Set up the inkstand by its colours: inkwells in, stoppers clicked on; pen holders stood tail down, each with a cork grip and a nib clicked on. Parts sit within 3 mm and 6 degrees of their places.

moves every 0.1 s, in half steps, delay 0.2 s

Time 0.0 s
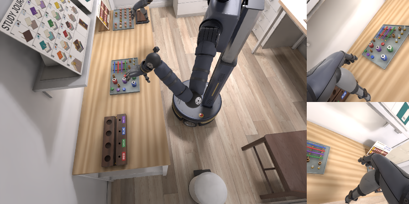C561 R467673514500600500405500532096t515488623i521606624m504606625r487607622l472604602e529647574 L468688395500600500595500468096t515512623i521394624m504394625r487393622l472396602e544692359

hold
Rm500498500
Ri498500500m500481499r500489501l500498501
Ri496500500m500456485r500458494l502476507
Ri495500500m502445462r502437467l506446496
Rm502458456r503449447l507439468
Ri498500500m502482469r502476456l505461455
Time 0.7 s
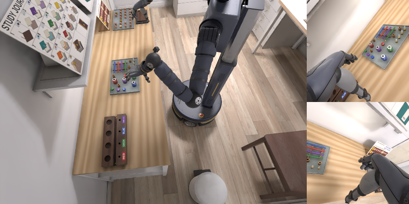C561 R467673514500600500405500532086t515488623i518605624m504573618r487578620l473590608e529647574 L468688395500600500595500468096t515512623i521394624m504394625r487393622l472396602e544692359

Rr501496479l501489465
Rm500499494l500501483
Rm500500495r500500498
Rr500501496l501500497
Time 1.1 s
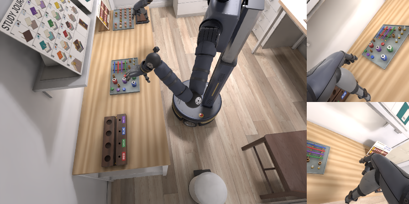C561 R467673514500600500405500532071t515488623i516605624m506544579r490539570l478539564e529647574 L468688395500600500595500468096t515512623i521394624m504394625r487393622l472396602e544692359

R501502494496500500500
R503506486490500499500r500500498
R504510478482498498500r500500499e500512504
R506512471474498496500e505510510
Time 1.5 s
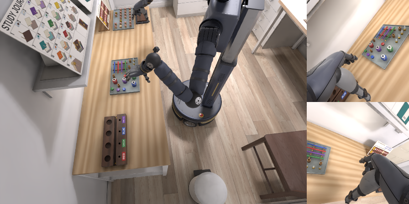C561 R467673513500600499405500532072t515488623i516605624m506544574r490540567l479539560e529647574 L468688395500600500595500468096t515512623i521394624m504394625r487393622l472396602e544692359

R507512463467498495500e505518508
R510512455461500491500e505526506
R513510447453500490500e507528509
R517504440445502489500e509532511
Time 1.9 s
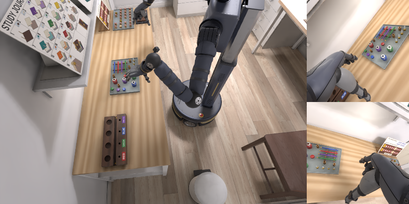C561 R469676504504597477405511530072t515488623i516605624m506544574r490540566l479539560e529650575 L468688395500600500595500468096t515512623i521394624m504394625r487393622l472396602e544692359

R520494436438504485500e511540511
R524480436432506480500e513538513
R525470440426510476500e517544515
R521454446421512471500e519548514
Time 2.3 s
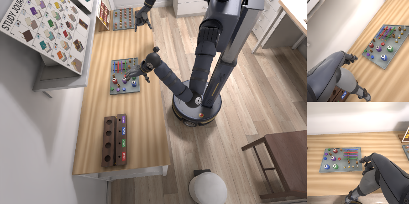C561 R473675489512577437408533522072t515488623i516605624m506544574r490540566l479539560e531657577 L468688395500600500595500468096t515512623i521394624m504394625r487393622l472396602e544692359

R518440454415514465500e521550512
R513428471410518462500e525552514
R507416491408518456500e529552515
R497408514403518450500e531554513
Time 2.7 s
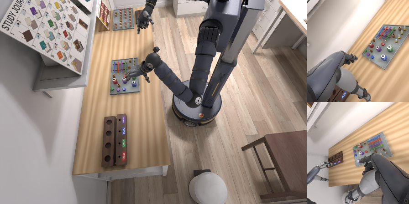C561 R478661476516522404421561501072t515488623i516605624m506544574r490540566l479539560e535667580 L468688395500600500595500468096t515512623i521394624m504394625r487393622l472396602e544692359

R484408542401520444500e535556511
R472414569398520441500e539556511
R462428596396518439500e541554510
R452448621394518437500e545554510
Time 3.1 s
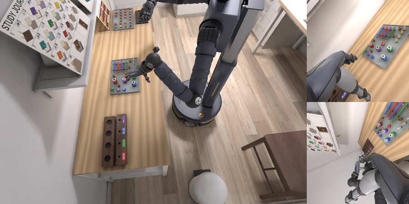C561 R475638482494448415447574459072t515488623i516605624m506544574r490540566l479539560e542679583 L468688395500600500595500468096t515512623i521394624m504394625r487393622l472396602e544692359

R446472643392520435500
R446500661390520435500
R451530675388520438500
R460560686388522440500
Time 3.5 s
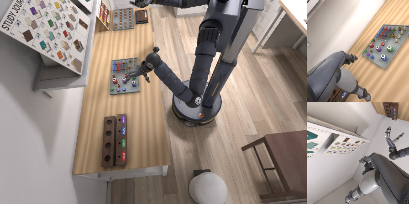C561 R462627513449416479467541415072t515488623i516605624m506544574r490540566l479539560e552689586 L468688395500600500595500468096t515512623i521394624m504394625r487393622l472396602e544692359

R475586691387524444500
R493608693387528448500e565534508
R517622689388534454500e568524516
R542628683390540461500e570518516
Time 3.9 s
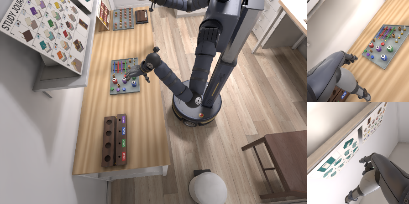C561 R454644557421462548457478412072t515488623i516605624m506544574r490540566l479539560e564699588 L468688395500600500595500468096t515512623i521394624m504394625r487393622l472396602e544692359

R565630671395544467500e572514516
R586622655399548473500e570506518
R600610638406552478500e568498520
R611596617414556483500e566492518
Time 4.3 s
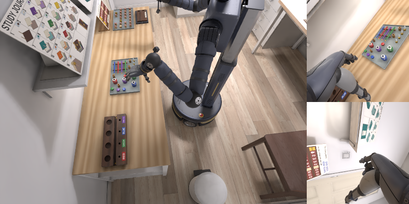C561 R465676597440536571426442467072t515488623i516605624m506544574r490540566l479539560e581703592 L468688395500600500595500468096t515512623i521394624m504394625r487393622l472396602e544692359

R617580596425556487500e562488517
R617564576433554490500e558484517
R612550558441554491500e552480518
R604536543449550490500e543478514
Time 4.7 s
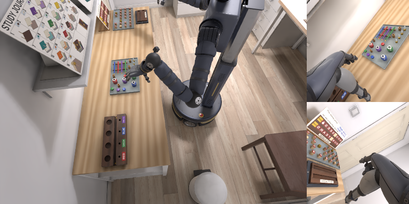C561 R491698620472582550420451536072t515488623i516605624m506544574r490540566l479539560e596701596 L468688395500600500595500468096t515512623i521394624m504394625r487393622l472396602e544692359

R595526530455546492500e539478513
R586518521463544493500e533478513
R576510515469538493500e529480511
R563504511475532494500e523480510
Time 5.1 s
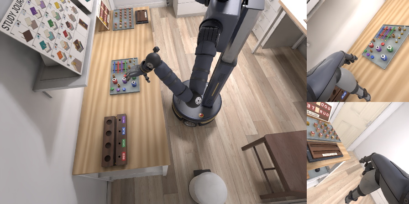C561 R514706628491597522440477576072t515488623i516605624m506544574r490540566l479539560e607697600 L468688395500600500595500468096t515512623i521394624m504394625r487393622l472396602e544692359

R553502505481528494500e519482508
R544500502485522493500e515484507
R532498501488516495500e510488505
R522498500492512497500e507490505
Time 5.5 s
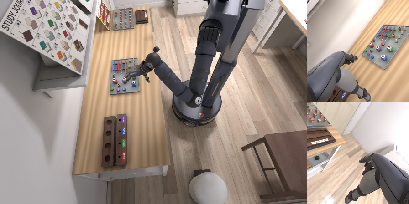C561 R528708629498600505459494591072t515488623i516605624m506544574r490540566l479539560e613693602 L468688395500600500595500468096t515512623i521394624m504394625r487393622l472396602e544692359

R512498501
R504498500500502500500
R500500500
hold
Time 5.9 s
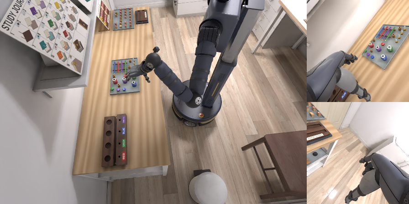C561 R532707629500600500466500594072t515488623i516606624m506544574r490540566l479539560e615691602 L468688395500600500595500468096t515512623i521394624m504394625r487393622l472396602e544692359

hold
Rt500504501i500496501 L503504514
Rt500512501i500489501 L505510532
Rt500511501i500489501 L507518556
Rt500513500i500486500 L511524575
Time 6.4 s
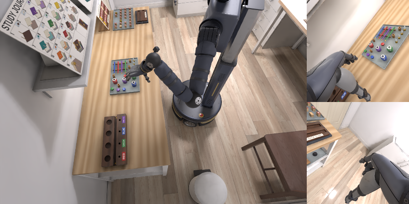C561 R532707629500600500466500594070t515489623i516604624m506544574r490540566l479539560e615691602 L469688396500600500595500468096t515512623i521394624m504394625r487393622l472396602e544692359

Rt500512500i500487500 L514530589
Rt500513500i500487500 L514532593
Rt500508500i500493500l500500499 L514530593
Rt502527496i502475496m500500498r500500498l500500498 L512530593
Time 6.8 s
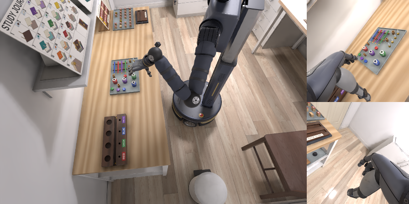C561 R532708629500600500466500594049t515502624i516590625m506544574r490540566l479539560e615691602 L470693409500600500595500468096t515512623i521394624m504394625r487393622l472396602e541692360

Rt500503500i500498500m501500500r500500499l500500499 L512532593e450510530
Rt500506500i500494500 L514532591e448528547
Rt499490501i499511501m500500501r500500501l500500501 L514530591e449538559
L513528583e455540564
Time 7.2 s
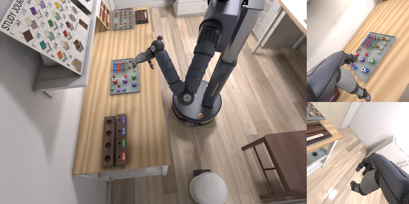C561 R532707629500600500466500594016t516525623i517568624m506544573r490540565l479539559e615691602 L474701432500600500595500468096t515512623i521394624m504394625r487393622l472396602e532691364

Ri499506500 L510522563
L505514540
L504506518
hold
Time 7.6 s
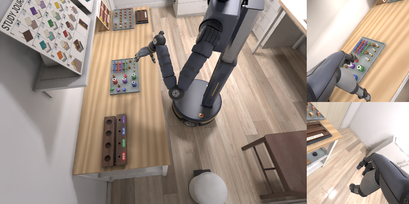C561 R532708629500600500466500594029t515516624i516578625m506544574r490540566l479539559e615691602 L476706449500600500595500468096t515512623i521394624m504394625r487393622l472396602e522699376

hold
hold
hold
B500500503
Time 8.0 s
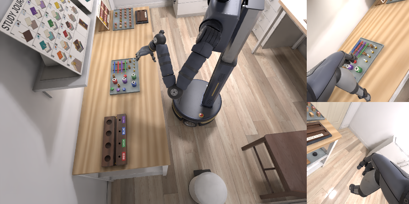C561 R532707629500600500466500594031t515515624i515579625m506544574r490540566l479539559e615691602 L477707452500600500595500468096t515512623i521394624m504394625r487393622l472396602e521701379

B500500508
B500500515
B500500521
L500500498 B500500526
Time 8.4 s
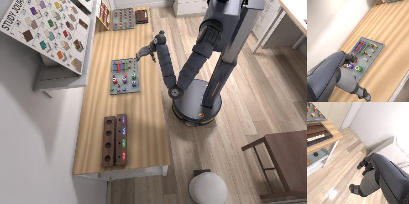C561 R530708628500600500465500594031t515515624i515579625m506544574r490540566l479539559e614691602 L477707451500600500595500469096t515512623i521394624m504394625r487393622l472396602e522701378

B500500532
R500500498 B500500537
R498500498 L500500498 B500500542
B500500547
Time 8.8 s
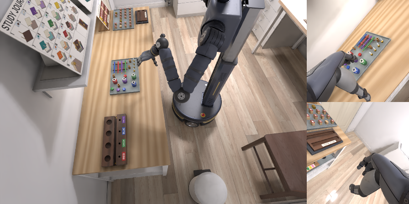C561 R517708621500600500457500590031t515515624i515579625m506544574r490540566l479539559e604691603 L480707440500600500598500478096t515512623i521394624m504394625r487393622l472396602e530700372

B500500552
B500500556
R500498498 B500500560
B500500564
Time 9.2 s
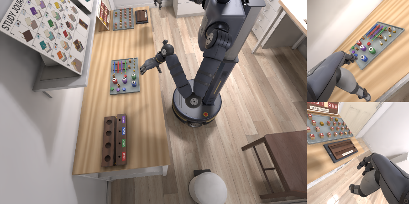C561 R495708607500600500444500583031t515515624i515579625m506544574r490540566l479539559e585691603 L486707422500600500600500493096t515512623i521394624m504394625r487393622l472396602e546700363

L502500498 B500500568
B500500571
B500500574
B500500577
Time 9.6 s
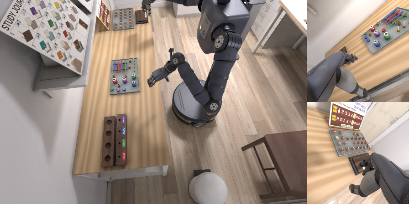C561 R470708583500600500428500569031t515515624i515579625m506544574r490540566l479539559e560691597 L499707400500600500599500513096t515512623i521394624m504394625r487393622l472396602e569700355

B500500579
B500500580
B500500582
B500500583
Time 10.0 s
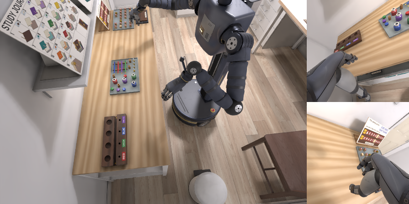C561 R451708554500600500415500553031t515515624i515579625m506544574r490540566l479539559e532691585 L517707381500600500594500533096t515512623i521394624m504394625r487393622l472396602e598700351

R500500498 B500500584
B500500584
B500500584
B500500583
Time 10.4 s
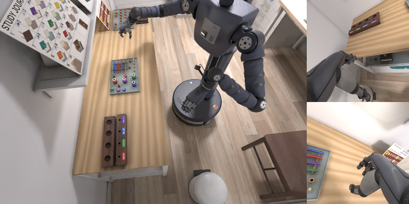C561 R434708508500600500404500526031t515515624i515579625m506544574r490540566l479539559e506691564 L547707361500600500581500559096t515512623i521394624m504394625r487393622l472396602e630700355

B500500582
B500500580
B500500578
B500500576
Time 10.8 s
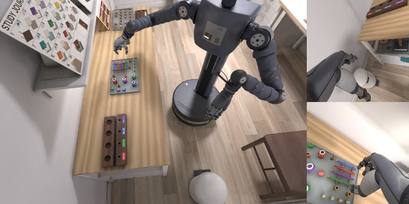C561 R431708465500600500400500501031t515515624i515579625m506544574r490540566l479539559e486691537 L577707352500600500563500578096t515512623i521394624m504394625r487393622l472396602e659700367

R500500502 B500500573
B500500570
B500500566
B500500563
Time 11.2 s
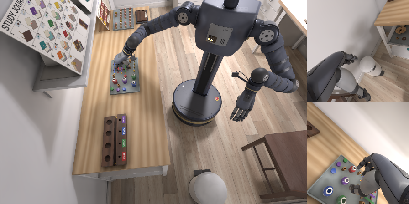C561 R436708430500600500402500480031t515515624i515579625m506544574r490540566l479539559e474691509 L603707350500600500546500589096t515512623i521394624m504394625r487393622l472396602e683700384

B500500559
B500500555
R498498502 L498500500 B500500550
B500500545
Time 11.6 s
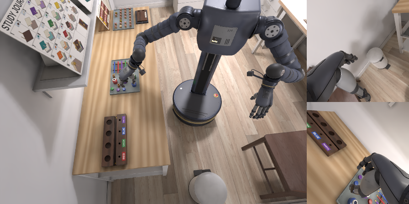C561 R448708399500600500408500461031t515515624i515579625m506544574r490540566l479539559e470691484 L627707353500600500527500596096t515512623i521394624m504394625r487393622l472396602e699700402

B500500539
B500500534
B500500529
R500500502 B500500524
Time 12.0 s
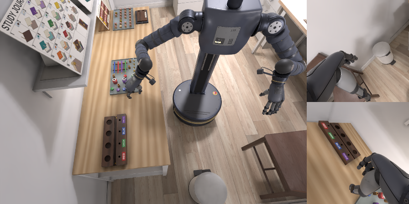C561 R461707377500600500415500448031t515515624i515579625m506544574r490540566l479539559e470691465 L646708359500600500512500599096t515512623i521394624m504394625r487393622l472396602e708700417

B500500518
R498500502 L498500500 B500500512
B500500506
B502500502
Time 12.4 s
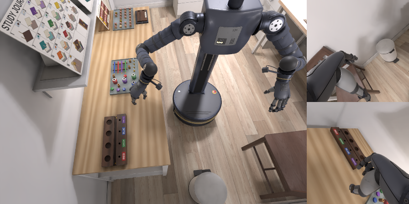C561 R468707368500600500419500442031t515515624i515579625m506544574r490540566l479539559e471691456 L653708363500600500505500600096t515512623i521394624m504394625r487393622l472396602e712700426

B509500500
L500500498 B520500500
B530500500
B539500500
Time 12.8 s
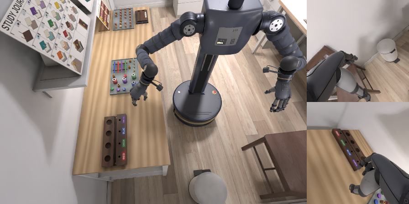C561 R469707366500600499419499441031t515515624i515579625m506544574r490540566l479539559e471691453 L654707361500600500504500600096t515512623i521394624m504394625r487393622l472396602e712700425

B547500499
B554500500
B559500500
B563500500
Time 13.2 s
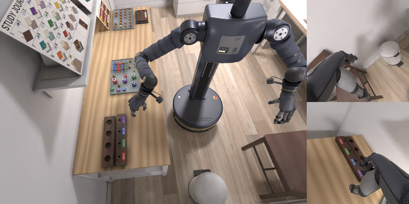C561 R468707346500600499419499441031t515515624i515579625m506544574r490540566l479539559e470691436 L653707342500600500505500600096t515512623i521394624m504394625r487393622l472396602e712700408

B566500500
B567500500
B565500500
B562500500
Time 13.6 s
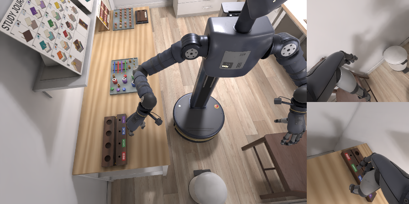C561 R467707321500600500419500441031t515515624i515579625m506544574r490540566l479539559e469691408 L652707317500600500504500600096t515512623i521394624m504394625r487393622l472396602e710700381

B558500501
B553500501
B546500500
B537500500
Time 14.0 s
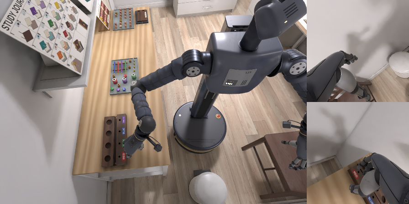C561 R466708290500600500419500441031t515515624i515579625m506544574r490540566l479539559e468691380 L651708286500600500504500600096t515512623i521394624m504394625r487393622l472396602e709700353

B528500500
B518500500
B508500500
B501500493
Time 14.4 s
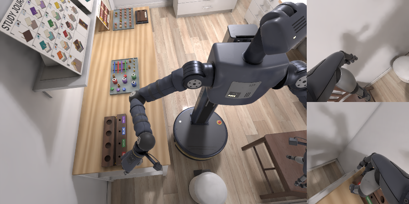C561 R465708274500600500419500441031t515515624i515579625m506544574r490540566l479539559e467691363 L650708270500600500504500600096t515512623i521394624m504394625r487393622l472396602e708700335

B499500478
R498500504 L498498502 B500500461
B500500447
R496502500 L496500496 B500500438
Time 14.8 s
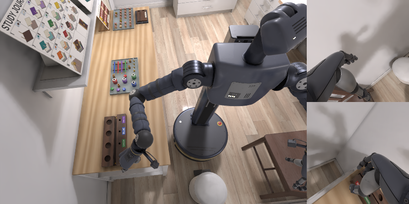C561 R461707280500600500417499445031t515515624i515579625m506544574r490540566l479539559e467691365 L645707268500600500509500600096t515512623i521394624m504394625r487393622l472396602e707700330

B500500435
B500500437
L500500502 B500500444
B500500455
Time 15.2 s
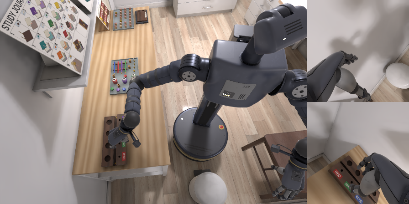C561 R443708307500600500408500461031t515515624i515579625m506544574r490540566l479539559e466691388 L622707260500600500527500596096t515512623i521394624m504394625r487393622l472396602e696701311

L502500500 B500500470
R502500498 B500500487
R504500496 L506500499
hold
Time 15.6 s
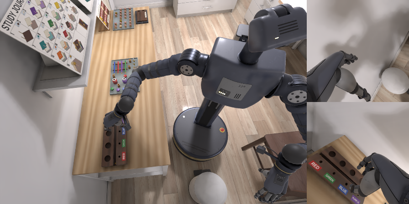C561 R435708327500600500404500473031t515515624i515579625m506544574r490540566l479539559e468691407 L607707258500600500539500592096t515512623i521394624m504394625r487393622l472396602e684701297

hold
L498500500
hold
hold
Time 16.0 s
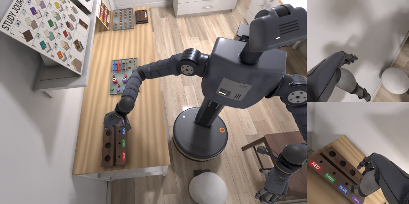C561 R436708326500600500404500473031t515515624i515579625m506544574r490540566l479539559e468691407 L608707257500600500539500592096t515512623i521394624m504394625r487393622l472396602e685700297

R500498500
hold
hold
R500484502
R499472508
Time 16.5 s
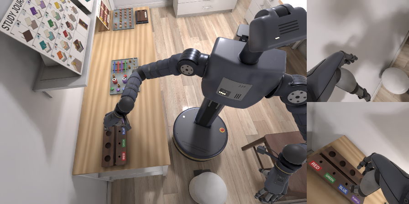C561 R436707326500600500404500473031t515515624i515579625m506544574r490540566l479539559e468691407 L608707257500600500539500592096t515512623i521394624m504394625r487393622l472396602e685700297

R491484539500504500500
R483506576500506500500
R480520594500508500500
R479524598500508500500
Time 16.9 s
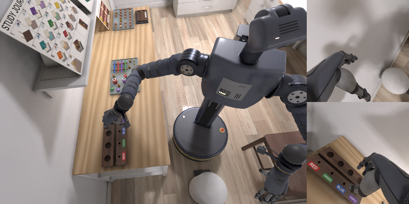C561 R435704329500600500403500474031t515515624i515579625m506544574r490540566l479539559e468690409 L608708257500600500539500592096t515512623i521394624m504394625r487393622l472396602e685700297

R479524598500508500500
R479524598502510500500
R479526598502510500500
R479526598500508500500
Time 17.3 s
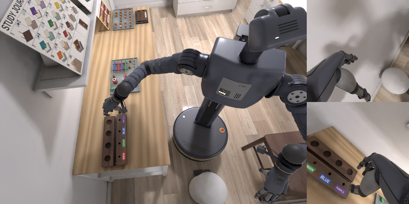C561 R430709351500600499402500480031t515515624i515579625m506544574r490540566l479539559e480698423 L608707258500600500539500592096t515512623i521394624m504394625r487393622l472396602e685700297

R479526598500508500500
R479526598502510502500
R479524598502510502500e551504536
R479524598502508500500
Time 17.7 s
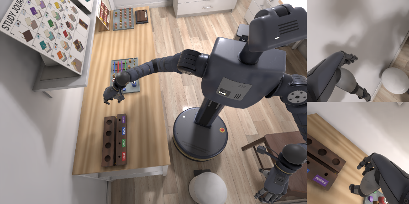C561 R425715373500600499401500486031t515515624i515579625m506544574r490540566l479539559e494703433 L608707258500600500539500592096t515512623i521394624m504394625r487393622l472396602e685700297

R479526598500508500500
R479526598500510500500
R478526596500508500500
R478526596500508500500
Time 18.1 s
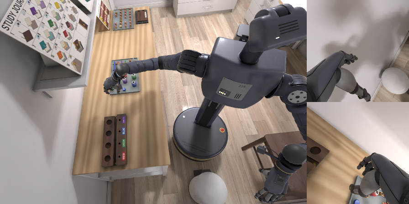C561 R421719392500600500400500492031t515515624i515579625m506544574r490540566l479539559e505704440 L608707258500600500539500592096t515512623i521394624m504394625r487393622l472396602e685700297

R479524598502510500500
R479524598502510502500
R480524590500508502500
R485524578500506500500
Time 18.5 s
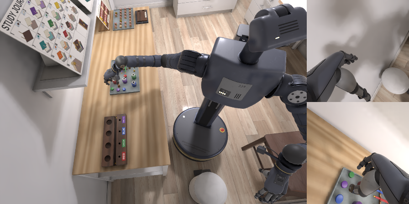C561 R416725414500600499400500499031t515515624i515579625m506544574r490540566l479539559e511704443 L608707258500600500539500592096t515512623i521394624m504394625r487393622l472396602e685700297

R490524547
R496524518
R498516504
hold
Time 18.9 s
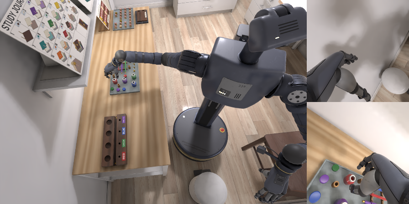C561 R412731434500600499400500504031t515515624i515579625m506544574r490540566l479539559e513703445 L608707258500600500539500592096t515512623i521394624m504394625r487393622l472396602e685700297

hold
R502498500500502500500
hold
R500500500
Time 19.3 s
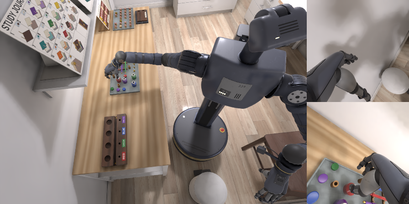C561 R412733434500600500400500504031t515515624i515579625m506544574r490540566l479539559e513703444 L608707258500600500539500592096t515512623i521394624m504394625r487393622l472396602e685700297

hold
R500496500500496500500
R504492502500490500500
R508492505500482500500
R512494505500474500500e514482521
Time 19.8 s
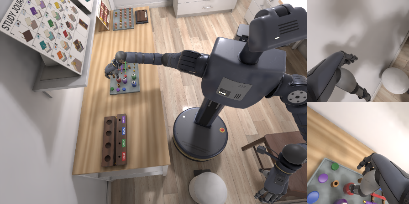C561 R412733434500600500400500504031t515515624i515579625m506544574r490540566l479539559e513703444 L608707258500600500539500592096t515512623i521394624m504394625r487393622l472396602e685700297

R515496507500468500500
R515494509500466500500
R515494507500466500500
R515496507500468500500
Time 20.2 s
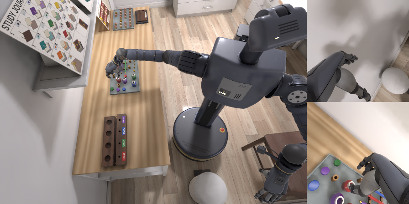C561 R414732435500600500401500489031t515515624i515579625m506544574r490540566l479539559e515700448 L608707258500600500539500592096t515512623i521394624m504394625r487393622l472396602e685700297

R513498507500470500500
R510502505500474500500
R508510503498484500500
R504516502498494500500
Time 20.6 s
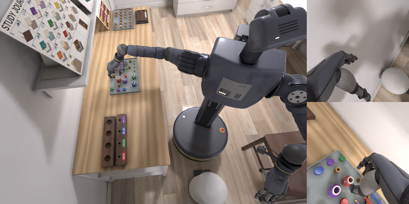C561 R417731437500600500408500461031t515515624i515579625m506544574r490540566l479539559e516697451 L608707258500600500539500592096t515512623i521394624m504394625r487393622l472396602e685700297

R502512500
hold
hold
hold
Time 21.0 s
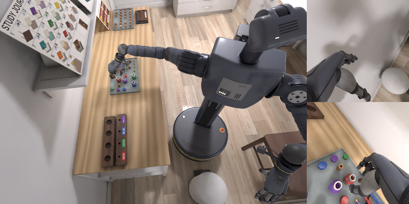C561 R419733437500600500411500454031t515515624i515579625m506544574r490540566l479539559e517697451 L608707258500600500539500592096t515512623i521394624m504394625r487393622l472396602e685700297

R500510500
R502522500
R502532500
R500536502
R500530502
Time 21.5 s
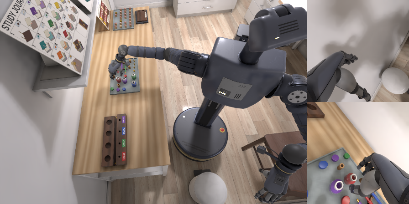C561 R419736437500600500411500454031t515515624i515579625m506544574r490540566l479539559e517698450 L608707258500600500539500592096t515512623i521394624m504394625r487393622l472396602e685700297

R500520500
R500510500
hold
hold
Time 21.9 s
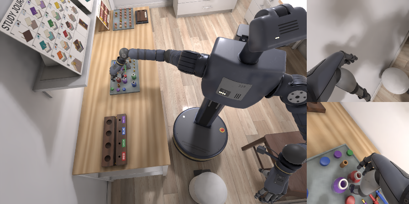C561 R419742437500600499411500455031t515515624i515579625m506544574r490540566l479539559e518700449 L608707258500600500539500592096t515512623i521394624m504394625r487393622l472396602e685700297

hold
Rt500505500i500495500
hold
Rt500505500
Rt500504500i500496500
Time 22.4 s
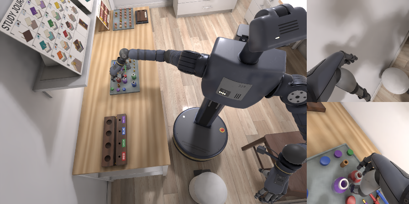C561 R419742437500600500411500455030t515516624i515578625m506544574r490540566l479539559e518700449 L608707258500600500539500592096t515512623i521394624m504394625r487393622l472396602e685700297

Rt500503500
Rt500503500i500496500
Rt500503500i500496500
Rt500504500
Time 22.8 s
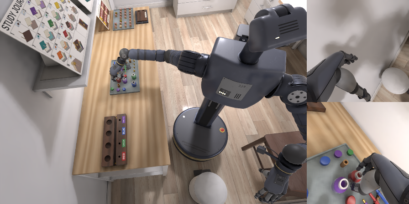C561 R419742437500600500411500455021t515521624i515572625m506544574r490540566l479539559e518700449 L608707258500600500539500592096t515512623i521394624m504394625r487393622l472396602e685700297

Rt500501500i500499500
Rt500508499i501493499m500500498r500501498l500500499
Rt501514497i502486497m500500497r500500497l501500497
Rt501516496i502484496m500500497
Rt501517496i502483496m500500497r500500497l501501497
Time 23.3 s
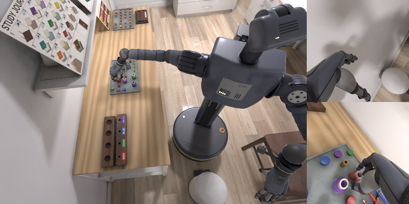C561 R419742437500600500411500455018t515524624i515570625m506544573r490540565l478539559e518700449 L608707258500600500539500592096t515512623i521394624m504394625r487393622l472396602e685700297

Rm500500497r500500497l501500498
R500490500m500500497l500500498
R500476500m500500497r500500497l500500498
R501464484
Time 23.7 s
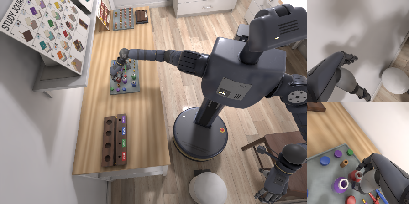C561 R419742437500600500411500455017t515524624i516569625m506544570r490540562l479540556e518700449 L608707258500600500539500592096t515512623i521394624m504394625r487393622l472396602e685700297

R500458454500502500500t502517495m500500497r500501497l500501498
R500466426
R498484406500504500500m500500497l500501498
R499498398500504500500t502517496i502483495m500501498r500501498
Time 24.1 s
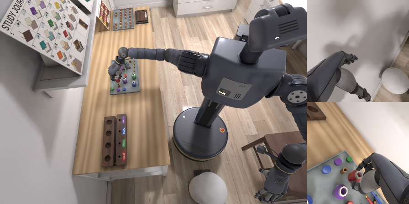C561 R419734431500600500411500455017t515524624i516569625m506544566r490540558l479540553e517699450 L608707258500600500539500592096t515512623i521394624m504394625r487393622l472396602e685700297

R499500396500504500500
R499498394500504500500
R499498394500504500500m500501499r499502499l500501499
R499500396500504500500
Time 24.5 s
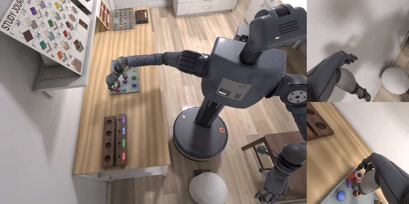C561 R419734411500600500409500458017t515524624i516569625m506545563r490541556l478541552e514702446 L608707258500600500539500592096t515512623i521394624m504394625r487393622l472396602e685700297

R499500396498504500500
R499498396498504500500
R499498396500504500500
R499498394500504500500
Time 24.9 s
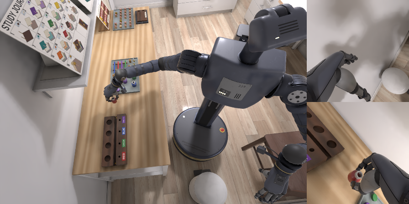C561 R418734384500600500408500461018t515524624i516569625m506546562r490543556l478542551e506706438 L608707258500600500539500592096t515512623i521394624m504394625r487393622l472396602e685700297

R499500396500504500500
R499500396500504500500
R499498396498504500500
R499498396498504500500
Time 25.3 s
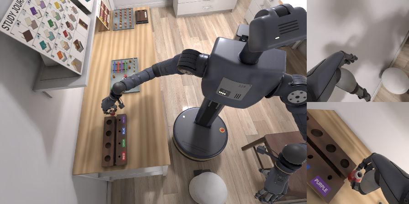C561 R418734364500600500407500464018t515524624i516569625m506546562r490543556l478542551e495708427 L608707258500600500539500592096t515512623i521394624m504394625r487393622l472396602e685700297

R499498396500504500500
R499498396500504500500
R499500396500504500500
R499500396498504500500t503517496
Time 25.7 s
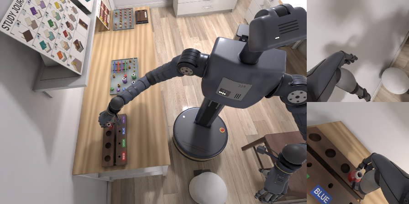C561 R418733340500600500406500467018t515524624i516569625m506546562r490543556l478542551e485709411 L608707258500600500539500592096t515512623i521394624m504394625r487393622l472396602e685700297

R501498396498504500500
R501498396500504500500
R499498396500504500500
R500500404498504500500
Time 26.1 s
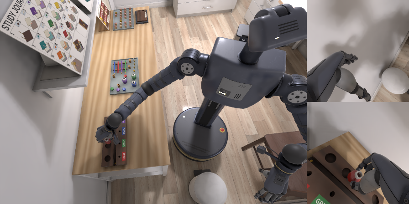C561 R417733314500600500404500471018t516524624i516569625m506546562r490543556l478542551e480709391 L608707258500600500539500592096t515512623i521394624m504394625r487393622l472396602e685700297

R501504418
R501512444498502502500
R500522476
R500522496
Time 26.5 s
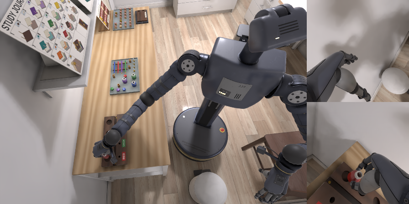C561 R417734296501600500404501473018t516524624i516569625m506546562r490543556l478542551e479706371 L608707257500600500539500592096t515512623i521394624m504394625r487393622l472396602e685700297

hold
hold
R500498500500500500500
hold
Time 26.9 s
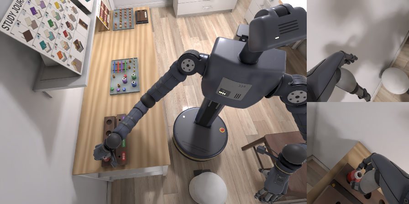C561 R417738292500600500404500473018t516524624i516569625m506546562r490543556l478542551e480707368 L608707258500600500539500592096t515512623i521394624m504394625r487393622l472396602e685700297

R502500500
R502504502
R502506502
R502506500
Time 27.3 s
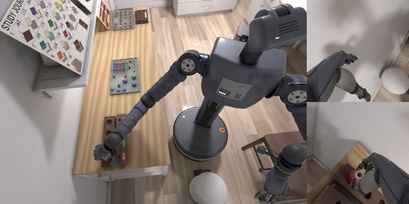C561 R417738292500600500404500473018t516524624i516569625m506546562r490543556l478542551e480707368 L608707257500600500539500592096t515512623i521394624m504394625r487393622l472396602e685700297

R502508500
R500510500
R500512500
R500512500
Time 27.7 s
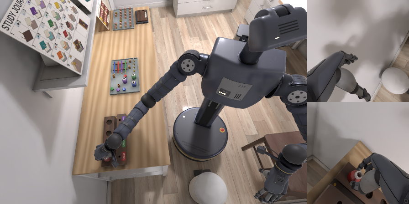C561 R418740292500600500404500473018t516524624i516569625m506546562r490543556l478542551e481707368 L608707257500600500539500592096t515512623i521394624m504394625r487393622l472396602e685700297

R500510500
hold
hold
Rt500513497i501488497
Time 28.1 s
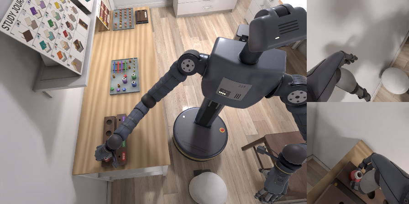C561 R417742292500600500404500473018t516524624i516569625m506546562r490543556l478542551e481708368 L608707258500600500539500592096t515512623i521394624m504394625r487393622l472396602e685700297

R500502502t500505499i500496499
Rt500499500i500501500
Rt500498500i500502500
R500500500t500496500i500503500
R500500500t500496500i500504500
Rt499493500i500506500m500499505r500498504l500498504
Rt499495500i500505500m500499506r500499504l500499503
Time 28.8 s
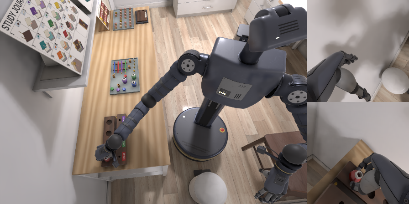C561 R418742293500600500404500473021t516522624i515571625m506546562r490543556l478542551e482708368 L608707258500600500539500592096t515512623i521394624m504394625r487393622l472396602e685700297

Rm500500506r500498507l501498506
Rm500500506r500500504l501500503
R500496500i500501500m500499505r500500504l500500503
R500482500m500499504r500500502l500500502
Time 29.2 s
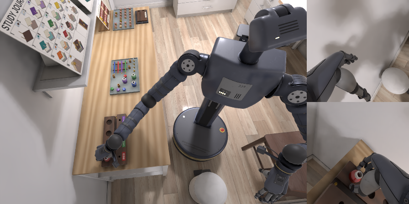C561 R418742293500600500404500473030t515516624i515577625m506544567r490542559l478541554e482708368 L608707258500600500539500592096t515512623i521394624m504394625r487393622l472396602e685700297

R500466504500502500500r500500502
R507460530500506500500m500500501
R513462559500512500500m500500501r500500501l501500501e492506549
R516476587500518500500r500499501
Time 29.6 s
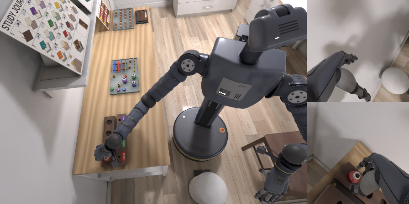C561 R418739293500600500404500474031t515515624i515578625m506544573r490541564l478540558e481707368 L608707257500600500539500592096t515512623i521394624m504394625r487393622l472396602e685700297

R519490603500522500500
R522498609500522498500r500499501l500499501
R522498609502522498500
R522498609502524500500
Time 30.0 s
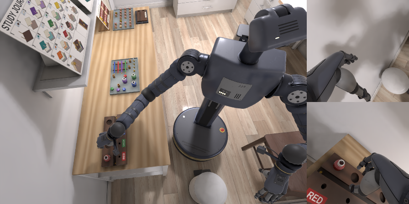C561 R421733310499600499401499486031t515515624i515578625m506544574r490541565l479540559e481710382 L608707258500600500539500592096t515512623i521394624m504394625r487393622l472396602e685700297

R522498609502524500500
R522500609502522498500
R522500611502522498500
R522500611502524500500e542504571
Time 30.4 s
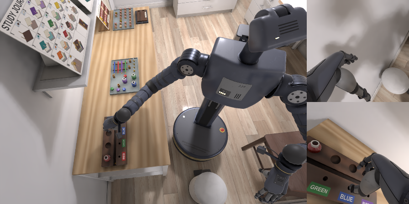C561 R425732331499600499400499501031t515515624i515578625m506544574r490540566l478539560e487714400 L608707257500600500539500592096t515512623i521394624m504394625r487393622l472396602e685700297

R522498609500524500500e544502568
R522500609500524500500
R522500609502524500500
R522498609502522500500
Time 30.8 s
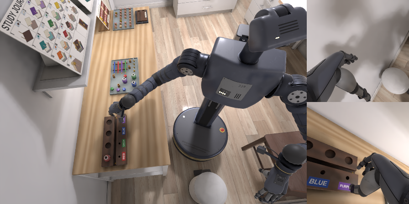C561 R430732355500600500402500519031t515515624i515578625m506544574r490540566l478539560e497715415 L608707258500600500539500592096t515512623i521394624m504394625r487393622l472396602e685700297

R522498609502522498500e559496551
R522500609502524498500e558494547
R521500607500524500500e560494541
R521498607500522500500e561494537
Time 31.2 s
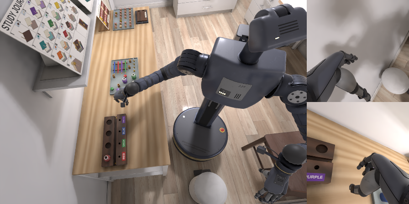C561 R436731382500600499407500537031t515515624i515578625m506544574r490540566l478539560e510716427 L608707257500600500539500592096t515512623i521394624m504394625r487393622l472396602e685700297

R521498607502522500500e559490533
R521498607502522500500e557490529
R521498607502522500500e552490526
R521498607502524500500e550488522
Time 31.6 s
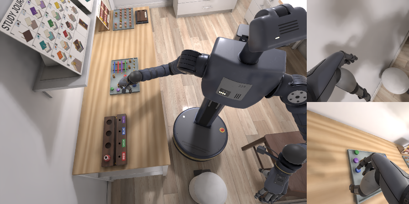C561 R440731406500600499415500553031t515515624i515578625m506544574r490540566l478539560e523714436 L608707258500600500539500592096t515512623i521394624m504394625r487393622l472396602e685700297

R521500607500524500500e546486518
R521500601500520500500
R520500589502518500500
R511510559502512500500
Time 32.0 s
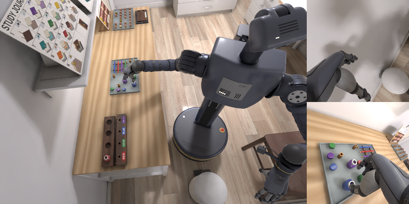C561 R445730427500600500425500566031t515515624i515578625m506544574r490540566l478539560e535711440 L608707258500600500539500592096t515512623i521394624m504394625r487393622l472396602e685700297

R504520526500506500500
R501516506
R500506500
hold
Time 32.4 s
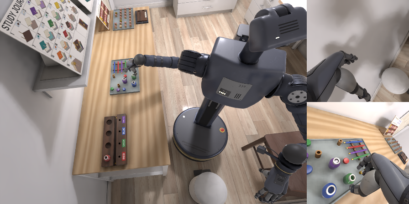C561 R448733444500600500433500574031t515515624i515578625m506544574r490540566l478539560e540710442 L608707258500600500539500592096t515512623i521394624m504394625r487393622l472396602e685700297

hold
R502510500
R502522500
R502530500
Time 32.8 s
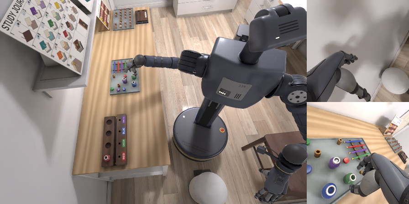C561 R448734444500600500433500574031t515515624i515578625m506544574r490540566l478539560e540711441 L608707258500600500539500592096t515512623i521394624m504394625r487393622l472396602e685700297

R500534498
R500528498
R500518500
R500510500
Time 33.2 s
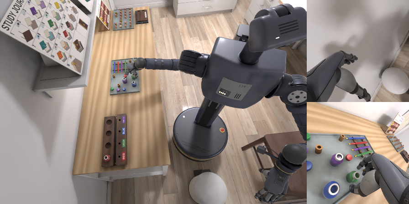C561 R448740444500600500433500574031t515515624i515578625m506544574r490540566l478539560e542712439 L608707258500600500539500592096t515512623i521394624m504394625r487393622l472396602e685700297

hold
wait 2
Rt500505500i500495500
hold
Rt500505500i500495500
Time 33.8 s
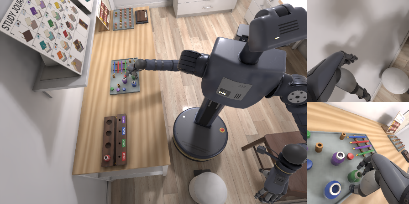C561 R448742444500600500433500574031t515515624i515578625m506544574r490540566l478539560e543713438 L608707258500600500539500592096t515512623i521394624m504394625r487393622l472396602e685700297

Rt500504500i500495500
Rt500504500i500495500
Rt500504500i500495500
Rt500504500i500495500
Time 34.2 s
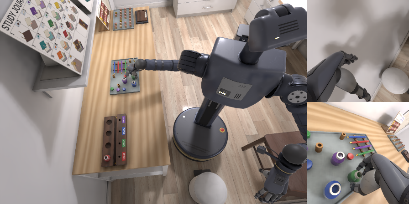C561 R448742444500600500433500574023t515520624i515573625m506544574r490540566l478539560e543713438 L608707258500600500539500592096t515512623i521394624m504394625r487393622l472396602e685700297

Ri500496499
Rt500509498i501490498m500500498r500501498l501501498
Rt501516496i502485496m500500497r500500497
Rt501517496i502484496m500500497l501500497
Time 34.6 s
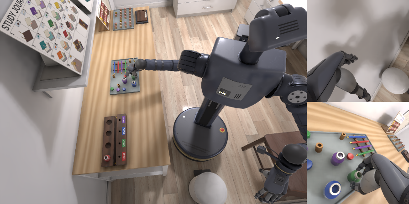C561 R448742444500600500433500574019t515522625i515570626m506544574r490540566l478539560e543713438 L608707258500600500539500592096t515512623i521394624m504394625r487393622l472396602e685700297

Rt501518495i502482495m500500497r500500497l501500497
R500490500m500500497r500500497
R500476500m500500497r500500497l500500498e493490513
R497456490500498500500t502517496m500500497r500500497l500500498
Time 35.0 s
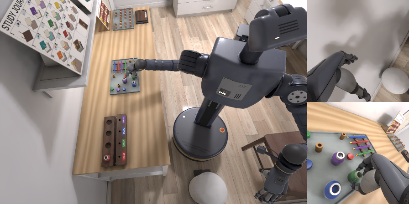C561 R448742444500600500433500574017t515524624i515569625m506544571r490540563l479539557e543713438 L608707258500600500539500592096t515512623i521394624m504394625r487393622l472396602e685700297

R494440472500496500500
R487448447500490500500m500500497r500501497l500501498
R481472417500482500500
R475490402500480498500m500500497l500501498e451508490
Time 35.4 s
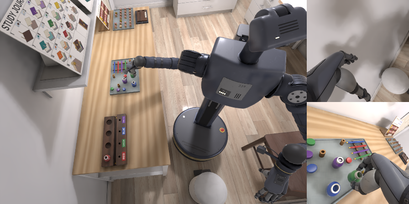C561 R447732440499600500431500572017t515524624i515569625m507544567r490540559l479540554e540711441 L608707258500600500539500592096t515512623i521394624m504394625r487393622l472396602e685700297

R473498398500480498500e447508487
R473500396500478500500m500501498r500501499l500501499e446510481
R475500398500478500500e444510477
R475498398500480500500e441508473
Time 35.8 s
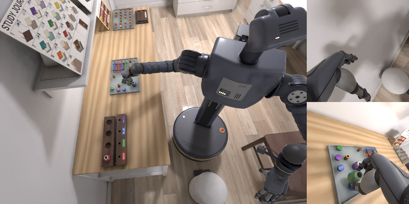C561 R442730418500600500421500561017t515524624i515568625m507544564r490541557l478541552e529712439 L608707258500600500539500592096t515512623i521394624m504394625r487393622l472396602e685700297

R475498398498480500500r499501499e439506469
R473500398498480500500e439504467
R475500398500478500500e437504463
R475498398500478500500e438502457
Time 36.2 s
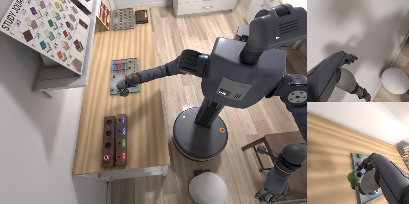C561 R436730395500600500412500547018t515524624i515568625m507545563r490542556l478542551e516714433 L608707258500600500539500592096t515512623i521394624m504394625r487393622l472396602e685700297

R475498398498480500500e440498453
R475498398498480500500e441496451
R475498400498478500500e445494449
R475498400498478500500e447492444
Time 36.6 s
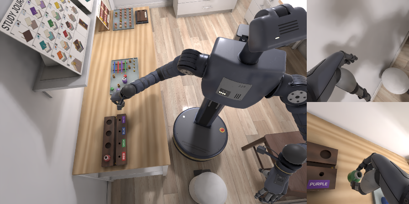C561 R430729372500600500406500533018t515524624i515568625m507545563r490542556l478542551e501714423 L608707257500600500539500592096t515512623i521394624m504394625r487393622l472396602e685700297

R475500398500480500500e451490440
R475500398500480500500e454490438
R475498398498478500500e458488435
R475498398498478500500
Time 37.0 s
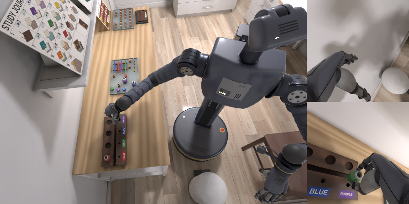C561 R426729352500600501402500519018t515524624i515568625m507545563r490542556l478542551e489712411 L608707258500600500539500592096t515512623i521394624m504394625r487393622l472396602e685700297

R475498398498480500500
R475500400498480500500t500517496r500501500
R478504406498480500500
R483514425498484500500
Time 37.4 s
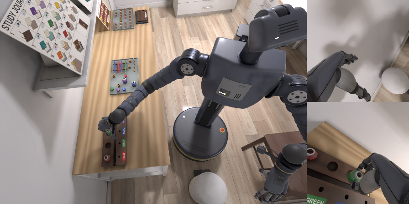C561 R419729327500600501400500501018t515524624i515568625m507545563r490542556l478542551e480709395 L608707258500600500539500592096t515512623i521394624m504394625r487393622l472396602e685701297

R490526453498490500500
R496534476498494500500
R499532492
R500524500
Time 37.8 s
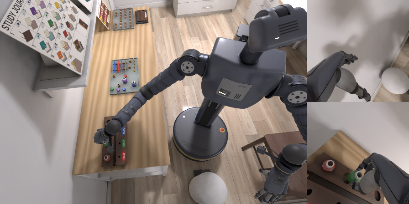C561 R416732313500600501400501491018t514524624i515568625m507545563r490543556l478542551e478707383 L608707257500600500539500592096t515512623i521394624m504394625r487393622l472396602e685700297

R502512500
hold
hold
hold
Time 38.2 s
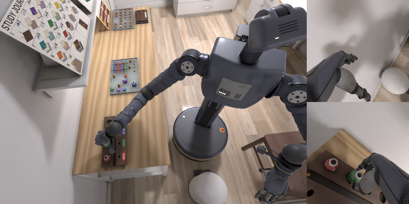C561 R415738312500600500400500490018t514524624i515568625m507545563r490543556l478542551e479709383 L608707258500600500539500592096t515512623i521394624m504394625r487393622l472396602e685701297

R502502500
R502504500t502518495
R502506500
R502506500
R500508500
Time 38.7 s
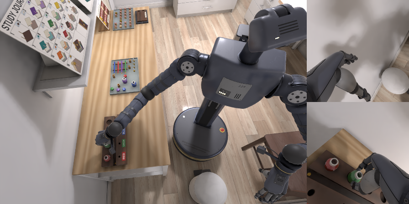C561 R416738312500600500400500490017t514524624i515568625m507545563r490543556l478542551e480709383 L608707258500600500539500592096t515512623i521394624m504394625r487393622l472396602e685701297

R500510502
R500512502
R500512500
hold
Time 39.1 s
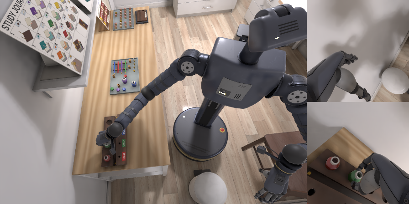C561 R416740312500600500400500490017t514524624i515569625m507545563r490543556l478542551e480710383 L608707257500600500539500592096t515512623i521394624m504394625r487393622l472396602e685701297

hold
R500500500
hold
Rt502513497i502487497
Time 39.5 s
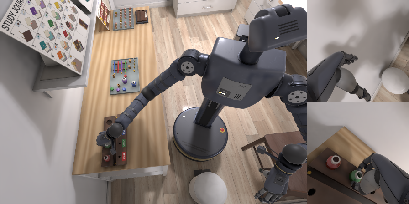C561 R416742312500600500400500490017t514524624i515568625m507545563r490543556l478542551e481710383 L608707258500600500539500592096t515512623i521394624m504394625r487393622l472396602e685701297

Rt501504499i501495499
Rt500499500i500501500
Rt500498500i500502500
Rt500497500i500503500
Rt500496500i500504500
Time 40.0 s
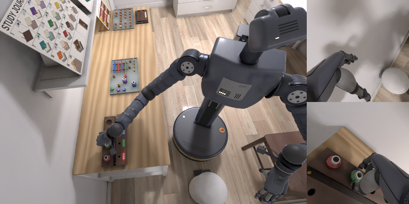C561 R416742312500600500400500490020t514522624i515570625m507545563r490543556l478542551e481710383 L608707258500600500539500592096t515512623i521394624m504394625r487393622l472396602e685701297

Rt500493500i500507500m500499505r500499502l500499501
Rt500495500m500498507r500498506l501498505
Rm500499509r500499504l500499504
Rt501499500l500499503
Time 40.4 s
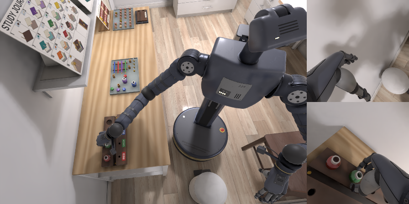C561 R416742312500600500400500490028t514517624i514576625m507544565r490542557l478541552e481710383 L608707258500600500539500592096t515512623i521394624m504394625r487393622l472396602e685701297

R500498500m500501504r500498503l500500502
R500484500r500498504
R500470504l501500502
R506460524500506500500r500500502
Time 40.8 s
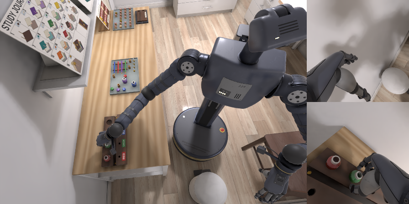C561 R416742312500600500400500490030t515515624i514578625m507543573r490541561l478540556e481710383 L608707258500600500539500592096t515512623i521394624m504394625r487393622l472396602e685701297

R514458547500510500500l500500502e495496539
R522472572500514500500r500501501l500500502
R526490592500520500500
R529498598500522500500
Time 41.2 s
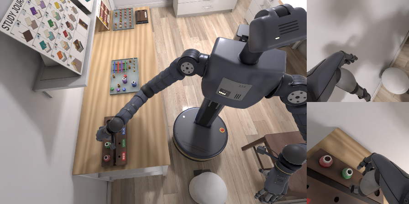C561 R417734317500600500400500494031t515515624i514578625m507544574r490540565l478540558e479709387 L608708257500600500539500592096t515512623i521394624m504394625r487393622l472396602e685700297

R529498598500522500500
R529500598502520498500
R529500600502520498500
R529500600500522500500e542506567
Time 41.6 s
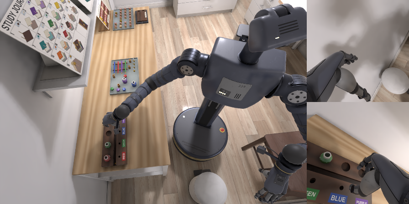C561 R424732341499600499401500512031t515515624i514578625m507544574r490540566l478540560e485712403 L608707258500600500539500592096t515512623i521394624m504394625r487393622l472396602e685700297

R529500600500522500500
R529498600502522500500
R529498598502522498500
R529500598502520498500e557500551
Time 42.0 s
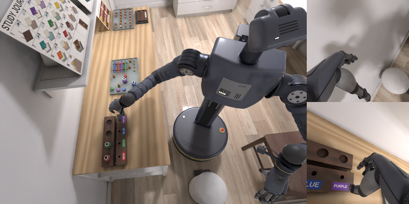C561 R431732363499600499404500527031t515515624i514578625m507544574r490540566l478540560e495714417 L608707258500600500539500592096t515512623i521394624m504394625r487393622l472396602e685701297

R529500598502520500500e561496551
R529500598500522500500e562496545
R529498598500522500500e564496541
R529498598502520500500e563494537
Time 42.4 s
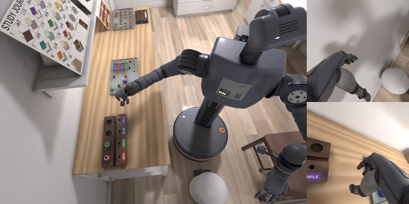C561 R437731385500600499410500543031t515515624i514578625m507544574r490540566l478540560e508714429 L608707258500600500539500592096t515512623i521394624m504394625r487393622l472396602e685700297

R529498598502520500500e563492533
R529500598502520500500e563490529
R528498596500520500500e560488525
R526498588500520500500e554488519
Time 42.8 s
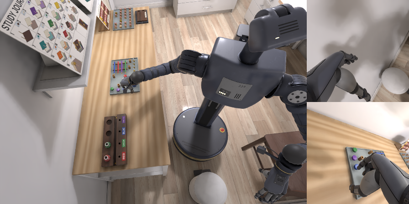C561 R444731407500600500418500557031t515515624i514578625m507544574r490540566l478540560e523713437 L608707258500600500539500592096t515512623i521394624m504394625r487393622l472396602e685700297

R523502578502518500500
R515512551502510500500
R508520521500504500500
R503514506
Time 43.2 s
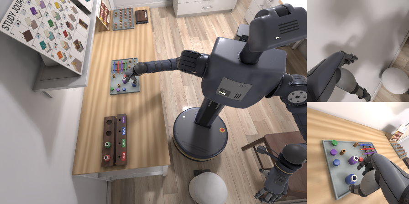C561 R449731424500600500425500567031t515515624i514578625m507544574r490540566l478540560e535710442 L608707258500600500539500592096t515512623i521394624m504394625r487393622l472396602e685700297

R500506500
hold
hold
R500510498
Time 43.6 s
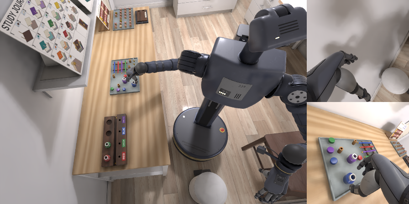C561 R450734427500600500427500568031t515515624i514578625m507544574r490540566l478540560e539711441 L608707258500600500539500592096t515512623i521394624m504394625r487393622l472396602e685700297

R498522498
R498530500
R500534500
R502530500
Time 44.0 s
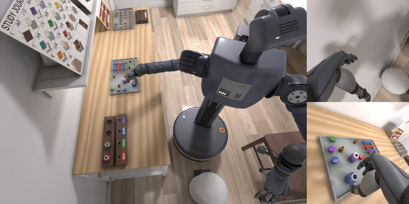C561 R449737426500600500427500568031t515515624i514578625m507544574r490540566l478540560e539711441 L608707258500600500539500592096t515512623i521394624m504394625r487393622l472396602e685700297

R500518500
R500508500
hold
hold
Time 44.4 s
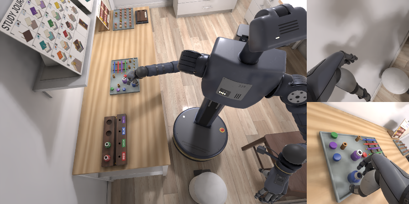C561 R449742426500600500427500568031t515515624i514578625m507544574r490540566l478540560e541712439 L608707258500600500539500592096t515512623i521394624m504394625r487393622l472396602e685700297

R500500500
Rt500504500i501496500
Rt500505500i501495500
Rt500505500i500495500
Rt500504500i500495500
Rt500504500i500495500
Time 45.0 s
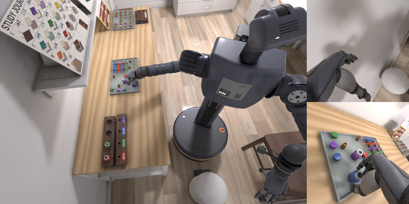C561 R449742426500600500427500568025t515518624i515574625m507544574r490540566l478540560e541712439 L608707258500600500539500592096t515512623i521394624m504394625r487393622l472396602e685700297

Ri500495500
Rt500504500i500495500
Rt500502499i500497499
Rt500509498i501491498m500500498r500500498l501500498
Rt501516497i502485496m500500497r500500497
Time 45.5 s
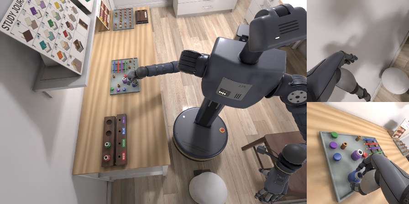C561 R449742426500600500427500568020t515522624i515569626m507544574r490540566l478540560e541712439 L608707258500600500539500592096t515512623i521394624m504394625r487393622l472396602e685700297

Rt501517496i502484495m500500497l501500497
Rt501517496i502483495m500500497r500500497
R500498500t501517496m500500497r500500497l501500498
R500484500m500500497l501500498
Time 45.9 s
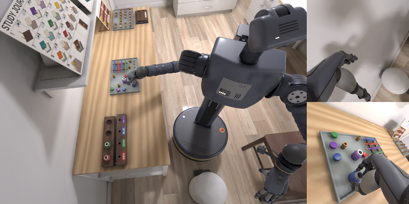C561 R449742426500600500427500568018t515523624i515568625m507544571r490540564l479540558e541712439 L608707258500600500539500592096t515512623i521394624m504394625r487393622l472396602e685700297

R500468498m500500497r500500497l500500498e487492511
R495450484500498500500e469490515
R487440467500492500500m500500497r500501497l500500498
R477460440500484498500
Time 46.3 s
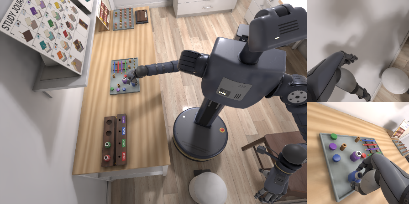C561 R449739426500600500427500568018t515523624i515567625m507544567r490540560l479540555e540712440 L608707258500600500539500592096t515512623i521394624m504394625r487393622l472396602e685700297

R467484417500478498500m500500497r500501498l500501498
R464498405500476500500
R464502405500476500500e436504480
R466502407500476500500m500501499r500501499l500501499e434500478
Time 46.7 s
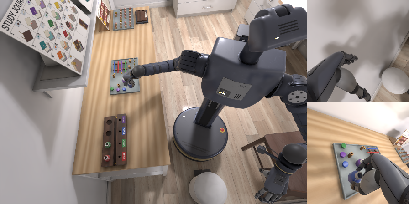C561 R444730414500600500419500559018t515523624i515567625m507544564r490541558l479540553e528712440 L608707258500600500539500592096t515512623i521394624m504394625r487393622l472396602e685701297

R466502405500476500500e435502472
R466502405498476500500e435502466
R464502405498476500500r499502499e437500463
R464502405500476500500e438498461
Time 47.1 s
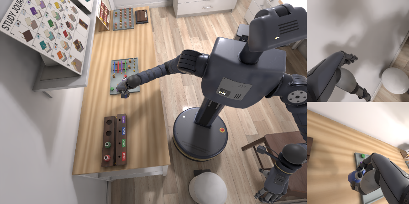C561 R437731392500600501410500543018t515523624i515567625m507545563r490542556l478541551e513712434 L608707258500600500539500592096t515512623i521394624m504394625r487393622l472396602e685700297

R466502407500476500500e440494457
R466502407498476500500e444494457
R466502405498476502500e446492453
R464502405498476502500
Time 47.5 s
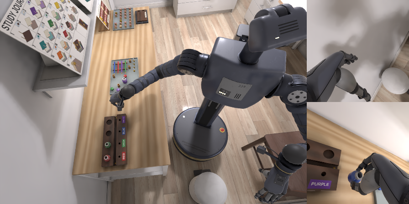C561 R429732374500600501404500528018t515523624i515567625m507545562r490543556l478542551e499712425 L608707258500600500539500592096t515512623i521394624m504394625r487393622l472396602e685700297

R464502407498476500500
R466502405498474500500
R466502407498476500500
R471506422498480500500
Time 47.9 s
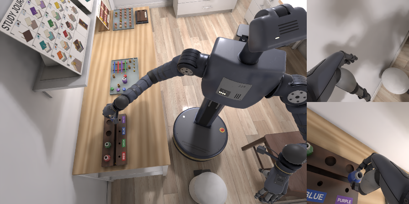C561 R421732350500600500400500508018t515523624i515567625m507545562r490543556l478542551e487710413 L608707258500600500539500592096t515512623i521394624m504394625r487393622l472396602e685700297

R479512440498484500500
R489520465498490500500
R497524488
R500516500
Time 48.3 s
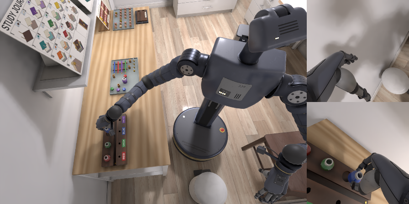C561 R414734333500600500400500492018t515523624i515567625m507545562r490543556l478542551e480707401 L608707257500600500539500592096t515512623i521394624m504394625r487393622l472396602e685700297

hold
hold
hold
R502502500
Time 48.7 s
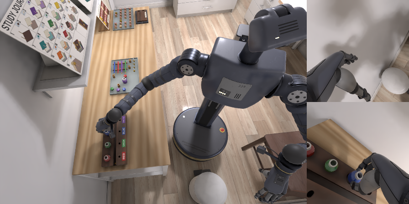C561 R413737331500600500400500490018t515523624i515567625m507545562r490543556l478542551e480708400 L608707258500600500539500592096t515512623i521394624m504394625r487393622l472396602e685700297

R504504500
R504506500
R500506500
R500508500
R500510500
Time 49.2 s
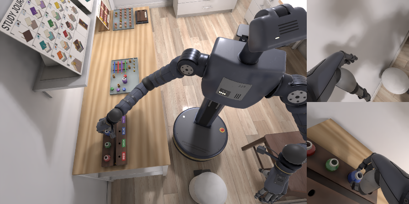C561 R414738331500600500400500490018t515523624i515567625m507545562r490543556l478542551e481709400 L608707258500600500539500592096t515512623i521394624m504394625r487393622l472396602e685700297

R500512500e500498504
R500512500
R500508502
hold
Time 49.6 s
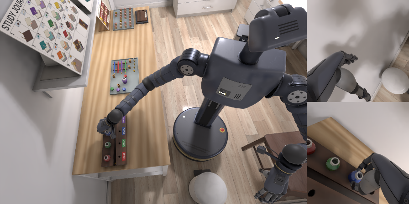C561 R414741331500600500400500490018t515523624i515567625m507545562r490543556l478542551e481709401 L608707258500600500539500592096t515512623i521394624m504394625r487393622l472396602e685700297

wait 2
Rt500509498i501492498
Rt499500500i500499500
Rt500498500i500501500
Rt500497500i500502500
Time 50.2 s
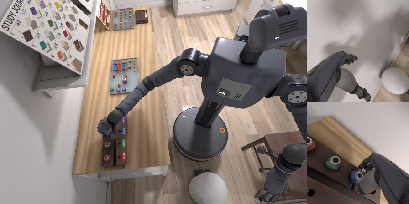C561 R414742331500600500400500491018t515523624i515568625m507545562r490543556l478542551e481709401 L608707258500600500539500592096t515512623i521394624m504394625r487393622l472396602e685700297

Rt500497500i500504500
Rt500494500i500508500m500499503r500499502l500499501
Rt500495500m500499506r501496504l500500503
Rr500499505l500499503
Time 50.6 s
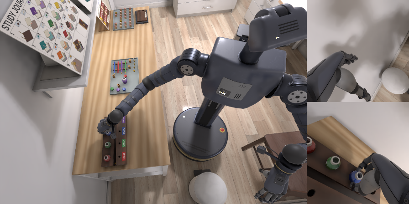C561 R414742331500600500400500491022t515520624i515570625m507545562r490543556l478542551e481709401 L608707258500600500539500592096t515512623i521394624m504394625r487393622l472396602e685700297

Rm499500506r500499503l501497504
Ri500501500m499500506r500501505l501498505
R500490500l500500503
R500474500m500500503l500501503
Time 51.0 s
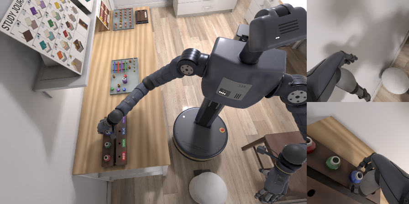C561 R414742331500600500400500491030t515515624i514577625m507544569r490541560l478540555e481709401 L608707258500600500539500592096t515512623i521394624m504394625r487393622l472396602e685700297

R503462516500504500500r500500502l501500502
R508458543500508500500l501500501
R512468573500512500500r500499501l501500501
R517484597502518500500r500499501
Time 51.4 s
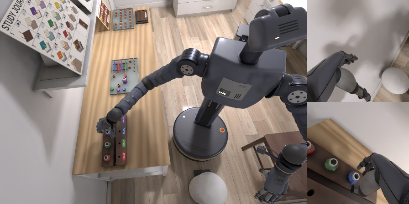C561 R414737332500600500400500492031t515515624i514578625m506544574r490541564l478539559e480708402 L608707257500600500539500592096t515512623i521394624m504394625r487393622l472396602e685700297

R519494607502520500500
R517498607500520500500
R517498607500520500500e548504564
R518498609502520500500e549502560
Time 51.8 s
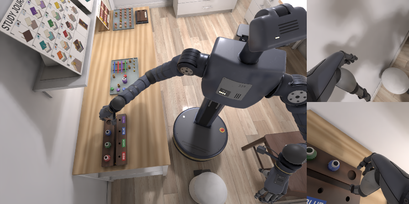C561 R417732352500600500400500504031t515515624i514578625m506544574r490540566l479539560e486708415 L608707258500600500539500592096t515512623i521394624m504394625r487393622l472396602e685700297

R518498609502520498500e553504552
R518498609500520498500e556502547
R519498607500520500500e558500545
R519498607502520500500e556498539
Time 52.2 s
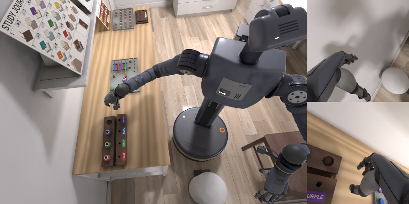C561 R421732376500600500402500519031t515515624i514578625m506544574r490540566l479539560e498709428 L608707258500600500539500592096t515512623i521394624m504394625r487393622l472396602e685700297

R517498607502520500500e553498535
R517498607502520500500e553496531
R517498607500520500500e551494530
R517498607500520500500e548492526
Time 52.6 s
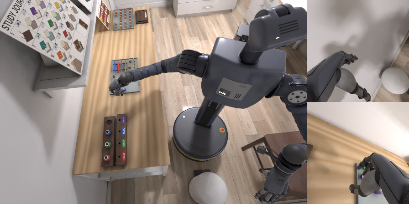C561 R425731400500600500406500534031t515515624i514578625m506544574r490540566l479539560e511709437 L608707258500600500539500592096t515512623i521394624m504394625r487393622l472396602e685701297

R517498605502520500500e544492522
R517498599502518500500e538490519
R513506575500514500500e529494513
R508518541500508500500
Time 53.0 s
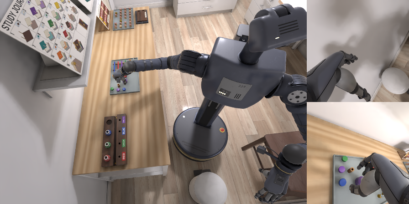C561 R429730424500600500412500548031t515515624i514578625m506544574r490540566l479539560e522708443 L608707258500600500539500592096t515512623i521394624m504394625r487393622l472396602e685700297

R503518516
R500510502
hold
hold
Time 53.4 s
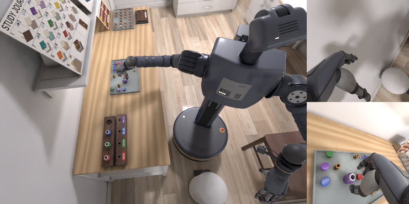C561 R431733435500600499416500554031t515515624i514578625m506544574r490540566l479539560e527707445 L608707258500600500539500592096t515512623i521394624m504394625r487393622l472396602e685701297

R500498500
hold
hold
hold
R500498500
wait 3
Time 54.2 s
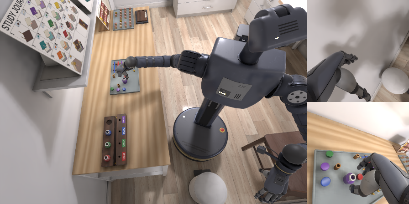C561 R431733435500600500416500554031t515515624i514578625m506544574r490540566l479539560e527707444 L608707258500600500539500592096t515512623i521394624m504394625r487393622l472396602e685701297

R500512500
R500524500
R500532500
R500536500
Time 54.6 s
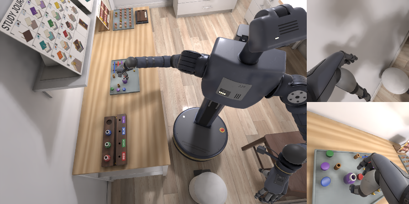C561 R431734435500600500416500554031t515515624i514578625m506544574r490540566l479539560e527708444 L608707258500600500539500592096t515512623i521394624m504394625r487393622l472396602e685701297

R500530500
R500520500
R502510500
hold
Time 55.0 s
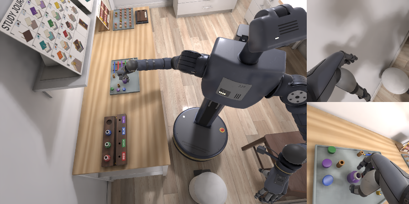C561 R431742435500600500416500554031t515515624i514578625m506544574r490540566l479539560e529710442 L608707258500600500539500592096t515512623i521394624m504394625r487393622l472396602e685701297

R500500500
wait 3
Rt500505500i500495500
hold
Rt500505500i500495500
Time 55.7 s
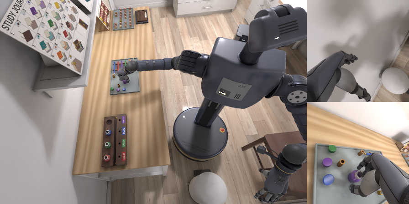C561 R431743435500600500416500554031t515515624i514578625m506544574r490540566l479539560e529710442 L608707258500600500539500592096t515512623i521394624m504394625r487393622l472396602e685701297

Rt500504500i500495500
Rt500504500i500495500
Rt500504500i500495500
Rt500504500i500495500
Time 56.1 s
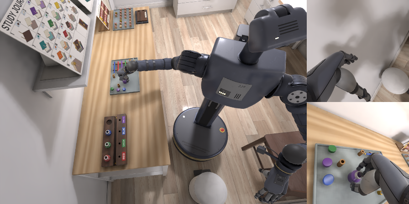C561 R431742435500600500416500554022t515521624i515572625m506544574r490540566l479539560e529710442 L608707258500600500539500592096t515512623i521394624m504394625r487393622l472396602e685701297

Rt501502499i501497499
Rt501509498i502491498m500500498r500500498l500500498
Rt501515496i502485496m500500497r500500497
Rt501517496i502484496m500500497l501500497
Rm500500497r500500497
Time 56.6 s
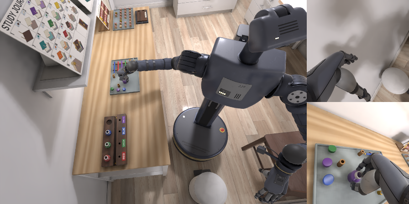C561 R431742435500600500416500554019t515522624i516569625m506544573r490540566l479539559e529710442 L608707258500600500539500592096t515512623i521394624m504394625r487393622l472396602e685701297

R500490500i502484496m500500497r500500497l501500497
R500476500m500500497r500500497
R497464484500498500500m500500497r500500497l500500498
R490458455500490500500t502517496m500500497r500500497l500500498
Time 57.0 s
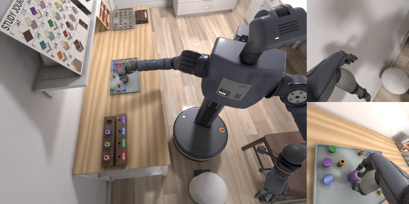C561 R431742435500600500416500554018t515523624i516568625m506544569r490540562l479539556e529710442 L608707258500600500539500592096t515512623i521394624m504394625r487393622l472396602e685701297

R484466427500484500500e462494497
R478486408500480500500m500500497r500501498l500501498e455498490
R475496400500478500500e452502482
R477498398500476500500e450504478
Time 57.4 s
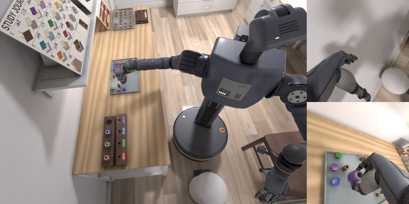C561 R430734429500600500413500550018t515523624i516568625m506544566r491540559l479540554e523709442 L608707258500600500539500592096t515512623i521394624m504394625r487393622l472396602e685701297

R477498398500476500500m500501499r499501499l500501499e448504474
R477498398500476500500e445502473
R477498398500476500500e443500469
R477500398498476500500r500501499l500501499e443498467
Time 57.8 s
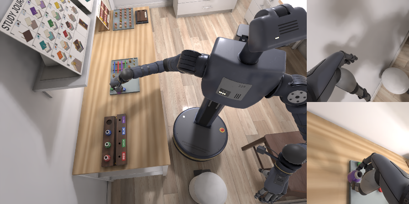C561 R424733403500600500405500532018t515523624i516568625m506544564r490541557l479541552e512709438 L608707258500600500539500592096t515512623i521394624m504394625r487393622l472396602e685701297

R477500398498478500500e443496463
R477498398500478500500e442494459
R477498398500476500500e444490455
R477498398498476500500e446490453
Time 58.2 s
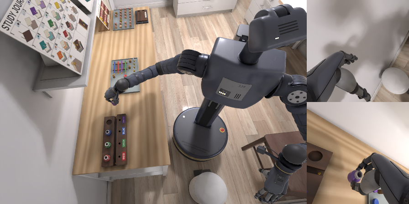C561 R419733380500600500401500514018t515523624i516568625m506545563r490542556l478542551e499709430 L608707258500600500539500592096t515512623i521394624m504394625r487393622l472396602e685701297

R478500408498478500500e452490454
R481504421498482500500e462492459
R487512445498486500500
R496522474
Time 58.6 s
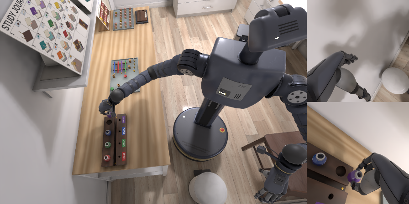C561 R414733360500600501400500499018t515523624i516568625m506545563r490542556l478542551e487706420 L608708258500600500539500592096t515512623i521394624m504394625r487393622l472396602e685701297

R499520494
R502510502t503517496r500501500
hold
hold
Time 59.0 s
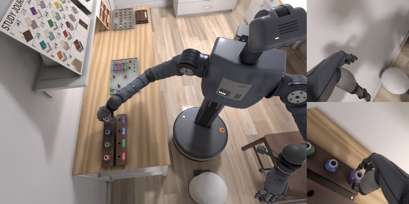C561 R412737350500600500400500490018t515523624i516568625m506545563r490542556l478542551e484707415 L608707257500600500539500592096t515512623i521394624m504394625r487393622l472396602e685701297

R500500500
hold
hold
R500500500
hold
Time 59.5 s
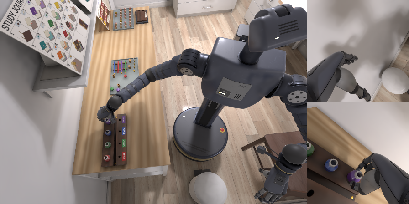C561 R412738351500600500400500490018t516523624i516568625m506545563r490543556l478542551e485707416 L608707258500600500539500592096t515512623i521394624m504394625r487393622l472396602e685700297

hold
R502502502
R502504504
R502506502
R502508500
R500508500
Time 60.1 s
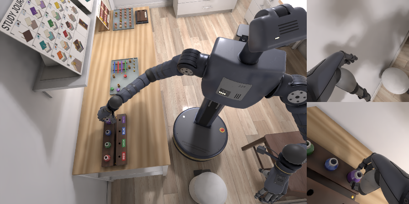C561 R412738351500600500400500490018t516523624i516568625m506545563r490543556l478542551e485707416 L608707258500600500539500592096t515512623i521394624m504394625r487393622l472396602e685701297

R500510500
R500512500
R500512500
R500508500
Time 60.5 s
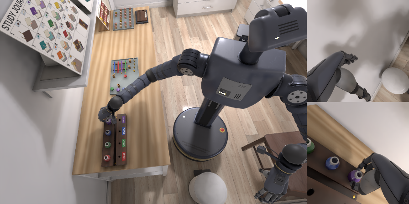C561 R412741351500600500400500490018t516523624i516568625m506545563r490543556l478542551e486708416 L608707258500600500539500592096t515512623i521394624m504394625r487393622l472396602e685700297

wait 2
Rt501508498i501492498
Rt501500500i500499500
Rt500498500i500502500
Rt500498500i500503500
Rt500497500i500504500
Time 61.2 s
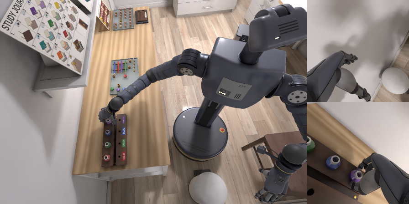C561 R412742351500600500400500490020t516522624i515569625m506545563r490543556l478542551e487708416 L608707258500600500539500592096t515512623i521394624m504394625r487393622l472396602e685700297

Rt500494500i500508500m500499503r500499502l500499501
Ri500509500m500499507r500497503l501497503
Rt499496500i500508500m500498507r500498506l500498504
Rm500500506r500499504l501498506
Ri499503500m500500505r500500503
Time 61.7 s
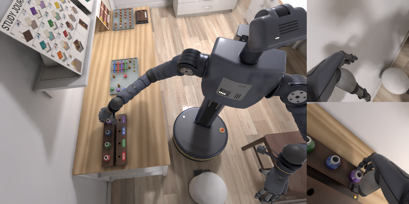C561 R412742351500600500400500490027t516518624i515575625m506544565r490542557l478542551e487708416 L608707258500600500539500592096t515512623i521394624m504394625r487393622l472396602e685701297

R500494500i500499500r500500502l501500504
R500488500i500497500r500500502l500500502
R500476500r500500502
R500464500r500500502l500500501
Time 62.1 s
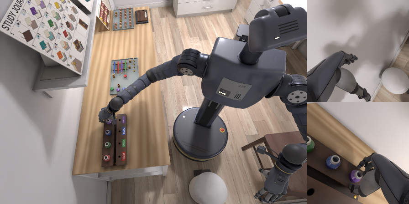C561 R412742351500600500400500491032t515515624i515581625m506543573r490540562l479539558e486708416 L608707258500600500539500592096t515512623i521394624m504394625r487393622l472396602e685701297

R500462500r500500502
R500472500
R500484500
R500494500
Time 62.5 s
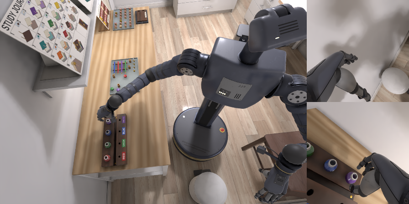C561 R412735351500600500400500490031t515515624i515578625m506543574r490540565l479539559e485706416 L608707258500600500539500592096t515512623i521394624m504394625r487393622l472396602e685700297

hold
hold
R503494512500502500500t500504500i500496500
R507490530500504500500t500505500i500495500
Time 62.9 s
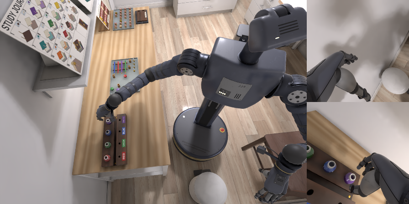C561 R412733351500600500400500490031t515515624i515578625m506543574r490540566l479539560e484706416 L608707258500600500539500592096t515512623i521394624m504394625r487393622l472396602e685700297

R513492561500510500500i500495500
R518498589500514500500t500504500i500496500
R519500603500514500500t499500500i499500500e551504558
R519498605500514500500t500504500i500495500e555500557
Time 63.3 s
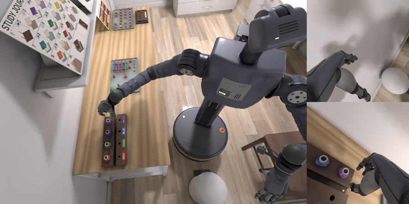C561 R414732361500600500400500496024t515519624i515574625m506543574r490540566l479539560e487706420 L608708257500600500539500592096t515512623i521394624m504394625r487393622l472396602e685700297

R521498605502516500500t500502500i500499500
R521498605502516500500t500504499i500495499
R521498605500516500500t500501500i500501500
R519500605500516500500
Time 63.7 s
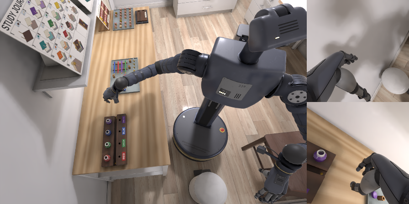C561 R418731384500600500400500508020t515522624i515571625m506543574r490540566l479539560e500707432 L608707258500600500539500592096t515512623i521394624m504394625r487393622l472396602e685700297

R519500605502516500500t500499501e553492537
R519498605502516500500
R521498605500514500500
R521500605500514498500
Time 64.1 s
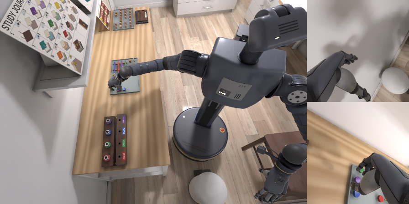C561 R423731408500600500402500520020t515523624i515571625m506543574r490540566l479539560e513707440 L608707258500600500539500592096t515512623i521394624m504394625r487393622l472396602e685700297

R519500605502516500500
R519500603502516500500
R519500599500516500500
R518500587500512500500e530484517
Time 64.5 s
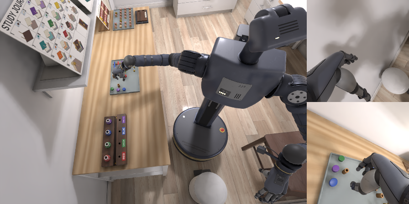C561 R427731431500600500405500531020t515522625i515571625m506543574r490540566l479539560e524705446 L608707258500600500539500592096t515512623i521394624m504394625r487393622l472396602e685701297

R511510555500508500500
R506520526
R501514506
hold
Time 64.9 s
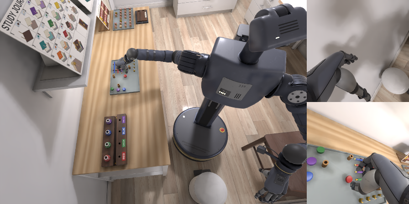C561 R430732447500600499408500538020t515522625i515571625m506543574r490540566l479539560e530703449 L608707258500600500539500592096t515512623i521394624m504394625r487393622l472396602e685700297

R500500498
hold
R500502500
R500514500
R500528500
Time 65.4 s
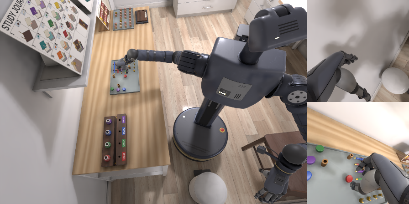C561 R431733447500600500408500539020t515522625i515571625m506543574r490540566l479539560e531703449 L608707258500600500539500592096t515512623i521394624m504394625r487393622l472396602e685700297

R502540500
R502544500
R500536500
R500522500
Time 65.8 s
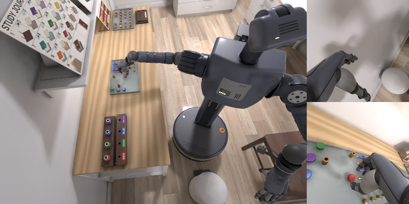C561 R431738447500600500408500539020t515522625i515571625m506543574r490540566l479539560e532705447 L608707258500600500539500592096t515512623i521394624m504394625r487393622l472396602e685700297

R500512500
hold
hold
hold
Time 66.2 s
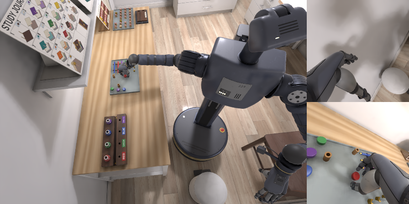C561 R431745447500600500408500539020t515522625i515571625m506543574r490540566l479539560e533707445 L608707258500600500539500592096t515512623i521394624m504394625r487393622l472396602e685700297

Rt500506500i500495500
hold
Rt500506500i500495500
Rt500505500i500495500
Rt500505500i500495500
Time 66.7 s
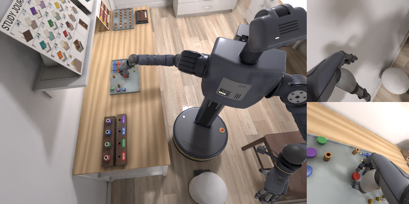C561 R431745447500600500408500539013t515527625i515567625m506543574r490540566l479539560e533707445 L608707258500600500539500592096t515512623i521394624m504394625r487393622l472396602e685700297

Rt500500499i500499500
Rt500505498i500494498l500500499
Rt501511497i502489497m500500497r500500497l500500497
Rt501515496i502486496l501500497
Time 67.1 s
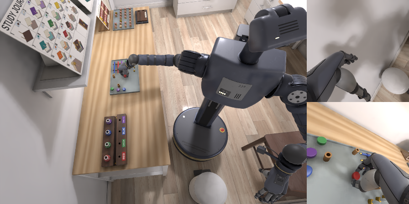C561 R431745447500600500408500539010t515529625i515566626m506543574r490540566l479539560e533707445 L608707258500600500539500592096t515512623i521394624m504394625r487393622l472396602e685700297

Rm500500497r500500497
Rt501514496i501486496m500500497r500500497l501501498
Rm500500497l501500498
R500490500i502486496m500500497r500500497l500500498
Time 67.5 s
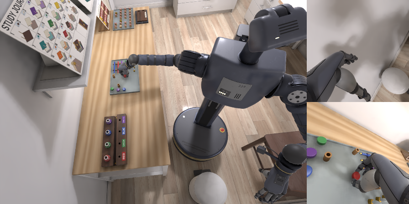C561 R431745447500600500408500539008t515530624i516564625m506544571r490540563l479539557e533707445 L608707258500600500539500592096t515512623i521394624m504394625r487393622l472396602e685700297

R500476500m500500497r500500497l500500498
R499464484
R496456456500496500500m500500497r499501497l500501498
R494464428500494500500
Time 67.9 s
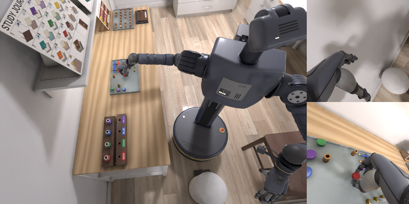C561 R431741447500600500408500539008t515530624i515564625m507544567r491540559l479540554e533706446 L608707258500600500539500592096t515512623i521394624m504394625r487393622l472396602e685700297

R492482408500492500500m500500497l500501498
R491492398500490500500
R489494397500490498500m500501498r500502499l500501499e460510481
R491496396500490498500e456510480
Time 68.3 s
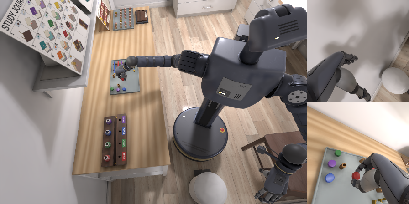C561 R429735430499600500406499534008t515530624i515564625m507544564r490541557l478541552e528707444 L608707258500600500539500592096t515512623i521394624m504394625r487393622l472396602e685700297

R491496396500490500500e456512474
R491494394500490500500e453512470
R491494396500490500500e449510466
R491494396498490500500e447510465
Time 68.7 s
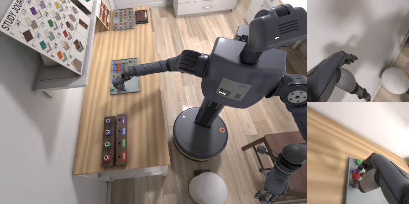C561 R427734407500600500404500527009t515530624i515564625m507545562r490543556l478542551e519710439 L608707258500600500539500592096t515512623i521394624m504394625r487393622l472396602e685700297

R491496396498490500500e444508461
R491496396500490500500e444506455
R491494396500492500500e443502451
R491494396500492500500
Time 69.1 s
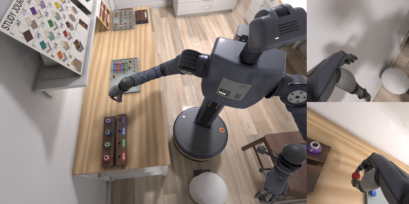C561 R425733383500600500402500519009t515530624i515564625m507545562r490543556l478542551e507712431 L608707258500600500539500592096t515512623i521394624m504394625r487393622l472396602e685701297

R491496396498490500500
R491494396498490500500
R491494398500490500500
R491494398500490498500
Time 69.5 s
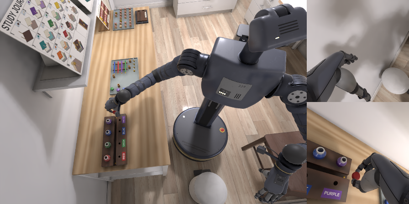C561 R423732360500600500401500512009t515530624i515564625m507545562r490543556l478542551e495713419 L608707258500600500539500592096t515512623i521394624m504394625r487393622l472396602e685700297

R491494396498490500500
R491494396498490500500e463490427
R491494396498490500500e467488425
R491494396498490500500
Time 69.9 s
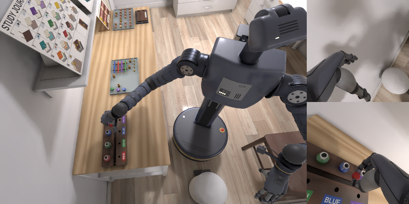C561 R421731337500600500400500505009t515530624i515564625m507545562r490543556l478542551e485712403 L608707258500600500539500592096t515512623i521394624m504394625r487393622l472396602e685700297

R493496396500490500500
R493496396500490500500
R491494396498490500500
R492496404498490500500
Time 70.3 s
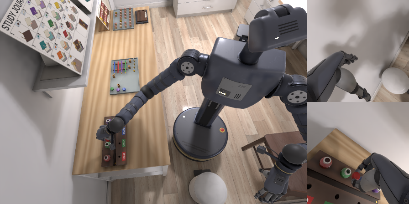C561 R419730314500600501400500497009t515530624i515564625m507545562r490543556l478542551e479709384 L608707258500600500539500592096t515512623i521394624m504394625r487393622l472396602e685701297

R495502420498492502500
R497512446
R498522476498498500500
R499522494
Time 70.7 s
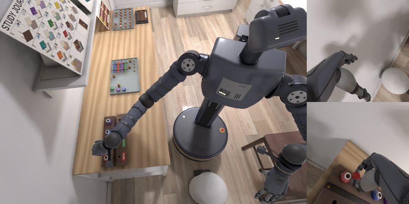C561 R417729294500600500400500491009t515530624i515564625m507545562r490543556l478542551e478704366 L608707257500600500539500592096t515512623i521394624m504394625r487393622l472396602e685701297

hold
hold
hold
hold
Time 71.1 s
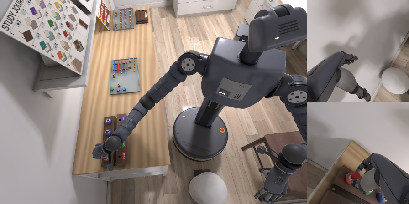C561 R417733292500600500400500491009t515530624i515564625m507545562r490543556l478542551e479705364 L608707258500600500539500592096t515512623i521394624m504394625r487393622l472396602e685701297

R500502502
R502504502
R502506502
R502508500
R500508500
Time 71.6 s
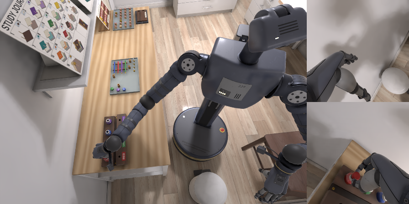C561 R418734292500600500400500491009t515530624i515564625m507545562r490543556l478542551e480705364 L608707258500600500539500592096t515512623i521394624m504394625r487393622l472396602e685701297

R500506500
R500504500
hold
hold
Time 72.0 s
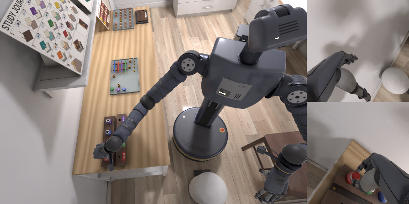C561 R418735292500600500400500491009t515530624i515564625m507545562r490543556l478542551e480705364 L608707258500600500539500592096t515512623i521394624m504394625r487393622l472396602e685701297

hold
Rt501507498i501493498
Rt500499500i500499500
Rt500498500i500502500
Rt500498500i500503500
Rt500497500i500504500
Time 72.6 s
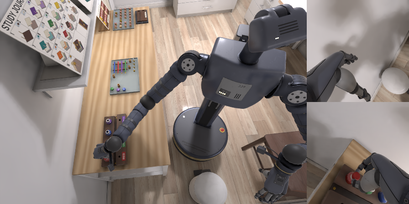C561 R418735292500600500400500491011t515529624i515565626m507545562r490543556l478542551e480705364 L608707258500600500539500592096t515512623i521394624m504394625r487393622l472396602e685701297

Rt500495500i500505500m500499503r500499502l500499501
Rt500495500m500499507r500499504l501497503
Rm500498507l501498505
Rm500499507r500499506l500499503
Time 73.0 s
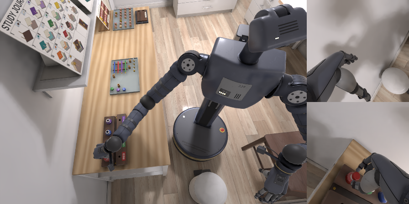C561 R418735292500600500400500491016t515526624i515569626m507544563r490542556l478541551e480705364 L608707258500600500539500592096t515512623i521394624m504394625r487393622l472396602e685701297

Rm500500505l500500502
R500492500r500499505l500500502
R500480500r500500502
R510474501m500501501r500500502
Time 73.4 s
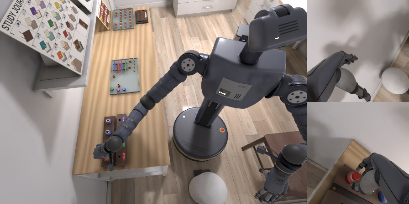C561 R418735292500600500400500491019t515522624i515571626m507543572r490541563l478539555e480705364 L608707258500600500539500592096t515512623i521394624m504394625r487393622l472396602e685701297

R526480504l501500502
R532494503
R526508502
R516514501l500500501
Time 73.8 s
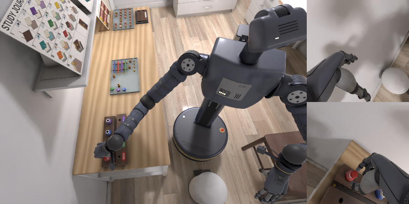C561 R421731293500600499400500491020t515522624i515571626m507544574r490541566l479539558e480706365 L608707258500600500539500592096t515512623i521394624m504394625r487393622l472396602e685701297

R506518501l500500501
R502524502
R502530502
R502536500
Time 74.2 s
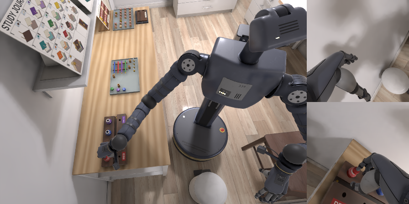C561 R424732293499600499400499491020t515522624i515572625m507544574r490541566l479539559e482708366 L608707258500600500539500592096t515512623i521394624m504394625r487393622l472396602e685701297

R502540502
R504542502
hold
Ri500499501
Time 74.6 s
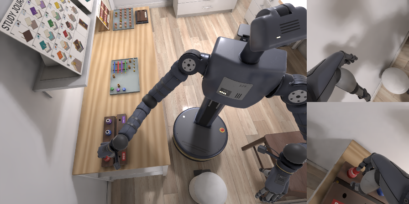C561 R424732293497600498400496491020t515522624i515571625m507544574r490541566l479539559e482708367 L608707258500600500539500592096t515512623i521394624m504394625r487393622l472396602e685701297

hold
R502542502
R502532502e498498500
R502516502e494494499
R501498510505496492500
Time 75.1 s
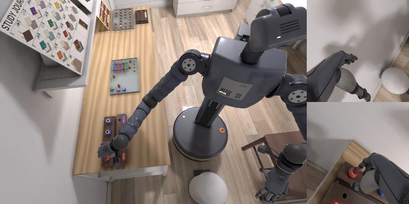C561 R424732293496600497401496491020t515522624i515571625m507544574r490541566l479539559e482708367 L609707258500600500539500592096t515512623i521394624m504394625r487393622l472396602e685701297

R496478526503492494500
R493472557502484496500i500498500
R490484589500474498500
R487498606500468498500i500500499
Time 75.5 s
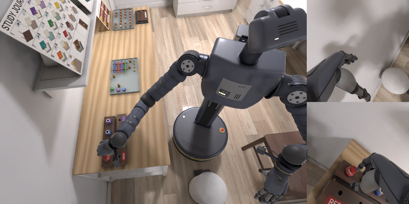C561 R423729297499600500401499486020t515522624i515571626m507544574r490541566l479539559e480707369 L608708257500600500539500592096t515512623i521394624m504394625r487393622l472396602e685701297

R485502608500466498500
R485502608500466500500i500501500
R487502608500468500500
R487502608502468500500
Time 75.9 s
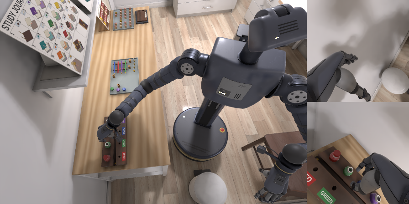C561 R421729320500600500407500462020t515522624i515571625m507544574r490541566l479539559e478707394 L608707258500600500539500592096t515512623i521394624m504394625r487393622l472396602e685701297

R487502608502466500500
R485502608500466500500
R485504608500468498500
R485504608500468498500
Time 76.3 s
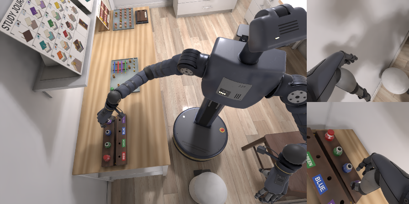C561 R418729344499600500420499440020t515522624i515572626m507544574r490541566l479539559e482703418 L608707258500600500539500592096t515512623i521394624m504394625r487393622l472396602e685701297

R485502608500466500500
R487502608502466500500
R487504608502466500500
R487504608500466500500
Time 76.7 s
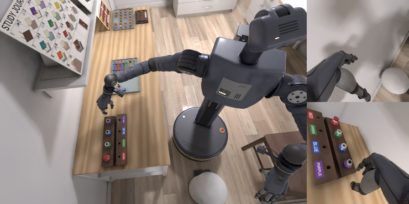C561 R415729368500600499438499422020t515522624i515572626m507544574r490541566l479539559e490700432 L608707258500600500539500592096t515512623i521394624m504394625r487393622l472396602e685701297

R487504608500466500500
R485502608502466500500
R485502606502466500500
R487502602502468500500
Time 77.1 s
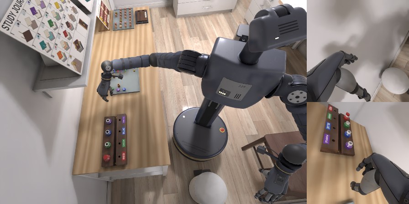C561 R412730392500600499460499408020t515522624i515572626m507544574r490541566l479539559e492696439 L608707258500600500539500592096t515512623i521394624m504394625r487393622l472396602e685701297

R488504597502468502500
R491508575500476502500
R495518539500488500500
R497520514
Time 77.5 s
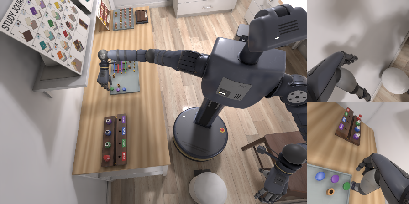C561 R409731414500600499483499402020t515522624i515572626m507544574r490541566l479539559e488689440 L608707258500600500539500592096t515512623i521394624m504394625r487393622l472396602e685701297

R500510502502498500500
hold
hold
hold
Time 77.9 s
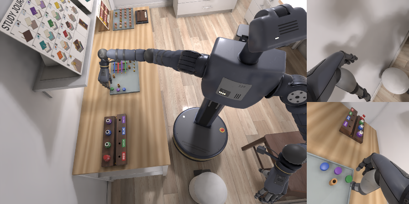C561 R408734417500600499487499401020t515522624i515572626m507544574r490541566l479539559e486688440 L608707258500600500539500592096t515512623i521394624m504394625r487393622l472396602e685701297

R500514500
R500528500
R500540500
R502544500
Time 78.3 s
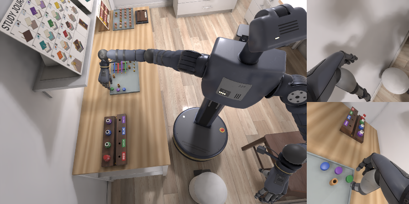C561 R408736417500600500487500401020t515522624i515572626m507544574r490541566l479539559e486688439 L608707258500600500539500592096t515512623i521394624m504394625r487393622l472396602e685701297

R502536500
R500522500
R500510500
hold
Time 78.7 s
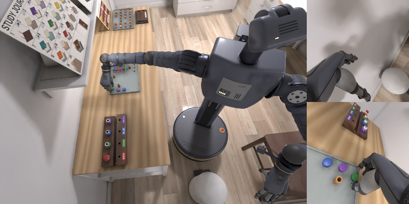C561 R409744417500600500486500401020t515522624i515572626m507544574r490541566l479539559e486691437 L608707258500600500539500592096t515512623i521394624m504394625r487393622l472396602e685701297

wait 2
Rt500505500i500494500
hold
Rt500505500i500494500
Rt500504500i500494500
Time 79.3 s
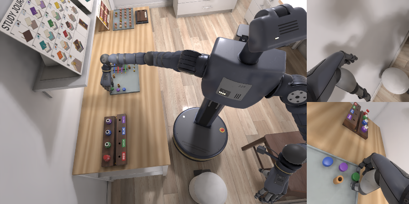C561 R409745417500600500487500401019t515523624i515571626m507544574r490541566l479539559e486691437 L608707258500600500539500592096t515512623i521394624m504394625r487393622l472396602e685701297

Rt500504500i500494500
Rt500500499i500498500
Rt501505499i501494498r500500499
Rt501511497i502489496m500500497r500500497l500500498
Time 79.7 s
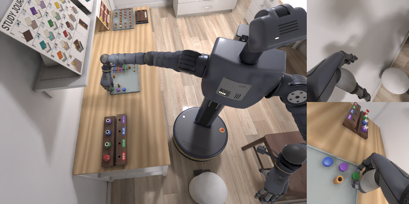C561 R409745417500600500487500401011t515528625i515564626m507544574r490541566l479539559e486691437 L608707258500600500539500592096t515512623i521394624m504394625r487393622l472396602e685701297

Rt501515496i502486495l501500497
Rt501515496m500500497r500500497
Rt501515496i502487496m500500497r500500497l501501497
Rm500500497r500500497
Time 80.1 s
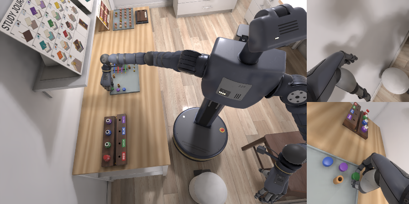C561 R409745417500600500487500401010t515528624i516562625m507544572r490541564l479539558e486691437 L608707258500600500539500592096t515512623i521394624m504394625r487393622l472396602e685701297

R500492500m500500497r500500497l500500498
R500476500t502515496m500500497r500500497l500500498
R501462486500504500500
R503456462500512500500m500500497r500501497l500501498
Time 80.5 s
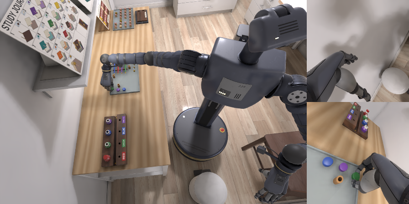C561 R409744417500600500486500401009t515529624i516562625m507544568r490541560l479540555e486691437 L608707258500600500539500592096t515512623i521394624m504394625r487393622l472396602e685701297

R504464435500522500500
R506478413500528500500m500500497l500501498
R507490401500532500500e520524496
R507494397500532500500m500501498r499501499l500501499e513520493
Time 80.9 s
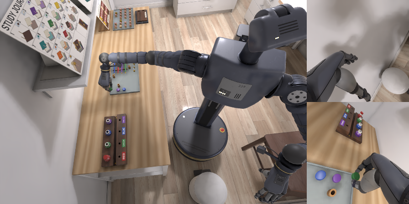C561 R409736409500600500477500403009t515529624i516562625m507544565r490541557l479540552e489692439 L608707258500600500539500592096t515512623i521394624m504394625r487393622l472396602e685701297

R507492397498532500500
R507492397498534500500
R507492397500534500500
R507492397500532500500
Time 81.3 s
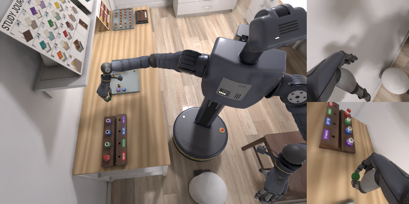C561 R411734387500600500455500411010t515529624i516562625m507545563r490542556l478542551e492697437 L608707258500600500539500592096t515512623i521394624m504394625r487393622l472396602e685701297

R507492397498532500500
R507492399498534500500
R507492399498534500500
R507492397498534500500
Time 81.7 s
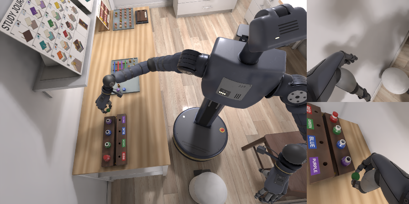C561 R412732364500600501434500425010t515529624i516562625m507545562r490542556l478542551e488700431 L608707258500600500539500592096t515512623i521394624m504394625r487393622l472396602e685701297

R507492397500532500500
R507492397500532500500
R505492399498534500500
R507494399498534500500
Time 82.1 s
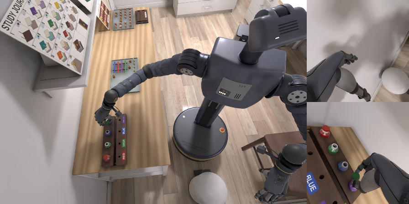C561 R414731344500600500419500442010t515529624i516562625m507545562r490542556l478542551e480701417 L608707258500600500539500592096t515512623i521394624m504394625r487393622l472396602e685701297

R508496407500530500500
R505498423500524500500
R503508447498516500500
R502522476
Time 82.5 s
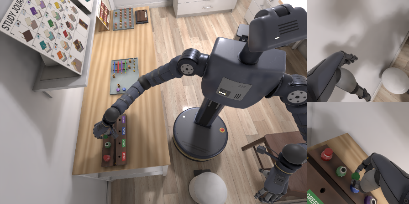C561 R415729319500600500406500466010t515529624i516562625m507545562r490542556l478542551e475703396 L608707258500600500539500592096t515512623i521394624m504394625r487393622l472396602e685701297

R502522496
R500510502500500500500
hold
hold
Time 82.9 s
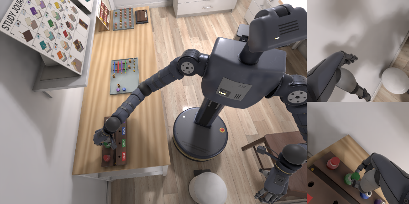C561 R416732312500600500404500473010t515529624i516562625m507545562r490542556l478542551e476705388 L608707257500600500539500592096t515512623i521394624m504394625r487393622l472396602e685700297

R502500498504500502500
R504502498508500501500
R504502496512500503500
R504502496514500505500
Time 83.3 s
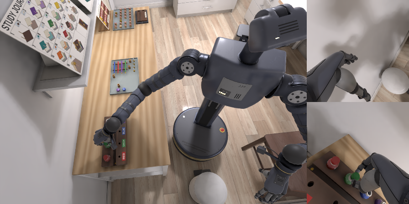C561 R416733312499600501404500473010t515529624i516562625m507545562r490542556l478542551e475705387 L608707257500600500539500592096t515512623i521394624m504394625r487393622l472396602e685701297

R504504496510500503500
R502504498
R500504500
R500506500
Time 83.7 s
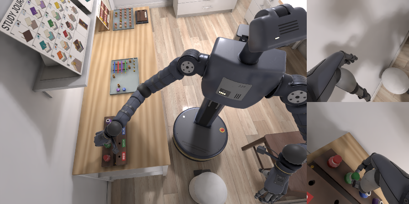C561 R416733311497599510404500474010t515529624i516562625m507545562r490542556l478542551e475704384 L608707257500600500539500592096t515512623i521394624m504394625r487393622l472396602e685701297

hold
hold
R500500500
R500496500
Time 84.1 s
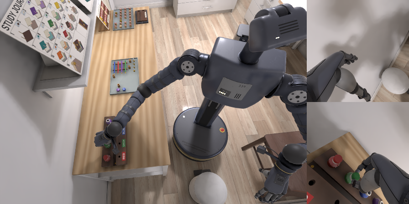C561 R416734311497599510404500474010t515529624i516562625m507545562r490542556l478542551e475704384 L608707258500600500539500592096t515512623i521394624m504394625r487393622l472396602e685700297

R500492500t503515496r500501500
R500488500
R500490502
hold
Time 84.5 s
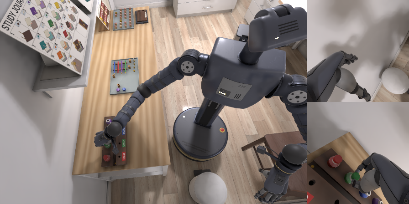C561 R416733311497599510404500474010t515529624i516562625m507545562r490542556l478542551e475704384 L608707258500600500539500592096t515512623i521394624m504394625r487393622l472396602e685701297

R500500500
hold
hold
R500500502496500500500
R498502504490500499500
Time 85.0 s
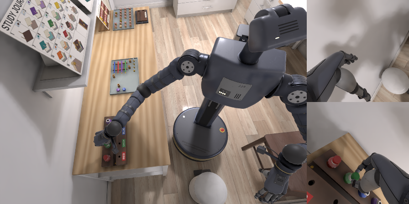C561 R416732311497599510404500474010t516529624i516562625m507545562r490543556l478542551e475704384 L608707258500600500539500592096t515512623i521394624m504394625r487393622l472396602e685700297

R498502504488500499500
R498504504490500499500
R498506502
R500508500498500500500
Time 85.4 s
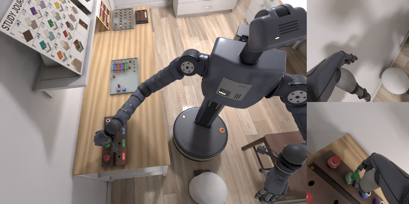C561 R416732311498600506404499474010t516529624i516562625m507545562r490543556l478542551e475705386 L608707257500600500539500592096t515512623i521394624m504394625r487393622l472396602e685701297

R500508498
R500508500
hold
hold
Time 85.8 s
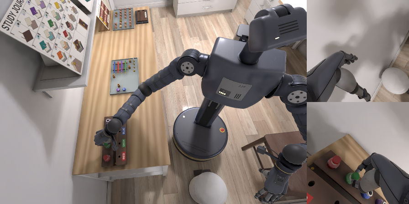C561 R416734311498600502404498474010t516529624i516562625m507545562r490543556l478542551e476706387 L608707257500600500539500592096t515512623i521394624m504394625r487393622l472396602e685701297

hold
Rt501508498i501493498
Rt499500500i500499500
Rt500498500i500501500
Rt500497500i500502500
Rt500497500i500504500
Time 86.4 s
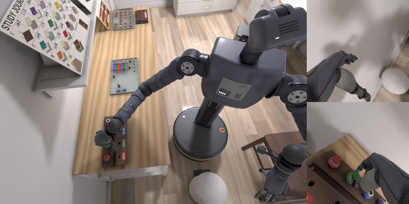C561 R416734311498600502404498474011t516528624i516563626m507545562r490543556l478542551e476706388 L608707258500600500539500592096t515512623i521394624m504394625r487393622l472396602e685701297

Rt500495500i500507500m500499503r500499502l500499501
Rt500497500m500499506r500498504l501497503
Rr500499503l501498505
Rm499500506r500499506l500499503
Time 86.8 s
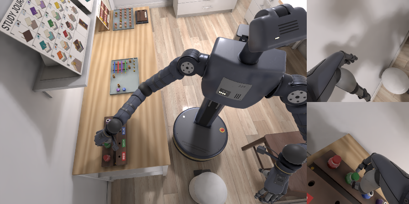C561 R416734311498600502404498474017t515524624i515568626m507545563r490543557l478541551e476706388 L608707258500600500539500592096t515512623i521394624m504394625r487393622l472396602e685701297

Rm499500506l500500502
R502492500r500499505l500500502
R502480500r500500502
R510476503m500500502r500500502l501500502
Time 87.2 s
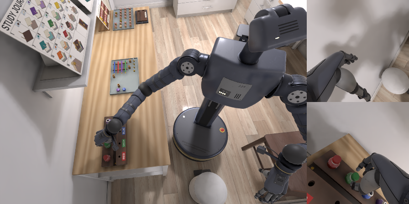C561 R416734311498600502404498474020t515523624i515571626m506544570r490541562l478539555e476706388 L608707258500600500539500592096t515512623i521394624m504394625r487393622l472396602e685701297

R527484508
R533498509l501500502
R527512508l500500502
R514518503
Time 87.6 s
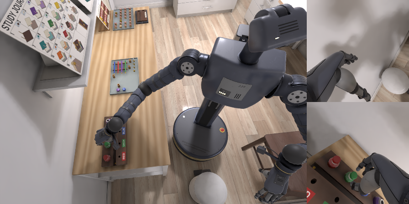C561 R419730312497600502404498474020t515523624i516572626m506544574r490540566l479539558e476706389 L608707257500600500539500592096t515512623i521394624m504394625r487393622l472396602e685700297

R504518500
R502524500i500499500
R502530500
R502536500i500499500
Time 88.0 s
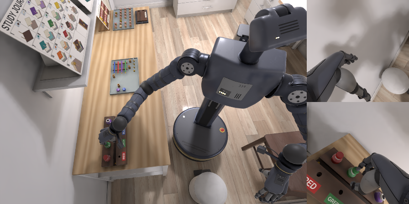C561 R422732313497600501404497474020t515523624i515572626m506544574r490540566l478539559e478707391 L608707258500600500539500592096t515512623i521394624m504394625r487393622l472396602e685700297

R502540502
R502542502i500499500
hold
Ri500499501
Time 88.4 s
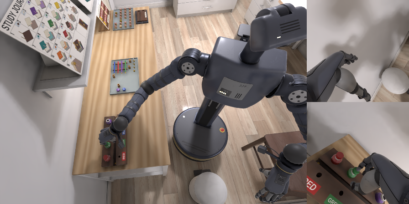C561 R422732313494600500404494474020t515523624i515571625m506544574r490540566l478539560e479708391 L609707258500600500539500592096t515512623i521394624m504394625r487393622l472396602e685700297

hold
hold
R504526502
R504510504
R501490512505502492500i501499501
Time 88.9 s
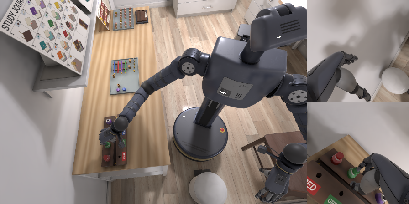C561 R422733313493600499404493474020t515523624i515571625m506544574r490540566l478539560e479708391 L609707258500600500539500592096t515512623i521394624m504394625r487393622l472396602e685701297

R502472528503506494500i501498501
R505472560500512496500i500499500
R508488590500518498500e510496569
R509500602500520498500
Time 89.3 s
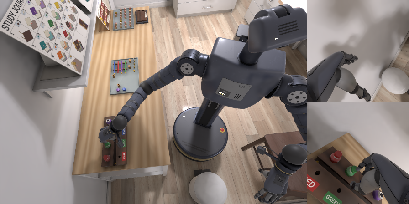C561 R423730316497600502403498476020t515523624i515572626m506544574r490540566l478539560e478707392 L607708257500600500539500592096t515512623i521394624m504394625r487393622l472396602e685701297

R507504602500522500500
R507504600500522500500
R509502600500522498500
R509502602500522498500
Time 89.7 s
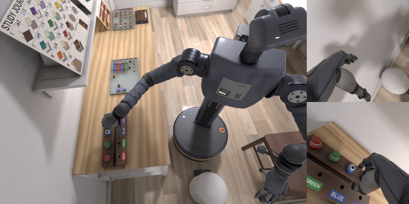C561 R424728337498600501400498490020t515523624i515571626m506544574r490540566l478539560e482707408 L608707258500600500539500592096t515512623i521394624m504394625r487393622l472396602e685700297

R509504602500522500500
R509504602502520500500
R509504600502520500500e549500550
R509504600500522500500e550500548
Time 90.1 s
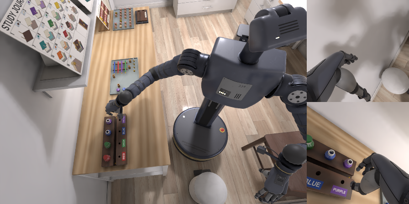C561 R426729359499600500400499507020t515523624i515571626m506544574r490540566l478539560e493710422 L608707258500600500539500592096t515512623i521394624m504394625r487393622l472396602e685700297

R509502600500522500500e552500542
R509502600500522498500e551500536
R509504600500520498500e551498532
R507504600500520500500e549498530
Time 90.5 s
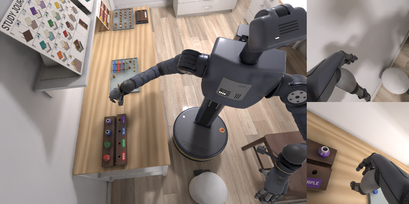C561 R428729382499600500403499523020t515523624i515571626m506544574r490540566l478539560e504710432 L608707258500600500539500592096t515512623i521394624m504394625r487393622l472396602e685700297

R507502600500522500500e546496526
R508504592502520500500e540496521
R507506578502516500500e534496517
R504512550500510500500
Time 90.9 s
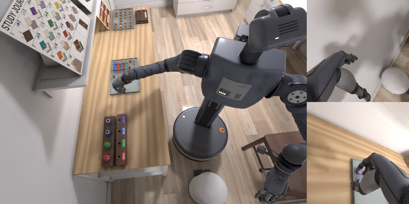C561 R430730405500600499408500539020t515523624i515571626m506544574r490540566l478539560e515709439 L608707258500600500539500592096t515512623i521394624m504394625r487393622l472396602e685700297

R502520522
R500516504500502500500
hold
hold
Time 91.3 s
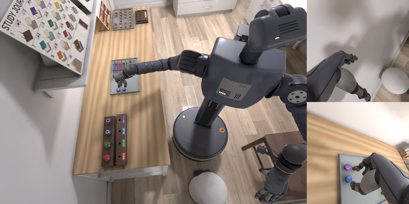C561 R431733416500600499411500546020t515523624i515571626m506544574r490540566l478539560e521709441 L608707258500600500539500592096t515512623i521394624m504394625r487393622l472396602e685701297

hold
R500512500
R500528500
R502540500
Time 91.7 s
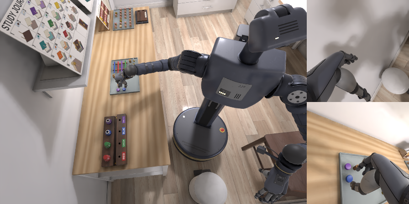C561 R431733416500600499412500547020t515523624i515571626m506544574r490540566l478539560e522710441 L608707258500600500539500592096t515512623i521394624m504394625r487393622l472396602e685701297

R502544500
R500536500
R500522500
R500510500
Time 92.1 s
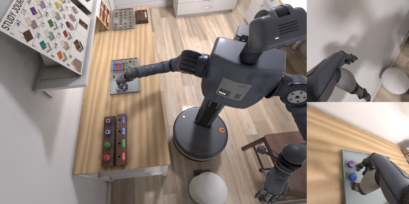C561 R431741416500600499412500547020t515523624i515571626m506544574r490540566l478539560e525712439 L608707258500600500539500592096t515512623i521394624m504394625r487393622l472396602e685701297

hold
hold
hold
Rt500505500i500493500
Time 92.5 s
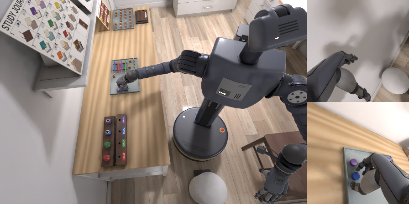C561 R431744416500600499412500547020t515523624i515571626m506544574r490540566l478539560e525712439 L608707258500600500539500592096t515512623i521394624m504394625r487393622l472396602e685701297

hold
Ri500493499
Rt499504500i500493499
Rt499504500i500494500
Rt500503499i500497499
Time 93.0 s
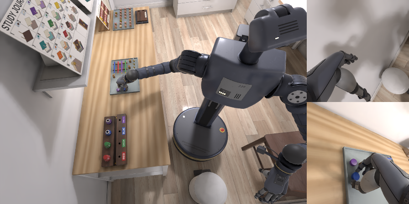C561 R431744416500600499412500547012t516527624i515564626m506544574r490540566l478539560e526712439 L608707258500600500539500592096t515512623i521394624m504394625r487393622l472396602e685701297

Rt501508497i501492497m500500498r500500498l501500498
Rt502513496i502487495m500500497r500500497
Rt502514496l501500497
Ri502487496m500500497r500500497l501500497
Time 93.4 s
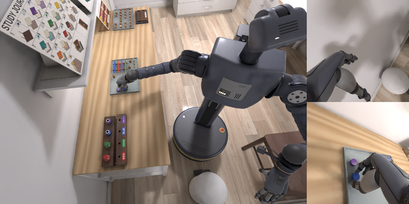C561 R431744416500600499412500547010t515528624i515562625m506544574r490540565l479539559e525712439 L608707258500600500539500592096t515512623i521394624m504394625r487393622l472396602e685701297

R500492500m500500497r500500497
R500476500m500500497r500500497l500500498
R497462484500496500500m500500497r500500497l500500498e479488508
R490454457500492500500
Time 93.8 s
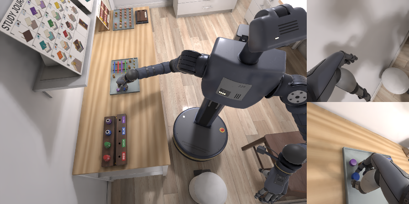C561 R431743416500600499412500547010t515528624i515562625m506544570r490540561l479539555e525712439 L608707258500600500539500592096t515512623i521394624m504394625r487393622l472396602e685701297

R484462429502486500500m500500497r500501497l500501498
R480478407500482500500
R479488397500480500500m500500497l500501498e439500471
R479490397500480500500m500500497r500501498l500501499e437498469
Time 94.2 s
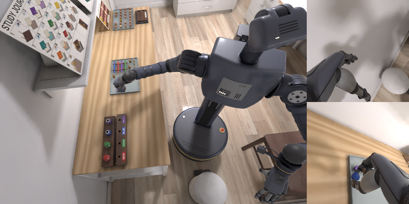C561 R429735407500600500409500541010t515528624i515562625m506544567r490540559l479539553e518711438 L608707258500600500539500592096t515512623i521394624m504394625r487393622l472396602e685701297

R479490397500480500500e437498463
R479490397498480500500e438496459
R479490397498480500500m500501499r499502499l500501499
R479490397500480500500
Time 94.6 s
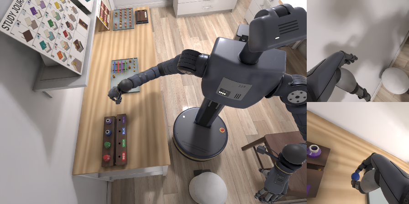C561 R425733384500600500404500527010t515528624i515562625m506544564r490542556l478541551e504711431 L608707258500600500539500592096t515512623i521394624m504394625r487393622l472396602e685701297

R479490397500478500500
R479490397498478500500
R479490397498480500500
R479488397498480500500e449482440
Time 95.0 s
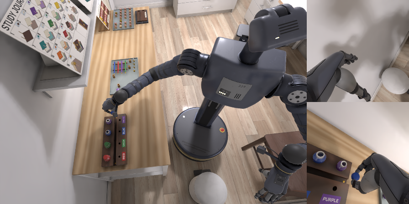C561 R419731358500600500400500509010t515528624i515562625m506545563r490543556l478542551e491709420 L608707258500600500539500592096t515512623i521394624m504394625r487393622l472396602e685700297

R482492405498482500500
R485498419500484500500
R489508443500488500500
R496520474498494500500
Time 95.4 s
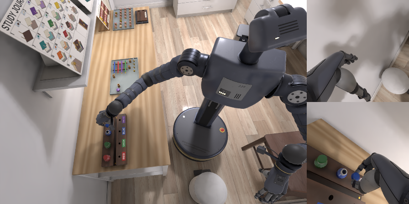C561 R415729337500600500400500495010t515528624i515562625m506545563r490543556l478542551e480706406 L608707257500600500539500592096t515512623i521394624m504394625r487393622l472396602e685701297

R499522494
R500512500
hold
hold
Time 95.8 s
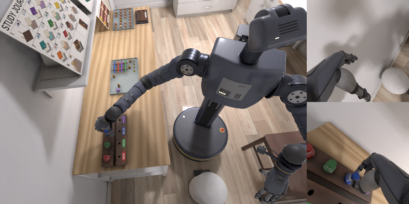C561 R414732331500600500400500490010t515528624i515562625m506545563r490543556l478542551e478706401 L608707258500600500539500592096t515512623i521394624m504394625r487393622l472396602e685701297

hold
R500502500
R500504500
R500506500
R500508500
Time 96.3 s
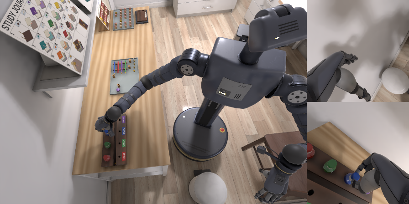C561 R414732331500600500400500490010t515528624i515562625m506545563r490543556l478542551e478706401 L608707257500600500539500592096t515512623i521394624m504394625r487393622l472396602e685701297

R500508500
R500506500
hold
hold
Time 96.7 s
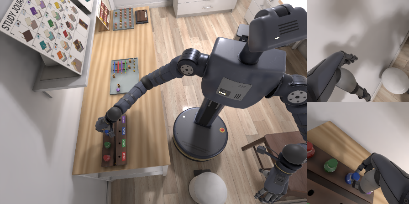C561 R414734331500600500400500490010t515528624i515562625m506545563r490543556l478542551e479707401 L608707258500600500539500592096t515512623i521394624m504394625r487393622l472396602e685701297

hold
Rt501507498i501494498
Rt499500500i500499500
Rt500498500i500501500
Rt500497500i500503500
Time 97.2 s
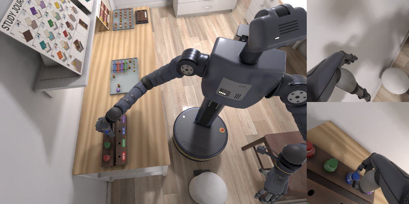C561 R414735331500600500400500490010t516528624i515562625m506545563r490543556l478542551e479707401 L608707258500600500539500592096t515512623i521394624m504394625r487393622l472396602e685701297

Rt500497500i500504500
Rt500496500i500507500m500500502r500499502l500499501
Rt500498500m500498507r501496504l501497503
Rm500498507r500499505l500499504
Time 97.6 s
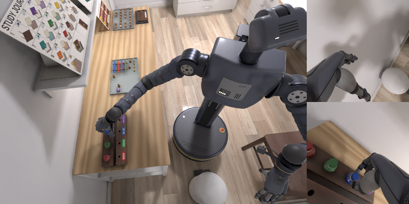C561 R414735331500600500400500490015t515525624i515565625m506545563r490543556l478542551e479707401 L608707258500600500539500592096t515512623i521394624m504394625r487393622l472396602e685701297

Rm500499508r500499503l501499503
Ri500501500r500501505l501500506
R500492500m500500502
R500480500m500500502
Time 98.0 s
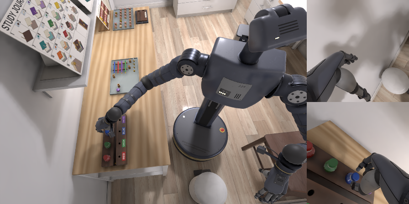C561 R414735331500600500400500490019t515523624i515571625m506543570r490541560l478540554e479707401 L608707258500600500539500592096t515512623i521394624m504394625r487393622l472396602e685701297

R510476501t500499500r500500502
R528482504
R537496505r500499501
R528508504r500499501
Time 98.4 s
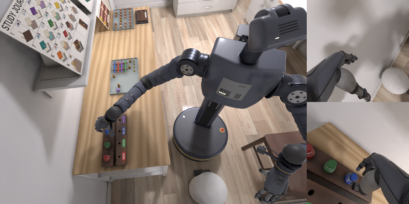C561 R415731331500600500400500490019t515523624i515572625m506543574r490541564l479539559e478706401 L608707257500600500539500592096t515512623i521394624m504394625r487393622l472396602e685701297

R516516501
R506520499
R502522500
R502528502
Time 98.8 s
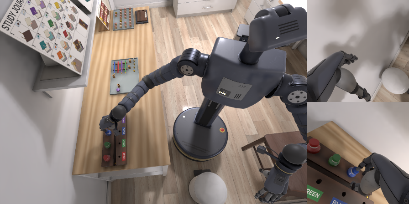C561 R420732332500600500400500491020t515522624i515572625m506543574r490540566l479540559e481708403 L608707258500600500539500592096t515512623i521394624m504394625r487393622l472396602e685700297

R502534502
R502538500i500499501
R502542500
hold
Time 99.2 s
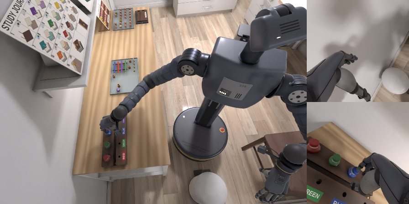C561 R420732332497600499400497491020t515522624i515571625m507543574r490540566l479540559e482709404 L608707258500600500539500592096t515512623i521394624m504394625r487393622l472396602e685700297

hold
R504526502i500501502e498498502
R504510504e492492503
R501490514i500500501
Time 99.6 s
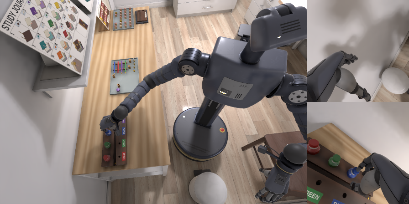C561 R420732332496600498401496491019t515522624i515570625m507543574r490540566l479540559e482709404 L609707258500600500539500592096t515512623i521394624m504394625r487393622l472396602e685700297

R499474532
R500474564500502498500i500500499
R500488592i500500499
R501500602
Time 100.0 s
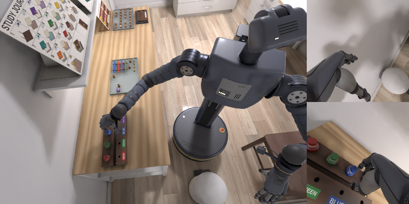C561 R420730335500600500400500491020t515522624i515572626m507543574r490540566l479540559e481707406 L608708257500600500539500592096t515512623i521394624m504394625r487393622l472396602e685701297

R499504602502502500500
R497506603
R499504602500502500500
R501502602
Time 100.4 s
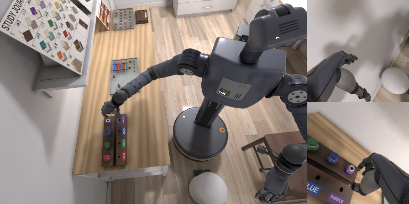C561 R421728354500600499400500491020t515522624i515571625m507543574r490540566l479540559e489707422 L608707258500600500539500592096t515512623i521394624m504394625r487393622l472396602e685700297

R499502602500502500500
R499504602502504500500e548490548
R499506602
R499504602500502500500
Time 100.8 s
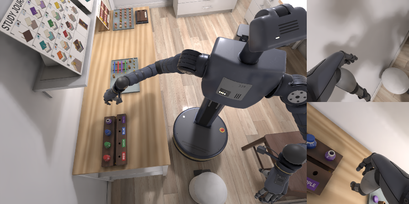C561 R420729377500600499400500493020t515522624i515571625m507543574r490540566l479540559e501707434 L608707258500600500539500592096t515512623i521394624m504394625r487393622l472396602e685700297

R499504600500502500500
R500504594
R499506582500502500500
R499514552
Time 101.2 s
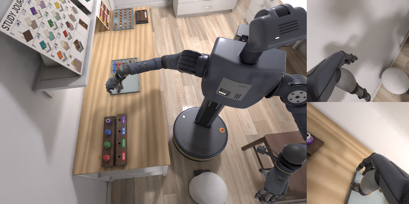C561 R420730403500600500400500495020t515522624i515571625m507543574r490540566l479540559e512705442 L608707258500600500539500592096t515512623i521394624m504394625r487393622l472396602e685700297

R500520522
R501516506
hold
hold
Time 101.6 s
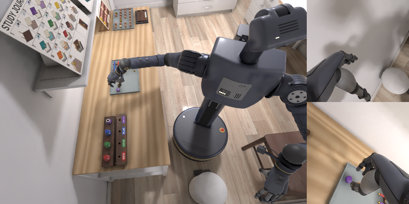C561 R420733415500600499400500496020t515522624i515571625m507543574r490540566l479540559e517704445 L608707258500600500539500592096t515512623i521394624m504394625r487393622l472396602e685700297

hold
R500512498
R502528498
R502540500
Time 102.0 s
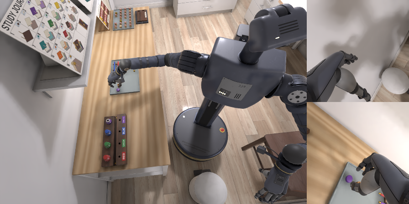C561 R420734415500600500400500496020t515522624i515571625m507543574r490540566l479540559e517704445 L608707258500600500539500592096t515512623i521394624m504394625r487393622l472396602e685700297

R500544500
R500536500
R500522500
R500510500
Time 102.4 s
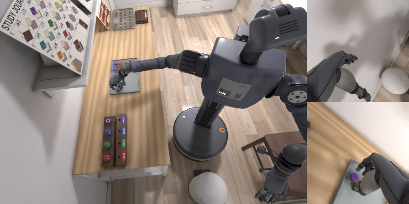C561 R420743415500600500400500496020t515522624i515571625m507543574r490540566l479540559e519706443 L608707258500600500539500592096t515512623i521394624m504394625r487393622l472396602e685700297

hold
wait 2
Rt500504501i500495500
hold
Rt500504500i500495500
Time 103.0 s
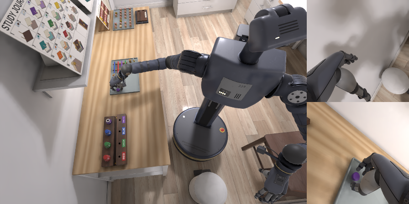C561 R420744415500600500400500496020t515522624i515571625m507543574r490540566l479540559e519707442 L608707258500600500539500592096t515512623i521394624m504394625r487393622l472396602e685700297

Rt500505500i500495500
Rt500505500i500495500
Ri500494500
Rt500502499i500497499
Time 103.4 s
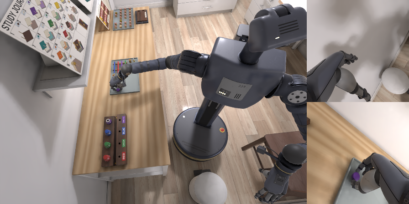C561 R420744415500600500400500496012t515527625i515565626m507543574r490540566l479540559e519707442 L608707258500600500539500592096t515512623i521394624m504394625r487393622l472396602e685700297

Rt500507498i501492498m500500499r500500499l500500499
Rt501513496i502487496m500500497r500500497l500500497
Rt501515496i502486496
Rt501516495i502486495m500500497r500500497
Rt501515496m500500497r500500497l501501498
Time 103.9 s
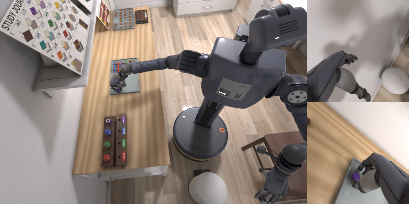C561 R420744415500600500400500496009t515529624i515563626m507544573r490540565l479540558e519707443 L608707258500600500539500592096t515512623i521394624m504394625r487393622l472396602e685700297

R500492500m500500497l501501498
R500476500m500500497r500500497l501501498
R498460482m500500497r500500497l500500498
R494452452
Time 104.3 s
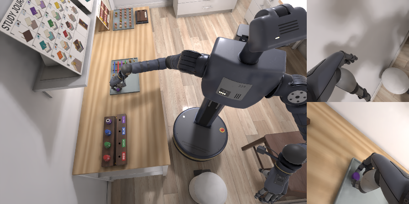C561 R420744415500600500400500496009t515529624i515562625m507544569r490540561l479540555e519707443 L608707258500600500539500592096t515512623i521394624m504394625r487393622l472396602e685700297

R489460425502498500500m500500497r500501498l500500498e455496488
R488476405e446500477
R487484397500498500500m500500497r499501498l500501498
R487486395498496500500
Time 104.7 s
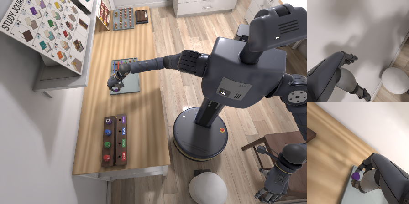C561 R419735405500600500400500495009t515529624i515562625m507544566r491540558l479540553e513706442 L608707258500600500539500592096t515512623i521394624m504394625r487393622l472396602e685700297

R487486393
R487486393500498500500m500501499r500502499
R487486395500496500500
R485488395e435488447
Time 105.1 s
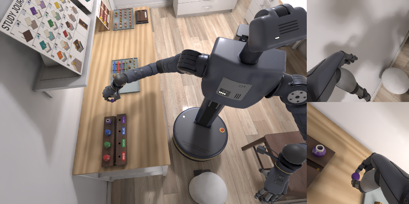C561 R416732382500600500400500494009t515529624i515562625m507544563r490541556l478541551e500707433 L608707258500600500539500592096t515512623i521394624m504394625r487393622l472396602e685700297

R487490401500498500500
R489494417500498500500
R493504440
R498518472
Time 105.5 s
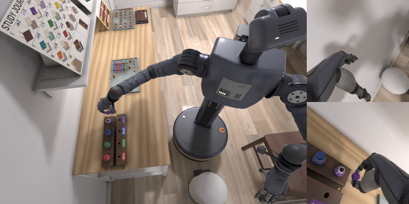C561 R413729361500600500400500492009t515529624i515562625m507545563r490543556l478541551e486705420 L608707258500600500539500592096t515512623i521394624m504394625r487393622l472396602e685701297

R501522492
hold
R500502500
hold
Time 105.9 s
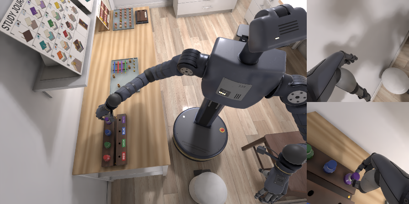C561 R412732350500600500400500491009t515529624i515562625m507545563r490543556l478541551e483706415 L608707257500600500539500592096t515512623i521394624m504394625r487393622l472396602e685701297

hold
R500504502
R500506502
R500508500
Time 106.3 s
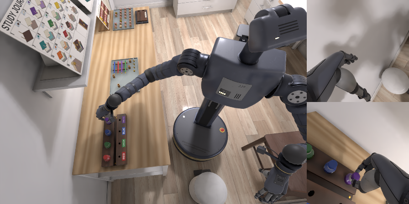C561 R412732350500600500400500491009t515529624i515562625m507545563r490543556l478541551e484706415 L608707257500600500539500592096t515512623i521394624m504394625r487393622l472396602e685701297

R502508500
R502508500
R500506500
hold
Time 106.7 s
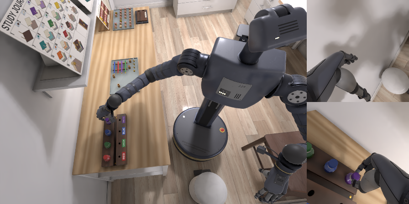C561 R412734350500600500400500491009t515529624i515562625m507545563r490543556l478541551e484707415 L608707258500600500539500592096t515512623i521394624m504394625r487393622l472396602e685701297

hold
hold
Rt501508498i501493498
Rt500499500i500499500
Rt500498500i500501500
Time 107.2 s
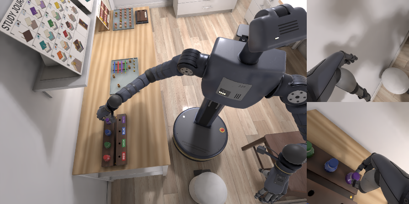C561 R412735350500600500400500491009t515529624i515562625m507545563r490543556l478541551e485707415 L608707258500600500539500592096t515512623i521394624m504394625r487393622l472396602e685701297

Rt500497500i500502500
Rt500497500i500504500
Rt500495500i500507500m500500502r500499502l500499501
Rt500496500m500499507r500497503l501497503
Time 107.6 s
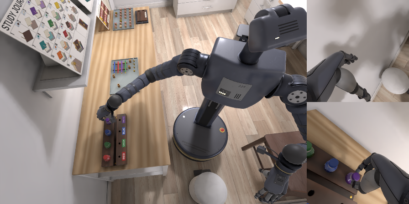C561 R412735350500600500400500491013t515526624i515565625m507545563r490543556l478541551e485707415 L608707258500600500539500592096t515512623i521394624m504394625r487393622l472396602e685701297

Rt500498500m499499508r500498506l500498505
Rm499499507r500499504
Rm500500505r500500503l500500502
R500494500m500500502r500500502l500501503
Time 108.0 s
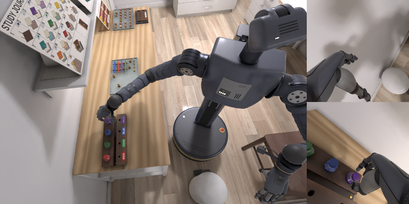C561 R412735350500600500400500491020t515522624i515571625m506544570r490540560l478539555e485707415 L608707258500600500539500592096t515512623i521394624m504394625r487393622l472396602e685701297

R500480500m500500502r500500502
R510474501r500500502
R528482502r500500502l501500501
R534496503r500500502
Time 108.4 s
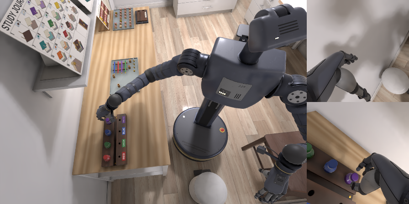C561 R412732350500600500400500491020t515522624i515572625m506543573r490540563l478540558e484706415 L608707258500600500539500592096t515512623i521394624m504394625r487393622l472396602e685701297

R526508504r500500502
R516516501l500499501
R506518499
R502524500
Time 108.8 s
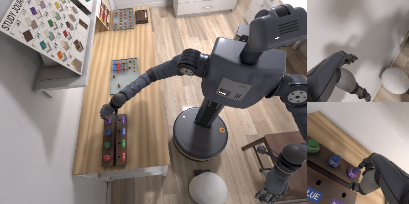C561 R418732351499600500400499491020t515522624i515572625m506543574r490540566l479540559e487708417 L608707258500600500539500592096t515512623i521394624m504394625r487393622l472396602e685701297

R502530500m500500501
R502536502i500499500
R502540502
R502542502i500499501
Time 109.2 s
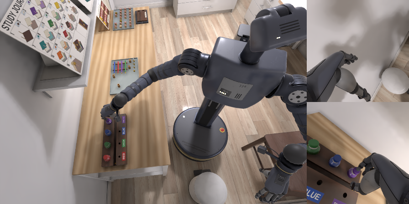C561 R418732351497600499400497491020t515522624i515572625m506543574r490540566l478539560e488709417 L608707258500600500539500592096t515512623i521394624m504394625r487393622l472396602e685700297

hold
hold
R504532502
R504522502i501500501e494494503
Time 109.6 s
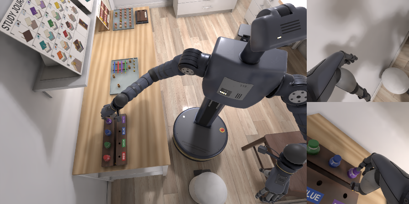C561 R418732351495600498401495491020t515522624i514571625m506543574r490540566l478539560e489709417 L609708258499600500539500592096t515512623i521394624m504394625r487393622l472396602e685701297

R502504502i501499501
R500486502i501498501
R500478500
R500474500i500499500
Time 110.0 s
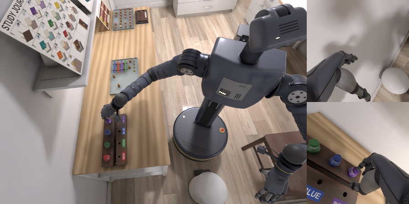C561 R419732351498600500400498491020t515522624i515573626m506543574r490540566l478539560e488708418 L608708258500600500539500592096t515512623i521394624m504394625r487393622l472396602e685701297

hold
R500496500
hold
hold
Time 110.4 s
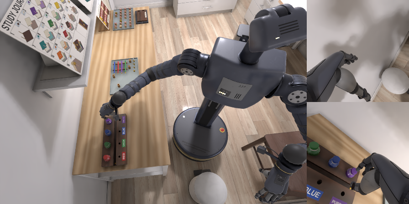C561 R419728351500600500400500491019t515522624i515571626m506543574r490540566l478539560e486707417 L608707258500600500539500592096t515512623i521394624m504394625r487393622l472396602e685700297

Ri500501499
Rt500496501i500506501m500500504
Rt500486502i501517501m499502520
Rt500475501i504524501m498522542
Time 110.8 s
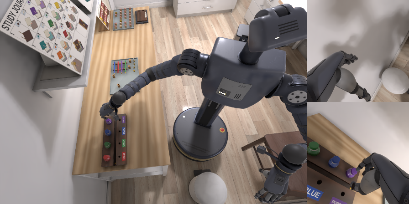C561 R419728351500600500400500491020t515522624i516571626m506543575r490540566l478539560e486707417 L608707258500600500539500592096t515512623i521394624m504394625r487393622l472396602e685700297

Rt500471498i507527498m497555545
Rt500479496i507519497m501552529
Rm502538507
Ri502503499m502519500
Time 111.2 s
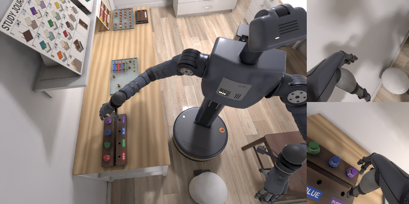C561 R419728351500600500400500491079t515495625i521600626m504578624r490540566l478539560e486707417 L608707258500600500539500592096t515512623i521394624m504394625r487393622l472396602e685700297

Rt500498500
hold
hold
R499498514t500515502i500492501m500492500
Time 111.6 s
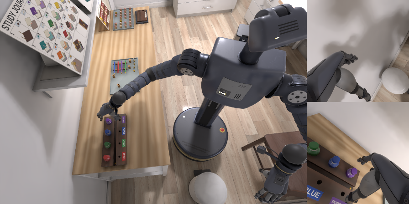C561 R419728351500600500400500491096t515488623i524604625m506606626r490540566l478539560e486707417 L608707258500600500539500592096t515512623i521394624m504394625r487393622l472396602e685700297

R497496532502498498500t500517502i500488501m500488500
R493498561t500515501
R490500587502500498500t500510499i500496498m500489499
R489502601504500496500t500510500i500495499m500489500
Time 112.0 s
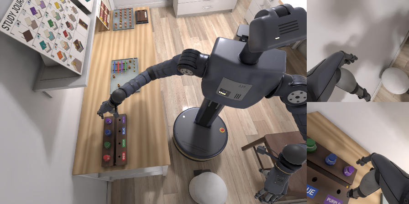C561 R418728356501600501400501490079t515502625i523593627m506597626r490540566l478539560e486706419 L608707257500600500539500592096t515512623i521394624m504394625r487393622l472396602e685700297

R489502603506500495500t500513500i500491500m500488500
R489504603t500513500i500489500m500488500
R487504604504500498500t500510500i500490500m500488500e532488543
R487502604506500497500t500509500i500490500m500488500e528484542
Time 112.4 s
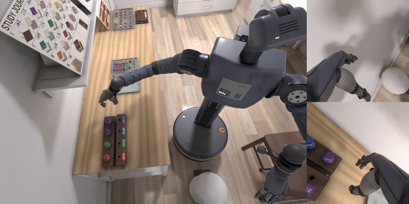C561 R416728378503600503401504490055t515515625i523585626m506584626r490540566l478539560e494705430 L608707258500600500539500592096t515512623i521394624m504394625r487393622l472396602e685700297

R489502603506500497500t500509500i500488500m500488500
R489504603504500496500t500509500i500487500m500489500
R487502604504500496500t500504500i500493500m500494500
R489502603506500497500t500503500i500494500m500496500
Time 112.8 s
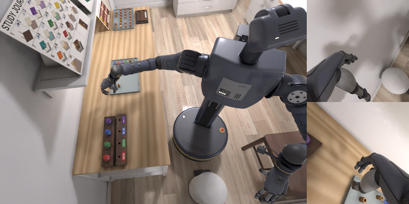C561 R414729399505600506401506490032t515525625i523574626m506571626r490540566l478539560e501703438 L608707258500600500539500592096t515512623i521394624m504394625r487393622l472396602e685701297

R489504603506500497500t500504499i500497499m500497499
R487504604504500498500t500501500m500499500
R487502604504500498500i500499500
R489502601506500495500
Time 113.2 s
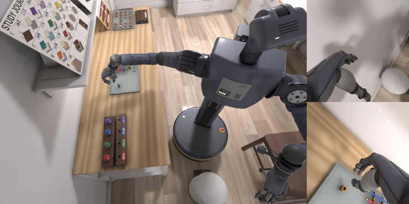C561 R411729425509599509401509490016t515531624i523564625m506563625r490540566l478539560e505699444 L608707258500600500539500592096t515512623i521394624m504394625r487393622l472396602e685701297

R489502601
R489502603504500498500
R489502603506500497500
R488502595506500497500
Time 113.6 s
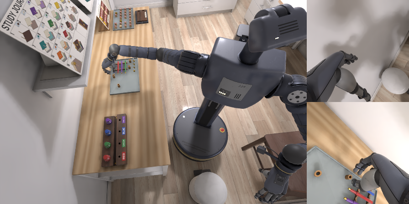C561 R408730448511599512401512490017t515531625i523563626m506563626r490540566l478539560e504695448 L608707258500600500539500592096t515512623i521394624m504394625r487393622l472396602e685701297

R489506583504500498500
R495514553
R498520522502500500500
R501514506
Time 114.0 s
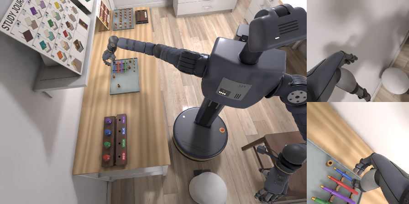C561 R406731468513598514402515490017t515531625i523563626m506563626r490540566l478539560e500688450 L608707258500600500539500592096t515512623i521394624m504394625r487393622l472396602e685701297

R500504500502500500500
hold
hold
R502512502
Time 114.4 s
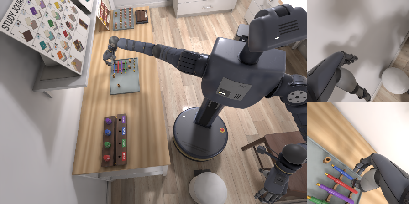C561 R406734470514598515402515490017t515531625i523563626m506563626r490540566l478539560e499688449 L608707258500600500539500592096t515512623i521394624m504394625r487393622l472396602e685701297

R502528504
R502540504
R500544502
R502536500
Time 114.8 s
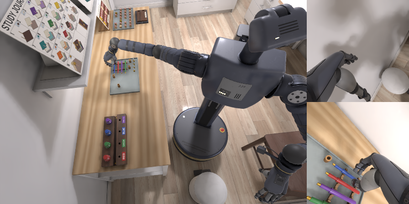C561 R406738470514598515402515491017t515531625i523563626m506563626r490540566l478539560e500689449 L608707258500600500539500592096t515512623i521394624m504394625r487393622l472396602e685701297

R500522500
R500510500
hold
R500500500
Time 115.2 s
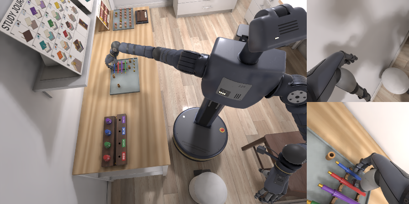C561 R406744470514598515402515491017t515531625i523563626m506563626r490540566l478539560e499692447 L608707258500600500539500592096t515512623i521394624m504394625r487393622l472396602e685701297

hold
Rt500505500i500495500m500495500
Rt500506500i500494500
Rt500506500i500494500m500494500
Rt500506500i500493500m500494500
Rt500504499i500497499m500498499
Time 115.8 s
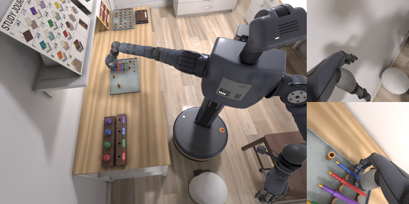C561 R406745470513598515402515490010t515534625i524560626m506560626r490540566l478539560e499692447 L608707258500600500539500592096t515512623i521394624m504394625r487393622l472396602e685701297

Rt501509497i499496498m500497498r500500498l501500499
Rt502515494i498494497m500495496r500500497l501500497
Rt502516494m500493496
Ri499491497m500492497r500500497l501500497
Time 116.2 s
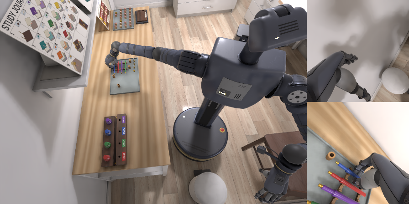C561 R406745470514598515402515491007t515535625i524557626m506558626r490540566l479539559e499692447 L608707258500600500539500592096t515512623i521394624m504394625r487393622l472396602e685701297

Ri499491497r500500497l501501497
R500496500
R500484498r500500497l500500498
R499466494500498504500i498492497l500500498
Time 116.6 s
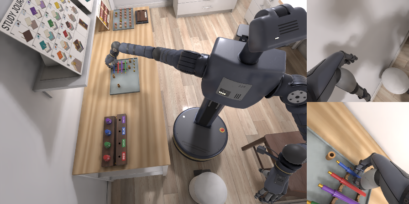C561 R406745470514598515402515491005t515537624i524557626m507558626r490540562l479539556e499692447 L608707258500600500539500592096t515512623i521394624m504394625r487393622l472396602e685701297

R498450478498492520500m499492496r500501497l500500498
R497442460497486538500
R497450448496484551500
R497464440497482554500r499501499l500501499
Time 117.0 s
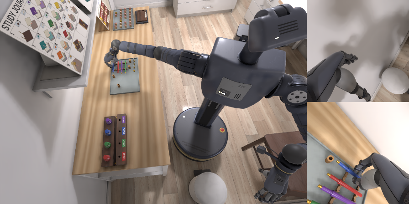C561 R405738468506599515401508488005t515536624i524557626m507557626r491540559l479540553e503693448 L608707258500600500539500592096t515512623i521394624m504394625r487393622l472396602e685701297

R496476434497484556500
R496484430497488558500
R497490424499494558500r500501499l500501499
R499494416499502558500
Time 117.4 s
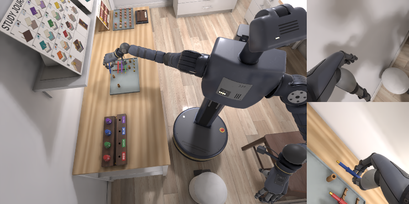C561 R403729455465593512408469476005t515536624i524557626m506557625r490541557l479540552e518706444 L608707258500600500539500592096t515512623i521394624m504394625r487393622l472396602e685701297

R502502407495512557500
R507508399491520553500
R515508392482522544500
R521506396469516533500
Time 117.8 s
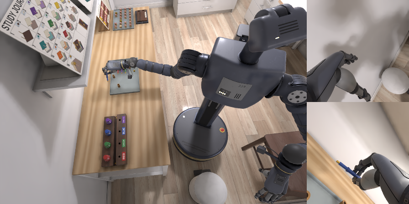C561 R402726440432573511427436476005t515536624i524557626m506557625r490542556l478541551e530721427 L608707258500600500539500592096t515512623i521394624m504394625r487393622l472396602e685701297

R521498418458498522500
R519490444451480510500
R517488464450472500500
R513486471449470496500
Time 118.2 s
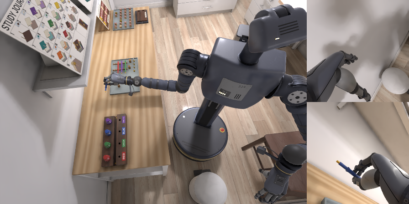C561 R405726415414551506449414501005t515536624i524557626m506557625r490542556l478541551e538729408 L608708257500600500539500592096t515512623i521394624m504394625r487393622l472396602e685701297

R511484471449470490500
R512486473449472486500
R510488473448476484500
R508490473448480482500
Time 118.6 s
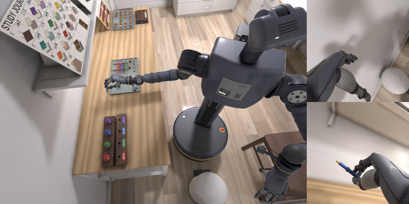C561 R409723406418548468444420523005t515536624i524557626m506557625r490542556l478541551e539719431 L608707258500600500539500592096t515512623i521394624m504394625r487393622l472396602e685701297

R508490471448482480500
R507490467448484480500
R509492465448486478500e487482517
R513492461446490479500e496498500
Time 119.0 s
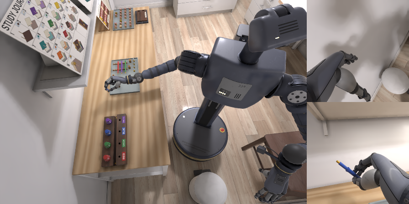C561 R411720400430540442432438539005t515536624i524557626m506557625r490542556l478541551e535708444 L608707258500600500539500592096t515512623i521394624m504394625r487393622l472396602e685701297

R516494454446494479500e503512488
R517494446446498481500e499512490
R524494432448506480500e486500499
R529494419452514480500
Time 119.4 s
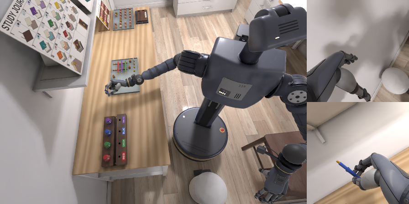C561 R414718391441522422420470552005t515536624i524557626m506557625r490542556l478541551e534707445 L608707258500600500539500592096t515512623i521394624m504394625r487393622l472396602e685700297

R536500408464526481500
R543502398479536484500
R547502393493544487500
R545504394505552488500e486584359
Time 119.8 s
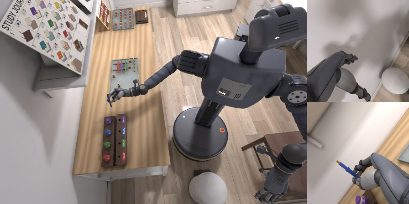C561 R419716375437501423423503563005t515536624i524557626m506557625r490542556l478541551e530710442 L608707258500600500539500592096t515512623i521394624m504394625r487393622l472396602e685700297

R543506398513554491500e463566349
R540510402517554492500e448544346
R532516409518554494500e446524346
R523520422518550496500e457508355
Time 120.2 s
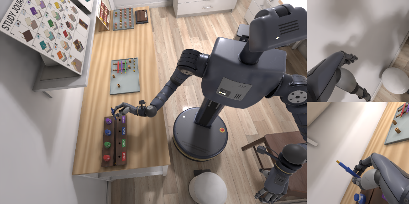C561 R430717349412507454455511589005t515536624i524557626m506557625r490542556l478541551e526726414 L608707257500600500539500592096t515512623i521394624m504394625r487393622l472396602e685701297

R508524449512534499500e477500400
R496526476506516499500e492498451
R493518495
hold
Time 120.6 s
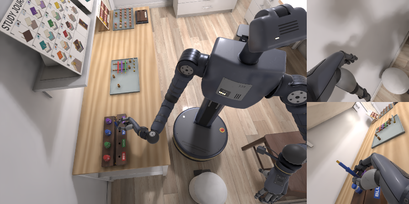C561 R435722334402514488488501599005t515536624i524557626m506557625r490542556l478541551e517729384 L608708257500600500539500592096t515512623i521394624m504394625r487393622l472396602e685701297

R500500502500500500500
hold
R500500500
R498502500500500498500
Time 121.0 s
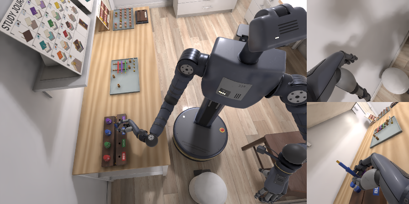C561 R434724333401514491491500600005t515536624i524557626m506557625r490542556l478541551e517729382 L608707258500600500539500592096t515512623i521394624m504394625r487393622l472396602e685701297

R498504500501500494500
R500506500
R500506500500500498500
R500508500
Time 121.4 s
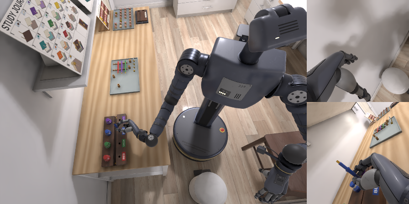C561 R434725333402516491490500600005t515536624i524557626m506557625r490542556l478541551e517729382 L608707258500600500539500592096t515512623i521394624m504394625r487393622l472396602e685701297

R500508500
R500508500
R500506500
R500504500
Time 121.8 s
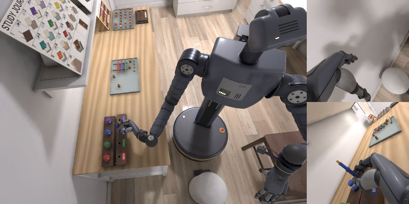C561 R434727333402517491491500600005t515536624i524557626m506557625r490542556l478541551e518729382 L608707258500600500539500592096t515512623i521394624m504394625r487393622l472396602e685701297

hold
hold
hold
R500504500
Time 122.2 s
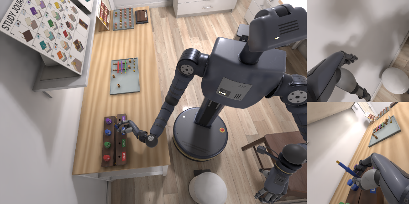C561 R434728333402517491491500600005t515536624i524556626m506557625r490542556l478541551e518729382 L608707258500600500539500592096t515512623i521394624m504394625r487393622l472396602e685701297

R500506500
R500508500
R500510500t503515495r500501499
R500510500
R500508500
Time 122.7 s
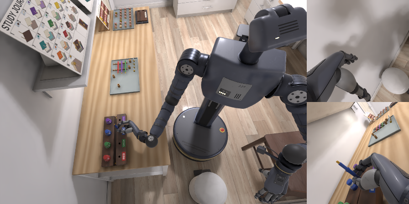C561 R434729333402517491491500600005t515536624i524556626m506557625r490542556l478541551e518729382 L608707258500600500539500592096t515512623i521394624m504394625r487393622l472396602e685701297

R500508500
R500510500
R500510500
R500510500
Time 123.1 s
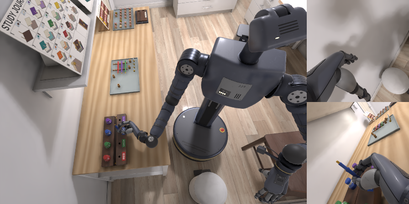C561 R434731333402517491491500600005t515536624i524556626m506557625r490543556l478541551e518729382 L608707258500600500539500592096t515512623i521394624m504394625r487393622l472396602e685701297

R500508500
R500508500
hold
hold
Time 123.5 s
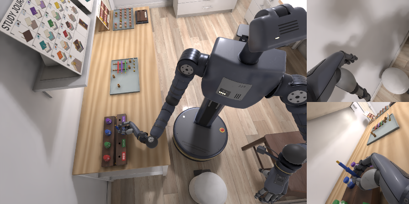C561 R434733333402517491490500600005t515536624i524556626m506557625r490543556l478541551e519729382 L608707258500600500539500592096t515512623i521394624m504394625r487393622l472396602e685701297

hold
Rt501508498i499496499m500496499
Rt501500500i500499500m500499500
Rt500499500i500501500m500501500
Rt500497500i500503500m500503500
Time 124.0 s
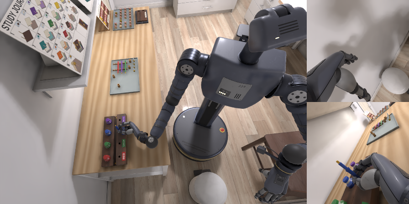C561 R434734333402517491490500600006t515536624i524557626m506557626r490543556l478541551e519729381 L608707258500600500539500592096t515512623i521394624m504394625r487393622l472396602e685701297

Rt500497499i500504499m500504499
Rt500496500i500506500m500505500r500499502l500499501
Rt500497500i500504500m500503500r500498506l500498505
Rr500499504l500499504
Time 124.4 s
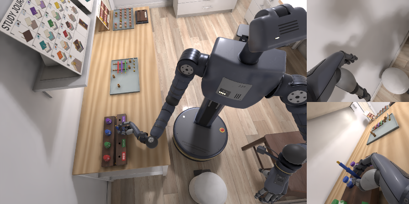C561 R434734333402517491490500600012t515533624i524559626m507560626r490543556l478541551e519729381 L608707258500600500539500592096t515512623i521394624m504394625r487393622l472396602e685701297

R508498501r500497504l500499503
R524496502r500499505l501499504
R535488515496494498500l501499504e517504535
R535478537488482499500l501500504
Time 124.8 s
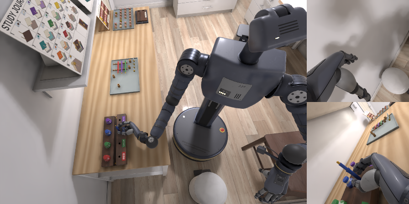C561 R435733333402517491491500600018t515530624i524563626m507563626r490541560l478540555e519730382 L608707257500600500539500592096t515512623i521394624m504394625r487393622l472396602e685701297

R513470561480470498500r500500502
R479464578472460496500
R453462586470452499500
R442466589472448500500e476422681
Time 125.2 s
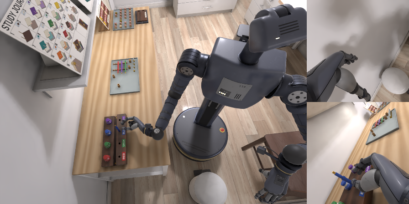C561 R441729340404517477478509597018t515530624i524563626m507563626r490540565l479539559e524730397 L608708257500600500539500592096t515512623i521394624m504394625r487393622l472396602e685700297

R436468590478448502500e473396673
R431472588484450505500e479384646
R427478587493454511500
R423488587505458516500
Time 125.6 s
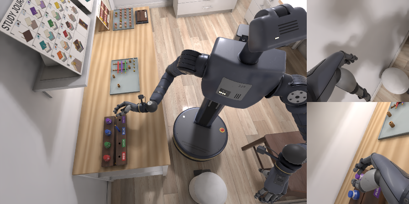C561 R429721358421509439444527578018t515530624i524563626m507563626r490540566l479539560e520714435 L608707258500600500539500592096t515512623i521394624m504394625r487393622l472396602e685701297

R427498583520464522500
R436508574535472529500
R449516561543482532500
R462522549547492530500e552620387
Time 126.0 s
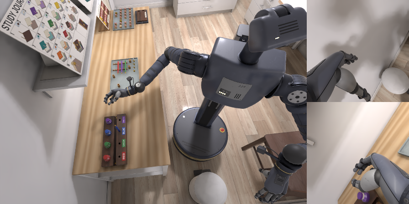C561 R414717375445504417418517555018t515530624i524563626m507563626r490540566l479539560e519697452 L608707258500600500539500592096t515512623i521394624m504394625r487393622l472396602e685701297

R473526538547496528500e538616362
R481526532549498528500e511572393
R483518532551500530500e494536436
R485512533553500529500e491518463
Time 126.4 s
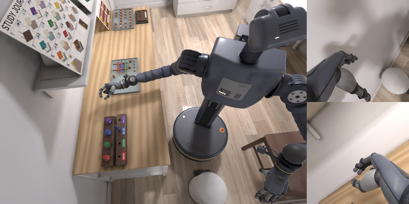C561 R405721386450521416413480546018t515530624i524563626m507563626r490540566l479539560e528718431 L608707258500600500539500592096t515512623i521394624m504394625r487393622l472396602e685700297

R491510533553500528500
R493506535554502523500
R495502537556506521500
R498500540556506521500
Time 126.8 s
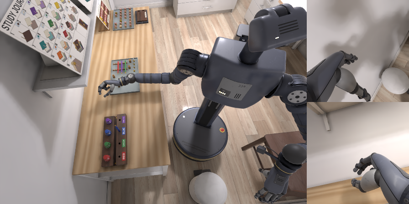C561 R402725393445538426420449533018t515530624i524563626m507563626r490540566l479539560e526723420 L608707258500600500539500592096t515512623i521394624m504394625r487393622l472396602e685700297

R502500546556506517500
R506498550556508515500
R509496555555512513500
R512498565557514511500
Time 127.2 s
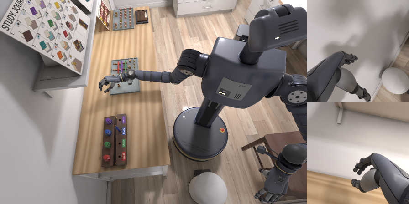C561 R401726403435556448431428509018t515530624i524563626m507563626r490540566l479539560e527723422 L608707258500600500539500592096t515512623i521394624m504394625r487393622l472396602e685700297

R517502575555516507500
R522506588546520502500
R525510596536522497500
R525510598525524490500e520498502
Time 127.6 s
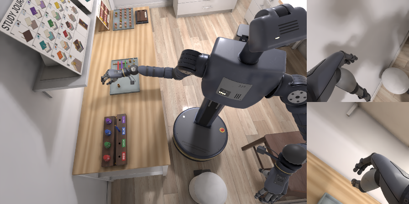C561 R403726418426565482438424482018t515530624i524563626m507563626r490540566l479539560e532720429 L608707257500600500539500592096t515512623i521394624m504394625r487393622l472396602e685700297

R523508598516524479500e503512484
R521504597507524463500
R514500591500522452500
R509494580497518446500
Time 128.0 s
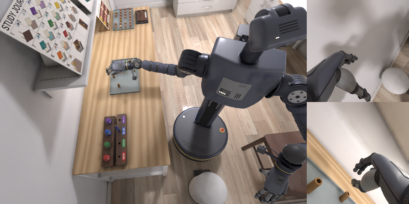C561 R408729440429570511430433475018t515530624i524563626m507563626r490540566l479539560e536719431 L608707258500600500539500592096t515512623i521394624m504394625r487393622l472396602e685701297

R504490568495514442500
R501492556493510442500
R498496546495506442500e418432547
R495504539495502442500e410432532
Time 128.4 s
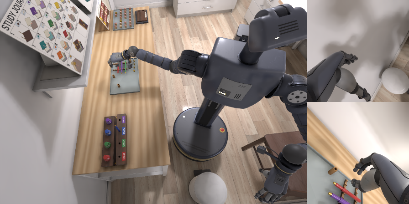C561 R412729461467593519406469488018t515530624i524563626m507563626r490540566l479539560e525712439 L608707258500600500539500592096t515512623i521394624m504394625r487393622l472396602e685701297

R494514529496500452500
R497526516497500470500
R501526506501500488500
hold
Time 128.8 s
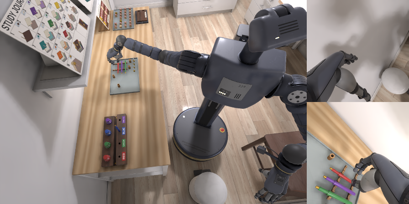C561 R413730470508599515401509491018t515530624i524563626m507563626r490540566l479539560e507698447 L608707258500600500539500592096t515512623i521394624m504394625r487393622l472396602e685700297

R502502500500500500500
hold
hold
R500514500
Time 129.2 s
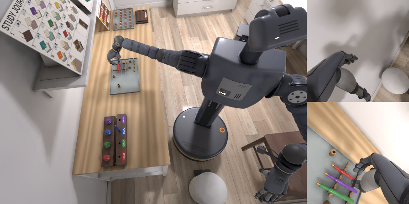C561 R414733471514598515402515491018t515530624i524563626m507563626r490540566l479539560e505696447 L608707258500600500539500592096t515512623i521394624m504394625r487393622l472396602e685700297

R500528500
R500540500
R500544500
R500536502
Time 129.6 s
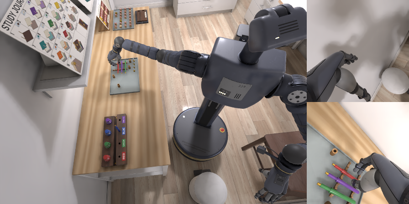C561 R414737471514598515402515491018t515530624i524563626m507563626r490540566l479539560e505697446 L608707258500600500539500592096t515512623i521394624m504394625r487393622l472396602e685700297

R500524502
R502510500
R502502500
hold
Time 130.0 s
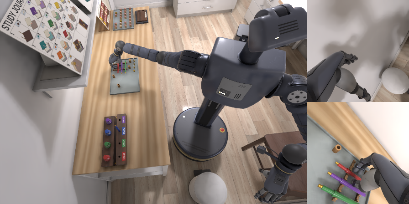C561 R413744471514598515402515491018t515530624i524563626m507563626r490540566l479539560e505699444 L608707258500600500539500592096t515512623i521394624m504394625r487393622l472396602e685700297

hold
Rt500505500i500494500m500494500
R500500500
Rt500505500i500494500m500494500
Rt500505500i500494500m500494500
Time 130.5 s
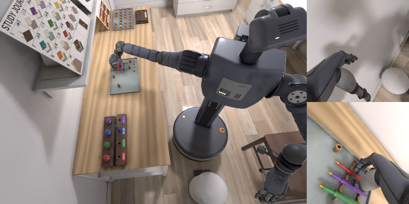C561 R414745471513598515402515491016t515531625i524562626m507562626r490540566l479539560e506700444 L608707258500600500539500592096t515512623i521394624m504394625r487393622l472396602e685700297

Rt500500499i500494500m500499500
Rt500506498i499497498m499497498l500500499
Rt501512496i498496497m499495496r500500498l500500498
Rt502517495i498494497m499493496r500500497l500500497
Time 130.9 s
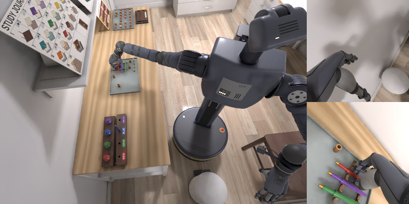C561 R414745471513598515402515491008t515534625i525556627m507557627r490540566l479539560e506699444 L608707258500600500539500592096t515512623i521394624m504394625r487393622l472396602e685700297

hold
Rt502514495r500500497l501501497
R500492500i498493497r500500497
R500476498500498500500r500500497l501501498
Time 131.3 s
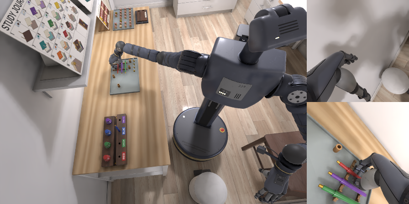C561 R414745471513598515402515491005t515536624i524556626m506557625r490540563l479539557e506700444 L608707258500600500539500592096t515512623i521394624m504394625r487393622l472396602e685700297

R494458480501492508500r500500497l500500498
R488448451500480522500
R483452425501472536500t501513496r500501497l500500498
R480464409504468544500
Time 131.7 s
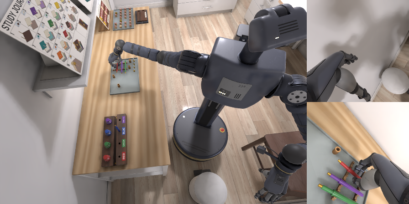C561 R413740469511598516401512488005t515536624i523556625m506557625r491540560l479540554e506699445 L608707258500600500539500592096t515512623i521394624m504394625r487393622l472396602e685700297

R477478402504468548500
R477486400504472550500r499501499l500501499
R481490397505480552500e543560436
R485494397505488556500e545564422
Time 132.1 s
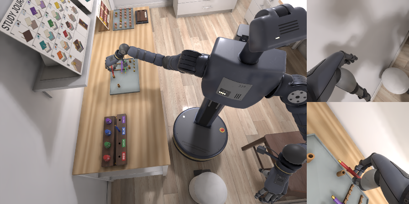C561 R407731450476596517408483466005t515536624i523556625m506557625r491541557l479540552e516709440 L608707258500600500539500592096t515512623i521394624m504394625r487393622l472396602e685700297

R489498399503496558500r500501499l500501499e548560411
R493500398501506558500e548554405
R499498398497510553500e547540414
R505494395490508547500e541524440
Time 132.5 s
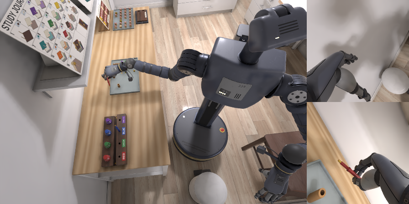C561 R403729430442580516424453456005t515536624i523556625m506557625r490541557l478541552e526722423 L608707258500600500539500592096t515512623i521394624m504394625r487393622l472396602e685700297

R511488397481498538500e531504489
R518482402474486524500
R520474410471474511500
R520468412466462501500
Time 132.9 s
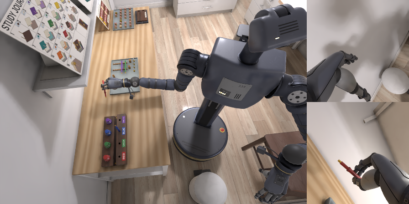C561 R402726404415551515448423464005t515536624i523556625m506557625r490542556l478542551e534728410 L608708257500600500539500592096t515512623i521394624m504394625r487393622l472396602e685700297

R521464416463458491500
R519464422463458485500
R519462424462458481500
R520462430462462477500
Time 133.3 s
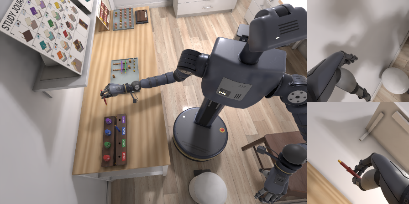C561 R407719383415549481457414473005t515536624i523556625m506557625r490542556l478542551e532721427 L608707258500600500539500592096t515512623i521394624m504394625r487393622l472396602e685700297

R520462432462466475500
R518462432460468473500
R518462432459470471500t500513495r500501500
R518462434459472469500
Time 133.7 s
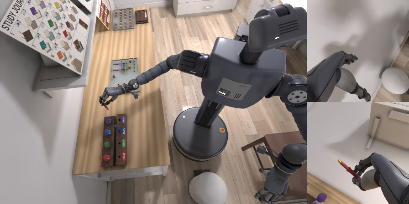C561 R412712368431550448450415484005t515536624i523556625m506557625r490542556l478542551e519706444 L608707258500600500539500592096t515512623i521394624m504394625r487393622l472396602e685700297

R520464434457476468500
R520468432457480466500
R522468430455484468500e475520470
R526470427455488468500e488540457
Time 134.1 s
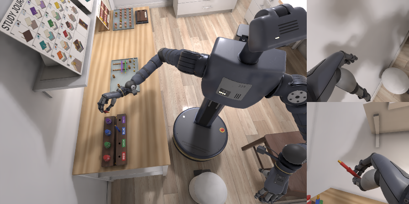C561 R418703349460540417432427498005t514536624i523556625m506557625r490543556l478542551e506696448 L608707258500600500539500592096t515512623i521394624m504394625r487393622l472396602e685700297

R528476425455494466500e492546451
R531482421455502466500e480536450
R533490421457514466500
R535502423465526467500
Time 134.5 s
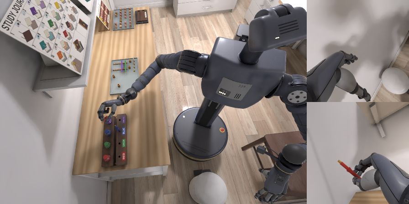C561 R423696335474519405417446511005t514536624i523556625m506557625r490543556l478542551e503703439 L608707258500600500539500592096t515512623i521394624m504394625r487393622l472396602e685700297

R536514427473538470500
R536524433482546474500
R533530441490550475500
R529534447496554478500
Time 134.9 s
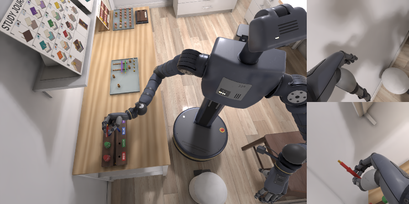C561 R430694318463498407410475537005t514536624i523556625m506557625r490543556l478542551e501715422 L608707258500600500539500592096t515512623i521394624m504394625r487393622l472396602e685701297

R526536452498556482500
R524540456499556484500e544516358
R520546458499556486500e507492373
R515548463501556488500e493478378
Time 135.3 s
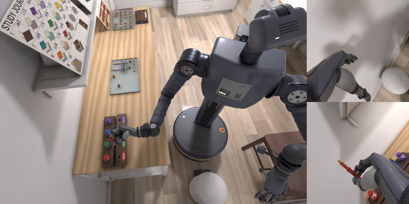C561 R436703304426502433433495574005t514536624i523556625m506557625r490543556l478542551e513728389 L608707258500600500539500592096t515512623i521394624m504394625r487393622l472396602e685701297

R507552467501556488500e505468377
R503560470499554490500e513458374
R500558476501542494500e507458401
R495546488502522496500
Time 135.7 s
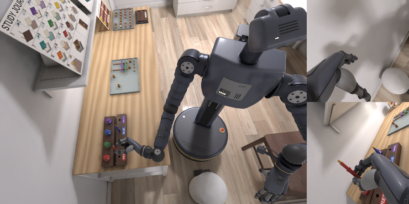C561 R439714297405510470470500595005t514536624i523556625m506557625r490543556l478542551e515724360 L608707258500600500539500592096t515512623i521394624m504394625r487393622l472396602e685700297

R492530499500508496500
R494514503
hold
hold
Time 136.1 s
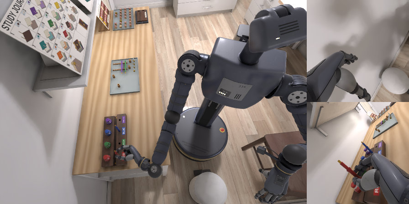C561 R438724294401513491491500600005t514536624i523556625m506557625r490543556l478542551e516718346 L608708257500600500539500592096t515512623i521394624m504394625r487393622l472396602e685700297

R498496498502500496500
R496494498503500492500
R496496498503500490500
R496500498503500490500
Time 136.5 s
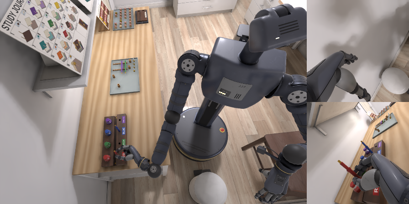C561 R438724294401514491491500600005t514536624i523556625m506557625r490543556l478542551e516718346 L608707257500600500539500592096t515512623i521394624m504394625r487393622l472396602e685700297

hold
hold
R500500502500500498500
hold
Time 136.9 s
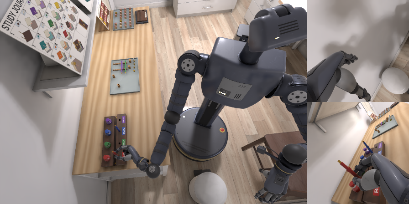C561 R437724294403521491491499600005t514536624i523556625m506557625r490543556l478542551e516717345 L608707257500600500539500592096t515512623i521394624m504394625r487393622l472396602e685700297

hold
R500504500
R500510500
R500512500500500502500
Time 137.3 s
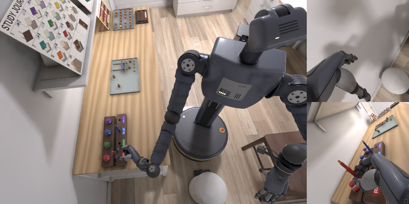C561 R437724294403522491491499600005t514536624i523556625m506557625r490543556l478542551e516717345 L608707258500600500539500592096t515512623i521394624m504394625r487393622l472396602e685700297

R500512502
R502510500
R502508500
hold
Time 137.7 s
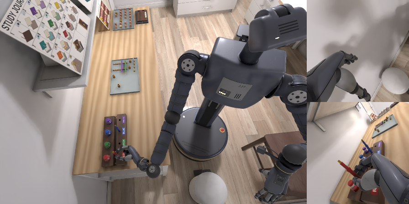C561 R437726294403521491491499600005t514536624i523556625m506557625r490543556l478542551e516717345 L608707257500600500539500592096t515512623i521394624m504394625r487393622l472396602e685700297

hold
hold
R500502500
R500506500
R498508500
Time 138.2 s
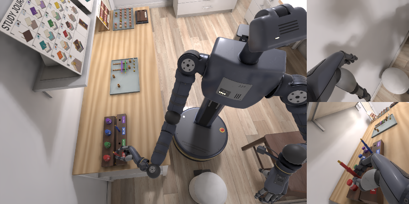C561 R437727294403521491491499600005t514536624i523556625m506557625r490543556l478542551e516717345 L608707258500600500539500592096t515512623i521394624m504394625r487393622l472396602e685700297

R498508500
R500508500
R500510500
R500510500
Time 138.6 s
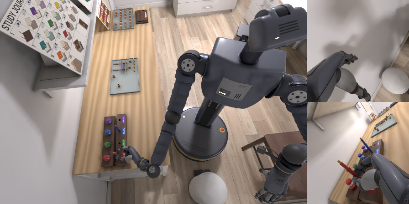C561 R437729294403521491491498600005t514536624i523556625m506557625r490543556l478542551e516717345 L608707257500600500539500592096t515512623i521394624m504394625r487393622l472396602e685700297

R500510500
R500510500
R500510500
R500508500
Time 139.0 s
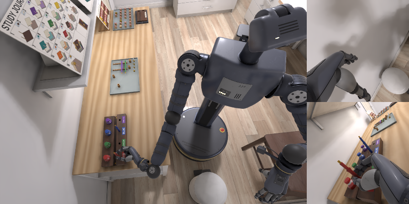C561 R437731294403521491491498600005t514536624i523556625m506557625r490543556l478542551e516717344 L608707258500600500539500592096t515512623i521394624m504394625r487393622l472396602e685700297

R500508500
R500506500
hold
hold
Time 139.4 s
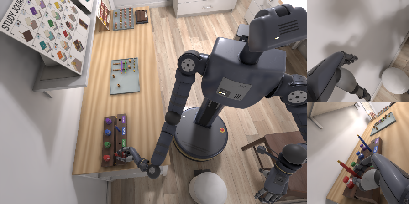C561 R437733294403521491491499600005t514536624i523556625m506557625r490543556l478542551e516717344 L608707258500600500539500592096t515512623i521394624m504394625r487393622l472396602e685700297

Rt501509498i499495499m500494498
Rt500503499i500498499m500498499
Rt500499500i500501500m500501500
Rt500498500i500503500m500502500
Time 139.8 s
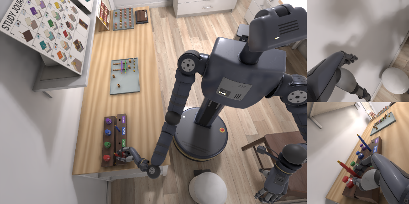C561 R437733294403521491491499600006t514535624i523556625m506557625r490543556l478542551e516717344 L608707258500600500539500592096t515512623i521394624m504394625r487393622l472396602e685700297

Rt500497500i500504500m500503500
Rt500497500i500504500m500504500
Rt500498500i500504500m500504500r500500501l500500501
Rt501499500r500499502l500498503
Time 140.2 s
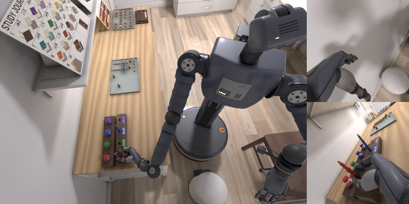C561 R437733294403521491491499600012t514533624i523559625m506560625r490543556l478542551e516717344 L608707257500600500539500592096t515512623i521394624m504394625r487393622l472396602e685700297

R502500500i500502500r500498506l501497504
R516496503t501499500r500499504l500499503
R531490505500498500500l500500502
R539476513500486502500r500500502l500500502e520532548
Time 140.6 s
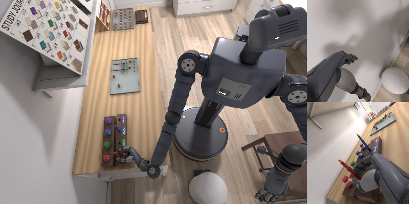C561 R438733294403521491491499600016t515531624i523563625m506563625r490541560l479540554e517717344 L608707257500600500539500592096t515512623i521394624m504394625r487393622l472396602e685700297

R538458519498472504500e519544581
R521444530497458506500r500500502l500500502e507546608
R499436536497450508500r500500502e477536628
R487434539499444510500l500500502e454520639
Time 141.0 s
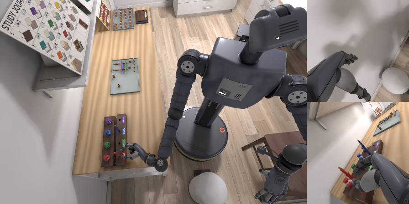C561 R446726296405520476475499597017t515531624i523563625m506563625r490541563l478540557e521723354 L608708257500600500539500592096t515512623i521394624m504394625r487393622l472396602e685700297

R479436538501442510500r500500502e444502641
R475436540501444512500e438484642
R470438543501444514500r500499501
R466440547503444514500r500499501l501499501
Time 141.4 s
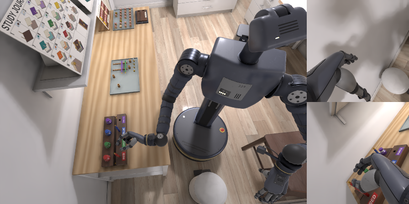C561 R443712304422514438438497578017t515531624i523563625m506563625r490541565l478540559e513728384 L608707258500600500539500592096t515512623i521394624m504394625r487393622l472396602e685700297

R463442553505446516500
R455448562508446519500
R452456568512450523500
R453470576516460527500
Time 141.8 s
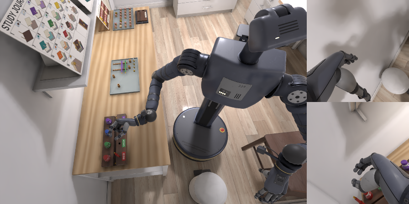C561 R436699314453509412412486545017t515531624i523563625m506563625r490540566l479539560e497715417 L608707258500600500539500592096t515512623i521394624m504394625r487393622l472396602e685700297

R453486582519470530500
R460502572518484526500e557508537
R471512557516496521500e559536509
R478512546512500519500e561554489
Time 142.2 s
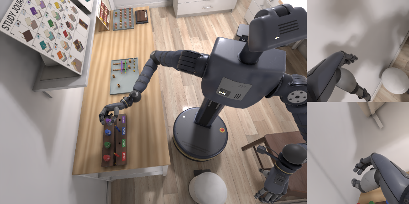C561 R427694330478515404408463516017t515531624i523563625m506563625r490540566l479539560e495695442 L608707258500600500539500592096t515512623i521394624m504394625r487393622l472396602e685700297

R480514544512502519500e571576464
R480522544514506517500e534522495
R483524540511506515500e483452540
R489518535512504517500e472436545
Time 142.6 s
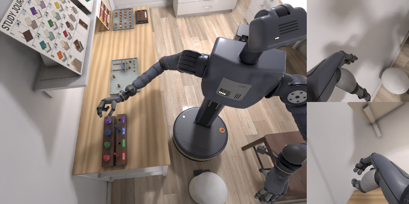C561 R422696340476520405414450511017t515531624i523563625m506563625r490540566l479539560e509706440 L608707258500600500539500592096t515512623i521394624m504394625r487393622l472396602e685701297

R487518535512506517500
R484522544516508521500
R481536560525514528500
R480546574531520535500
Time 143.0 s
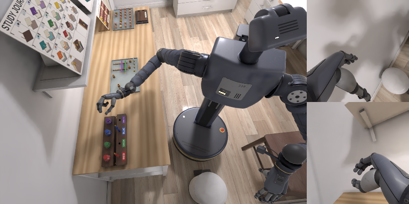C561 R418702350467526409423437510017t515531624i523563625m506563625r490540566l479539560e505696447 L608707258500600500539500592096t515512623i521394624m504394625r487393622l472396602e685700297

R483548576537522537500
R486542569541522533500
R489536563545520528500
R493530559548520526500
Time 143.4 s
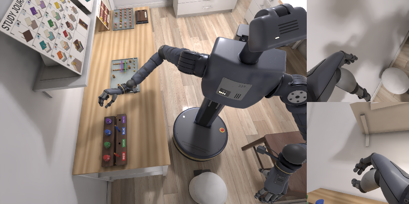C561 R413712366446537424443418500017t515531624i523563625m506563625r490540566l479539560e509693451 L608707258500600500539500592096t515512623i521394624m504394625r487393622l472396602e685700297

R499524554550518522500
R503520552550518518500
R505518554551518514500
R507516558553520509500
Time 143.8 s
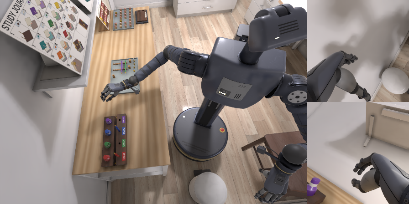C561 R411719380429549450457413475017t515531624i523563625m506563625r490540566l479539560e517695453 L608707258500600500539500592096t515512623i521394624m504394625r487393622l472396602e685700297

R506516570551522508500
R505518582545522504500
R504520590534524497500
R502522596521526492500
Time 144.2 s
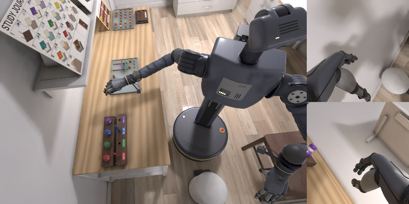C561 R412723396420557483457425450017t515531624i523563625m506563625r490540566l479539560e530701451 L608707257500600500539500592096t515512623i521394624m504394625r487393622l472396602e685700297

R501520600511526489500
R501518602503526484500
R503512602496526476500e515506493
R503506602493526468500
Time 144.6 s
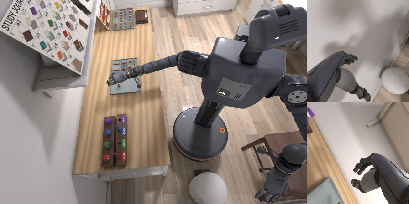C561 R413728419423564507442436449017t515531624i523563625m506563625r490540566l479539560e539704448 L608707257500600500539500592096t515512623i521394624m504394625r487393622l472396602e685700297

R505502600491528463500e492502499
R507496598490528457500e477490512
R510494593490524451500e463466531
R510492589491522447500e448462529
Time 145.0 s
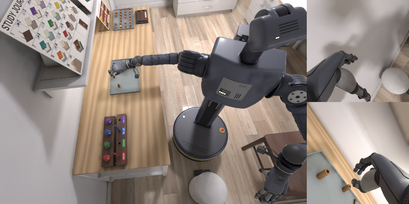C561 R414730442445582516419452467017t515531624i523563625m506563625r490540566l479539560e540704448 L608707258500600500539500592096t515512623i521394624m504394625r487393622l472396602e685700297

R509492584495520446500e433476514
R511496575495518446500e424484503
R512504569495514446500e418478501
R509514555498510454500e430468506
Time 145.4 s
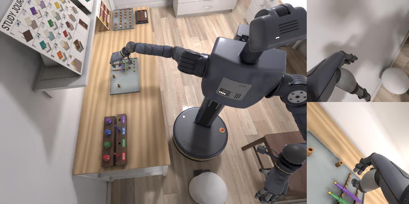C561 R418729461484597517402487484017t515531624i523563625m506563625r490540566l479539560e529698453 L608707258500600500539500592096t515512623i521394624m504394625r487393622l472396602e685700297

R505524532500506472500e460480503
R503524514501502488500
R502514504
R500504500502500500500
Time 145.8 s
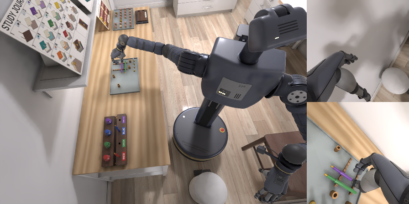C561 R421733471513598514401514490017t515531624i523563625m506563625r490540566l479539560e515693454 L608707258500600500539500592096t515512623i521394624m504394625r487393622l472396602e685701297

hold
R500500500
R502504500
R502516502
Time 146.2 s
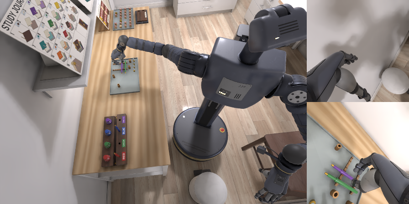C561 R421734471513598515402515491017t515531624i523563625m506563625r490540566l479539560e515693453 L608707258500600500539500592096t515512623i521394624m504394625r487393622l472396602e685701297

R502530502
R500542500
R500542500
R500532500
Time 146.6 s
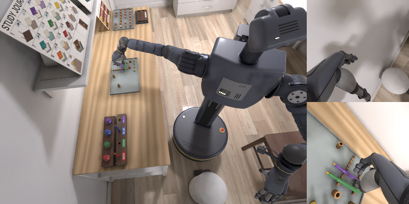C561 R421737472513598515402515491017t515531624i523563625m506563625r490540566l479539560e515694453 L608707258500600500539500592096t515512623i521394624m504394625r487393622l472396602e685701297

R500520500
hold
R502502500
hold
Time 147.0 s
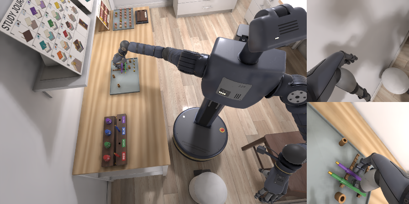C561 R421745472513598515402515491017t515531624i523563625m506563625r490540566l479539560e515697451 L608707258500600500539500592096t515512623i521394624m504394625r487393622l472396602e685701297

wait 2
Rt500504500i500496500m500495500
hold
Ri500496500m500495500
Rt500503500i500495500m500494499
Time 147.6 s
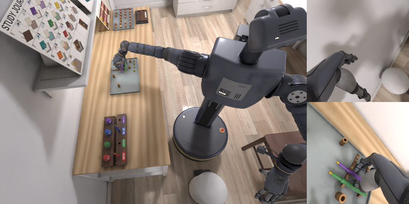C561 R421745472513598515402515491016t515531624i523562625m506562626r490540566l479539560e515697451 L608707258500600500539500592096t515512623i521394624m504394625r487393622l472396602e685701297

Rt500503500m500497499
Rt500499500i500495500m500500499
Rt500504499i500499499m500497499
Rt501509497i499497498m500494498r500501498l500501498
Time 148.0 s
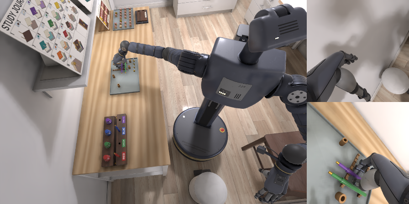C561 R421745472513598515402515491008t515534624i524557626m506557626r490540566l479539560e515697451 L608707258500600500539500592096t515512623i521394624m504394625r487393622l472396602e685701297

Rt502515495i499495497m500492497r500500497l501500497
Ri499494498l501500497
Rr500500497l501500497
Rr500500497
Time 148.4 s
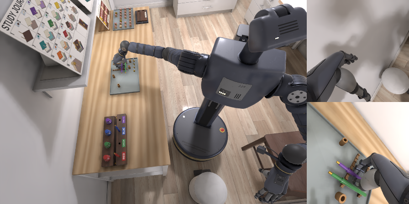C561 R421745472513598515402515491006t515535624i524556625m507557625r490540564l479539558e515697451 L608707258500600500539500592096t515512623i521394624m504394625r487393622l472396602e685701297

R500494500l500500498
R500478500r500500497l500500498
R493462489501498508500
R477450466502496526500r499500497l500501498
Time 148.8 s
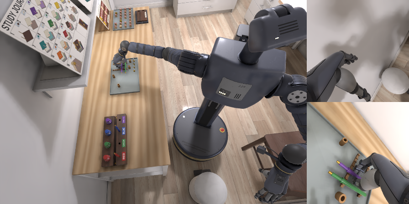C561 R421744472513598515402515491005t515536624i524556625m507557625r491540561l479539555e515697451 L608707258500600500539500592096t515512623i521394624m504394625r487393622l472396602e685701297

R463452443502492542500
R456464428502490550500
R455478422501490556500r500501499l500501499
R459486417497492558500
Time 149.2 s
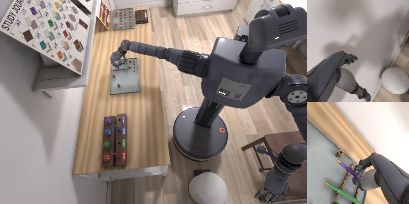C561 R416735465495599516401497487005t516536624i524556625m507557625r490540558l479540553e519700450 L608707258500600500539500592096t515512623i521394624m504394625r487393622l472396602e685701297

R465488417495492559500
R472486414491492557500r500501499l500501499
R484482413483494554500
R496478412472494549500
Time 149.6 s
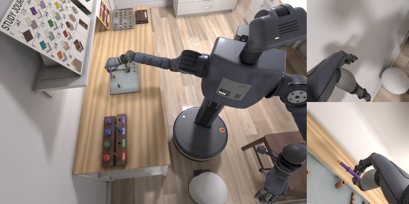C561 R406731449458589514410460482005t516536624i524556625m507557625r490541557l478541552e526713438 L608707258500600500539500592096t515512623i521394624m504394625r487393622l472396602e685701297

R507474415462494544500r500502499
R511472425453492532500
R513476437448490521500
R507480445445488511500
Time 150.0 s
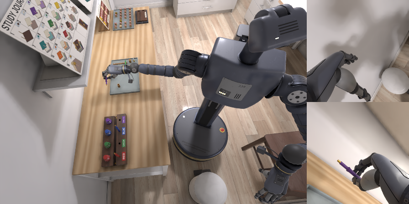C561 R402725429426567499433426488005t516536624i524556625m507557625r490541556l478542551e534719431 L608707257500600500539500592096t515512623i521394624m504394625r487393622l472396602e685701297

R504484451442488505500
R498484456442488499500
R497486460443488495500
R497490464445488491500
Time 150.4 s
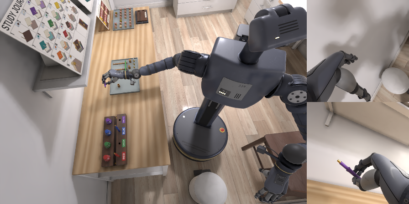C561 R404719412419548466444419520005t516536624i524556625m507557625r490543556l478542551e532706446 L608707258500600500539500592096t515512623i521394624m504394625r487393622l472396602e685701297

R497494470445490489500e482494504
R496496472445490487500
R496500472444492483500
R497502470446494481500
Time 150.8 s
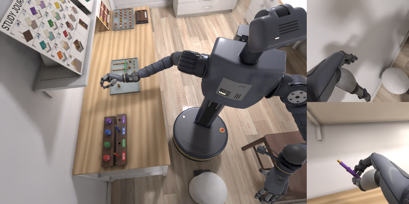C561 R404716403425532441437438546005t516536624i524556625m507557625r490543556l478542551e528704448 L608707258500600500539500592096t515512623i521394624m504394625r487393622l472396602e685701297

R501502470446494483500
R503504470446496483500e504526474
R507506465446500481500e506524473
R512506457446506481500e502516480
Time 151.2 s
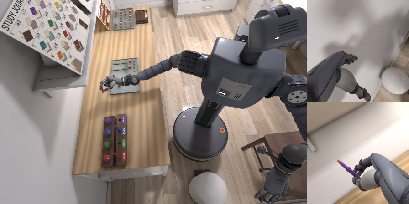C561 R404716397431516429429466561005t516536624i524556625m507557625r490543556l478542551e527708444 L608707258500600500539500592096t515512623i521394624m504394625r487393622l472396602e685701297

R523506446450512480500e499510488
R540506432460522479500
R555506419474532480500
R567504412496540482500
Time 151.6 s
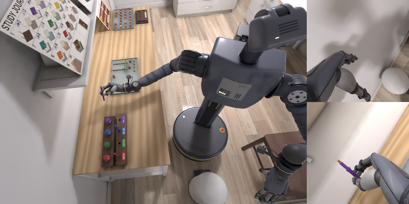C561 R406716388431495428428504569005t516536624i524556625m507557625r490543556l478542551e527712439 L608707258500600500539500592096t515512623i521394624m504394625r487393622l472396602e685700297

R571502411515544485500
R571502413525546488500e493554392
R565504418529546489500e474542390
R556510427531546491500e464530391
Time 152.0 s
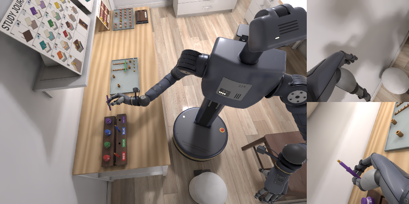C561 R420718369412500453454522586005t516536624i524556625m507557625r490543556l478542551e529722424 L608707258500600500539500592096t515512623i521394624m504394625r487393622l472396602e685701297

R541518440528538496500e468518404
R515524465518522500500e473506444
R499524486508510501500e484502475
R496512498
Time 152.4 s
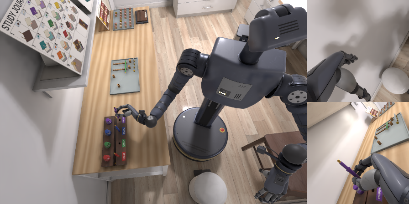C561 R433721354402514486486504599005t516536624i524556625m507557625r490543556l478542551e523729402 L608707257500600500539500592096t515512623i521394624m504394625r487393622l472396602e685700297

R498502500
hold
hold
R498498500502500496500
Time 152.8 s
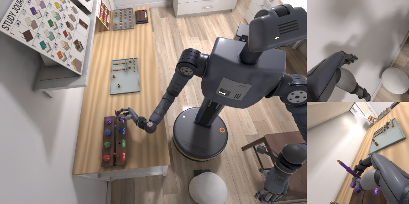C561 R432724353401514491491500600005t516536624i524556625m507557625r490543556l478542551e521729399 L608707258500600500539500592096t515512623i521394624m504394625r487393622l472396602e685701297

R498496500503500492500
R498496500505500492500
R498500500505500492500
hold
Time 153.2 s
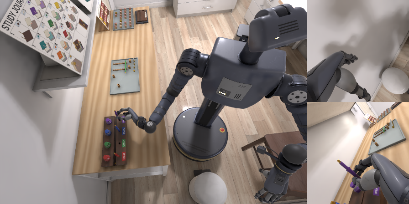C561 R432724352402517491490499600005t516536624i524556625m507557625r490543556l478542551e521729398 L608707258500600500539500592096t515512623i521394624m504394625r487393622l472396602e685701297

hold
R500506500
R500510500
R500510502
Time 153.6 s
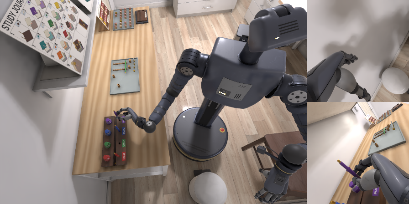C561 R432724352403520491490497599005t516536624i524556625m507557625r490543556l478542551e521729398 L608707257500600500539500592096t515512623i521394624m504394625r487393622l472396602e685701297

R500510502500500498500
R500510500
R500508500
R500504500
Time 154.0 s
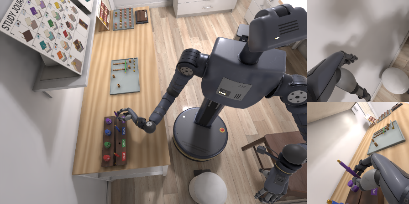C561 R432726353403521491490497599005t516536624i524556625m507557625r490543556l478542551e521729398 L608707257500600500539500592096t515512623i521394624m504394625r487393622l472396602e685701297

hold
hold
hold
R500504500
R500508500
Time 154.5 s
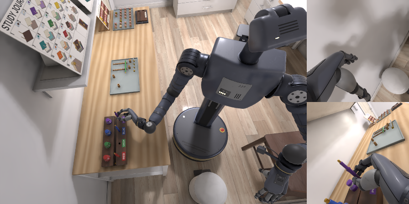C561 R432728353403521491490497600005t516536624i524556625m507557625r490543556l478542551e521729398 L608707258500600500539500592096t515512623i521394624m504394625r487393622l472396602e685701297

R500508500
R500508500
R500510500
R502510500
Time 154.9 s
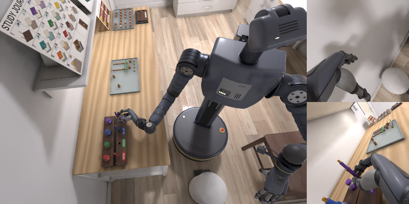C561 R432729353403521491490497599005t516536624i524556625m507557625r490543556l478542551e522729398 L608707258500600500539500592096t515512623i521394624m504394625r487393622l472396602e685701297

R502510500
R500510500
R500510500t501512496m499492496
R500510500
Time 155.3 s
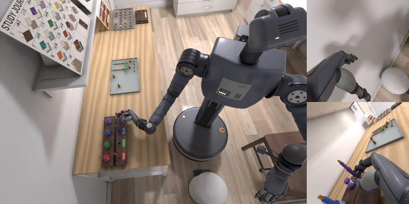C561 R432731352403521491490497599005t516536624i524556625m507557625r490543556l478542551e522729398 L608707258500600500539500592096t515512623i521394624m504394625r487393622l472396602e685701297

R500508500
R500506500
R500504500
hold
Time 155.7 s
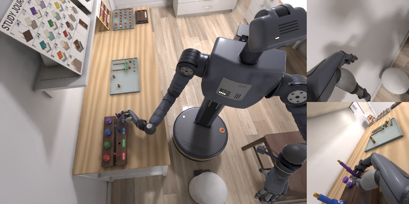C561 R432733353403521491490497599005t516536624i524556625m507556625r490543556l478542551e523730398 L608707258500600500539500592096t515512623i521394624m504394625r487393622l472396602e685701297

hold
Rt500509497i499496498m499494497
Rt500503499i500499499m500498499
Rt500499500i500501500m500501500
Rt500498500i500502500m500502500
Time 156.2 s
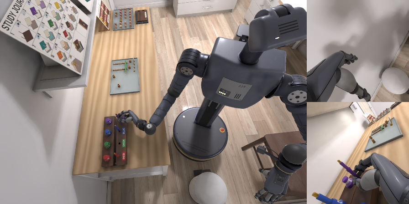C561 R432734353403521491490497599005t516536624i524556625m507556625r490543556l478542551e523730398 L608707258500600500539500592096t515512623i521394624m504394625r487393622l472396602e685701297

Rt500497500i500503500m500503500
Rt500497500i500504500m500503500
Ri500504500m500504500r500499501l500500501
Rt500499500i500503500m500504500r500498504l500498504
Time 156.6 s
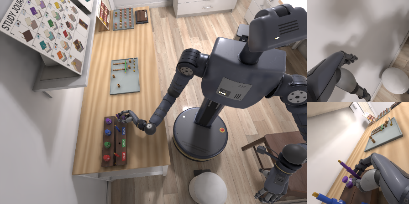C561 R432734352403521491490497599011t515533624i524559625m507559625r490543556l478542551e523730398 L608707258500600500539500592096t515512623i521394624m504394625r487393622l472396602e685701297

R502500500l500499503
R516498503i500501501m500501500r500499507l501498505
R531492505498500500500t500499501r500499505l500500503e514500517
R536486521490492501500r500499504l500500503e514494549
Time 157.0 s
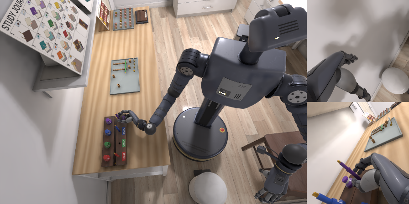C561 R432734352403521491490497599017t515531624i524562625m507564625r490541559l478541554e523730398 L608707257500600500539500592096t515512623i521394624m504394625r487393622l472396602e685701297

R531484537482482500500r500500502l500500502e517484583
R501486558472472498500r500500502l501499503e514468611
R466488573464464499500e506448632
R443490579462458499500
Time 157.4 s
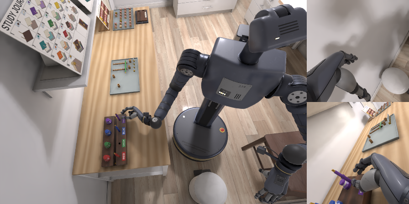C561 R439731358404520480481508598018t515530625i524563626m507563625r490540565l478540558e526728408 L608708257500600500539500592096t515512623i521394624m504394625r487393622l472396602e685701297

R433490580464456501500
R427490579472456504500
R420490577481458508500
R416490576495458512500
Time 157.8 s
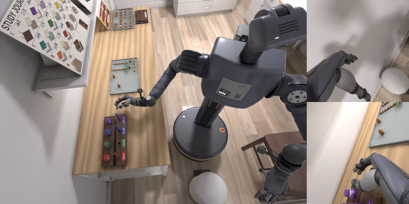C561 R429729372414511450455531584018t515530625i524563626m507563625r490540566l479539560e526713438 L608707258500600500539500592096t515512623i521394624m504394625r487393622l472396602e685701297

R418490569510462519500
R437494556524472524500
R454494542534480525500e511536471
R469496531534488523500e516552454
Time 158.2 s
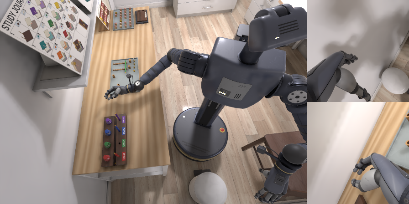C561 R410725388436501423426525562018t515530625i524563626m507563625r490540566l479539560e523700450 L608707258500600500539500592096t515512623i521394624m504394625r487393622l472396602e685701297

R480500522530494517500e506530471
R485502517527496516500e483486512
R487498515528496518500e469460533
R489496517536496521500e472462529
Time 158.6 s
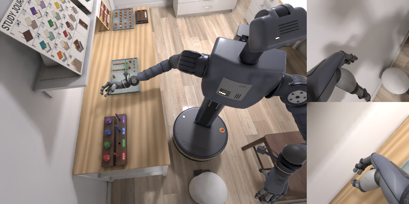C561 R404724394442511419419498558018t515530625i524563626m507563625r490540566l479539560e525708444 L608707257500600500539500592096t515512623i521394624m504394625r487393622l472396602e685700297

R492492521546498524500e482470520
R496492522550500524500
R500492524550502524500
R506492528552504522500
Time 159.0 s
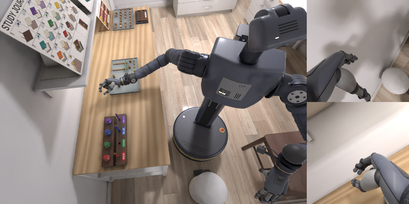C561 R402724398441526423420468551018t515530625i524563626m507563625r490540566l479539560e520699450 L608707258500600500539500592096t515512623i521394624m504394625r487393622l472396602e685701297

R511492529554506519500
R515494533554506515500
R519496534553508513500
R521498538553510513500
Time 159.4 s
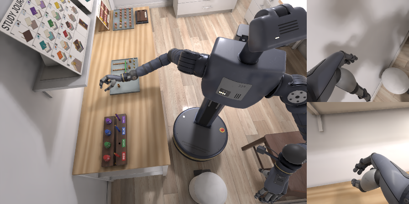C561 R403723405434544440429438533018t515530625i524563626m507563625r490540566l479539560e524700450 L608707258500600500539500592096t515512623i521394624m504394625r487393622l472396602e685700297

R522500542553512511500
R524504546553514507500
R526510550553514505500
R525520556554514501500
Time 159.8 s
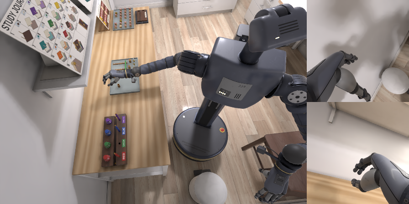C561 R407723415425558467437423510018t515530625i524563626m507563625r490540566l479539560e534705447 L608707258500600500539500592096t515512623i521394624m504394625r487393622l472396602e685700297

R522528564554516497500
R521530574547516486500
R521532582538514473500
R522520586525514460500
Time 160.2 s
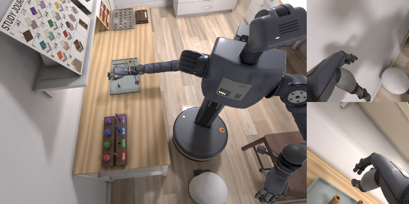C561 R413729430424565502436425485018t515530625i524563626m507563625r490540566l479539560e543711440 L608707258500600500539500592096t515512623i521394624m504394625r487393622l472396602e685700297

R524508588512514451500
R523496582501512446500
R523488574495510444500e463436561
R522484568493508442500e449454541
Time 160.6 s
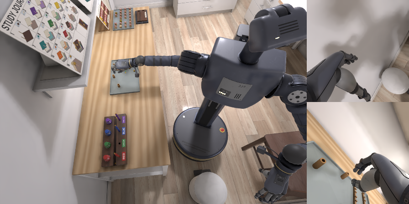C561 R419733450450584520414453482018t515530625i524563626m507563625r490540566l479539560e544708444 L608707257500600500539500592096t515512623i521394624m504394625r487393622l472396602e685700297

R522486564493508442500e438470522
R521490558495506444500e431476512
R521498554495504448500e428478508
R515512537497502464500e447496497
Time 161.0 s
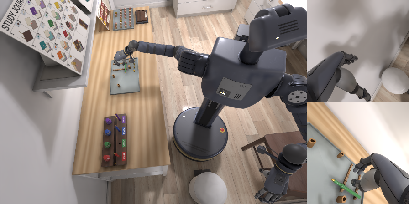C561 R424731464486597518401487489018t515530625i524563626m507563625r490540566l479539560e533697454 L608707258500600500539500592096t515512623i521394624m504394625r487393622l472396602e685700297

R508522517498502482500e471516485
R502516504e487516485
R500506500
hold
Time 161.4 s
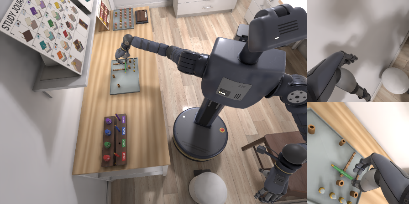C561 R429733472513598515402515491018t515530625i524563626m507563625r490540566l479539560e522696453 L608707258500600500539500592096t515512623i521394624m504394625r487393622l472396602e685701297

hold
R502512500
R502528502
R500540502
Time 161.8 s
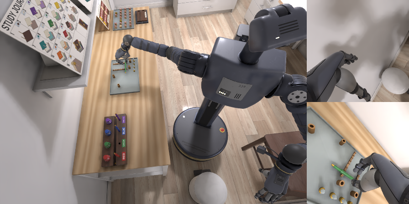C561 R429734472513598515401515491018t515530625i524563626m507563625r490540566l479539560e521697452 L608707258500600500539500592096t515512623i521394624m504394625r487393622l472396602e685700297

R500544500
R500536500
R500524500
R500512500
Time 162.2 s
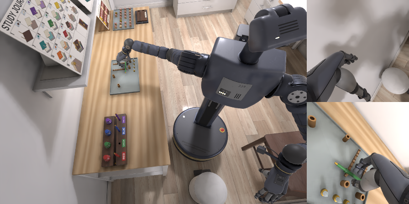C561 R429743472513598515402515491018t515530625i524563626m507563625r490540566l479539560e522700450 L608707258500600500539500592096t515512623i521394624m504394625r487393622l472396602e685700297

hold
Ri500501500
hold
Rt500506500i500495500m500496500
Ri500494500m500495500
Rt500506500i500494500m500495500
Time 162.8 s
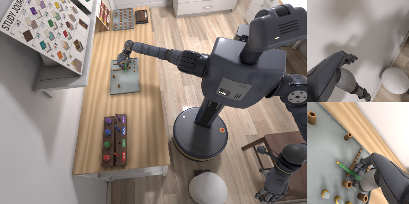C561 R429745472513598515401515491018t515530625i524563626m507563625r490540566l479539560e522701449 L608707258500600500539500592096t515512623i521394624m504394625r487393622l472396602e685700297

Rt500506500i500493500m500495500
Rt500502499i500498499m500499499
Rt500507497i499496498m499497498l500500499
Rt501513495i498494497m499495497r500500497l500500497
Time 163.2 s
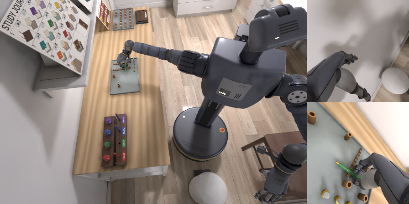C561 R429745472513598515401515491008t515535625i524558626m507559626r490540566l479539560e522701449 L608707258500600500539500592096t515512623i521394624m504394625r487393622l472396602e685700297

Rt502516494i498493497m499494497l501500497
Rr500500497
Rr500500497l501501498
R500496500i499493498m500494498l500500498
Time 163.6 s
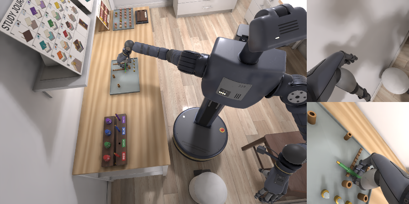C561 R429745472513598515401515491005t515537624i524556625m506558625r490540564l479539557e522701449 L608707258500600500539500592096t515512623i521394624m504394625r487393622l472396602e685700297

R500484498t501513496r500500497l500500498
R497468494500496504500r500500497l500500498
R482454474497486516500
R465450449495478533500i498493497m500493497r499501497l500501498
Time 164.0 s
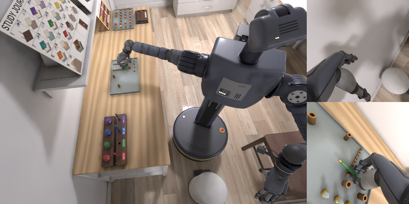C561 R429743472513598515401515491005t515538624i524556626m506558625r491540561l479539555e522700450 L608707258500600500539500592096t515512623i521394624m504394625r487393622l472396602e685700297

R454460432496472543500
R449472424496470547500
R451480418498472550500t501508497r500501499l500501499
R452482414501476552500t501507497i499496499
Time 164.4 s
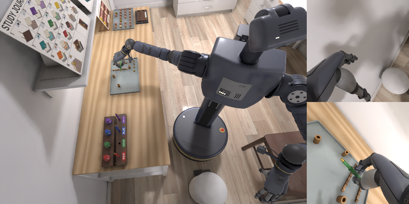C561 R423734464494599514402497479004t515538624i524555625m507558625r490540558l479540553e524703448 L608707258500600500539500592096t515512623i521394624m504394625r487393622l472396602e685700297

R458484409505482554500t500496502i501501501m500501502r500499509l501498508e512556435
R464482405509488555500t500498502i501499501m500499502e515558424
R471482400513496553500i501497501m500498502e519556416
R479480397515504553500t500499500i499500500m499500500l500500502e522552410
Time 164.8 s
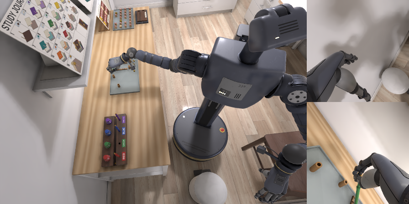C561 R409729443450586509419458459000t515544622i523553625m507554624r490541558l479540553e527714436 L608707258500600500539500592096t515512623i521394624m504394625r487393622l472396602e685700297

R489480399516510549500t501506498i499497498m499497498r500501499l500501499
R497486438511508529500t501512496i498494497m499494497r500500497l500500497
R500494480t501514495i499493497m500493497r500500497l501500497
Ri498493498r500500497l501500497
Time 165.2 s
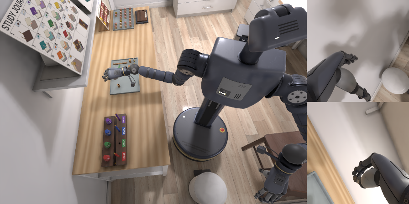C561 R403723421421559519440435453000t515542624i523552625m506553625r490540566l479539560e532726416 L608707258500600500539500592096t515512623i521394624m504394625r487393622l472396602e685700297

Rt501511496i498494498m500495498r500500497l501501497
Rt500502500i499498500m500499500r500500497
Rt500501500i500499500r500500497l500500498
R502500504t501501500m499500500l500500499
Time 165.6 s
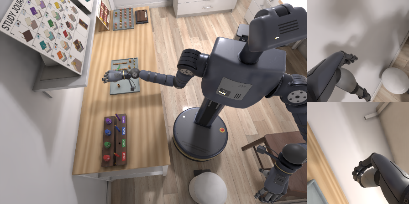C561 R403723419419555520442433453000t515544623i523551625m506551624r490540562l479539556e533727414 L608707258500600500539500592096t515512623i521394624m504394625r487393622l472396602e685700297

R510504519496500500500t500497500i500503500m500504500r500500501l500500501
R519502538488498495500t500491500i501508500m500509500r500500504l500500502
R537490559473498486500t500488500i501510500m501510500r500499504l500499505
R549474574460500475500i500508500r500500502
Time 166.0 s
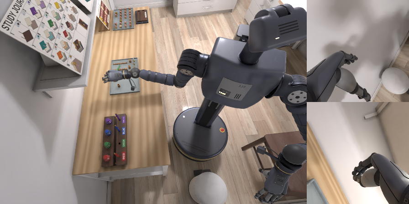C561 R404723420419556520442432454000t515543624i524552626m506552625r490540559l479540554e534726417 L608708257500600500539500592096t515512623i521394624m504394625r487393622l472396602e685700297

R544464587461506463500r500500502l500500503
R532458590466514457500r500500502
R517456581474520452500m500501500e459464556
R506458564480524450500r500500502
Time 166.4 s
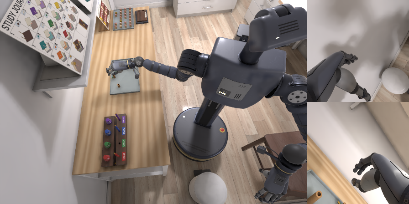C561 R413719435431572504430435472015t515531624i524562625m507562625r490540563l479539559e537721427 L608707258500600500539500592096t515512623i521394624m504394625r487393622l472396602e685700297

R494462543486530451500r500501501
R486476521494536454500
R478500506502540458500
R474526498513542461500
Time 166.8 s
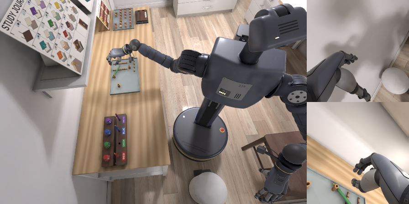C561 R417711449458591499410458492017t515531624i524563625m507563625r490539566l479539559e526712439 L608707258500600500539500592096t515512623i521394624m504394625r487393622l472396602e685700297

R476550498521544470500
R482568504529542483500
R497582516534532503500
R508582523534520517500
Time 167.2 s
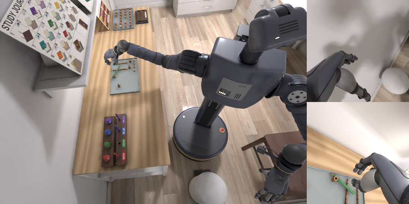C561 R413714451489599512403487521017t515531624i524563625m507563625r490540566l479539559e512706441 L608707258500600500539500592096t515512623i521394624m504394625r487393622l472396602e685700297

R511562515521508514500
R507538505509502507500
R502520502
hold
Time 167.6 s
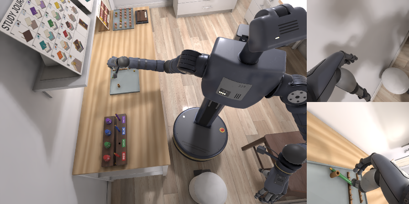C561 R413732455491593537411476538017t515531624i524563625m507563625r490540566l479539559e517712436 L608707258500600500539500592096t515512623i521394624m504394625r487393622l472396602e685700297

R500500500
hold
hold
R498508504
R499518506
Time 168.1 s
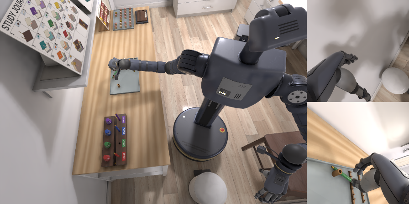C561 R413734456489592538411474538017t515531624i524563625m507563625r490540566l479539559e518713435 L608707258500600500539500592096t515512623i521394624m504394625r487393622l472396602e685700297

R499522506
R499522508
R499522508e504498504
R497520506
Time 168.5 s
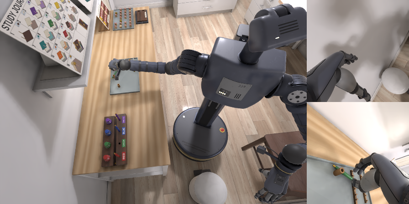C561 R413738457490592538411475538017t515531624i524563625m507563625r490540566l479539559e519714434 L608707258500600500539500592096t515512623i521394624m504394625r487393622l472396602e685700297

R497520506
R499518506
R501514506
R498508504
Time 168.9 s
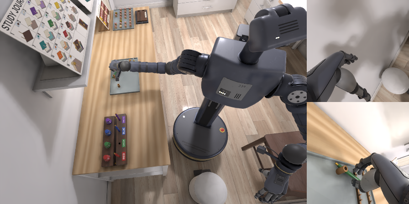C561 R412743458490592538411475538017t515531624i524563625m507563625r490540566l479539559e519714435 L608707258500600500539500592096t515512623i521394624m504394625r487393622l472396602e685700297

hold
R500502500
hold
hold
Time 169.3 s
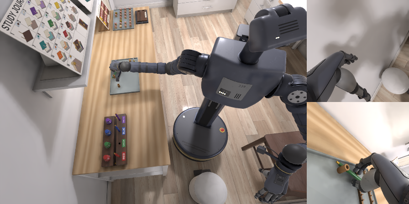C561 R412744459490592538411475538017t515531624i524563625m507563625r490540566l479539559e519714434 L608707258500600500539500592096t515512623i521394624m504394625r487393622l472396602e685700297

Rt500503500i500496500m500496500
Rt500504500i500495500
Ri500495500m500496500
Rt500504500i500494500m500495500
Ri500494500
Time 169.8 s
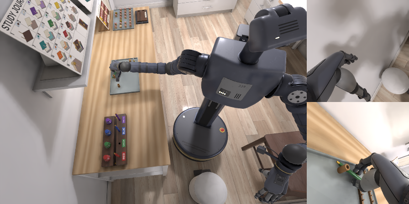C561 R412744459490592538411474538012t515533624i524560626m507560625r490540566l479539559e519714434 L608707258500600500539500592096t515512623i521394624m504394625r487393622l472396602e685700297

Rt500499500i500499499m500498500
Rt500505498i499497498m499499499
Rt501511497i498495498m499497498r500500497l500500498
Rt502516495i498493498m499495497l501500497
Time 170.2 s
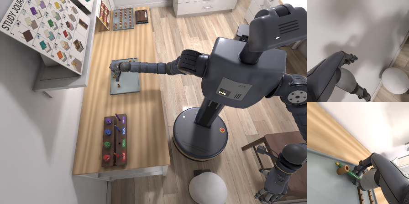C561 R412744459489592538411474537008t515533625i524556626m507557626r490540566l479539559e519714434 L608707258500600500539500592096t515512623i521394624m504394625r487393622l472396602e685700297

Rr500500497
Ri499492497m500494497r500500497l501501497
Rr500500497
R500498500r500500497l500500498
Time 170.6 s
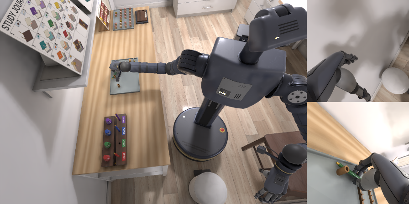C561 R412744459490592538411475538006t515536624i524556626m506557625r490540563l479539557e519714434 L608707258500600500539500592096t515512623i521394624m504394625r487393622l472396602e685700297

R500494500i498492497r500500497l500500498
R500488500
R500484500r500501498l500501498
R500482500
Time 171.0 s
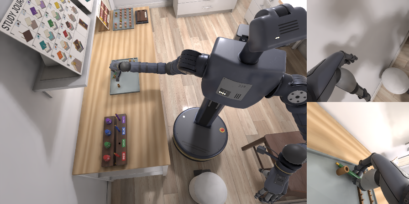C561 R412744459490592538411475538006t515535624i524556626m506557625r491540559l479540554e519714434 L608707258500600500539500592096t515512623i521394624m504394625r487393622l472396602e685700297

R500478500
R500474500t501514495m500495498r499501499l500501499
R500470500
R500470500
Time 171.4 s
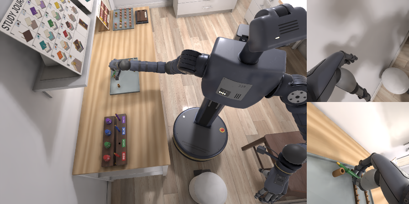C561 R412741459489592538411474538005t515535624i524556626m506556624r491541558l479541552e519713435 L608707258500600500539500592096t515512623i521394624m504394625r487393622l472396602e685700297

R500472500r500501499l500500499
R500476500
R500486500
hold
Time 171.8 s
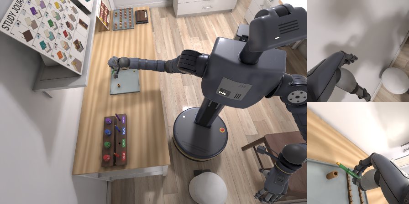C561 R412733459490592538411474538005t515536624i524556626m507556625r490542557l478542551e518712437 L608707258500600500539500592096t515512623i521394624m504394625r487393622l472396602e685700297

hold
R500484500
R498468498498496500500
R489466487486480497500
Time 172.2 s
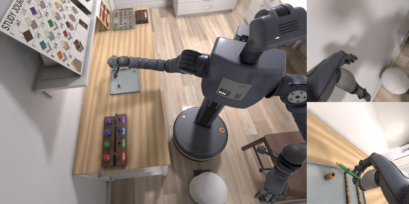C561 R412732459489592538411474537005t515536624i524556626m507556625r490542556l478542551e517711437 L608707258500600500539500592096t515512623i521394624m504394625r487393622l472396602e685700297

R482474475474464496500
R475488466470454497500
R474506460470450499500
R474514452474448504500
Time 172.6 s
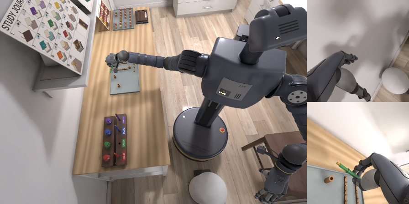C561 R410725456486596526406479526005t515536624i524556626m507556625r490542556l478542551e516707441 L608707257500600500539500592096t515512623i521394624m504394625r487393622l472396602e685700297

R475518444481448510500t503514496r500501499
R482518433496450520500
R488516427509456531500
R497510422518466541500
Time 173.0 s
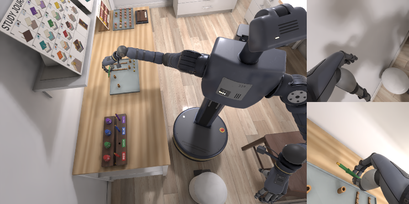C561 R404728444479598501403479492005t515536624i524556626m507556625r490543556l478542551e514703445 L608707258500600500539500592096t515512623i521394624m504394625r487393622l472396602e685700297

R505504419524474546500
R510500413522480550500
R514498406515482551500
R513494400500482546500
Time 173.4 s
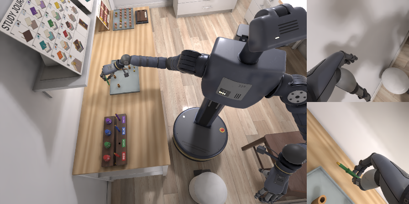C561 R401730427452587504418457462005t515536624i524556626m507556625r490543556l478542551e522710440 L608707258500600500539500592096t515512623i521394624m504394625r487393622l472396602e685700297

R511488397487480537500
R509484399474480526500
R509484401463480515500
R512480405454478502500
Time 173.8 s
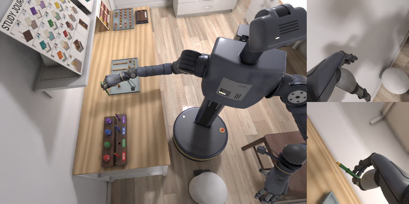C561 R403727405424565497444433451005t515536624i524556626m507556625r490543555l478542551e529714437 L608707257500600500539500592096t515512623i521394624m504394625r487393622l472396602e685700297

R514474404449478494500
R516466408449478488500
R517460414448478482500
R519458422448480478500
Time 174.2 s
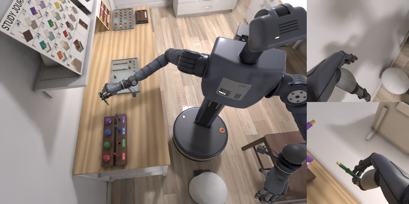C561 R406722382425556465453417469005t515536624i524556626m507556625r490543555l478542551e517699450 L608707258500600500539500592096t515512623i521394624m504394625r487393622l472396602e685700297

R520458428450480476500
R520456434451480472500
R522456436451482470500
R525454438451482470500e483508485
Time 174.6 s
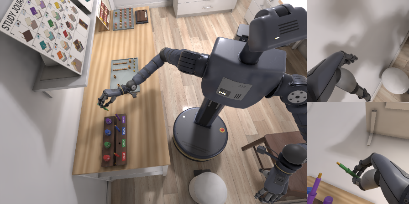C561 R410714365438548437445417491005t515536624i524556626m507556625r490543555l478542551e509696449 L608707258500600500539500592096t515512623i521394624m504394625r487393622l472396602e685700297

R525456440453484472500e484512483
R529458439453486470500e494528472
R531460439451488468500e501540466
R535462437451492468500e499538462
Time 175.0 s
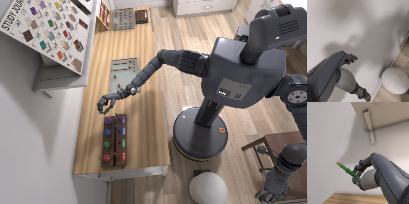C561 R417703348460529413426434513005t515536624i524556626m507556625r490543555l478542551e506698446 L608707258500600500539500592096t515512623i521394624m504394625r487393622l472396602e685700297

R536466435453498468500e493532461
R542476434457510468500e486532453
R545488436463522465500
R543506442475534466500
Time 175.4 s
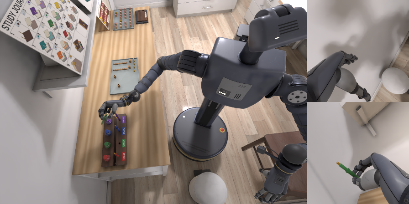C561 R425693334469502405411463528005t515536624i524556626m507556625r490543555l478542551e505706437 L608707258500600500539500592096t515512623i521394624m504394625r487393622l472396602e685700297

R540522450487544469500
R533534461498552472500
R527538467504554474500
R524544472506554477500
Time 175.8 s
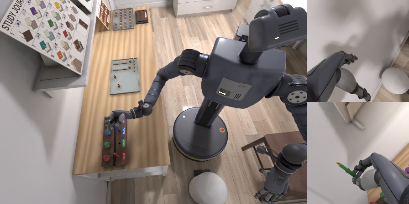C561 R433694321446494416417493555005t515536624i524556626m507556625r490543555l478542551e506719419 L608707258500600500539500592096t515512623i521394624m504394625r487393622l472396602e685701297

R520548476508554479500
R514552477508556479500e512506383
R510558479508556481500e477488398
R503564484511554485500t502514495m499496499e485484403
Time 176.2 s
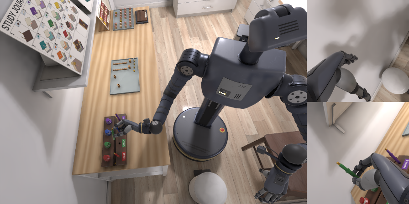C561 R437704316417509446446503584005t515536624i524556626m507556625r490543555l478542551e517729389 L608707257500600500539500592096t515512623i521394624m504394625r487393622l472396602e685701297

R497568486509550487500e504484405
R493556491505532492500e504486435
R492540497504514496500
R492520503
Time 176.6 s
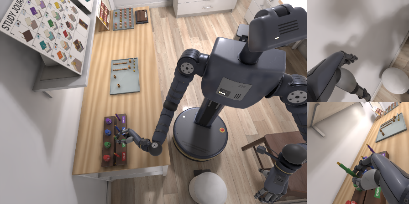C561 R438718313404522484484501599005t515536624i524556626m506557625r490543555l478542551e515726367 L608707258500600500539500592096t515512623i521394624m504394625r487393622l472396602e685701297

R496506502
hold
hold
R500498502495500494500
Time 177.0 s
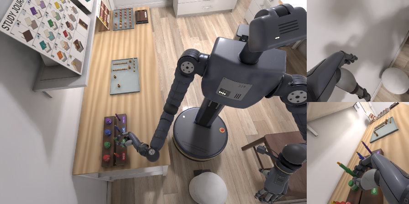C561 R437724313403524491491500600005t515536624i524556626m506557625r490543555l478542551e515725363 L608707258500600500539500592096t515512623i521394624m504394625r487393622l472396602e685700297

R498496504493500491500
R498498504493500491500
R498500504493500493500
R498502502495500494500
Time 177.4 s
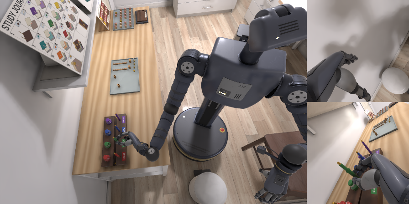C561 R437723313404527490491503600005t515536624i524556626m506557625r490543555l478542551e515725363 L608707257500600500539500592096t515512623i521394624m504394625r487393622l472396602e685700297

R500500500498500498500
hold
hold
R500502502502500502500
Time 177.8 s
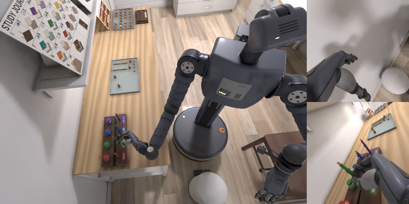C561 R437724314405531489491507599005t515536624i524556626m506557625r490543555l478542551e516725363 L608707257500600500539500592096t515512623i521394624m504394625r487393622l472396602e685700297

R500506502502500504500
R500508502
R500510502
R500510500
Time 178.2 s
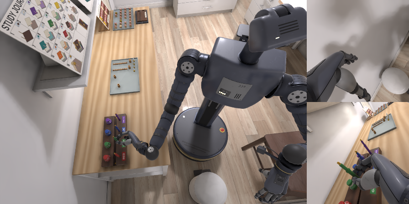C561 R437724314405530489491506599005t515536624i524556626m506557625r490543555l478542551e516725363 L608707257500600500539500592096t515512623i521394624m504394625r487393622l472396602e685700297

R500508500
R500506500
R500506500
hold
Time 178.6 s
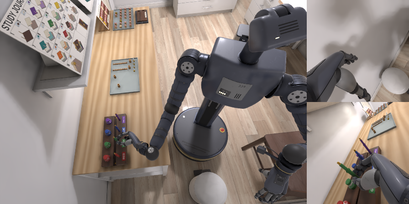C561 R437726314405529489491506599005t515536624i524556626m506557625r490543555l478542551e516726364 L608707258500600500539500592096t515512623i521394624m504394625r487393622l472396602e685700297

hold
hold
R500502500
R500504500
R500508502
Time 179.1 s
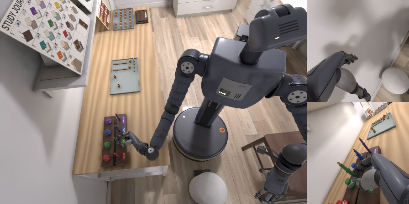C561 R437727314405529489491506599005t515536624i524556626m506557625r490543555l478542551e517726364 L608707258500600500539500592096t515512623i521394624m504394625r487393622l472396602e685700297

R500510502
R500510500
R500510500
R500510500t503514495i498491497m500495498
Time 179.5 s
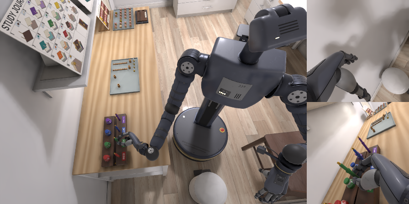C561 R437729314405529490491506599005t515536624i524556626m506557625r490543555l478542551e517726364 L608707258500600500539500592096t515512623i521394624m504394625r487393622l472396602e685700297

R500510500
R500508500
R500508500
R500510500
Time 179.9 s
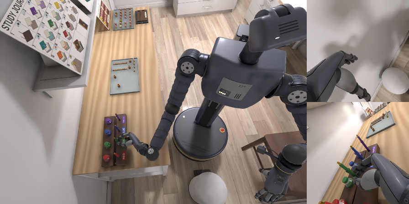C561 R437731314405529490491506599005t515536624i524556626m506557625r490543555l478542551e517726364 L608707258500600500539500592096t515512623i521394624m504394625r487393622l472396602e685700297

R500510500
R500506500
hold
hold
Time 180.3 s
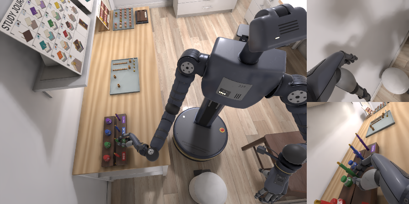C561 R436733314405529489491506599005t515536624i524556626m506557625r490543555l478542551e518726364 L608707258500600500539500592096t515512623i521394624m504394625r487393622l472396602e685700297

Rt502511496i498493497m500496498
Rt501504499i499498499m500499499
Rt500499500i500501500m500501500
Rt500498500i500502500m500502500
Rt500497500i500503500m500503500
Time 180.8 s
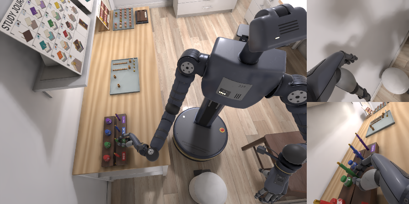C561 R436733314405529489491506599006t515535624i524557626m506557625r490543555l478542551e518726364 L608707258500600500539500592096t515512623i521394624m504394625r487393622l472396602e685700297

Rt500496500i500504500m500505500
Ri500506500r500498504l500499504
Ri500504500l500499503
Rr500498507l501498506
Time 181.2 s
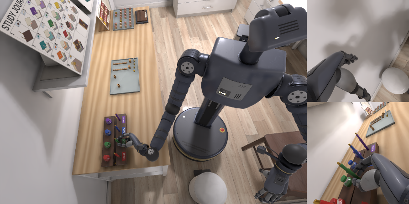C561 R437733314405529489491506599014t515532624i524561626m506561625r490543556l478542551e518726364 L608707258500600500539500592096t515512623i521394624m504394625r487393622l472396602e685700297

Rr500500504l500500503
R502500500r500500503l500500503
R508498501r500500502l500500502
R518494502r500500502e503504508
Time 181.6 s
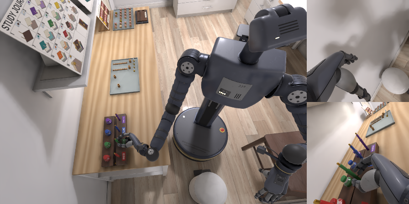C561 R437733314405529489491506599018t515530624i524564626m506563625r490541562l478540556e518726364 L608707258500600500539500592096t515512623i521394624m504394625r487393622l472396602e685700297

R532490503r500500502
R539488505r500500502l501500501
R535488505
R522492504r500499501
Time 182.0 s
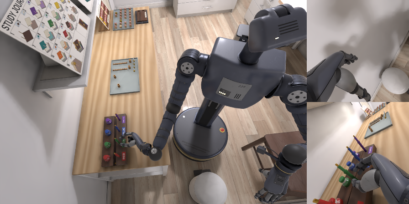C561 R441732314405529489491506599018t515530624i524564626m506563625r490541564l478540558e519727365 L608707257500600500539500592096t515512623i521394624m504394625r487393622l472396602e685701297

R510496501l500499501
hold
hold
hold
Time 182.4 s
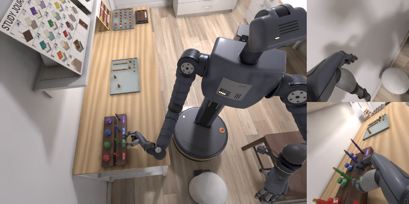C561 R446730315405529489491506599018t515530624i524564626m506563625r490540566l479539559e522728367 L608707258500600500539500592096t515512623i521394624m504394625r487393622l472396602e685701297

hold
Rt500499500i500501500
Rt500491502i499511502m499495496
Rt500477502i497526502m499482478
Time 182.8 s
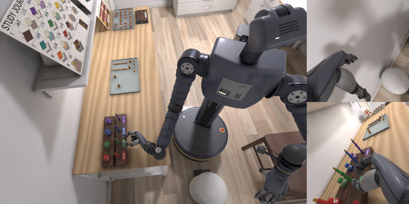C561 R446730315405529489491506599018t515530624i524564626m506563625r490540566l479539560e522728366 L608707258500600500539500592096t515512623i521394624m504394625r487393622l472396602e685701297

Rt500465500i494535499m500480460
Rt501467497i495530496m501489462
Ri494517495m501499474
Rt500490497m500500488
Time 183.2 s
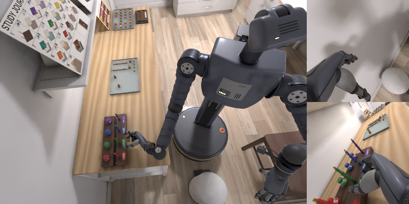C561 R446730315405529489491506599051t515503626i520595627m506543594r490540566l479539560e522728366 L608707258500600500539500592096t515512623i521394624m504394625r487393622l472396602e685701297

Rm500500494
Rm500500497
Ri500504499
hold
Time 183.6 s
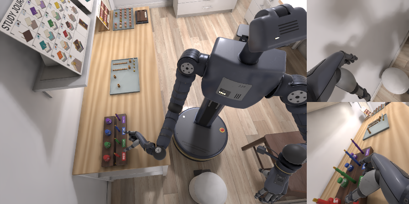C561 R446730315405529489491506599069t515488623i515602625m506543575r490540566l479539560e522728366 L608707258500600500539500592096t515512623i521394624m504394625r487393622l472396602e685701297

hold
hold
hold
hold
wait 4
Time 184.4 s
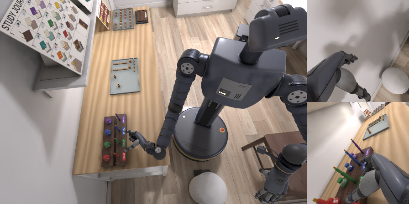C561 R446730315405529489491506599072t515487623i515606624m506544575r490540566l479539560e522728366 L608707258500600500539500592096t515512623i521394624m504394625r487393622l472396602e685701297

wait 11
R508490501496494500500t500510502i500496501
R514478505492486503500t500518502i500489502
R511462509486472505500i500485501
R501448512481460510500t500512500i500486500e489510585
R491440515479452512500t500511500i500489500e465502603
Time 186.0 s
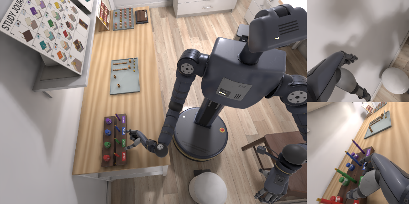C561 R448727315406528481483510598056t515500625i515598625m506544574r490540566l479539560e523729370 L608708257500600500539500592096t515512623i521394624m504394625r487393622l472396602e685701297

R487440513477450512500t500514500i500487500e453492610
R485442513477448512500t500514500i500487500
R481442518479448514500t500510500i500488500
R478444522481448516500t500509500i500489500
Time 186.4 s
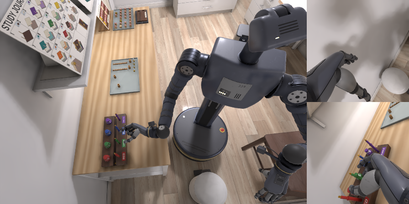C561 R447715316416516449452521585036t515513625i515583625m506544574r490540566l479539560e517729391 L608707258500600500539500592096t515512623i521394624m504394625r487393622l472396602e685701297

R476446524483448518500t500500499i500497500
R473448531486450519500t501506498i501492498m500500498r500501498l500501498
R471452539490450523500t500500499i500499500m500499500r499500500l501500500
R471462555499454530500t500505499i500494499m500500499r500500499l501500500
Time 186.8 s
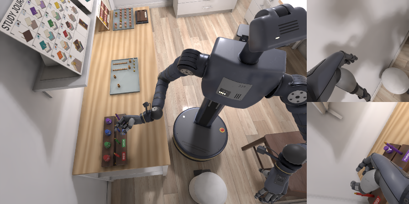C561 R443700320446495416418523552019t515523624i515570625m506544574r490540566l479539560e507719418 L608707258500600500539500592096t515512623i521394624m504394625r487393622l472396602e685701297

R470476573509462537500t500509499i500491499m500500497r500500497l500500498
R471496587522476542500t500500501i499500500m500500501r500500501l500500501
R476516592530492544500t500499501i500501500m500500501r500500501l500500501e614536514
R479528586534504539500t499496501i499505501m500500502r500500502e636586454
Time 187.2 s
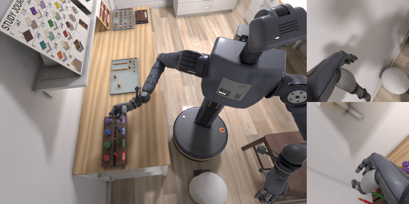C561 R438693331475488404403505524010t515528623i516564624m506543573r490540565l479539559e505702442 L608707258500600500539500592096t515512623i521394624m504394625r487393622l472396602e685700297

R484534574535510533500t500498501m500500501e632606400
R488538565537510533500e597584395
R487540561539512535500
R483536560543512534500i500501500
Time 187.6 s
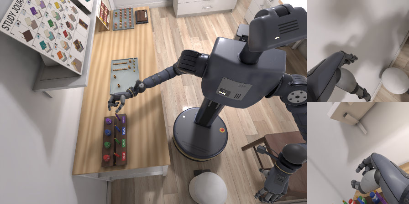C561 R433699352475509403408467520013t515526624i515566625m506543574r490540566l479539559e532716435 L608707258500600500539500592096t515512623i521394624m504394625r487393622l472396602e685701297

R481534556545512532500
R478530550547510530500
R478528544549510528500
R475526540550508526500
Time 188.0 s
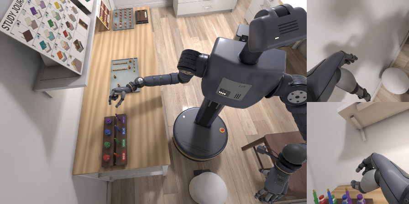C561 R428708365462532413422439512014t515526625i515567625m506543574r490540566l479539559e540723422 L608707258500600500539500592096t515512623i521394624m504394625r487393622l472396602e685701297

R473524538550508524500
R471524539552508522500
R471526537554508519500
R468528543552510516500
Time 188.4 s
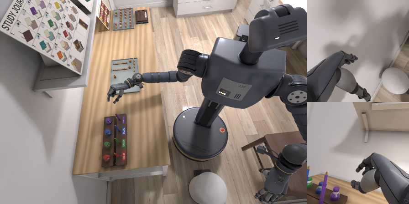C561 R422715375449553433435425489014t515526625i515567625m506543574r490540566l479539559e538722425 L608707258500600500539500592096t515512623i521394624m504394625r487393622l472396602e685701297

R463532557549514512500
R464534571536518503500
R469532585515524491500
R480526590500530478500
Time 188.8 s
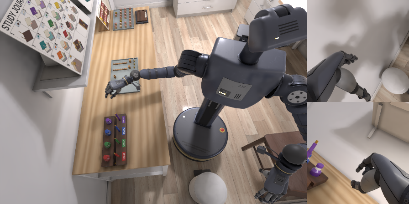C561 R414722387438568462441427466014t515526625i515567625m506543574r490540566l479539559e534718432 L608707257500600500539500592096t515512623i521394624m504394625r487393622l472396602e685701297

R492516589493532466500
R505506580496530456500
R514496569504526451500
R519488557512522449500e463484517
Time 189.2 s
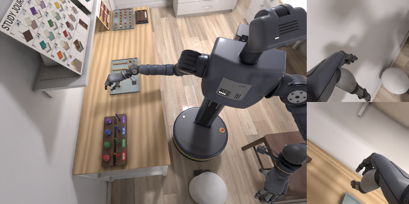C561 R411728408446580475422441480014t515526625i515567625m506543574r490540566l479539559e533717434 L608707258500600500539500592096t515512623i521394624m504394625r487393622l472396602e685701297

R522488546517518446500
R523498536520512448500
R525514530522506452500
R518526519517502464500
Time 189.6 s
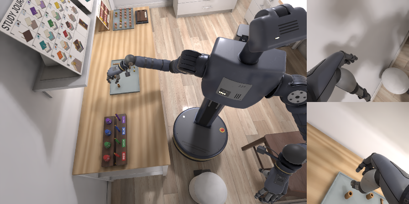C561 R416727419474596487404473489014t515526625i515567625m506543574r490540566l479539559e526713437 L608707258500600500539500592096t515512623i521394624m504394625r487393622l472396602e685701297

R509532507508500481500
R504526502
hold
hold
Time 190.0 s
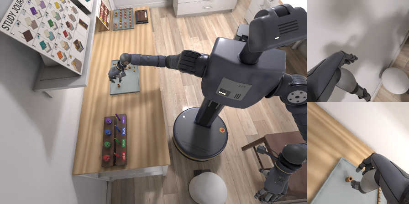C561 R420733424500600500400500491014t515526625i515567625m506543574r490540566l479539559e519707443 L608707258500600500539500592096t515512623i521394624m504394625r487393622l472396602e685701297

R500502498
R498514500
R498528500
R500540500
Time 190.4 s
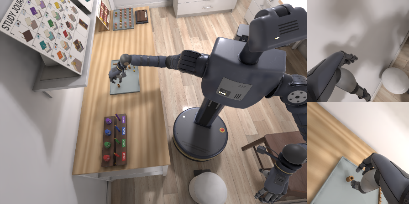C561 R421733424500600500400500490014t515526625i515567625m506543574r490540566l479539559e519707442 L608707258500600500539500592096t515512623i521394624m504394625r487393622l472396602e685701297

R500546500
R500538500
R500524500
R500510500
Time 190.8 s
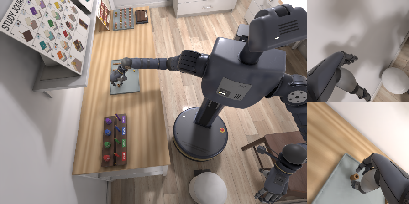C561 R420743424500600500400500490014t515526625i515567625m506543574r490540566l479539559e521710441 L608707258500600500539500592096t515512623i521394624m504394625r487393622l472396602e685701297

R500502500
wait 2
Rt500507499i500496500
hold
Rt500506500i500496500
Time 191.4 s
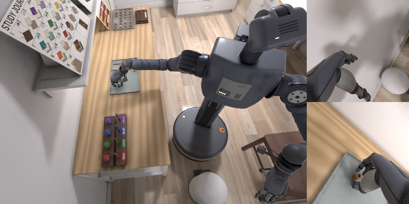C561 R420745424500600500400500490014t515526625i515567625m506543574r490540566l479539559e522711440 L608707258500600500539500592096t515512623i521394624m504394625r487393622l472396602e685701297

Rt500503500i500496500
Rt500503500i500496500
Rt500504500i500495500
Rt500502499i500498499
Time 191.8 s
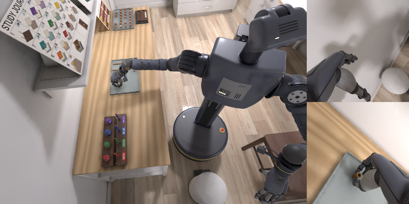C561 R420745424500600500400500490005t515533624i515562625m506543574r490540566l479539559e522711440 L608707258500600500539500592096t515512623i521394624m504394625r487393622l472396602e685701297

Rt501506498i501494498m500500498r500500499l500500499
Rt500507497i501493497m500500497r500500497l501500497
Rt500508498i501493498
Rm500500497r500500497
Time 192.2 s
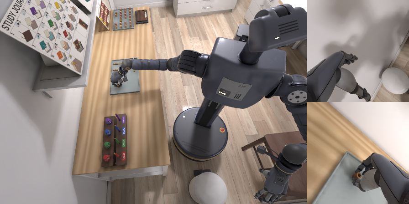C561 R420745424500600500400500490004t515533624i515561625m506543574r490540566l479539559e522711440 L608707258500600500539500592096t515512623i521394624m504394625r487393622l472396602e685701297

Rt501508498m500500497r500500497l501500497
R500492500i501493498m500500497
R500476500m500500497r500500497
R500452496i501492498m500500497r500500497l500500498
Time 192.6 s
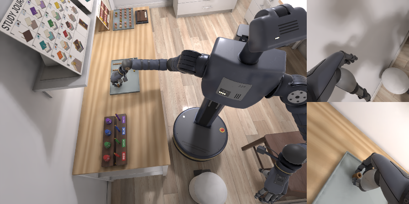C561 R420745424500600500400500490003t515534624i515561625m506544570r490540561l479539555e522711440 L608707258500600500539500592096t515512623i521394624m504394625r487393622l472396602e685701297

R501430490m500500497
R504422474502498500500
R506424455500496500500m500500497r500501498l500501499
R508436433500492500500
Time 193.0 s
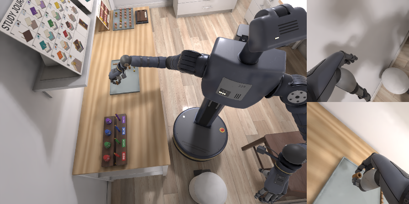C561 R420735423500600500400500490003t515534624i515561625m507544567r491540559l479539553e520708442 L608707258500600500539500592096t515512623i521394624m504394625r487393622l472396602e685701297

R508452413500488500500
R509464401500488500500m500501498r499501499l500501499
R511472399500488500500
R511476397498488500500
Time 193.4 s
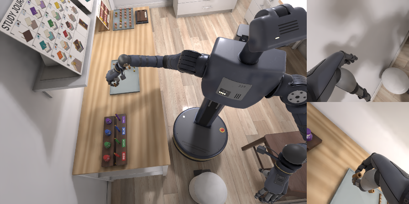C561 R422721409499600500401499484003t515534624i515561625m507544564r491541557l479540552e513706442 L608707258500600500539500592096t515512623i521394624m504394625r487393622l472396602e685701297

R511478397498488500500r500502499l500501499
R511476397500488500500
R511476397500488500500
R511476397498488500500e439480469
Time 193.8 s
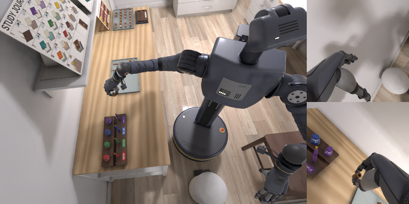C561 R425714383499600500403499474003t515534624i515561625m507545562r490542556l478541551e503705437 L608707258500600500539500592096t515512623i521394624m504394625r487393622l472396602e685701297

R513476396498488500500
R513476396500488500500
R511476397498488500500
R511476397498488500500
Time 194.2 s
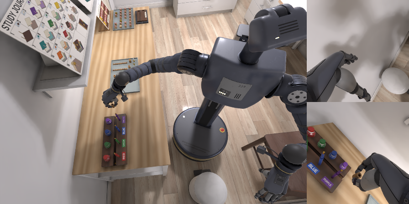C561 R428709360499600500406499466003t515534624i515561625m507545562r490543556l478542551e489701430 L608707258500600500539500592096t515512623i521394624m504394625r487393622l472396602e685700297

R513476396498488500500
R511476397498486500500e437448447
R511476397498486500500
R513476396498488500500
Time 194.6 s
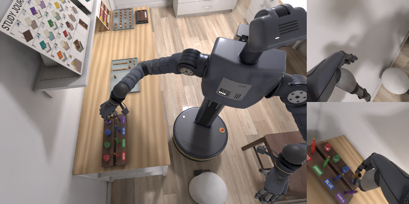C561 R430704336498600500410498457003t515534624i515561625m507545562r490543556l478542551e474693418 L608707258500600500539500592096t515512623i521394624m504394625r487393622l472396602e685700297

R511476397498488500500e463472417
R511478395498488500500e477496404
R513480394498488500500e491512394
R512492407498488500500
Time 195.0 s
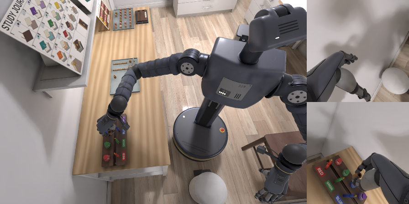C561 R432699314498600500414498449003t515534624i515561625m507545562r490543556l478542550e463683403 L608707258500600500539500592096t515512623i521394624m504394625r487393622l472396602e685700297

R510510431498490500500
R506526457498494500500
R504536478
R501538490t502508498
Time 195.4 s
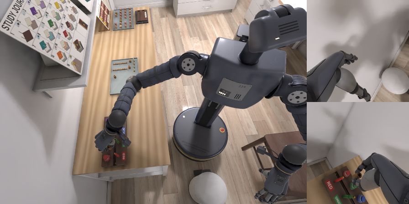C561 R435699296498600500418498443003t515534624i515561625m507545562r490543556l478542550e462685384 L608708257500600500539500592096t515512623i521394624m504394625r487393622l472396602e685701297

R499536494
R500524498
R502510500
hold
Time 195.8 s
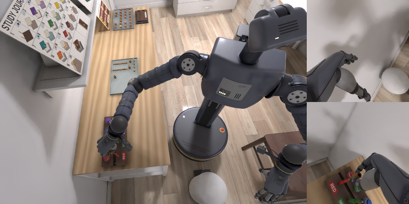C561 R435707293498600499418498442003t516534624i515561625m507545562r490543556l478542550e464689383 L608707258500600500539500592096t515512623i521394624m504394625r487393622l472396602e685701297

hold
hold
R504502502
R510506501
R510510501
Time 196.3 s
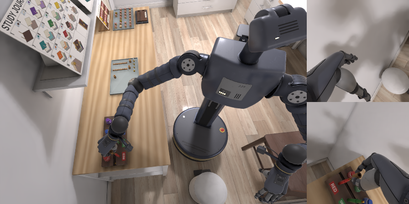C561 R435707293498600499418498442003t516534624i515561625m507545562r490543556l478542550e464689383 L608707257500600500539500592096t515512623i521394624m504394625r487393622l472396602e685701297

R506510501
R502510500
R502508500
R502508500
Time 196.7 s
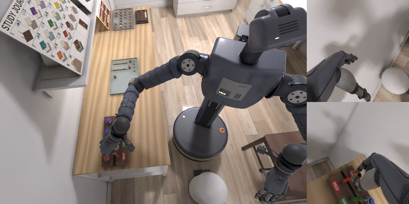C561 R437709294498600499418498442003t516534624i515561625m507545562r490543556l478542550e465690384 L608707258500600500539500592096t515512623i521394624m504394625r487393622l472396602e685701297

R500508500
R500508500
R500506500
R500506500
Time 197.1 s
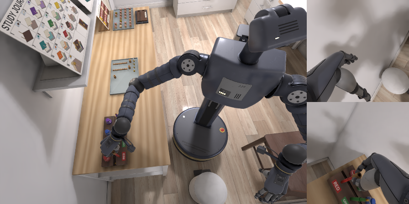C561 R437711294498600499418498442003t516534624i515561625m507545562r490543556l478542550e465691384 L608707258500600500539500592096t515512623i521394624m504394625r487393622l472396602e685701297

hold
Rt500504499i501496499
Rt499499500i500501500m500500502r500500501l501500501
Ri500502501m500500503r500499503l501499503
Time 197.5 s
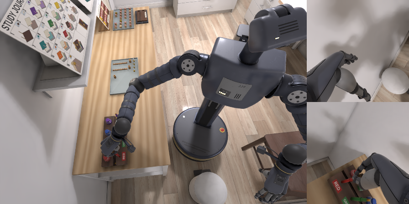C561 R437712293498600499418498442000t517541623i517554624m507545562r490543556l478542550e465691384 L608707257500600500539500592096t515512623i521394624m504394625r487393622l472396602e685701297

Rm500499504
Rt499498501r500499502l501499502
Rt499493501i499505500m500499505r500498503l501499503
Rt499488502i499510501r500497504l500499503
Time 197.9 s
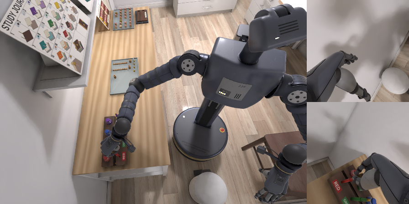C561 R437712294498600499418498442000t516539623i517557625m507544566r490542558l479541553e465691384 L608707258500600500539500592096t515512623i521394624m504394625r487393622l472396602e685701297

Rt499488501i498511501r500499507
Rm500500502l500500502
Rm499500502l500500502
Ri500501500m499500502
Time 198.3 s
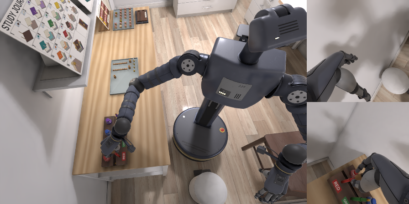C561 R437712294498600499418498442012t515528624i515566625m507543570r490540564l479540556e465691384 L608707258500600500539500592096t515512623i521394624m504394625r487393622l472396602e685701297

Rm500500502l500500502
Rm500500502
Rm500500502
Rl500499501
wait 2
R500498500
hold
R500496500
hold
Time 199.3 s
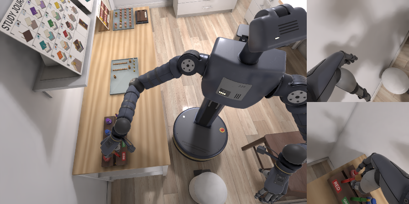C561 R437712294498600499418498442015t515525624i515569626m506543574r490540566l478539560e465691384 L608707258500600500539500592096t515512623i521394624m504394625r487393622l472396602e685701297

hold
hold
R496500504
R493500509
R491498509
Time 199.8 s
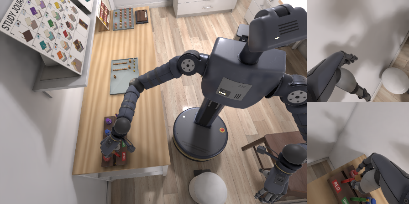C561 R437711294498600499418498442015t515525624i515569626m506543574r490540566l478539560e465691384 L608707258500600500539500592096t515512623i521394624m504394625r487393622l472396602e685701297

R493498509
R495500507
R498500502
hold
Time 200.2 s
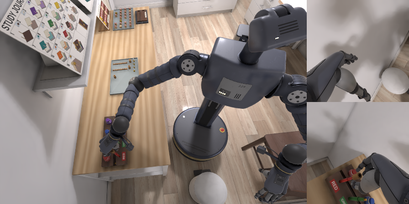C561 R435711295498600499418498442015t515525624i515569626m506543574r490540566l478539560e465690386 L608707258500600500539500592096t515512623i521394624m504394625r487393622l472396602e685701297

hold
Rt500505500i500494500
hold
Rt500505500i500494500
Rt500504500i501494500
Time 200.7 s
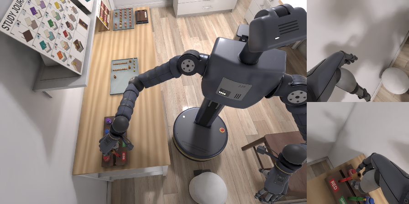C561 R435711296498600499418498442012t515528624i515566626m506543574r490540566l478539560e465690386 L608707258500600500539500592096t515512623i521394624m504394625r487393622l472396602e685701297

Rt500504500i501494500
Rt500504500i501493500
Rt500503499i500496498r500500499
Rt501508498i501492497m500500498r500500497l501501498
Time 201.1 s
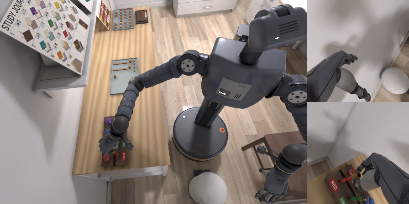C561 R435711296498600499418498442005t515531625i516560626m506543574r490540566l478539560e465690386 L608707258500600500539500592096t515512623i521394624m504394625r487393622l472396602e685701297

Rt501509497i501491496m500500497
Rt501510497i502490497r500500497l501501497
R502500498m500500497r500500497
R506500495m500500497r500500497l501500498
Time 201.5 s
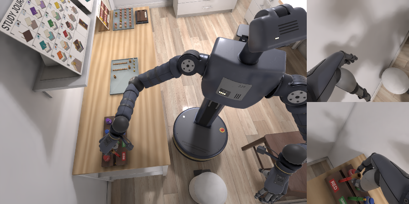C561 R435711296498600499418498442004t515532624i516559625m506543572r490540564l479540558e465690386 L608707257500600500539500592096t515512623i521394624m504394625r487393622l472396602e685701297

R507500493m500500497r500500497l500500498
R507500493
R506500495m500500497r500500497l500500498
hold
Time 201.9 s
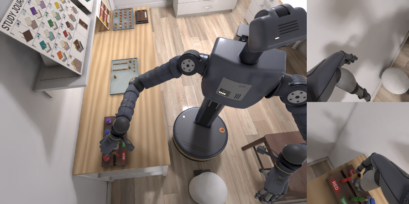C561 R436711294498600499418498442004t515532624i516559626m506544569r490540560l479540555e465691385 L608707258500600500539500592096t515512623i521394624m504394625r487393622l472396602e685701297

Rm500500497r500501497l500501498
hold
Rm500501497l500501498
Rt503518494i503483494m500501499r499502500l500501499
Rt504529488i505472487
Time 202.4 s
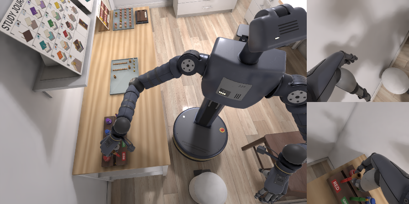C561 R436711294498600499418498442004t515532624i516559626m506544565r491541557l479541553e465691385 L608707258500600500539500592096t515512623i521394624m504394625r487393622l472396602e685701297

Rt506535483i506466481
R500504500t506535483m500500499r500501499
R500510498t507535483
R500516500l500500499
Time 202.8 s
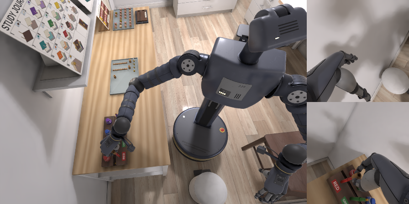C561 R436711294498600499418498442002t513534624i516558625m506545564r490543557l478542552e465691385 L608707258500600500539500592096t515512623i521394624m504394625r487393622l472396602e685701297

R500516500
hold
hold
R498514500t509536482i508465480
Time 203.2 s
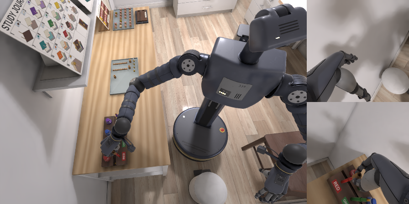C561 R436713294498600498418497442002t513534624i516558625m506545563r490543556l478542551e465692385 L608707258500600500539500592096t515512623i521394624m504394625r487393622l472396602e685701297

R500518502t509537481i508464479
R500524502
R498526500
R500528500
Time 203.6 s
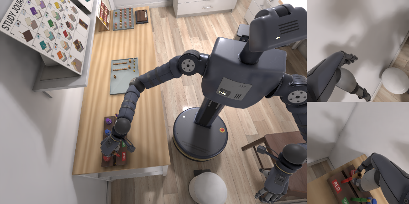C561 R436714294498600498418497442002t514534624i516558625m506545563r490543556l478542551e466692385 L608707258500600500539500592096t515512623i521394624m504394625r487393622l472396602e685701297

R500530500
R500530500
R500530502
R500528502
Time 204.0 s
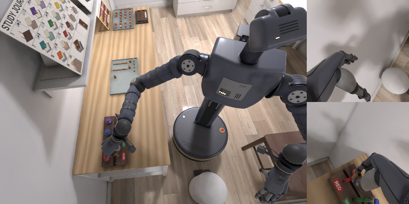C561 R436717294498600498418497442002t515534624i516558625m506545563r490543556l478542551e466693386 L608707258500600500539500592096t515512623i521394624m504394625r487393622l472396602e685701297

R500526500
hold
hold
hold
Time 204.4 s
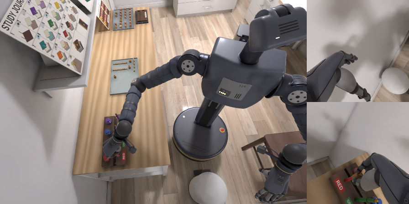C561 R436721294498600498418497442002t515534624i516558625m506545563r490543556l478542551e467694387 L608707258500600500539500592096t515512623i521394624m504394625r487393622l472396602e685701297

hold
hold
R498506500t501536481
hold
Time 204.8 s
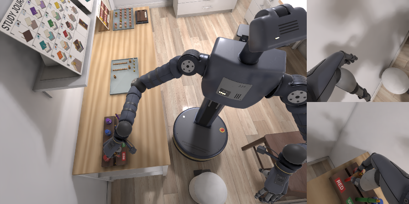C561 R437722294498600499418498442001t520534624i516558625m506545563r490543556l478542551e467695387 L608707258500600500539500592096t515512623i521394624m504394625r487393622l472396602e685701297

hold
hold
Rt499533483i508465480
R500502502t499517494i503482493
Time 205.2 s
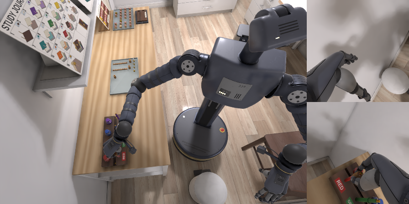C561 R436722294498600499418498442001t521535623i516558625m506545563r490543556l478542551e467695387 L608707258500600500539500592096t515512623i521394624m504394625r487393622l472396602e685701297

R500500502t500499500i500501500
Rt500498500i500501500
R500498500t500497500i500502500
R500484500t500497500i500503500
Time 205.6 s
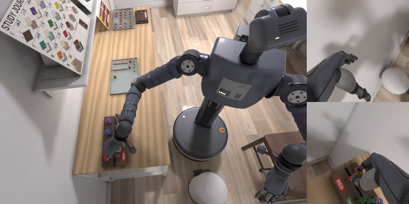C561 R436722294498600499418498442002t520534624i516559626m506545563r490543556l478542551e467695387 L608707258500600500539500592096t515512623i521394624m504394625r487393622l472396602e685701297

R500466500t498494500i499507499m500500502r500498502l500499502
R498442504t496494500m500500504r500498504l500499503
R499424510t496496501m500499504r500498507l501497504
R500420522t497499500m500499507l501499505
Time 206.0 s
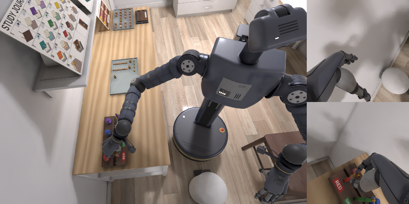C561 R436718294498600499418498442009t520530624i515563626m506545563r490543556l478541551e467694386 L608707257500600500539500592096t515512623i521394624m504394625r487393622l472396602e685701297

R501428538500502500500t498500500e480464524
R501446562500514500500m500501504r500500502l500500503e484466544
R501464582500526498500m500500502r500500502e493476559
R500488596500530498500m500500502r500500502l500500502
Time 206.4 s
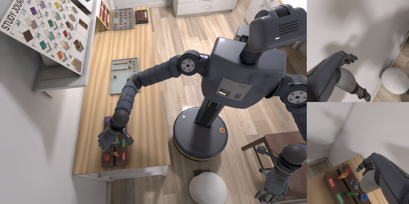C561 R436700301498600499417497444014t516526624i515568625m507543571r490541563l478539557e463687388 L608708257500600500539500592096t515512623i521394624m504394625r487393622l472396602e685701297

R501506602500530500500
R501514604502528500500m500500502l501500501
R501518602502528498500e533522573
R501520602500528498500
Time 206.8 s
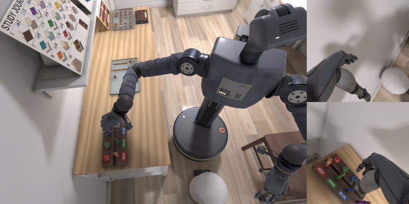C561 R436698319498600498408497461014t516526624i515568625m507543573r490541565l478539559e463682404 L608707258500600500539500592096t515512623i521394624m504394625r487393622l472396602e685700297

R501520604502528500500
R499520608502528500500
R499520608502528500500
R501522606502528498500
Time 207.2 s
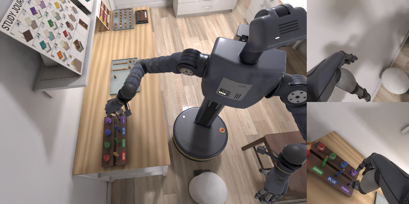C561 R437702345498600498401498484014t515526624i515568625m507543574r490541566l479539559e472690419 L608707257500600500539500592096t515512623i521394624m504394625r487393622l472396602e685700297

R501522606502528498500
R501520606502528500500e568526548
R501520606502528500500e570520546
R499520606502526500500e572518538
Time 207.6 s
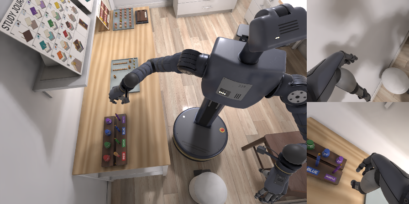C561 R437706368498600499400499505014t515526624i515568625m507543574r490541566l479539559e487700430 L608707257500600500539500592096t515512623i521394624m504394625r487393622l472396602e685700297

R499520604502526500500e569516534
R501520604502528500500e567512530
R501518604500528500500e564508524
R501518604500526500500e560506521
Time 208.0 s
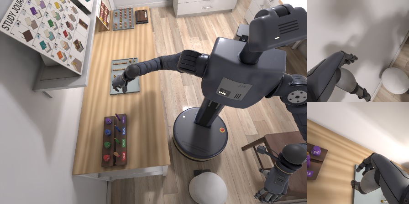C561 R437710388498600499402499522014t515526624i515568625m507543574r490541566l479539559e503704439 L608707258500600500539500592096t515512623i521394624m504394625r487393622l472396602e685701297

R501518602502526500500e556504517
R501518602502528500500e549502514
R501518602500528498500e543500512
R501518602500526500500e539498511
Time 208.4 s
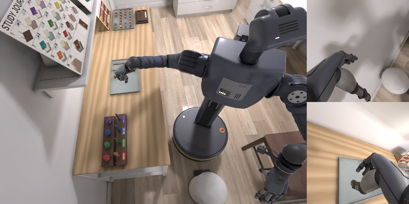C561 R437714412499600499409499542014t515526624i515568625m507543574r490541566l479539559e517706443 L608707258500600500539500592096t515512623i521394624m504394625r487393622l472396602e685701297

R501518602502526500500e535498509
R503518602502526500500e527498508
R501518602500526500500e521496508
R501518602500528500500e515494509
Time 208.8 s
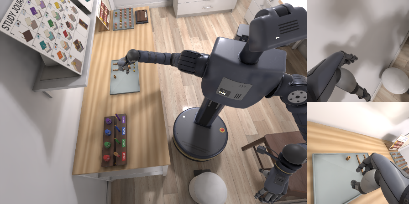C561 R438718438499600500421500562014t515526624i515568625m507543574r490541566l479539559e526705446 L608707258500600500539500592096t515512623i521394624m504394625r487393622l472396602e685700297

R501518602502528500500
R501518602502526500500
R501518602500526500500
R501516600500526500500
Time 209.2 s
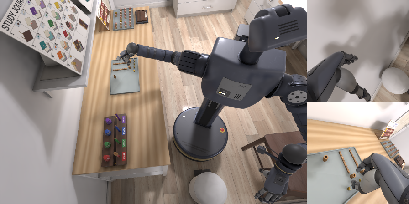C561 R438722458500600500434500575014t515526624i515568625m507543574r490541566l479539559e529704448 L608707258500600500539500592096t515512623i521394624m504394625r487393622l472396602e685701297

R500518594502524500500
R500524568502518500500
R500530540502512500500
R500532518
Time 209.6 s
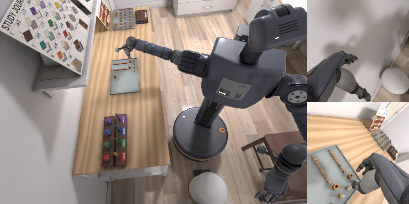C561 R438727482500600499451501587014t515526624i515568625m507543574r490541566l479539559e527702449 L608707258500600500539500592096t515512623i521394624m504394625r487393622l472396602e685701297

R500528504
R500516500
hold
hold
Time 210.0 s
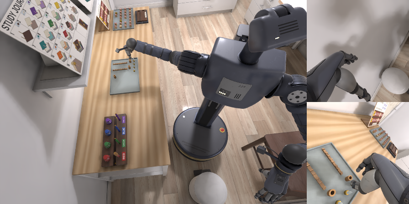C561 R438733486500600500454500589014t515526624i515568625m507543574r490541566l479539559e527703448 L608707258500600500539500592096t515512623i521394624m504394625r487393622l472396602e685701297

R500500498
hold
hold
R500514500
R500530500
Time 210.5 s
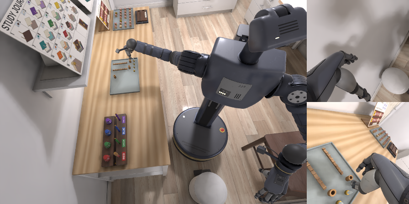C561 R438733486500600500454500589014t515526624i515568625m507543574r490541566l479539559e527704448 L608707258500600500539500592096t515512623i521394624m504394625r487393622l472396602e685701297

R498542500e505508493
R498544500
R500536502
R500524500
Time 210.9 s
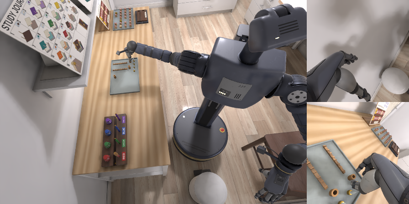C561 R438739486500600500454500589014t515526624i515568625m507543574r490541566l479539559e527705447 L608707258500600500539500592096t515512623i521394624m504394625r487393622l472396602e685701297

R500512498
hold
hold
hold
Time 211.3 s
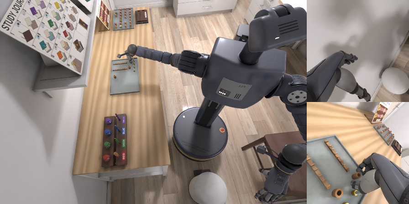C561 R438745486500600500454500589014t515526624i515568625m507543574r490541566l479539559e527706445 L608707258500600500539500592096t515512623i521394624m504394625r487393622l472396602e685701297

hold
Rt499503500i500497500
Rt499504500
Ri501497500
Rt500503500i500497500
Rt500503500i500497500
Rt500503500i500497500
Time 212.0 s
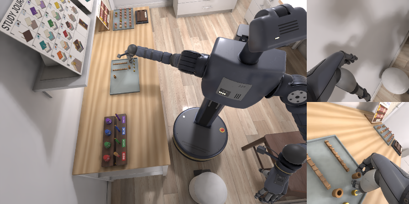C561 R438745486500600500454500589009t515530624i515565625m507543574r490541566l479539559e528707445 L608707258500600500539500592096t515512623i521394624m504394625r487393622l472396602e685701297

Rt500503500i500496500
Rt500503500
Rt500501500i500498500
Rt500503499i500497499m500500499
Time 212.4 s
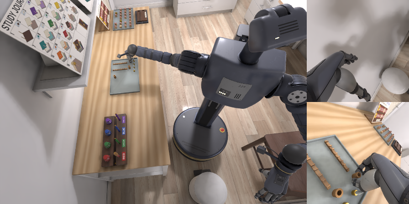C561 R438745486500600500454500589005t515533624i515562625m507543574r490541566l479539559e528706445 L608707258500600500539500592096t515512623i521394624m504394625r487393622l472396602e685701297

Rt501507498i501493498m500500497r500500497l500500498
hold
Rt501508498i501492498m500500497r500500497l501500497
Rm500500497r500500497
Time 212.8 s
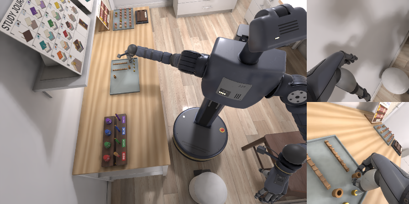C561 R438745486500600500454500589003t515533624i515561625m507543573r490541565l479539559e528706445 L608707258500600500539500592096t515512623i521394624m504394625r487393622l472396602e685701297

R500498500m500500497l501501498
R500484500m500500497r500500497l500500498
R500468496m500500497l500500498
R500454472500492500500m500500497r500501497l500500498
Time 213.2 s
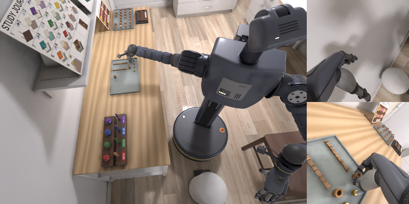C561 R438745486500600500454500589003t515534624i516560625m507543570r490541562l479539556e528706445 L608707258500600500539500592096t515512623i521394624m504394625r487393622l472396602e685701297

R499450442500484500500
R499460418500480500500m500500497r500501498l500501498
R498472404500476500500
R497478398500472500500m500501498r499501498e512506495
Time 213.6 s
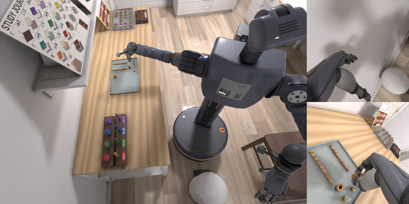C561 R437735479500600500449500586003t515534624i516560625m507544566r490541558l479540553e529705446 L608707258500600500539500592096t515512623i521394624m504394625r487393622l472396602e685701297

R497478396498472500500e506504495
R497478396498474500500m499501499l500501499e497506494
R497478396498474500500e491506493
R497478396500472500500e485504493
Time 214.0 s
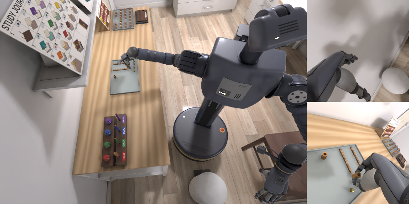C561 R437730457499600501433499574003t515534624i516560625m507544563r490542556l479540552e531707445 L608707258500600500539500592096t515512623i521394624m504394625r487393622l472396602e685700297

R497478396500472500500e479504494
R497478398498474500500e471504492
R497478398498474500500e465502491
R497478398500474500500e459500490
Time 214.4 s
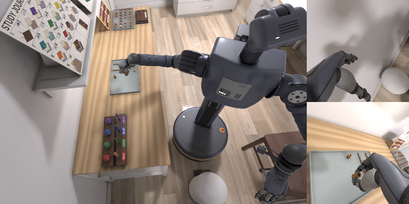C561 R436725434499600501419498559003t515534624i516560625m506545563r490542556l478541551e528708443 L608707258500600500539500592096t515512623i521394624m504394625r487393622l472396602e685700297

R497478398500474500500e453500488
R495478396500472500500e446498485
R497478396500472500500e442496481
R497476398498474500500e438494477
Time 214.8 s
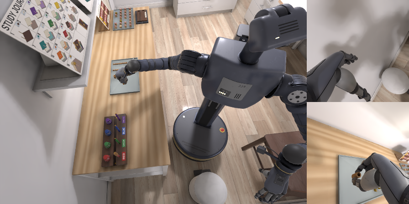C561 R436720411498600501409498542003t515534624i516560625m506545563r490542556l478541551e519708441 L608707258500600500539500592096t515512623i521394624m504394625r487393622l472396602e685701297

R497476398498474500500
R497478396500472500500
R497478396500472500500
R497478398498474500500e430480462
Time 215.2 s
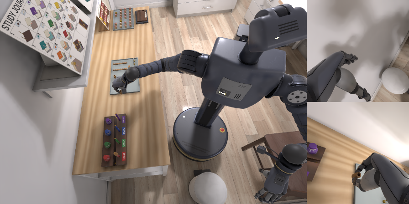C561 R435715387498600500402498522003t515534624i516560625m506545563r490542556l478541551e505707436 L608707258500600500539500592096t515512623i521394624m504394625r487393622l472396602e685701297

R497478398498474500500e430476460
R497478398500474500500e432472454
R497476396500472500500e433470450
R497476396498472500500e435466449
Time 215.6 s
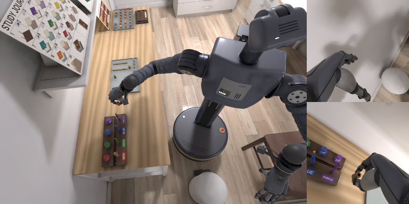C561 R435711367498600500400498504003t515534624i516560625m506545563r490542556l478541551e489703428 L608707257500600500539500592096t515512623i521394624m504394625r487393622l472396602e685701297

R497478398498474500500
R497478396498474500500
R497478396498472500500
R497480400498472500500
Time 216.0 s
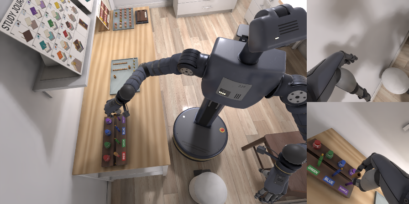C561 R434705344498600500402498483003t515534624i516560625m506545563r490542556l478541551e474695416 L608708258500600500539500592096t515512623i521394624m504394625r487393622l472396602e685701297

R498486408498476500500
R500504432498482500500
R500522460498490500500
R500532482
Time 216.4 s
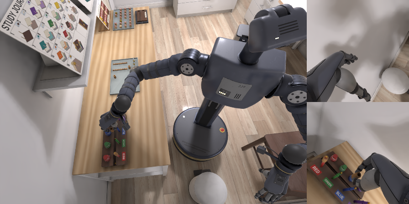C561 R433701319497600500408498462003t515534624i516560625m506545563r490542556l478541551e465688402 L608707257500600500539500592096t515512623i521394624m504394625r487393622l472396602e685701297

R499530494498498498500
R500518500
R500506500498500500500
hold
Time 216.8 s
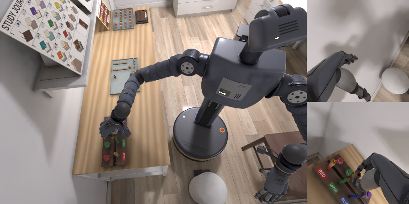C561 R433707314498600500410498457003t515534624i516560625m506545563r490542556l478541551e465690399 L608707258500600500539500592096t515512623i521394624m504394625r487393622l472396602e685701297

hold
R506504499
R512510499
R510512499
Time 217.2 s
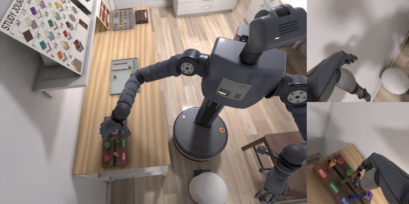C561 R433707314498600499410497457003t515534624i516560625m506545563r490542556l478541551e466691399 L608707258500600500539500592096t515512623i521394624m504394625r487393622l472396602e685701297

R504510500
R500510502
R500510502
R500508500
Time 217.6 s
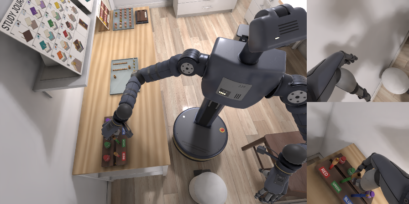C561 R435710314498600499410497457003t515534624i516560625m506545563r490542556l478541551e467692400 L608707258500600500539500592096t515512623i521394624m504394625r487393622l472396602e685701297

R500506500
R500504500
hold
hold
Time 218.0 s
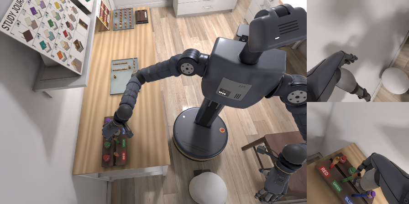C561 R435711314498600499410497457003t515534624i516560625m506545563r490542556l478541551e467693400 L608707258500600500539500592096t515512623i521394624m504394625r487393622l472396602e685701297

Rt501517494i503483493m500500501r500500501l500500501
Rt503530487i506471486m500500502
R500506498t505538480i508464479m500500501
R500508498r500501500l501500500
R500514498i508464479m500500499r500501499l501500499
R500520500
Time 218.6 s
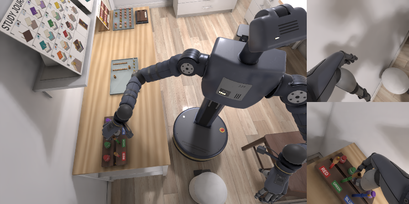C561 R435712314498600499410497457002t515535624i516559625m506545564r490542557l478541552e467693400 L608707258500600500539500592096t515512623i521394624m504394625r487393622l472396602e685701297

R500524500
R500528500
R498528500
R498528500
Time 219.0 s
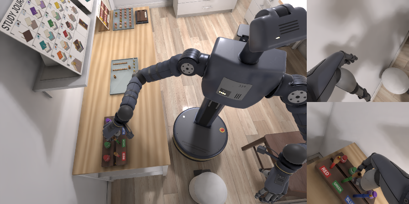C561 R435714313497600498410497457001t515536623i516560625m506545563r490543556l478541551e468694401 L608707258500600500539500592096t515512623i521394624m504394625r487393622l472396602e685701297

R500528500
R500528500
R500526500
R500524502
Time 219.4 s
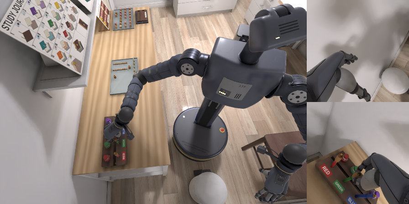C561 R435717313497600499410497457001t515536623i516560625m506545563r490543556l478541551e469695401 L608707258500600500539500592096t515512623i521394624m504394625r487393622l472396602e685701297

R500520502
hold
hold
R500516500
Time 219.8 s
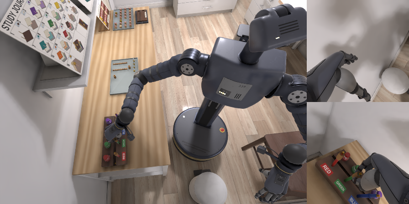C561 R435721313497600498410497457001t515536623i516560625m506545563r490543556l478541551e470696402 L608707258500600500539500592096t515512623i521394624m504394625r487393622l472396602e685701297

R500518500
R500516500
hold
hold
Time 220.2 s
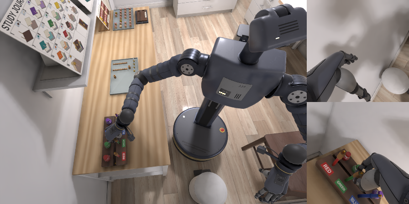C561 R435722313497600499410497457001t513536623i516559625m506545563r490543556l478541551e470697402 L608707258500600500539500592096t515512623i521394624m504394625r487393622l472396602e685701297

hold
Rt507529487i506471486
R500500500t502510497i501490497
Rt500499500i500501500
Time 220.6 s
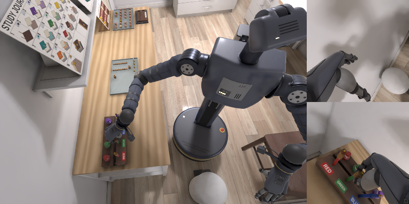C561 R435723313497600499410497457001t512536623i516559625m506545563r490543556l478541551e470697402 L608707258500600500539500592096t515512623i521394624m504394625r487393622l472396602e685701297

R500498500t500498500i500502500
R500484500t500497500i500503500
R500464502t500497500i500503500
R501440506t501493500i499506500m500500502r500498503l500500503
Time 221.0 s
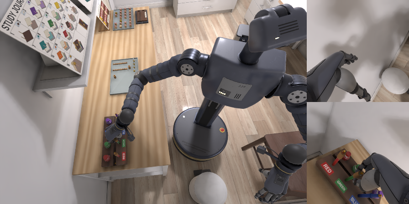C561 R435722313498600499410498457005t512533624i516562625m506545563r490543556l478541551e470697402 L608707258500600500539500592096t515512623i521394624m504394625r487393622l472396602e685701297

R501422512t502494500i500504500m500499507r500497504l500499503
R499426532500508500500i500502500m500499505r500498506l501498506
R501442556500516500500l501498504
R503472580500524500500t501500501m500499504l500500503
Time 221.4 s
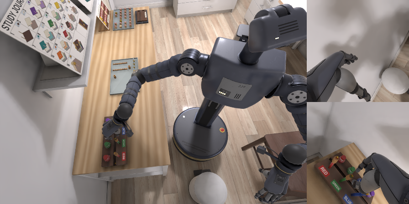C561 R435710315498600499410497457013t513528624i515567625m506544566r490541559l478541553e467692401 L608707257500600500539500592096t515512623i521394624m504394625r487393622l472396602e685701297

R501496598500530498500r500500502l500500502
R501510606502532498500r500500502
R501518608502532500500m500500502r500500502
R501520608502532500500m500501502r500500502l501500501
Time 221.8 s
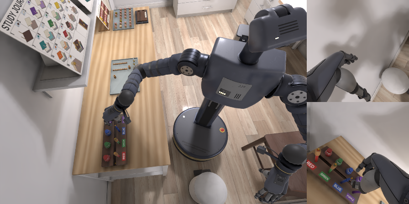C561 R435703334498600498403498476013t515526625i515567625m506542572r490540563l478540558e469691411 L608707258500600500539500592096t515512623i521394624m504394625r487393622l472396602e685701297

R502520610502532500500e563532557
R502520610500530500500e567528554
R502522610500530500500e569528550
R504522610502532498500e568524544
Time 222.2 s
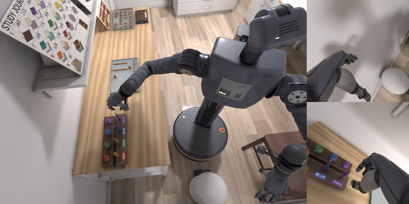C561 R435707358498600499400498500013t515527625i515567625m506543574r490540566l479539559e482699424 L608707257500600500539500592096t515512623i521394624m504394625r487393622l472396602e685700297

R503520608502532498500e568518540
R501520608502532500500
R501520608502532500500
R501520608502530500500
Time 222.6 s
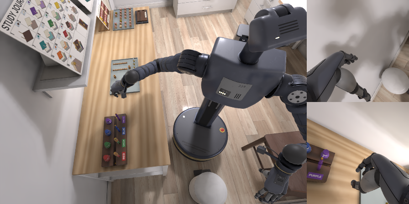C561 R436711382498600499403499523013t515527625i515567625m506543574r490540566l479539559e497704434 L608707257500600500539500592096t515512623i521394624m504394625r487393622l472396602e685700297

R501520608502530500500e561504527
R503520606500532500500e554502523
R503518606500532500500e550502518
R501518606502530500500e543500514
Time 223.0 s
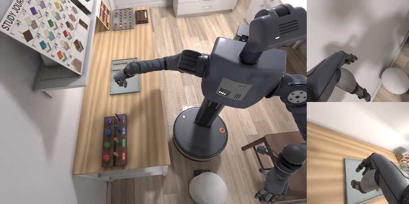C561 R436716406499600500411499546013t515527625i515567625m506543574r490540566l479539559e512707440 L608707258500600500539500592096t515512623i521394624m504394625r487393622l472396602e685700297

R501520608502530500500e539498511
R501520606500530500500e533498509
R503518606500530500500e525496510
R503518606500530500500
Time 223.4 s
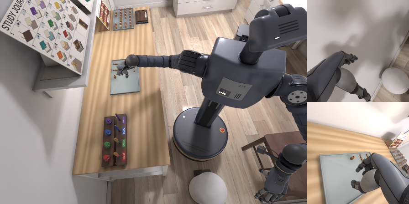C561 R437720430499600500424499565013t515527625i515567625m506543574r490540566l479539559e522707443 L608707258500600500539500592096t515512623i521394624m504394625r487393622l472396602e685700297

R501518606500532500500
R501518606502532498500
R501520598502528500500
R502524574502520500500
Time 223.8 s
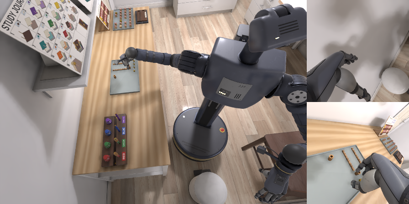C561 R437724454500600499442500582013t515527625i515567625m506543574r490540566l479539559e526707445 L608707258500600500539500592096t515512623i521394624m504394625r487393622l472396602e685701297

R502530546502514500500e504498502
R500534520
R499530506
R500518500
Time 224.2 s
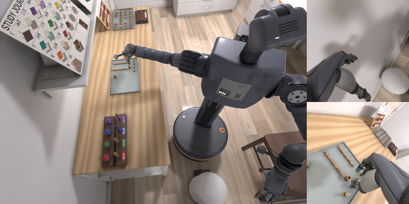C561 R438730469500600500454500589013t515527625i515567625m506543574r490540566l479539559e526706446 L608707258500600500539500592096t515512623i521394624m504394625r487393622l472396602e685700297

hold
hold
hold
R498514500
R498528500
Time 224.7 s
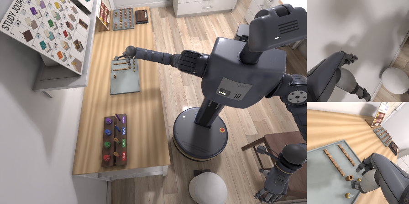C561 R438733469500600500454500589013t515527625i515567625m506543574r490540566l479539559e527707445 L608707258500600500539500592096t515512623i521394624m504394625r487393622l472396602e685700297

R500540500
R500544500
R500536500
R500524500
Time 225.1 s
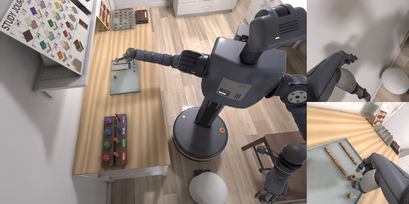C561 R437739469500600500454500589013t515527625i515567625m506543574r490540566l479539559e528708443 L608707258500600500539500592096t515512623i521394624m504394625r487393622l472396602e685700297

R500512500
hold
hold
Rt500505500i499497500
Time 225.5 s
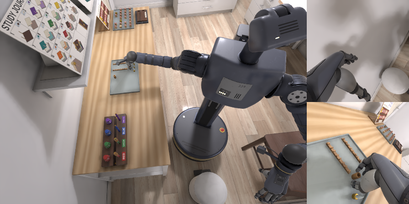C561 R437745469500600500454500589013t515527625i515567625m506543574r490540566l479539559e529710442 L608707258500600500539500592096t515512623i521394624m504394625r487393622l472396602e685700297

Rt500506500i499496500
Rt500506500i500496500
Rt500506500i500495500
Rt500505500i500495500
Rt500501500i500499500
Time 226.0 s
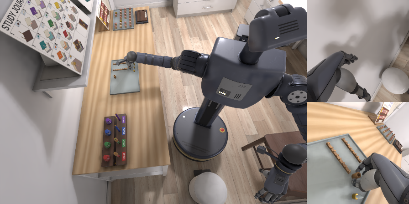C561 R437745469500600500454500589008t515531625i515565625m506543574r490540566l479539559e529710441 L608707258500600500539500592096t515512623i521394624m504394625r487393622l472396602e685700297

Rt501505498i501496498
Rt501509497i501491497m500500497r500500497l500500497
hold
Rm500500497r500500497
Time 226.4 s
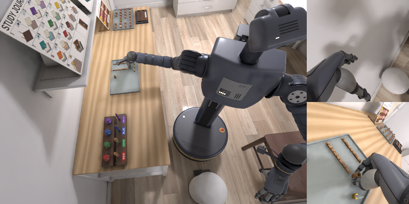C561 R437745469500600500454500589004t515534625i515563625m506543574r490540566l479539559e529710441 L608707258500600500539500592096t515512623i521394624m504394625r487393622l472396602e685700297

R500496500i501493498m500500497r500500497l501501498
R500484500t501509497m500500497l501501498
R500470496m500500497r500500497l501501498
R498456476500492500500m500500497r500500497l500500498
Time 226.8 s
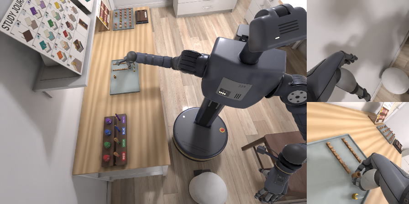C561 R437744469500600500454500589003t515535624i515561625m506544570r490540562l479540556e529710442 L608707258500600500539500592096t515512623i521394624m504394625r487393622l472396602e685700297

R498448452500484500500e501488512
R498456426500476500500t501508498m500500497r500501497l500500498e503494508
R496470408500470500500e502502500
R495476400500468500500i501492498m500500497l500501498e498504496
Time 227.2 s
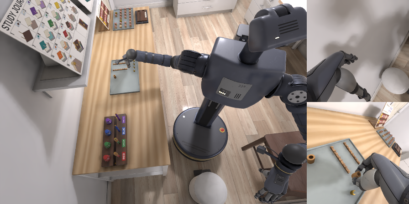C561 R437737465500600500450500587002t515535624i515562625m507544567r490540559l479540554e529708443 L608707258500600500539500592096t515512623i521394624m504394625r487393622l472396602e685700297

R495476400498468500500e494502497
R495476400498468500500m500501498r500501499e488502497
R495476402500468500500e482500496
R495476402500468500500e476500496
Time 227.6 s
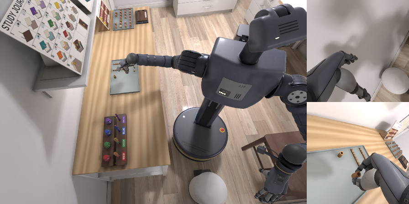C561 R436729442499600500430499571002t515535624i515562625m507544564r490541557l478541551e528709443 L608707257500600500539500592096t515512623i521394624m504394625r487393622l472396602e685700297

R495476400498466500500r499502499e469500495
R493476400498466500500e463498493
R493476402500468500500e457496492
R495476402500468500500e451496488
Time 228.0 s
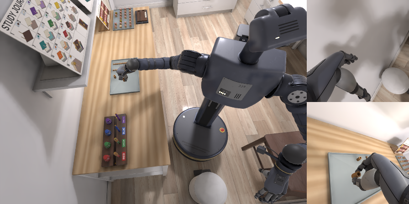C561 R436725423499600501416499554003t515535624i515562625m507545562r490542556l478541551e523709442 L608708258500600500539500592096t515512623i521394624m504394625r487393622l472396602e685701297

R495476400498468500500e446496485
R495476400498468500500e444492483
R495476402500468500500
R495474402500468500500
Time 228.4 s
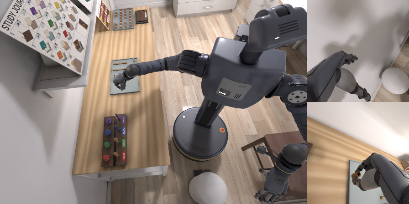C561 R434718398498600500404498529003t515535624i515562625m507545562r490543556l478541551e512708439 L608707258500600500539500592096t515512623i521394624m504394625r487393622l472396602e685701297

R495474400498468500500
R495476400498468502500
R495476402500466502500e435474470
R495476402500466500500e433468468
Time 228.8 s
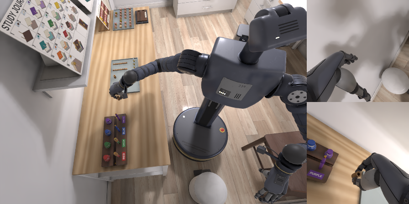C561 R433713375498600500400498504003t515535624i515562625m507545562r490543556l478541551e497705433 L608707258500600500539500592096t515512623i521394624m504394625r487393622l472396602e685700297

R495476400498468500500e434468460
R495476400498468500500
R496476404498468500500
R495482418498472500500
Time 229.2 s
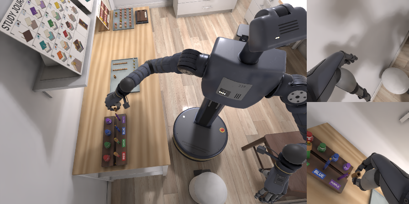C561 R432708353497600500402497479003t515535624i515562625m507545562r490543556l478541551e482698425 L608707258500600500539500592096t515512623i521394624m504394625r487393622l472396602e685700297

R496492436498478500500
R499510462498488500500
R501522486
R500516498
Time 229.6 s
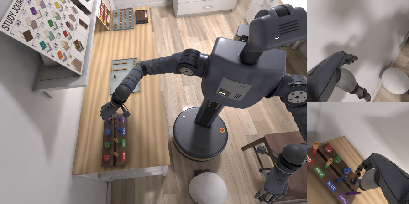C561 R431704335497600500409497459003t515535624i515562625m507545562r490543556l478541551e472691417 L608707257500600500539500592096t515512623i521394624m504394625r487393622l472396602e685700297

hold
hold
hold
R506506501
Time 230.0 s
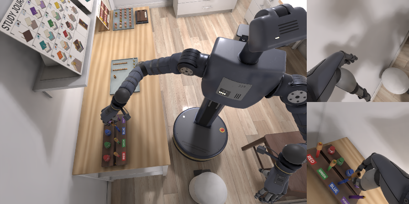C561 R431707333497600499410497457003t515535624i515562625m507545562r490543556l478541551e472692416 L608707258500600500539500592096t515512623i521394624m504394625r487393622l472396602e685700297

R512510503502500502500
R510510503
R504512502
R502512500
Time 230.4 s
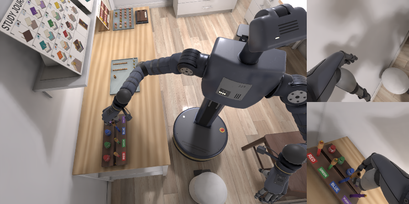C561 R432708333497600499410497457003t515535624i515562625m507545562r490543556l478541551e473693417 L608707258500600500539500592096t515512623i521394624m504394625r487393622l472396602e685701297

R500510500
R500508500
R500508500
hold
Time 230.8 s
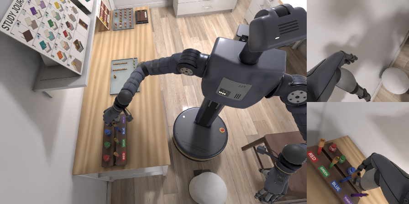C561 R433711334497600500410497457003t515535624i515562625m507545562r490543556l478541551e474694417 L608707258500600500539500592096t515512623i521394624m504394625r487393622l472396602e685701297

hold
hold
Rt501504499i501496499
Rt500499500i500499500
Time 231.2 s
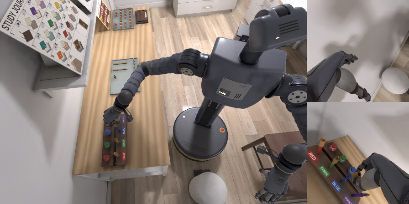C561 R433711334497600500410497457003t515535624i515562625m507545562r490543556l478541551e474694418 L608707258500600500539500592096t515512623i521394624m504394625r487393622l472396602e685700297

Rt500498500i500502500
Rt500497500i500503500
Rt500497500i500504500
Rt500497500m500500501
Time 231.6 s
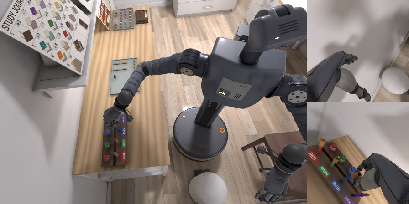C561 R433712334497600500410497457006t515533624i515563625m507545562r490543556l478541551e474694418 L608707258500600500539500592096t515512623i521394624m504394625r487393622l472396602e685701297

Rt500497500i499500500m500499505r500499502l501498503
Rm500498507r500498506l501498505
R500498500500502500500t500498500i500499500m500499508r500498504l500499504
R500498500500506500500r500498506l500500502
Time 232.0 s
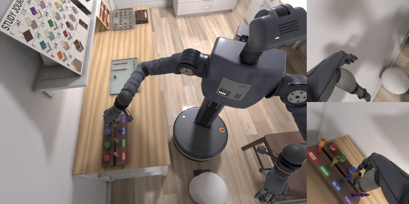C561 R433712334497600500410497457010t515530624i515566626m507544565r490543557l479540552e474694418 L608707258500600500539500592096t515512623i521394624m504394625r487393622l472396602e685701297

R500498498500512500500m499501504r500499505l500500502e493494495
R500500498500520500500
R498498498500526500500m500500502
R498498498500528500500r500500502l500500502
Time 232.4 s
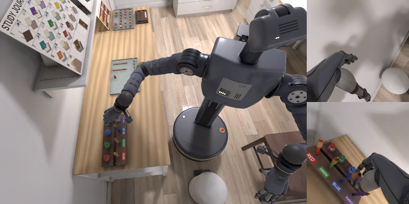C561 R433711333497600500407497464011t515528624i515565626m506543572r490540564l478540556e474694417 L608707258500600500539500592096t515512623i521394624m504394625r487393622l472396602e685700297

R500498498500530500500m500500501r500500501
R500498498500528500500
R500498498500522500500l501500501
R500498498500514500500
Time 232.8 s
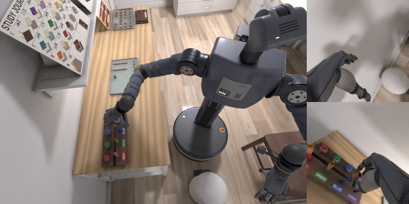C561 R433711333497600500401497485011t515528624i515565626m506543574r490540566l478539559e472694412 L608707258500600500539500592096t515512623i521394624m504394625r487393622l472396602e685700297

R500500500500508500500
R500500500
hold
hold
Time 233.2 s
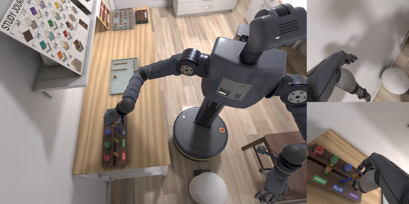C561 R433711333497600501400497495011t515528624i515565626m506543574r490540566l479539559e471694408 L608707257500600500539500592096t515512623i521394624m504394625r487393622l472396602e685700297

hold
R498500502496500498500
R496500504492500495500
R496502504485500491500
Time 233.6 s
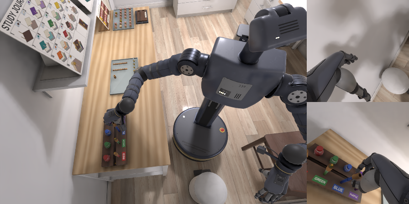C561 R432711333497600500400497495011t515528624i515565626m506543574r490540566l479539559e471694408 L608707257500600500539500592096t515512623i521394624m504394625r487393622l472396602e685700297

R497502506481500488500
R497500506485500489500
R496500504490500495500
hold
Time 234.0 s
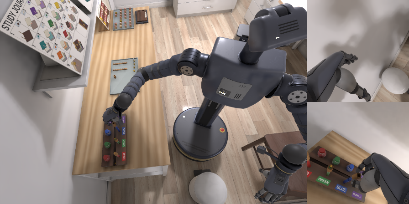C561 R432711333504599489400504495011t515528624i515565626m506543574r490540566l479539559e474698410 L608707258500600500539500592096t515512623i521394624m504394625r487393622l472396602e685700297

hold
hold
Rt500505500i500495500
hold
Rt500505500i500494500
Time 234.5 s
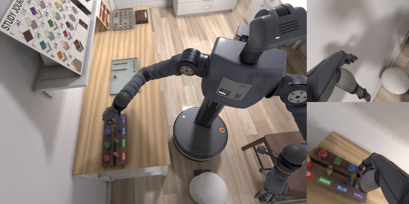C561 R432711333506599485400505495011t515528624i515565626m506543574r490540566l479539559e475699411 L608707258500600500539500592096t515512623i521394624m504394625r487393622l472396602e685700297

Rt500505500i500494500
Rt501505498i501494498
Rt501512496i502488495m500500498r500500498l500500498
Rt502519493i503482492m500500497r500500497
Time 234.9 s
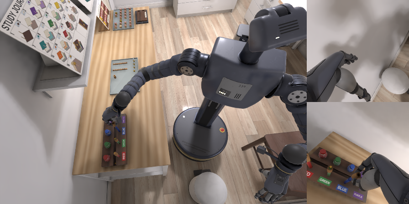C561 R432711333506599486400505495004t515532625i515561626m506543574r490540566l479539559e475699411 L608707258500600500539500592096t515512623i521394624m504394625r487393622l472396602e685700297

Rt502520493i503482493l501500497
Ri503482493m500500497r500500497
Rm500500497r500500497l501501498
R500498500502500500500m500500497l500500498e492492503
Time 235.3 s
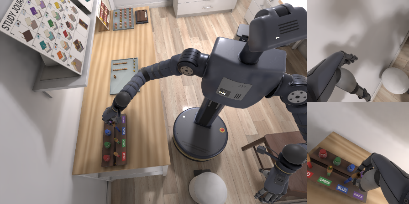C561 R432711333506599486400505495002t515534624i516559625m506544571r490540563l479539557e475699411 L608707258500600500539500592096t515512623i521394624m504394625r487393622l472396602e685700297

R502498498506500501500m500500497r500500497l500500498
R502500496510500503500
R502500496510500503500m500500497r500501497l500501498
R502498498510500505500
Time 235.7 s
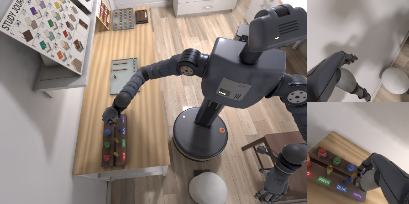C561 R432711333505599489400504495003t515534624i516559625m506544568r490540560l479540554e474698411 L608707258500600500539500592096t515512623i521394624m504394625r487393622l472396602e685701297

R504500498510500505500m500500497r500501498l500501498
R502500498508500503500
hold
R500500500m500501498r500501499l500501499
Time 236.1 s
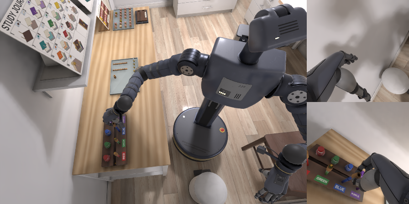C561 R432711333501600497400501495003t515534624i516559625m506544565r490541557l478541552e471695409 L608707258500600500539500592096t515512623i521394624m504394625r487393622l472396602e685701297

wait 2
Rr499501499
Rt503529487i505472487m500500501r499501500
R502500500504500502500t505538480i508464479
R504500500506500503500r500501500
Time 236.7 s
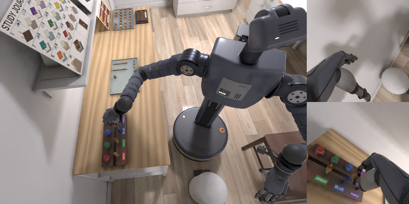C561 R432711333501600498400501495003t515534624i516559625m506545562r490542556l478542551e471694409 L608707258500600500539500592096t515512623i521394624m504394625r487393622l472396602e685701297

R504500500507500505500t505538480i507463478
R504502500506500503500i508463478m500500499
R502508500504500502500
R500514500
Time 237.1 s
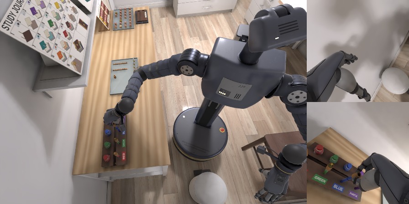C561 R433711333498600502400498495002t515535624i516559625m507545563r490543556l478542551e470693408 L608707258500600500539500592096t515512623i521394624m504394625r487393622l472396602e685701297

R500518500
R500522500
R500526500
R500526500
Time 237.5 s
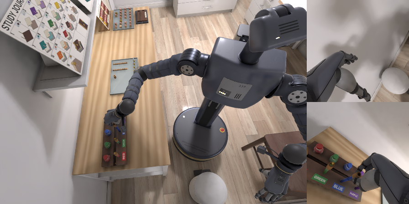C561 R433713333497600503400498495001t514535623i516559625m507545562r490543556l478542551e470694408 L608707258500600500539500592096t515512623i521394624m504394625r487393622l472396602e685701297

R500526500
R500528500
R500528500
R500526500
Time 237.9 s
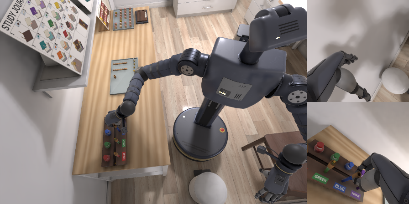C561 R433717333497600503400498495001t513535623i516559625m507545562r490543556l478542551e471695408 L608707258500600500539500592096t515512623i521394624m504394625r487393622l472396602e685701297

R500526502
R500524502
R500518500t508537480
hold
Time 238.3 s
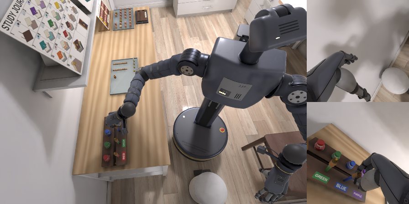C561 R433720333497600503400498495001t513535623i516559625m507545562r490543556l478542551e472696409 L608707258500600500539500592096t515512623i521394624m504394625r487393622l472396602e685701297

hold
R500514500
R500516500
hold
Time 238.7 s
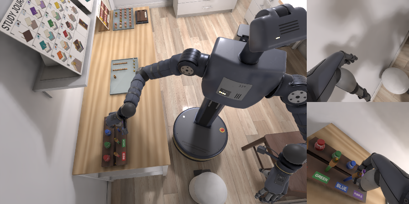C561 R433721333497600503400497495001t514535623i516559625m507545562r490543556l478542551e472697409 L608707258500600500539500592096t515512623i521394624m504394625r487393622l472396602e685701297

hold
R500508502t506529487i506470485
R502502502t502510497i502489497
R500502500t500499500i500501500
R500500500t500498500i500502500
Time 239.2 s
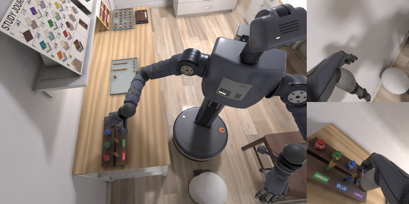C561 R433721333497600503400497495001t514535623i516559625m507545562r490543556l478542551e473697409 L608707258500600500539500592096t515512623i521394624m504394625r487393622l472396602e685701297

R502488500t500497500i499503500
R500468500t500497500i499504500e488484497
R500442502t501493500i500506500m500499505r500498503l501498504e481474494
R500424504t501495501i500504500m500499504r500499503l500499503e477472490
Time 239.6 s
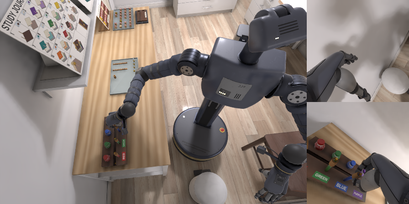C561 R433720333498600503400498495006t514532624i516562626m507545562r490543556l478542551e472696409 L608707258500600500539500592096t515512623i521394624m504394625r487393622l472396602e685701297

R497420512m500499508r500498507l501498506e476462496
R494422523m500500505r500500504l500499503e471440517
R492430541500502500500m500500503r500500504l500500503e475426540
R489442557500506500500m500500502r500500502l500500502e489436553
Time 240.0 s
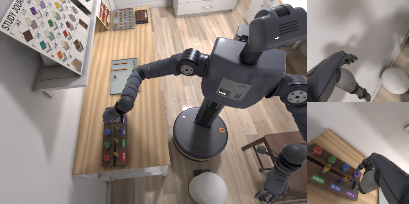C561 R433705334498600503400498495014t514526624i515567626m507544567r490541560l478540554e467690408 L608707257500600500539500592096t515512623i521394624m504394625r487393622l472396602e685700297

R487464575500512500500m500500502r500500502e511472555
R482488590500518500500e529506558
R480510596498520498500m500500502r500499501l501500501e545538552
R481526598500520500500m500500502r500499501e556556545
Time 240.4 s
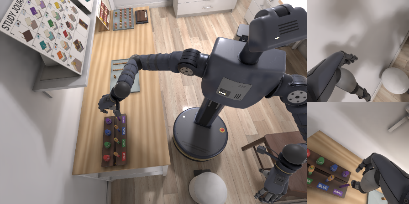C561 R430692347498600503400498500014t514526625i515567626m507543571r490541564l478540558e465678418 L608707258500600500539500592096t515512623i521394624m504394625r487393622l472396602e685701297

R481536598500518500500e562556543
R482540596500516500500r500500501l500500501e562548543
R482542594500514500500
R482542592500514500500
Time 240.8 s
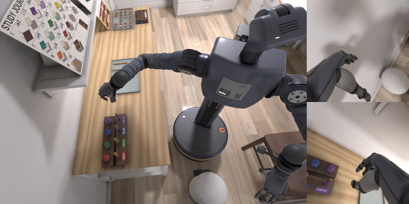C561 R426697368499600502401499514014t514526625i515567626m507543574r490540565l479540559e477688429 L608707257500600500539500592096t515512623i521394624m504394625r487393622l472396602e685700297

R482542592502516500500
R482540594502516500500
R482538592500514502500e555516527
R482540592500514502500e550510526
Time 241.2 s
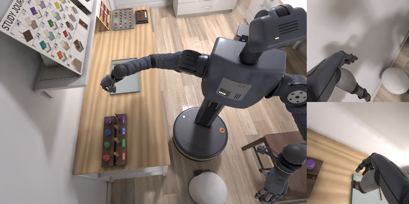C561 R422706389500600502403499525014t514526625i515567626m507543574r490541566l478539560e491697437 L608707258500600500539500592096t515512623i521394624m504394625r487393622l472396602e685701297

R482540594500516500500e544510520
R482540592498516500500e537510515
R480540592500514500500e533512509
R482538592500514500500e526516500
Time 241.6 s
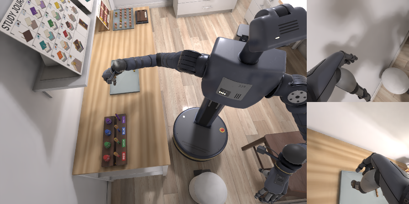C561 R418715410500600501407499536014t514526625i515567626m507543574r490541566l478539560e502700442 L608707258500600500539500592096t515512623i521394624m504394625r487393622l472396602e685701297

R482538592500516500500
R482540590500516502500
R485538584500514502500
R486534573500512500500
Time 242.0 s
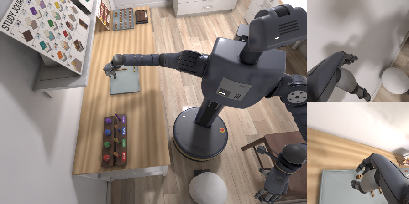C561 R414722428500600500411500545014t514526625i515567626m507543574r490541566l478539560e507702443 L608707258500600500539500592096t515512623i521394624m504394625r487393622l472396602e685701297

R492530545
R495524516
R498514502500502502500
hold
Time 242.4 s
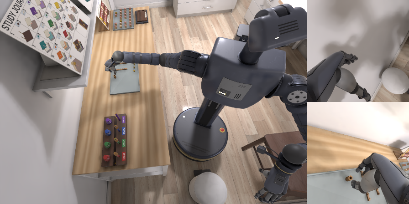C561 R411731446500600500416500554014t514526625i515567626m507543574r490541566l478539560e509703443 L608707258500600500539500592096t515512623i521394624m504394625r487393622l472396602e685701297

hold
hold
R500514500
R500530500
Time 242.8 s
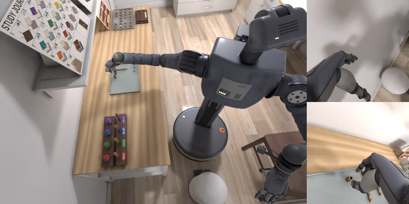C561 R410733446500600500416500554014t514526625i515567626m507543574r490541566l478539560e509703443 L608707258500600500539500592096t515512623i521394624m504394625r487393622l472396602e685701297

R502542500
R502546500
R500538500
R500524500
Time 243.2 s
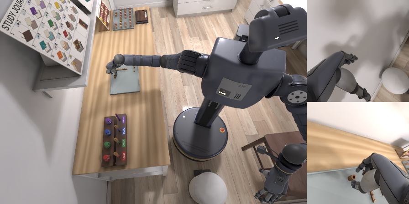C561 R410737446500600500416500554014t514526625i515567626m507543574r490541566l478539560e511705442 L608707258500600500539500592096t515512623i521394624m504394625r487393622l472396602e685701297

R500512500
R500502500
hold
hold
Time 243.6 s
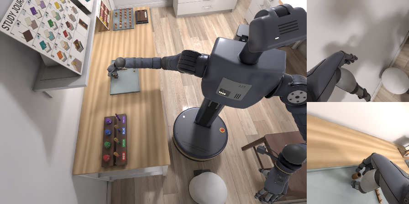C561 R410745446500600500416500554014t514526625i515567626m507543574r490541566l478539560e511707440 L608707258500600500539500592096t515512623i521394624m504394625r487393622l472396602e685701297

Rt501506500i500496500
Ri500495500
Rt500506500i500494500
Rt500506500i500494500
Rt500505500i501494500
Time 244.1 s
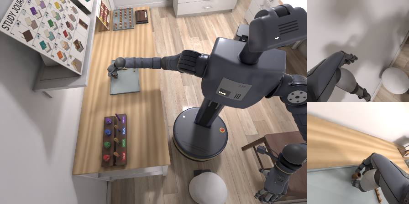C561 R410745446500600500416500554007t515531625i515563626m507544574r490541566l478539560e511707440 L608707258500600500539500592096t515512623i521394624m504394625r487393622l472396602e685701297

Rt500502499i500497499
Rt501506497i501493497m500500499r500500499l501500499
Rt501509496i501491496m500500497r500500497l501500497
Rt501510497i501492497
Rm500500497r500500497
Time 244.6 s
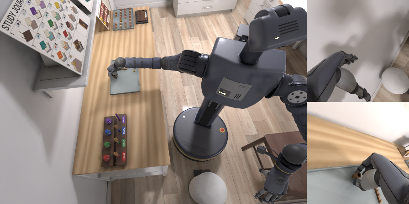C561 R410745446499600500416500554004t515533625i515561626m507544574r490541566l478539560e511707440 L608707258500600500539500592096t515512623i521394624m504394625r487393622l472396602e685701297

R500498500m500500497r500500497l500500498
R500484500m500500497l500500498
R502466496500498500500m500500497r500500497l500500498e497484512
R506450473500490500500m500500497r500500497l501501498
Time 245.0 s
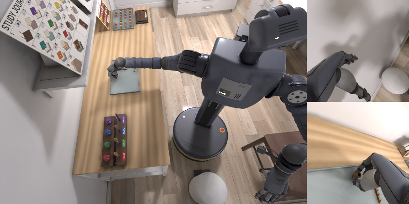C561 R410744446500600500416500555003t515534624i516560625m507544569r490540562l479540556e511707440 L608707258500600500539500592096t515512623i521394624m504394625r487393622l472396602e685701297

R511444447500484500500
R515450422500476500500m500500497r500501497l500501498
R518460406500470500500
R521464400500468500500
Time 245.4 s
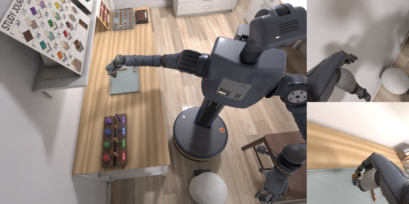C561 R412735440499600500413499549003t515534624i516560625m507544566r490540559l479540554e511704442 L608707258500600500539500592096t515512623i521394624m504394625r487393622l472396602e685700297

R521464400500468500500m500501498r500501499l500501498
R519464400500470500500e482494502
R519466400498470500500e476490500
R519466400498468500500r499501499
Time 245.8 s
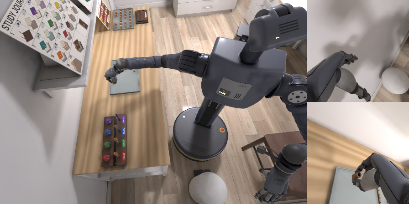C561 R416726418499600501404499527003t515534624i516560625m507544564r490541557l478541552e511704442 L608707258500600500539500592096t515512623i521394624m504394625r487393622l472396602e685700297

R519464400500468500500
R519464400500468500500
R519464400498468500500
R519464402498470500500
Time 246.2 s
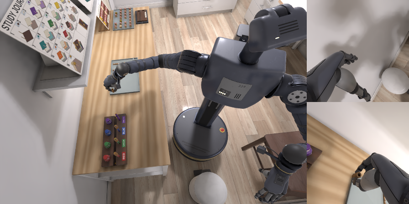C561 R421717393498600501400498500003t515534624i516560625m507545563r490542556l478542551e504702441 L608707258500600500539500592096t515512623i521394624m504394625r487393622l472396602e685701297

R519464402500470500500
R521464400500468500500e442472477
R519466402498468500500e444468477
R519474414498472500500
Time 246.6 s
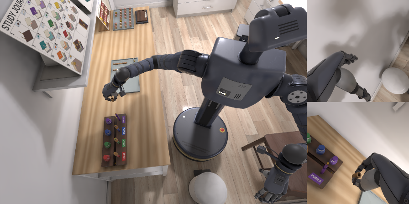C561 R426709371498600500403498476003t515534624i516560625m507545563r490542556l478542551e493699436 L608707258500600500539500592096t515512623i521394624m504394625r487393622l472396602e685701297

R514484431498478500500
R508502459498488500500
R503518486
R500516498
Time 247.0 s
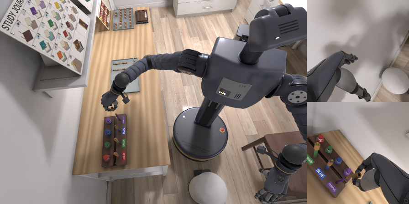C561 R429705353497600499409497458003t515534624i516560625m507545563r490542556l478542551e482693431 L608707257500600500539500592096t515512623i521394624m504394625r487393622l472396602e685700297

hold
hold
R500500500
R502502500
R506506499
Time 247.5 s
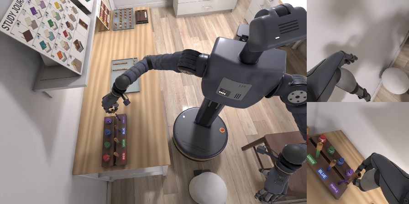C561 R429707352497600499409497458003t515534624i516560625m507545563r490542556l478542551e482693431 L608707258500600500539500592096t515512623i521394624m504394625r487393622l472396602e685700297

R510508499
R510510499
R506512499
R500512500
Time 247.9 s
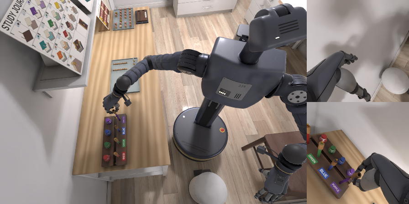C561 R431709352497600499409497458003t515534624i516560625m507545563r490542556l478542551e483694431 L608707258500600500539500592096t515512623i521394624m504394625r487393622l472396602e685700297

R498510500
R500508500
R502506500
R502504500
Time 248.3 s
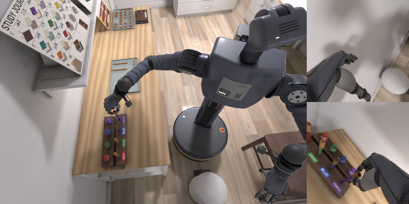C561 R431711352497600499409497458003t515534624i516560625m507545563r490542556l478542551e484695431 L608707258500600500539500592096t515512623i521394624m504394625r487393622l472396602e685700297

hold
hold
Rt501512496i502488496m499500501l500500501
Rt502524491i504476490m499499502r500500501l501499502
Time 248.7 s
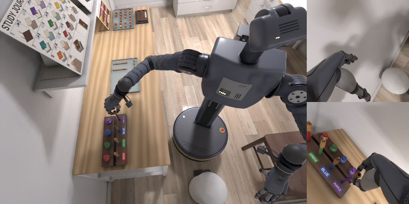C561 R431711352497600499409497458003t515534624i516560625m507545563r490542556l478542551e485695431 L608707258500600500539500592096t515512623i521394624m504394625r487393622l472396602e685700297

R498506502t504537482i507464481
R498510502t505538480i506462478m501500500l501500500
R498514502m500501499r500501499l500501499
R500520502t512537480
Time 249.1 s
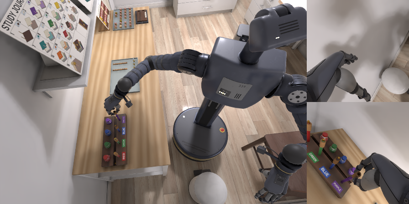C561 R431712352497600498409497458000t511536623i519559625m506544565r490542557l479541552e485695432 L608707258500600500539500592096t515512623i521394624m504394625r487393622l472396602e685700297

R500524502m500500499
R498526500t517536481
R498524500
R500524500t522536480i506467479
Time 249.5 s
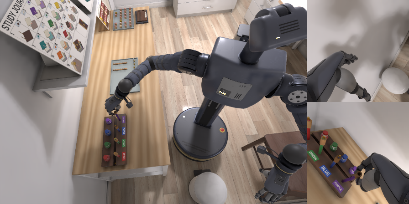C561 R431715353497600499409497458000t504538622i518557625m506545563r490543556l478542551e486697432 L608707258500600500539500592096t515512623i521394624m504394625r487393622l472396602e685700297

R500528500t525537480i505469481
R506524499t510520489i505476485
R506518499500498500500i504479487
R506512497t505489508i497513507m499499511r500497510l501497509
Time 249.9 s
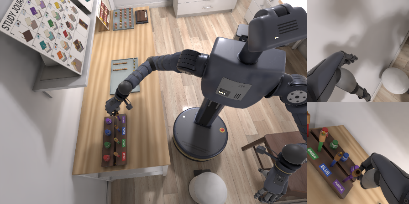C561 R430720353498600499409497458000t510553617i519544619m507545563r490543556l478542551e488698432 L607707258500600500539500592096t515512623i521394624m504394625r487393622l472396602e685700297

R504508496i497513508
R498502498500500500500t506492505
Rt507495503i498510506l500500502
Rt509509498i500500499r500500499l500500499
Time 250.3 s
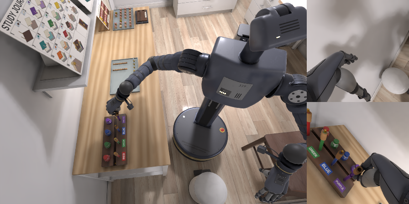C561 R431721353497600498410497457000t507547622i519542621m506543572r490540565l479539559e489698433 L608707258500600500539500592096t515512623i521394624m504394625r487393622l472396602e685700297

Rt510523489i503487491m501500497r500500497l500500497
Rt512536478i507476481l501500497
Rt511531481i506478485m500500497r500500497l501501497
R500500500t508519490i504487492m500500497r500500497l501501497
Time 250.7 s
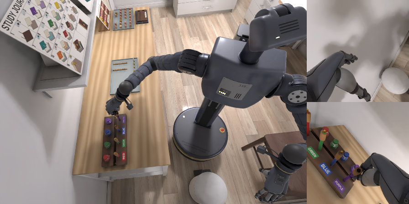C561 R430721353497600498410497457000t508552620i519540620m506544573r490540564l479539558e489698433 L608707258500600500539500592096t515512623i521394624m504394625r487393622l472396602e685700297

Rt507510496i502498498m500500497
R502496498t506502502i501505502m500500497r500500497l500500498
Rt505494505i500512504m500500497r500501497l500500498
Rt505492505i501513504m500500497l500500498
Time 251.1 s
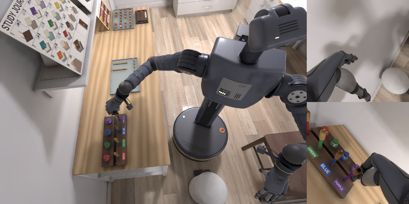C561 R430721353497600499410497457000t508554619i519537618m506546571r490540561l479540555e489699433 L608707258500600500539500592096t515512623i521394624m504394625r487393622l472396602e685700297

Ri500511504l500501498
Rt503495502m500499498r500501500l500501500
R500500500i501508504m500498499r500501501l500500501
R500500500l500500502
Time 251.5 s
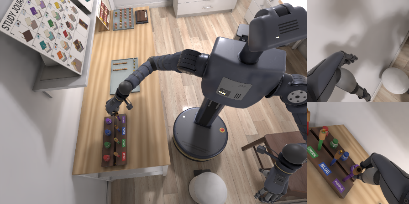C561 R430721353497600499410497457000t508550623i520543619m506547569r490541558l479540552e489699433 L608707258500600500539500592096t515512623i521394624m504394625r487393622l472396602e685700297

Rm500498499r500500501
Rt502496502i501508503m500498499r500500501
Ri502508504
Rt502493502i502510504m500498500r500500501l501499501
Rt502484503i501518505m500499501r500500502l500500502
Rt501475502i499527504m500500502l500500503
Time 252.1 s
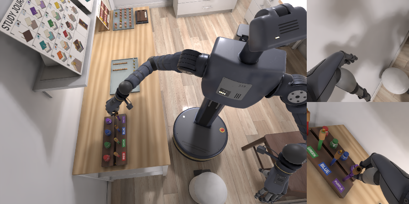C561 R430721354497600498410497457000t509548624i521544620m506546570r490542560l478541554e489699433 L608707258500600500539500592096t515512623i521394624m504394625r487393622l472396602e685700297

Rt501475502i501527504m500499504r500500502l500500503
Rt501485500i499520502r500500502
Rt502493499i499506500
Rt502498499i498501500r500500502l500500501
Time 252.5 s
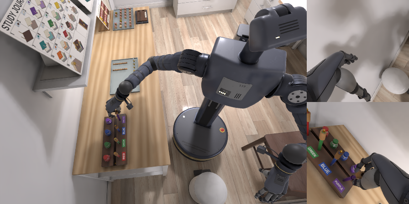C561 R430721353497600498410497457015t510527626i521568624m506545572r490542562l478540557e489699433 L608707258500600500539500592096t515512623i521394624m504394625r487393622l472396602e685700297

Rt502500499i498498500
Rt502500499i498499500l500499501
Ri498499501r500499501
Rt501500500i497499501l501499501
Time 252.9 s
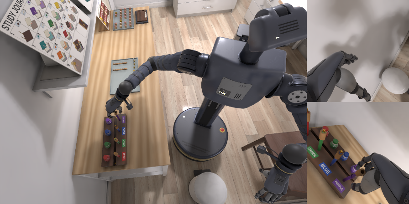C561 R430721353497600498410497457023t512520625i519574624m506544574r490541564l478540559e489699433 L608707258500600500539500592096t515512623i521394624m504394625r487393622l472396602e685700297

Rt501500500r500499501
R502494498
R502486496
R504484496500504502500t501501500i499499500
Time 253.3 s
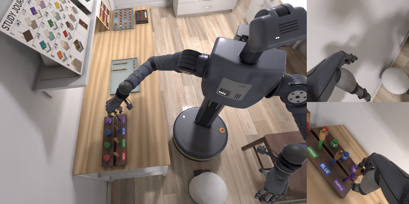C561 R430721353497600499410497457023t513520625i516573625m506544574r490541565l479539560e489699433 L608707258500600500539500592096t515512623i521394624m504394625r487393622l472396602e685700297

R504486498501510508500
R506488495503518512500
R507488493503524516500
R507486493504526518500
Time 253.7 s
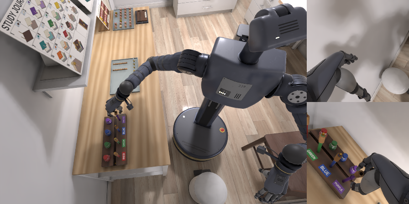C561 R431718353494600499408494461022t514521625i515573626m506544574r490540566l479539560e488698432 L608707258500600500539500592096t515512623i521394624m504394625r487393622l472396602e685700297

R509486493502526518500
R509488491502524518500
R507488491504524518500
R505490493503520514500
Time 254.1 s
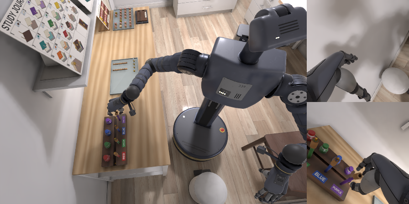C561 R432715351482598503404483479021t515521625i515573626m506544574r490540566l479539560e486699429 L608707257500600500539500592096t515512623i521394624m504394625r487393622l472396602e685700297

R504492496501514508500e485494487
R502496500500508504500
hold
hold
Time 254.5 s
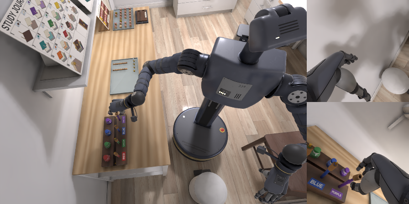C561 R433713350472596508404473493021t515521625i515573626m506544574r490540566l479539560e482699424 L608707257500600500539500592096t515512623i521394624m504394625r487393622l472396602e685700297

hold
R502500502498498502500t500505500i500494500
R504500504t501511498i501490498l500500499
R505500506496498502500t500504500i500496500l500501500
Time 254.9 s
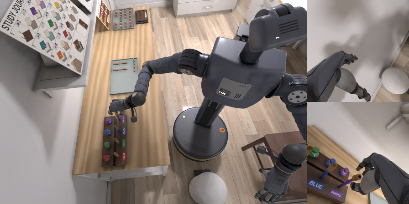C561 R433712350471595508404472494021t515521625i515572626m506544574r490540566l479539560e482699424 L608707257500600500539500592096t515512623i521394624m504394625r487393622l472396602e685700297

R502500504t501510498i501490498l500500499
Rt502520494i503480494m500500497r500500497l500500498
Rt500498500i500502500m500500501r500500501l500499500
Rt499493501m500500501r500500501l500500501
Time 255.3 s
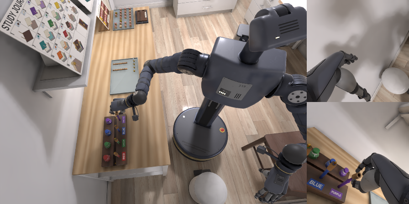C561 R434712351470595506405470493006t515531624i516562624m506544574r490540566l479539559e484699426 L608707258500600500539500592096t515512623i521394624m504394625r487393622l472396602e685700297

R500500502t499491502i498509502
Rt500495501i499504501
Rt500499500i499501500
Ri500499500
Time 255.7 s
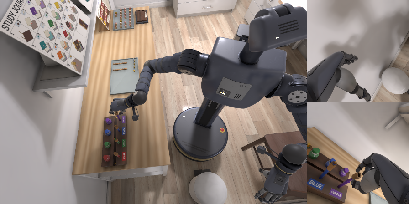C561 R434713351470595506405470493014t515526625i515568626m506544574r490540566l478539560e484699426 L608707258500600500539500592096t515512623i521394624m504394625r487393622l472396602e685700297

Rt500507500i500495500
Rt500505500
Rt500505500i500494500
Rt500505500i500494500
Ri501494500
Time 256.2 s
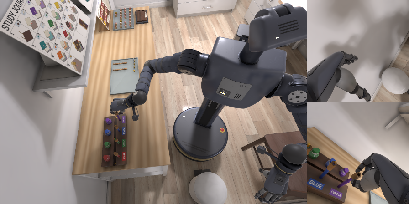C561 R434713351470595506405470493008t515531624i515564626m506544574r490540566l478539560e484700426 L608707258500600500539500592096t515512623i521394624m504394625r487393622l472396602e685700297

Rt500500499i500497500
Rt501506498i502492497m500500499r500500499l500500499
Rt501514495i502485494m500500497r500500497l501500497
Rt502521493i503481492
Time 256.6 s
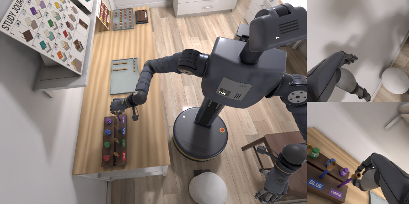C561 R434712351470595506405470493004t515532625i516560626m506544574r490540566l478539560e484699426 L608707258500600500539500592096t515512623i521394624m504394625r487393622l472396602e685700297

Rm500500497r500500497l501501497
Rm500500497r500500497l501500497
Rm500500497l500500498
R500500500498500498500m500500497r500500497l500500498
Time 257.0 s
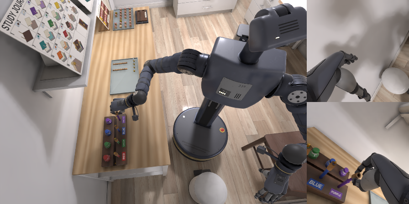C561 R434713351470595506405470493002t515533624i516558625m506544571r490540562l479540556e484699426 L608707258500600500539500592096t515512623i521394624m504394625r487393622l472396602e685700297

R498500500497500494500
R496498502497500488500m500500497r500500497l500501498
R492498503494500482500
R490500503494500480500
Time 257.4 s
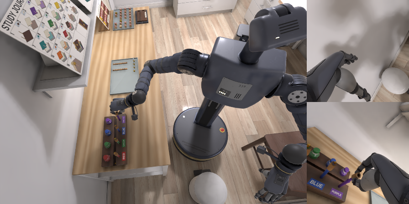C561 R433713351473596505404473494003t515533624i516558625m506544568r491540559l479540554e485700426 L608707258500600500539500592096t515512623i521394624m504394625r487393622l472396602e685700297

R492500503494500480500t503520493m500500497r499501499l500501498
R492498503494500480500
R492500503496500480500
R492500503497500484500m500501499r500501499l500501499
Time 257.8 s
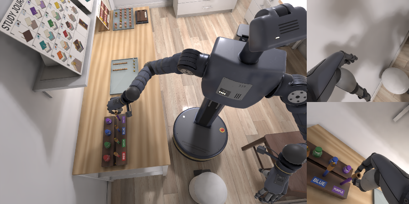C561 R432712352488599500401488495003t515533624i516558625m506544565r490541557l478541552e484701424 L608707258500600500539500592096t515512623i521394624m504394625r487393622l472396602e685700297

R494500503497500488500
R498500502497500492500
Rr500502499
R500500500
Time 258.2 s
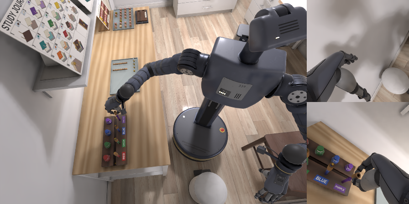C561 R431712352499600498400499495003t515533624i516558625m506545563r490542556l478542551e483701422 L608707258500600500539500592096t515512623i521394624m504394625r487393622l472396602e685700297

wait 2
Rt503524490i504478490l500500501
Rt505535482i507467482r500500501
R498502500500500498500t505538480i507465479
R496504502498500496500i506463479
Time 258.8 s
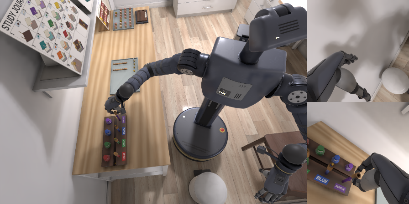C561 R431712352499600497400499495003t515533624i516558625m506545563r490543556l478542550e483701422 L608707258500600500539500592096t515512623i521394624m504394625r487393622l472396602e685700297

R498508502t507537481r500500499
R500516502
R500522500
R500524500
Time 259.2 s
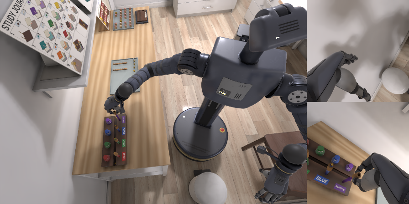C561 R431713352501600496400500495002t514535624i516559625m506545563r490543556l478542551e483702422 L608707258500600500539500592096t515512623i521394624m504394625r487393622l472396602e685700297

R500520502
hold
hold
R500510500
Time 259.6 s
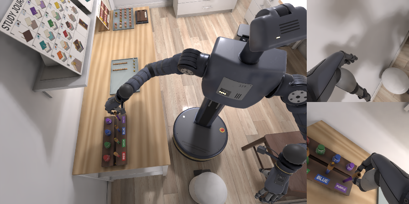C561 R431715352500600496400500495002t515535624i516559625m506545563r490543556l478542551e485702422 L608707258500600500539500592096t515512623i521394624m504394625r487393622l472396602e685700297

hold
R498516500
R498524500
R500530502e509504509
R502532502e511504509
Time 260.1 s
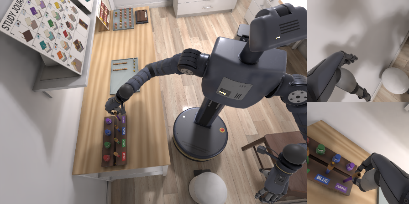C561 R431716352500600496400500495002t515535624i516559625m506545563r490543556l478542551e485703422 L608707258500600500539500592096t515512623i521394624m504394625r487393622l472396602e685700297

R502530500e511506507
R500528500
R500522502
hold
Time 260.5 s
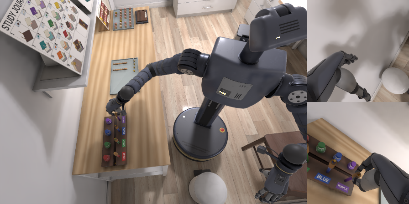C561 R431720352500600496400500495002t515535624i516559625m506545563r490543556l478542551e486703423 L608707258500600500539500592096t515512623i521394624m504394625r487393622l472396602e685700297

hold
hold
hold
hold
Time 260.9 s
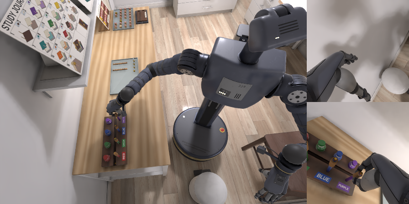C561 R431722352501600496400501495002t515535624i516559625m506545563r490543556l478542551e487704424 L608707258500600500539500592096t515512623i521394624m504394625r487393622l472396602e685700297

hold
hold
hold
hold
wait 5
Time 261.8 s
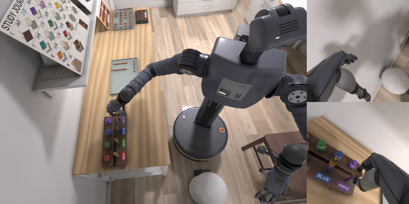C561 R431722352501600496400501495002t515535624i516559625m506545563r490543556l478542551e487704424 L608707258500600500539500592096t515512623i521394624m504394625r487393622l472396602e685700297

hold
R500502500t503520493i504480492
Rt499500500i500499500
Rt500499500i499501500
R500500500t500498500i497503500
R500492500t501497499i499503499
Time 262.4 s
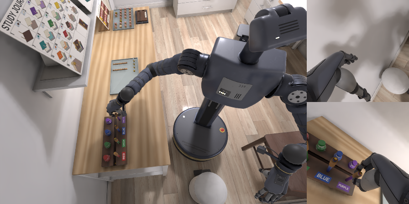C561 R431722352501600496400501495003t515534624i518559626m506545563r490543556l478542551e487704424 L608707258500600500539500592096t515512623i521394624m504394625r487393622l472396602e685700297

R500480500t500493500i499507500m500500502r500499502l500500501
R500466500m500499506r500497503l501497503
R500458500t500496501i500504500m500499504r500499505l500499503
R500464500m500499507r500499503l501498505
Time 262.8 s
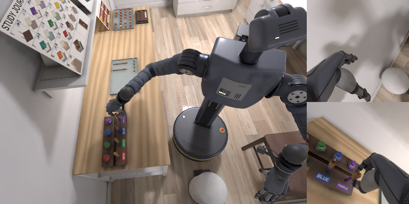C561 R431720352501600496400501495009t515530624i515564625m506545563r490543556l478542551e486703423 L608707258500600500539500592096t515512623i521394624m504394625r487393622l472396602e685700297

R500474500r500501505l501499504
R500486500m500500505r500499505l501499504
Rr500499505
Rm500500502l500500502
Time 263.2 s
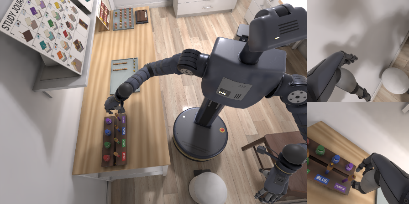C561 R431712352501600496400501495015t515526625i515568625m507544572r490541562l479539557e483701422 L608707258500600500539500592096t515512623i521394624m504394625r487393622l472396602e685700297

hold
R500500502t501504500i500496500
R501496512500504500500t500506499i500495499
R503494530500506500500t502518495i502483495m500500498r500500498l500500498
R507502562500512500500t500505499i500495499m499500500r500500499l501500500
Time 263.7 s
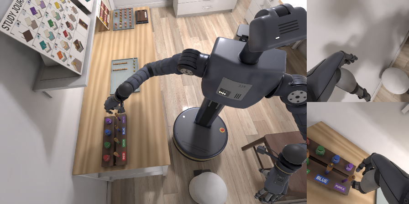C561 R431712353501600496400501495014t515527625i515567625m507543574r490540566l479539560e483701422 L608707258500600500539500592096t515512623i521394624m504394625r487393622l472396602e685700297

R510512591500520500500t501514495i502486495m500500498r500500498l500500498e556516545
R511514605502522500500t499497501i499503501m500500501r500500501l500500501
R511514607502522500500t499492503i499508503m500500501l500500501
R511516607502522500500t499490503m500500502
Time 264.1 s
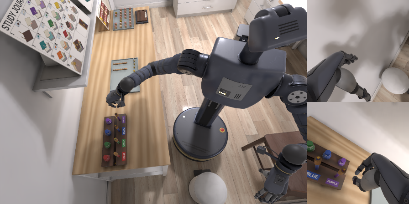C561 R432712365501600496400501505000t516539622i516556623m506543573r490540565l479539559e491704428 L608707257500600500539500592096t515512623i521394624m504394625r487393622l472396602e685700297

R511516607502522500500i499506502
R511516607502522500500e569504536
R511516605502522500500e567498532
R511516607502522500500e564498524
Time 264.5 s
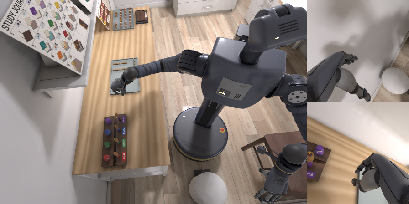C561 R435716390500600497402501521007t515531624i516563626m506544574r490540566l479539560e507708437 L608707257500600500539500592096t515512623i521394624m504394625r487393622l472396602e685700297

R511516607502522500500e560498521
R511516607502522500500e556498517
R511516605502524500500e549496514
R511516605502524500500
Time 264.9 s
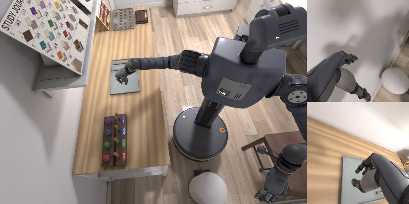C561 R437719414500600497407501537007t515531624i515563626m506544574r490540566l479539560e522707443 L608707258500600500539500592096t515512623i521394624m504394625r487393622l472396602e685700297

R511516607502522500500
R511516607502522500500
R511516607502522500500
R511514607502522500500
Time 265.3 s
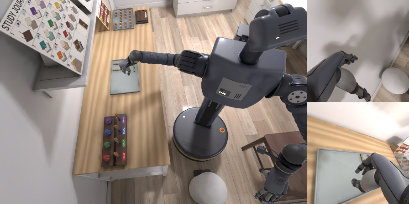C561 R440723438500600498415501553007t515531624i515563626m506544574r490540566l479539560e532707446 L608707258500600500539500592096t515512623i521394624m504394625r487393622l472396602e685700297

R511514605502522500500e515486513
R511516605502522500500e511486513
R511516605502522500500e505488510
R511514601502522500500e499488510
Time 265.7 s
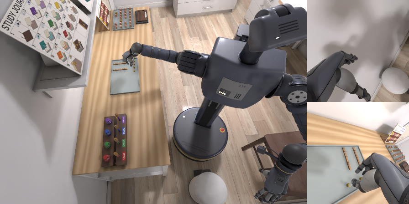C561 R442726462500600499426501567007t515531624i515563626m506544574r490540566l479539560e537704448 L608707258500600500539500592096t515512623i521394624m504394625r487393622l472396602e685700297

R508514590504520502500
R505520556502512502500
R502522524502504500500
R501516506502502500500
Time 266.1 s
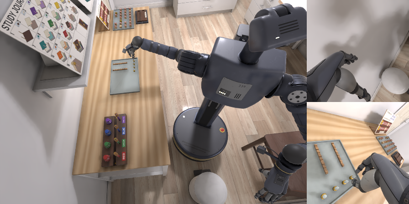C561 R444730484500600500438500578007t515531624i515563626m506544574r490540566l479539560e537702450 L608707258500600500539500592096t515512623i521394624m504394625r487393622l472396602e685700297

hold
R500500498500500500500
hold
R500496500
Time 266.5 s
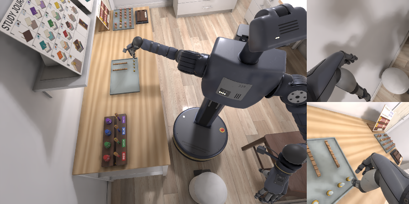C561 R445733487500600500439500580007t515531624i515563626m506544574r490540566l479539560e537702449 L608707258500600500539500592096t515512623i521394624m504394625r487393622l472396602e685700297

R500482500
R500470500500498500500
R500480500500484500500
R500496500500472500500
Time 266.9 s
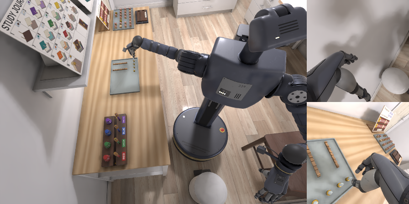C561 R445730487500600500439500579007t515531624i515563626m506544574r490540566l479539560e537702450 L608707258500600500539500592096t515512623i521394624m504394625r487393622l472396602e685700297

R500504502500468500500e512500499
R500510500500470500500e505512490
R500518498500482500500e503516488
R500522500500494500500
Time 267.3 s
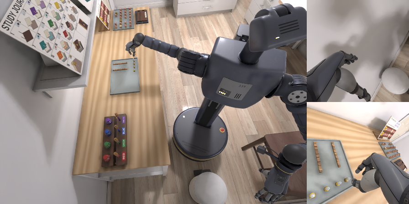C561 R445729487500600501424500565007t515531624i515563626m506544574r490540566l479539560e538700451 L608707258500600500539500592096t515512623i521394624m504394625r487393622l472396602e685700297

R500516500
hold
hold
hold
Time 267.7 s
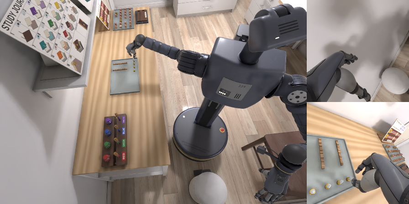C561 R445733487500600501421500561007t515531624i515563626m506544574r490540566l479539560e539703449 L608707258500600500539500592096t515512623i521394624m504394625r487393622l472396602e685700297

R502510500
R502522500
R502532502
R502536502
R502532500
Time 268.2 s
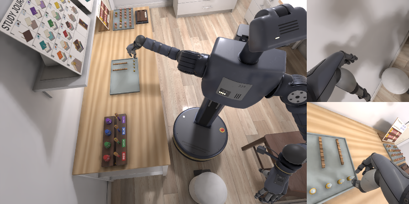C561 R445735487500600500421500561007t515531624i515563626m506544574r490540566l479539560e539703449 L608707258500600500539500592096t515512623i521394624m504394625r487393622l472396602e685700297

R500520500
R500510500
hold
hold
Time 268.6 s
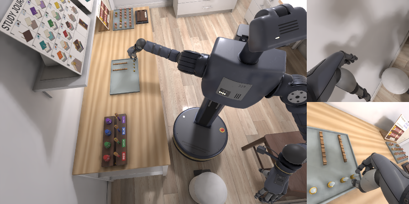C561 R445742487500600500421500561007t515531624i515563626m506544574r490540566l479539560e540705447 L608707258500600500539500592096t515512623i521394624m504394625r487393622l472396602e685700297

hold
Rt500505500i500495500
hold
Ri501494500
Rt500504500i501494500
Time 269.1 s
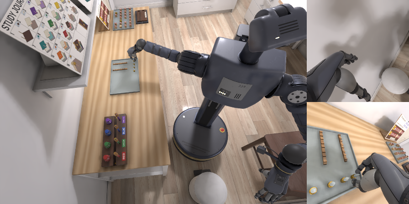C561 R445742487500600501421500561006t515532624i515562626m506544574r490540566l479539560e540706446 L608707258500600500539500592096t515512623i521394624m504394625r487393622l472396602e685700297

Rt500504500i501494500
Ri501494499
Rt500502499
Rt501507497i501492496m500500498r500500498l500500498
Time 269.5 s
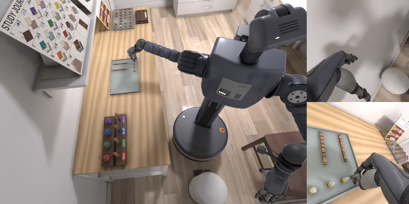C561 R445742487500600501421500561000t515536624i516556626m506544574r490540566l479539560e540706447 L608707258500600500539500592096t515512623i521394624m504394625r487393622l472396602e685700297

Rt502511496i502488495m500500497r500500497l501500497
Rm500500497
Rm500500497r500500497l501501497
Rt501510497m500500497r500500497
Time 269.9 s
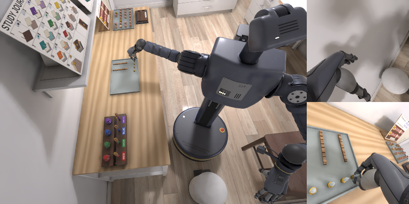C561 R445742487500600501421500561000t515537624i516554625m506544573r490540564l479539558e540706446 L608707258500600500539500592096t515512623i521394624m504394625r487393622l472396602e685700297

R500490500m500500497l500500498
R500474500m500500497r500500497l500500498
R499454490500498500500
R499438470500494500500m500500497r500501497l500501498
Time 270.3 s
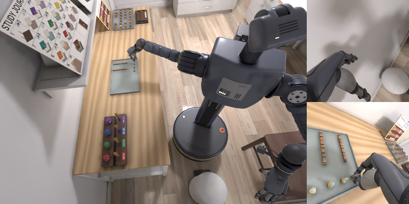C561 R445741487500600501421500561000t515537624i517554625m506544569r491540561l479540555e540705447 L608707258500600500539500592096t515512623i521394624m504394625r487393622l472396602e685700297

R497440444500490500500
R497460416500484500500m500500497l500501498
R495478398498480500500r499501499
R495484392498480500500
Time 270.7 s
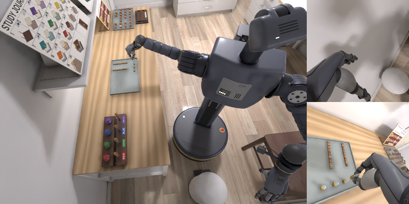C561 R445730481500600501418499558000t515537624i517554625m507544566r491541558l479540553e540703449 L608707258500600500539500592096t515512623i521394624m504394625r487393622l472396602e685700297

R495484392500478500500m500501498r499501499l500501499
R495484394500478500500
R495484394498480500500
R493484394498480500500r500502499
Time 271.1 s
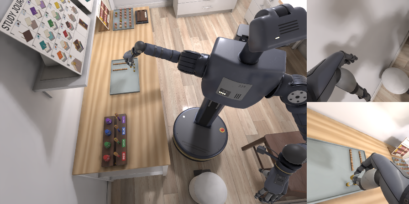C561 R444725454499600501409499542000t515537624i517554625m507544563r490542557l478542551e541706446 L608707258500600500539500592096t515512623i521394624m504394625r487393622l472396602e685700297

R493484392498480500500
R495486394498480500500
R495484394500480500500
R495484394500478500500
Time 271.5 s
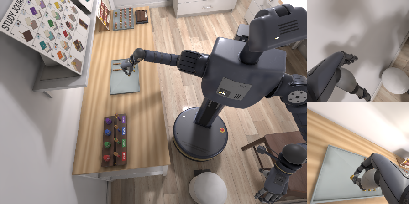C561 R442721430499600500404499528000t515537624i517554625m507545562r490543556l478542551e537708444 L608707258500600500539500592096t515512623i521394624m504394625r487393622l472396602e685700297

R493484394498478500500t502511496i501490496
R493484394498480500500
R495484392500480500500
R495484394500480500500
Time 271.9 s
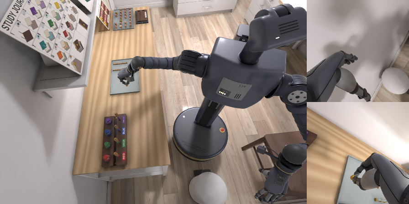C561 R441718407498600500401498512000t515538624i516554625m507545562r490543556l478542551e527710441 L608707258500600500539500592096t515512623i521394624m504394625r487393622l472396602e685700297

R495484394498480500500e430494476
R495484394498480500500
R495484394498480502500
R493484394500478500500
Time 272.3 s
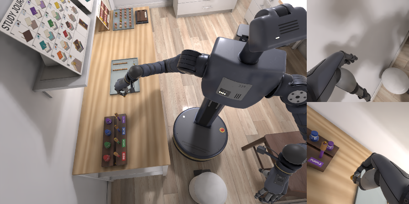C561 R440714383498600500400498497000t515538624i516555625m507545562r490543556l478542551e512710436 L608707258500600500539500592096t515512623i521394624m504394625r487393622l472396602e685700297

R495484394500478500500
R495484394498480500500e426478452
R495484394498480500500e427474450
R495484394498480500500
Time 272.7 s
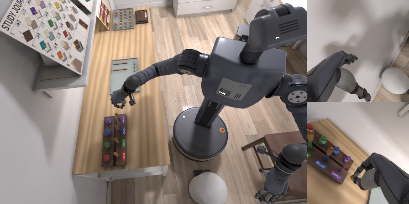C561 R439711359497600500402498481000t515538624i516555625m507545562r490543556l478542551e494707427 L608707258500600500539500592096t515512623i521394624m504394625r487393622l472396602e685700297

R495484392498480500500
R495484392498478502500
R495484392498478502500
R495484392498480500500
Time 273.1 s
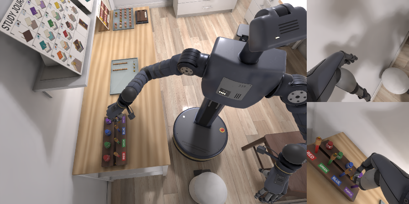C561 R437708338497600500405497468000t515538624i516555625m507545562r490543556l478542551e478701414 L608707258500600500539500592096t515512623i521394624m504394625r487393622l472396602e685700297

R495482392498480500500
R495482392498478500500
R497488398496480500500
R498494410496482500500
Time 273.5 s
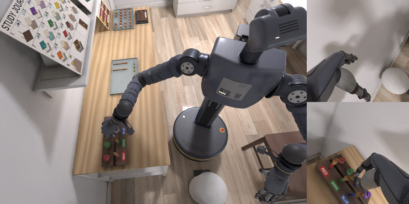C561 R436704314496600500412497453000t515538624i516555625m507545562r490543556l478542551e468695397 L608707258500600500539500592096t515512623i521394624m504394625r487393622l472396602e685700297

R498504436498486500500
R499518468
R501522490
hold
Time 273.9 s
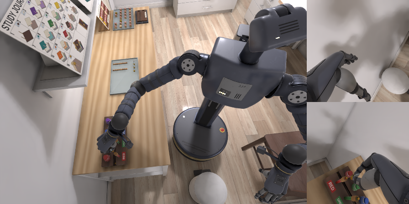C561 R435704295496600499419496442000t515538624i516555625m507545562r490543556l478542551e467694381 L608708257500600500539500592096t515512623i521394624m504394625r487393622l472396602e685700297

hold
hold
hold
R506504499496500500500
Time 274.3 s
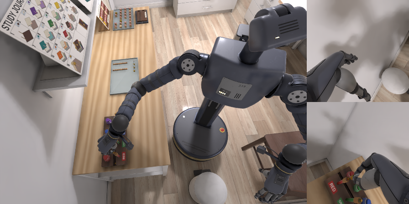C561 R435706294496600498419496442000t515538624i516555625m507545562r490543556l478542551e468695381 L608707258500600500539500592096t515512623i521394624m504394625r487393622l472396602e685700297

R510508501492500503500
R508510501
R502510500496500502500
R500510500
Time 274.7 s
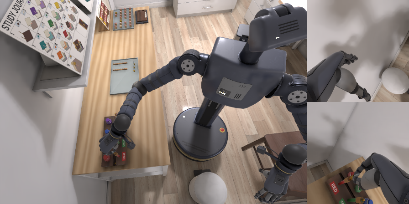C561 R436707294496600495419494442000t515538624i516555625m507545562r490543556l478542551e469696382 L608707257500600500539500592096t515512623i521394624m504394625r487393622l472396602e685700297

R500508500500500500500
R500508500
R500508500
hold
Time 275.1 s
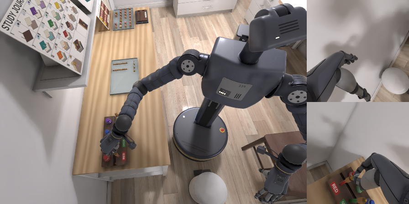C561 R436709294495600494419492442000t515538624i516555625m507545562r490543556l478542551e469697384 L608707257500600500539500592096t515512623i521394624m504394625r487393622l472396602e685700297

hold
hold
R500504500
R500508500
R500510500
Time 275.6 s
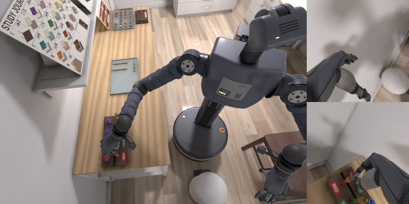C561 R436710294495600494419492442000t515538624i516555625m507545562r490543556l478542551e470698384 L608707258500600500539500592096t515512623i521394624m504394625r487393622l472396602e685700297

R500512502
R500516502t502509497i502489496
R500520500
R500524500
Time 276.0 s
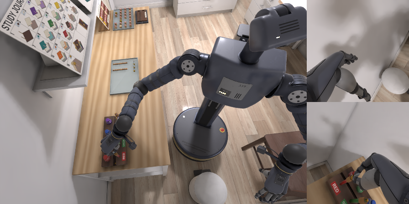C561 R436711294494600493419492442000t515539623i516555625m507545562r490543556l478542551e470698384 L608707258500600500539500592096t515512623i521394624m504394625r487393622l472396602e685700297

R498528500
hold
hold
R500514500t501507498i501491497
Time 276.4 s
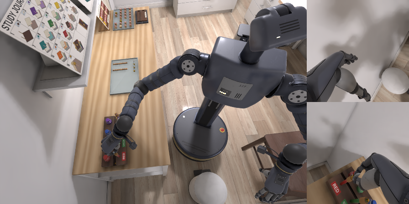C561 R436712294494600493419491442000t515538623i516555626m507545562r490543556l478542551e470699385 L608707258500600500539500592096t515512623i521394624m504394625r487393622l472396602e685700297

R500504500t500502499i500497499
R500504500t500499500i500501500
R500502500t500498500i500502500
R500488500t500497500i500504500
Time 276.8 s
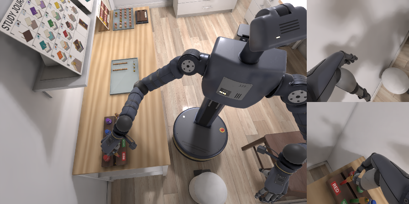C561 R436711294494600493419492442000t515538623i516555626m507545562r490543556l478542551e470698385 L608708258500600500539500592096t515512623i521394624m504394625r487393622l472396602e685700297

R501474506t500496500i499504500
R503468530500508500500t500495501i499506500m500499505r500498504l500498504
R503474560500516498500t500497501m500499504r500499503l500499503
R503490584500520498500t500498501m500499508r500498507l501498506
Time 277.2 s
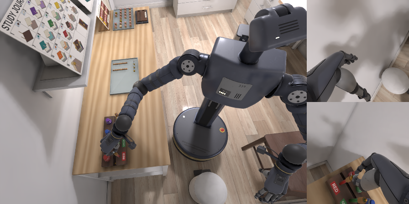C561 R436709295495600494419492442002t515534623i516559626m507545562r490543556l478542551e469697384 L608707257500600500539500592096t515512623i521394624m504394625r487393622l472396602e685700297

R505504598500524498500t500499500m500500505r500499504
R505512604502526498500m500500503r500500504l500500503
R505514604502528500500m500500502r500500502l500500502
R505514604502528500500m500500502r500500502l500500502
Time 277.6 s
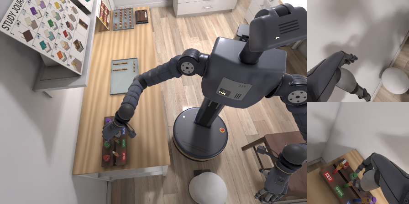C561 R437706312495600494411493455007t515531624i515564626m507543570r490541562l479539556e470697397 L608707258500600500539500592096t515512623i521394624m504394625r487393622l472396602e685700297

R507514604502526498500l501499502
R505512604502526498500m499500502r500499501
R505514604502526498500m499500502r500499501
R505514604502528498500r500499501e557520559
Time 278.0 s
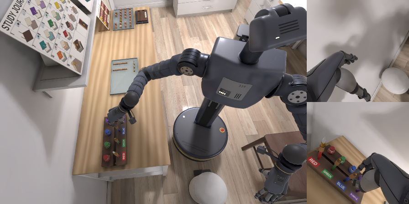C561 R439709335495600495404494474008t515531624i515564626m507543572r490541565l478539559e478701414 L608707257500600500539500592096t515512623i521394624m504394625r487393622l472396602e685700297

R505514604502528498500m500500501e561516555
R505514604502526498500e567518550
R505514606502526498500e570516546
R505514604502528498500e570512542
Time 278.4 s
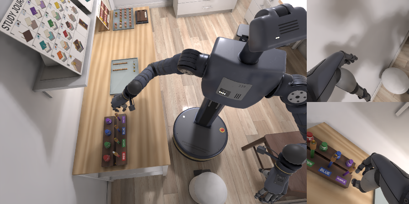C561 R439711355495600497400495492008t515531624i515564626m506543574r490540566l479539559e491705427 L608707258500600500539500592096t515512623i521394624m504394625r487393622l472396602e685700297

R505514604502528498500e570508538
R505514604502526500500e569506534
R505514602500526500500e569504528
R505512602500526498500
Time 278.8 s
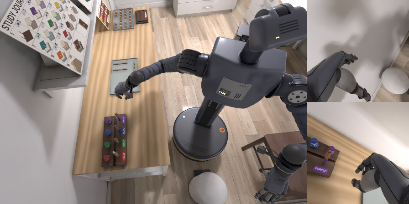C561 R441714381496600498401497515008t515531624i515564626m506543574r490540566l479539559e507708436 L608707258500600500539500592096t515512623i521394624m504394625r487393622l472396602e685700297

R505512604502526498500
R505514604502526498500
R505514602502526498500e550494516
R505514602502526500500e546492516
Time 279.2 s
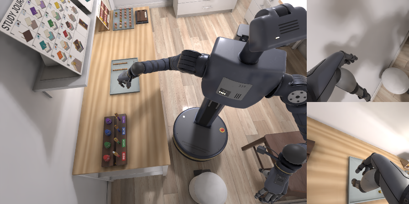C561 R442717401497600498405498532008t515531624i515564626m506543574r490540566l479539559e522709441 L608707258500600500539500592096t515512623i521394624m504394625r487393622l472396602e685700297

R505514602500528500500e539494513
R507512602500528498500
R505512602502526498500
R505512604502526500500
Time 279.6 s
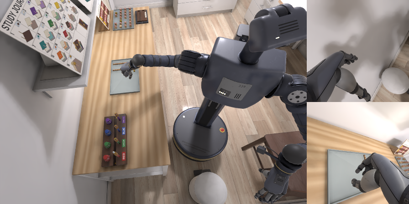C561 R443720428498600499415499553008t515531624i515564626m506543574r490540566l479539559e532708445 L608708258500600500539500592096t515512623i521394624m504394625r487393622l472396602e685700297

R505512604502526500500
R505512602502526498500
R505514602500526498500e505486512
R505514600500526500500
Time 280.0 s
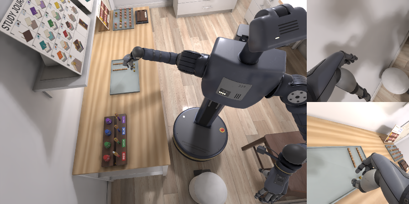C561 R444723451499600500427499569008t515531624i515564626m506543574r490540566l479539559e537706446 L608707258500600500539500592096t515512623i521394624m504394625r487393622l472396602e685700297

R504514594502524500500
R504520568502518500500
R502528540502512500500
R500532518
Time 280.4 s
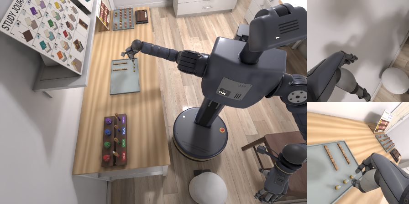C561 R445726473500600499442500582008t515531624i515564626m506543574r490540566l479539559e536704448 L608707258500600500539500592096t515512623i521394624m504394625r487393622l472396602e685700297

R498528504
R500516500
R502506500
hold
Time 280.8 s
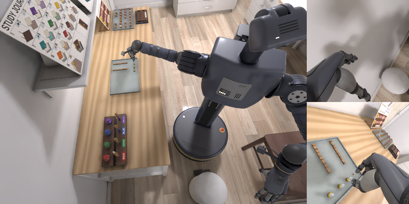C561 R446732479500600500447500585008t515531624i515564626m506543574r490540566l479539559e536705447 L608707258500600500539500592096t515512623i521394624m504394625r487393622l472396602e685700297

hold
R500510500
R500522500
R500532500
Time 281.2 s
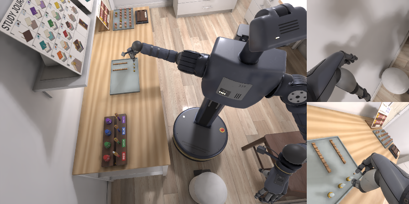C561 R446733479500600500446500584008t515531624i515564626m506543574r490540566l479539559e537705447 L608707258500600500539500592096t515512623i521394624m504394625r487393622l472396602e685700297

R500536500
R500530500
R502520500
hold
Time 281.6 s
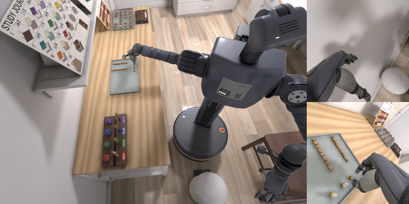C561 R446739479500600500446500584008t515531624i515564626m506543574r490540566l479539559e538707445 L608707258500600500539500592096t515512623i521394624m504394625r487393622l472396602e685700297

R500502500
hold
hold
Rt500503500i500495500
Rt500504500
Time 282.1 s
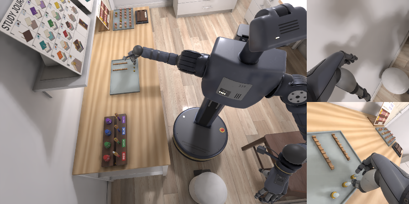C561 R446742479500600500446500584008t515531624i515564626m506543574r490540566l479539559e538708444 L608707258500600500539500592096t515512623i521394624m504394625r487393622l472396602e685700297

Rt500504500i501494500
Rt500504500i501494500
Rt500504500i501494500
Rt500504500i501494500
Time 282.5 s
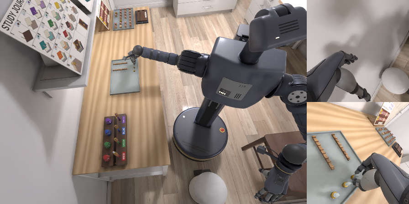C561 R446742479500600500446500584001t515534624i516558626m506543574r490540566l479539559e538708444 L608707258500600500539500592096t515512623i521394624m504394625r487393622l472396602e685700297

Rt500501500i500497499
Rt501505498i501493497m500500499r500500499l500500499
Rt501509497i501490496m500500497r500500497l500500498
Rt501512496i502489496l501500497
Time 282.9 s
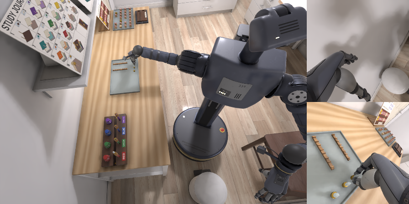C561 R446742479500600500446500584000t515536625i516555626m506543574r490540566l479539559e538708444 L608707258500600500539500592096t515512623i521394624m504394625r487393622l472396602e685700297

Ri502489496m500500497r500500497
Rm500500497r500500497l501501497
R500498500i502488496m500500497
R500484500m500500497r500500497l500500498
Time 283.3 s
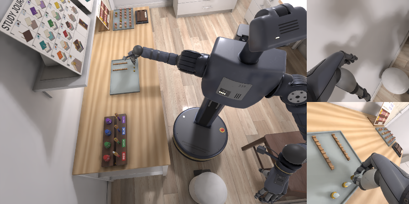C561 R446742479500600500446500584000t515537624i517554626m506543571r490540562l479539556e538708444 L608707258500600500539500592096t515512623i521394624m504394625r487393622l472396602e685700297

R500464496m500500497r500501497l500500498
R500444482500496500500
R499434462500492500500t502511496m500500497r500501498l500501498e498482518
R494448432500484500500
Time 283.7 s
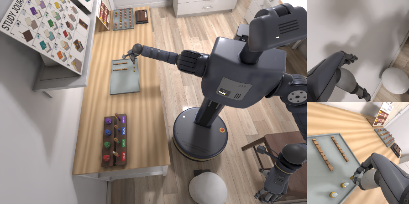C561 R446737478500600500446500584000t515537624i517553626m506543567r490540559l479539554e538707445 L608707258500600500539500592096t515512623i521394624m504394625r487393622l472396602e685700297

R492468408500476500500
R491478398500472500500m500501498r499501499l500501499
R491480396500472500500
R491482394498474500500
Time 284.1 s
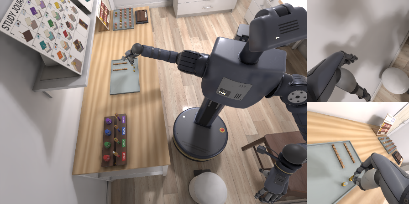C561 R445727462499600501435499576000t515537624i517554626m506544564r490541557l479540552e537706447 L608707258500600500539500592096t515512623i521394624m504394625r487393622l472396602e685700297

R493484394498474500500t502510497m500501499r500501499l500501499e482504496
R493484396500472500500
R491482396500472500500
R491480396498474500500
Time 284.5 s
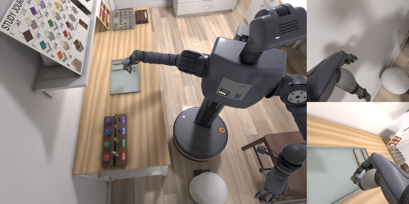C561 R443723438499600501420499561000t515537624i517553626m506545563r490542556l478542551e535707445 L608707258500600500539500592096t515512623i521394624m504394625r487393622l472396602e685700297

R491482396498474500500
R491482396500474500500e449500490
R493482396500474502500e443496489
R493482396498474502500e438498483
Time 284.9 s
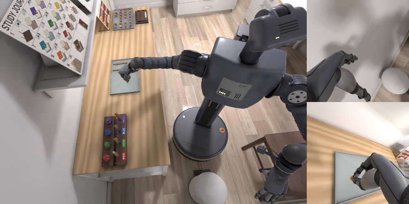C561 R441719415498600501410498543000t515537624i517553626m506545562r490542556l478542551e526708443 L608707258500600500539500592096t515512623i521394624m504394625r487393622l472396602e685700297

R491482396498474500500e434498478
R491480396500472500500e429494472
R491482396500472500500e427490470
R493482396498474500500e427488466
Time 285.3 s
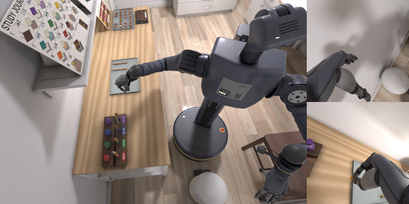C561 R439715391497600501403497524000t515537624i517553626m506545562r490542556l478542551e512708439 L608707258500600500539500592096t515512623i521394624m504394625r487393622l472396602e685700297

R493482396498474500500e426484460
R491482396498474500500
R491482396500474500500
R493480396500472500500
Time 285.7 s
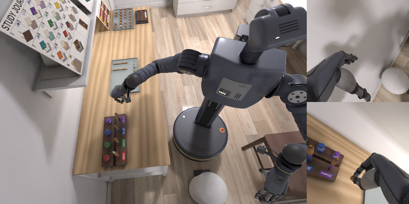C561 R438711371497600500400497506000t515537624i517553626m506545562r490542556l478542551e495705431 L608707258500600500539500592096t515512623i521394624m504394625r487393622l472396602e685700297

R493480396498472500500
R493482396498474502500e437464449
R491482394498474502500
R491482394498472500500
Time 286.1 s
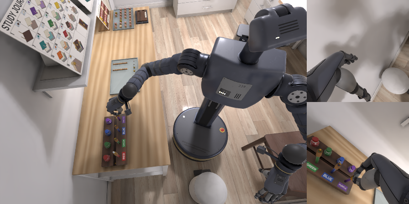C561 R436707348497600500401497485000t515537624i517553626m506545562r490542556l478542551e479699420 L608707258500600500539500592096t515512623i521394624m504394625r487393622l472396602e685700297

R493482396498474500500
R494486408498476500500t503511497i501490496r500501500
R496494426498480500500
R498512456498488500500
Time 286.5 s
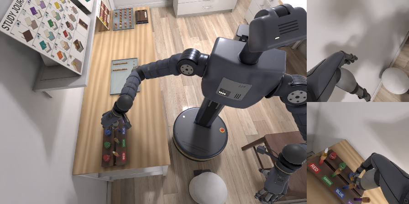C561 R434703322496600500407496464000t515537624i517553626m506545562r490542556l478542551e467690406 L608707257500600500539500592096t515512623i521394624m504394625r487393622l472396602e685701297

R500524482
R500516496
R500506500
R500502500498500500500
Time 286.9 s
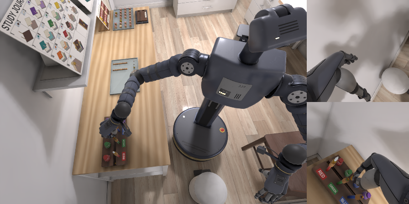C561 R433705314496600499410496457000t516537624i516553626m506545562r490543556l478542551e466690399 L608707257500600500539500592096t515512623i521394624m504394625r487393622l472396602e685701297

R502500500
hold
hold
R504504498498500502500
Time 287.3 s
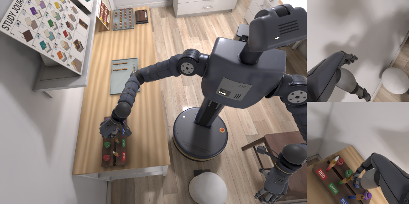C561 R433706314496600498410496457000t516537624i516554626m506545562r490543556l478542551e466691399 L608707257500600500539500592096t515512623i521394624m504394625r487393622l472396602e685701297

R508508497496500504500
R506510497496500502500
R502510500
R500508500
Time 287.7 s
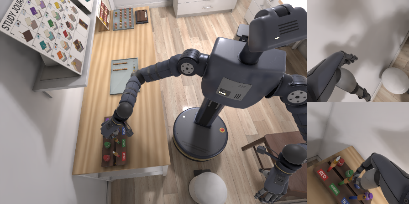C561 R434707313494600497410494457000t516537624i516554626m506545562r490543556l478542551e467692400 L608707257500600500539500592096t515512623i521394624m504394625r487393622l472396602e685701297

R500506500
R500508500
R500508500
hold
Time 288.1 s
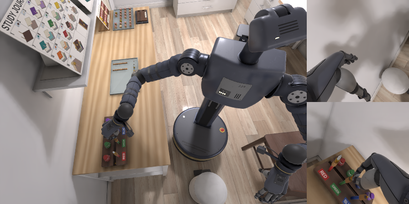C561 R434709313494600496410493457000t516537624i516554626m506545562r490543556l478542551e467693401 L608707258500600500539500592096t515512623i521394624m504394625r487393622l472396602e685701297

hold
hold
R500504500
R500508502
R500510502
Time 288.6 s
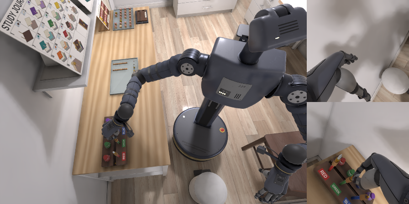C561 R434710313494600496410493457000t516537624i516554626m506545562r490543556l478542551e468693401 L608707258500600500539500592096t515512623i521394624m504394625r487393622l472396602e685701297

R500512500t501511496
R500516500
R500520500
R500524500
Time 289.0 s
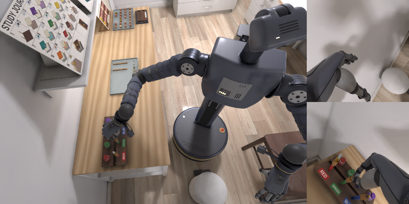C561 R434711313494600496410492457000t515538624i516554626m506545562r490543556l478542551e468693401 L608707258500600500539500592096t515512623i521394624m504394625r487393622l472396602e685700297

R498518500500500500500t500506498
Rt500502500i501496499m500500501
Rt500501500i500497499m500499502r500499501l501499502
Rm500499503r500499502
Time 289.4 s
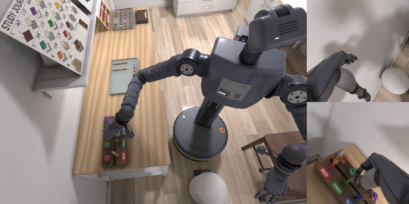C561 R434714313494600496410493457000t515540623i517551625m506545562r490543556l478542551e469695402 L608708257500600500539500592096t515512623i521394624m504394625r487393622l472396602e685701297

Rt500502499i500498499m500499503r500499502l501499502
Rt501503499i501496499
Rt501505498i501495498m501500500
Rt501504499i501496499m500500499
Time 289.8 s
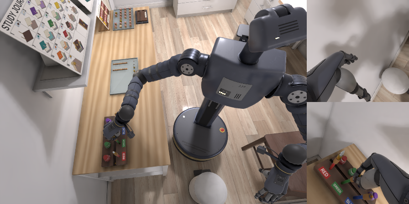C561 R434714313494600496410493457000t515540623i517550624m506544566r490542558l479541553e469695402 L608707257500600500539500592096t515512623i521394624m504394625r487393622l472396602e685701297

Rt501505499i501495498r500500499l500500499
R500500500t501507498i501494497m500500499r500501499l500501499
Rt501508498i501492497m500501498r500501498
Rt501507498i500494498m500501499r500500499
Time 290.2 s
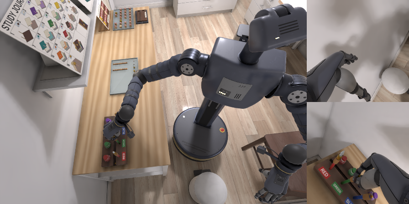C561 R434714313494600496410493457000t515539624i517550625m506544565r490542558l479541552e469695402 L608707257500600500539500592096t515512623i521394624m504394625r487393622l472396602e685701297

Rt501500499i499502500m500499503r500499502l501499502
Rt501492500i499511500m500498508r500497505l500499503
R500500500t500489501i498515501m500500507r500499505l500499505
Rt500490501i498514501m500500506r500499504l500499503
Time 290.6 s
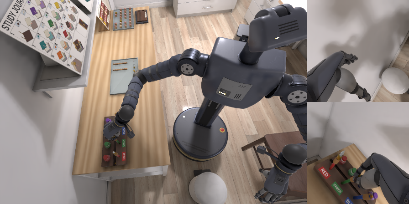C561 R434714313494600496410493457000t514539623i517551625m506544566r490542558l479541553e469695402 L608707258500600500539500592096t515512623i521394624m504394625r487393622l472396602e685701297

Ri499507500m500500504
Rm500500503r500500502l500500502
Rm499500503r500500502l500500502
Rm499500503r500500502
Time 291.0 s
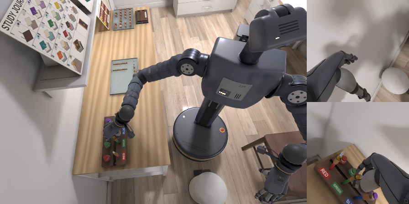C561 R434714313494600496410493457010t515528624i515565625m507543573r490540563l478540557e469695402 L608707257500600500539500592096t515512623i521394624m504394625r487393622l472396602e685701297

Rr500500502
R498500502l501500501
R498496500502500498500
R498492502503500494500m500501501
R496488504503500494500l500499501
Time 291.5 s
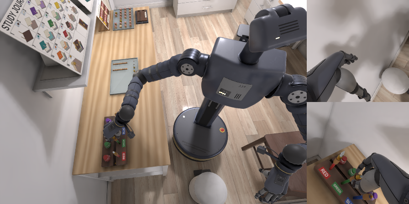C561 R434714313494600496410493457011t515528624i515565625m506543575r490540565l478540559e469694402 L608707257500600500539500592096t515512623i521394624m504394625r487393622l472396602e685701297

R496486504503500494500
R496488504503500494500m500500499
R496492502
hold
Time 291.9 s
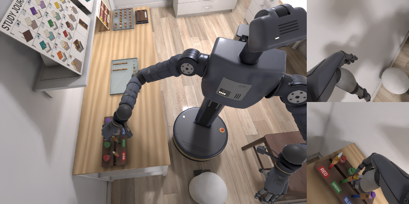C561 R434711314498600499410498457012t515528624i515566625m506544576r490540566l479539560e467693400 L608707258500600500539500592096t515512623i521394624m504394625r487393622l472396602e685701297

hold
hold
R500498500t500501500m500500499
R498498500t501506499i501496499m500500498r500500499l500500499
Rt500503500i500498500m500500499r499500500
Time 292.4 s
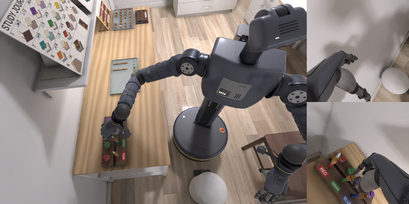C561 R433710314500600500410500457012t515528624i515566625m506544575r490540566l479539560e467692400 L608707258500600500539500592096t515512623i521394624m504394625r487393622l472396602e685701297

R498498500t500502500
R498498500t500505499i500495499m500500499r500500498l500501498
Rt500501500i499500500m500500501r501500500l501500500
Rt500504499i500496499m500500499r500500499l501500500
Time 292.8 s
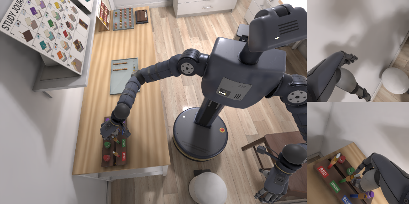C561 R433710314500600500410500457007t515531624i515564625m506544574r490540566l478539559e467692400 L608707258500600500539500592096t515512623i521394624m504394625r487393622l472396602e685701297

Rt500499500i500502500m500500501r500500501l500500501
Rt500497501i500501501r500500501l500500501
Rr500500501
Rt500502501i500499501
Rt500505500i500495500
Rt500506500i500494500
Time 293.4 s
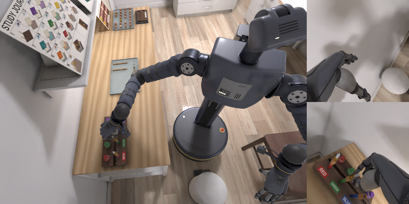C561 R433710314500600500410500457007t515531624i516563626m506544574r490540566l479539560e467692399 L608707258500600500539500592096t515512623i521394624m504394625r487393622l472396602e685701297

Rt500506500i501494500
Rt500505500i501494500
Rt500503500
Rt500504498i500495498
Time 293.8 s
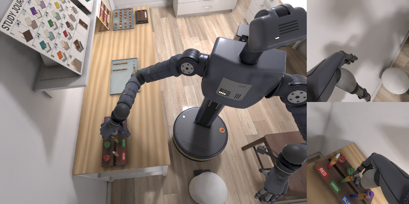C561 R433710314500600500410500457000t515538625i516557626m506544574r490540566l479539560e467692399 L608707258500600500539500592096t515512623i521394624m504394625r487393622l472396602e685701297

Rt501509496i501491496m500500497r500500497l500500498
Rt501513495i502489495l501500497
Rt501512496m500500497r500500497
Rm500500497r500500497l501501497
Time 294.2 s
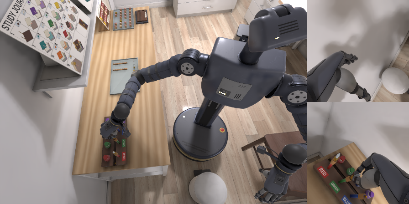C561 R433710314500600500410500457000t515538624i516556626m506544573r490540565l479539559e467692399 L608707258500600500539500592096t515512623i521394624m504394625r487393622l472396602e685701297

R502500500m500500497r500500497
R506500497t502511496m500500497r500500497l500500498
R508500497m500500497r500500497l500500498
R508500497
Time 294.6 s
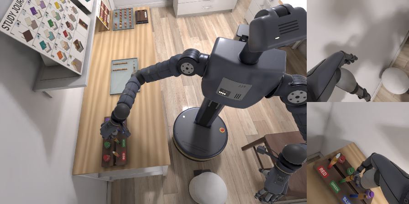C561 R433710314500600500410500457000t515539624i516555625m506544569r490540561l479540555e467692399 L608707258500600500539500592096t515512623i521394624m504394625r487393622l472396602e685701297

Rm500500497r500501497l500501498
hold
Rm500500497l500501498
hold
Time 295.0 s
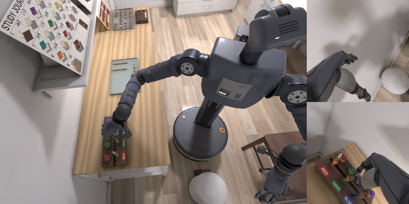C561 R434710314499600500410499457000t515539624i516555625m506544566r490540558l479540553e467692399 L608707258500600500539500592096t515512623i521394624m504394625r487393622l472396602e685701297

Rm500501498r499501499l500501499
R502500500500500502500
R502504500499500506500
R502508500r500502499
R500510500498500502500
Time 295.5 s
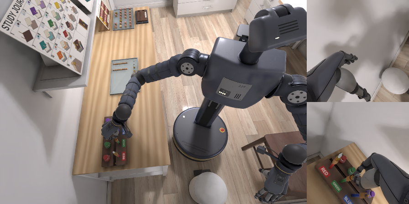C561 R435710314498600500410498457000t515539624i516556625m506545563r490542556l478542551e467692399 L608707257500600500539500592096t515512623i521394624m504394625r487393622l472396602e685701297

R500514500
R500518500
R500522500
R500526500
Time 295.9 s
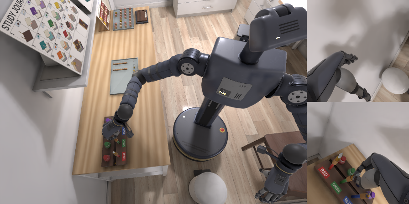C561 R434711314496600498410495457000t515540624i516556625m506545563r490543556l478542551e468693400 L608707258500600500539500592096t515512623i521394624m504394625r487393622l472396602e685700297

hold
Rt501506498i501493498
Rt501504499i501494499
Rt501506499i501493498
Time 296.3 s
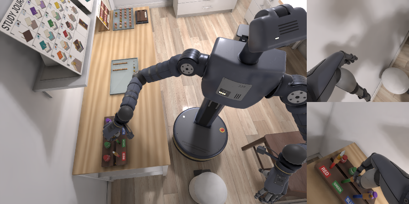C561 R434714313496600499410496457000t515542623i517553624m506545562r490543556l478542551e468694401 L608708257500600500539500592096t515512623i521394624m504394625r487393622l472396602e685701297

Rt501508498i501492497
Rt501509497i501491496
Rt501510496
Rt501509497
Rt500502499i500498499m500500502r500499502l500499501
Rt500492500i499508500m500499505r500498506l501497504
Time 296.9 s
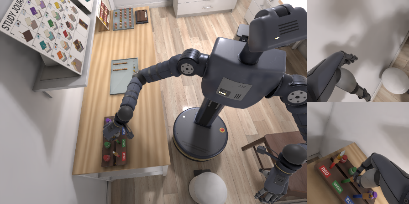C561 R435714313496600499410496457000t515542624i517552625m506545562r490543556l478542551e468694401 L608707257500600500539500592096t515512623i521394624m504394625r487393622l472396602e685701297

Rt500486501i499513501m500499510r500496507l500499506
Rm500499510r500498508l501499504
Ri499507501m500500508l500500502
Rm500500506l500500502
Rm499500505l500500502
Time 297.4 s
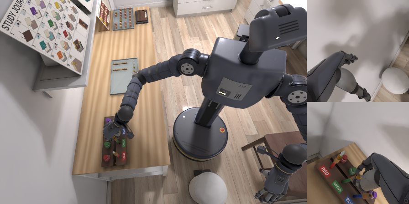C561 R435714313496600499410496457008t515531624i516563625m507544571r490540563l478540556e468694401 L608707257500600500539500592096t515512623i521394624m504394625r487393622l472396602e685701297

hold
Rl501500501
R498500502t500501500m500500501l501500501
R498492502500500498500
R496486504502500496500
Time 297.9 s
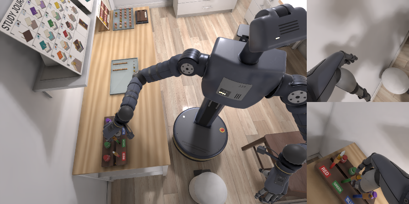C561 R435714313496600499410496457011t515528625i515565626m506543577r490540566l478539559e468694401 L608707257500600500539500592096t515512623i521394624m504394625r487393622l472396602e685701297

R491484507501500494500m500500499
R491486507
R494492505500500498500m500500499
Rm500500498
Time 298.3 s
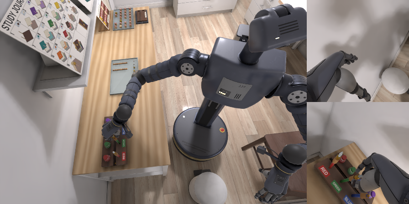C561 R434712314498600500410498457010t515529625i515565626m506543577r490540566l479539559e467693400 L608707257500600500539500592096t515512623i521394624m504394625r487393622l472396602e685701297

hold
hold
R506500497
R510500495
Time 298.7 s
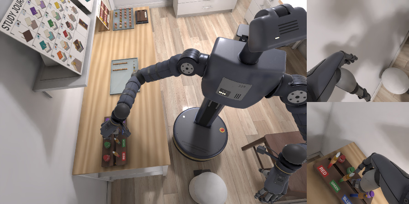C561 R433711315500600500410500457010t515529625i515565626m506543575r490540566l479540559e467692400 L608707258500600500539500592096t515512623i521394624m504394625r487393622l472396602e685701297

R511500493
R509500491
R507500489
R505500490
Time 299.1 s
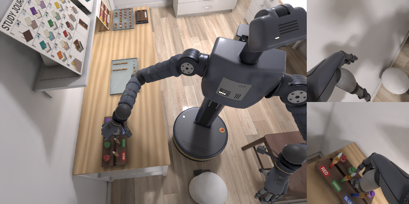C561 R435710314500600500410500457010t515529625i515565626m506543575r490540566l479540559e467693399 L608707258500600500539500592096t515512623i521394624m504394625r487393622l472396602e685701297

hold
hold
hold
Rt500505500i500495500
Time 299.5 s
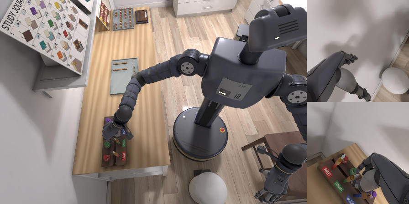C561 R436710312500600500410500457010t515529625i515565626m506543575r490540566l479540559e467693397 L608707257500600500539500592096t515512623i521394624m504394625r487393622l472396602e685701297

hold
Rt500505500i501495500
Rt500505500i501495500
Rt500505500i501495500
Rt499505500i500495500
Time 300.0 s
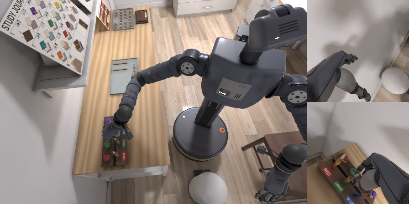C561 R436710312500600500410500457003t515533625i516560626m506543574r490540566l479540559e467693397 L608707258500600500539500592096t515512623i521394624m504394625r487393622l472396602e685701297

Rt499505500i500494500
Rt500503499i500497499
Rt501507497i501492497m500500498r500500499l500500499
Rt502511495i502489495m500500497r500500497l500500497
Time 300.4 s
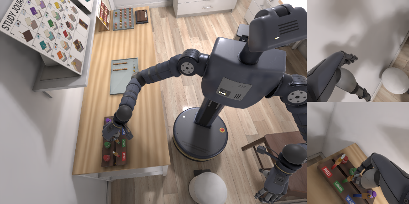C561 R436710312500600500410500457000t515537625i516556627m506543574r490540566l479540559e467693397 L608707258500600500539500592096t515512623i521394624m504394625r487393622l472396602e685701297

Rt502512495i502488495m500500497
Rt502512496m500500497r500500497
R500500502i502489496m500500497r500500497l501501498
R496500504m500500497l501501498
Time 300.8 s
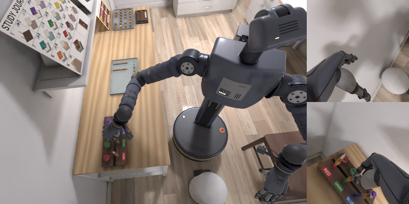C561 R436711312500600500410500457000t515538624i516555625m506543571r490540563l479540557e467693397 L608707258500600500539500592096t515512623i521394624m504394625r487393622l472396602e685701297

R495498507m500500497r500500497l501501498
R495498507m500500497r500500497l500500498
R496500504
R498500502m500500497r500501497l500500498
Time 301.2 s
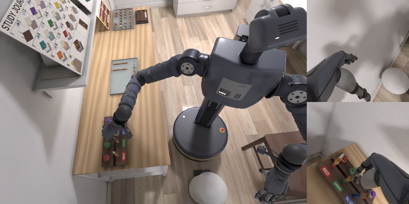C561 R435710313500600500410500457000t515538624i516555625m506544568r490540560l479541554e467693398 L608707258500600500539500592096t515512623i521394624m504394625r487393622l472396602e685701297

hold
hold
Rt501509497i501491497m500501499l500501499
Rt500503499i500497499m500501500l500501500
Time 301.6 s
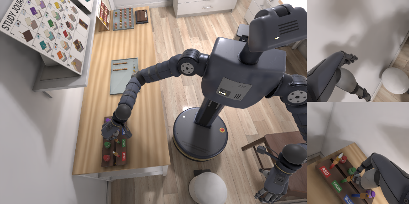C561 R435711313500600500410500457000t515538624i516555625m506544565r490541557l479541552e467693399 L608707257500600500539500592096t515512623i521394624m504394625r487393622l472396602e685701297

Rt500499500i500501500m500500501r500500501l500500501
Rt500498500i500502500
Rt500497500i500503500
Rt500496500i499504500
Rt500494500i499506500m500499503r500500502l500500502
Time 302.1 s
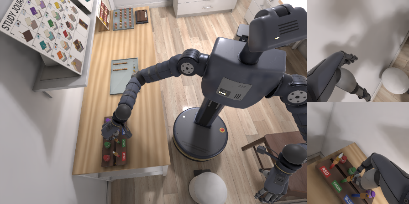C561 R435711313500600500410500457000t515536624i516556626m506544565r490541558l478541552e467693399 L608707258500600500539500592096t515512623i521394624m504394625r487393622l472396602e685701297

Rt500496500m500498504r500498503
Rm500498504r500499505l501498503
Rm500499504r500500504l501498503
Rm500500502r500500503l500500503
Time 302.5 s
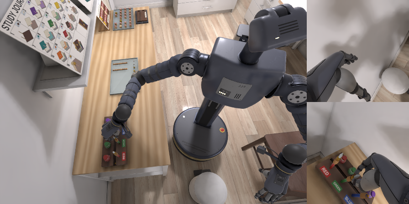C561 R435710313500600500410500457006t515531624i515562625m506543568r490540560l478541554e467693399 L608707258500600500539500592096t515512623i521394624m504394625r487393622l472396602e685701297

Rm500500502r500500502l500500503
R500496500m500501502r500500502
R500482500
R500466504l500500501
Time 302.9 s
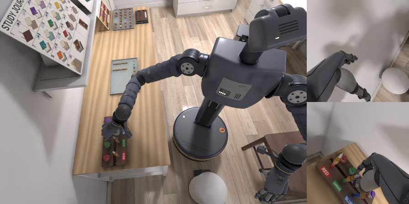C561 R435710313500600500410500457007t515531624i515563626m506542571r491539564l479540558e467693399 L608707258500600500539500592096t515512623i521394624m504394625r487393622l472396602e685701297

R502454522500506500500m500501501r500501501
R504452546500512500500m500501501
R506478574500520500500
R506508596502526500500
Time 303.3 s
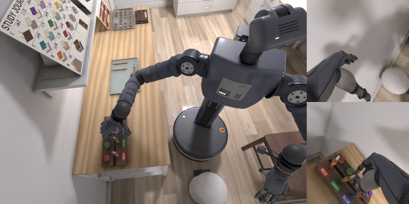C561 R435704315500600500409500458007t515531624i515563626m506543573r491540566l479539559e466690399 L608708257500600500539500592096t515512623i521394624m504394625r487393622l472396602e685701297

R507520606502528500500
R509522606500528498500
R509522606500528498500
R507522606502528500500
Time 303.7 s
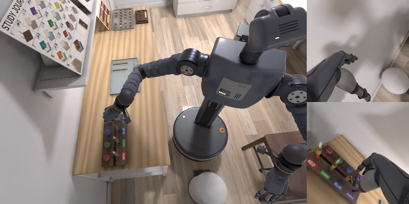C561 R436702332499600500404499473008t515531624i515563626m506544574r491540566l479539559e471692412 L608707258500600500539500592096t515512623i521394624m504394625r487393622l472396602e685701297

R507522606502528500500
R509522606502530500500
R509524606502530500500
R507524606502528500500e575518550
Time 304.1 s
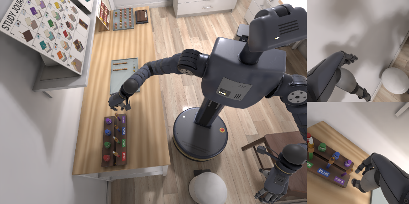C561 R438707358500600499400500496008t515531624i515563626m506544574r491540566l479539559e485701425 L608707257500600500539500592096t515512623i521394624m504394625r487393622l472396602e685701297

R507522606502528500500e574512548
R509522606502528500500
R509522606502528500500
R509522604502528500500
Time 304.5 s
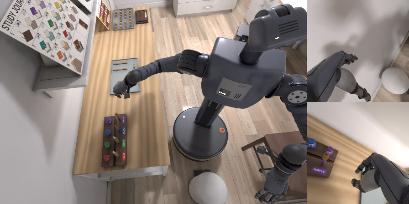C561 R440712381500600499402500518008t515531624i515563626m506544574r491540566l479539559e502706435 L608707258500600500539500592096t515512623i521394624m504394625r487393622l472396602e685700297

R509522604502528500500e569502526
R507522606500528500500e564498522
R507520606500528500500e560500515
R509520604502528500500e553500511
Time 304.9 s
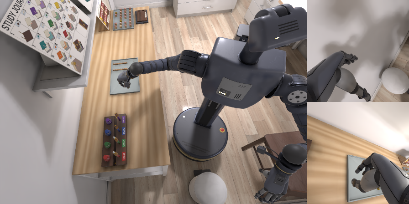C561 R442717405500600500408500539008t515531624i515563626m506544574r491540566l479539559e518708441 L608708257500600500539500592096t515512623i521394624m504394625r487393622l472396602e685701297

R509522604502528500500e549498510
R507522604500528500500e543496506
R507520604500528500500e535496505
R509520604502528502500e527496506
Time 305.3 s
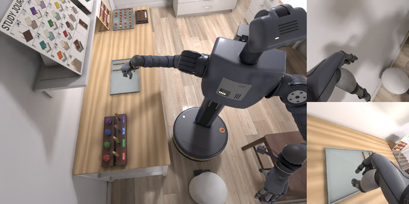C561 R444722428500600500418501558008t515531624i515563626m506544574r491540566l479539559e531708444 L608707258500600500539500592096t515512623i521394624m504394625r487393622l472396602e685701297

R509522602502528502500e521496506
R509522602502528500500e512494505
R506520596500526500500e506494503
R505518584500524500500
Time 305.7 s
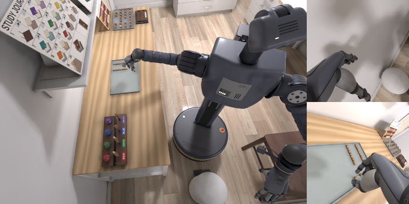C561 R445726449500600500431500572008t515531624i515563626m506544574r491540566l479539559e537707445 L608708258500600500539500592096t515512623i521394624m504394625r487393622l472396602e685701297

R505522554502516500500
R502524522
R500516504
R500504500
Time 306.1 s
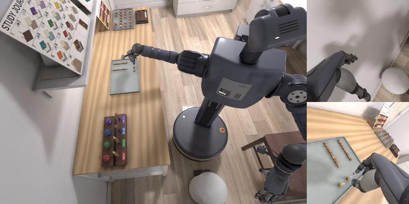C561 R447731469500600500446501584008t515531624i515563626m506544574r491540566l479539559e538706446 L608707258500600500539500592096t515512623i521394624m504394625r487393622l472396602e685700297

hold
hold
R500510500
R500522500
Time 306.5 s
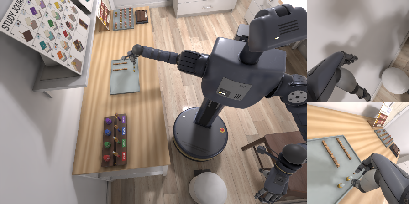C561 R447733470500600500447500584008t515531624i515563626m506544574r491540566l479539559e538707445 L608707258500600500539500592096t515512623i521394624m504394625r487393622l472396602e685700297

R500532498
R502536500
R500530500
R500520500
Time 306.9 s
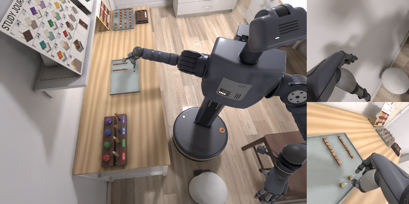C561 R447739470500600500446500584008t515531624i515563626m506544574r491540566l479539559e539708444 L608707258500600500539500592096t515512623i521394624m504394625r487393622l472396602e685700297

R500508500
hold
hold
R500500500t500505500i500494500
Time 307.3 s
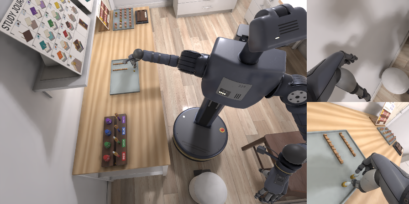C561 R447742470500600500446500584008t515531624i515563626m506544574r491540566l479539559e540710442 L608707258500600500539500592096t515512623i521394624m504394625r487393622l472396602e685700297

hold
Ri501494500
Rt500504500i501494500
Rt500504500i501494500
Rt500504500
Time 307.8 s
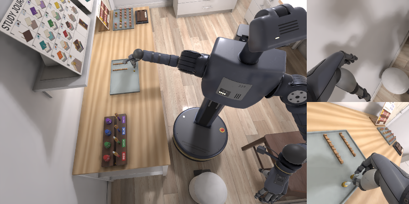C561 R447742470500600500446500584000t515535624i516557626m506544574r491540566l479539559e540710442 L608707258500600500539500592096t515512623i521394624m504394625r487393622l472396602e685700297

Rt501503499i501495498
Rt501507497i501491496m500500498r499500498l500500498
Rt501512496i502488495m500500497r499500497
Rm500500497l501500497
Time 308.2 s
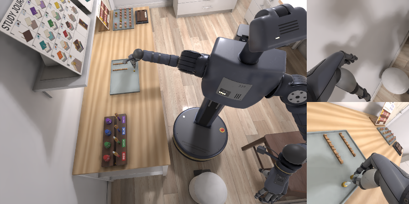C561 R447742470500600500446500584000t515536625i516555626m506544574r491540566l479539559e540710442 L608707258500600500539500592096t515512623i521394624m504394625r487393622l472396602e685700297

Rm500500497r500500497
Ri502488496m500500497r500500497l501501498
R500492500m500500497l501501498
R500476500m500500497r500500497l500500498
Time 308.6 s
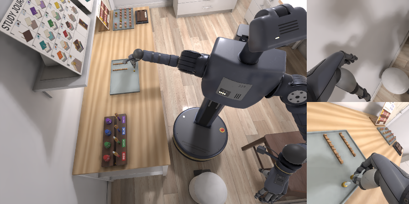C561 R447742470500600500446500584000t515538624i517554626m506544570r490540562l479539556e540710442 L608707258500600500539500592096t515512623i521394624m504394625r487393622l472396602e685701297

R499460486500496500500m500500497l500500498
R497450462500488500500
R492452436500482500500m500500497r500501497l500501498e497490510
R488464415500474502500t501509497i501490496l500501498
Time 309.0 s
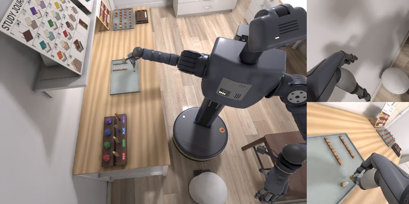C561 R447738469500600500445500584000t515538624i517554626m507544567r490540560l479540554e539709444 L608707258500600500539500592096t515512623i521394624m504394625r487393622l472396602e685700297

R487474403500470500500t502510497i502488496m500501498
R489478401498470500500t501506498i501492497r500501499l500501499
R489476401498470500500t501508498i501491497r500502499
R489476401500470500500t501507498i501492497e474500500
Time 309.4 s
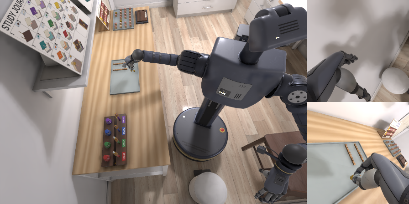C561 R444728449499600501429499570000t515537624i517554626m507544564r490541557l478541552e538708444 L608707258500600500539500592096t515512623i521394624m504394625r487393622l472396602e685700297

R487476401500468502500e468498501
R487476401498468500500t501507498i501493498r500500501e462500499
R487476401498470500500t501505498i501494498m500500501l501499501e453500496
R487476401500470500500i501494498m500500502r500500502
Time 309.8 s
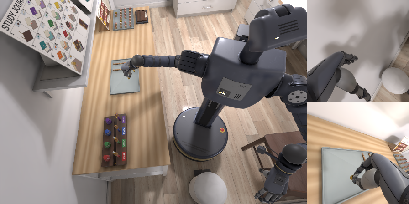C561 R442723426498600501414498551000t515537624i516554626m507545563r490543556l478542551e532708444 L608707258500600500539500592096t515512623i521394624m504394625r487393622l472396602e685700297

R489476401500470500500r500500502l501499502
R489478401498470500500i501495498m500499502
R487476401498470502500r500499501
R487476401500470502500e432488484
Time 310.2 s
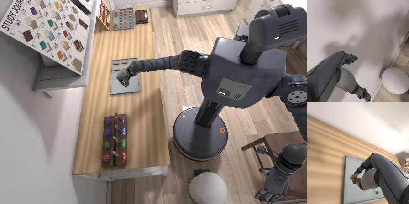C561 R439718404498600500405498530000t515537624i516554626m507545565r490542558l479541553e521708442 L608707258500600500539500592096t515512623i521394624m504394625r487393622l472396602e685701297

R489476401500468500500e428484480
R489476403498468500500e427484474
R487476403498470500500t501506499i501493498e427482468
R487476401500470500500t501507498i501492497m500500499r499501499e427478464
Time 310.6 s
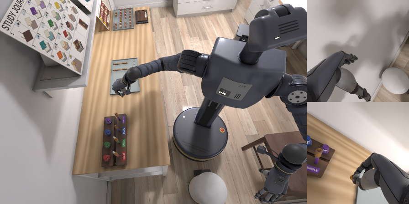C561 R437712382497600500400497507000t515537624i517555626m507544566r490542559l479541553e505706438 L608707258500600500539500592096t515512623i521394624m504394625r487393622l472396602e685700297

R489476401500470502500t501508498i501491497m500501498r499501498l500501499e428474460
R489476401498470502500t501509497i502490496l500501498e430470460
R489474401498470500500t501511496i502489496m500501498r500501498e432464458
R487474401498470500500i502488496e436458455
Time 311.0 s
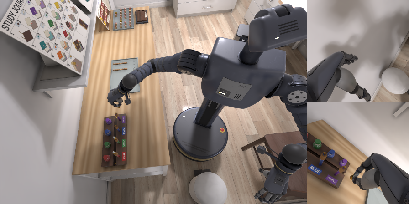C561 R434708362497600500401497486000t515537624i516554626m507544565r490542558l479541553e488701430 L608707258500600500539500592096t515512623i521394624m504394625r487393622l472396602e685701297

R488480411498470500500l500500499
R491488424498474500500m500500499r500500499
R495502448498484502500
R498518476
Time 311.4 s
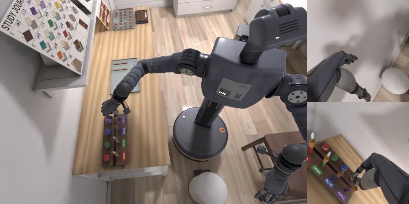C561 R432702339497600499408497462000t515538624i516554626m507545563r490543557l478542551e474692420 L608707257500600500539500592096t515512623i521394624m504394625r487393622l472396602e685700297

R499520494498498500500t501509497i502490496
R500510500t501505499i501494498
Rt500504499i500495498m500499502r500500501l501500501
R500500500m500499503r500499502l501499502
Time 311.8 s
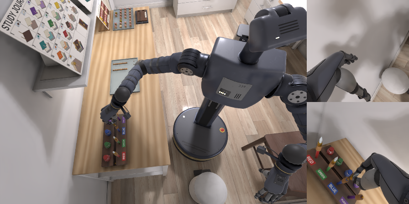C561 R431705334496600498410496457000t515538624i517554626m507545563r490543556l478542551e471690418 L608707258500600500539500592096t515512623i521394624m504394625r487393622l472396602e685700297

hold
R504502500498500500500m500500502r500499502l500499502
R508506499494500503500
R508510497494500505500
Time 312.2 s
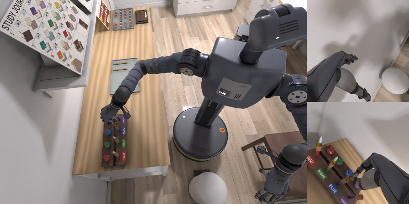C561 R431705334496600498410496457000t515537624i516554626m507544566r490542558l479541553e472690418 L608707257500600500539500592096t515512623i521394624m504394625r487393622l472396602e685700297

R504512500
R502512500498500500500
R502510500
R500508500
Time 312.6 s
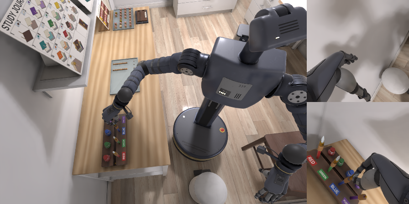C561 R432708333494600495410493457000t515537624i516554626m507544566r490541559l478540554e474693419 L608707258500600500539500592096t515512623i521394624m504394625r487393622l472396602e685700297

R500506500
R500506500
hold
hold
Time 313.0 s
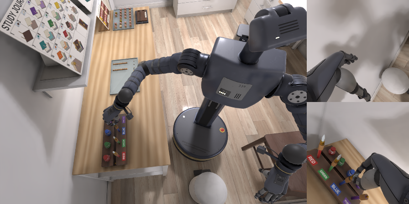C561 R432709333494600494410492457000t515537624i516554626m507544566r490541559l478540554e475694419 L608707258500600500539500592096t515512623i521394624m504394625r487393622l472396602e685700297

hold
R500502500
R500504500
hold
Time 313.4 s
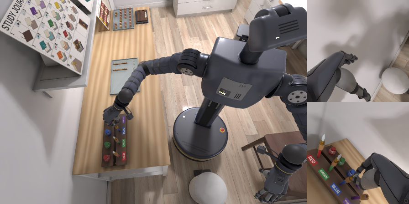C561 R432710333494600494410492457000t515537624i516554626m507544566r490541559l478540554e475694419 L608707258500600500539500592096t515512623i521394624m504394625r487393622l472396602e685700297

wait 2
Rt500503499i500497499
Rt500501500i500499500
Rt500498500i500501500
Rt500497500i500503500
Rt500496500i499504500
Rt500495500i499507500m500500502r500500502l500500501
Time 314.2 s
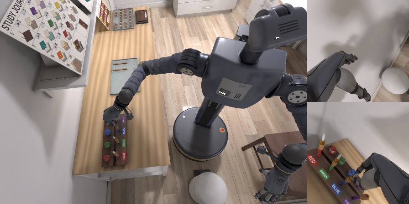C561 R432710333494600494410492457000t515536624i516555626m507544566r490541559l478540554e476694419 L608707258500600500539500592096t515512623i521394624m504394625r487393622l472396602e685700297

Rt500498500r500498503l501499503
Rt500499500m500500502r500498503l501498503
Rm500500502r500498503l501499503
Rm500500502r500500502
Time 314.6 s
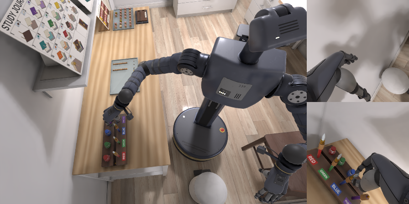C561 R432710333494600494410493457005t515532624i515560626m507544568r490541560l478540554e476694419 L608707258500600500539500592096t515512623i521394624m504394625r487393622l472396602e685700297

Rm500500502r500500502l500500502
R502498498m499500502
Rm499500502r500500502l500500502
Rm500500502
Rm500500502r500501501
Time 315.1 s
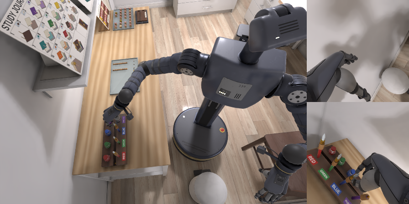C561 R432710333494600494410493457007t515531624i515563626m507544571r490539564l479539558e476694419 L608707258500600500539500592096t515512623i521394624m504394625r487393622l472396602e685700297

hold
Rm500500501
Rt500505500i501493500m500499501
hold
Rt500505500i501493499
Rt500504500i501493499
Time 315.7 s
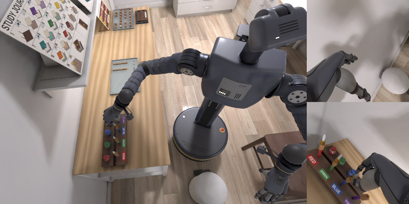C561 R433710333494600494410492457003t515533624i516560626m506544574r490540566l479539560e475694419 L608707258500600500539500592096t515512623i521394624m504394625r487393622l472396602e685700297

Rt500504500
Rt500503499i500496499
Rt501507497i501493497m500500498r500500498l500501498
Rt502512495i502489495m500500497r500500497l501500497
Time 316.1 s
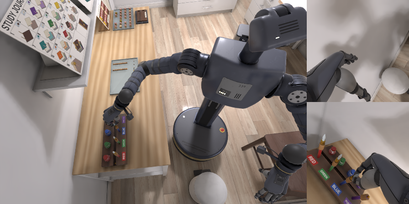C561 R433710333494600494410492457000t515536625i516555626m506543574r490540566l479539560e475694419 L608707258500600500539500592096t515512623i521394624m504394625r487393622l472396602e685700297

Rm500500497l501501497
Rm500500497r500500497l501501497
Rt501511497m500500497r500500497
Rm500500497l500500498
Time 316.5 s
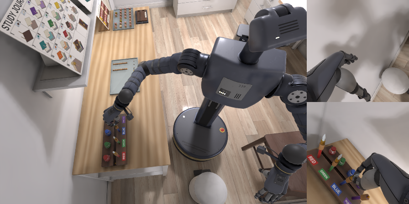C561 R433710333494600494410492457000t515537624i517554625m506543571r490540563l479540557e475694419 L608707258500600500539500592096t515512623i521394624m504394625r487393622l472396602e685700297

Rm500500497r500500497l500500498
hold
Rm500500497r500501497l500501498
R500502500
R500506500m500500497l500501498
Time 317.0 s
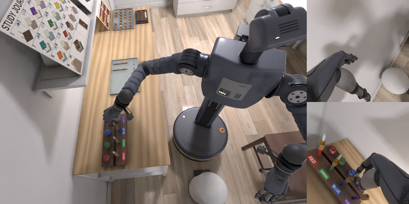C561 R433710333494600494410493457000t515537624i517554625m506543567r490540559l479540554e475694419 L608707258500600500539500592096t515512623i521394624m504394625r487393622l472396602e685700297

R500510500m500501498r499501499
R500514500
R500516502
R500520502m500501499r500501499
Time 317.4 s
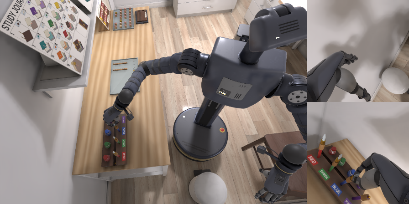C561 R433711333494600494410492457000t515538624i517554625m506544564r490541557l478541552e476695419 L608707258500600500539500592096t515512623i521394624m504394625r487393622l472396602e685700297

R500522502
hold
hold
R498518500
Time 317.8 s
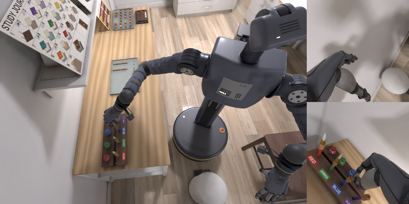C561 R433711333493600493410491457000t514538624i517554625m506545563r490542556l478541551e476695419 L608707258500600500539500592096t515512623i521394624m504394625r487393622l472396602e685700297

R498514500t502506498i501493498
R500506502t500501500i500499500
R500500502t500499500i500501500
Rt500497500i500502500
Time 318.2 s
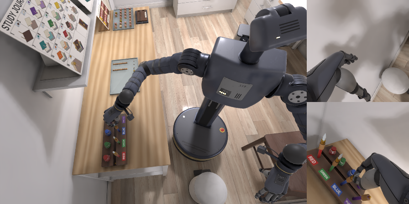C561 R433711333494600494410492457000t515538624i516555625m506545563r490542556l478541551e476695419 L608708258500600500539500592096t515512623i521394624m504394625r487393622l472396602e685700297

R500496500t500496500i500503500
R500482500t500494500i499506500m500500502r500499501l500499501
R501470510500502500500i499506500m500501504r500497503l500499504
R503470538500510500500t501497500m500499505r500499506l500499503
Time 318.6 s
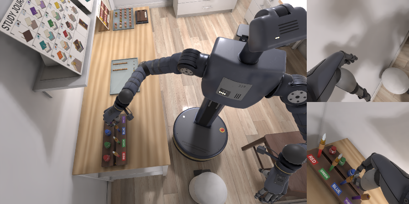C561 R433710333495600494410493457002t514534624i516558625m506545563r490542556l478541551e476695419 L608707258500600500539500592096t515512623i521394624m504394625r487393622l472396602e685700297

R508482564502516500500m500498507r500499505l501499506
R512502585502520498500e544522544
R513516597500524498500m500499505r500500502l501499504
R511522599500526498500m500500502r500500502
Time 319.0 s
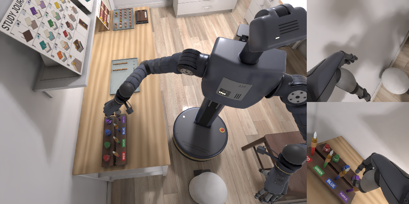C561 R433705341494600495407493463008t515531624i516563626m506544569r490540561l478540555e478695422 L608707257500600500539500592096t515512623i521394624m504394625r487393622l472396602e685700297

R511522599502524498500m500500502r500500502
R513522599502524498500r500500502
R511522599502526498500r500500502e576516542
R511522599502524498500e574510538
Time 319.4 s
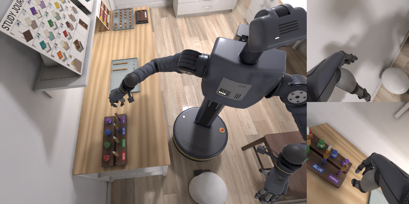C561 R436710365495600496402494483008t515530624i516563626m507543573r490540564l479539559e493703432 L608707258500600500539500592096t515512623i521394624m504394625r487393622l472396602e685701297

R513522599502524498500e575510532
R513522597502524498500e575508528
R511520597502524498500e572504524
R511522599502526498500e570502518
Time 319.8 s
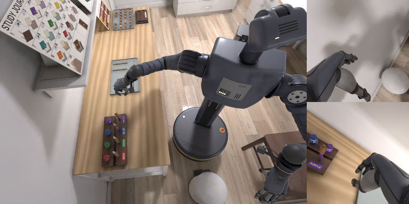C561 R439715388496600497400496502008t515530624i516563626m507543574r490540566l479539559e511706441 L608707258500600500539500592096t515512623i521394624m504394625r487393622l472396602e685701297

R511522599502526498500e566500514
R511520597502524498500e561498513
R513522599502524498500e557496509
R513522599500524500500e553496507
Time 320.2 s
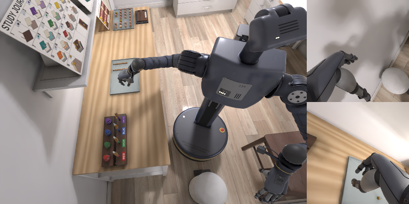C561 R441719410497600498402498522008t515530624i516563626m507543574r490540566l479539559e526707445 L608707258500600500539500592096t515512623i521394624m504394625r487393622l472396602e685700297

R511522599500526500500
R511520597502526498500
R511520597502524498500
R511522597502524498500
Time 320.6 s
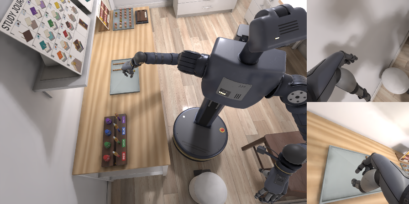C561 R444724429498600499407498538008t515530624i516563626m507543574r490540566l479539559e538706446 L608708258500600500539500592096t515512623i521394624m504394625r487393622l472396602e685701297

R512522595502524498500
R512520589500522498500
R508518570500518500500
R503522538502510500500
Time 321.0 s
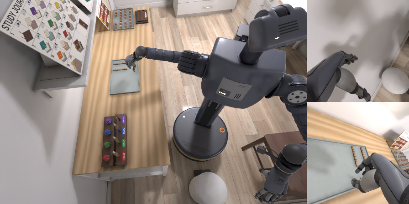C561 R447729454500600499417500556008t515530624i516563626m507543574r490540566l479539559e544705447 L608707258500600500539500592096t515512623i521394624m504394625r487393622l472396602e685701297

R501522514
R500512502
hold
R500500500
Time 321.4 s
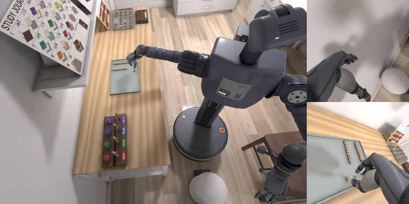C561 R447733461500600500421500561008t515530624i516563626m507543574r490540566l479539559e545705447 L608707258500600500539500592096t515512623i521394624m504394625r487393622l472396602e685701297

hold
R500504500
R500514498
R500524498
R500532500
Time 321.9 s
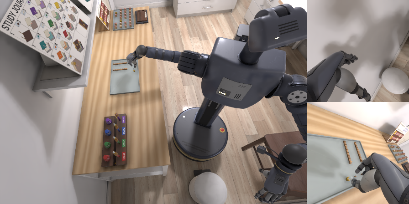C561 R447734461500600500421500561008t515530624i516563626m507543574r490540566l479539559e545705446 L608707258500600500539500592096t515512623i521394624m504394625r487393622l472396602e685701297

R500534500
R500526500
R502516500
R500508500
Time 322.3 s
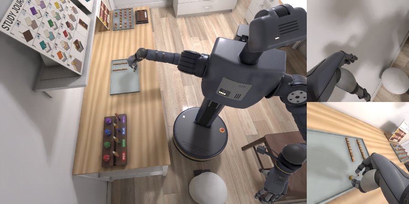C561 R447740461500600500421500561008t515530624i516563626m507543574r490540566l479539559e546708444 L608707258500600500539500592096t515512623i521394624m504394625r487393622l472396602e685701297

R500502500
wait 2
Rt500504500i500495500
hold
Rt500504500i500494500
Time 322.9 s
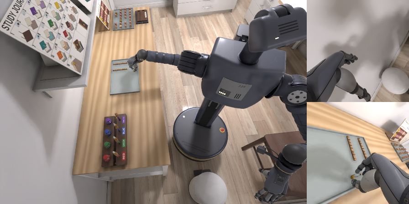C561 R448742461500600500421500561008t515530624i516563626m507543574r490540566l479539559e547708443 L608707258500600500539500592096t515512623i521394624m504394625r487393622l472396602e685701297

Rt500504500i501494500
Rt500504500i501494500
Rt500504500i501494499
Rt500501500i500497499
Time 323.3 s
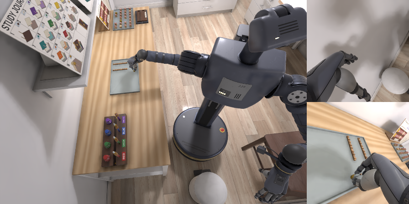C561 R448742461500600500421500561000t515535624i516557626m507543574r490540566l479539559e547708443 L608707258500600500539500592096t515512623i521394624m504394625r487393622l472396602e685701297

Rt500506498i501493497m500500499r500500499l500500499
Rt501510496i502489496m500500497r500500497l500500497
Rt501511496i502488496l501500497
Rt501511496i502488496m500500497r500500497
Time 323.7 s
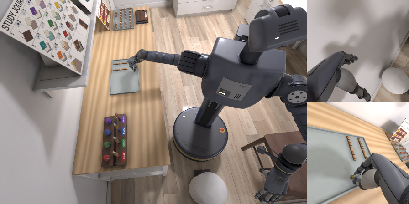C561 R448742461500600500421500561000t515536625i516555626m507543574r490540566l479539559e547708443 L608707258500600500539500592096t515512623i521394624m504394625r487393622l472396602e685701297

Rm500500497r500500497l501501498
R500494500m500500497l500500498
R500478498m500500497r500500497l500500498
R499460488500498500500m500500497r500500497l500500498e495484516
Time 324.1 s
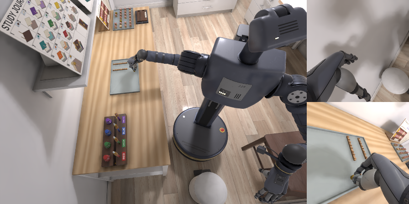C561 R447742461500600500421500561000t515537624i516554626m507543570r490540563l479539556e547708443 L608707258500600500539500592096t515512623i521394624m504394625r487393622l472396602e685701297

R495448462500490500500
R488446435500480500500t502510497m500500497r500501498l500501498
R484456413500474502500
R483466401500470502500
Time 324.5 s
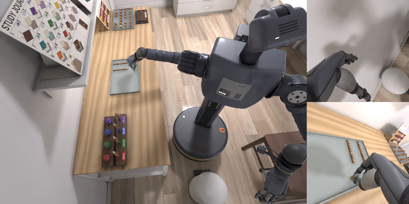C561 R447735457500600500419500559000t515537624i516554626m507543566r490540559l479540553e546706446 L608707258500600500539500592096t515512623i521394624m504394625r487393622l472396602e685701297

R483470397500470500500m500501498r499501499l500501499
R483470397498470500500
R481468397498470500500
R481468397500470500500m500501500r500501499l500501499
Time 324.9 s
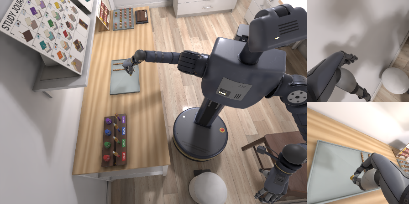C561 R443726436499600501408499540000t515537624i516554626m507544564r490541558l478541552e540705447 L608707258500600500539500592096t515512623i521394624m504394625r487393622l472396602e685701297

R483470397500470502500e440492501
R483470397498470502500
R483470399498470500500r500502499
R483468399500470500500
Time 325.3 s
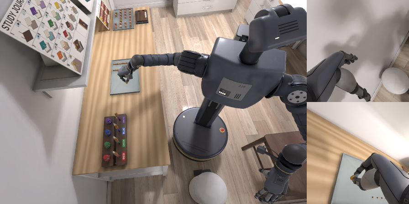C561 R439719413498600500402498518000t515537624i516554626m507545563r490542556l478542551e528705447 L608707258500600500539500592096t515512623i521394624m504394625r487393622l472396602e685701297

R483468397500470500500
R481468397498470502500
R481470399498470502500e418476475
R483470399500470500500e417470473
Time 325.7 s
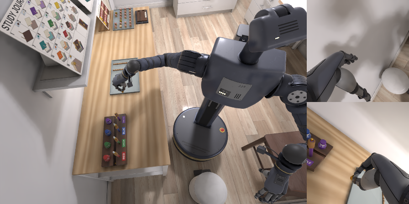C561 R436713393498600500400498497000t515537624i516554626m507545563r490543556l478542551e510703444 L608707258500600500539500592096t515512623i521394624m504394625r487393622l472396602e685701297

R485468397500468500500e417468465
R483470403498470502500e425466464
R485478415498474502500
R488490435498480502500
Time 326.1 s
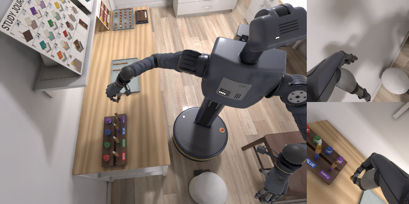C561 R432705367497600499404497471000t515537624i516554626m507545563r490543556l478542551e491696437 L608707258500600500539500592096t515512623i521394624m504394625r487393622l472396602e685700297

R495510466
R499522490498498500500
hold
hold
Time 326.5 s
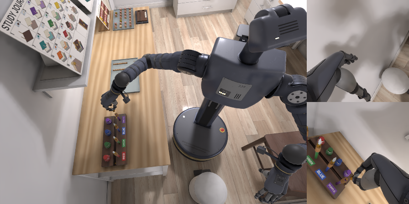C561 R429704353496600499410496457000t515537624i516554626m507545563r490543556l478542551e481691432 L608708257500600500539500592096t515512623i521394624m504394625r487393622l472396602e685701297

hold
R506504499496500502500
R510508499492500505500
R508510499
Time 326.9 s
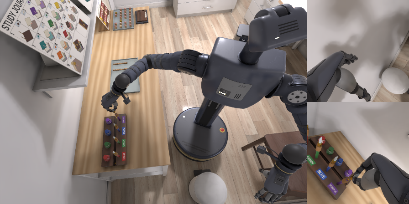C561 R429705353496600498410496457000t515537624i516554626m507545563r490543556l478542551e482692432 L608707258500600500539500592096t515512623i521394624m504394625r487393622l472396602e685701297

R504512500496500500500
R500510498498500500500
R500510500
R500508500
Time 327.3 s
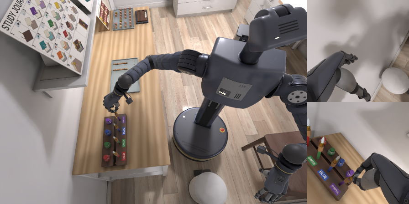C561 R431708353494600494410492457000t515537624i516554626m507545563r490543556l478542551e486695433 L608707258500600500539500592096t515512623i521394624m504394625r487393622l472396602e685701297

R500508500t503511497
hold
hold
hold
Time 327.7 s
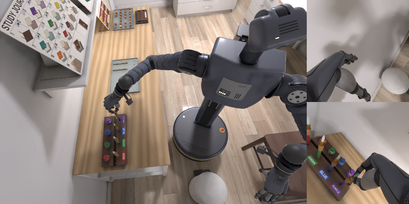C561 R431710352494600494410492458000t515537624i516554626m507545563r490543556l478542551e487696433 L608707258500600500539500592096t515512623i521394624m504394625r487393622l472396602e685701297

R500504500
R500510500
R502514500
R502516502
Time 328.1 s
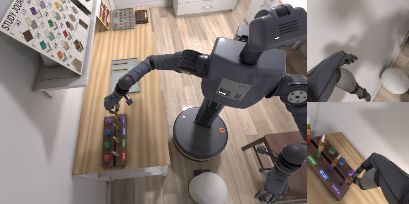C561 R431710352494600494410492458000t516537624i516554626m507545563r490543556l478542551e487696433 L608707258500600500539500592096t515512623i521394624m504394625r487393622l472396602e685701297

R500520502
R498524502
hold
R498520502
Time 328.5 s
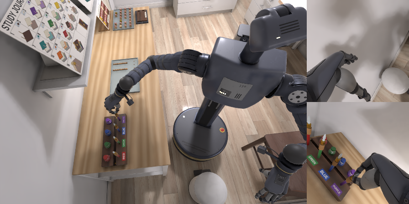C561 R431711352493600493410491457000t516537624i516554626m507545563r490543556l478542551e488697433 L608707258500600500539500592096t515512623i521394624m504394625r487393622l472396602e685700297

R498520502
hold
R498518502t501508498i502490497
R498510504t500503499i500497499
R498502504t500499500i500501500
R496502502t500497500i499502500
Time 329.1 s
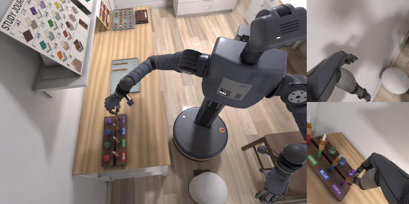C561 R431711352493600493410491457000t516537624i516555626m507545563r490543556l478542551e488697433 L608708258500600500539500592096t515512623i521394624m504394625r487393622l472396602e685701297

R498500500t500496500i500503500
R500484500t500496500i499504500
R503468506t500487500i499514499m500498503r500498504l500498503
R505458530502508498500t499481500i499520499m500499504l500499503e495486508
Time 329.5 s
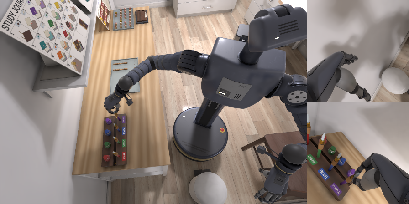C561 R430711353494600494410492457001t516535624i516557626m507545563r490543556l478542551e487697433 L608707258500600500539500592096t515512623i521394624m504394625r487393622l472396602e685701297

R505456560504518496500t500475500i500524499m500500506r500498507l501498506
R507466584505524493500t499474500i500525500m500500506r500499504l501499503
R508478596507526491500t500473499i500525499m500500506l501498503
R508486588505524493500t500480498i500521498m500499505r500500502l501499503
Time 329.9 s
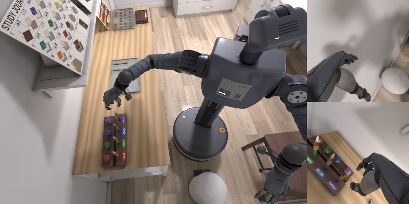C561 R431703359495600495407494464029t515516624i515577625m507544567r490541560l478540554e487695435 L608707257500600500539500592096t515512623i521394624m504394625r487393622l472396602e685701297

R504492570504518496500r500500502
R501496552t500496499r500500502l500500502
R499500536r500500502
R498500518502500500500
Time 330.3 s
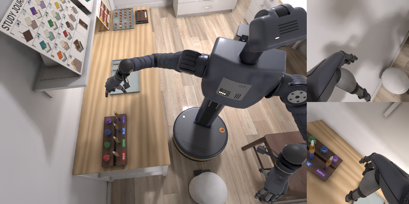C561 R433699378499600499402499480070t515489623i515605624m507543574r490541564l479539558e494697439 L608707258500600500539500592096t515512623i521394624m504394625r487393622l472396602e685701297

hold
R500500500
Re501494506
hold
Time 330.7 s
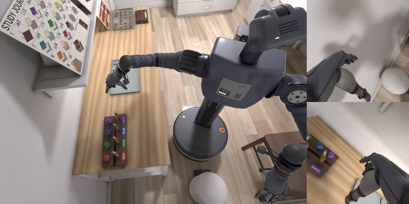C561 R433699383500600500402500481072t515488623i515606624m507543574r490541566l479539559e496698440 L608707258500600500539500592096t515512623i521394624m504394625r487393622l472396602e685701297

hold
hold
hold
hold
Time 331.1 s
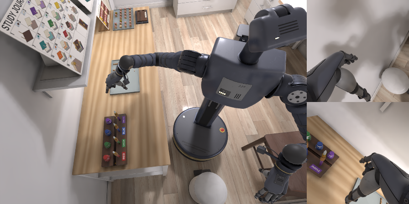C561 R433699383500600500402500481072t515488623i515606624m507543574r490541566l479539559e496697441 L608707258500600500539500592096t515512623i521394624m504394625r487393622l472396602e685701297

hold
hold
hold
hold
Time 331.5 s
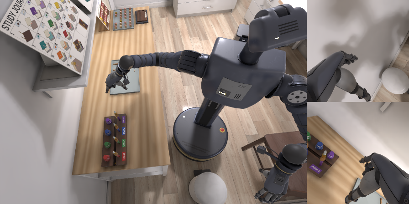C561 R433699383500600500402500481072t515488623i515606624m507543574r490541566l479539559e496697441 L608707258500600500539500592096t515512623i521394624m504394625r487393622l472396602e685701297

hold
hold
hold
hold
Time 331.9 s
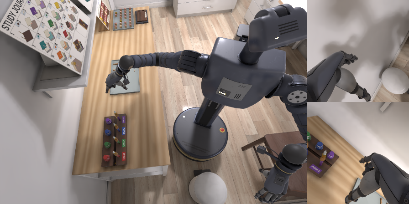C561 R433699383500600500402500481072t515488623i515606624m507543574r490541566l479539559e496697441 L608707258500600500539500592096t515512623i521394624m504394625r487393622l472396602e685701297

done
